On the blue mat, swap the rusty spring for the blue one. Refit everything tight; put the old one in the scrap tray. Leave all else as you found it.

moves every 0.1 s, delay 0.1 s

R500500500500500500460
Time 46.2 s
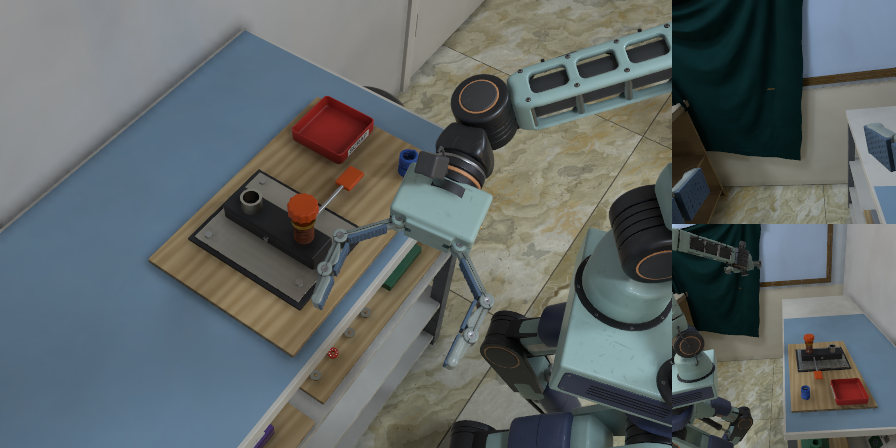C554 R514681349458531415409491542138e628635414

R499503505502502499460
R497508513504505498460
R495513523507508497460e510502504
R493519532509511495460e512502504
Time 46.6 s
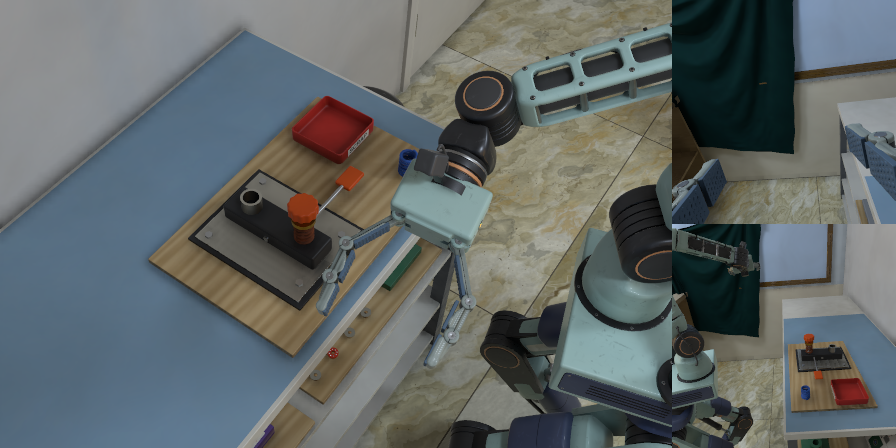C554 R513684355453537420412490547099e631636415

R491523538511514493471
R490525541511515492500e508502499
R490525541511515491500e505501501
R492522538511514491500e502500499
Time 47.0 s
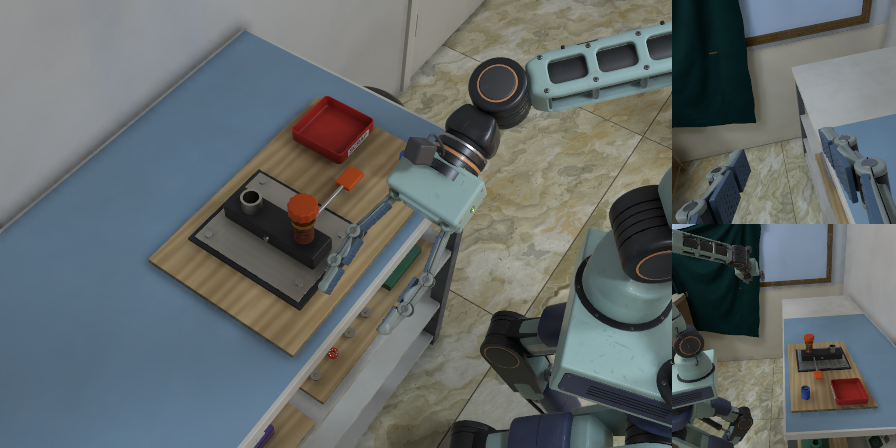C554 R509695372443554438423491563070e634636415

R492521536510514490500e499500498
R492522537510515489500e495499498
R492523538510516488500e490498500
R492523539509516487500e485497499
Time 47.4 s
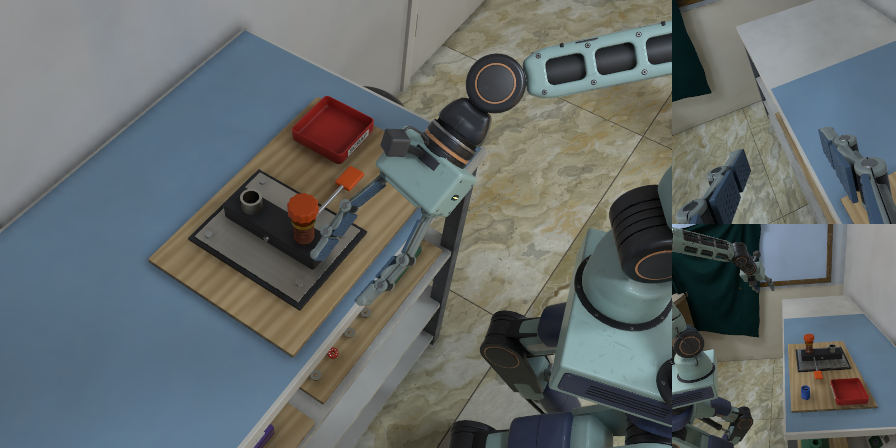C554 R505704388442571460437492577070e632636415

R491525541508517487500e479497496
R490526544508517486500
R491526545507517485500
R491527545506517484500
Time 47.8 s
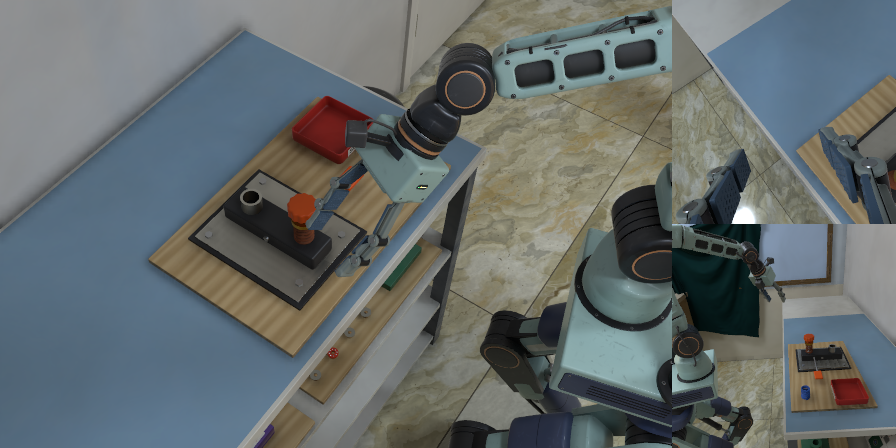C554 R501713404449584480454493589070e624635414

R492527545505518484500
R491527545504518484500
R491526546502517484500
R491527546501517483500
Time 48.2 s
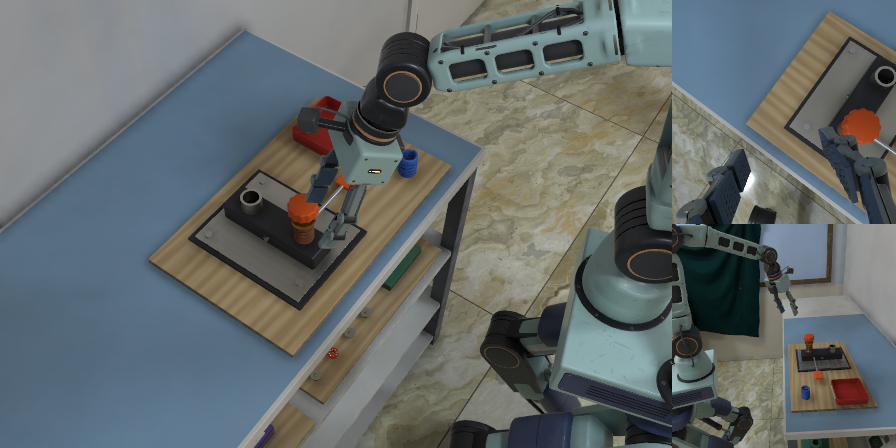C554 R497725424468595497477496597070e607634416

R492526544500517484500
R491525543499517484500
R493521537499514487500e455517511
R495516527499510491500
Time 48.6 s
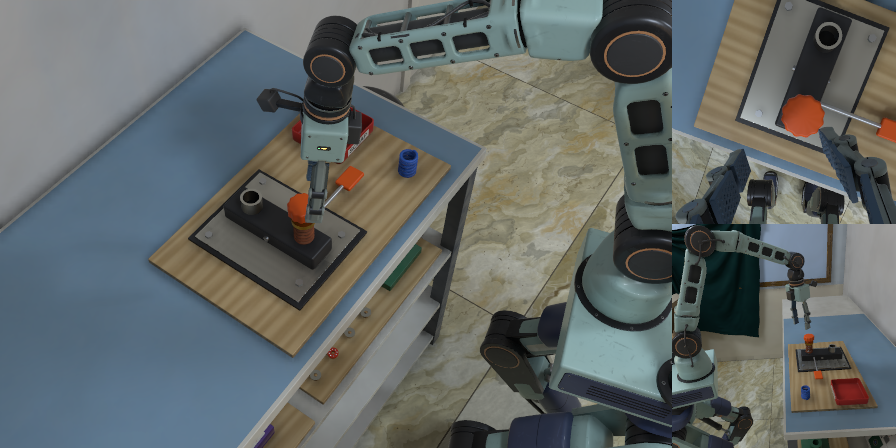C554 R493736444492600501502500600070e583640423

R497509515499506495500
R498505508500503497500
R499502503
hold
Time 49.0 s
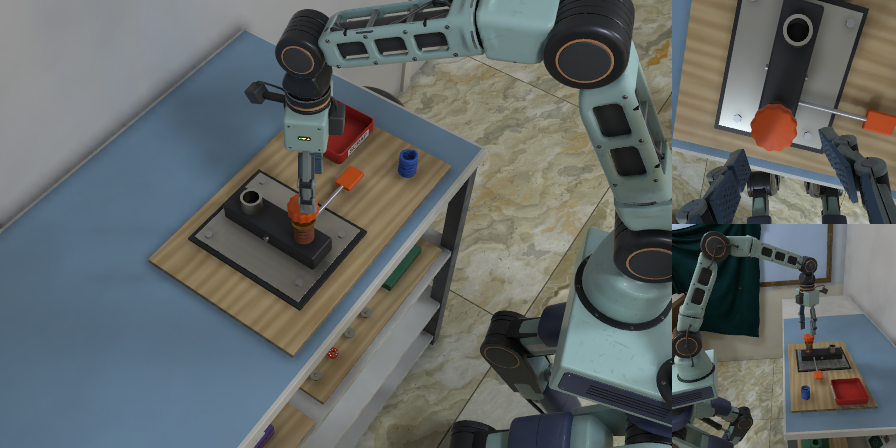C554 R492740450501600500510500599070e573645426

hold
R495505498
R490511496
R490518496
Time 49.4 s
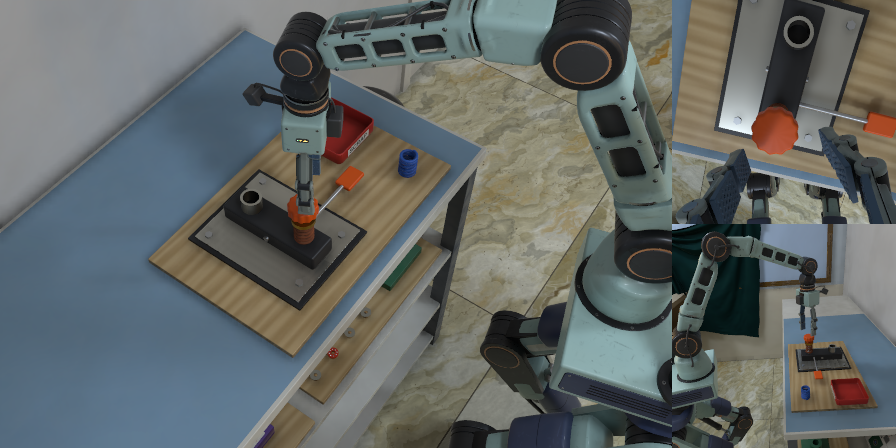C554 R491741450500600500510500599070e572645426

R494521497
R498519499
R500515500
R500508500
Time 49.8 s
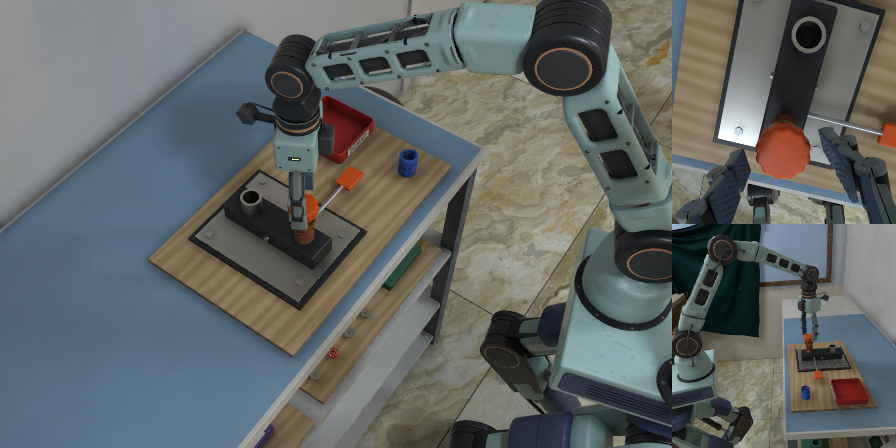C554 R488750449501600500510500599070e568648426

hold
hold
R500500500500500500460
R500500500500500500460
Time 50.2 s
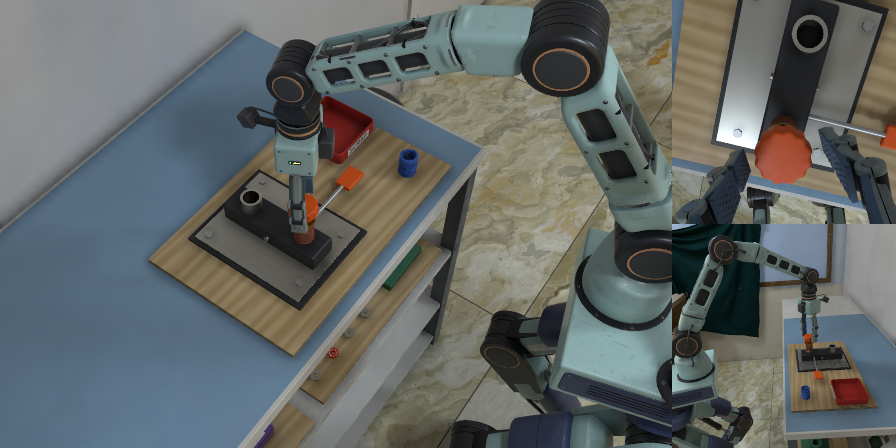C554 R488751448500600500510500599070e567648426

R500500500500500500460
R500500500500500500460
R500500501500500500460
R500500501500500500490
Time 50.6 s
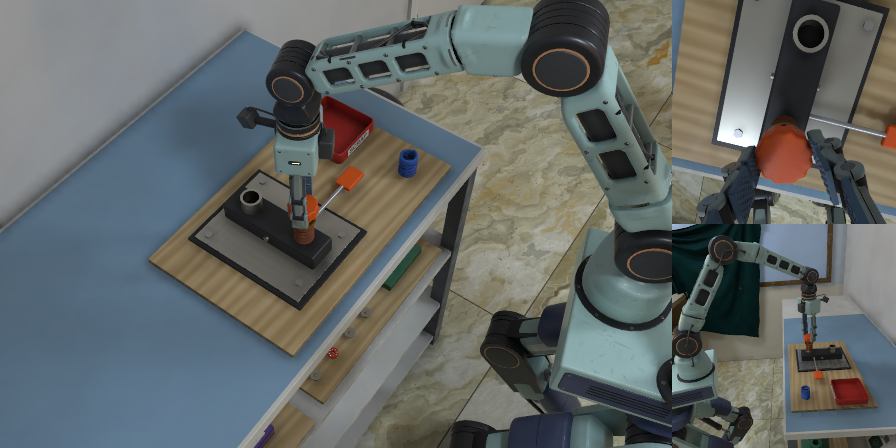C554 R488751448500600500510500600048e567648426

R500500501500500500490
R500500501500500500490
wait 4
R500500501500478500500
R500500501500455500500
R500500501500446500500
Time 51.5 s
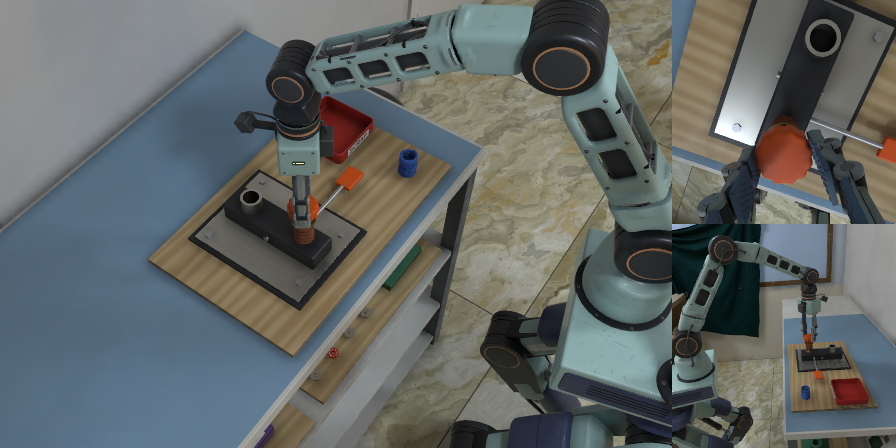C554 R488751448500600500488500599048e567648427

R500500501500446500500
R500500501500446500500
R500500501499446500500e504501514
R500500501499446500500
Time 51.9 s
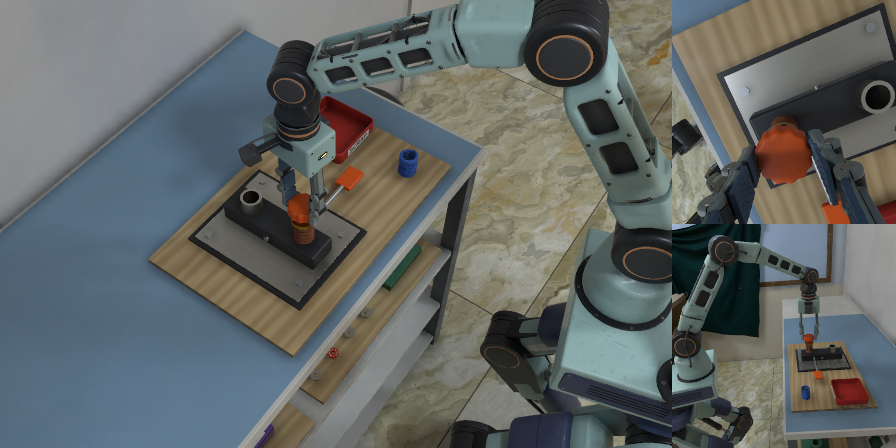C554 R488751448500600500414500551048e569648432

R500500501499446500500
R500500501500446500500
R500500501500445500500
R500500501500445500500
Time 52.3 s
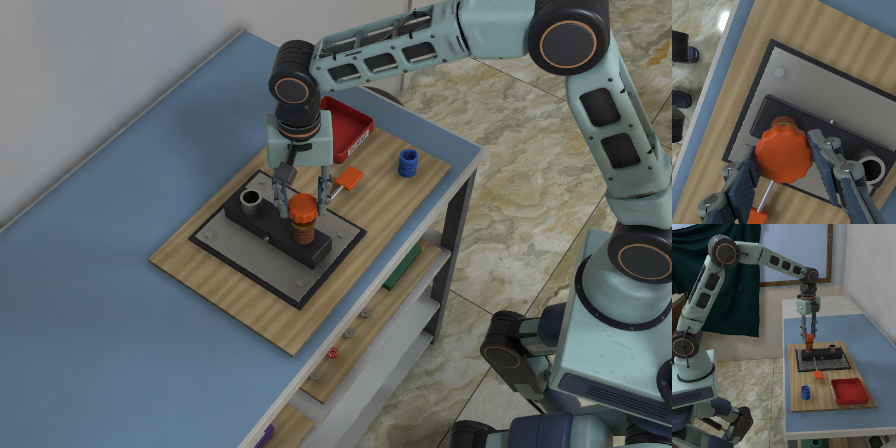C554 R488751448500600500404500473048e570649436

R500500501500445500500
R500500501500446500500e502504515
R500500501500446500500
R500500501500446500500
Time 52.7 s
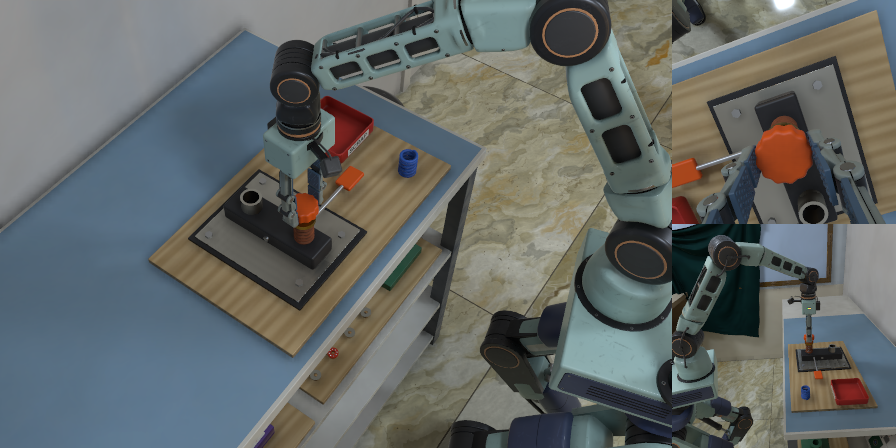C554 R488751448500600500445500417048e571650440

R500500501500446500500
R500500501500446499500
R500501501500446499500
R500501500499447500500
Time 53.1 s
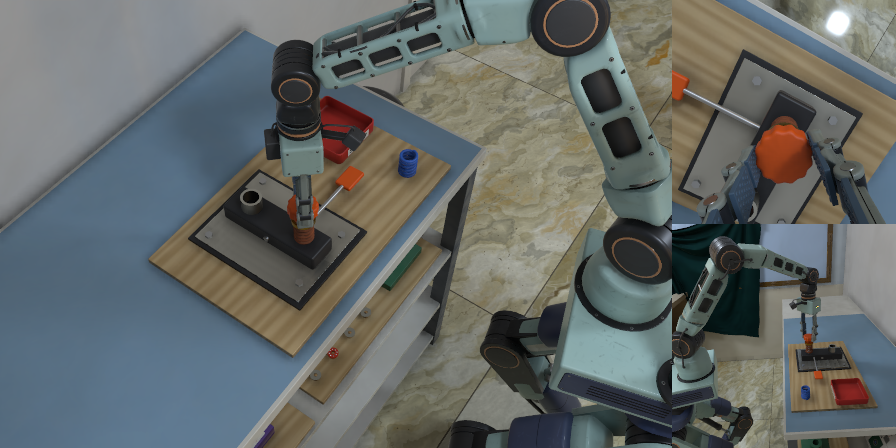C554 R488751448500600500523500403048e572651445

R500501500499446500500e502507518
R500501500499445499500
R500501500499445499500
R500501500499446499500
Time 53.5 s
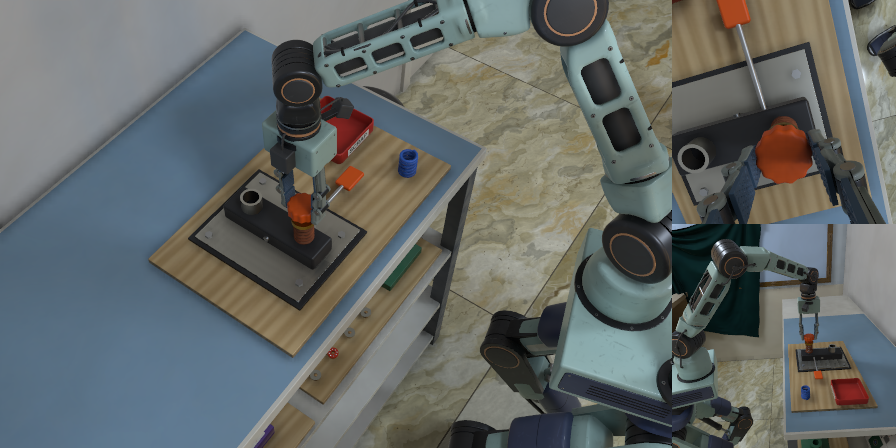C554 R488751448499600500591501459048e573654453

R500501500499447499500
R501501500499447499500
R501501500499446499500e499512519
R501501499500445499500
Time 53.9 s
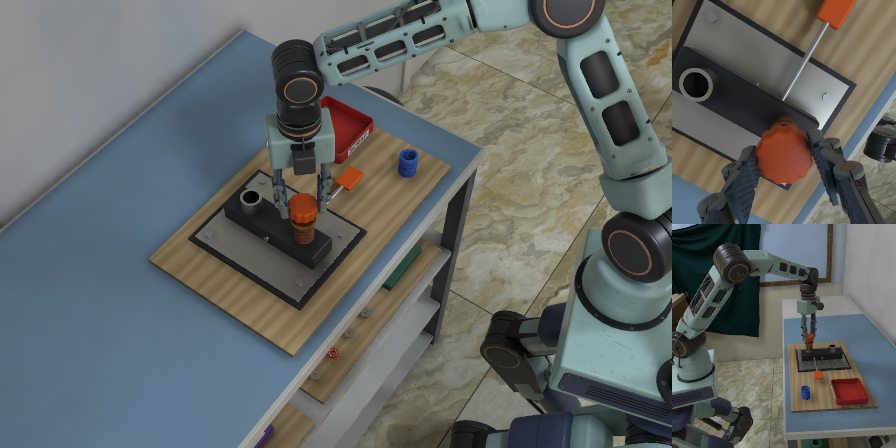C554 R488750448499600500596501527048e573657458

R501501499500446499500
R501501499500446499500
R501501499500446499500e497517518
R501501499500446498500
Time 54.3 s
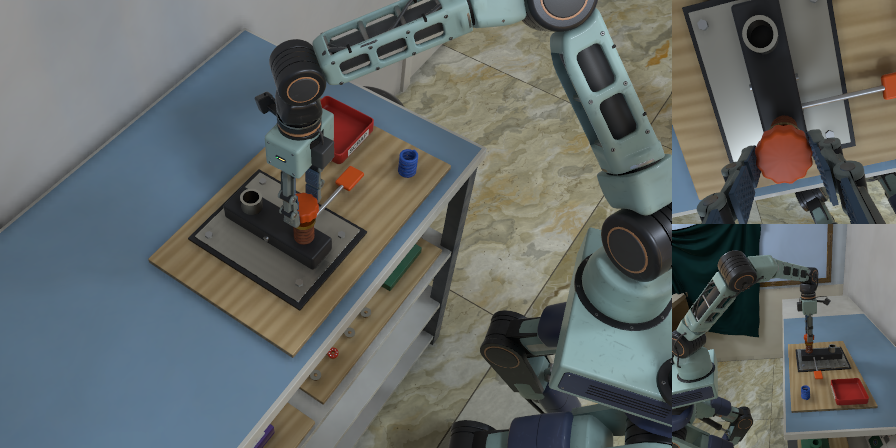C554 R488750448499600500546501589048e574661465

R501501499500450499500
R501501500500468499500
hold
hold
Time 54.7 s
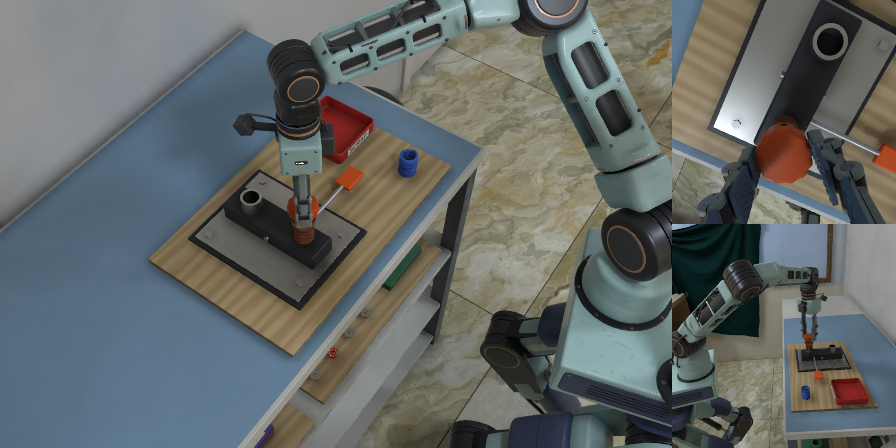C554 R488750448500600500489500599048e573667471

hold
R501501500500502499514
R501501500500505499500
R501501499500512500500
R500500499501521500500
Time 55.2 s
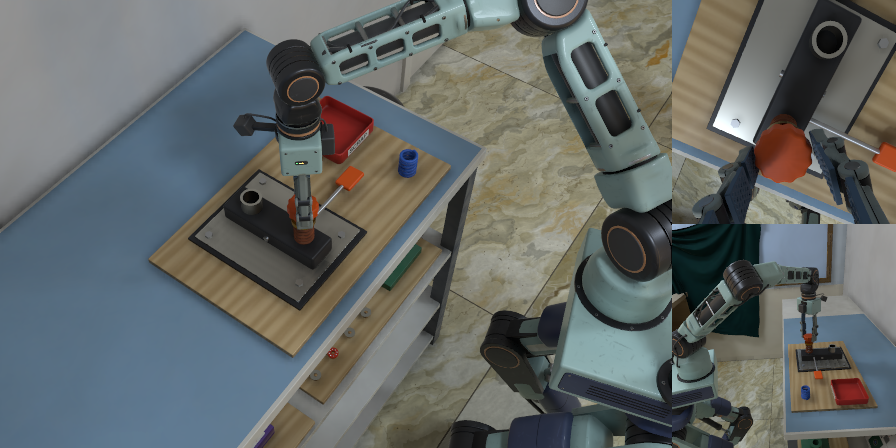C554 R488751449500600500493500600058e573667471

R500500499501536500500
R499500500500548500500
R500499500500554500500e501488486
R500499500501556500500
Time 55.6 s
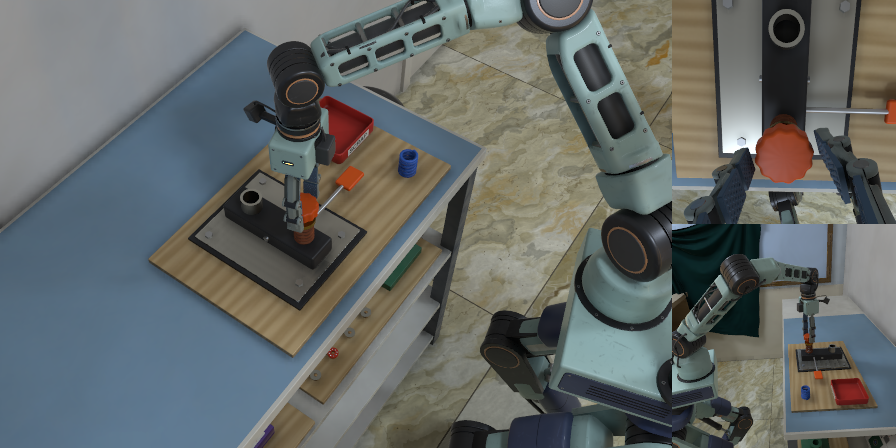C554 R488751448500600500551500586062e573662465

R500500500501556500500
R500500500500556500500
R500500501500556500500
R500499500501555500500e500491486
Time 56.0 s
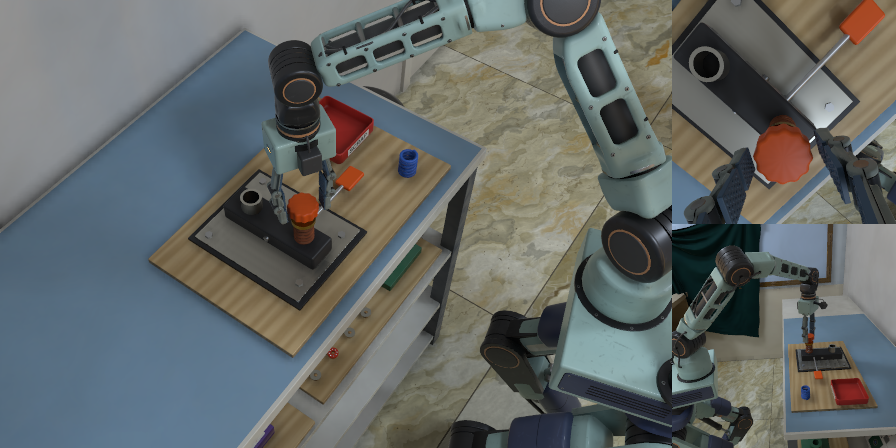C554 R488751448500600500598500520062e573657457

R500499499501555500500
R500500500501555500500
R500500500501556500500
R500500500500555500500
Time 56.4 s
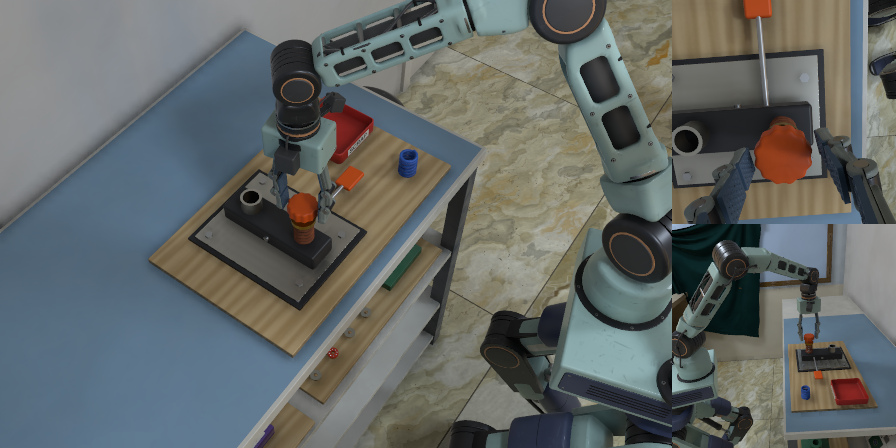C554 R488751448500600500586500449062e572654453

R500500500500556501500
R500500500500556500500
R500499500500555500500e498497489
R499500500501554500500
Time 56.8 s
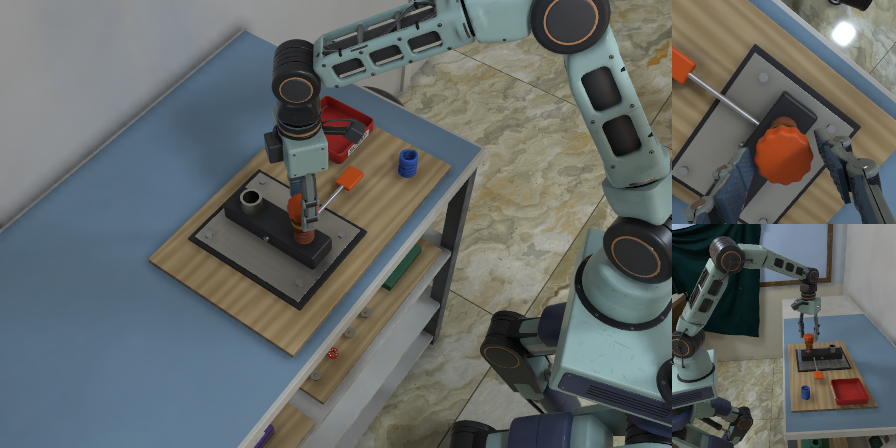C554 R489751448500600500519500402062e572651446

R500500500501555500500
R500499500500555500500
R500500501500556500500
R500500500500556500500
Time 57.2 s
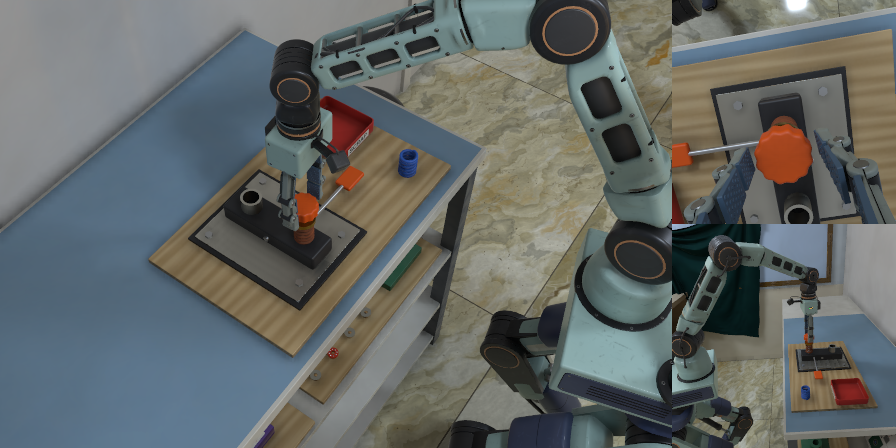C554 R488751448500600500442500419062e571650440

R500500499500555500500
R500500500500555500500e498498492
R500500500501556500500
R500500500501555500500
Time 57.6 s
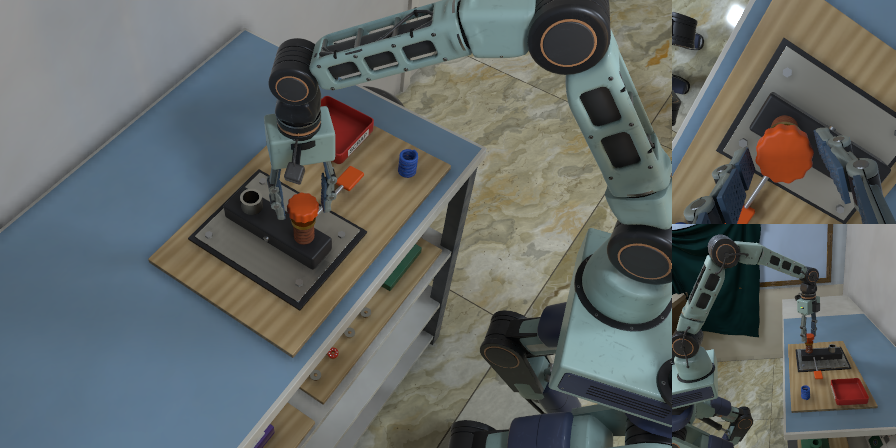C554 R488751448500600500401500489062e570649436

R500500500500555500500
R500500501500556500500
R500500500500556500500
R500499499500556500500
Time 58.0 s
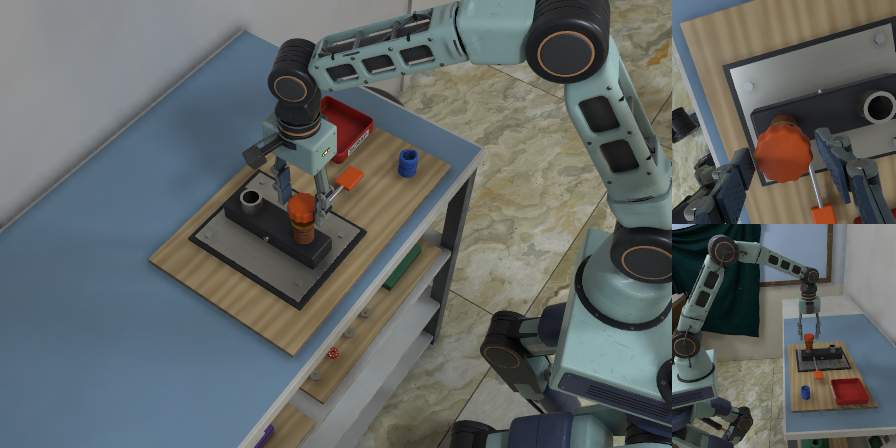C554 R488751449500600500425500566062e569648431

R500500500500555500500
R500500500500552500460e498500494
R500500500500534500460
R500500501500515500460
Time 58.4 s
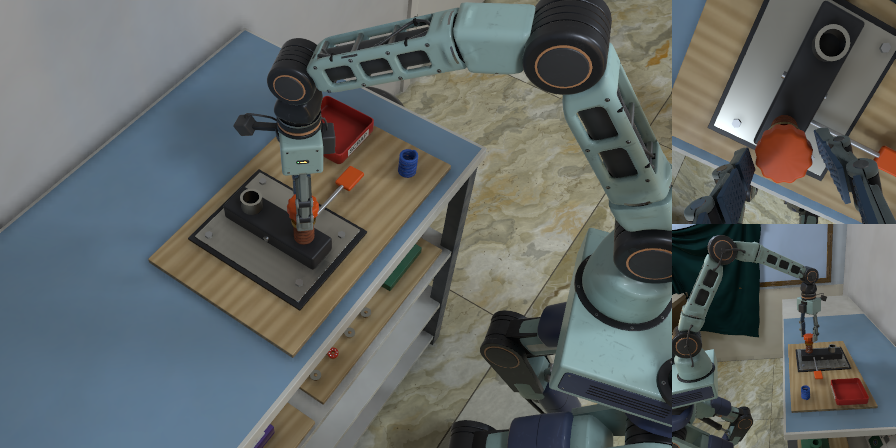C554 R488751448500600500497500600062e568648427

R500500500500504500460
R500500500500500499490
R500500500500499499490
R500500500500500500490
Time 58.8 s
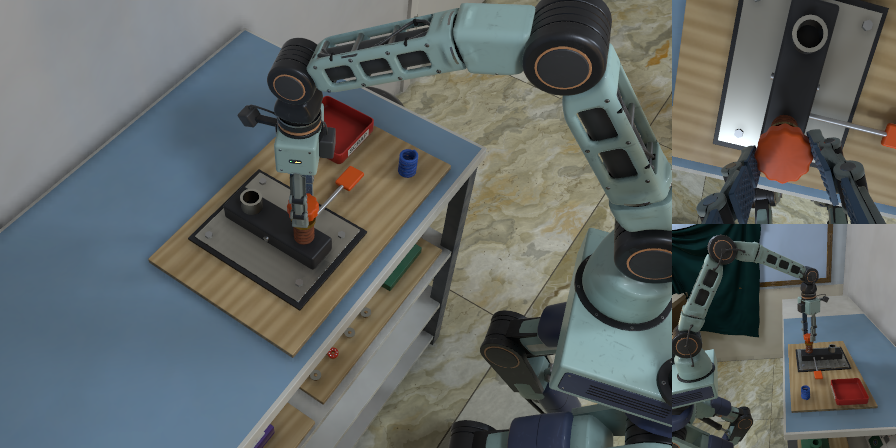C554 R488751448500600500510500599048e567648427

hold
hold
hold
R500500500500477500500
R500500500500455500500
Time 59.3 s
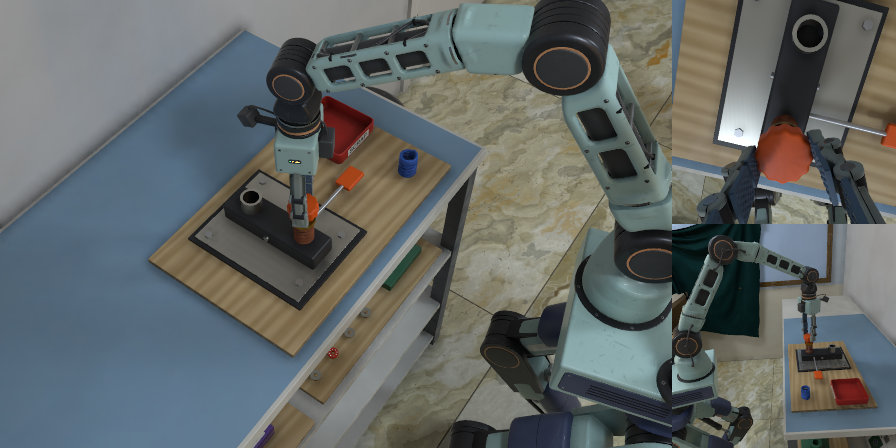C554 R488751448500600500511500599048e567648426

R500500500500446500500
R500500500500446500500
R500500500500446501500
R500500500500446501500
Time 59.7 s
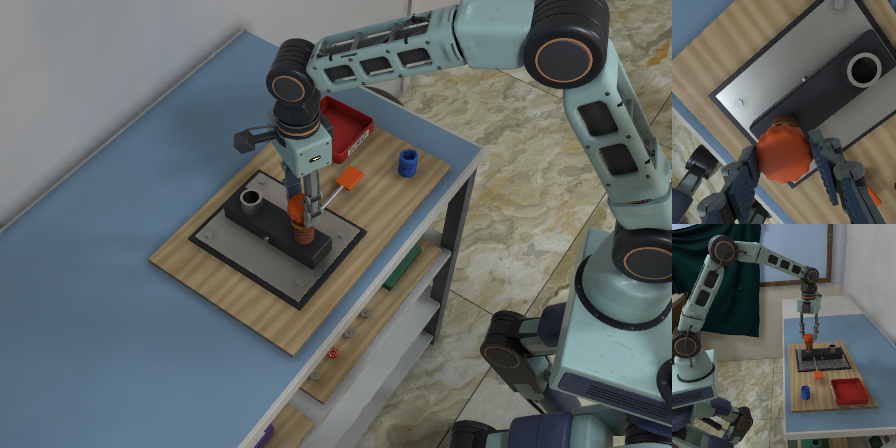C554 R488750448500600500441500581048e568648430

R500500500500446500500
R500500500500447500500e504501513
R500500500499447500500
R500500500499446500500
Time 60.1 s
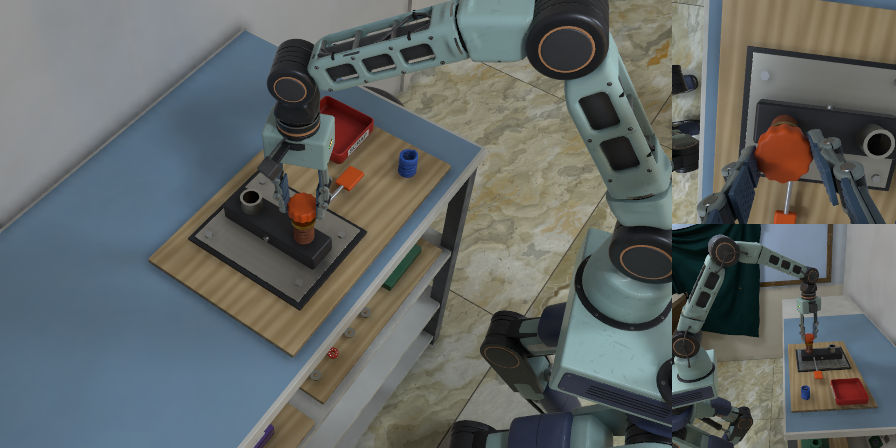C554 R488750448500600500400500503048e570649436

R500500500500445500500
R500500500500447500500
R500500500499447500500
R500500500499447500500
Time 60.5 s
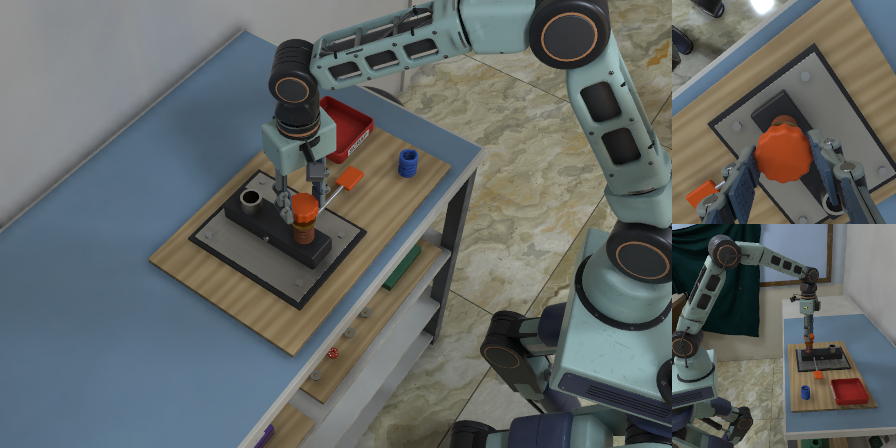C554 R488750448500600500429500429048e571649440

R500500500499446500500e503504515
R500500500499446500500
R500500500499446500500
R500500500499446500500
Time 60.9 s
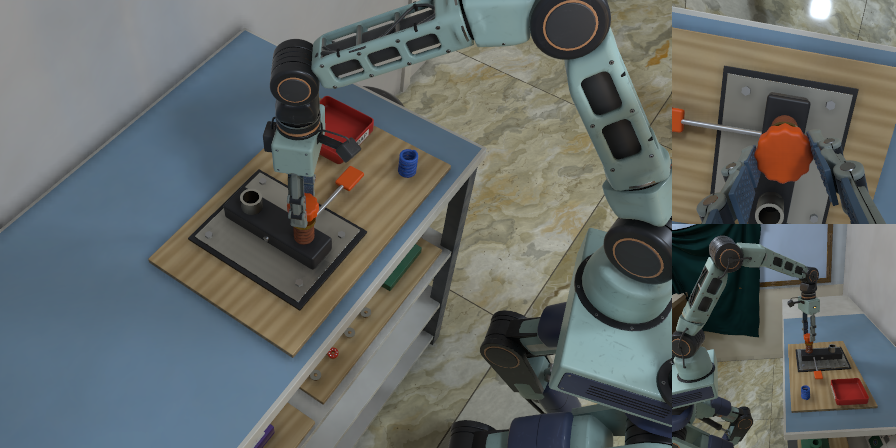C554 R488750448500600501502501400048e572651445

R500500500499446500500
R500500500499445499500
R500500500499447499500e501508518
R500500500499446499500
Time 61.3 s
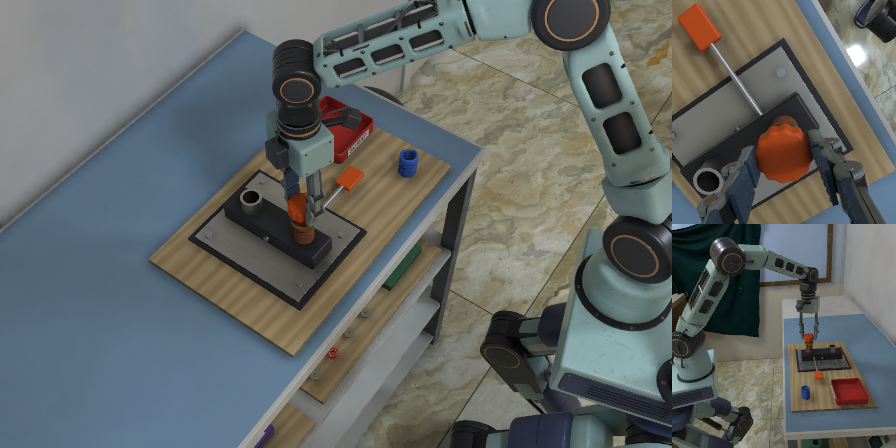C554 R488750448500600501567501426048e572652449

R500500500499446499500
R500500500499446499500
R500500500499446499500
R500500500499446498500e499513519
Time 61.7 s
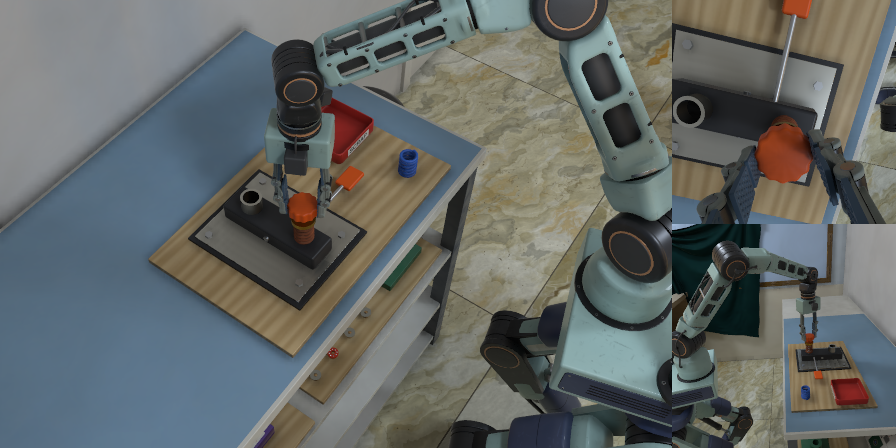C554 R488750448499600501600501498048e573655456

R500500500499447498500
R500500500500446498500
R500500500500445499500
R500500500500446499500
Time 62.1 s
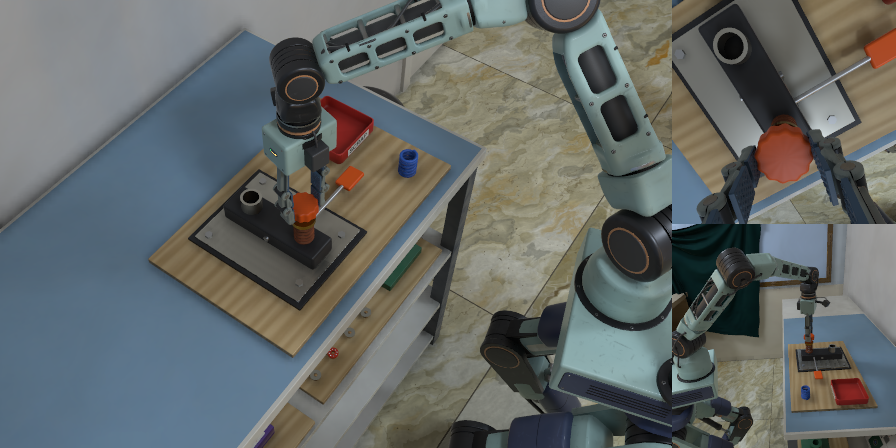C554 R488750448499600499570501571048e573660464

R500500500500447499500e498516516
R500500500500450500500
R500500500500468500500
hold
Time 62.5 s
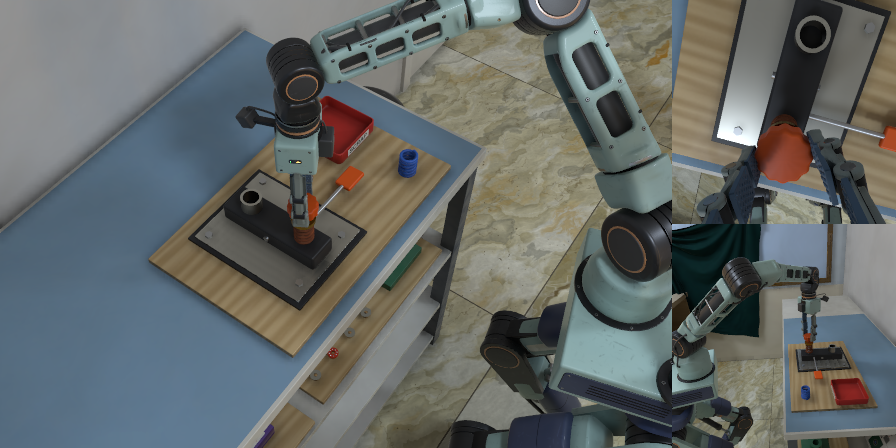C554 R488750448500600500493500600048e573667471

hold
hold
R500500500501502500514
R500500500501505500500
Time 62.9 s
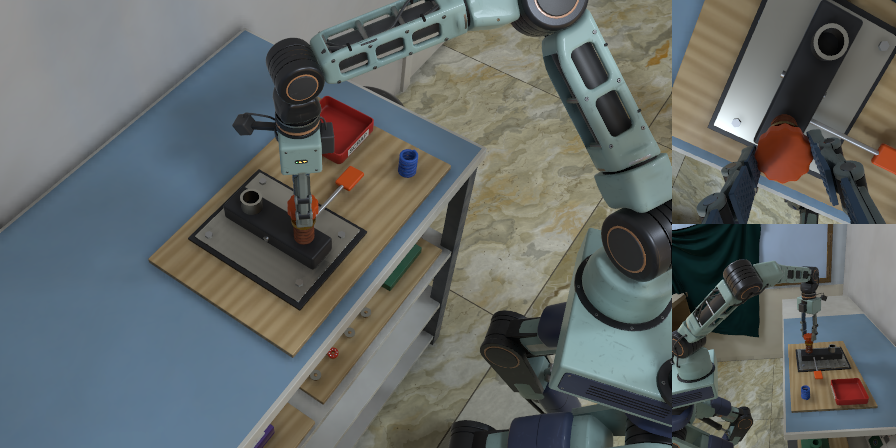C554 R488750448500600500490500599048e573667471

R500500500500512500500
R500500500500521500500
R500500499500535500500
R500500500500548500500e501489488
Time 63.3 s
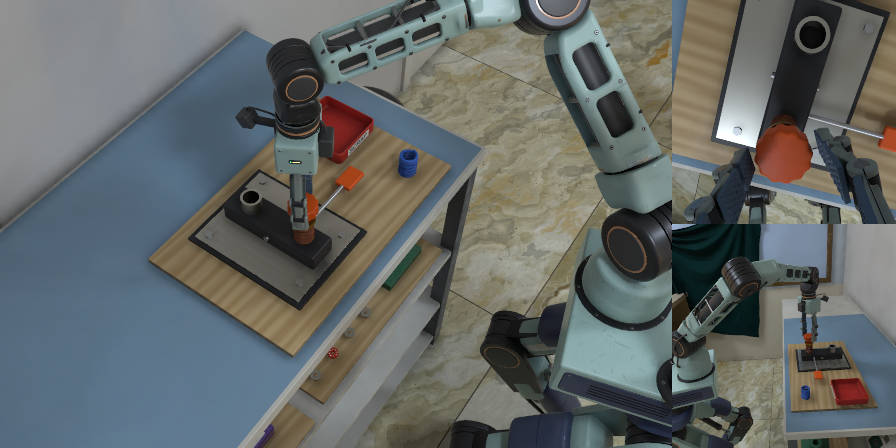C554 R488750448500600500514500599062e573666469

R500499500501555500500
R501500500501555500500
R500500500501556500500
R500500501500555500500e500490486
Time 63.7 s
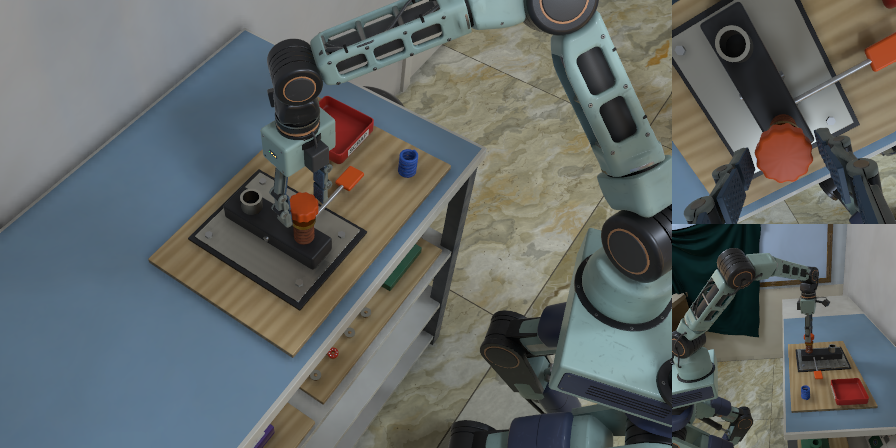C554 R488750448500600500587500549062e573659461

R500500500500555501500
R500500500501555500500
R500499500501556500500
R500500500500555500500
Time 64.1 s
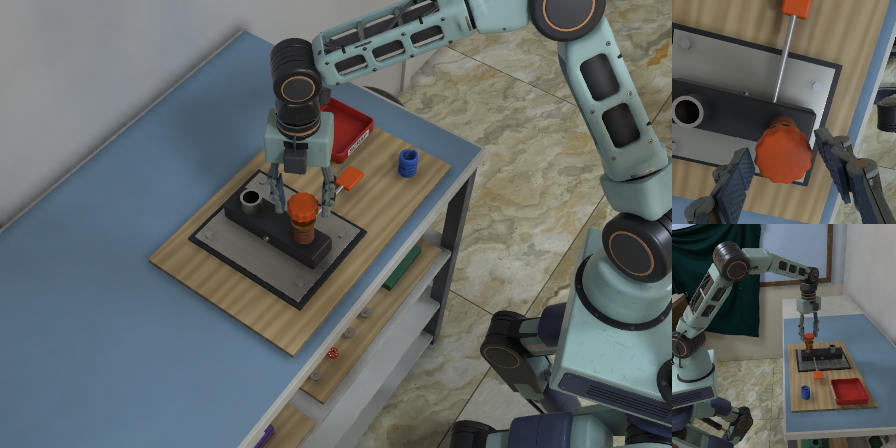C554 R488750448500600500598500479062e573655455

R500500500500555500500e499494488
R500500500500555500500
R500500500501555500500
R500500500501556500500
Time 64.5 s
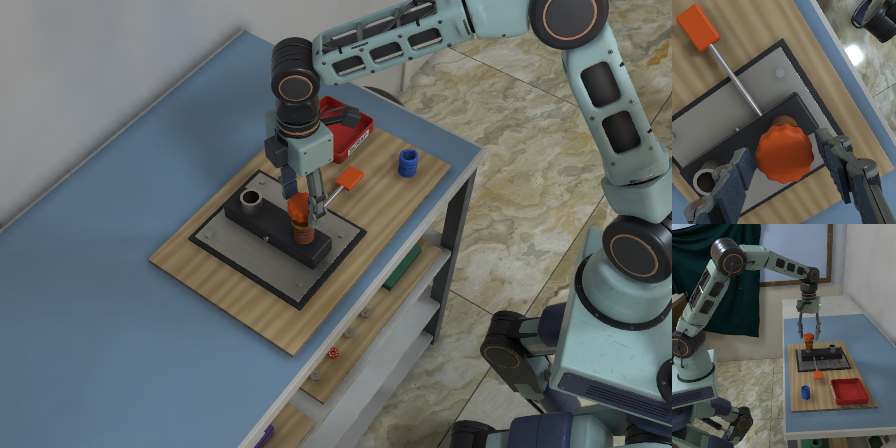C554 R488750449500600500550500413062e572652449

R500500500500555500500
R500500500500555500500
R500499500500555500500e499498490
R500499500501555500500
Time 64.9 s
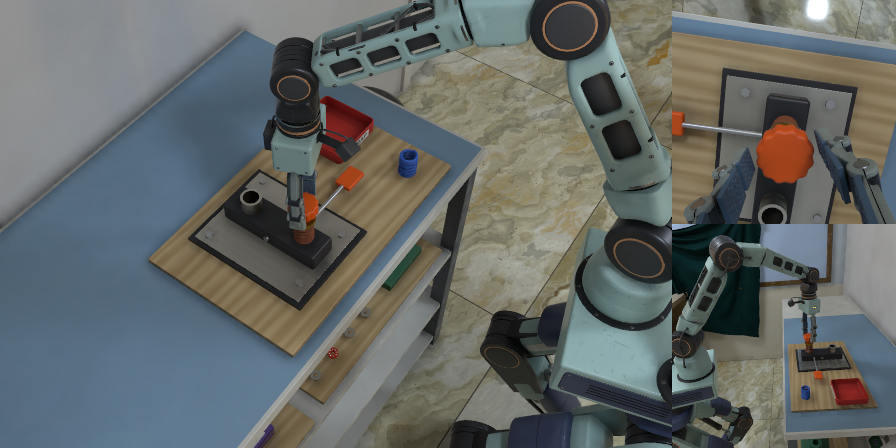C554 R488750448500600500469500405062e571650443

R500500500501554500500
R499500499500555500500
R500500500500555500500
R500500501500555500500
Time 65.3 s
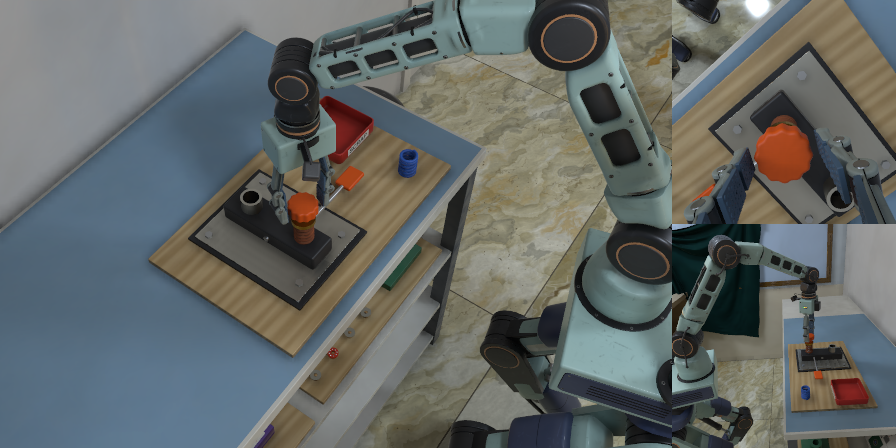C554 R488750448500600500409500459062e570649438

R500500500500556500500
R500500500500555500500
R500500500501555500500e498499492
R500500500501555500500
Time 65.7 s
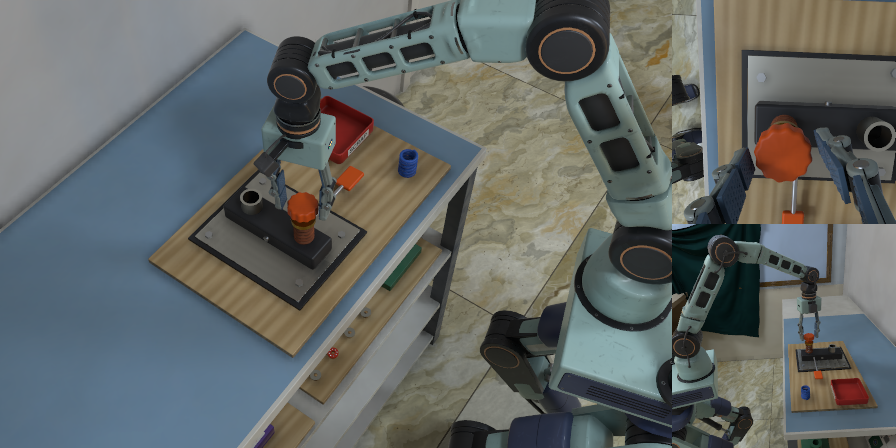C554 R488750448500600500413500549062e569648432

R500500500500555500500
R500500500500555500500
R500500500500555500500
R500500500500552500460
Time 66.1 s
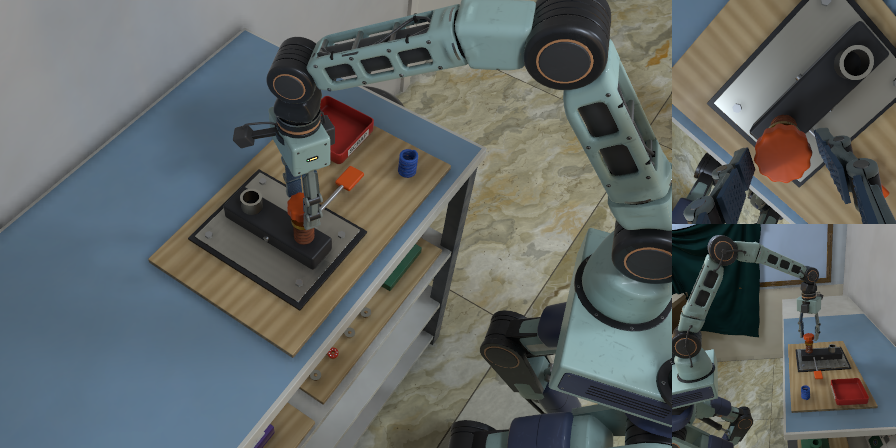C554 R488750448500600500478500598062e568648428

R500500500500534500460
R500500500500515500460
R500500500500504500460
R500500500500501500490
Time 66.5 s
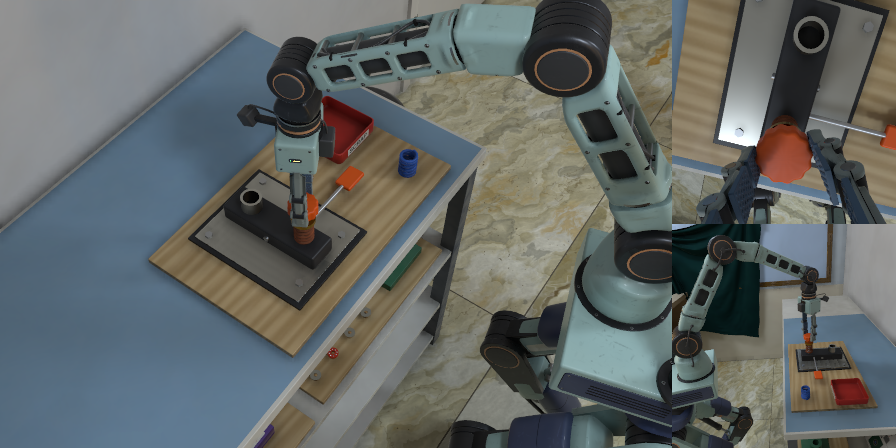C554 R488750448500600500510500599048e568648426

R500500500501500500490
R500500500501500500490
hold
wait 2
R500500500500477500500
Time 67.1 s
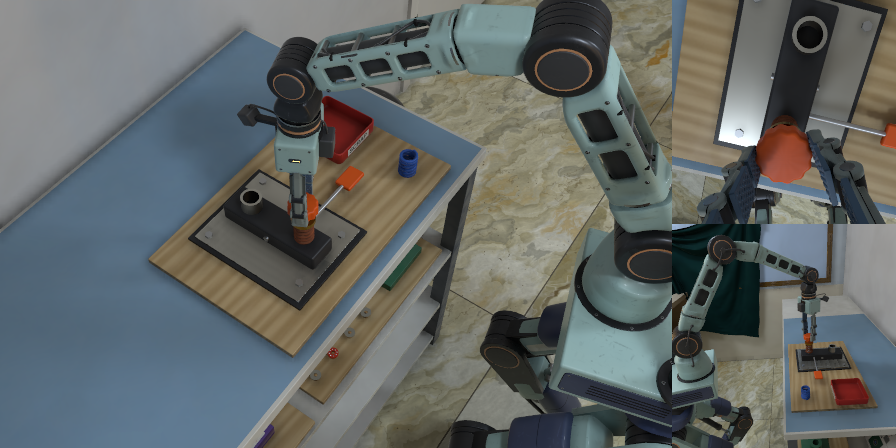C554 R488750448500600500511500599047e568648426

R500500500500454500500
R500500500500447500500e503500512
R500500500500447500500
R500500501500446500500
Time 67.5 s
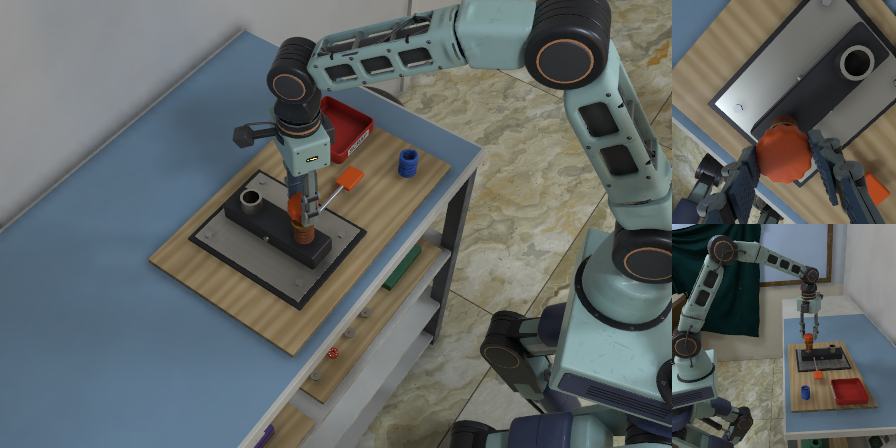C554 R488750448500600500449500586047e568648429

R500500501500446500500
R500500501500446500500
R500500501500447500500
R500500501500447500500
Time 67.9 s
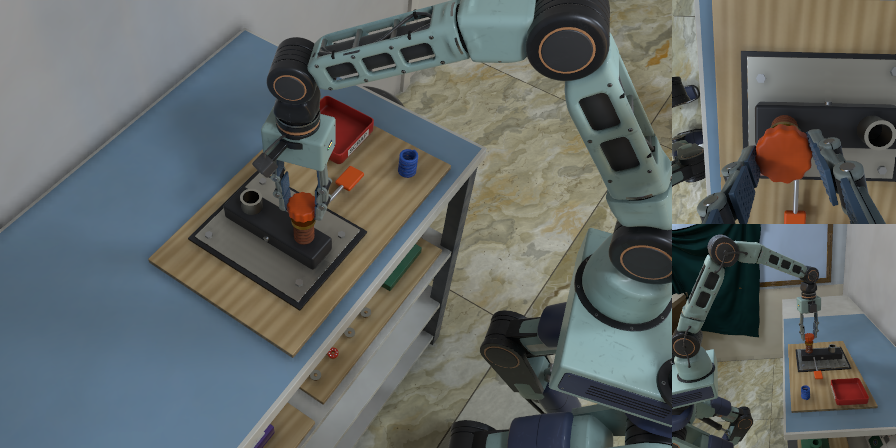C554 R488750448500600500403500522047e569649433

R500500501500447500500e503501513
R500500501500446500500
R500500501499446500500
R500500501499446500500
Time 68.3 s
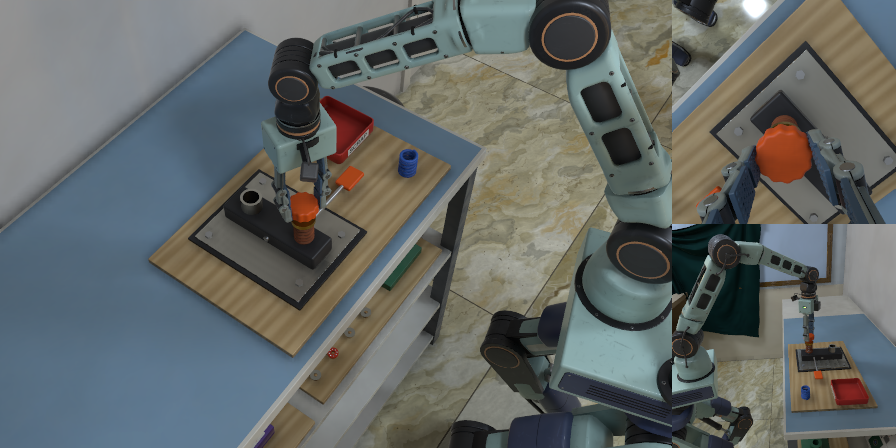C554 R488750448500600500422500437048e570649439

R500500501499446500500
R500500501500446500500
R500500501499446500500e503504514
R500500501499447500500
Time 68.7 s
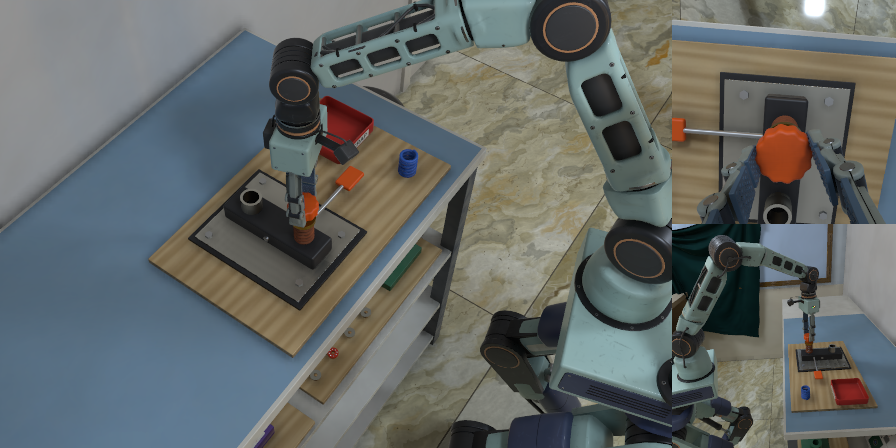C554 R488750448500600500483500401047e571650442

R500500500499447500500
R500500500499446500500
R500500500499445500500e502507517
R500500500499446499500
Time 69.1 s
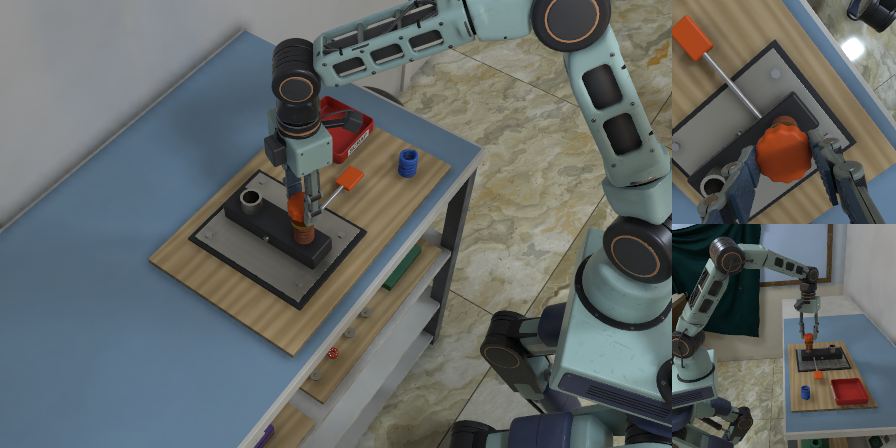C554 R488750448500600501559501419047e572652448

R500500500499446499500
R500500500499446499500
R500500500499446499500
R500500500499446499500e499512519
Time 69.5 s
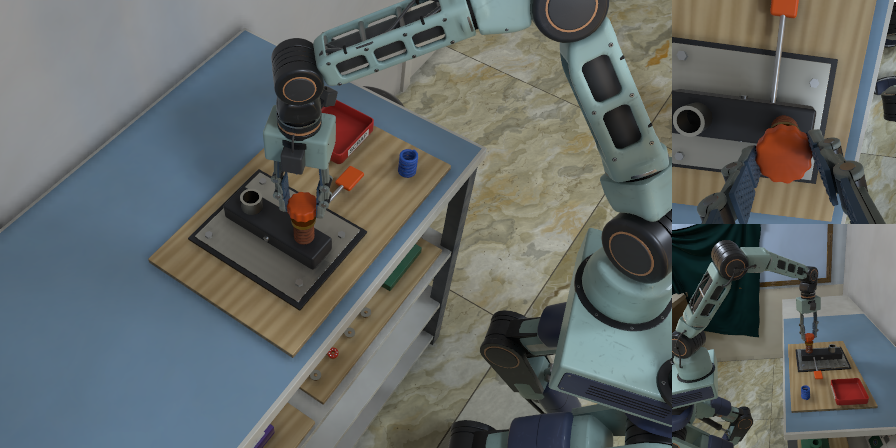C554 R488750448499600501599501487047e573654454

R500500500499446498500
R500500500499447498500
R500500499500446499500
R501500499500446499500
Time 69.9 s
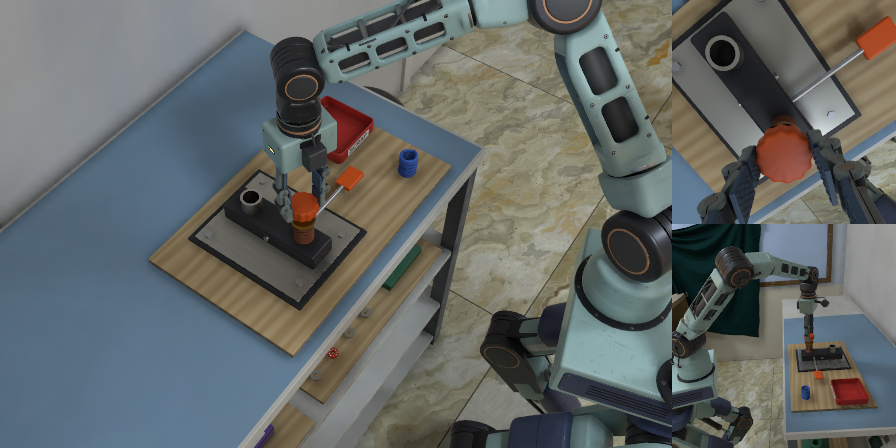C554 R488749449499600500577501564047e574659462

R501500499500446499500e497515517
R501500500500446499500
R501500500500449499500
R501500500500469499500
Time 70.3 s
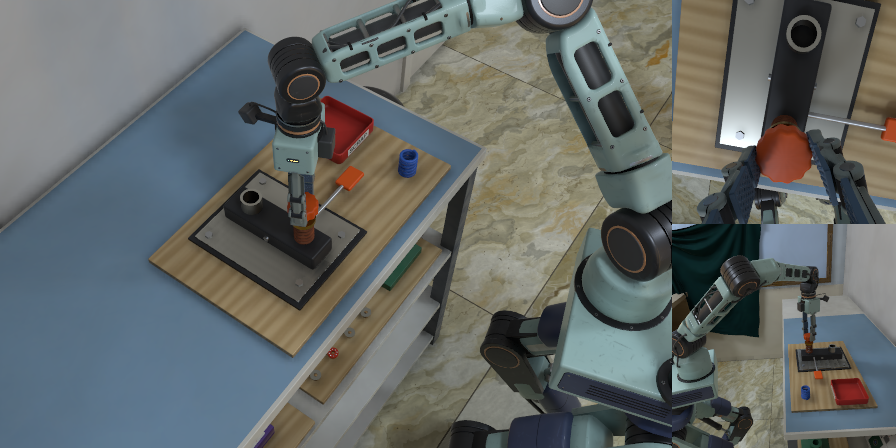C554 R488749448499600500507500600047e573665469

hold
hold
hold
R501500500500502499514
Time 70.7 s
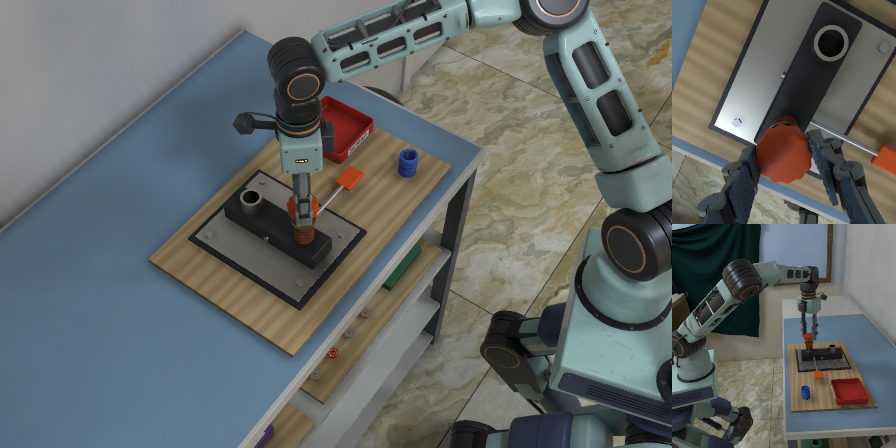C554 R488749448499600500489500599047e573667471

R501500500501505499500
R500500500501512500500
R500500499500521500500
R500500499500536500500
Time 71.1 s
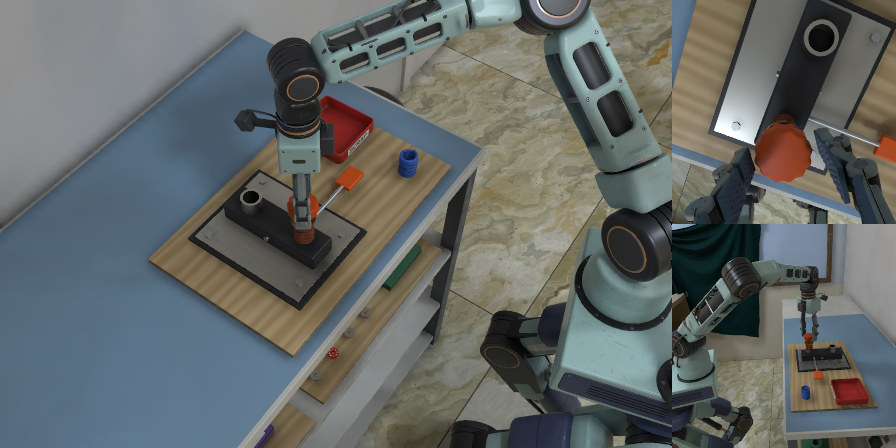C554 R488749448500600500502500600062e573666470

R500500500500549500500e500489488
R499500500500554500500
R500500501501555500500
R500500500501555500500
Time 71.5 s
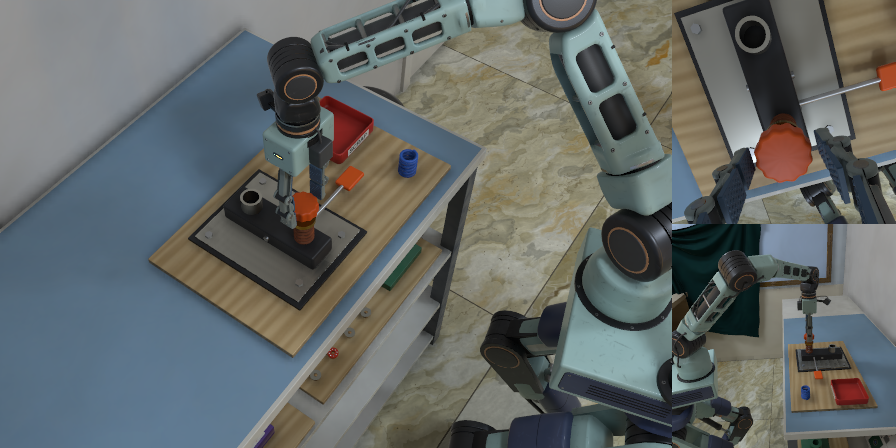C554 R488750448500600500568500573062e573661465

R500499500501555500500
R500500501500555500500e500491486
R500500500500555501500
R500500500501555500500
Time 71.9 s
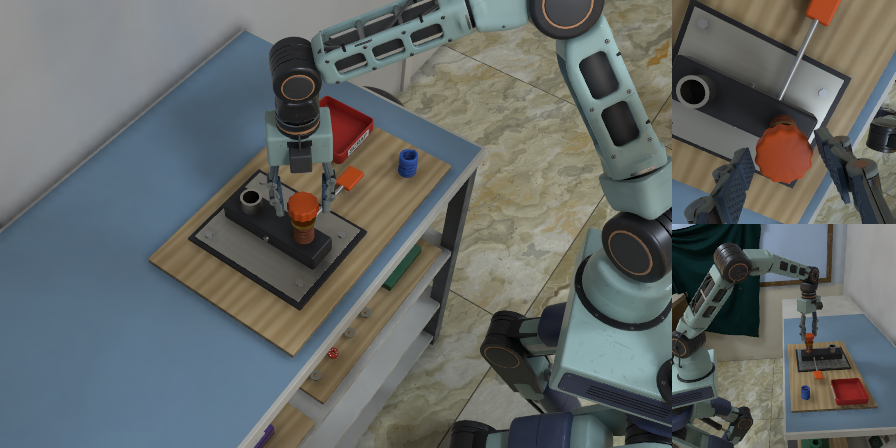C554 R488750448500600499600500498062e573656457

R500499499501555500500
R500500500500554500500
R501500501500554500500e499496489
R499500500500555500500
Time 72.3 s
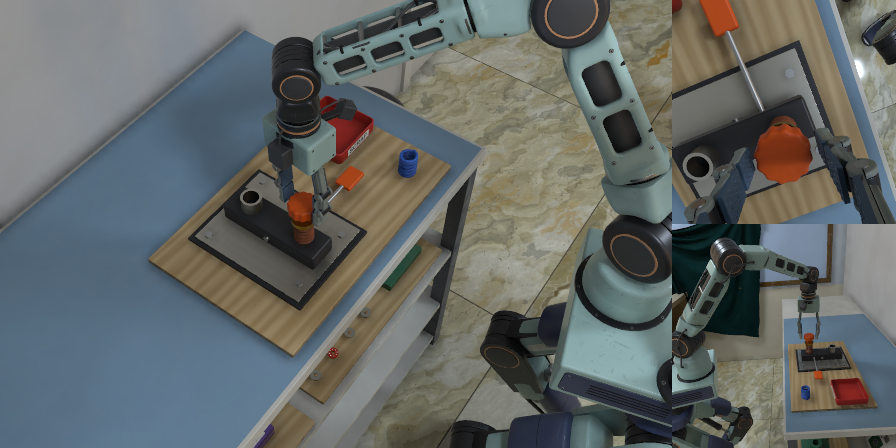C554 R488750448500600500567500426062e572652450

R499500500500556500500
R500499500501556500500
R501500500501555500500
R500500500500555500500
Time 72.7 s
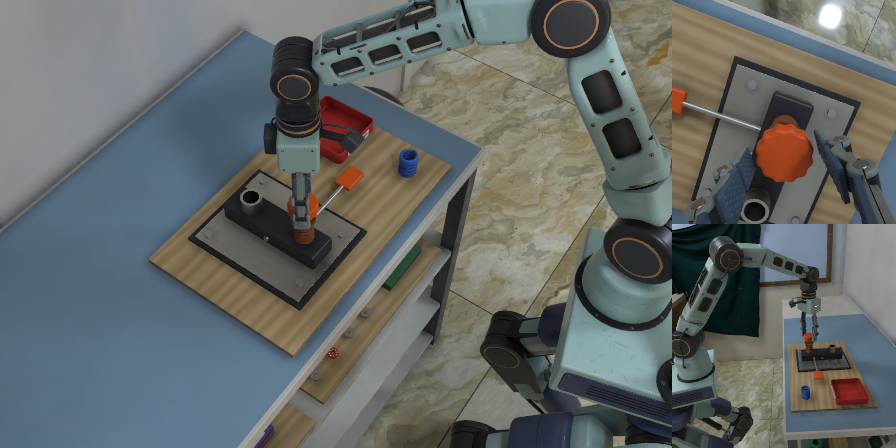C554 R488750448500600500489500401062e572651444

R500500500500555500500
R500500500500555500500
R500500500500555500500e498498492
R500500500500554500500
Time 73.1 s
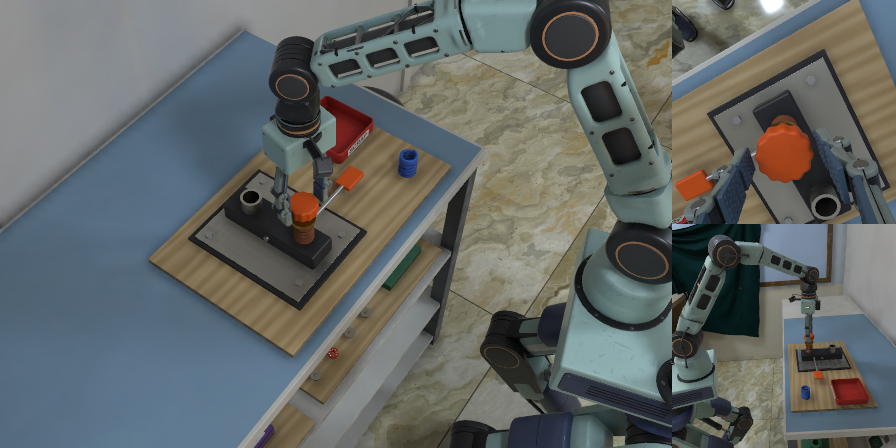C554 R488750448500600500419500442062e571649438

R500500500501554500500
R500500500501555500500
R500500500500555500500
R500500500500555500500
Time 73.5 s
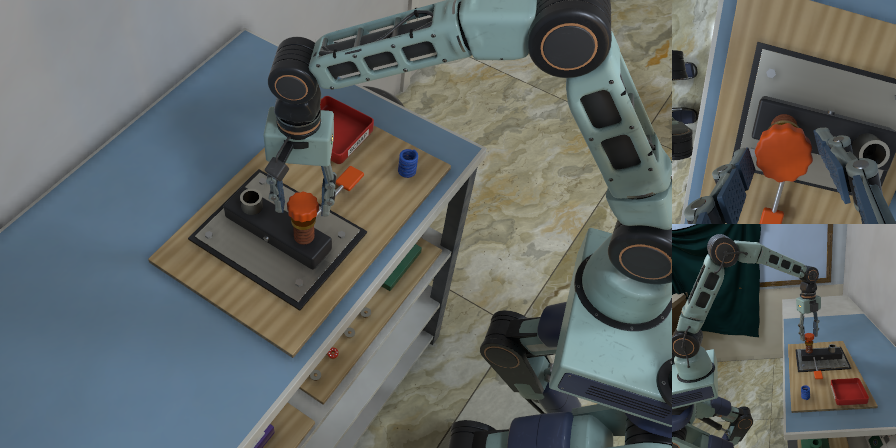C554 R488750448500600500402500520062e570648434

R500500500500555500500
R500500500500555500500
R500500500500555500500e498500493
R499500500500556500500
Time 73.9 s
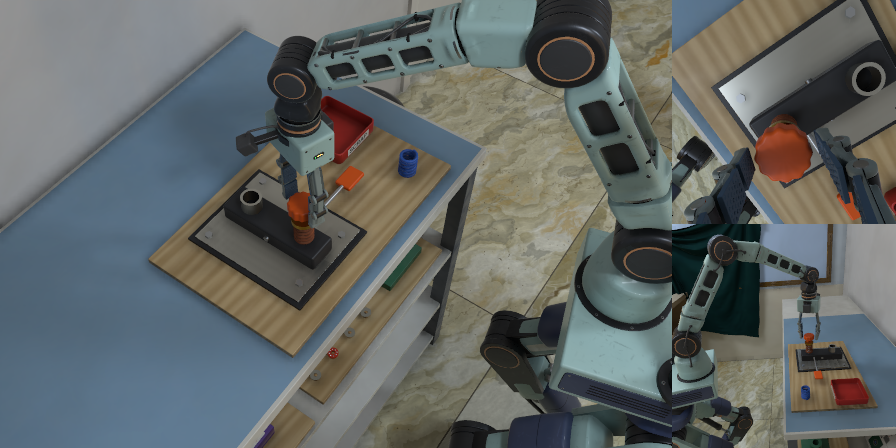C554 R488750448500600500449500586062e569648429

R500500500501553500460
R500500499500534500460
R500500500500515500460
R500500501500504500460
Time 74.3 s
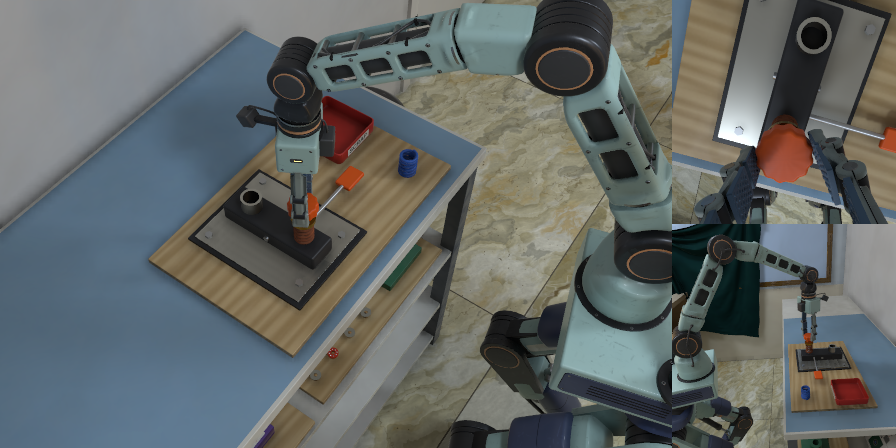C554 R488750448500600500510500600048e568648426

R500500500500501500490
R500500500500500500490
R500500500500499499490
hold
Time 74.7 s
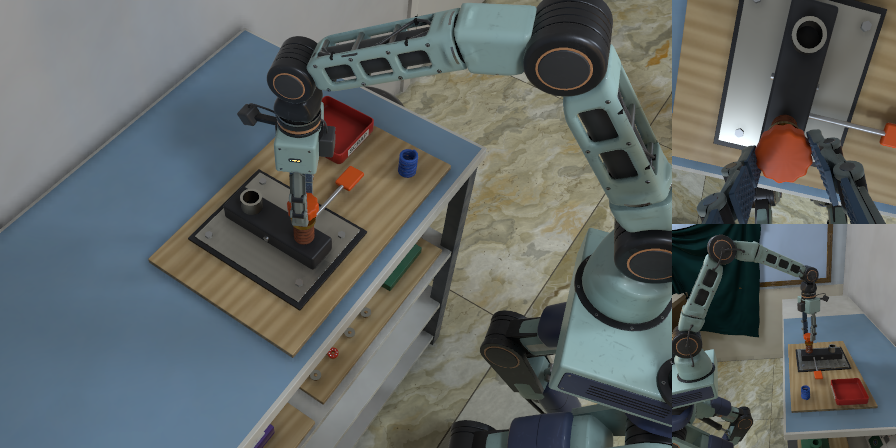C554 R488750448500600500511500599048e568648426

R500500500500500500500
hold
hold
R500500500500477500500
R500500500500455500500
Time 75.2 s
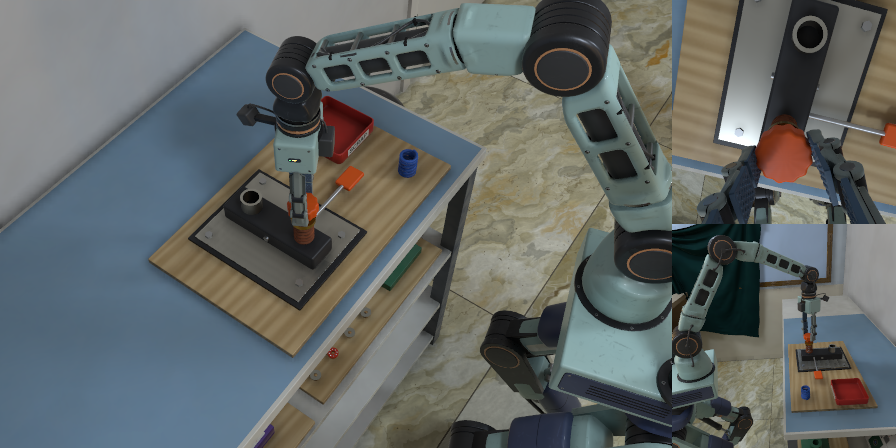C554 R488750448500600500506500600048e568648426

R500500500500447500500
R500500500500446500500
R500500501500446500500e504500513
R500500501500446500500
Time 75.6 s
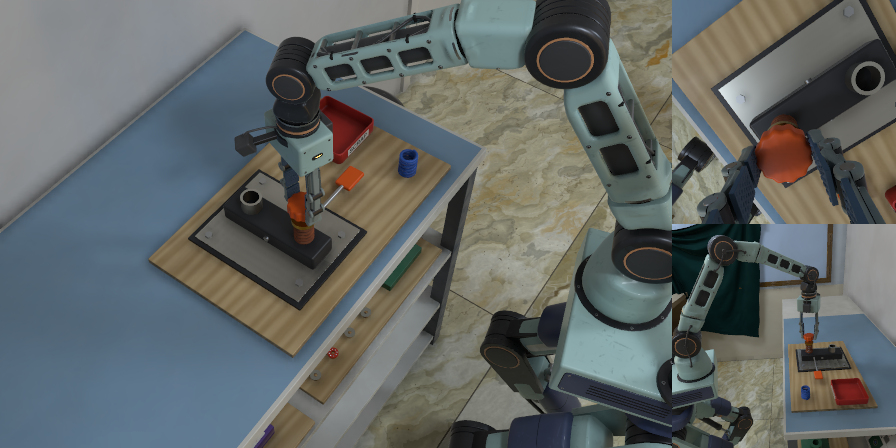C554 R488750448500600500433500574048e568648429

R500500501499446500500
R500500501499446500500
R500500501500446500500
R500500501500446500500
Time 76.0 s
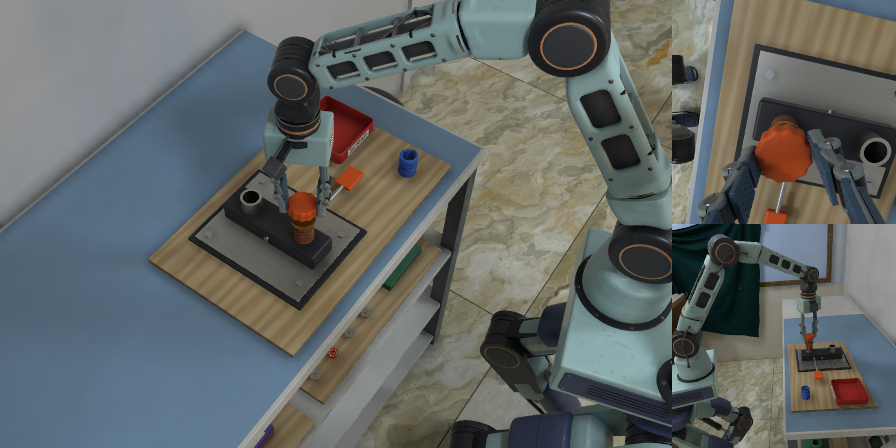C554 R488750448500600500400500503048e570648434

R500500501500446500500
R500500501500446500500
R500500501499446500500e503503514
R500500501499446500500
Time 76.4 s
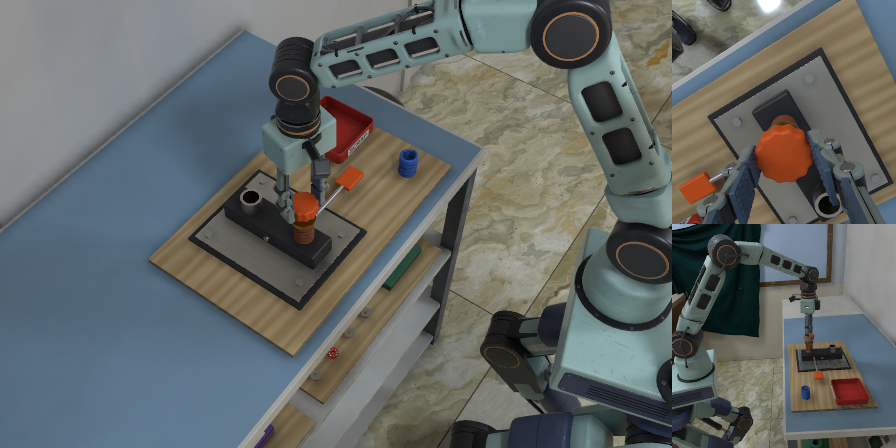C554 R488749448500600500429500430048e571649438

R500500501500446500500
R500501501500446500500
R500501501499446500500
R500501500499446500500e502506516
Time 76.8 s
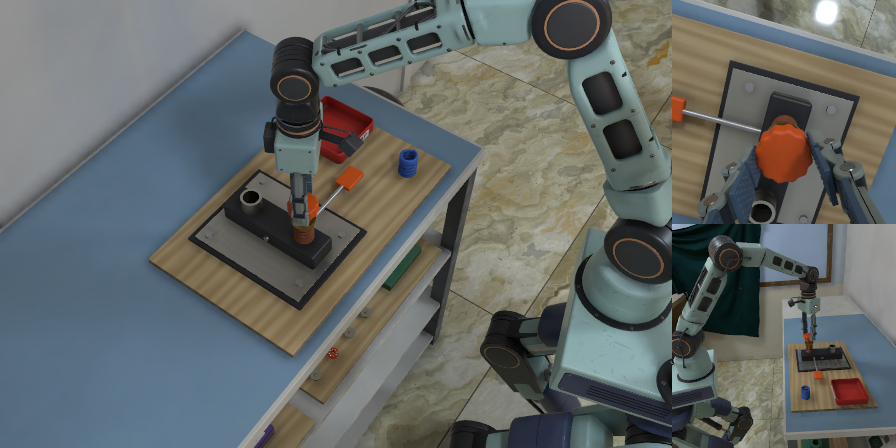C554 R488749448500600500512500401048e572651445

R500501500499446500500
R500501500499446500500
R500501500499446499500
R500501500499446499500
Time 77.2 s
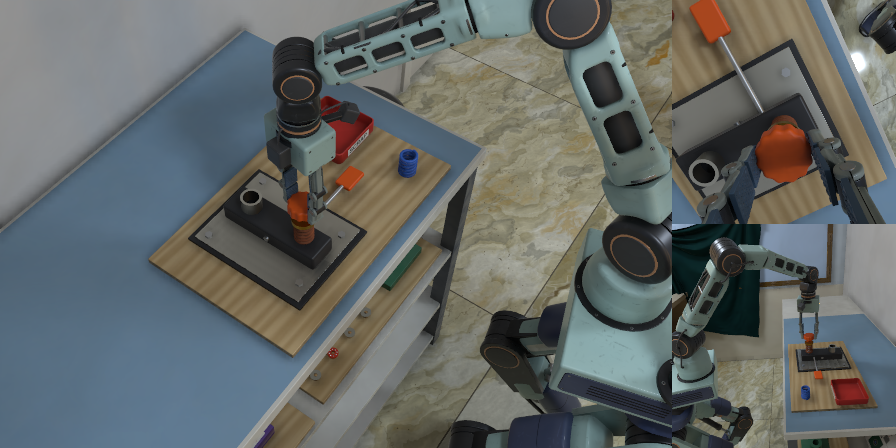C554 R488749448499600500574501433048e573652449

R500501500499446499500e500509518
R500501500499446499500
R500501500499446499500
R500501500500446499500
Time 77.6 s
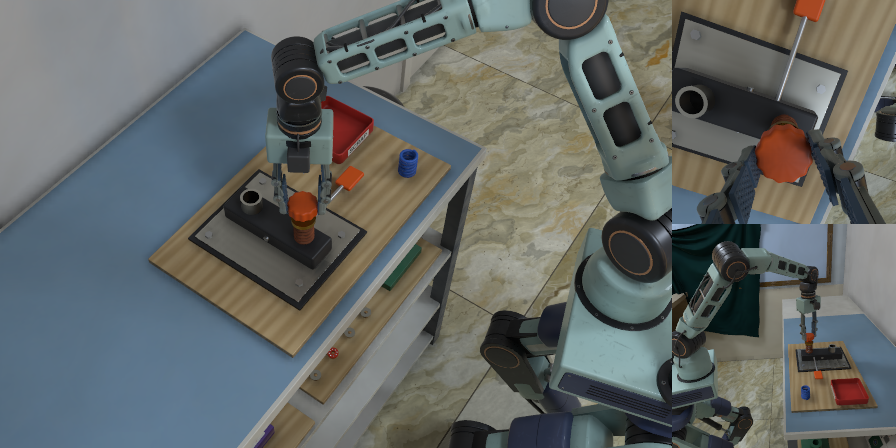C554 R488749448499600500598501518048e574656458

R500500500500446499500e498513518
R500499500500446499500
R500498500500447499500
R500497500500447499500
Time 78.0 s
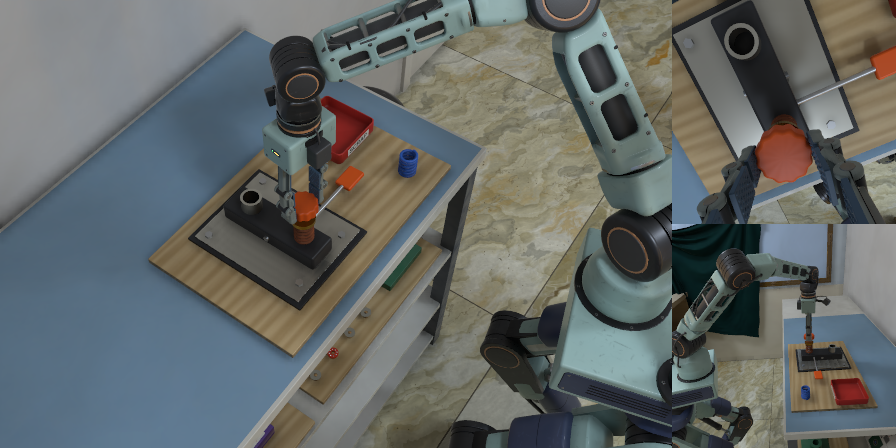C554 R488749448499600500562501578048e574660464

R500496499500447499500
R500497500500450500500
R500499500500469500500e499510510
R500500500500488500500
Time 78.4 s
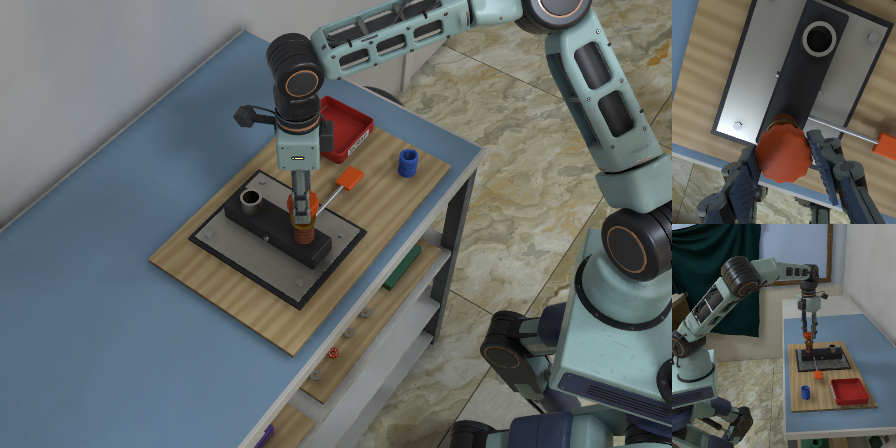C554 R488747449500600500491500600048e573666470

hold
hold
R500490499
R500481497
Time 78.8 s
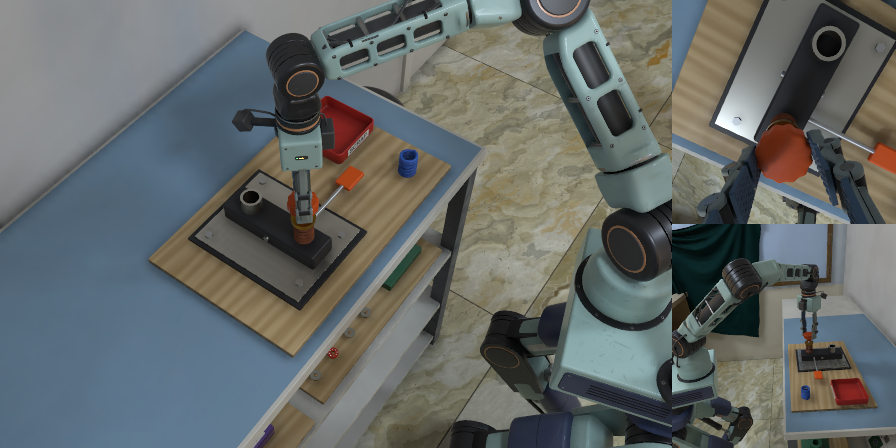C554 R488747449500600500489500599048e573667471

R498481489500502500500
R495487480500503500500
R491499468500504500500
R489510458500505500500
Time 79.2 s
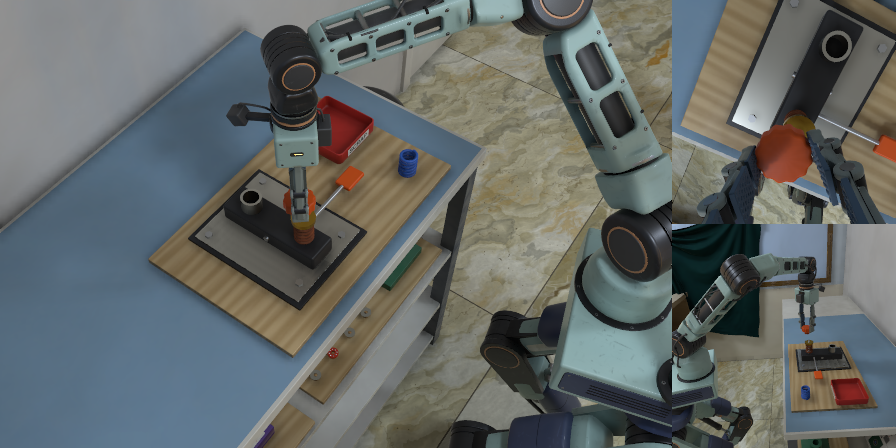C554 R487740442500600500492500600048e572664467

R488517452500506500500
R488521452500506500500
R490529458500505500500
R492538466500504500500e477516491
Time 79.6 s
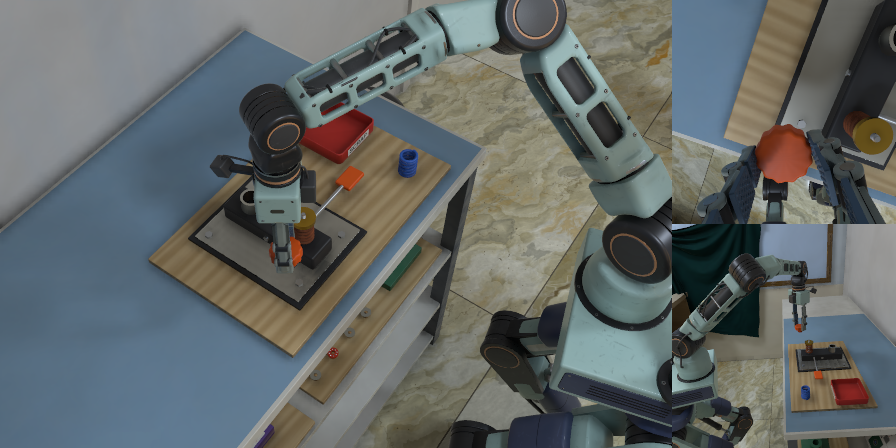C554 R482749422500600501501499600048e562665459

R494545477499503501500
R496548487499501501500
R499542495
R500533499
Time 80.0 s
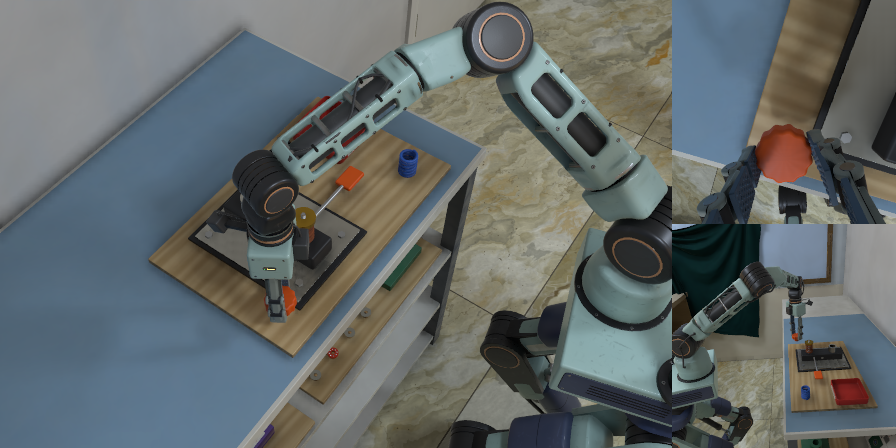C554 R480768413501600500504500600048e553673456

R501520501
R500512501
R500506501
R500502500500500500515
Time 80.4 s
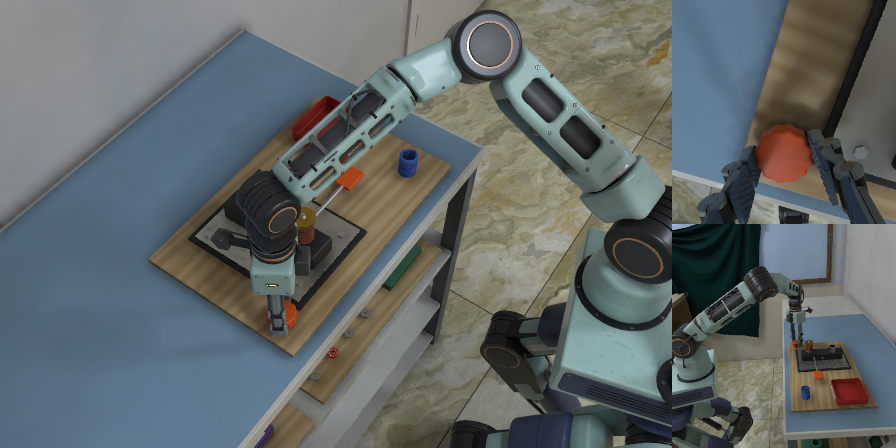C554 R480776413500600500504500600048e550676457

hold
hold
hold
hold
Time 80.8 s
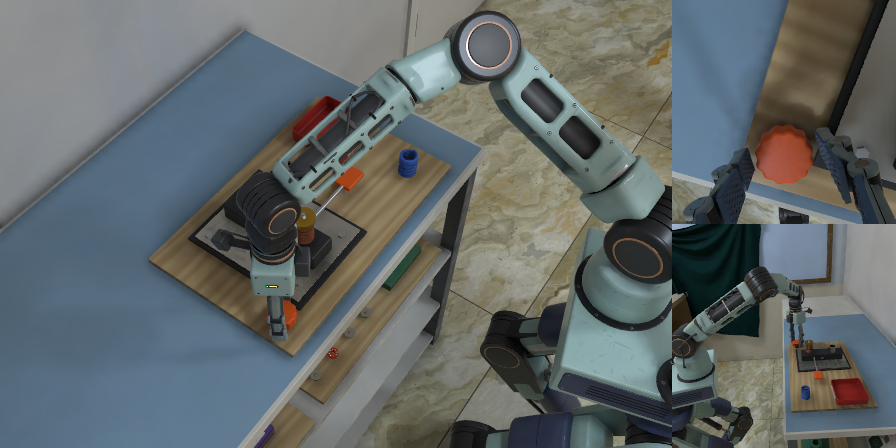C554 R480777413500600500504500600063e550677457

hold
R500492500
R500483500
R500472500
R500463502
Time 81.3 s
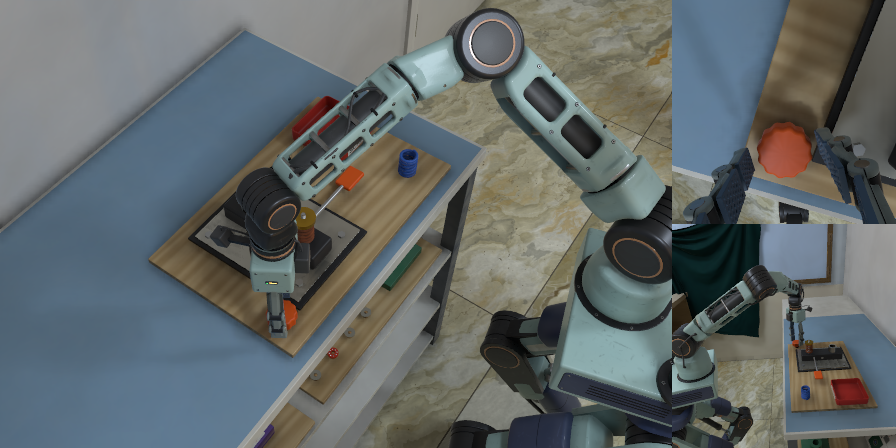C554 R480773413500600500504500600063e551675456

R501457506e513486501
R503458511
R505467518500504503500
R507476524501507507493
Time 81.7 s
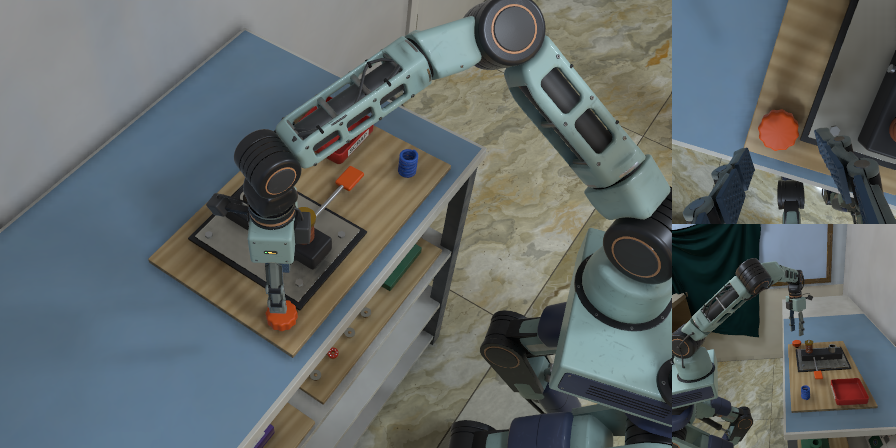C554 R480756416500600500504500600063e557669456

R509484531501510510500
R510491536501511511500
R511496540502512511500
R511499542503512511500e540482505
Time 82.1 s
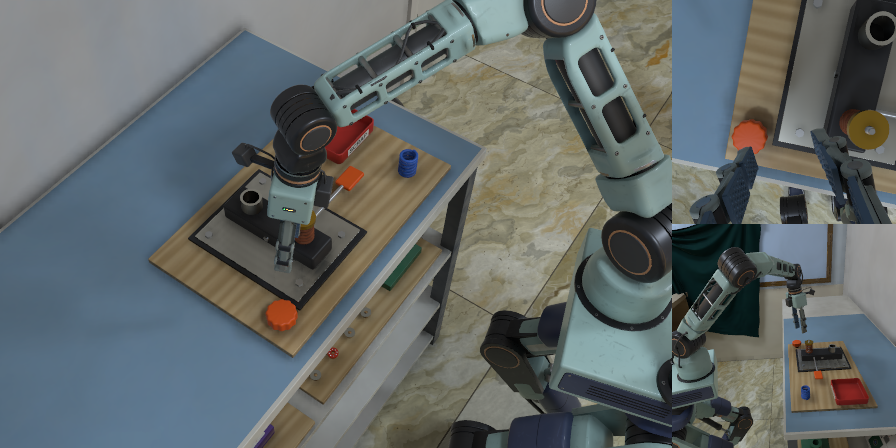C554 R484748431484599503519501598056e577656461

R511500539503510510500e535485502
R509500534503509509500e528487498
R506500522503506506500
R504500512502503503500
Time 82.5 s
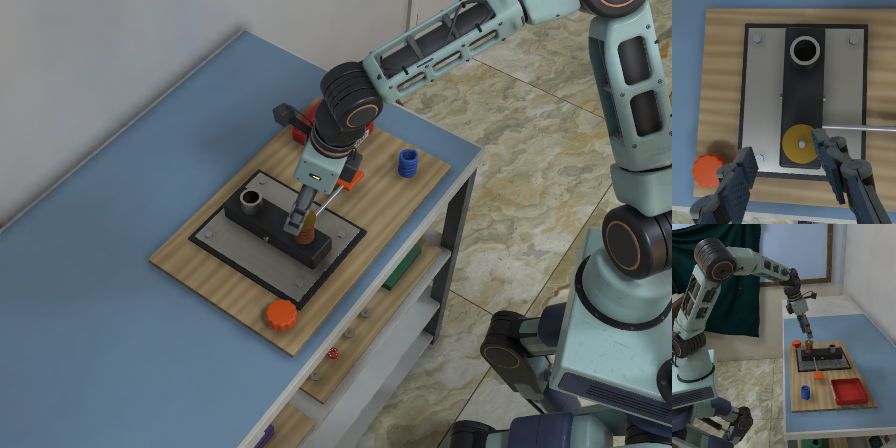C554 R489748447470595510534501594056e590651461

R501500505
hold
hold
hold
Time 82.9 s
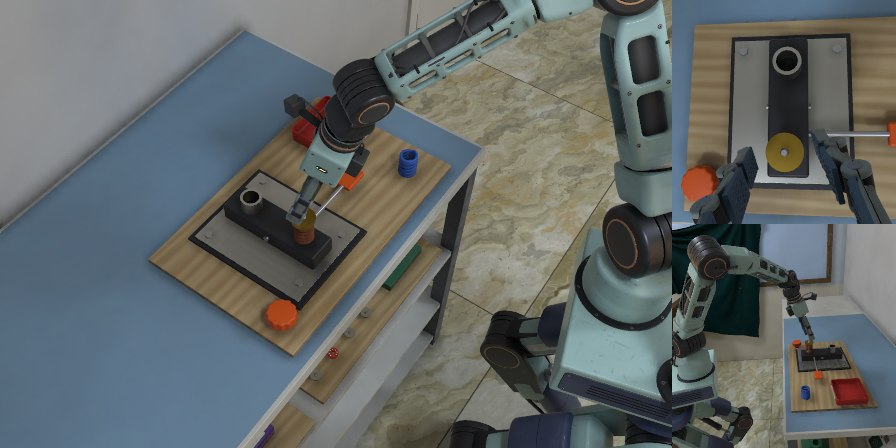C554 R489747449469594512535500594056e591650461

R500509499
R500518499
R500520499
R500516499
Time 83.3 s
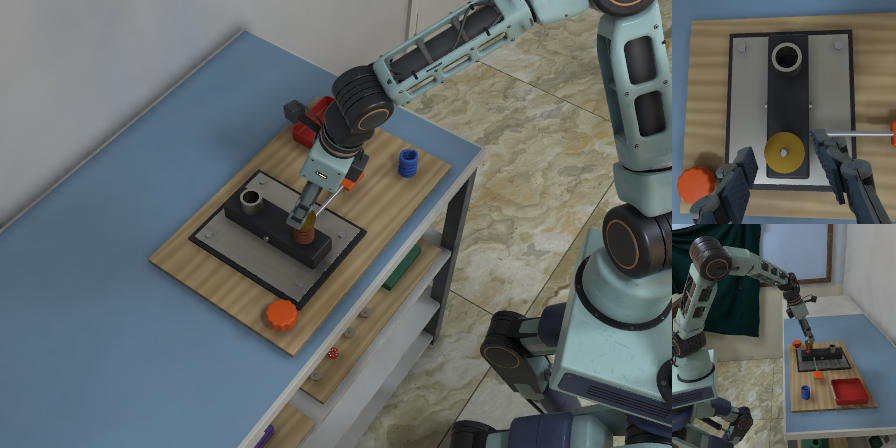C554 R489751448469594512535500594056e589651461

R500510500
hold
hold
R500500500500500500460
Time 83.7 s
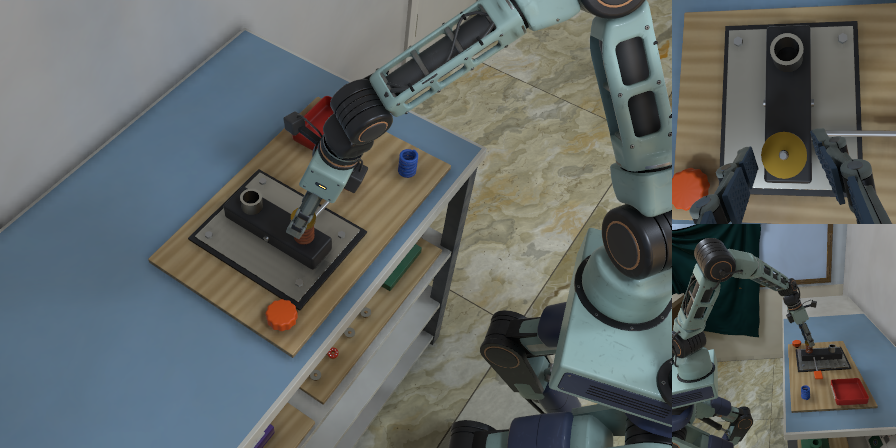C554 R489756448469594512535500594056e587652462

R500500500500500500460
R500500500500500500460
R500500500500500500460
R500500500500500500490
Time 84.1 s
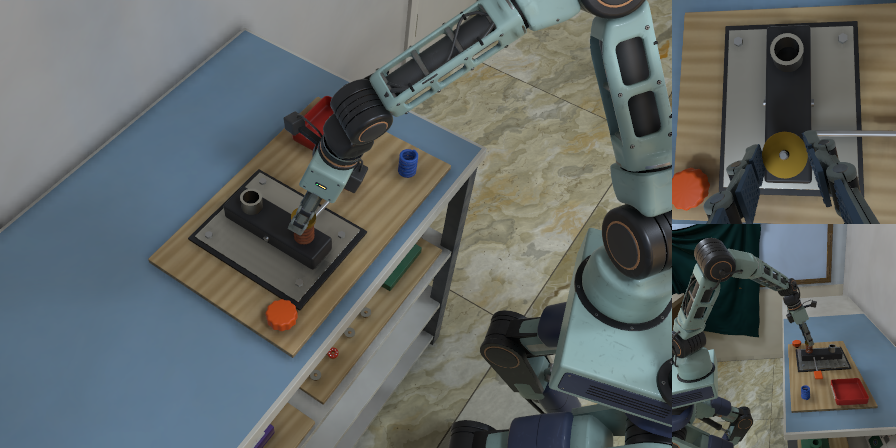C554 R489756448469594512535500594040e587652462

R500500500500500500490
R500500500500500500490
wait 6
R500491500
R500482500
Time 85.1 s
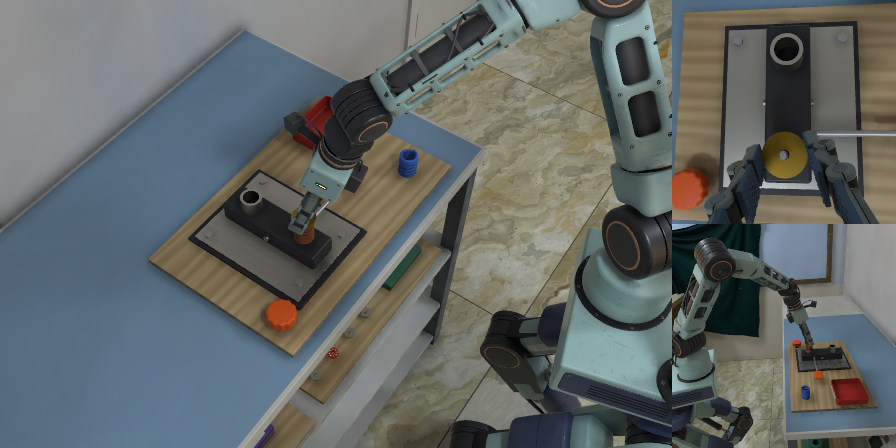C554 R489756448469594512535500594039e587652462

R499476499
R496476496
R488483489500498500500
R480495482500496500500
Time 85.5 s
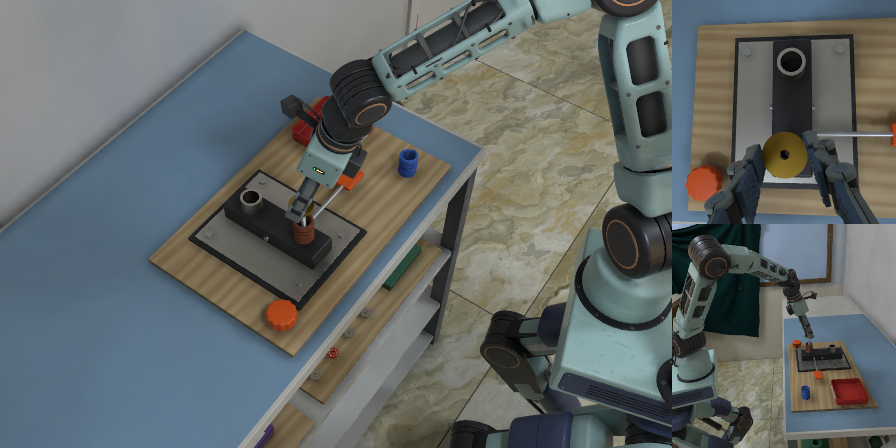C554 R488746447469594512535500594039e590650460

R471505475500494500500
R466512470500492500500
R465517469500492501500
R467521470500492501500
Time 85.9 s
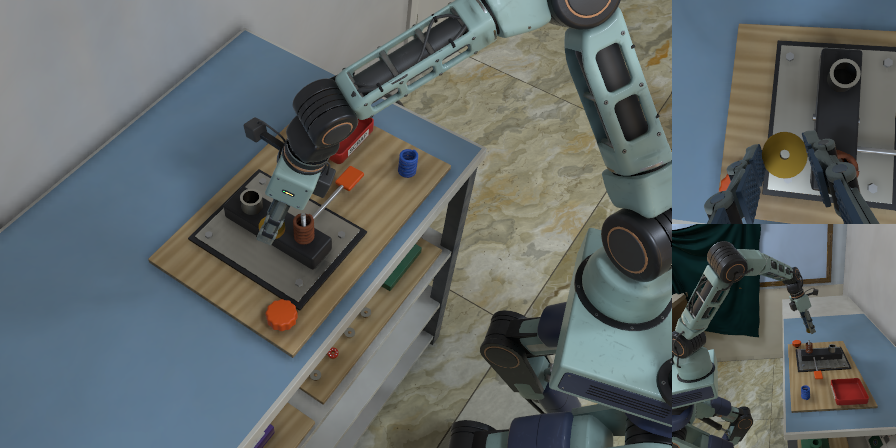C554 R475749435469595508525500597039e578655459

R471528473500493501500e464525498
R475536478500494501500
R483542485
R491543492
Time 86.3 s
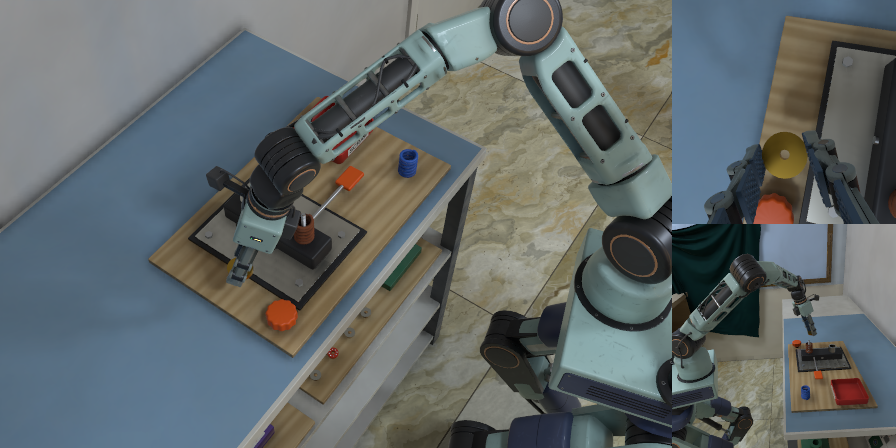C554 R463763425468595506516500599039e561666458

R497536497
R500527500
R501518500
R501512501
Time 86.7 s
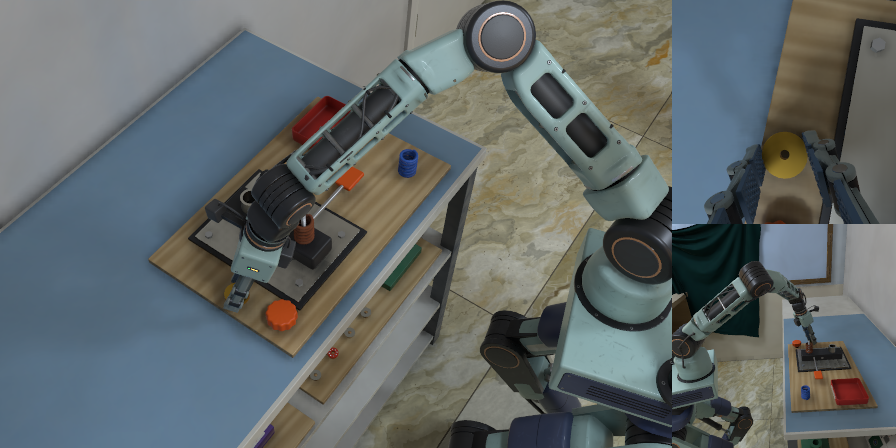C554 R462777423468594506516500599039e554672457

R500505500
R500501500500500500515
hold
hold
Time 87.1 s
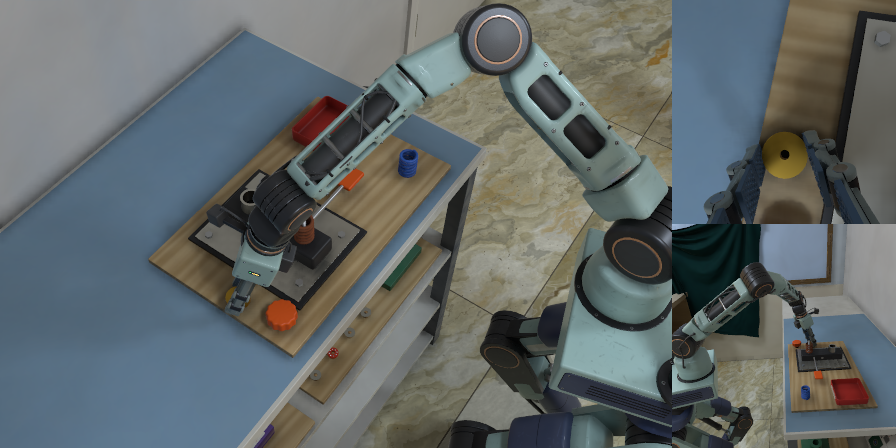C554 R462779423468594505516500599043e553673457

hold
hold
hold
R500491500
R500481500
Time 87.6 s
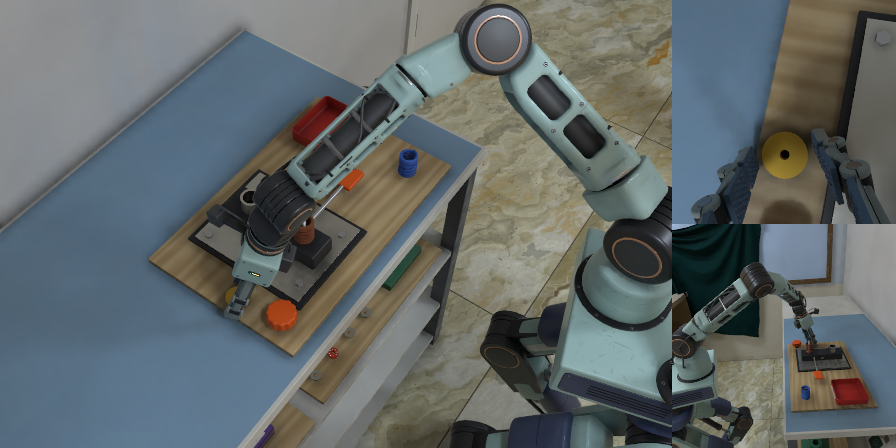C554 R462779423468594505516500599055e553673457

R500467500e511489502
R500457501e514486502
R505452505e519482502
R511454510
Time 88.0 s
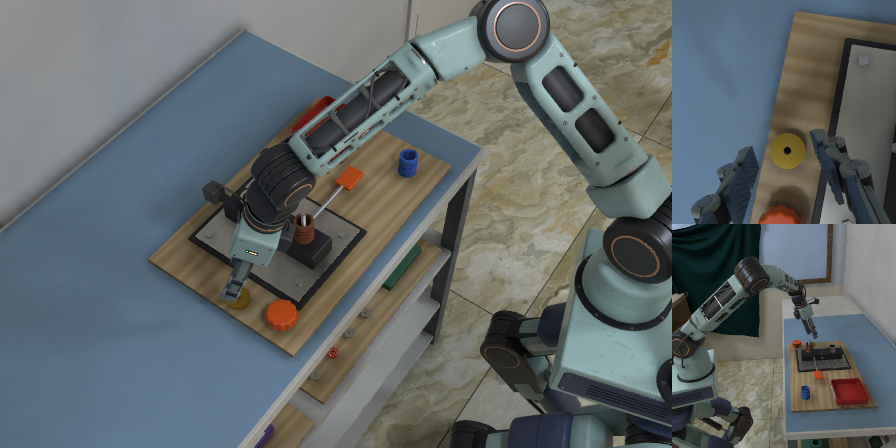C554 R463761424467594505516500599054e560666458

R521462519500504499500
R530472527500508499500
R537485533500509499500
R538495535499509499500
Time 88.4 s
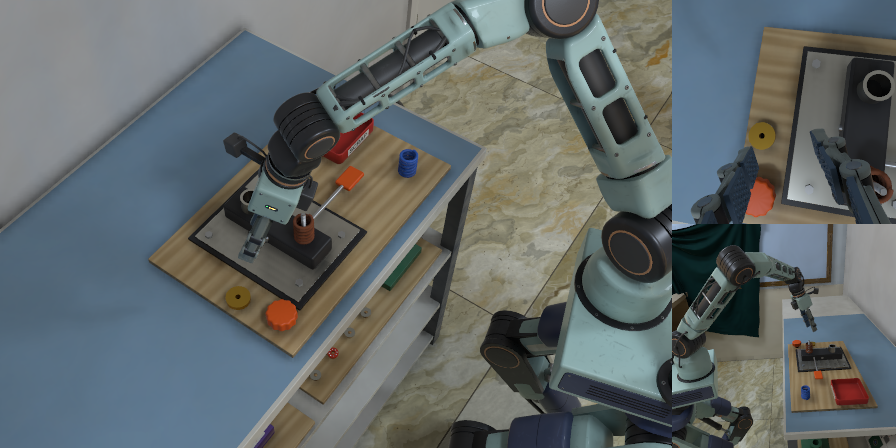C554 R472748433468594508523500597054e571658459

R536500533499508499500e534488507
R531501528500507498500
R521500519500505499500
R511500510
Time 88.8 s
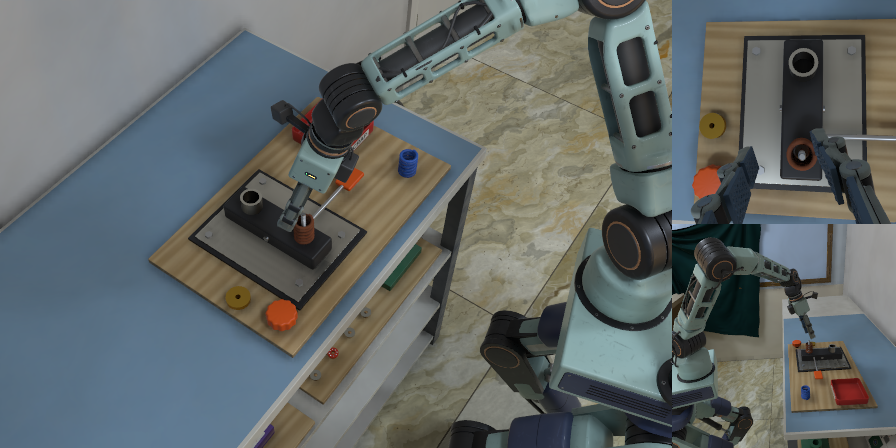C554 R487747447470595511534500594054e588651461

R505501504500501499500
hold
R500500500
hold
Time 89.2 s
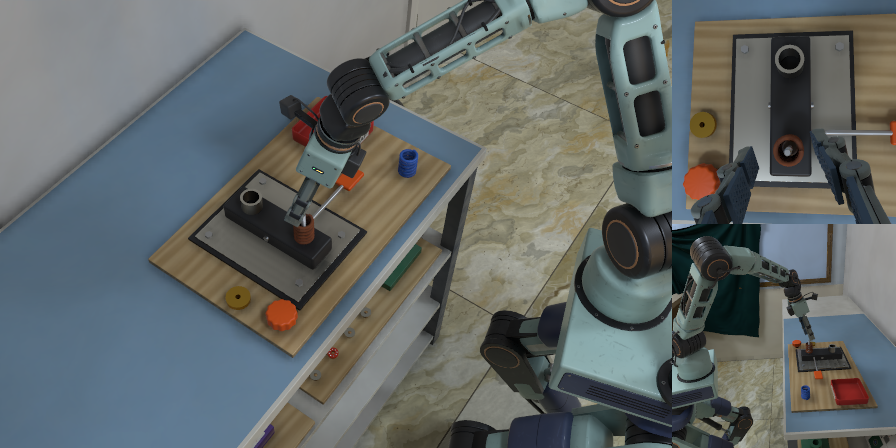C554 R488748448471595511535500594054e589651461

R500501501
R500510500
R501519500
R501526500
R501529500
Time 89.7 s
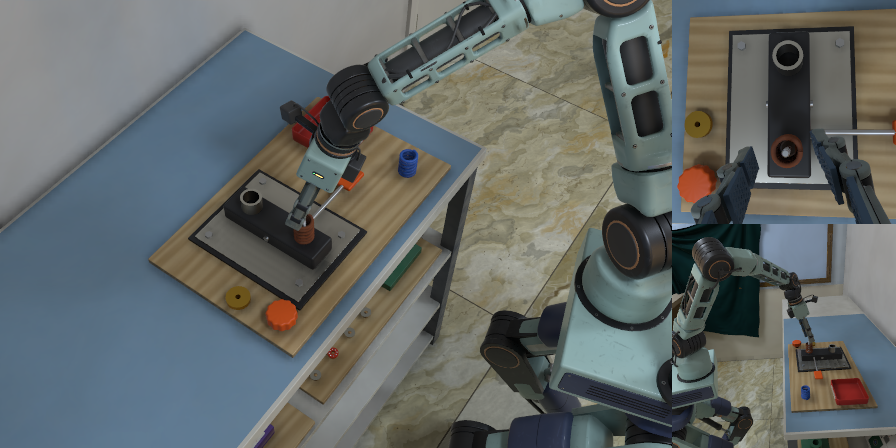C554 R489752448471595511535500594054e588652461

R500525500
R500519500
R500509500
hold
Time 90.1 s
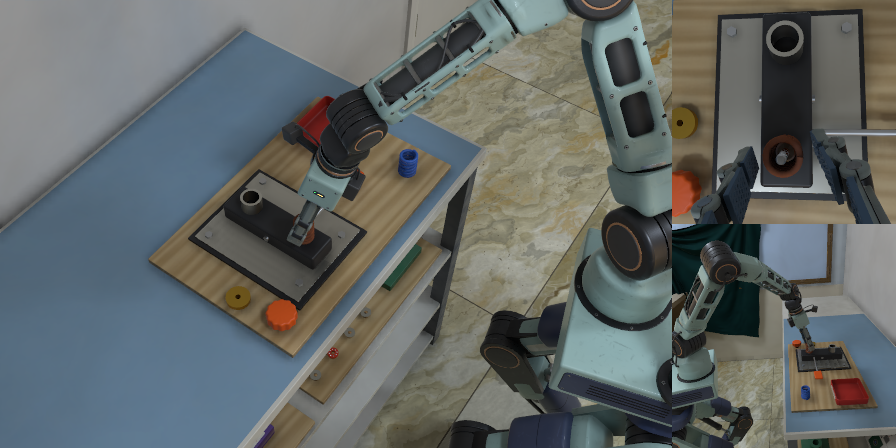C554 R489762448471595511535500594054e584654463

R501500500
R501500500500500500460
R500500500500500500460
R500500500500500500460
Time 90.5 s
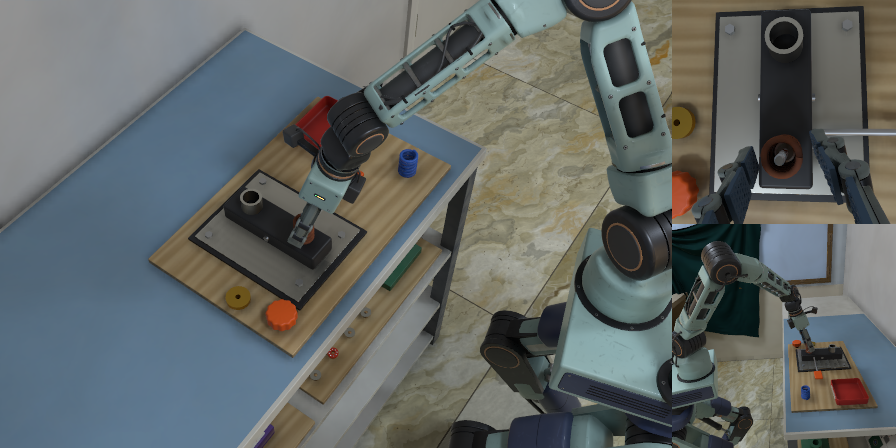C554 R489763448471595511535500594044e583654463

R500500500500500500460
R500500500500500500466
hold
hold
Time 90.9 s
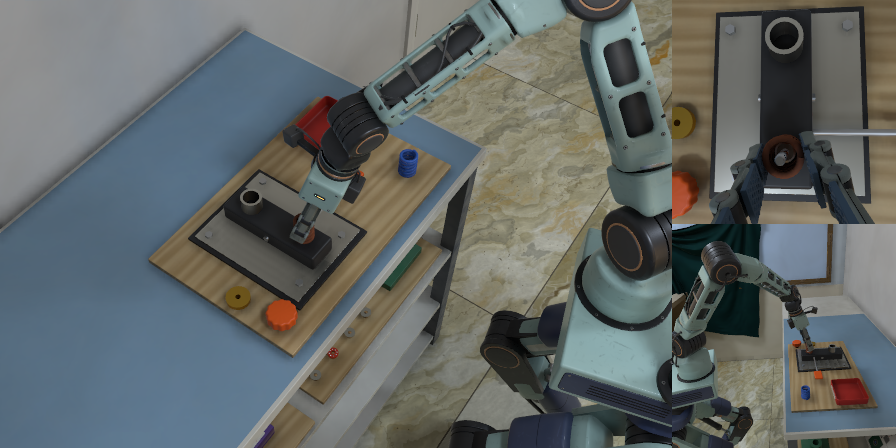C554 R489763448471595511535500594033e583654463

hold
R500491500
R500480500
R500467500
R500459500
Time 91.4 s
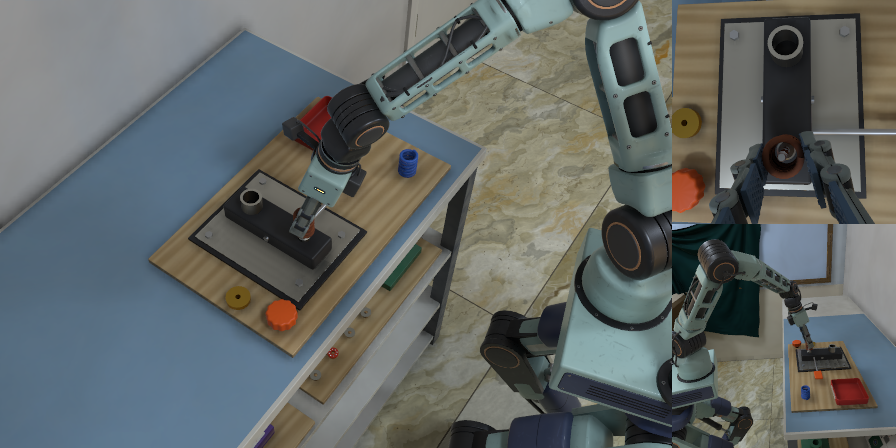C554 R489755448471595511535500594033e587652461

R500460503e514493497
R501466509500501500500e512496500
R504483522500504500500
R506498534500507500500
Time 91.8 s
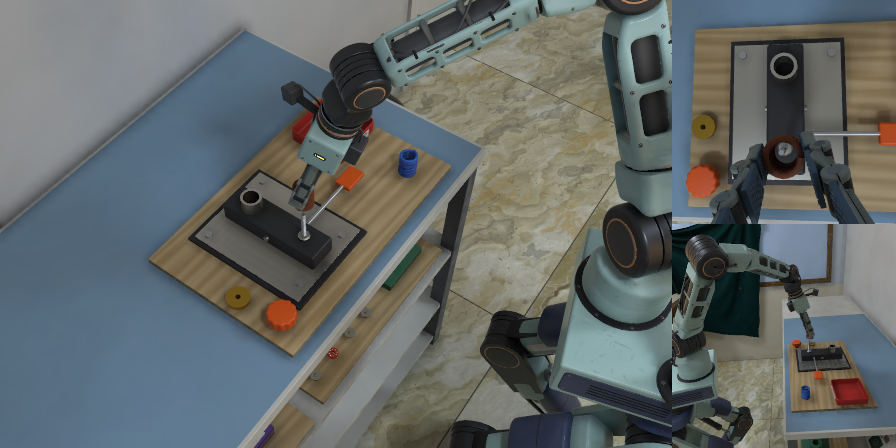C554 R489742451471595511537500593033e592650460

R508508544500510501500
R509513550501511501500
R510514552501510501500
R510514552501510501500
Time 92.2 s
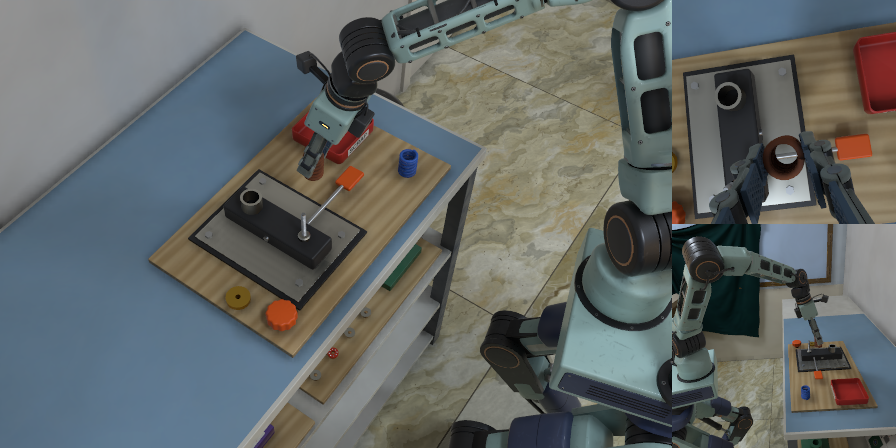C554 R493745471472595516550500587034e596651464

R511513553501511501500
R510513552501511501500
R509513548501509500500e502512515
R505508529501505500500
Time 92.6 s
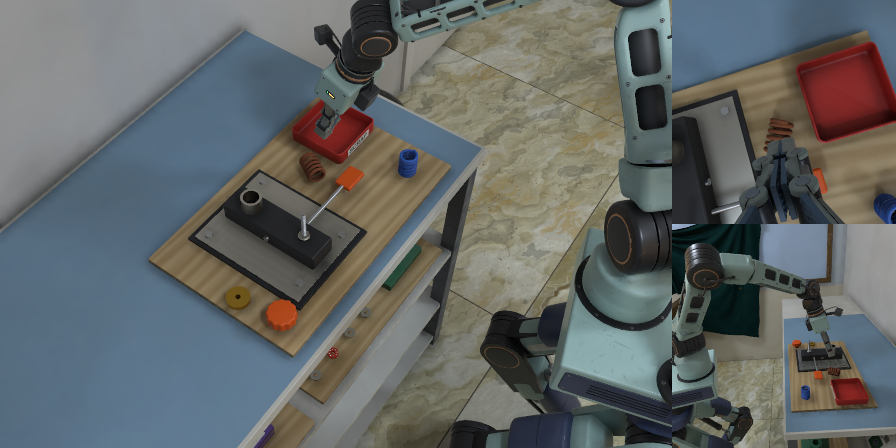C554 R497752496474594521564500577000e598656471

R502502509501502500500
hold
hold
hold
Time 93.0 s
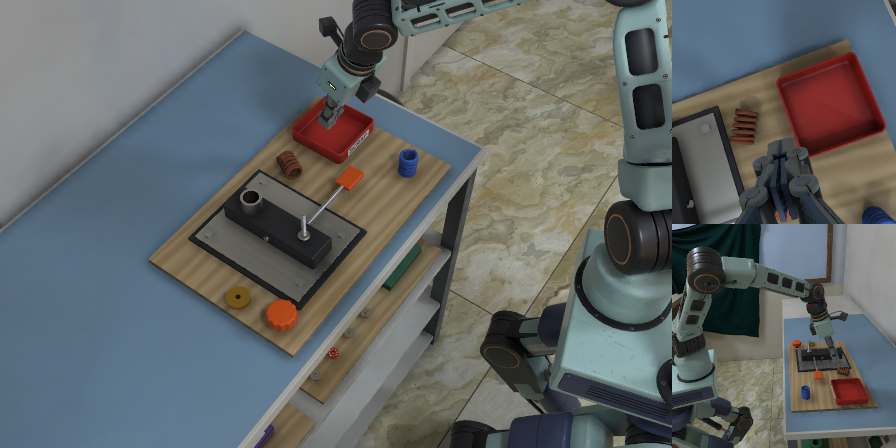C554 R498753499475594522565500576000e598656472

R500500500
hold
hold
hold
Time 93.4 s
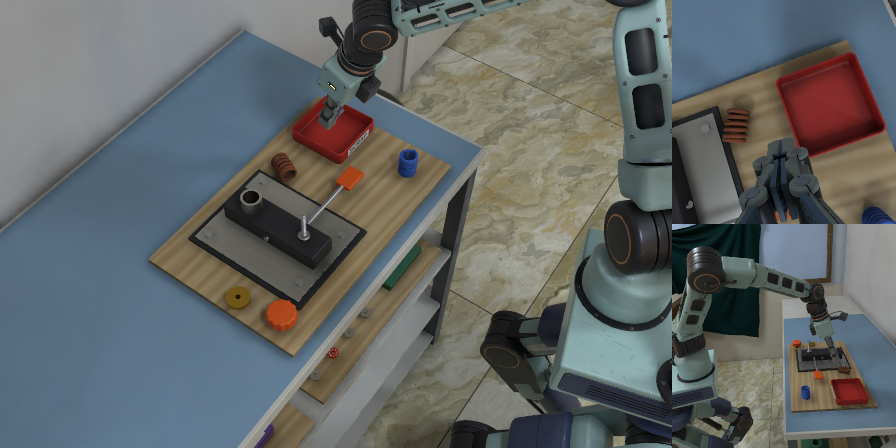C554 R498753499475594522565500576000e598656472

hold
R493500498499504500540
R484500497499509499540
R476500495499512499540
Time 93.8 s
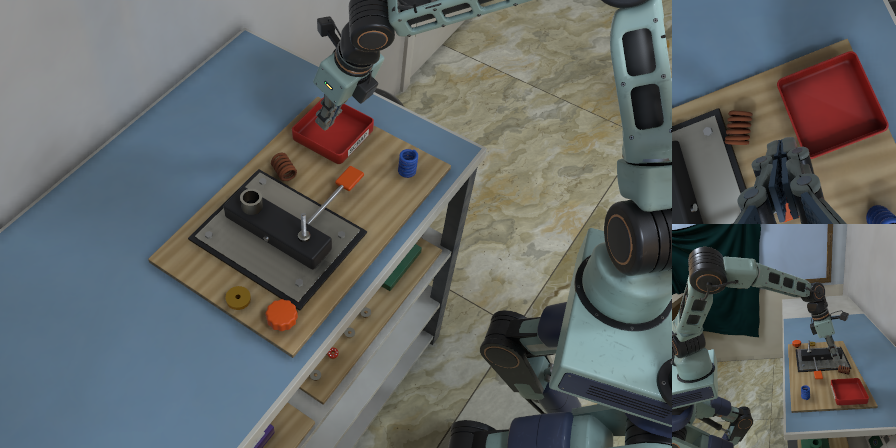C554 R496752498476594522568500573004e597657472

R473500495499515499540
R472501495499517499534
R473503495499516499500
R477508495500514499500
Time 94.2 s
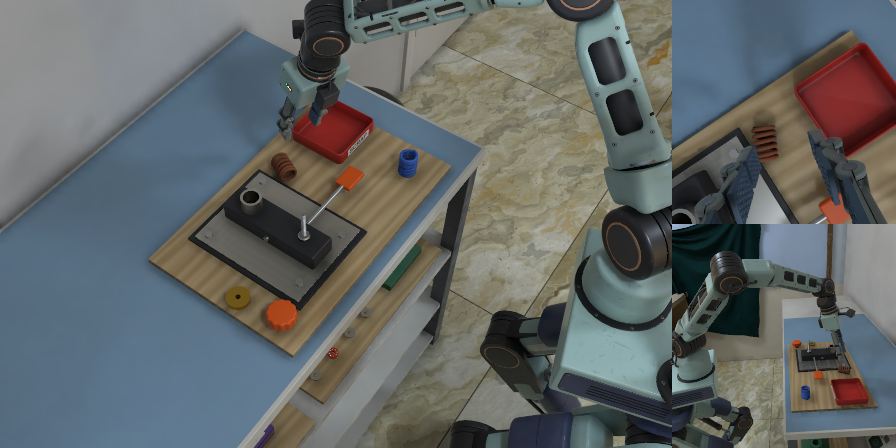C554 R483753495484596525584500553056e579662470

R482514496500511500500
R487522497500506500500
R493527499
R497524500
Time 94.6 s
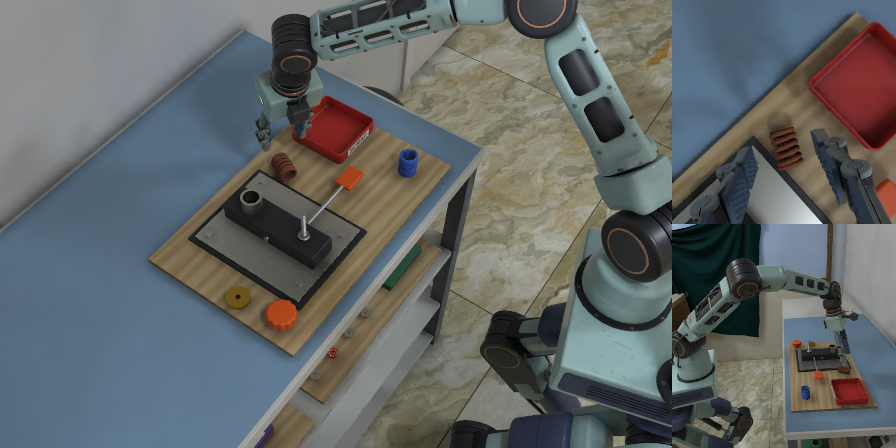C554 R477761494488596526590499544056e571667469

R499516500
R500507500
hold
hold
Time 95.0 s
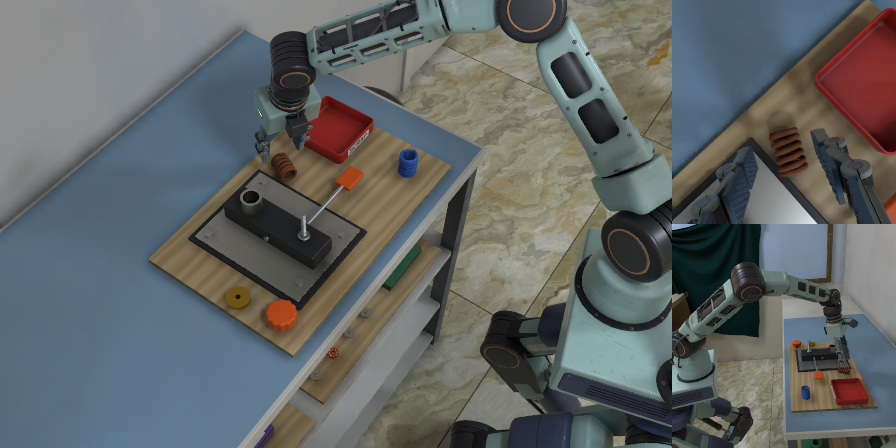C554 R477767494487596526590500544056e569670470

hold
R500507499
R501514499
R501519499e497508505
R500518500
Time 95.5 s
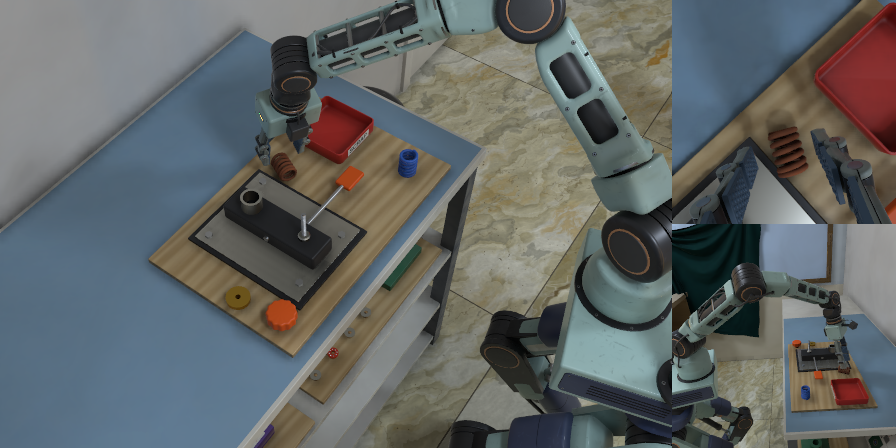C554 R477771494487596526590500544056e568672471

R500516500
R500513500
R500507500
R500502500
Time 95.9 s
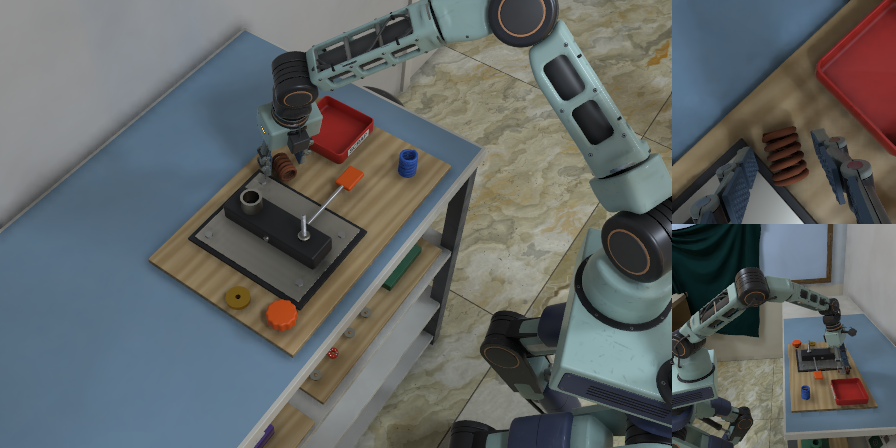C554 R477777494487596526590500544056e567674472

hold
R500500500500500500460
R500500500500500500460
R500500500500500500460
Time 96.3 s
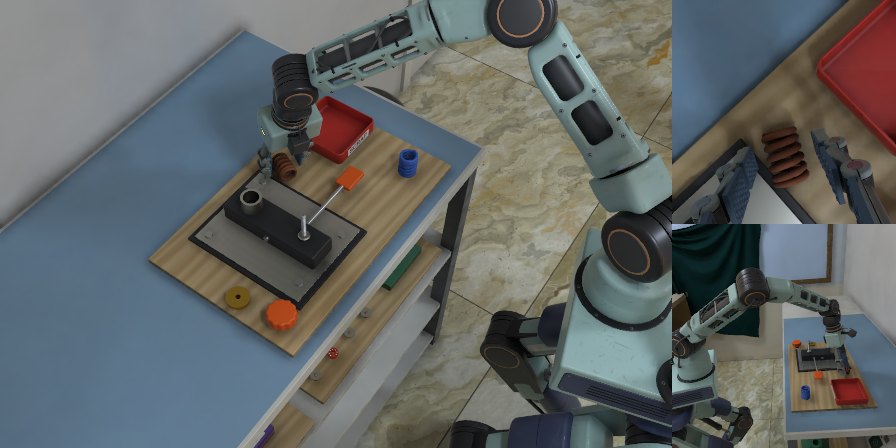C554 R477777494487596526590500544054e566674472

R500500500500500500460
R500500500500500500463
hold
hold
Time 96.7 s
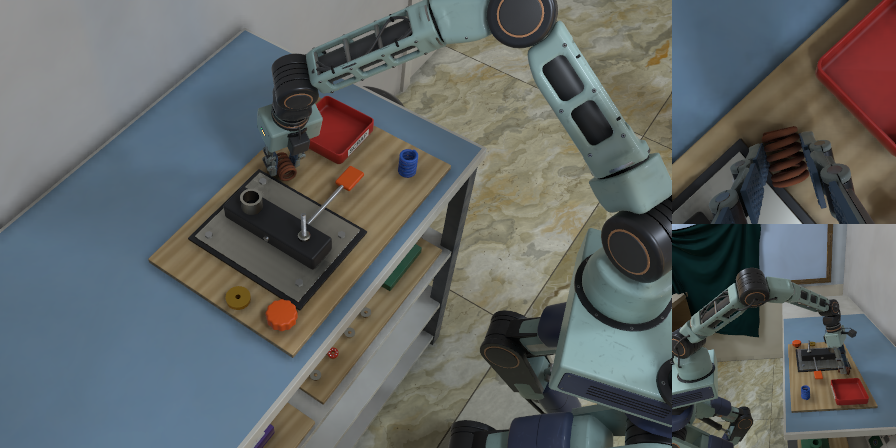C554 R477777494487596526590500544033e566674472

hold
R500491500
R500482501
R504477504
R510479510500499500500
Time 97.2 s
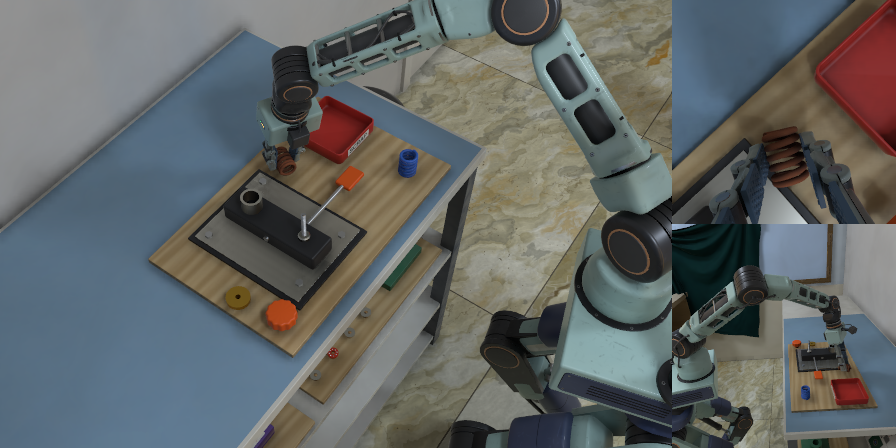C554 R477772494487596526590500545033e567672472

R519486521500497500500
R527495530500496500500
R532500535499496500500e531496516
R533500535499495500500e531499517
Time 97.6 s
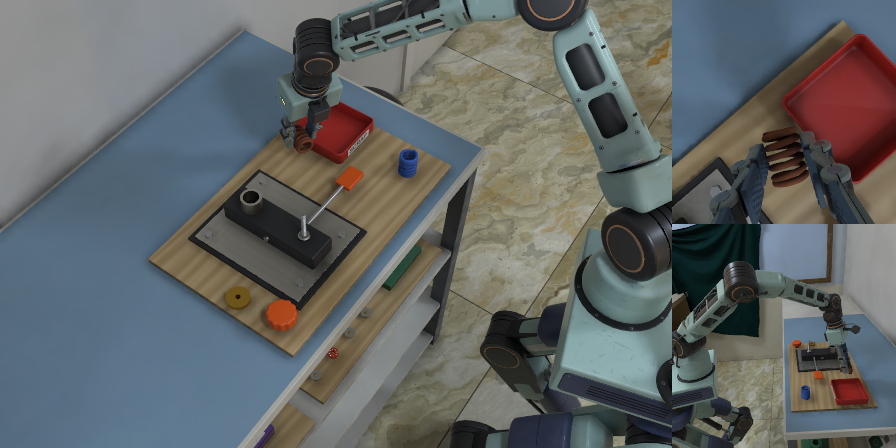C554 R488767506485596525587500549033e579668476

R531501534500495500500e528499513
R524501527500496500500e521500509
R516505517e512501507
R508509508e504503505
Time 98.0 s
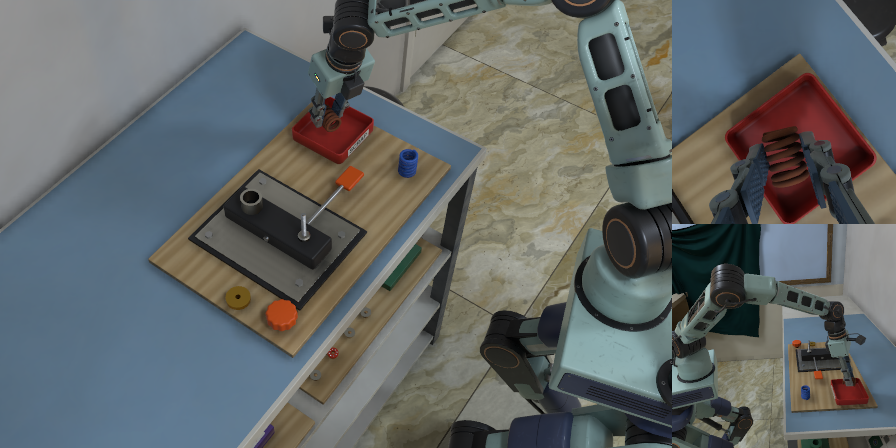C554 R499768518484596524584500554033e588667480

R502513502
R501514501
R500512500
R500509500
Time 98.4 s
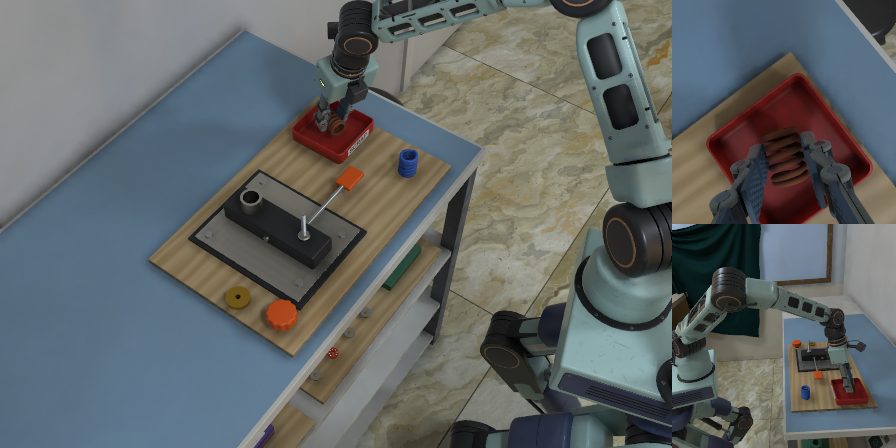C554 R500773519484596524584500554033e588669482

R500506500
R500505500
R500504500
R500502500500500500515
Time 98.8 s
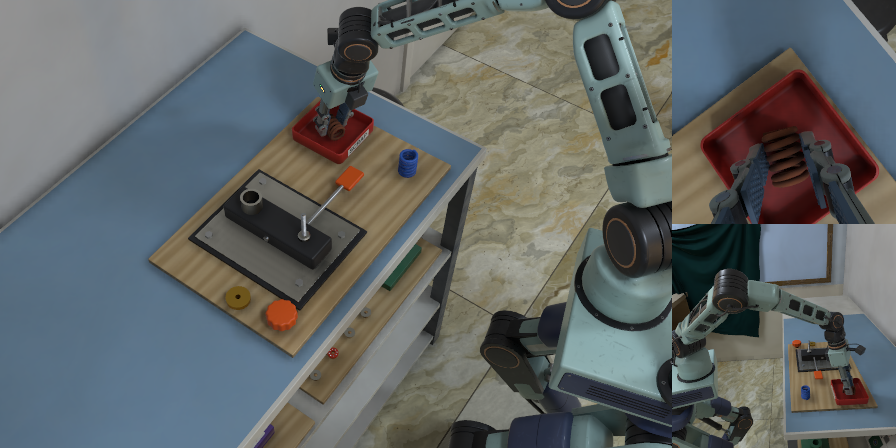C554 R500776519484596524584500554033e588670482

hold
hold
hold
hold
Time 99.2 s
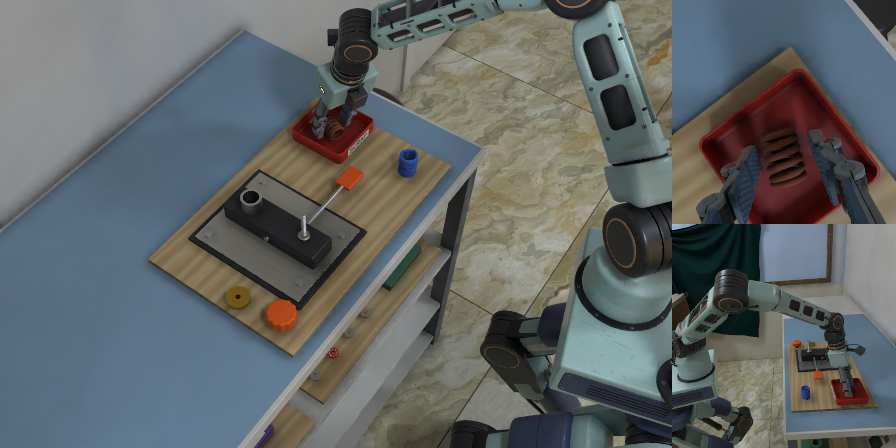C554 R500776519484596524584500554049e587670482

hold
hold
R500490500
R501480500
R503469499
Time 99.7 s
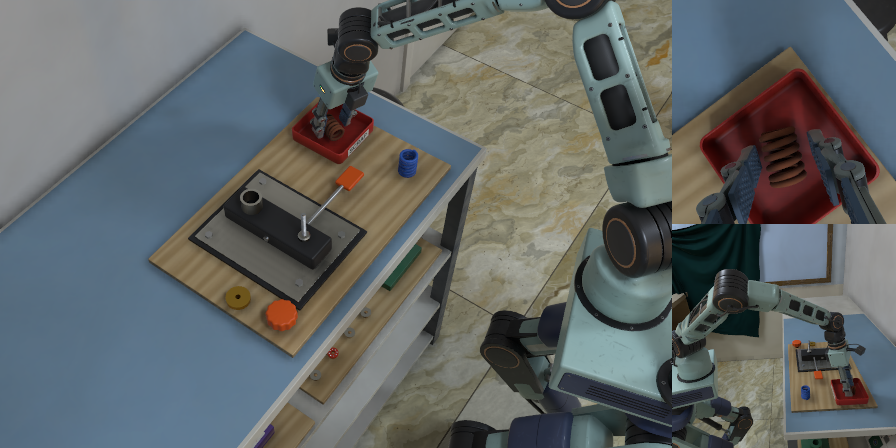C554 R500774519484596524584500554049e589669481

R506465496500499500500
R516474489
R527487481500498500509e526479487
R537495475500497500500
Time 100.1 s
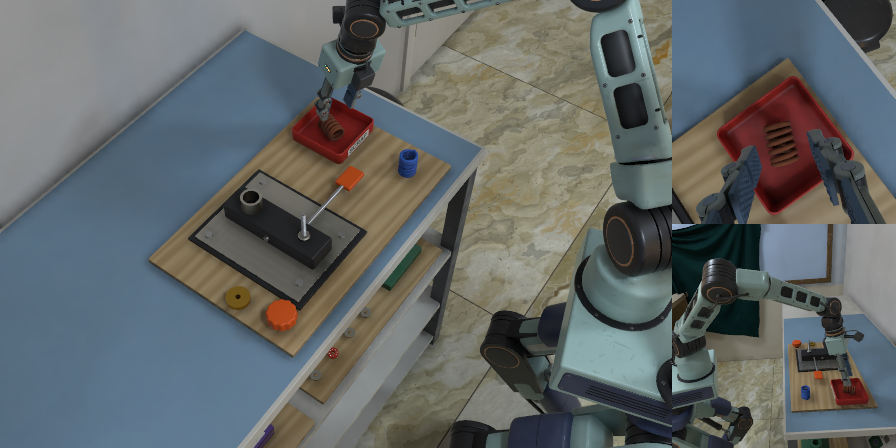C554 R503762517484596525584500555049e593662477

R544498472500497499500
R546500470500497499500
R543501471499497500500
R539501474499497500500
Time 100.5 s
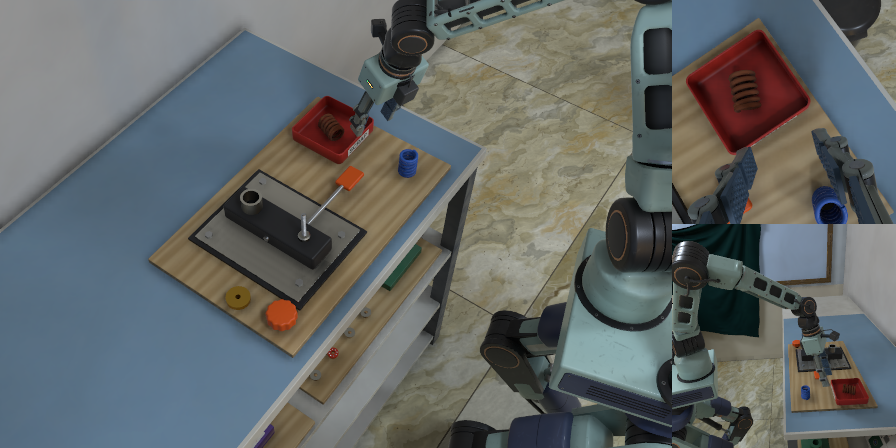C554 R521761505483595525581500559058e607651467

R533501478499497499500e522486477
R522501485
R512500492
R504500497
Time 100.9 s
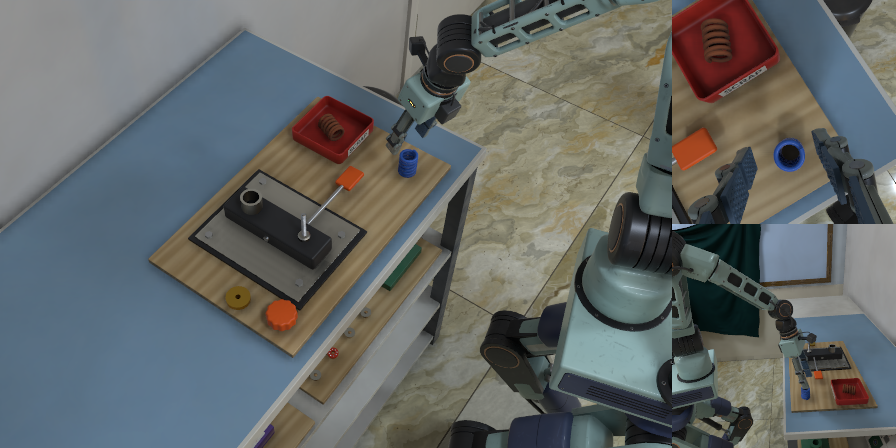C554 R535761496482595524579500562058e616644456

hold
hold
R500500500
R500501500
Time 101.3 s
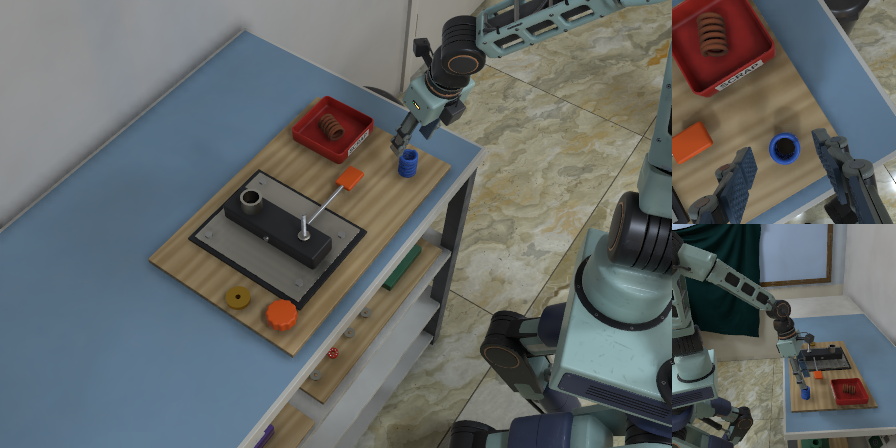C554 R536761495482596523579500562058e617643455

R499508501
R498517501
R498524501
R499526501
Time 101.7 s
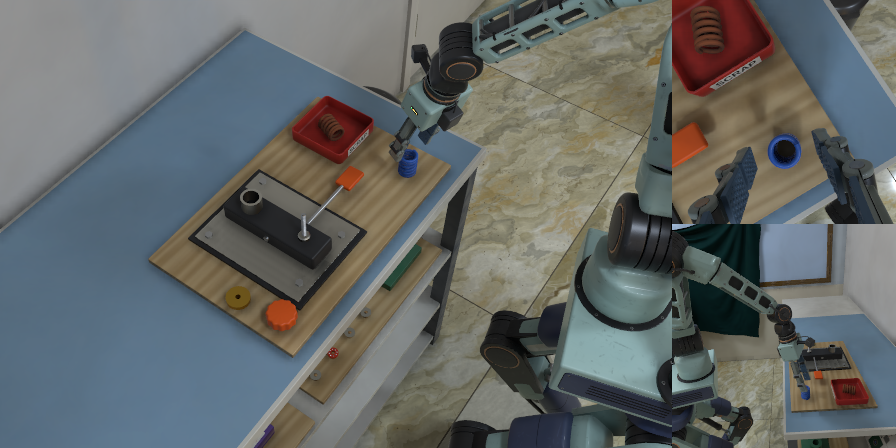C554 R536766496482596523579500562058e615645457

R500522500
R500515500
R500508500
hold
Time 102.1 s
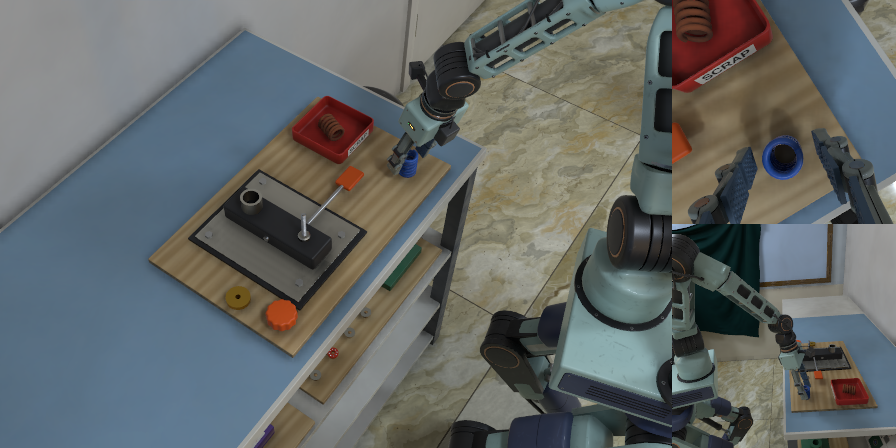C554 R536775496482596523579500562058e611648462

hold
R500500500500499500460
R500500500500499500460
R500500500500500500460
R500500500500500500460
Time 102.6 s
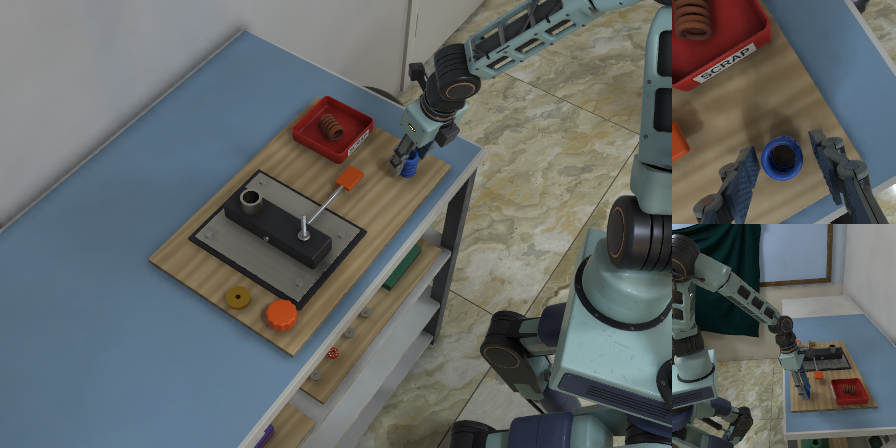C554 R536775496482596523578500562040e611648463

R500500500500500500466
hold
hold
hold
R500492500
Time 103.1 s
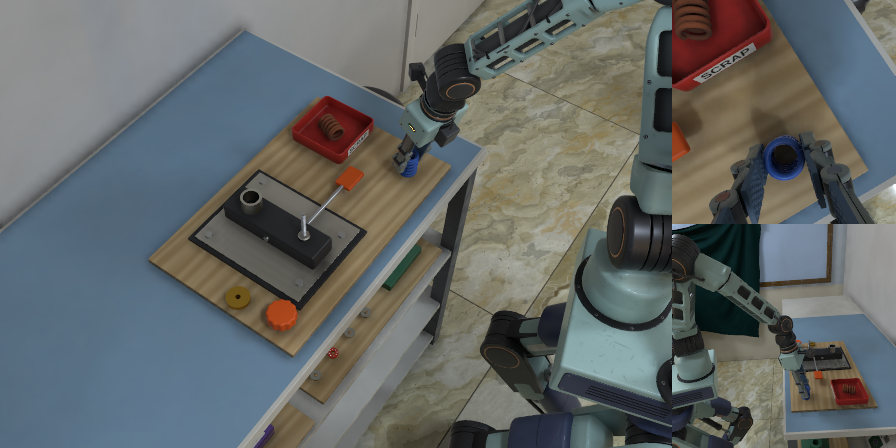C554 R536775496482596523578500562033e611648463

R500482500
R500469500
R499459499
R496453496e516489477
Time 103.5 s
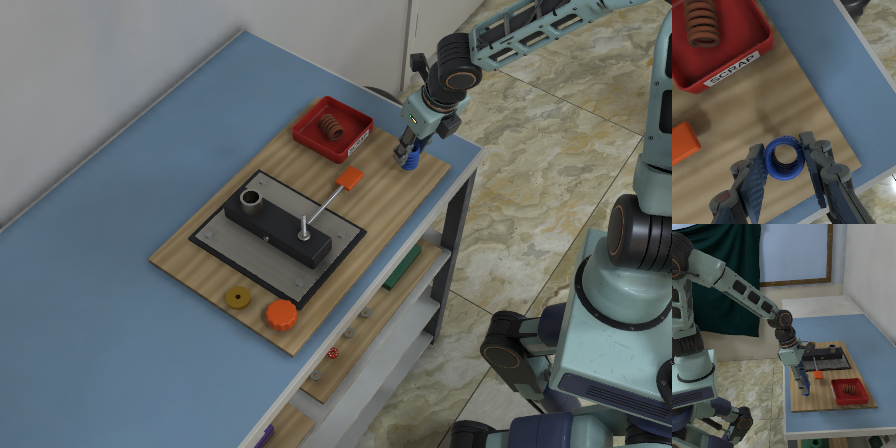C554 R536767496482596523578500562033e614645458

R491453491e512491479
R482459483500495500500e505493484
R474469475500490500500
R467481469500488500500
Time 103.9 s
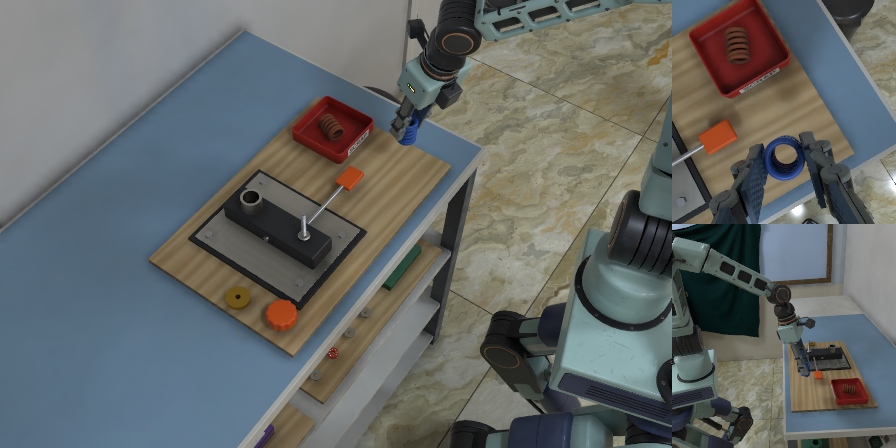C554 R530746490481595523575500566033e618640448

R464491466499488500500
R463497464499488500500
R463499464500487501500
R463500464500487501500
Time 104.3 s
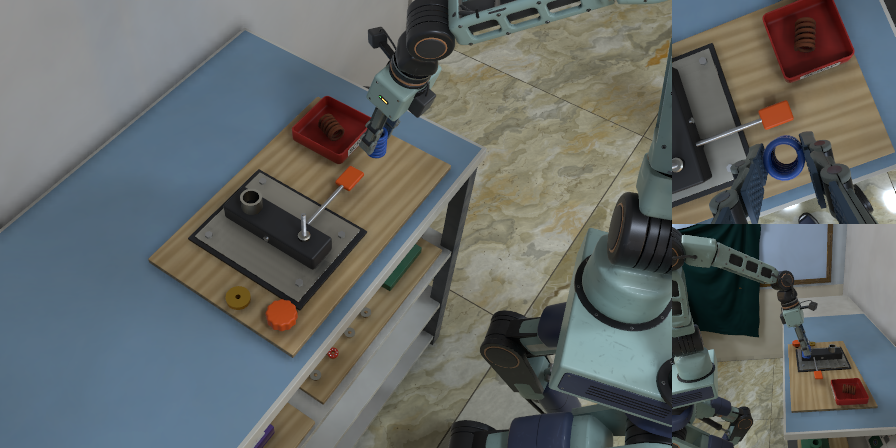C554 R515742475478596518562499579033e610642452

R463500464500488501500
R464500465500488500500
R465500465499488500500
R467500468499489501500
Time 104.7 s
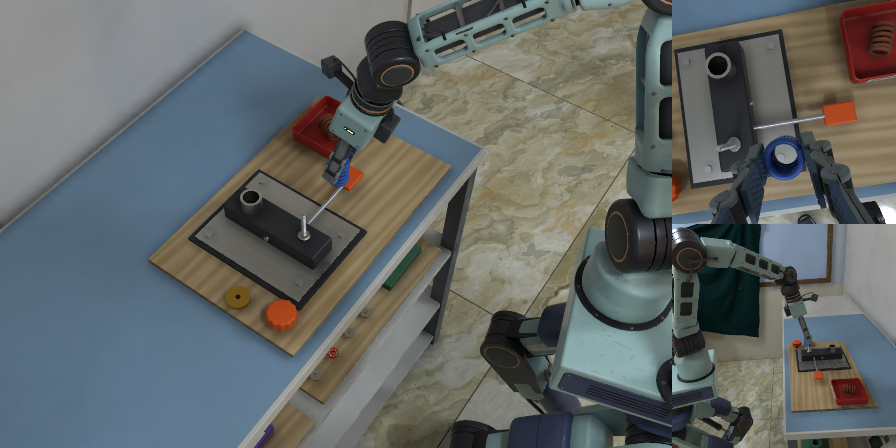C554 R499742459475596514546499589033e598646456

R473501473500491501500
R483504482500494501500
R491508491500497501500
R497506498
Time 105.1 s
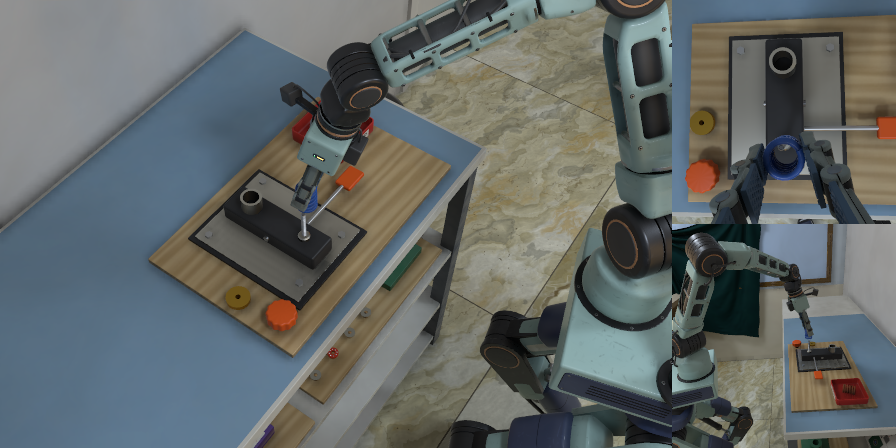C554 R489743449473596511536499593033e591649458

hold
hold
R500499500
hold
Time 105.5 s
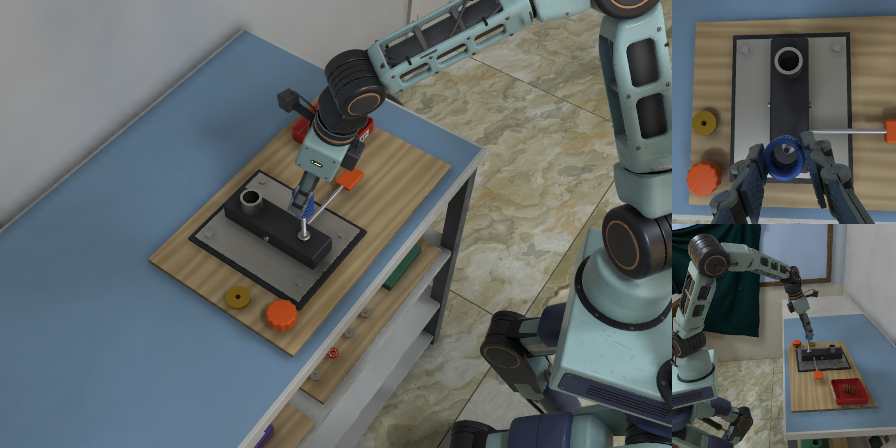C554 R489744448472596510535500594033e590649458

hold
R500507500
R500516500
R499524500
R500528500
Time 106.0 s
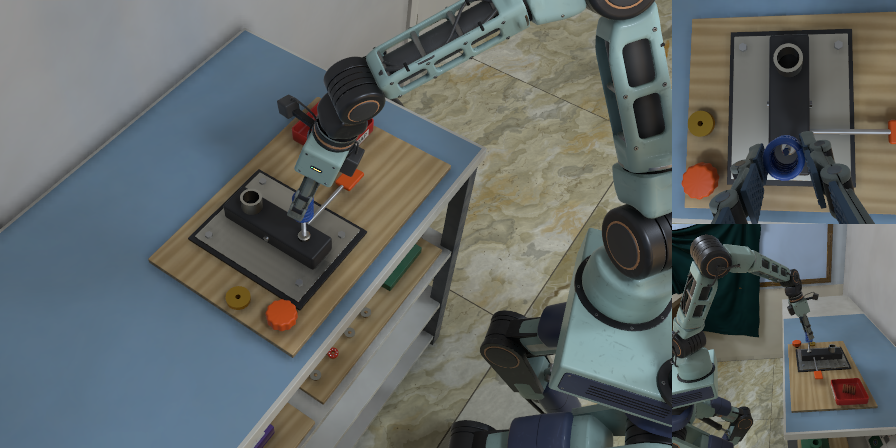C554 R488749448472596510535500594033e588650459

R500526500
R501523500
R501516500
R500510500
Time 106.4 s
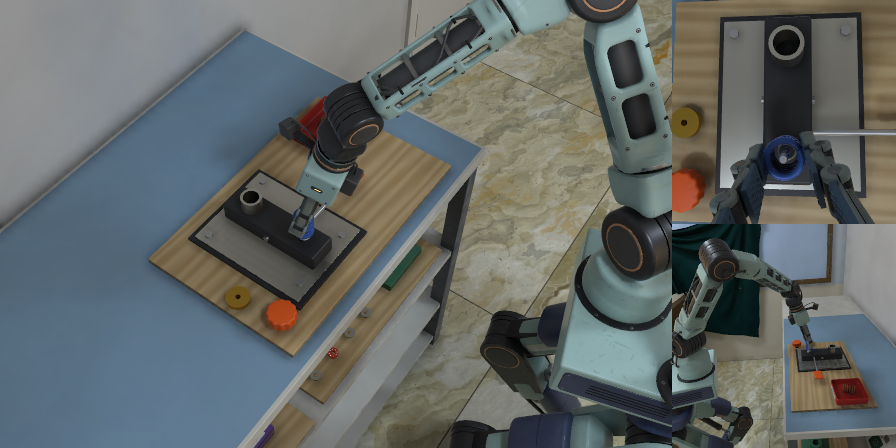C554 R488760448472596510535500594033e584653460

R500507500
R500507500
hold
hold
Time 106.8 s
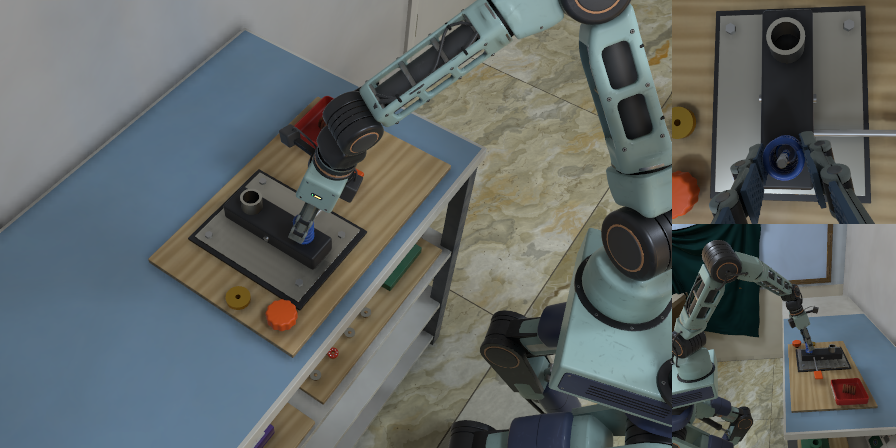C554 R488763448472595511535500594033e582654461

R501501500500500500518
hold
hold
hold
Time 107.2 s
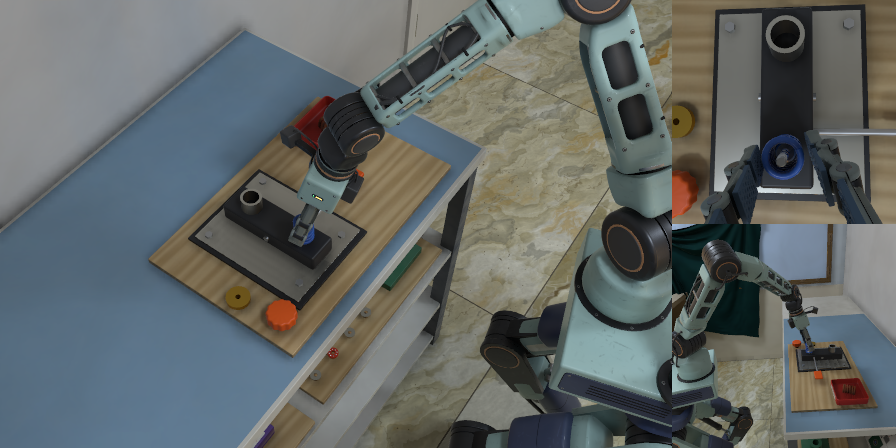C554 R489764448472595511535500594052e582654461

hold
hold
R499491500
R499481500
R500469500
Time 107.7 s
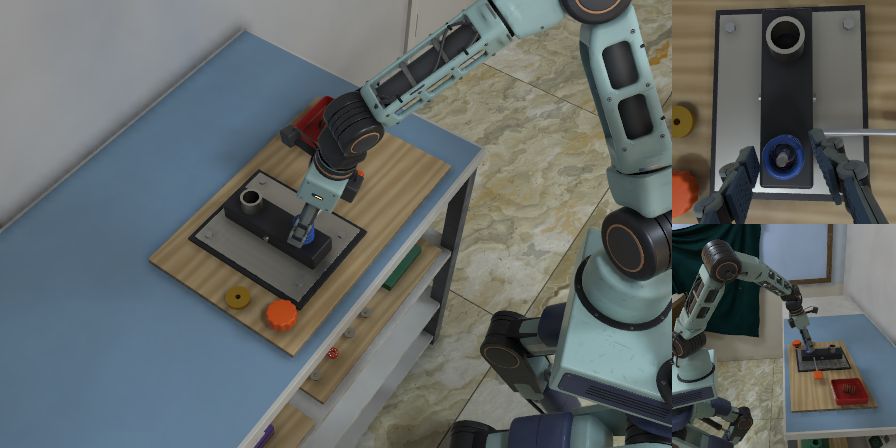C554 R488762448472595511535500594052e583653461

R499463498
R494468494500499500500
R488480489500498500504
R478496480500497500500
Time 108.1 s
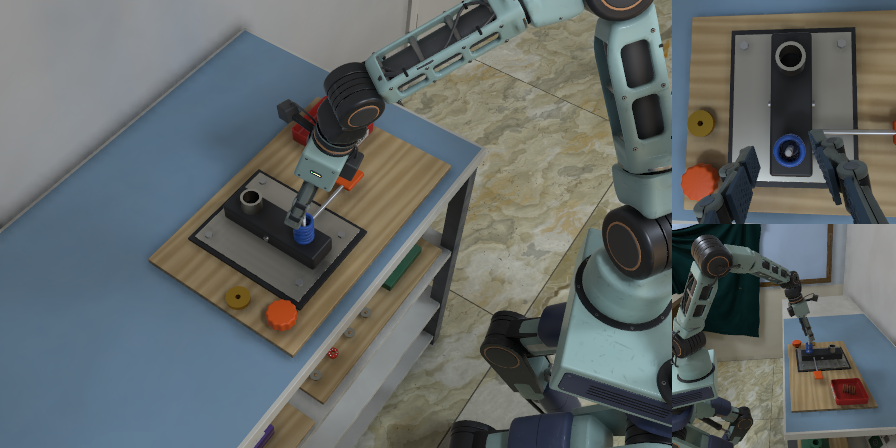C554 R487747446472595510534500594052e586650458

R470507473500496501500e469515501
R465514469500495501500
R465516468500494501500
R467521469501493502500
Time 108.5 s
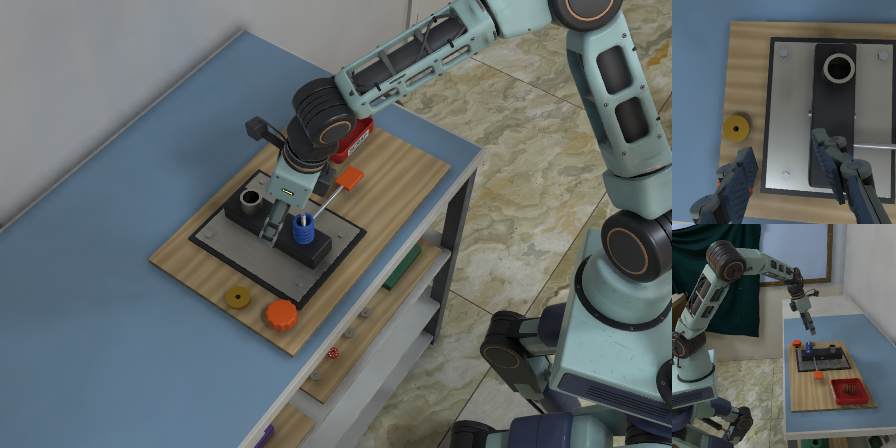C554 R476749436471595509529500596056e575655458

R470528473501494502500
R478534480500494502500
R487536488500494502500
R494528495500496502500
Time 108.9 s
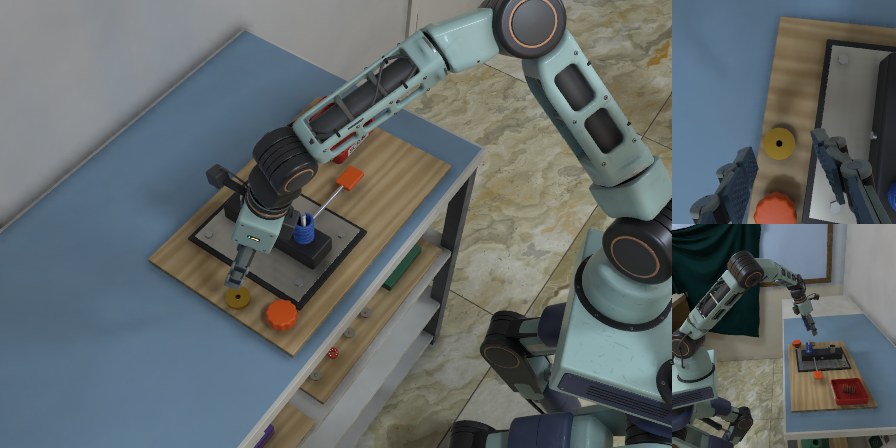C554 R463761424469595507520499598056e560664455

R498519498
R500509500500499501500
hold
hold
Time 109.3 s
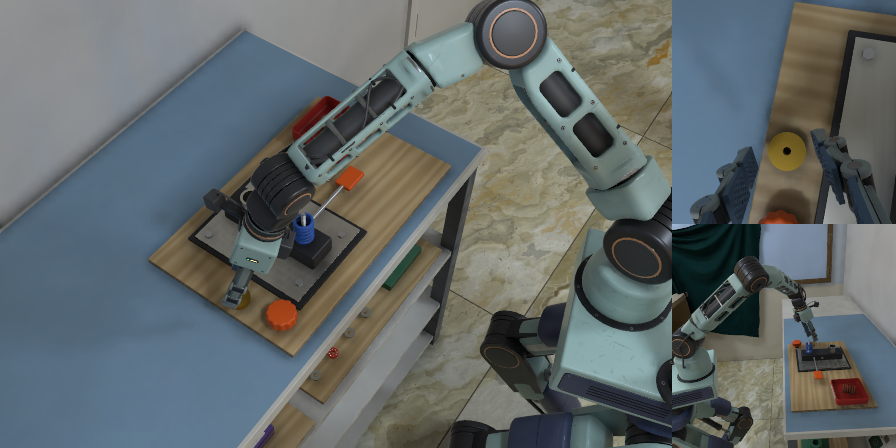C554 R462770423467594506516500599056e557668455

hold
R500509501
R500518501
R500521500
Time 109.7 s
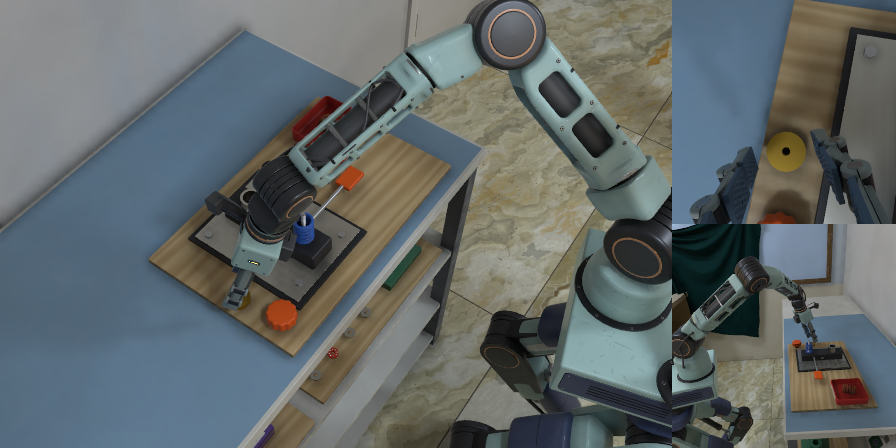C554 R462774423467594506516500599056e556669455

R501517500
R500510500e497506504
Re499504504
hold
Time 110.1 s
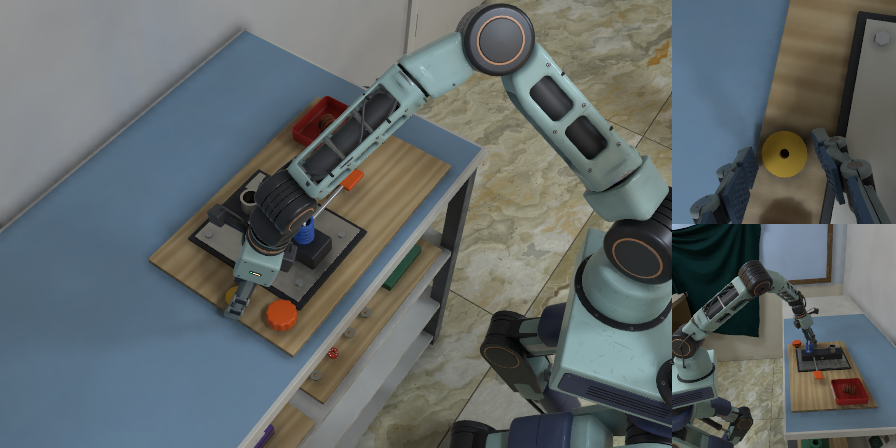C554 R462779423467594506516500599056e554672456

R500499500500500500460
R500500500500500500460
R500500500500500500460
R500500500500500500460
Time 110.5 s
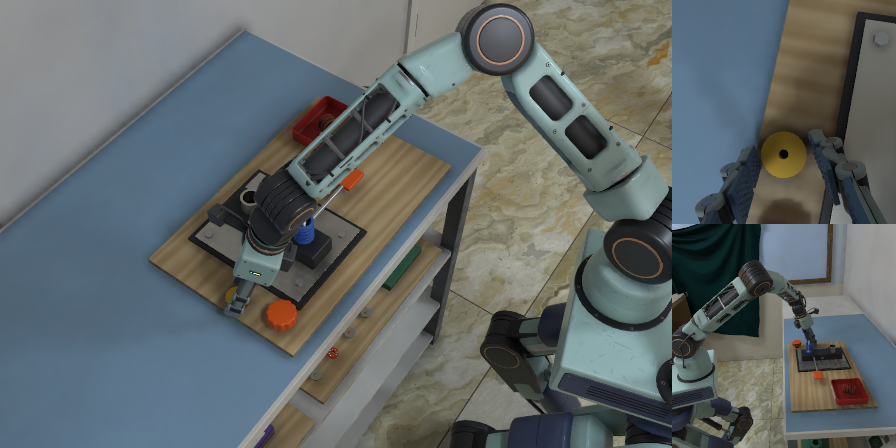C554 R462779423467594506516500599044e554672456

R500500500500500500460
hold
hold
hold
R500491500
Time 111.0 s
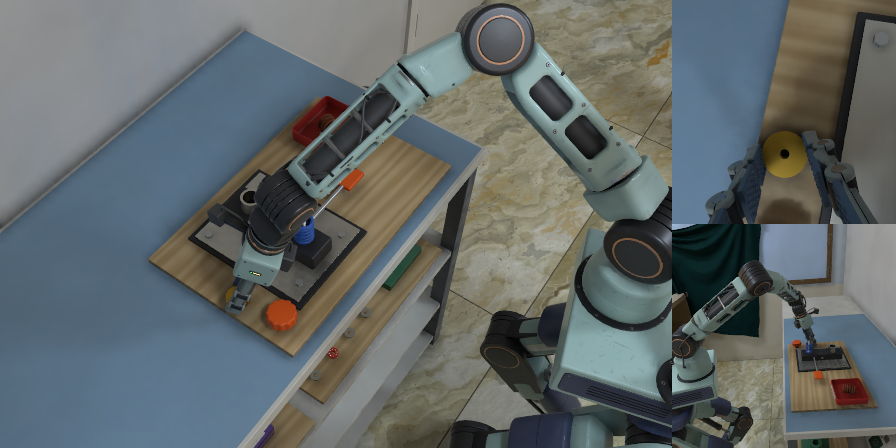C554 R462779423467594506516500599038e554672456

R500480500
R500465500
R502455501
R506450505
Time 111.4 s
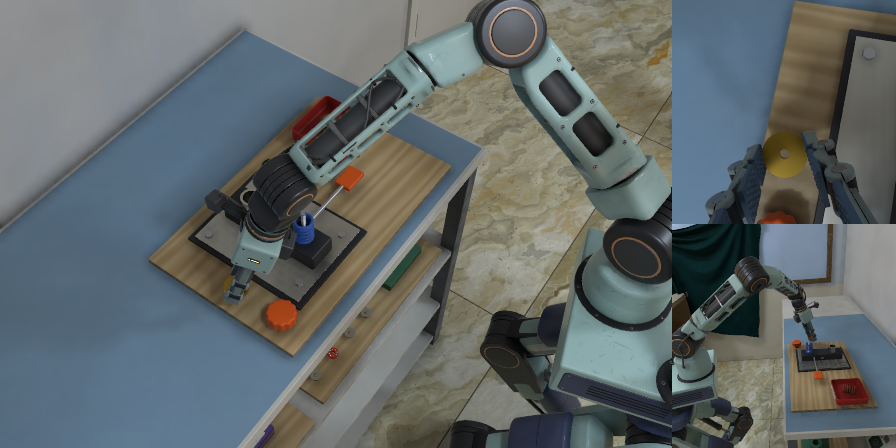C554 R462768423467594505516500599038e557668455

R512451511
R522461520500504499500
R532473528499508499500e537478506
R537486533499510500500e540480507
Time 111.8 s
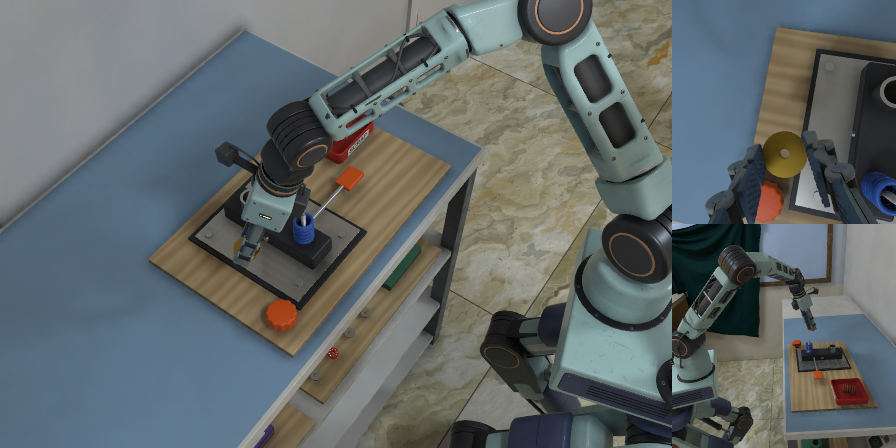C554 R469749430468594507520500598038e568659456

R539495535500509500500
R536500533500508499500
R531501528500507499500
R520505518500505499500
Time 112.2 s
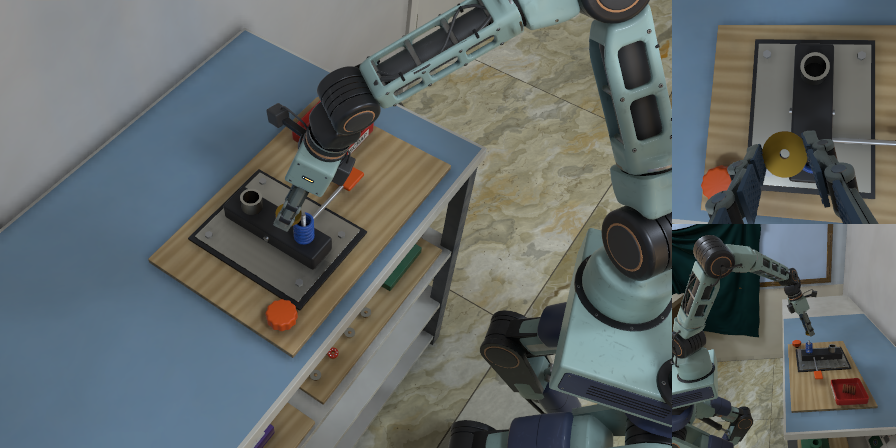C554 R486747446468594511533501594038e589649457

R511509509
hold
hold
hold
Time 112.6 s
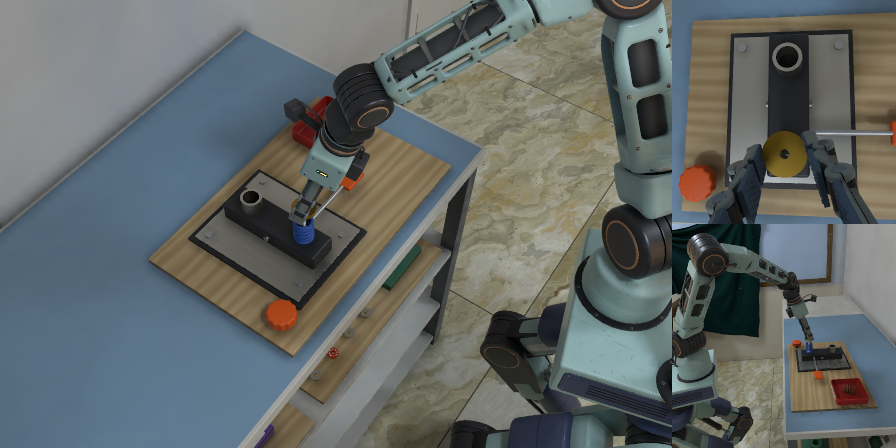C554 R489749448469594511535500594038e590649457

R500500500
R500501500
R499503500
R498505499
R499506499
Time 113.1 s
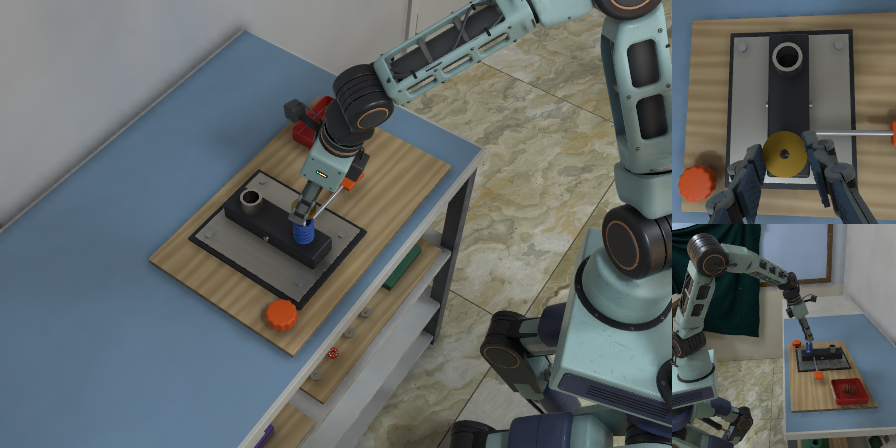C554 R489750448469594511535500594038e590649458

R500506499
R500504500
hold
hold
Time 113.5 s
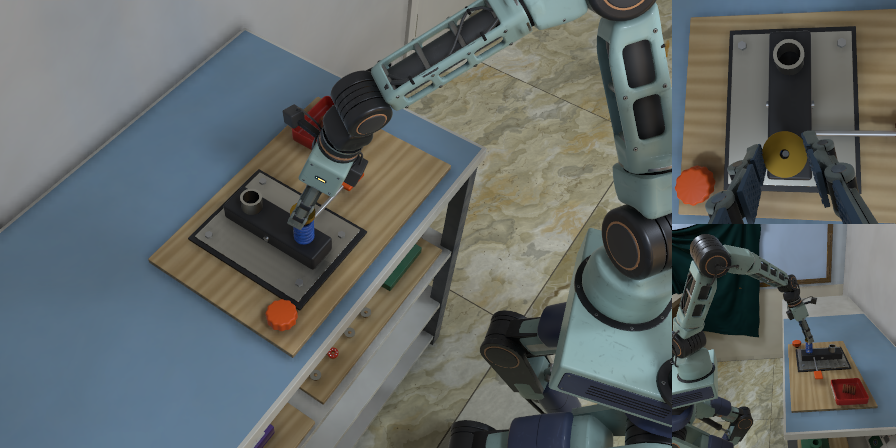C554 R489752448469594511535500594038e588649458

hold
R500503500
R501507500
R501509500
R500508500
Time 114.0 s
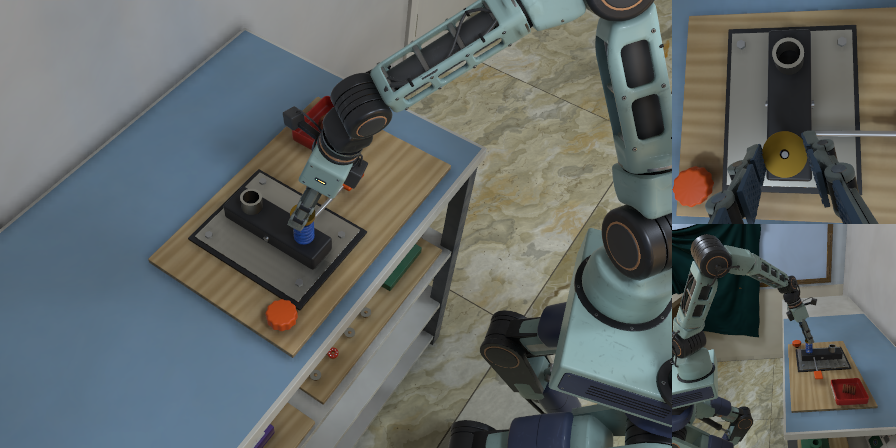C554 R489754448469594511535500594038e588650458

hold
R500501500
hold
hold
R500502500500500500518
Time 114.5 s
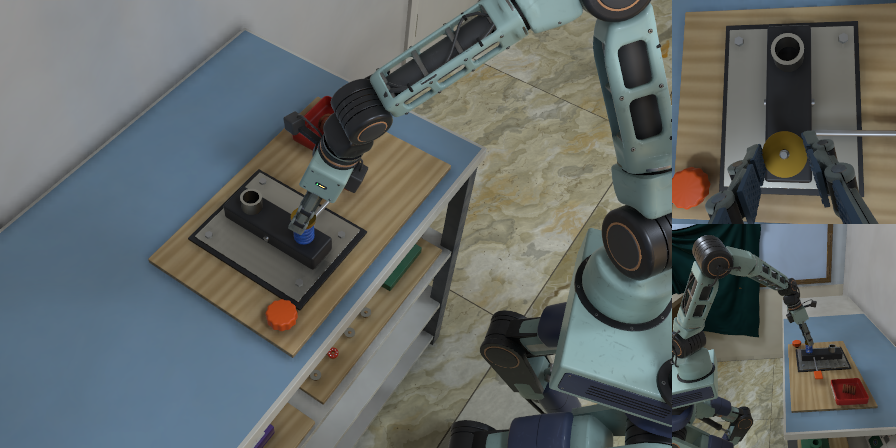C554 R489756448469594511535500594038e587650458

hold
hold
hold
hold
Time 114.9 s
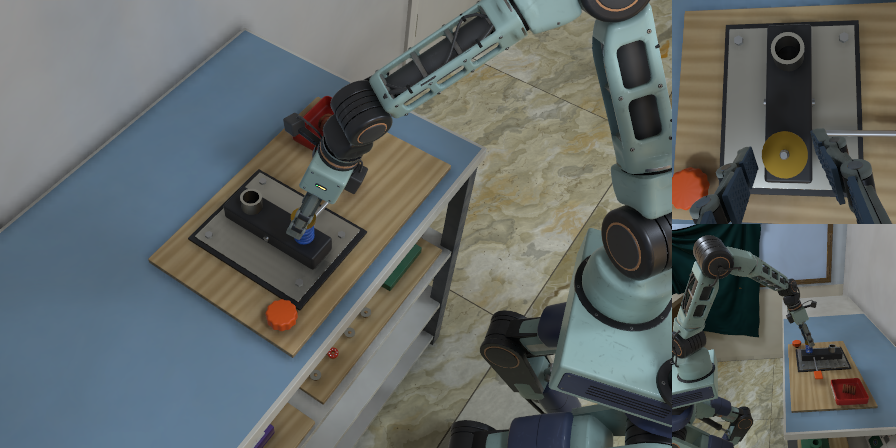C554 R489756448469594511535500594056e587650458

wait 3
R500491500
R499481499
R499476495500500499500
R497478489499498498510
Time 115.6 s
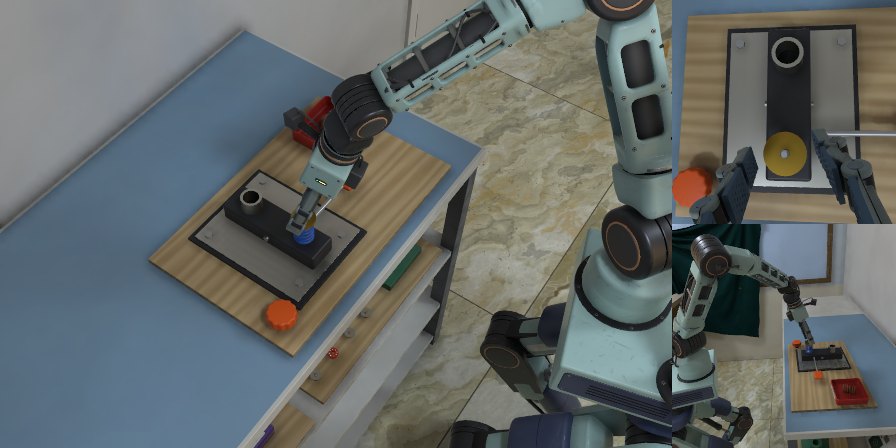C554 R489751447469594511535500594056e589649457

R493489478498495496500
R491503467497493493500
R488512458497491491500
R487514454498490490500
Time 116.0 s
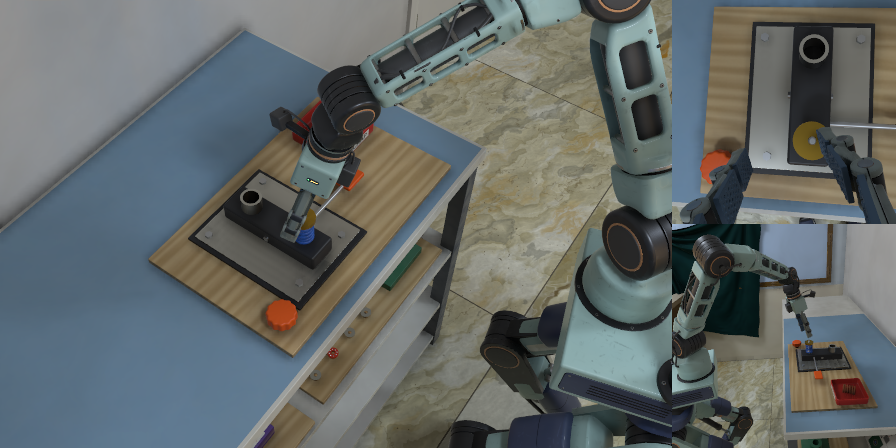C554 R486747439474596507529501596066e584651457

R487516454498489489500
R488519456498490489500e455528495
R492523468498491491500
R495526479499491492500
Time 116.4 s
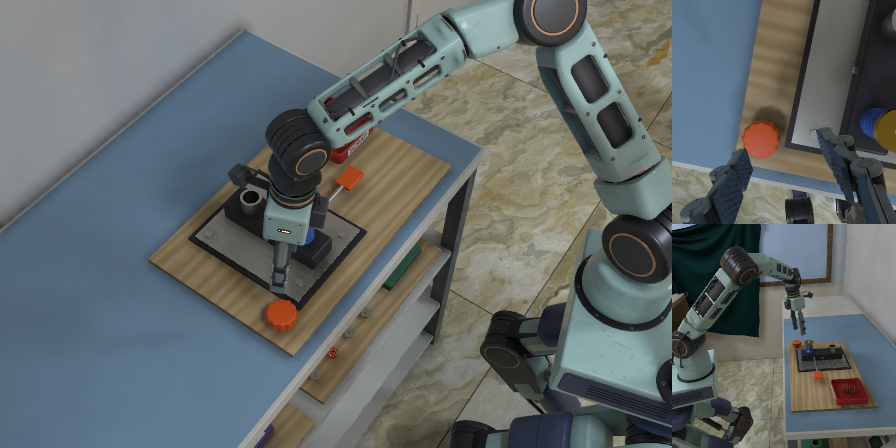C554 R481755419490599502514500599066e565661456

R497523490499494494500
R499517495499496496500
R500509499
R500503500
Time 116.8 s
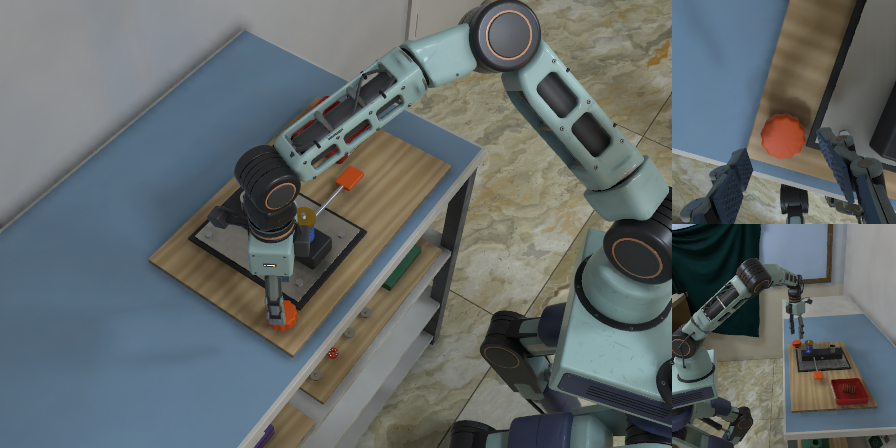C554 R480765413501600500504500600066e554671454

hold
hold
R500506500
R500514500
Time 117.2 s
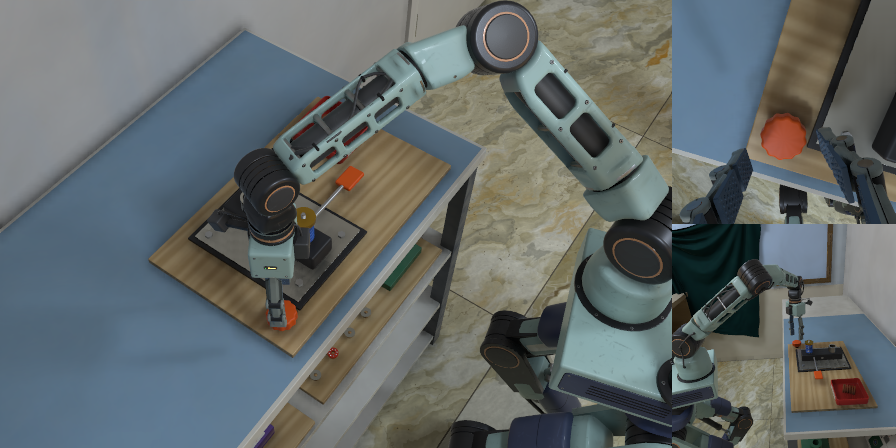C554 R480765413500600500504500600066e554671455

R500520500
R500522500
R500519500
R500513500
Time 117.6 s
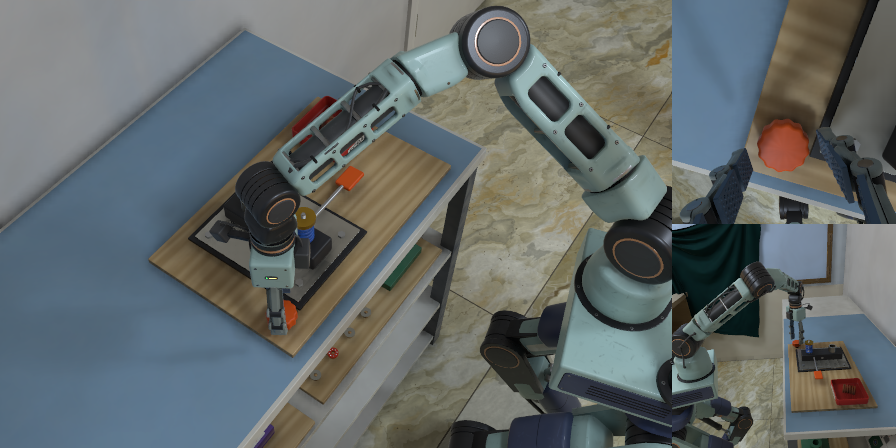C554 R480773413500600500504500600066e552673455

R500506500
R500502500
hold
R500500500500500500460
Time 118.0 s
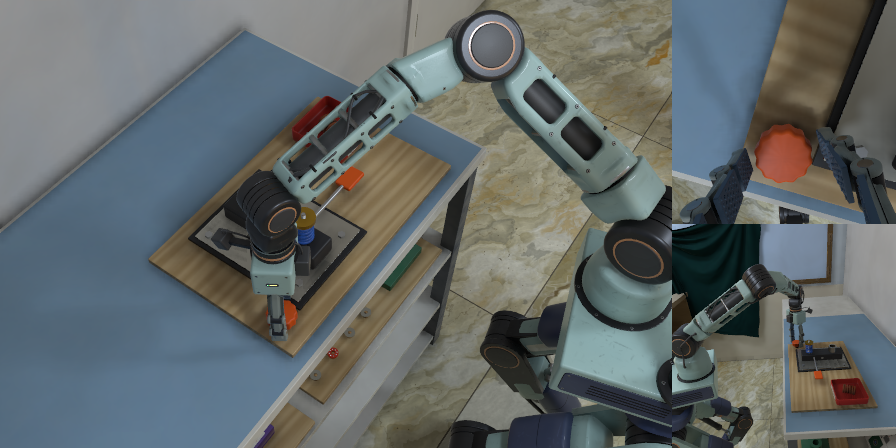C554 R480777413500600500504500600066e551675455

R500499500500500500460
R500499500500500500460
R500500500500500500460
R500500500500500500490
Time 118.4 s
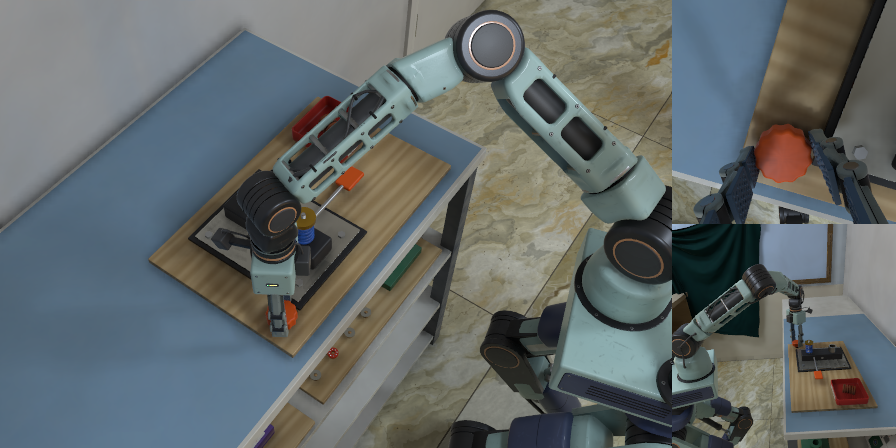C554 R480776413500600500504500600048e551675455

R500500500500500500490
R500500500500500500490
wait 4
R500491500
R500480500
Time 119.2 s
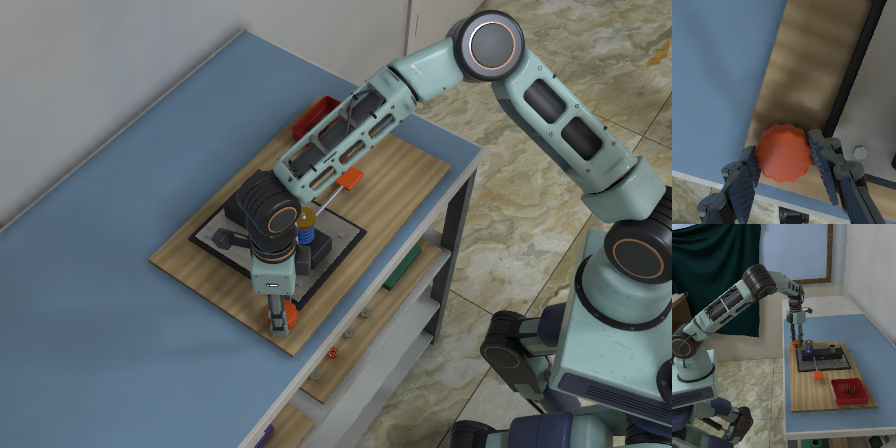C554 R480776413500600500504500600048e551675455

R500466500
R500457502e511486498
R502450508e515484500
R504452516e517484502
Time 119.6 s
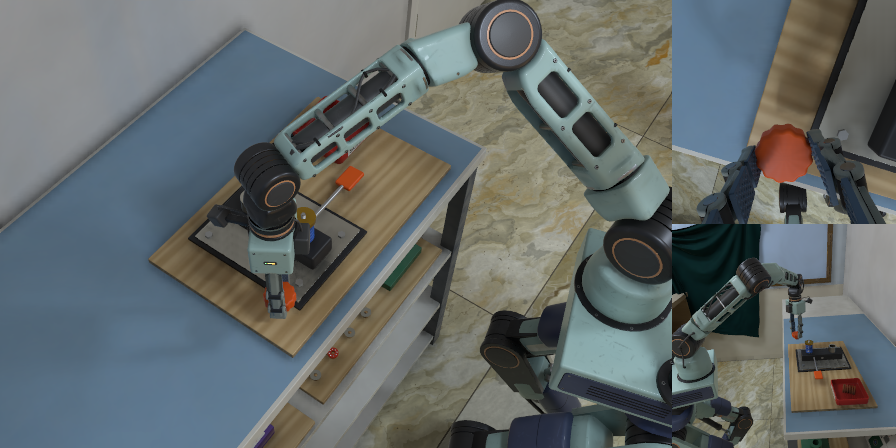C554 R480760414500600500504500600048e555669454

R507460528500497500500e521487509
R510473540500494500500
R512486549500493499500
R513495551500494499500
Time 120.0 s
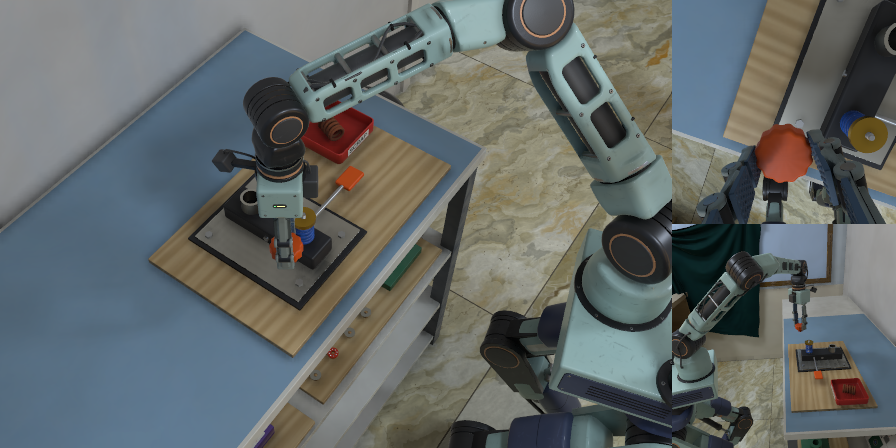C554 R483745428499600500498500600048e564664458

R512500547500494499500
R510501540501495500500
R506505525501497500500
R504508513
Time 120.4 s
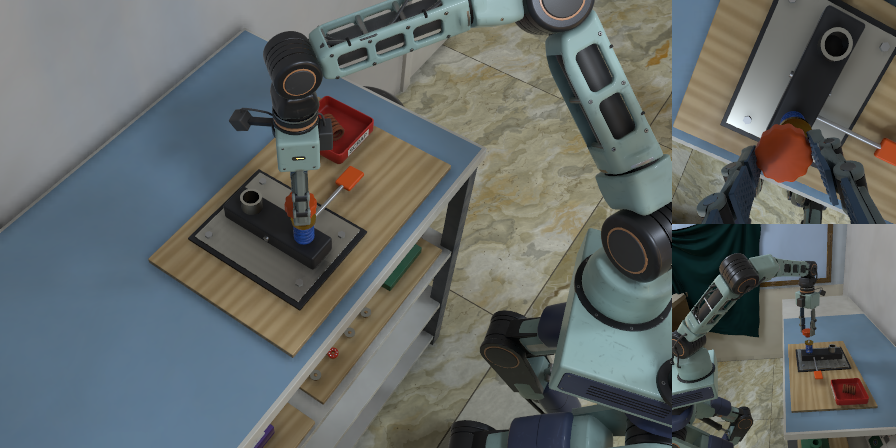C554 R488745448500600500490500599048e574664467

R501507505
hold
hold
hold
R500502499
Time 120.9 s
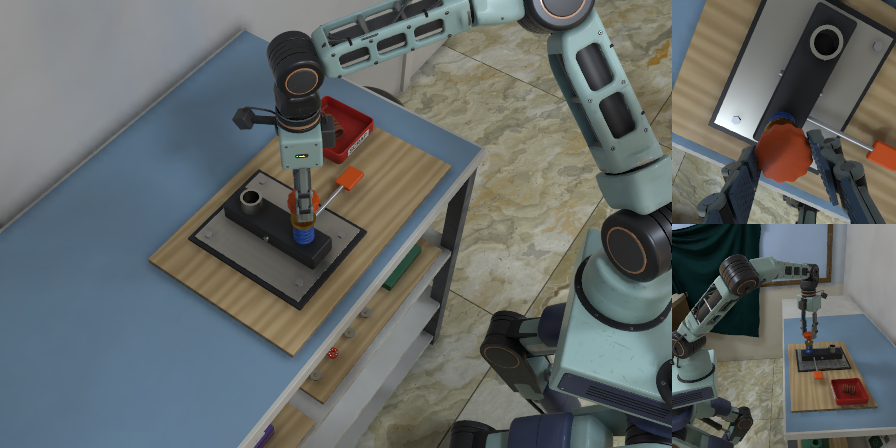C554 R488747449500600500490500599048e574664468

R499505498
R499506498
R500506500
hold
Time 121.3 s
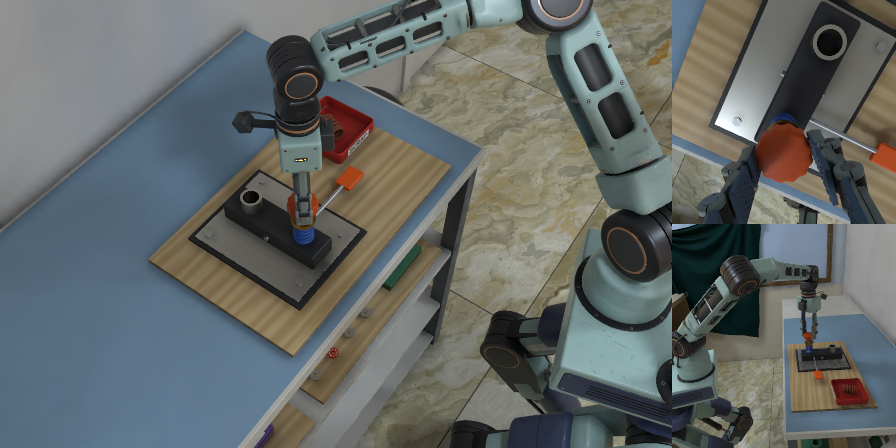C554 R488749448500600500490500599048e573665468

hold
R500502500500522500500
R500502500500545500500e500491490
R500502500500554500500
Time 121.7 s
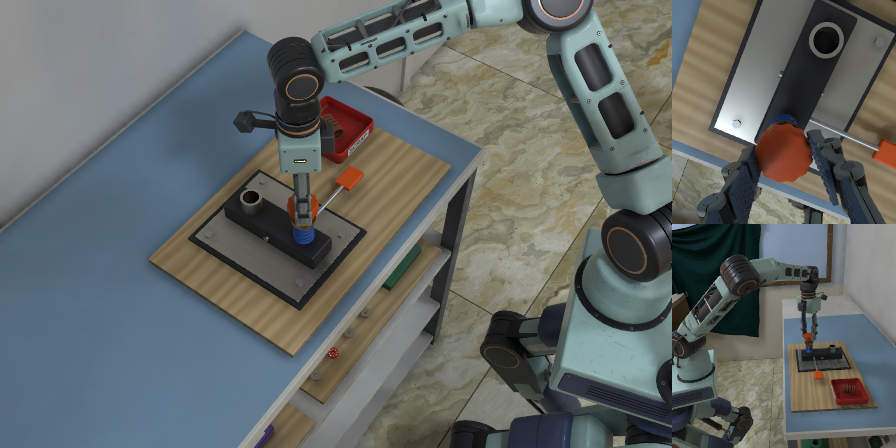C554 R488749448500600500502500600048e573664467

R500502500500555500500
R500502500501554500500
R500502500501555500500
R500502500501555500500
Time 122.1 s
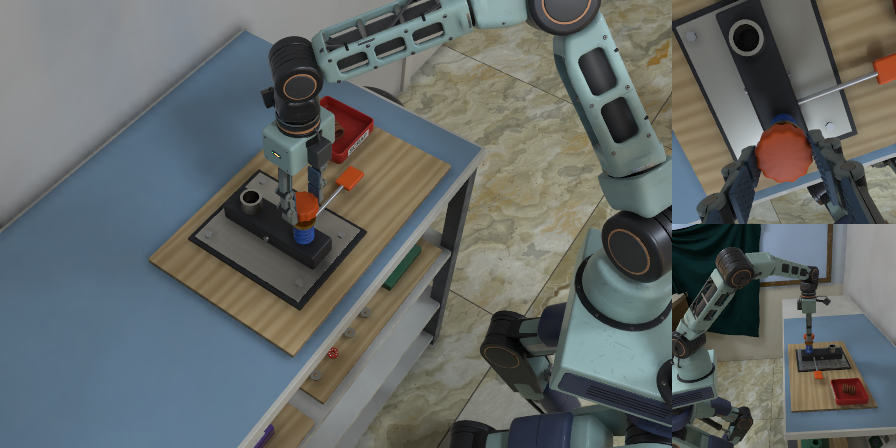C554 R488749448500600500580500560048e573657459

R500502500501554500500e498492486
R500502500500554500500
R500502500500556500500
R500502500500555499500
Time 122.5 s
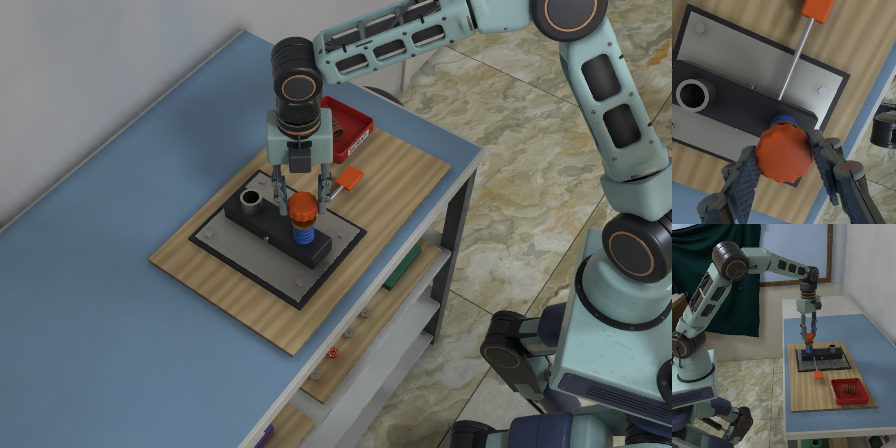C554 R488749448499600500600501494048e573655454

R500502500500554499500
R500502500501555500500
R500502500501555500500
R500502500500555499500
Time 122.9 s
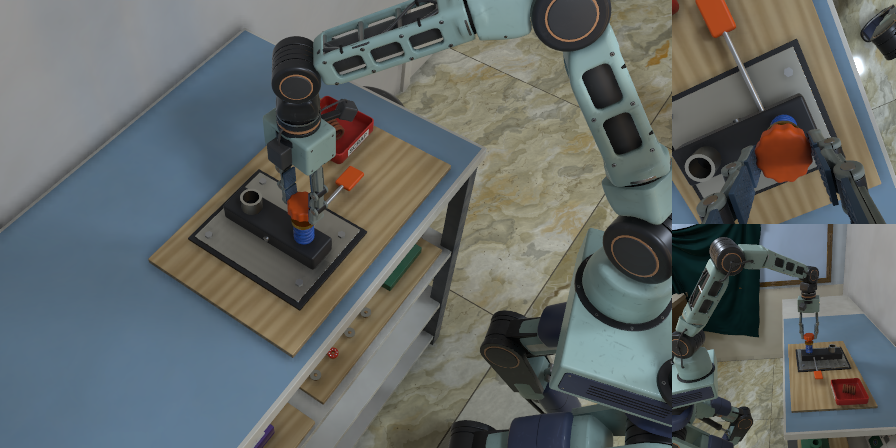C554 R488749448499600500564500424048e572652447

R500502500500554500500
R500502500501554500500e498498490
R500502500500555500500
R500502500500555500500
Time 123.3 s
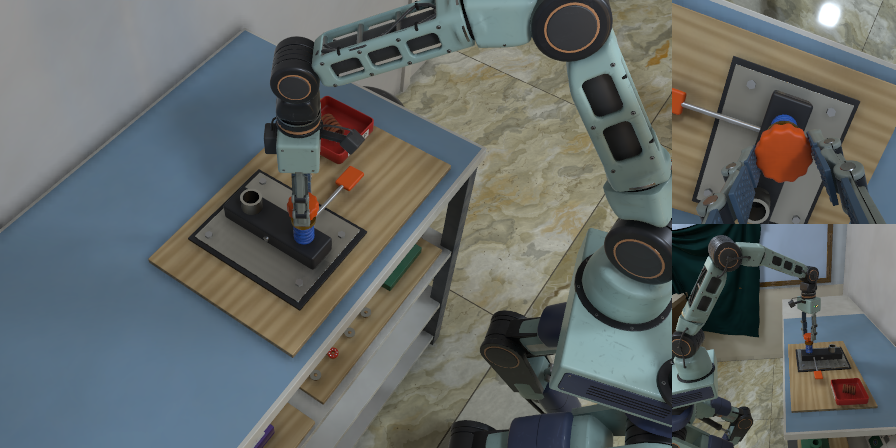C554 R488750448500600500479500402048e571650441

R500502500500555499500
R500502500500554499500
R500502500501555500500
R500502500501555500500
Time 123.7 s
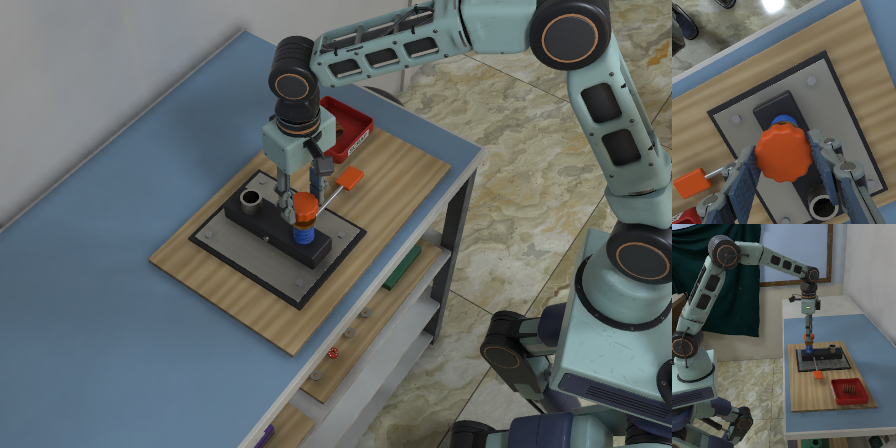C554 R488750448500600499420500440048e570649437

R500502500500555499500
R500502500500555499500
R500502500501554499500
R500502500500554499500
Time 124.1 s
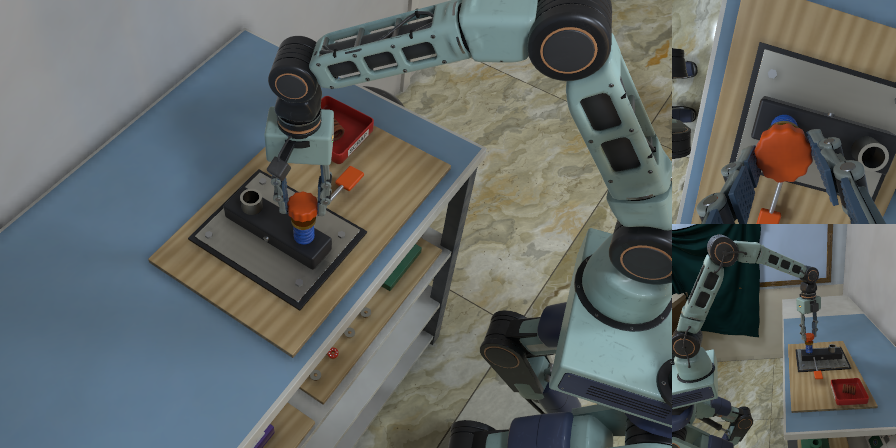C554 R488750448500600500401500517048e569648432

R499502500500555499500e497500493
R499502500500555499500
R499502500500555499500
R499502500500554499500
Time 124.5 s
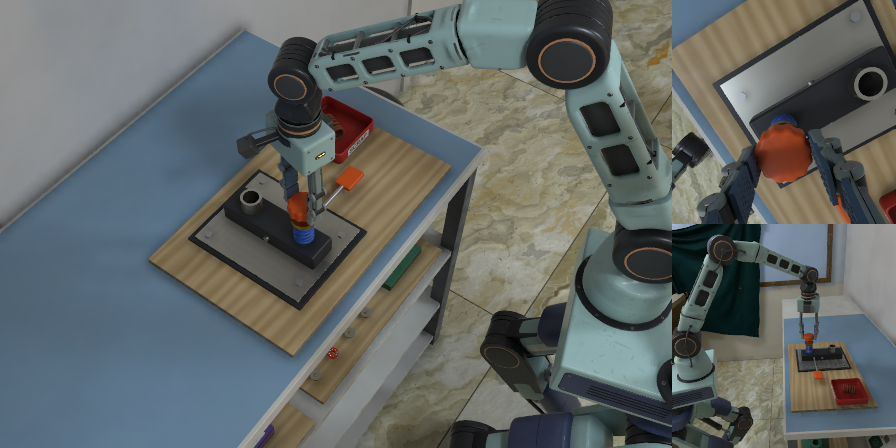C554 R488750448500600500453500588048e568648427

R499502500500551500500
R499502500500533500500
hold
hold
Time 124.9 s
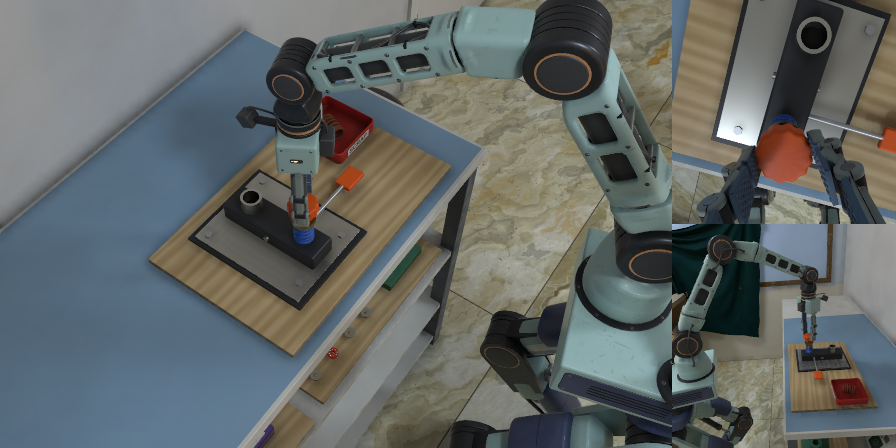C554 R488750448500600500510500600048e567648424

hold
R499502500500499500514
R499502500500496500500
R499502500499488500500
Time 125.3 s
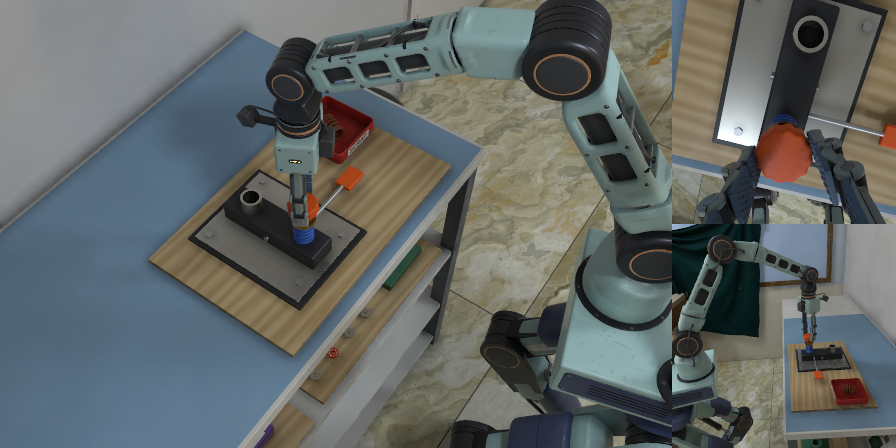C554 R488750448500600500507500600055e567648424

R500500500499479500500
R500499501500465500500
R500499500500452501500
R500500500500445501500
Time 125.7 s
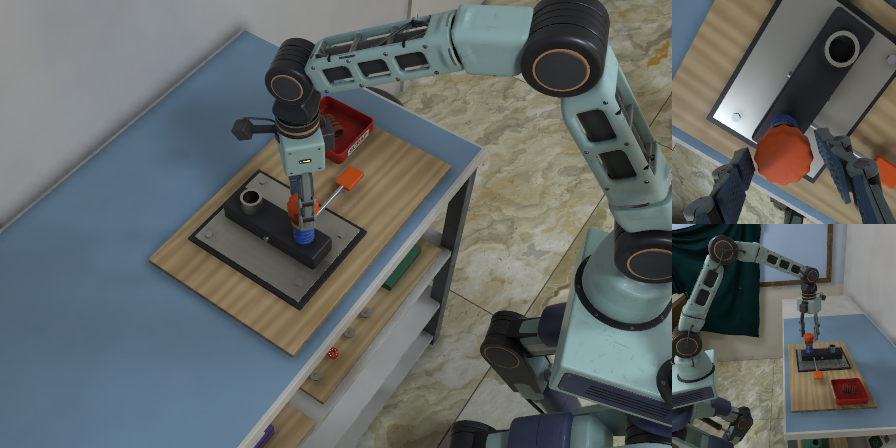C554 R488750448500600500467500595062e567648426

R500500500500444500500e504500513
R500500500500445500500
R500500501500445500500
R500500500500444500500
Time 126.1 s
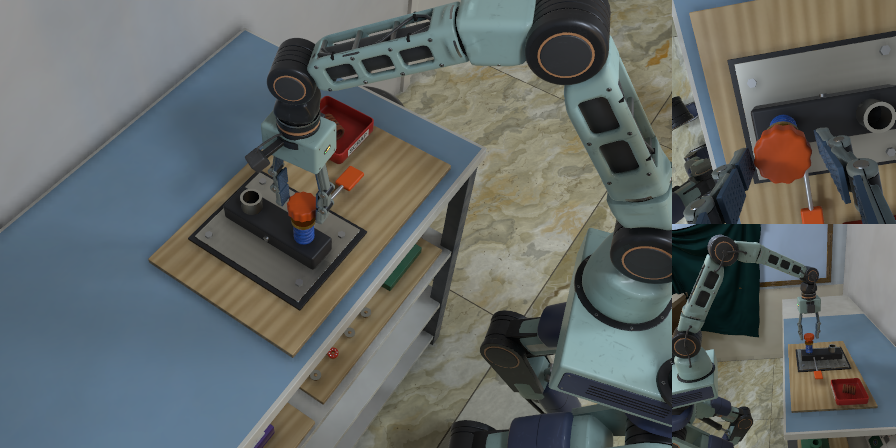C554 R488750448500600500405500530062e569648432

R500500500500444500500
R501500500499445499500
R501500500499445499500
R500501500500446500500
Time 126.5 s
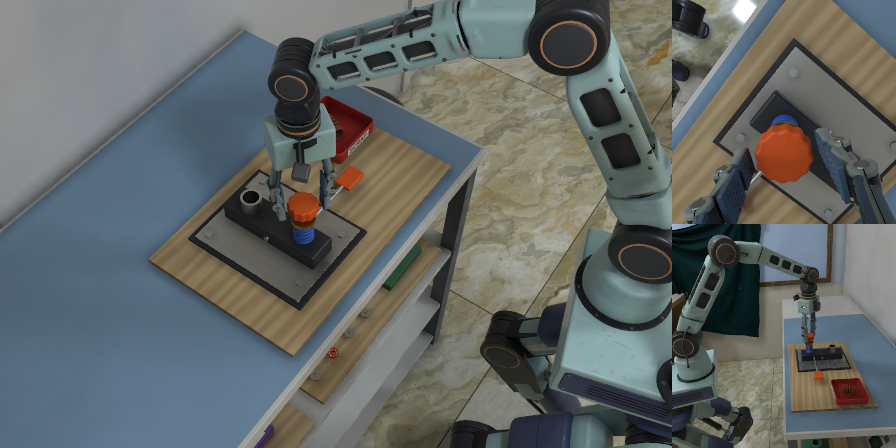C554 R488750448500600500409500458062e570649435

R500501500500446500500e503503514
R500500500500444500500
R500500501499445500500
R500500500499444500500
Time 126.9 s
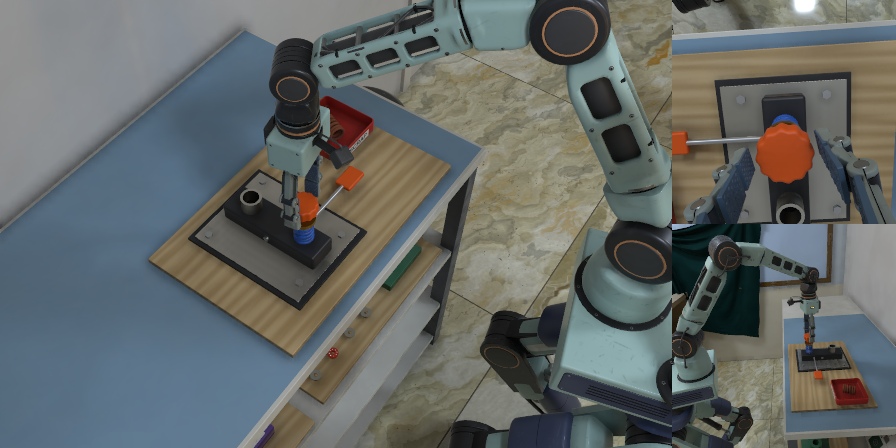C554 R488750449500600500470500405062e571650440

R500500500500444500500
R500500500500445500500
R500500500500445500500
R500500500500445500500e501506516
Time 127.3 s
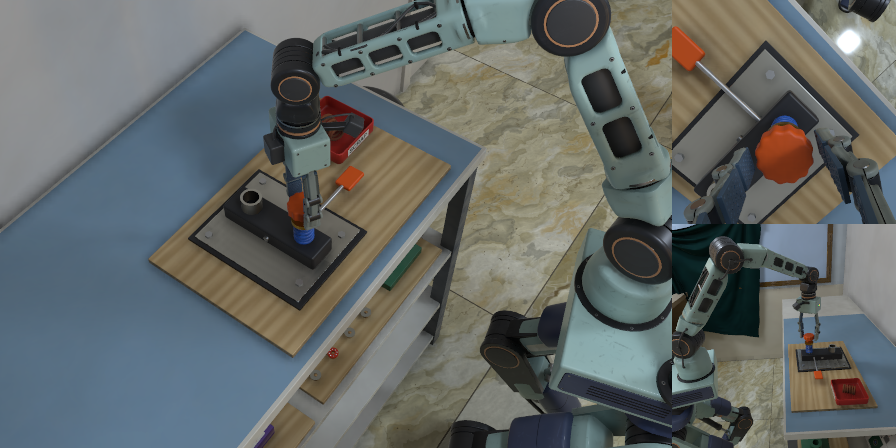C554 R488750449500600500559500419062e572652447

R500501500500444499500
R500500501499445499500
R500500500499444500500
R500500500499445500500
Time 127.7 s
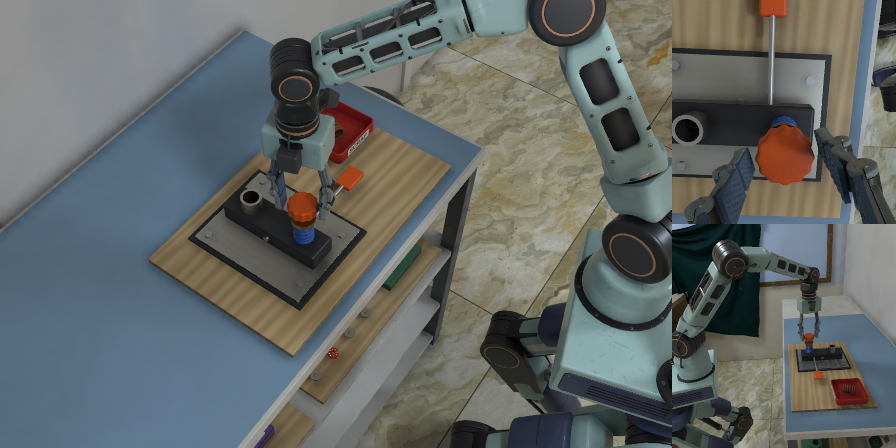C554 R488750449500600500598500479062e572654452

R500501500500445500500
R499501500500445500500
R501500500500445500500e501512519
R500500500499445500500
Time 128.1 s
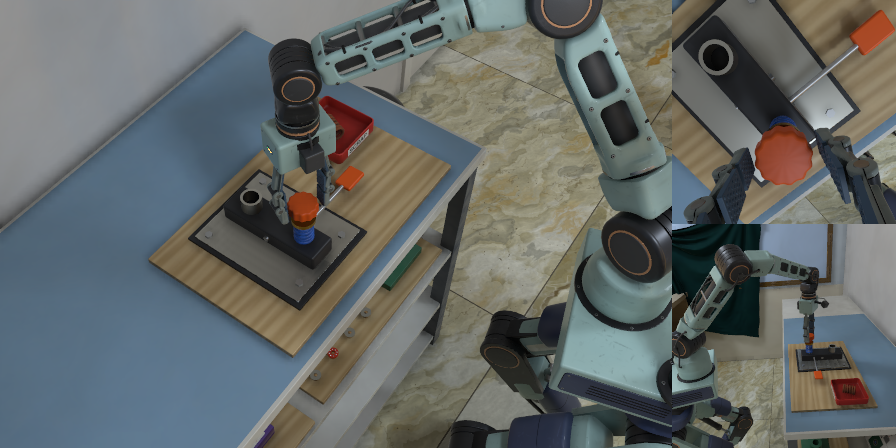C554 R488750449500600500574500567062e573659461

R500500500499446500500
R500500499499445500500
R500500500500448500460
R500500501500465500460
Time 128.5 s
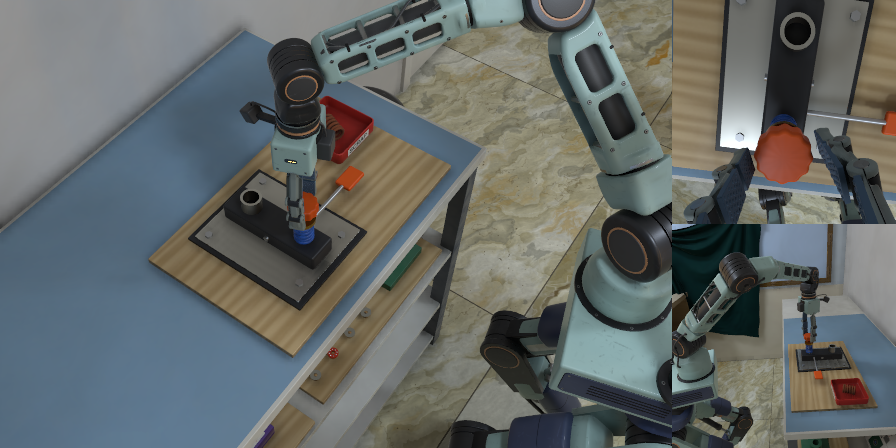C554 R488750449500600500503500600062e573664468

R500500500500485500460
R500501500500496500460
R500501501500500500490
R500501501500501500490
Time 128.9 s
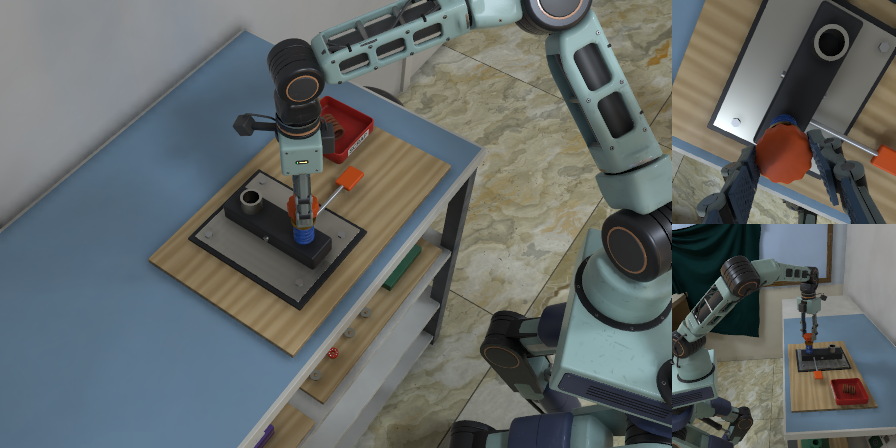C554 R488750448500600500489500599048e573665469

R500501501500501500490
hold
hold
R500501501500523500500
R500501501500545500500
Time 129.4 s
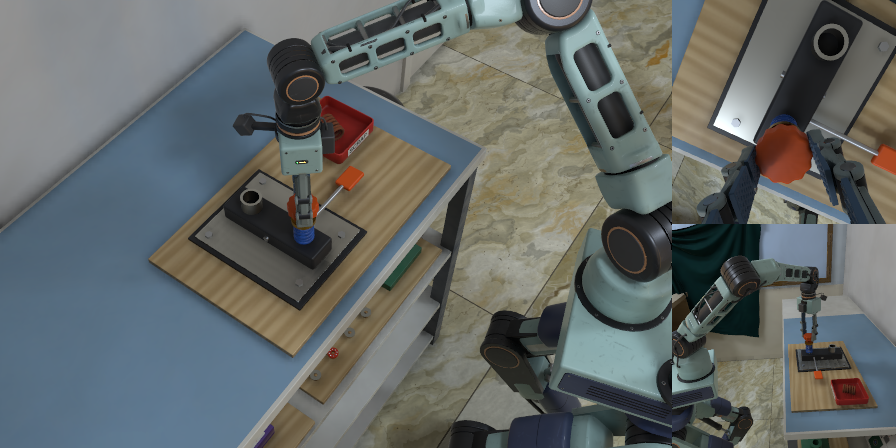C554 R488750448500600500493500600048e573665469

R500501501501554500500e500489486
R500501501501555500500
R500501501501554500500
R500500501501554500500
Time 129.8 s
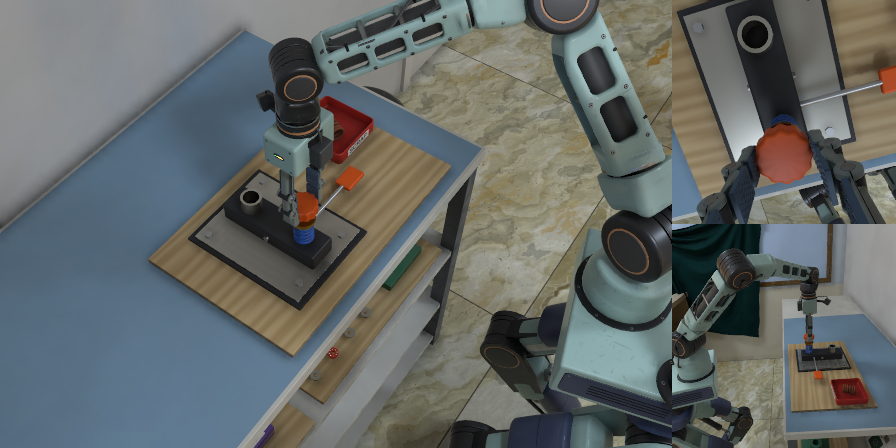C554 R488750448500600500566500575048e573660463

R500500501501555500500
R500500501501554500500
R500500501501553499500
R500500501501554499500
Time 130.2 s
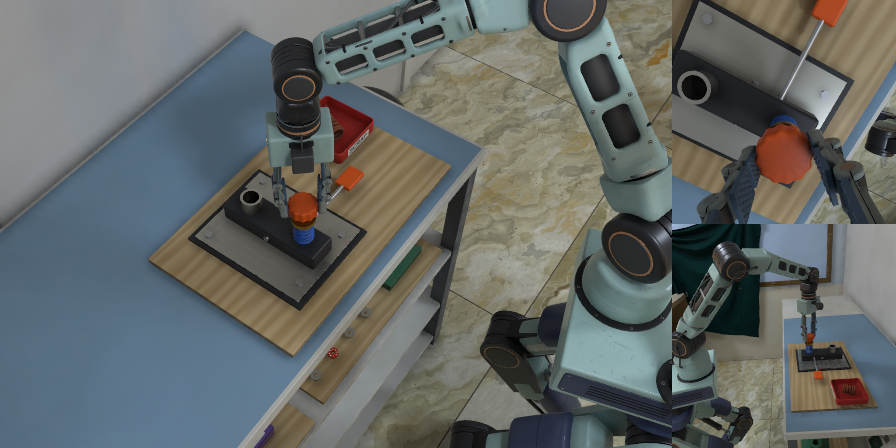C554 R488750448500600499600500503048e573655456

R500500501501554499500e498494487
R500500501501554499500
R500500501501553499500
R500500501501554499500
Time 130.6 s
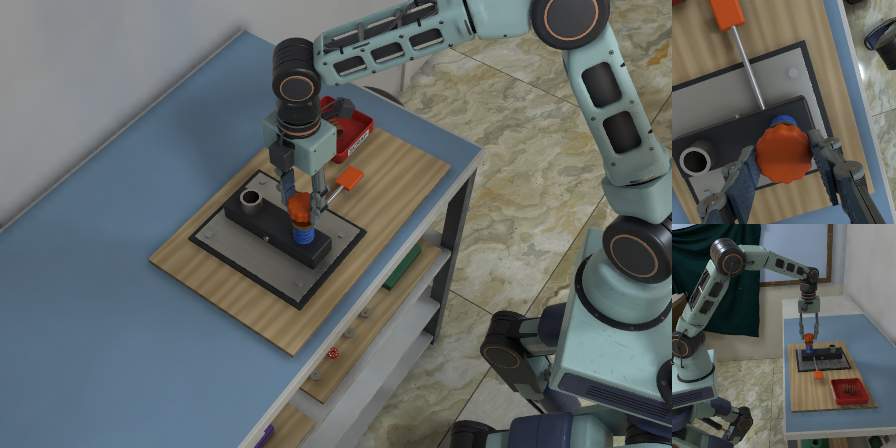C554 R488750448500600500564500423048e572652448

R500500501501554500500
R500500501500554500500
R500500501500554500500
R500500501501554500500
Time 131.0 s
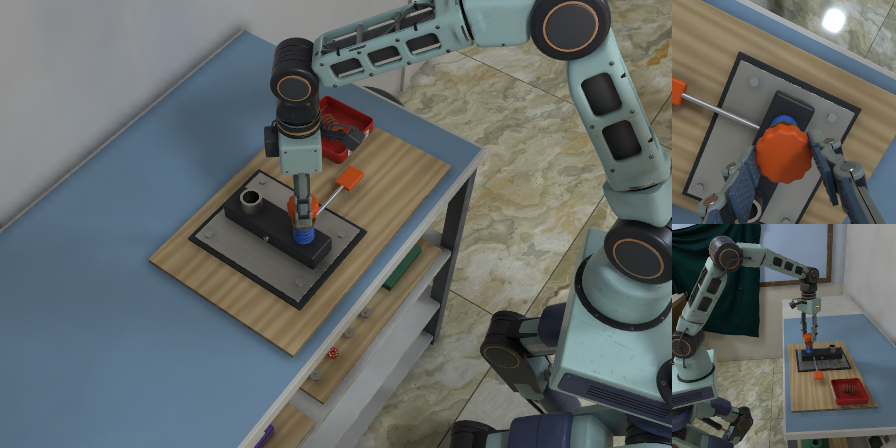C554 R488750448500600500498500400048e571650443

R500500501501554499500e498498491
R500500501500554500500
R500500501501553500500
R500500501501553499500
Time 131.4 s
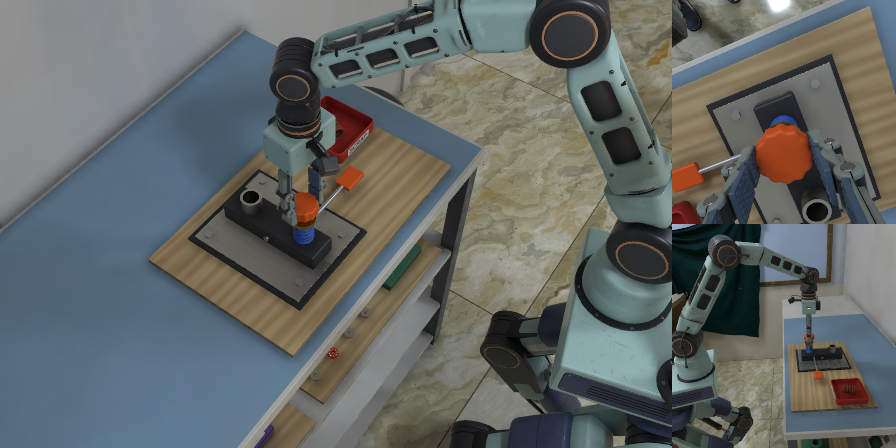C554 R488750448500600500420500440048e570649437

R500500501501554499500
R500500501501554499500
R500499501501554499500
R500499501501553499500
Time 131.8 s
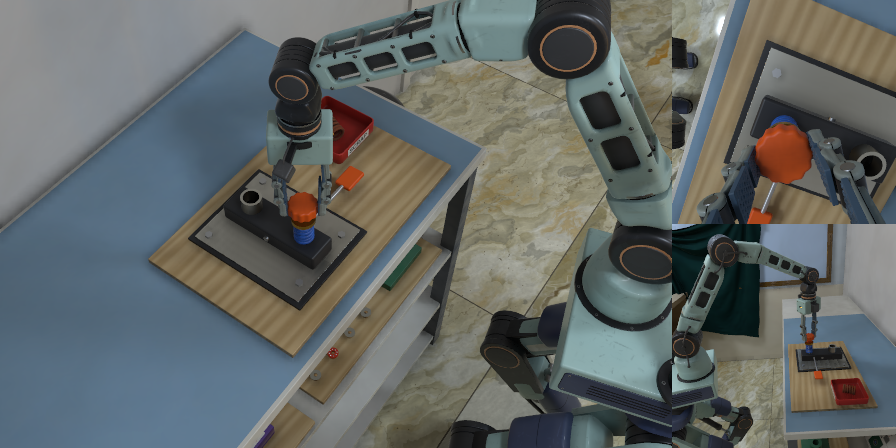C554 R488750448499600500401499517048e569648432

R500499501501554499500
R500499501500554499500
R500499501500554499500e497501493
R499499501500554499500
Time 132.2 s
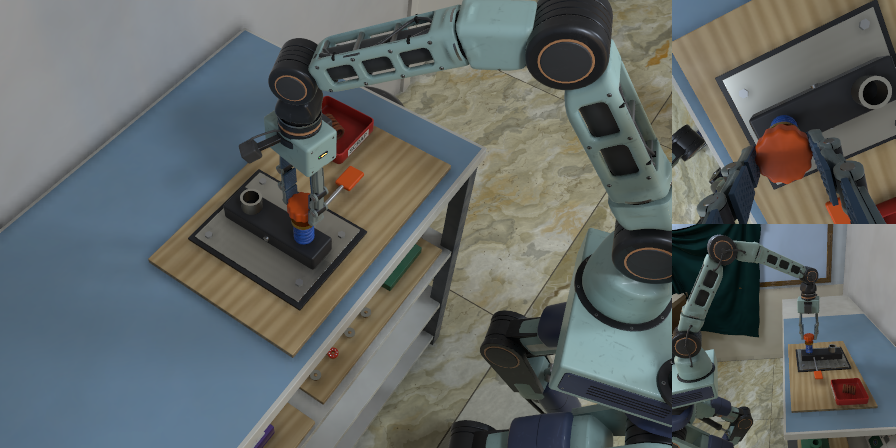C554 R488750448499600500437500578048e569648429

R499499501500554499500
R499499501500550499500
R500499501500531500500
R500499501500511500500
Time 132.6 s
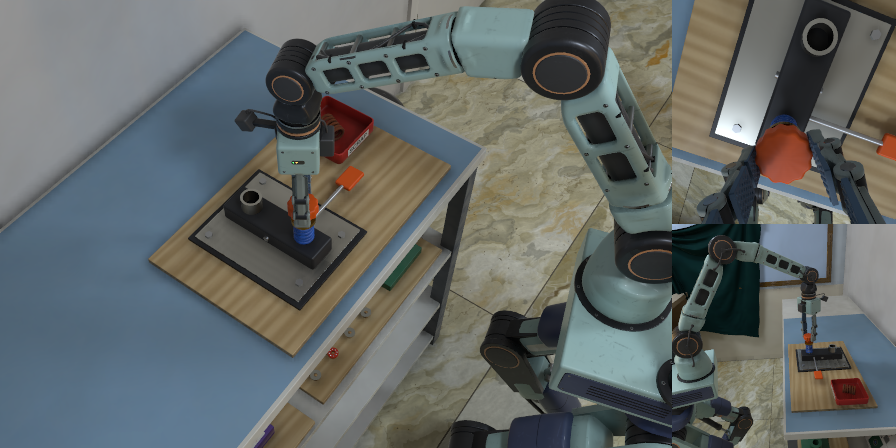C554 R488751448500600500506500600048e567648425

hold
hold
R500499501500498500514
R500499501500495500500
R500499501500487500500
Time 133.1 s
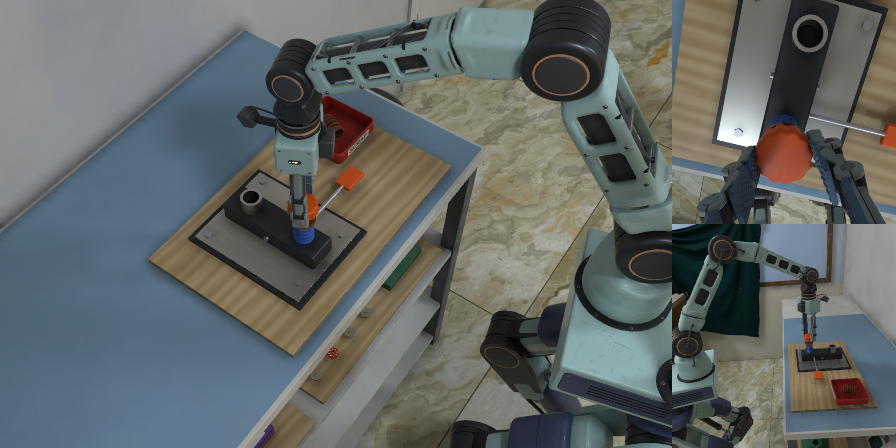C554 R488750449500600500509500600051e567648425

R499500499499478500500
R499500499500464500500
R500501500500452500500
R500500499500446500500
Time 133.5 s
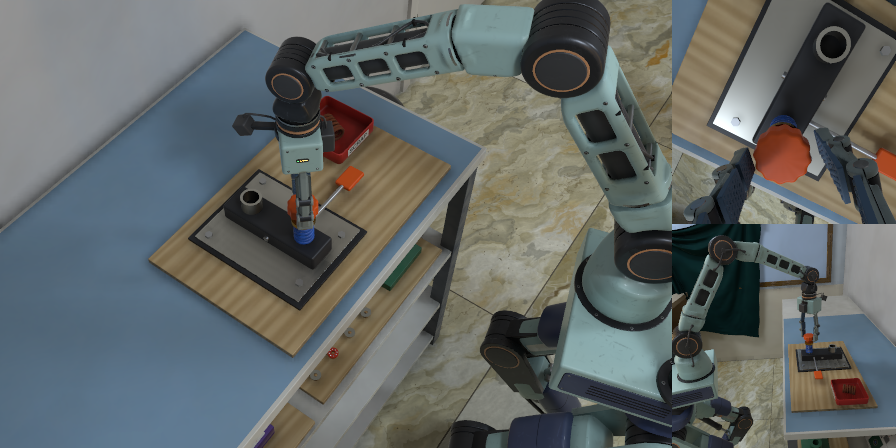C554 R488750449500600500467500594062e568648427

R500500500500445500500e504500513
R500500500499445500500
R500500500499444500500
R500500499500444500500
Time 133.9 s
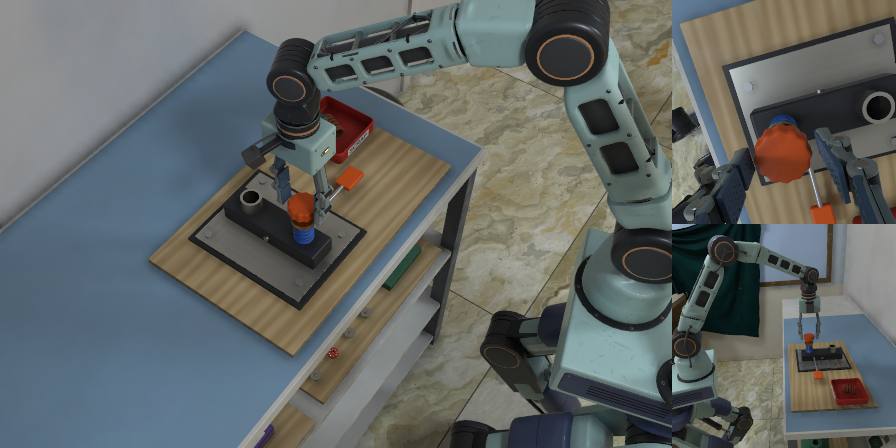C554 R488750449500600500408500540062e569649432

R500500500500445500500
R500500501499445500500
R500500500499444500500
R500500500500445500500
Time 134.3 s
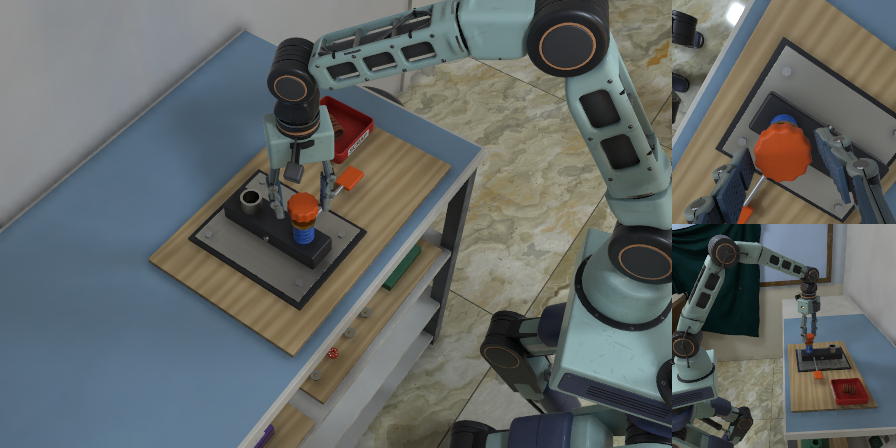C554 R488750449500600500405500468062e570649435

R500501500500445500500
R500501500500445500500e503503514
R501500500500445500500
R501499500500445500500
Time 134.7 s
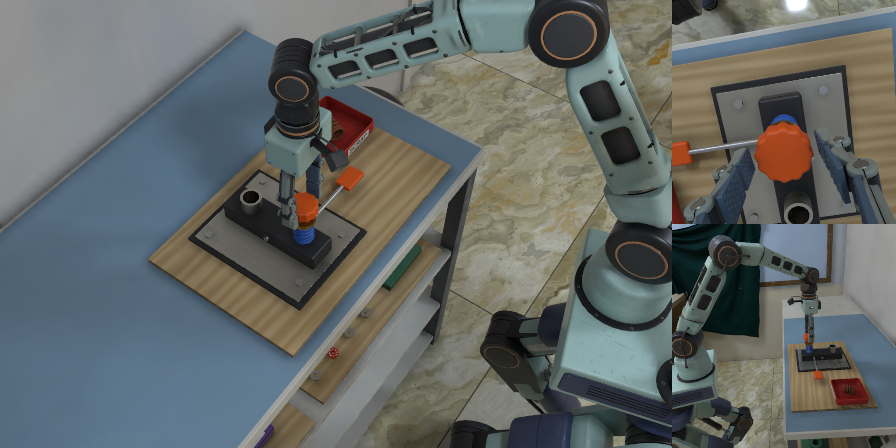C554 R488750448500600500460500408062e571650440

R500500500500445499500
R500501500499445499500
R499500500499445500500
R500500500500445500500e503505516
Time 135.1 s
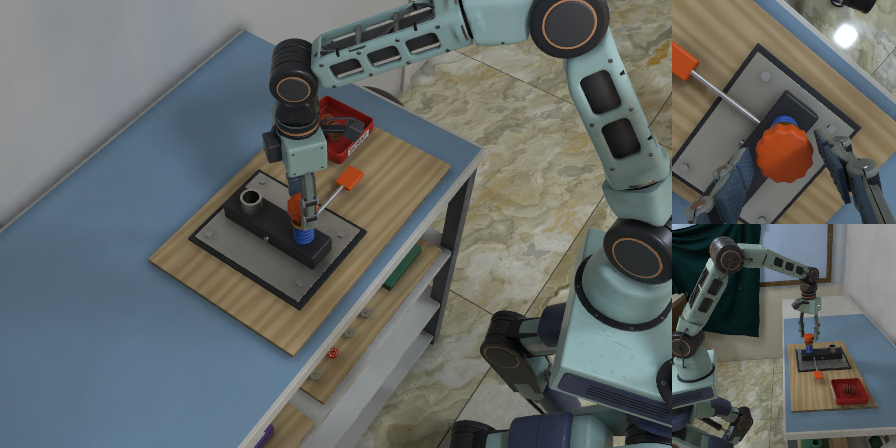C554 R488750449500600500550500414062e572652447

R500500500500445500500
R500500500499444500500
R500500500499444500500
R500500500500445500500
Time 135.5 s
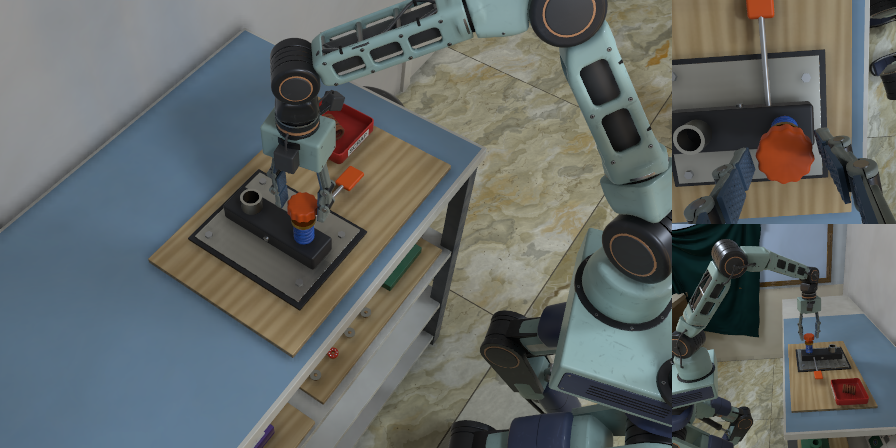C554 R488750449500600500595500469062e572654452

R500501500500444500500
R500500500500445500500
R500500500499445500500e500512519
R500500500499445500500
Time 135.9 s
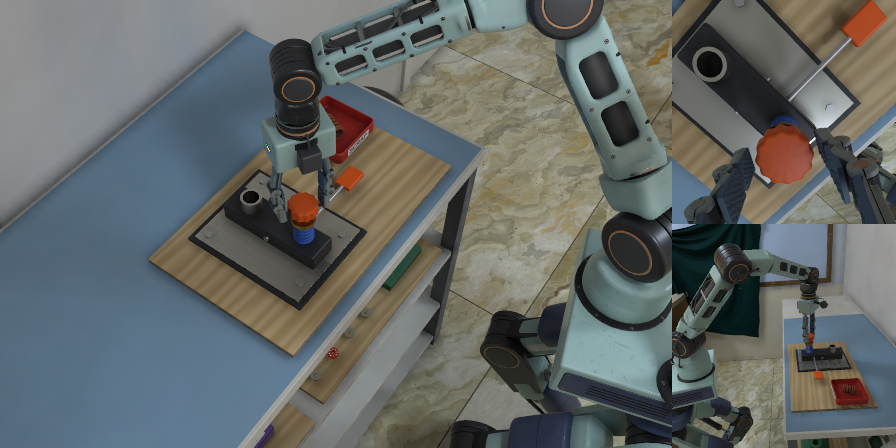C554 R488750449500600500581500559062e573659461

R500501500500445500500
R500500499500445500500
R500500499500448499460
R500500501500466500460
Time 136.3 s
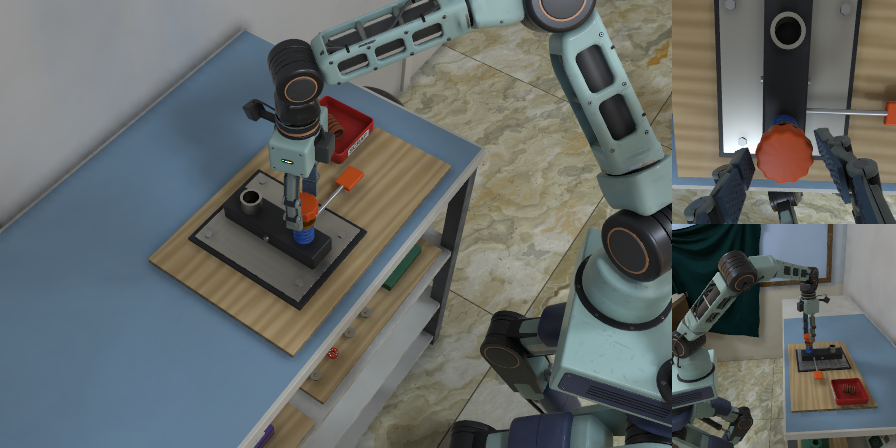C554 R488750448500600500511500599062e573664467

R500500500499486500460
R500500500499496500460
R500500500500500500490e499503503
R500500500500500500490e499503502
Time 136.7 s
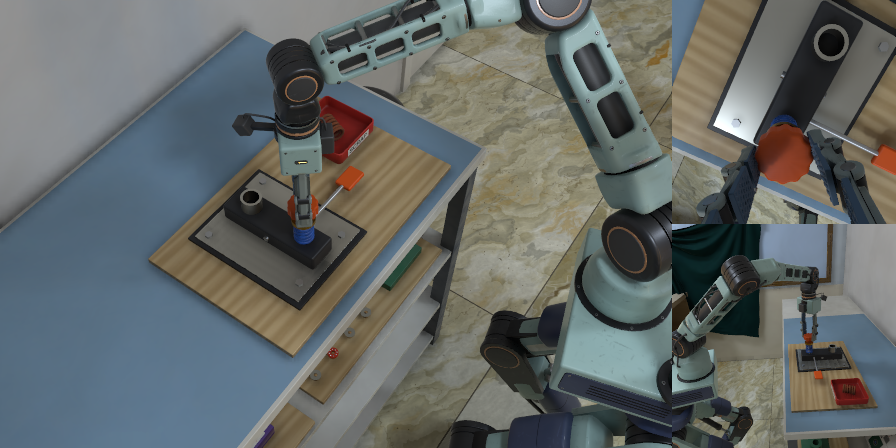C554 R488750448500600500489500599048e573665468

R500500500500500500490
hold
hold
hold
R500500501500523500500
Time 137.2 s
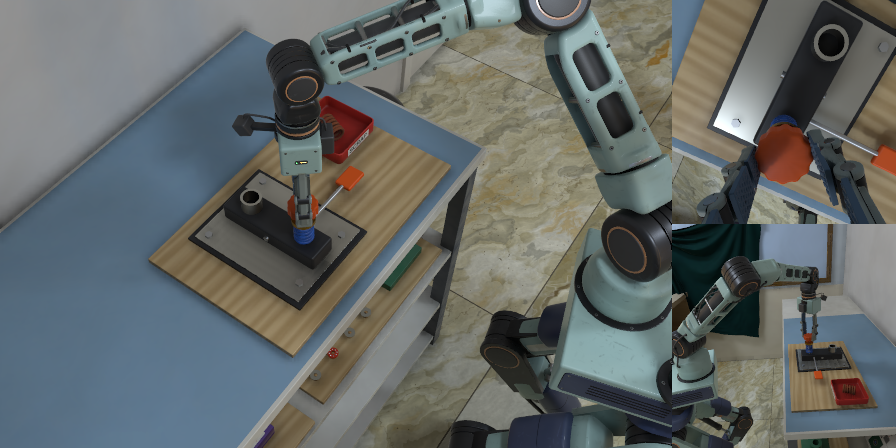C554 R488750448500600500489500599048e573665469

R500501501500545500500
R500501500500554500500
R500501500501555500500
R500501500501554500500
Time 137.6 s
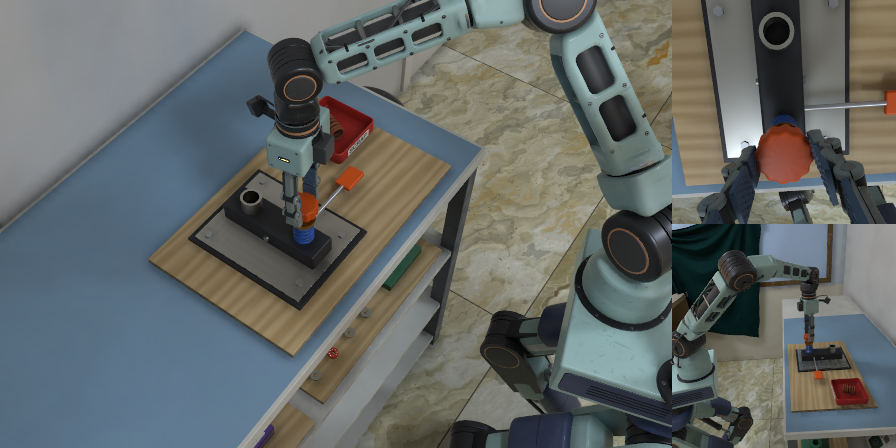C554 R488750448500600500550500586048e573661464

R500501500501554500500e499491486
R500501500501554500500
R500501500501553500500
R500501500501554500500
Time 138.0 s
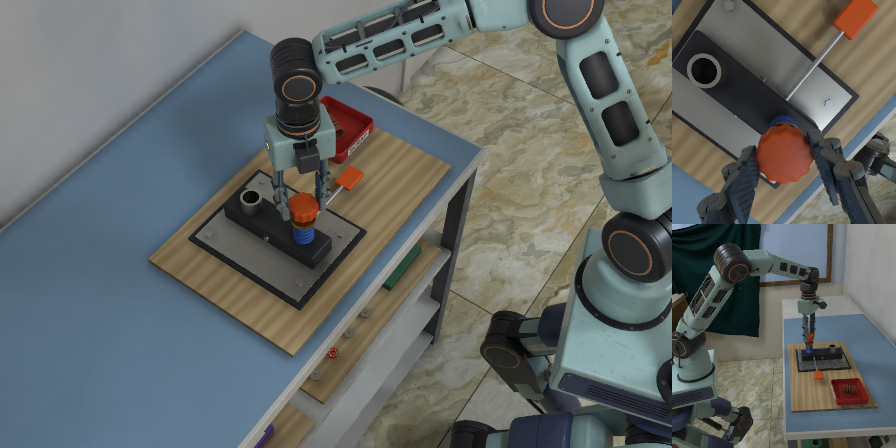C554 R488750449500600500597500523048e573657458

R499501500501554500500
R499501500500554500500
R499501500500553500500
R499500500500554500500
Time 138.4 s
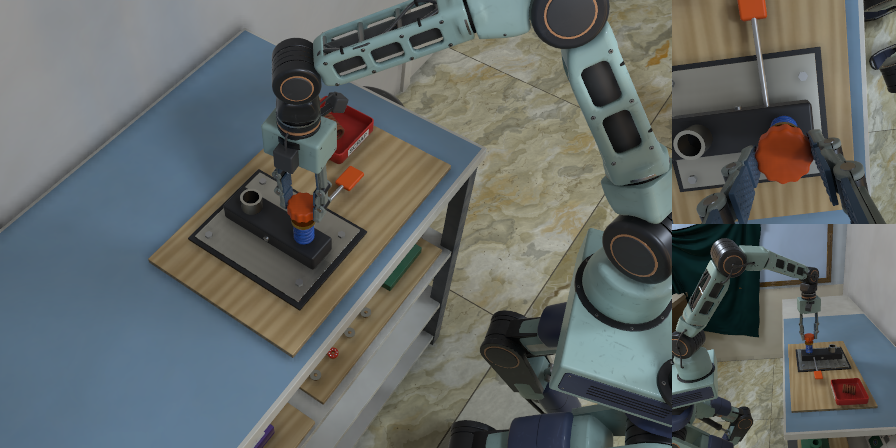C554 R488750448500600500584500445048e572653450

R499500500501554500500e497497489
R499500500501554499500
R499500501500554500500
R499500501500554500500
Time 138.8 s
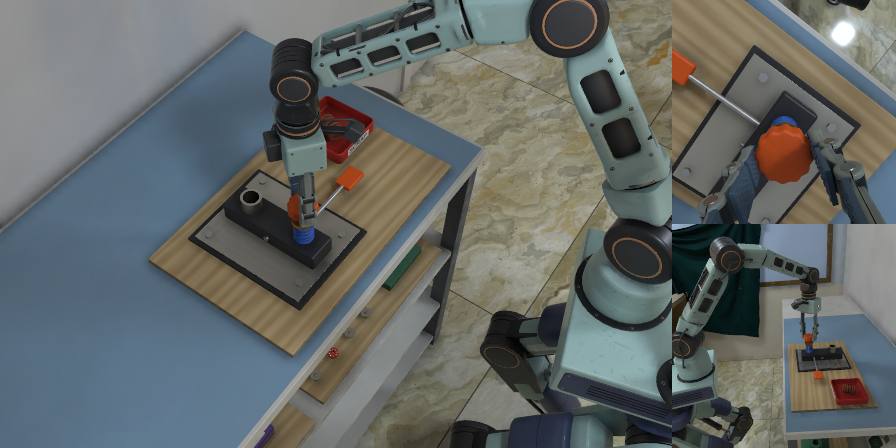C554 R488750448501600500518500402048e571651445

R499500501501554500500
R499500501501554500500
R499500501501554500500
R499500501501554500500
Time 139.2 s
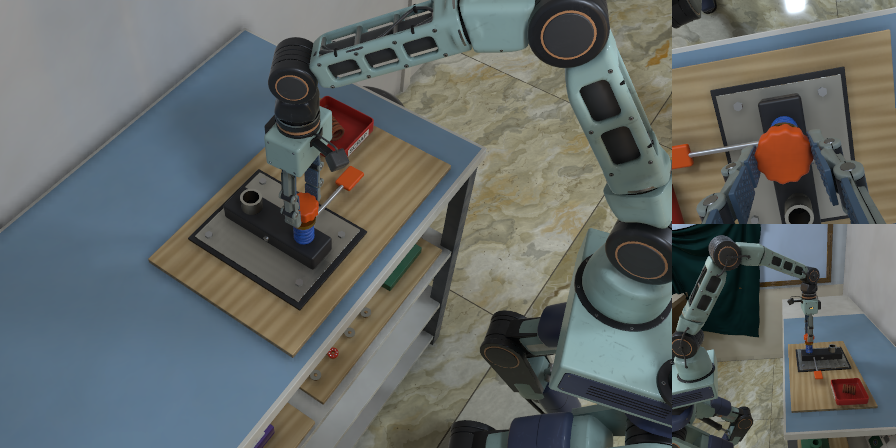C554 R488750448500600499441499419048e570650440

R499500501501554500500
R499500501501554500500
R499500501501554499500
R499500501501554499500e496500492
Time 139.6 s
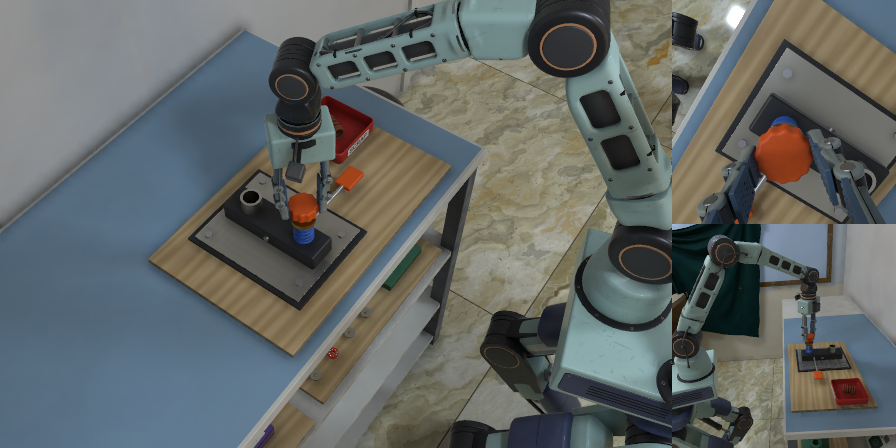C554 R488750448500600499401499488048e570649434

R499501501501553499500
R499501501501553499500
R499501501501554499500
R499501501500554499500
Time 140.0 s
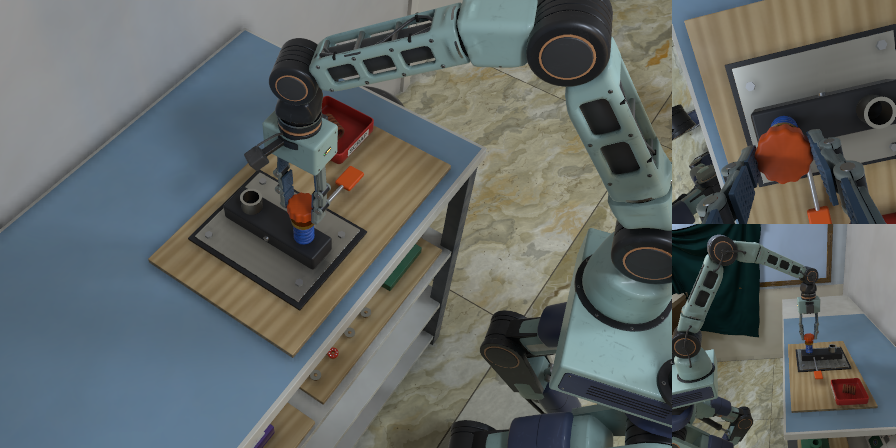C554 R488751448499600500422499563048e569648430

R499501501500554499500
R499501501500554499500
R499501501500550499500
R499501501499532500500
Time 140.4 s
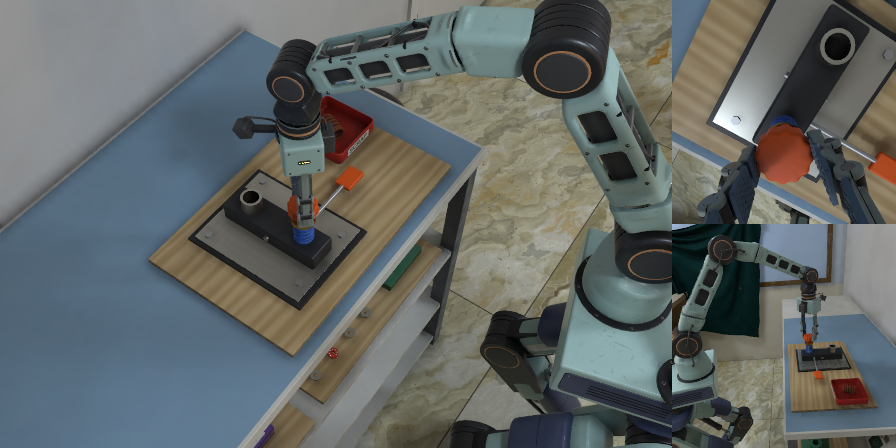C554 R488751448500600500492500600048e567648425

hold
hold
R499500501500500500500
hold
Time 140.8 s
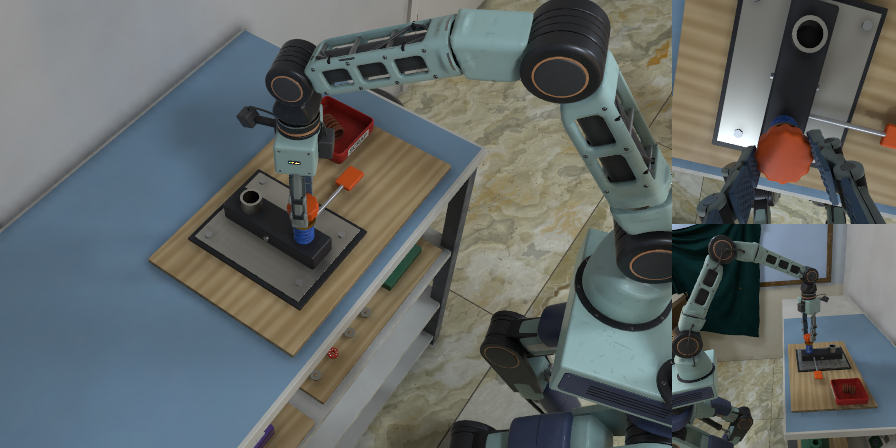C554 R488751448500600500511500599048e567649424

hold
R499500501500497500514
R499501501500494500500
R500501501499487500500
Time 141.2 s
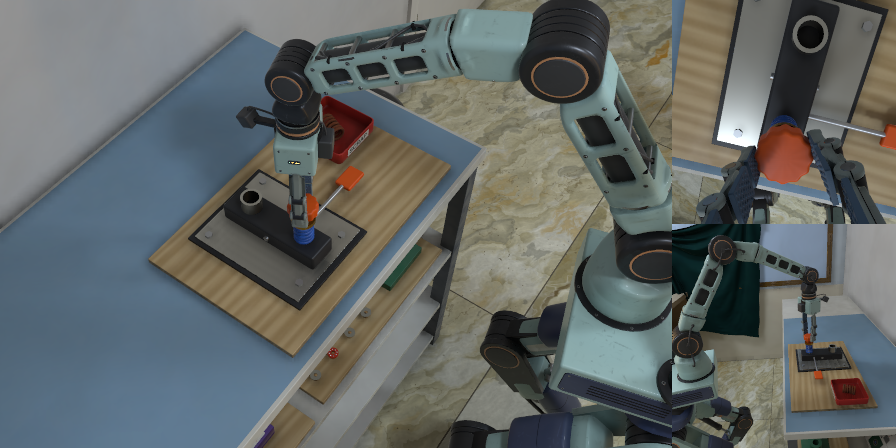C554 R488751449500600501509499600051e567649424

R500500500499479500500
R500500500500464500500e504499510
R500500499500451500500
R501500500500446500500
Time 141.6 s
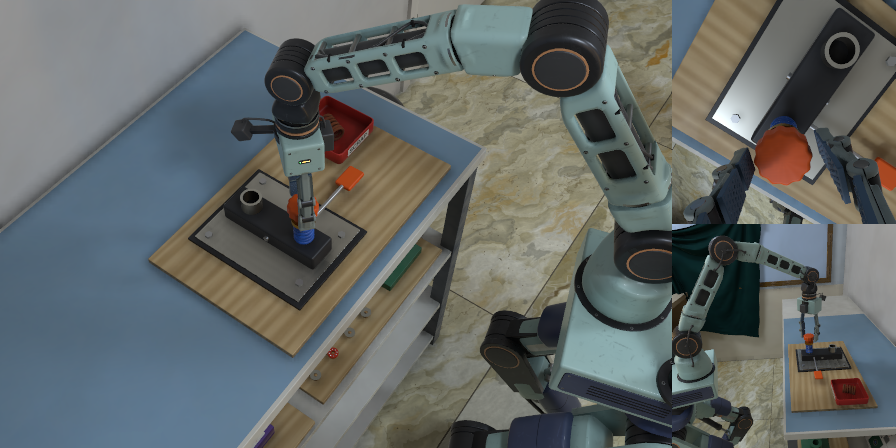C554 R488751448500600500467500594062e567649426

R500500500500445500500
R500500500500444500500
R500500500499445500500
R500500500499445500500
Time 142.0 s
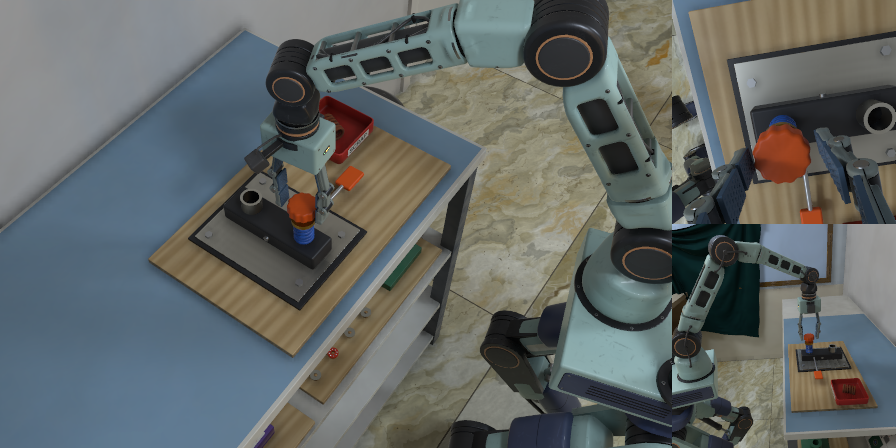C554 R488751448500600500404500529062e569649432

R500500500500445500500
R500500500500445500500
R500500500500445500500e503502514
R500501500499445500500
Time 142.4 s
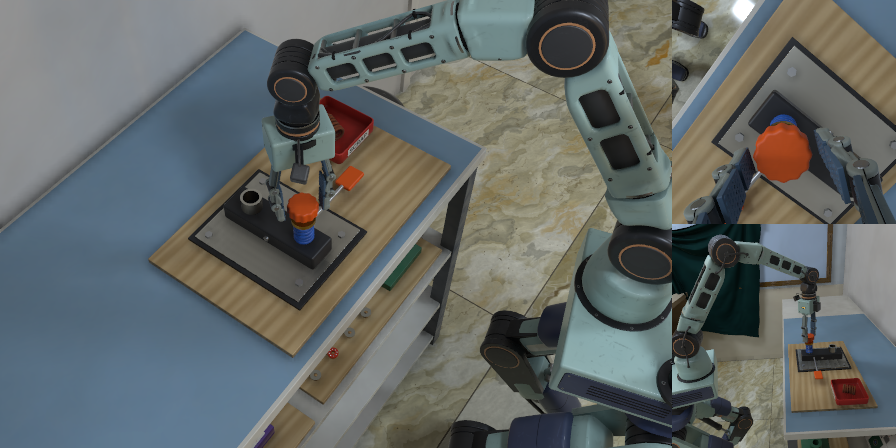C554 R488751449500600500409500459062e569649435

R500501500499444500500
R500500500500444500500
R500499500500444500500
R501500500500445499500
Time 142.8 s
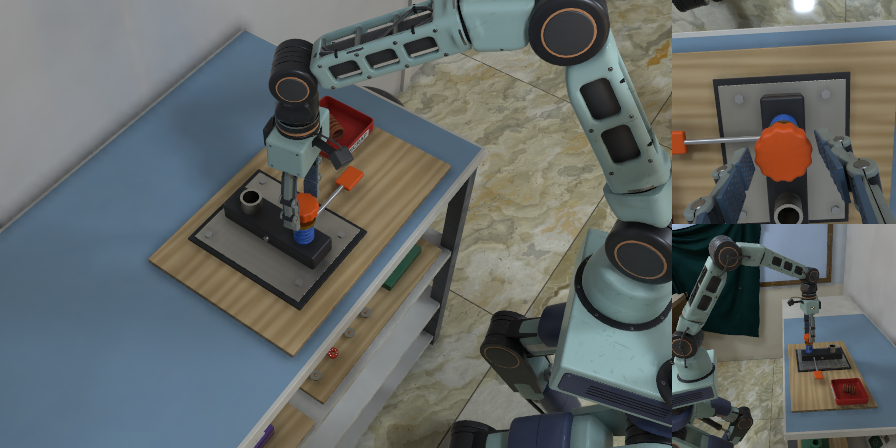C554 R488751448500600500470500404062e571650440

R500501500500446500500
R500500500499445500500
R500500500500445500500e502506516
R500500500500445500500
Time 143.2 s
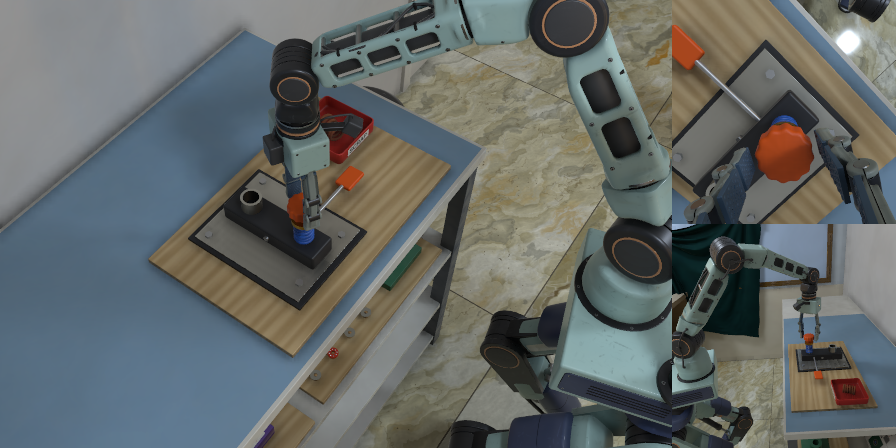C554 R488751448500600500560500420062e572652447

R500500500500446500500
R500500500499445500500
R500501500499445499500
R500500500500445500500
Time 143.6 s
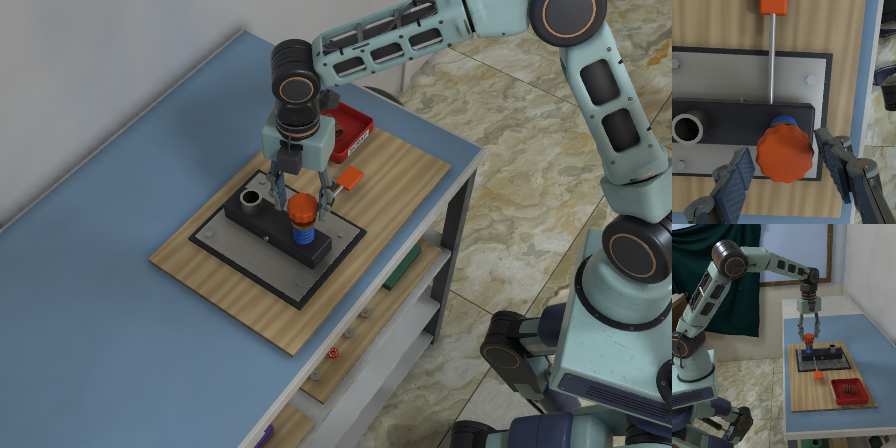C554 R488751449500600500598500479062e572654452

R500500500500445500500e502509518
R500500500500445500500
R500501501499445500500
R500500499499445500500
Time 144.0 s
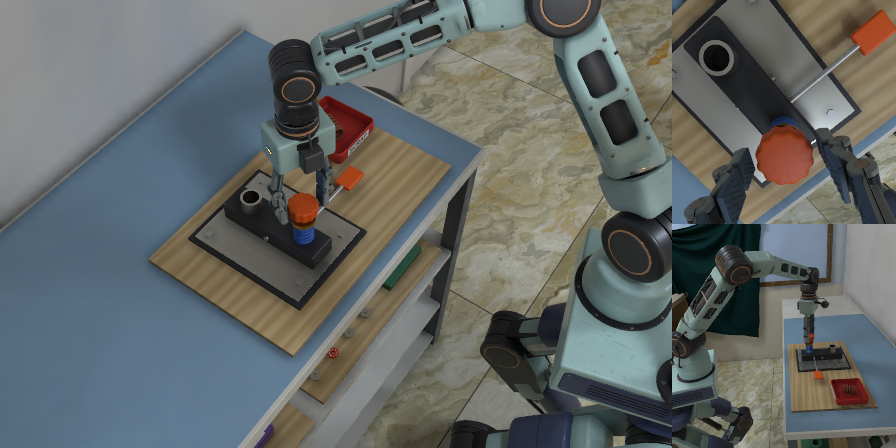C554 R488750449500600500574500567062e573659461

R500500500500445500500
R500500500500444500500
R500500500500448499460
R500500500500466500460
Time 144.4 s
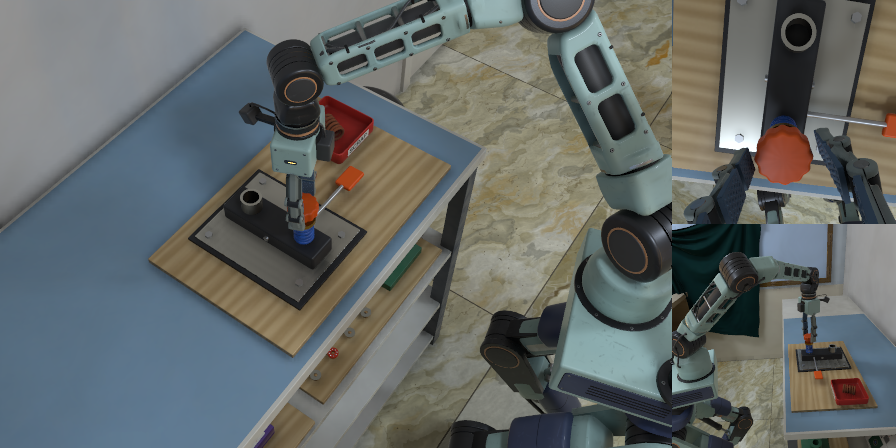C554 R488750449500600500502500600059e573664467

R500501499499486500460e500506507
R501500500500496500460
R500501501500499500490
R500501501500500500490
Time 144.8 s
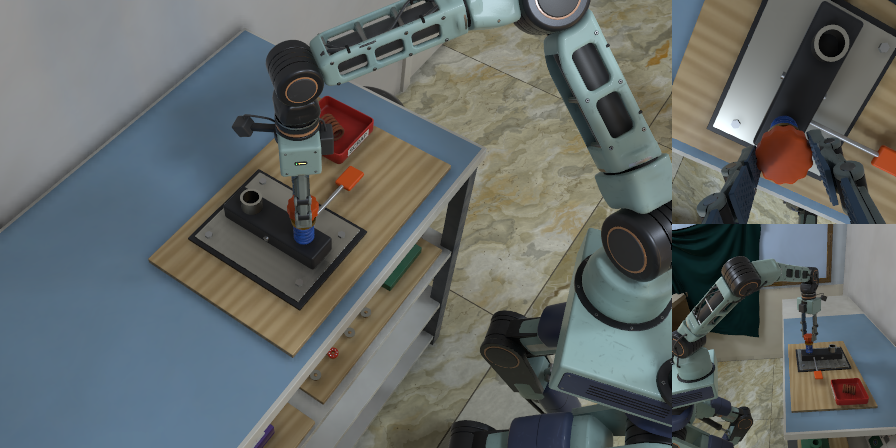C554 R488750448500600500489500599048e573665469

R500501501500501500490
hold
hold
hold
R501501501500523500500
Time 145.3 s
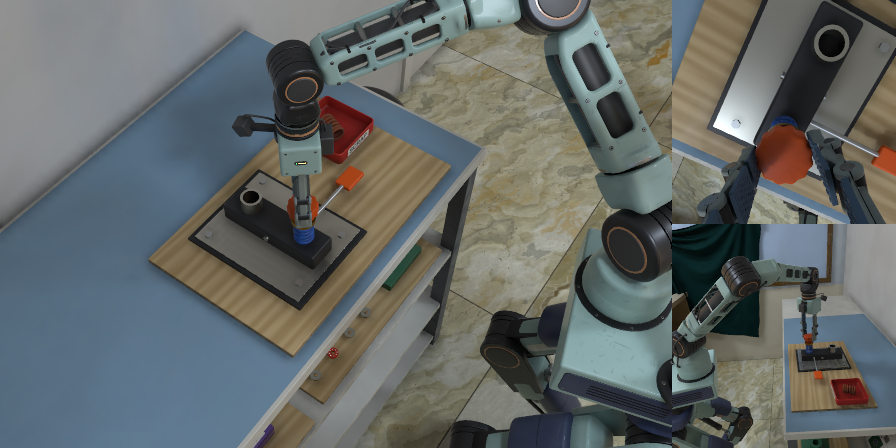C554 R488750448500600500489500599048e573665469

R501501501500546500500
R501501500500556500500
R501501500500556500500
R501501500500556500500e499490485
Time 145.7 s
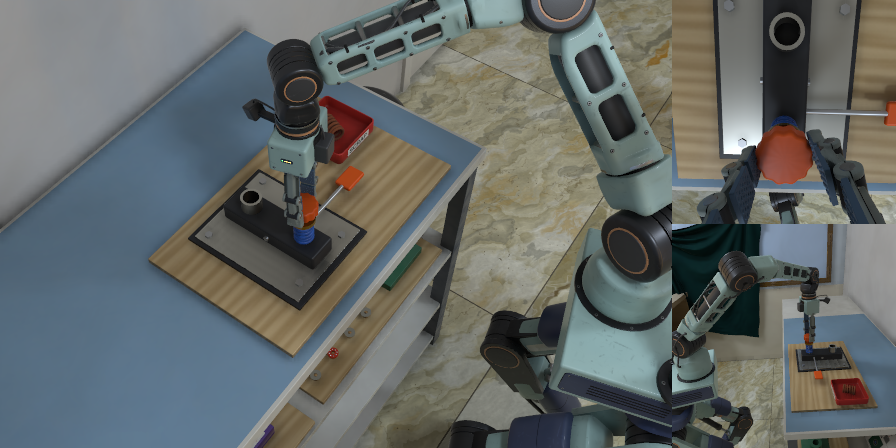C554 R488750449500600500542500591048e573661464

R500501500501556500500
R500501500501556500500
R500501500501555500500
R500501499501555500500
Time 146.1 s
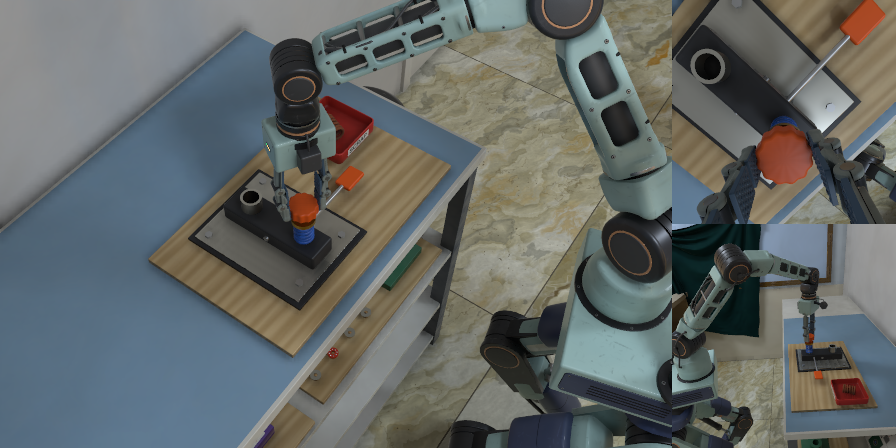C554 R488750449500600500596500529048e573656457

R500501499501555500500
R499501499501555500500e497495487
R499501500500555500500
R499501500500555500500
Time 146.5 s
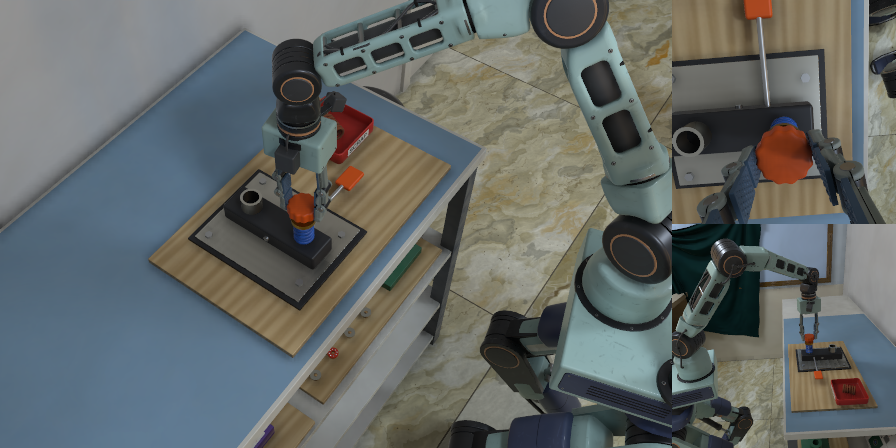C554 R488751449500600500586500449048e572653450

R499501500500555500500
R498501500500556500500
R498501500500555500500
R498501500500555500500
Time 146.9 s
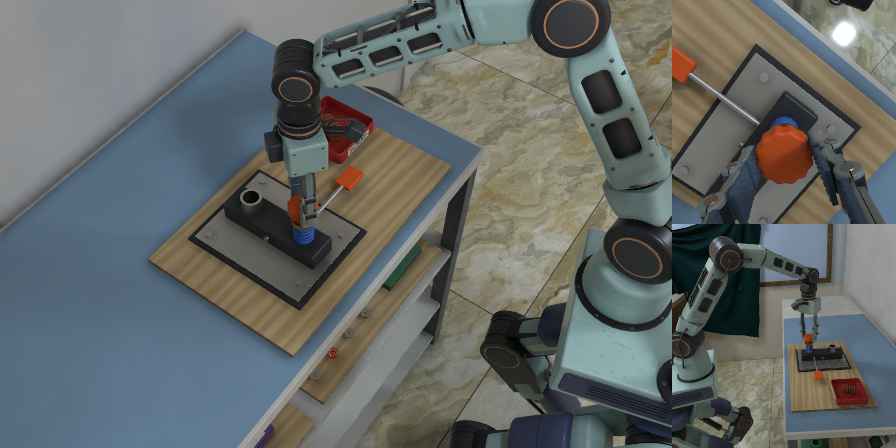C554 R489751448500600500510500400048e571650443

R498501501501555500500
R498501501501555500500
R498501501501555500500
R498501501501555500500e497499492
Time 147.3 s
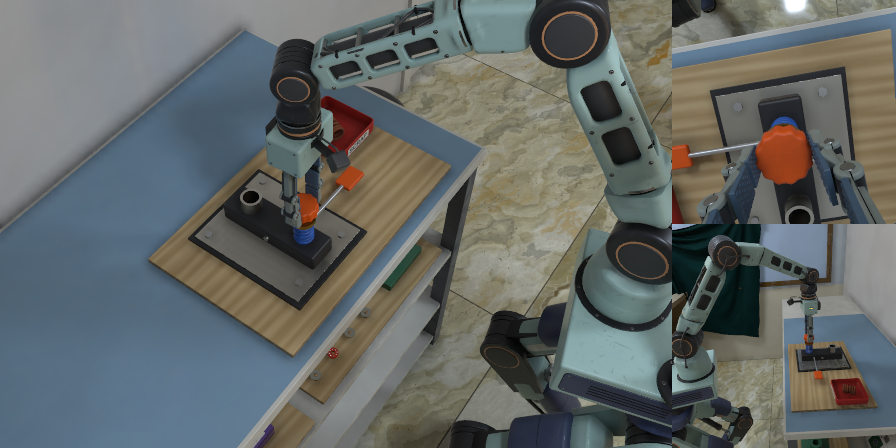C554 R489751448500600500441500419048e570649438

R499501501501555500500
R499501501501556499500
R499501502501556499500
R499501502501555499500
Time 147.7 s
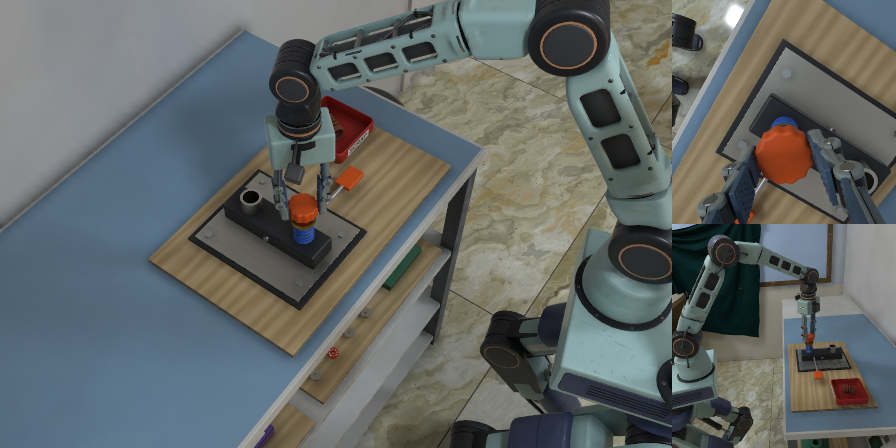C554 R488751448500600499401499489048e570649434

R499501502501555499500
R500501502500555499500
R500501501500556499500
R500501501500556499500
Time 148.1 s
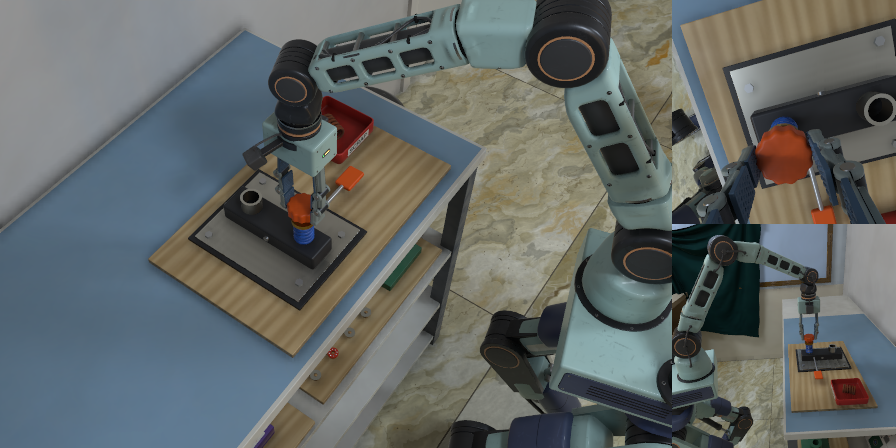C554 R488751448499600500433500574048e568648428

R500501501500552499500
R500501501500541499500
R500501501500528499500
R500501501500523499500
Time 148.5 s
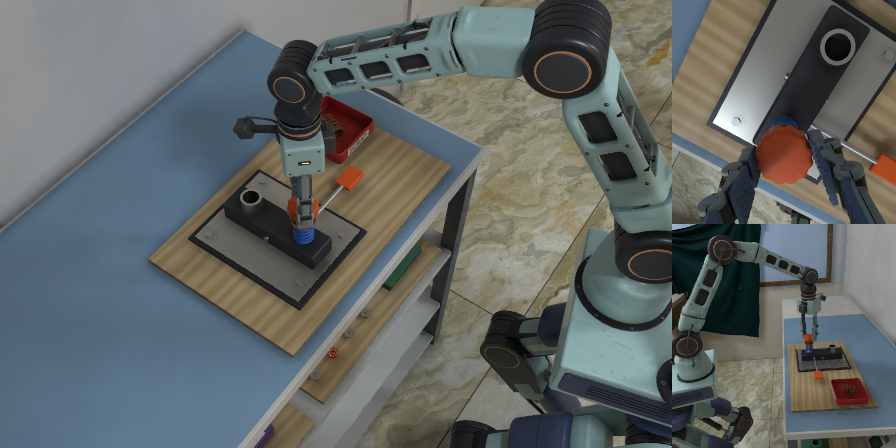C554 R488751448499600500487500599048e567648425

R500501500500522500500
R500501500500522500500e497501490
R500501500500520500500e493503478
R499501500500513500500
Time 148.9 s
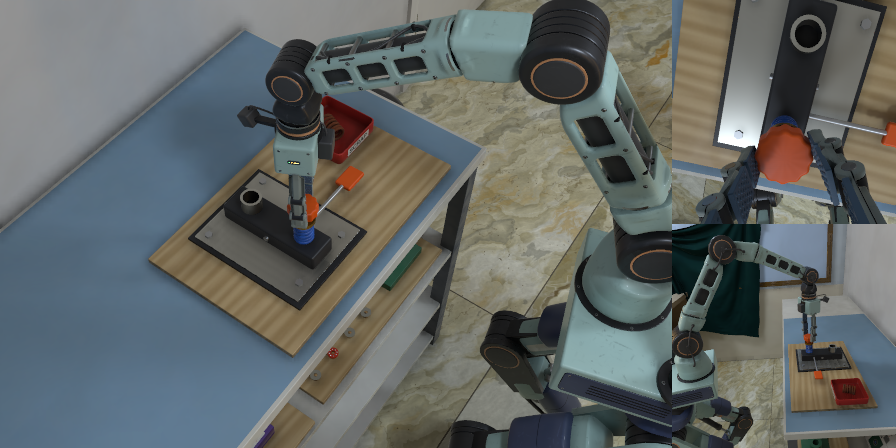C554 R488751448500600500519500598049e565649420

hold
hold
R500501500500502500522
hold
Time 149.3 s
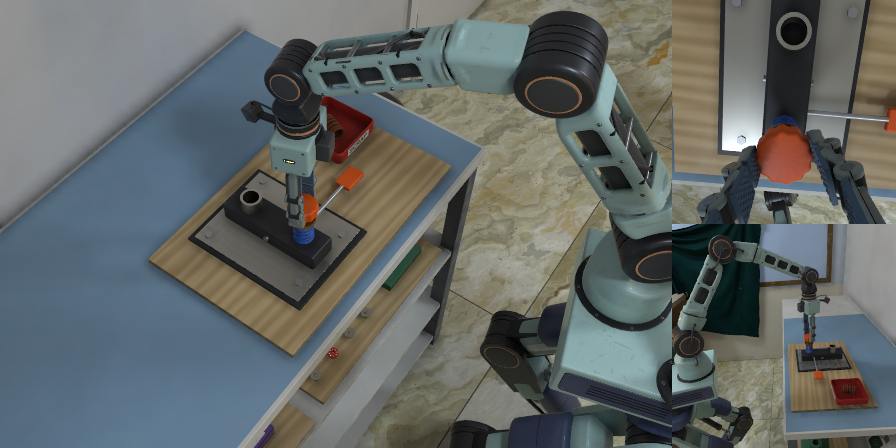C554 R488751448500600500526500597048e565649418

hold
hold
hold
hold
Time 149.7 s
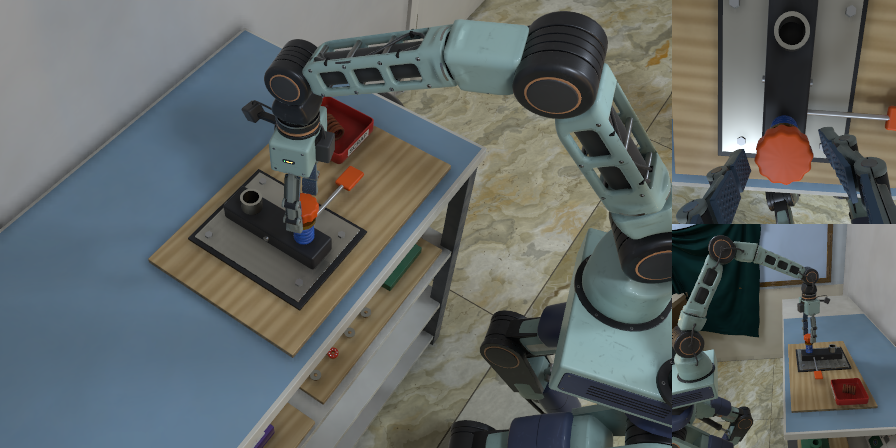C554 R488751448500600500527500596070e565649418

R500500500500500500520
R500495500
R500486500e503497495
R502476499e507495493
R505468498e512493494
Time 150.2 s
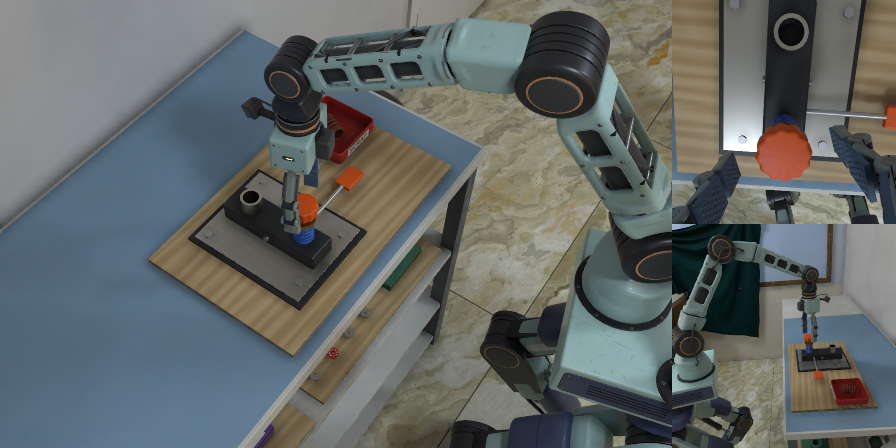C554 R488748449500600500528500596090e565649418

R512469497501497502500e523487495
R518475495502491506500
R526484492503487508500
R531489491504487509500
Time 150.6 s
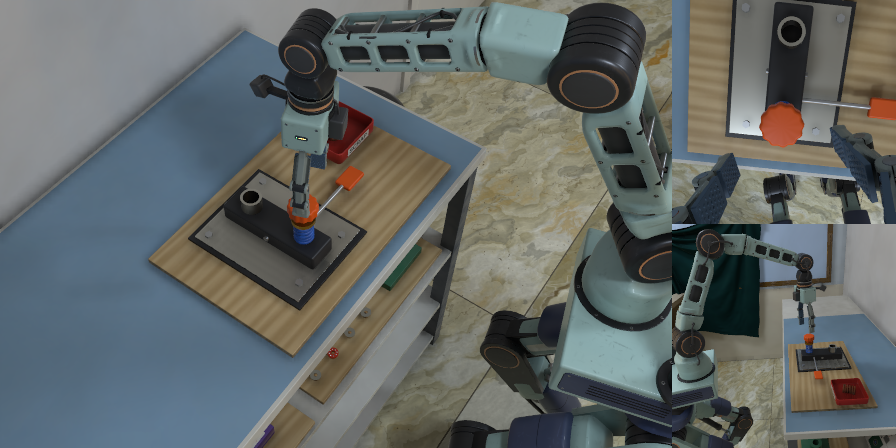C554 R494735447494600502519499598090e581641415

R534491490504486509500
R535492490505486508500
R534492490505487508500
R532492490505487508500
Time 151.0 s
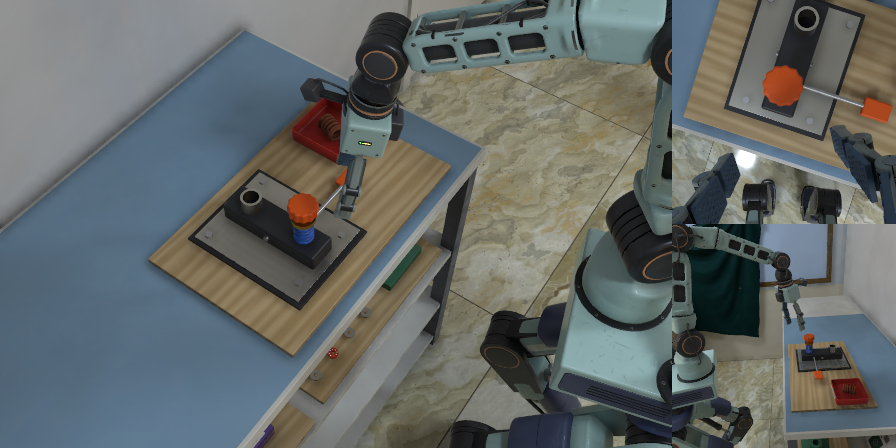C554 R509731443479598506499493600090e608634417

R525494493504490506500
R516497495503494503500
R507499497502497501500
R503500499
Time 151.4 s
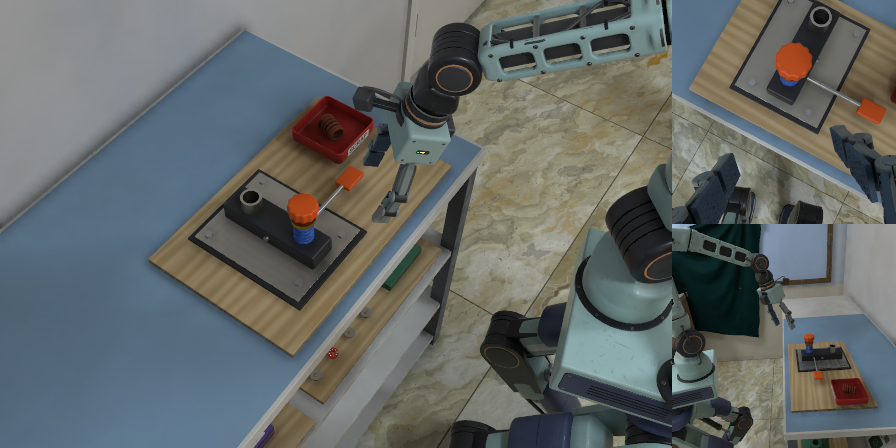C554 R518729440470595508487487598090e622635420

hold
hold
hold
hold
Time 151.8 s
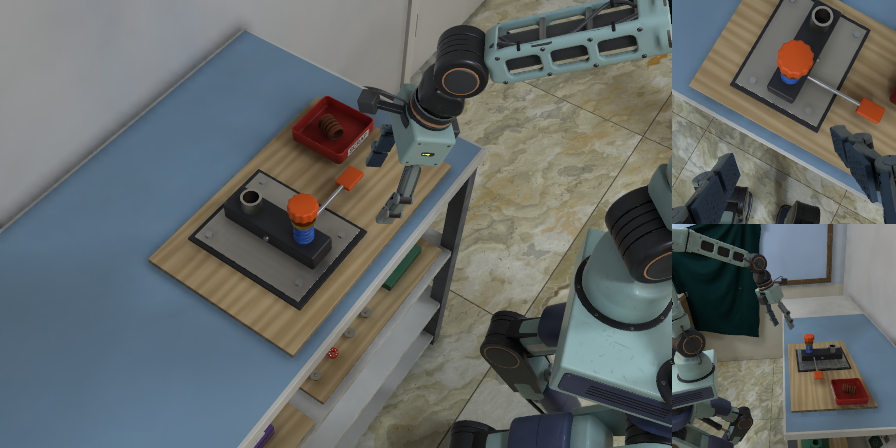C554 R519729440470595509486487598090e623635420

hold
hold
hold
hold
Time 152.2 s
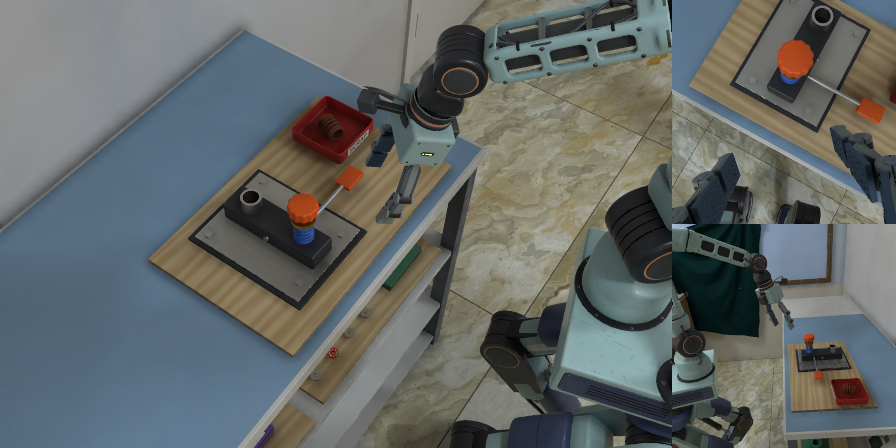C554 R519729440470595509486487598090e622635420

hold
hold
hold
hold
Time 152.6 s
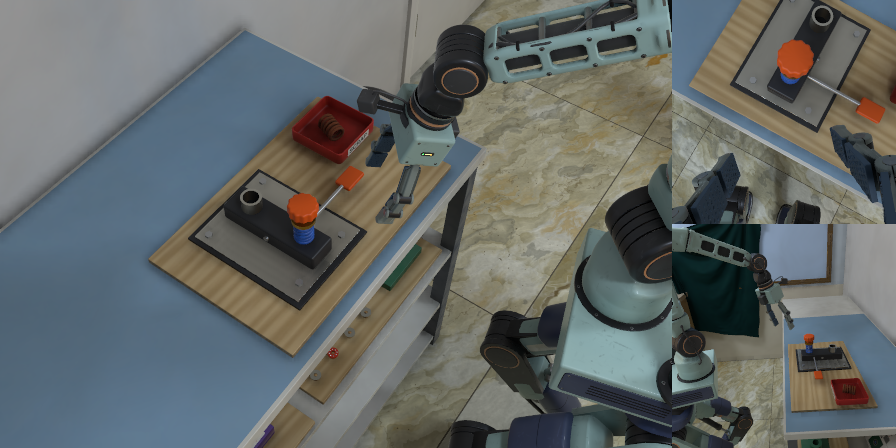C554 R519729440470595509486487598090e622635420

done
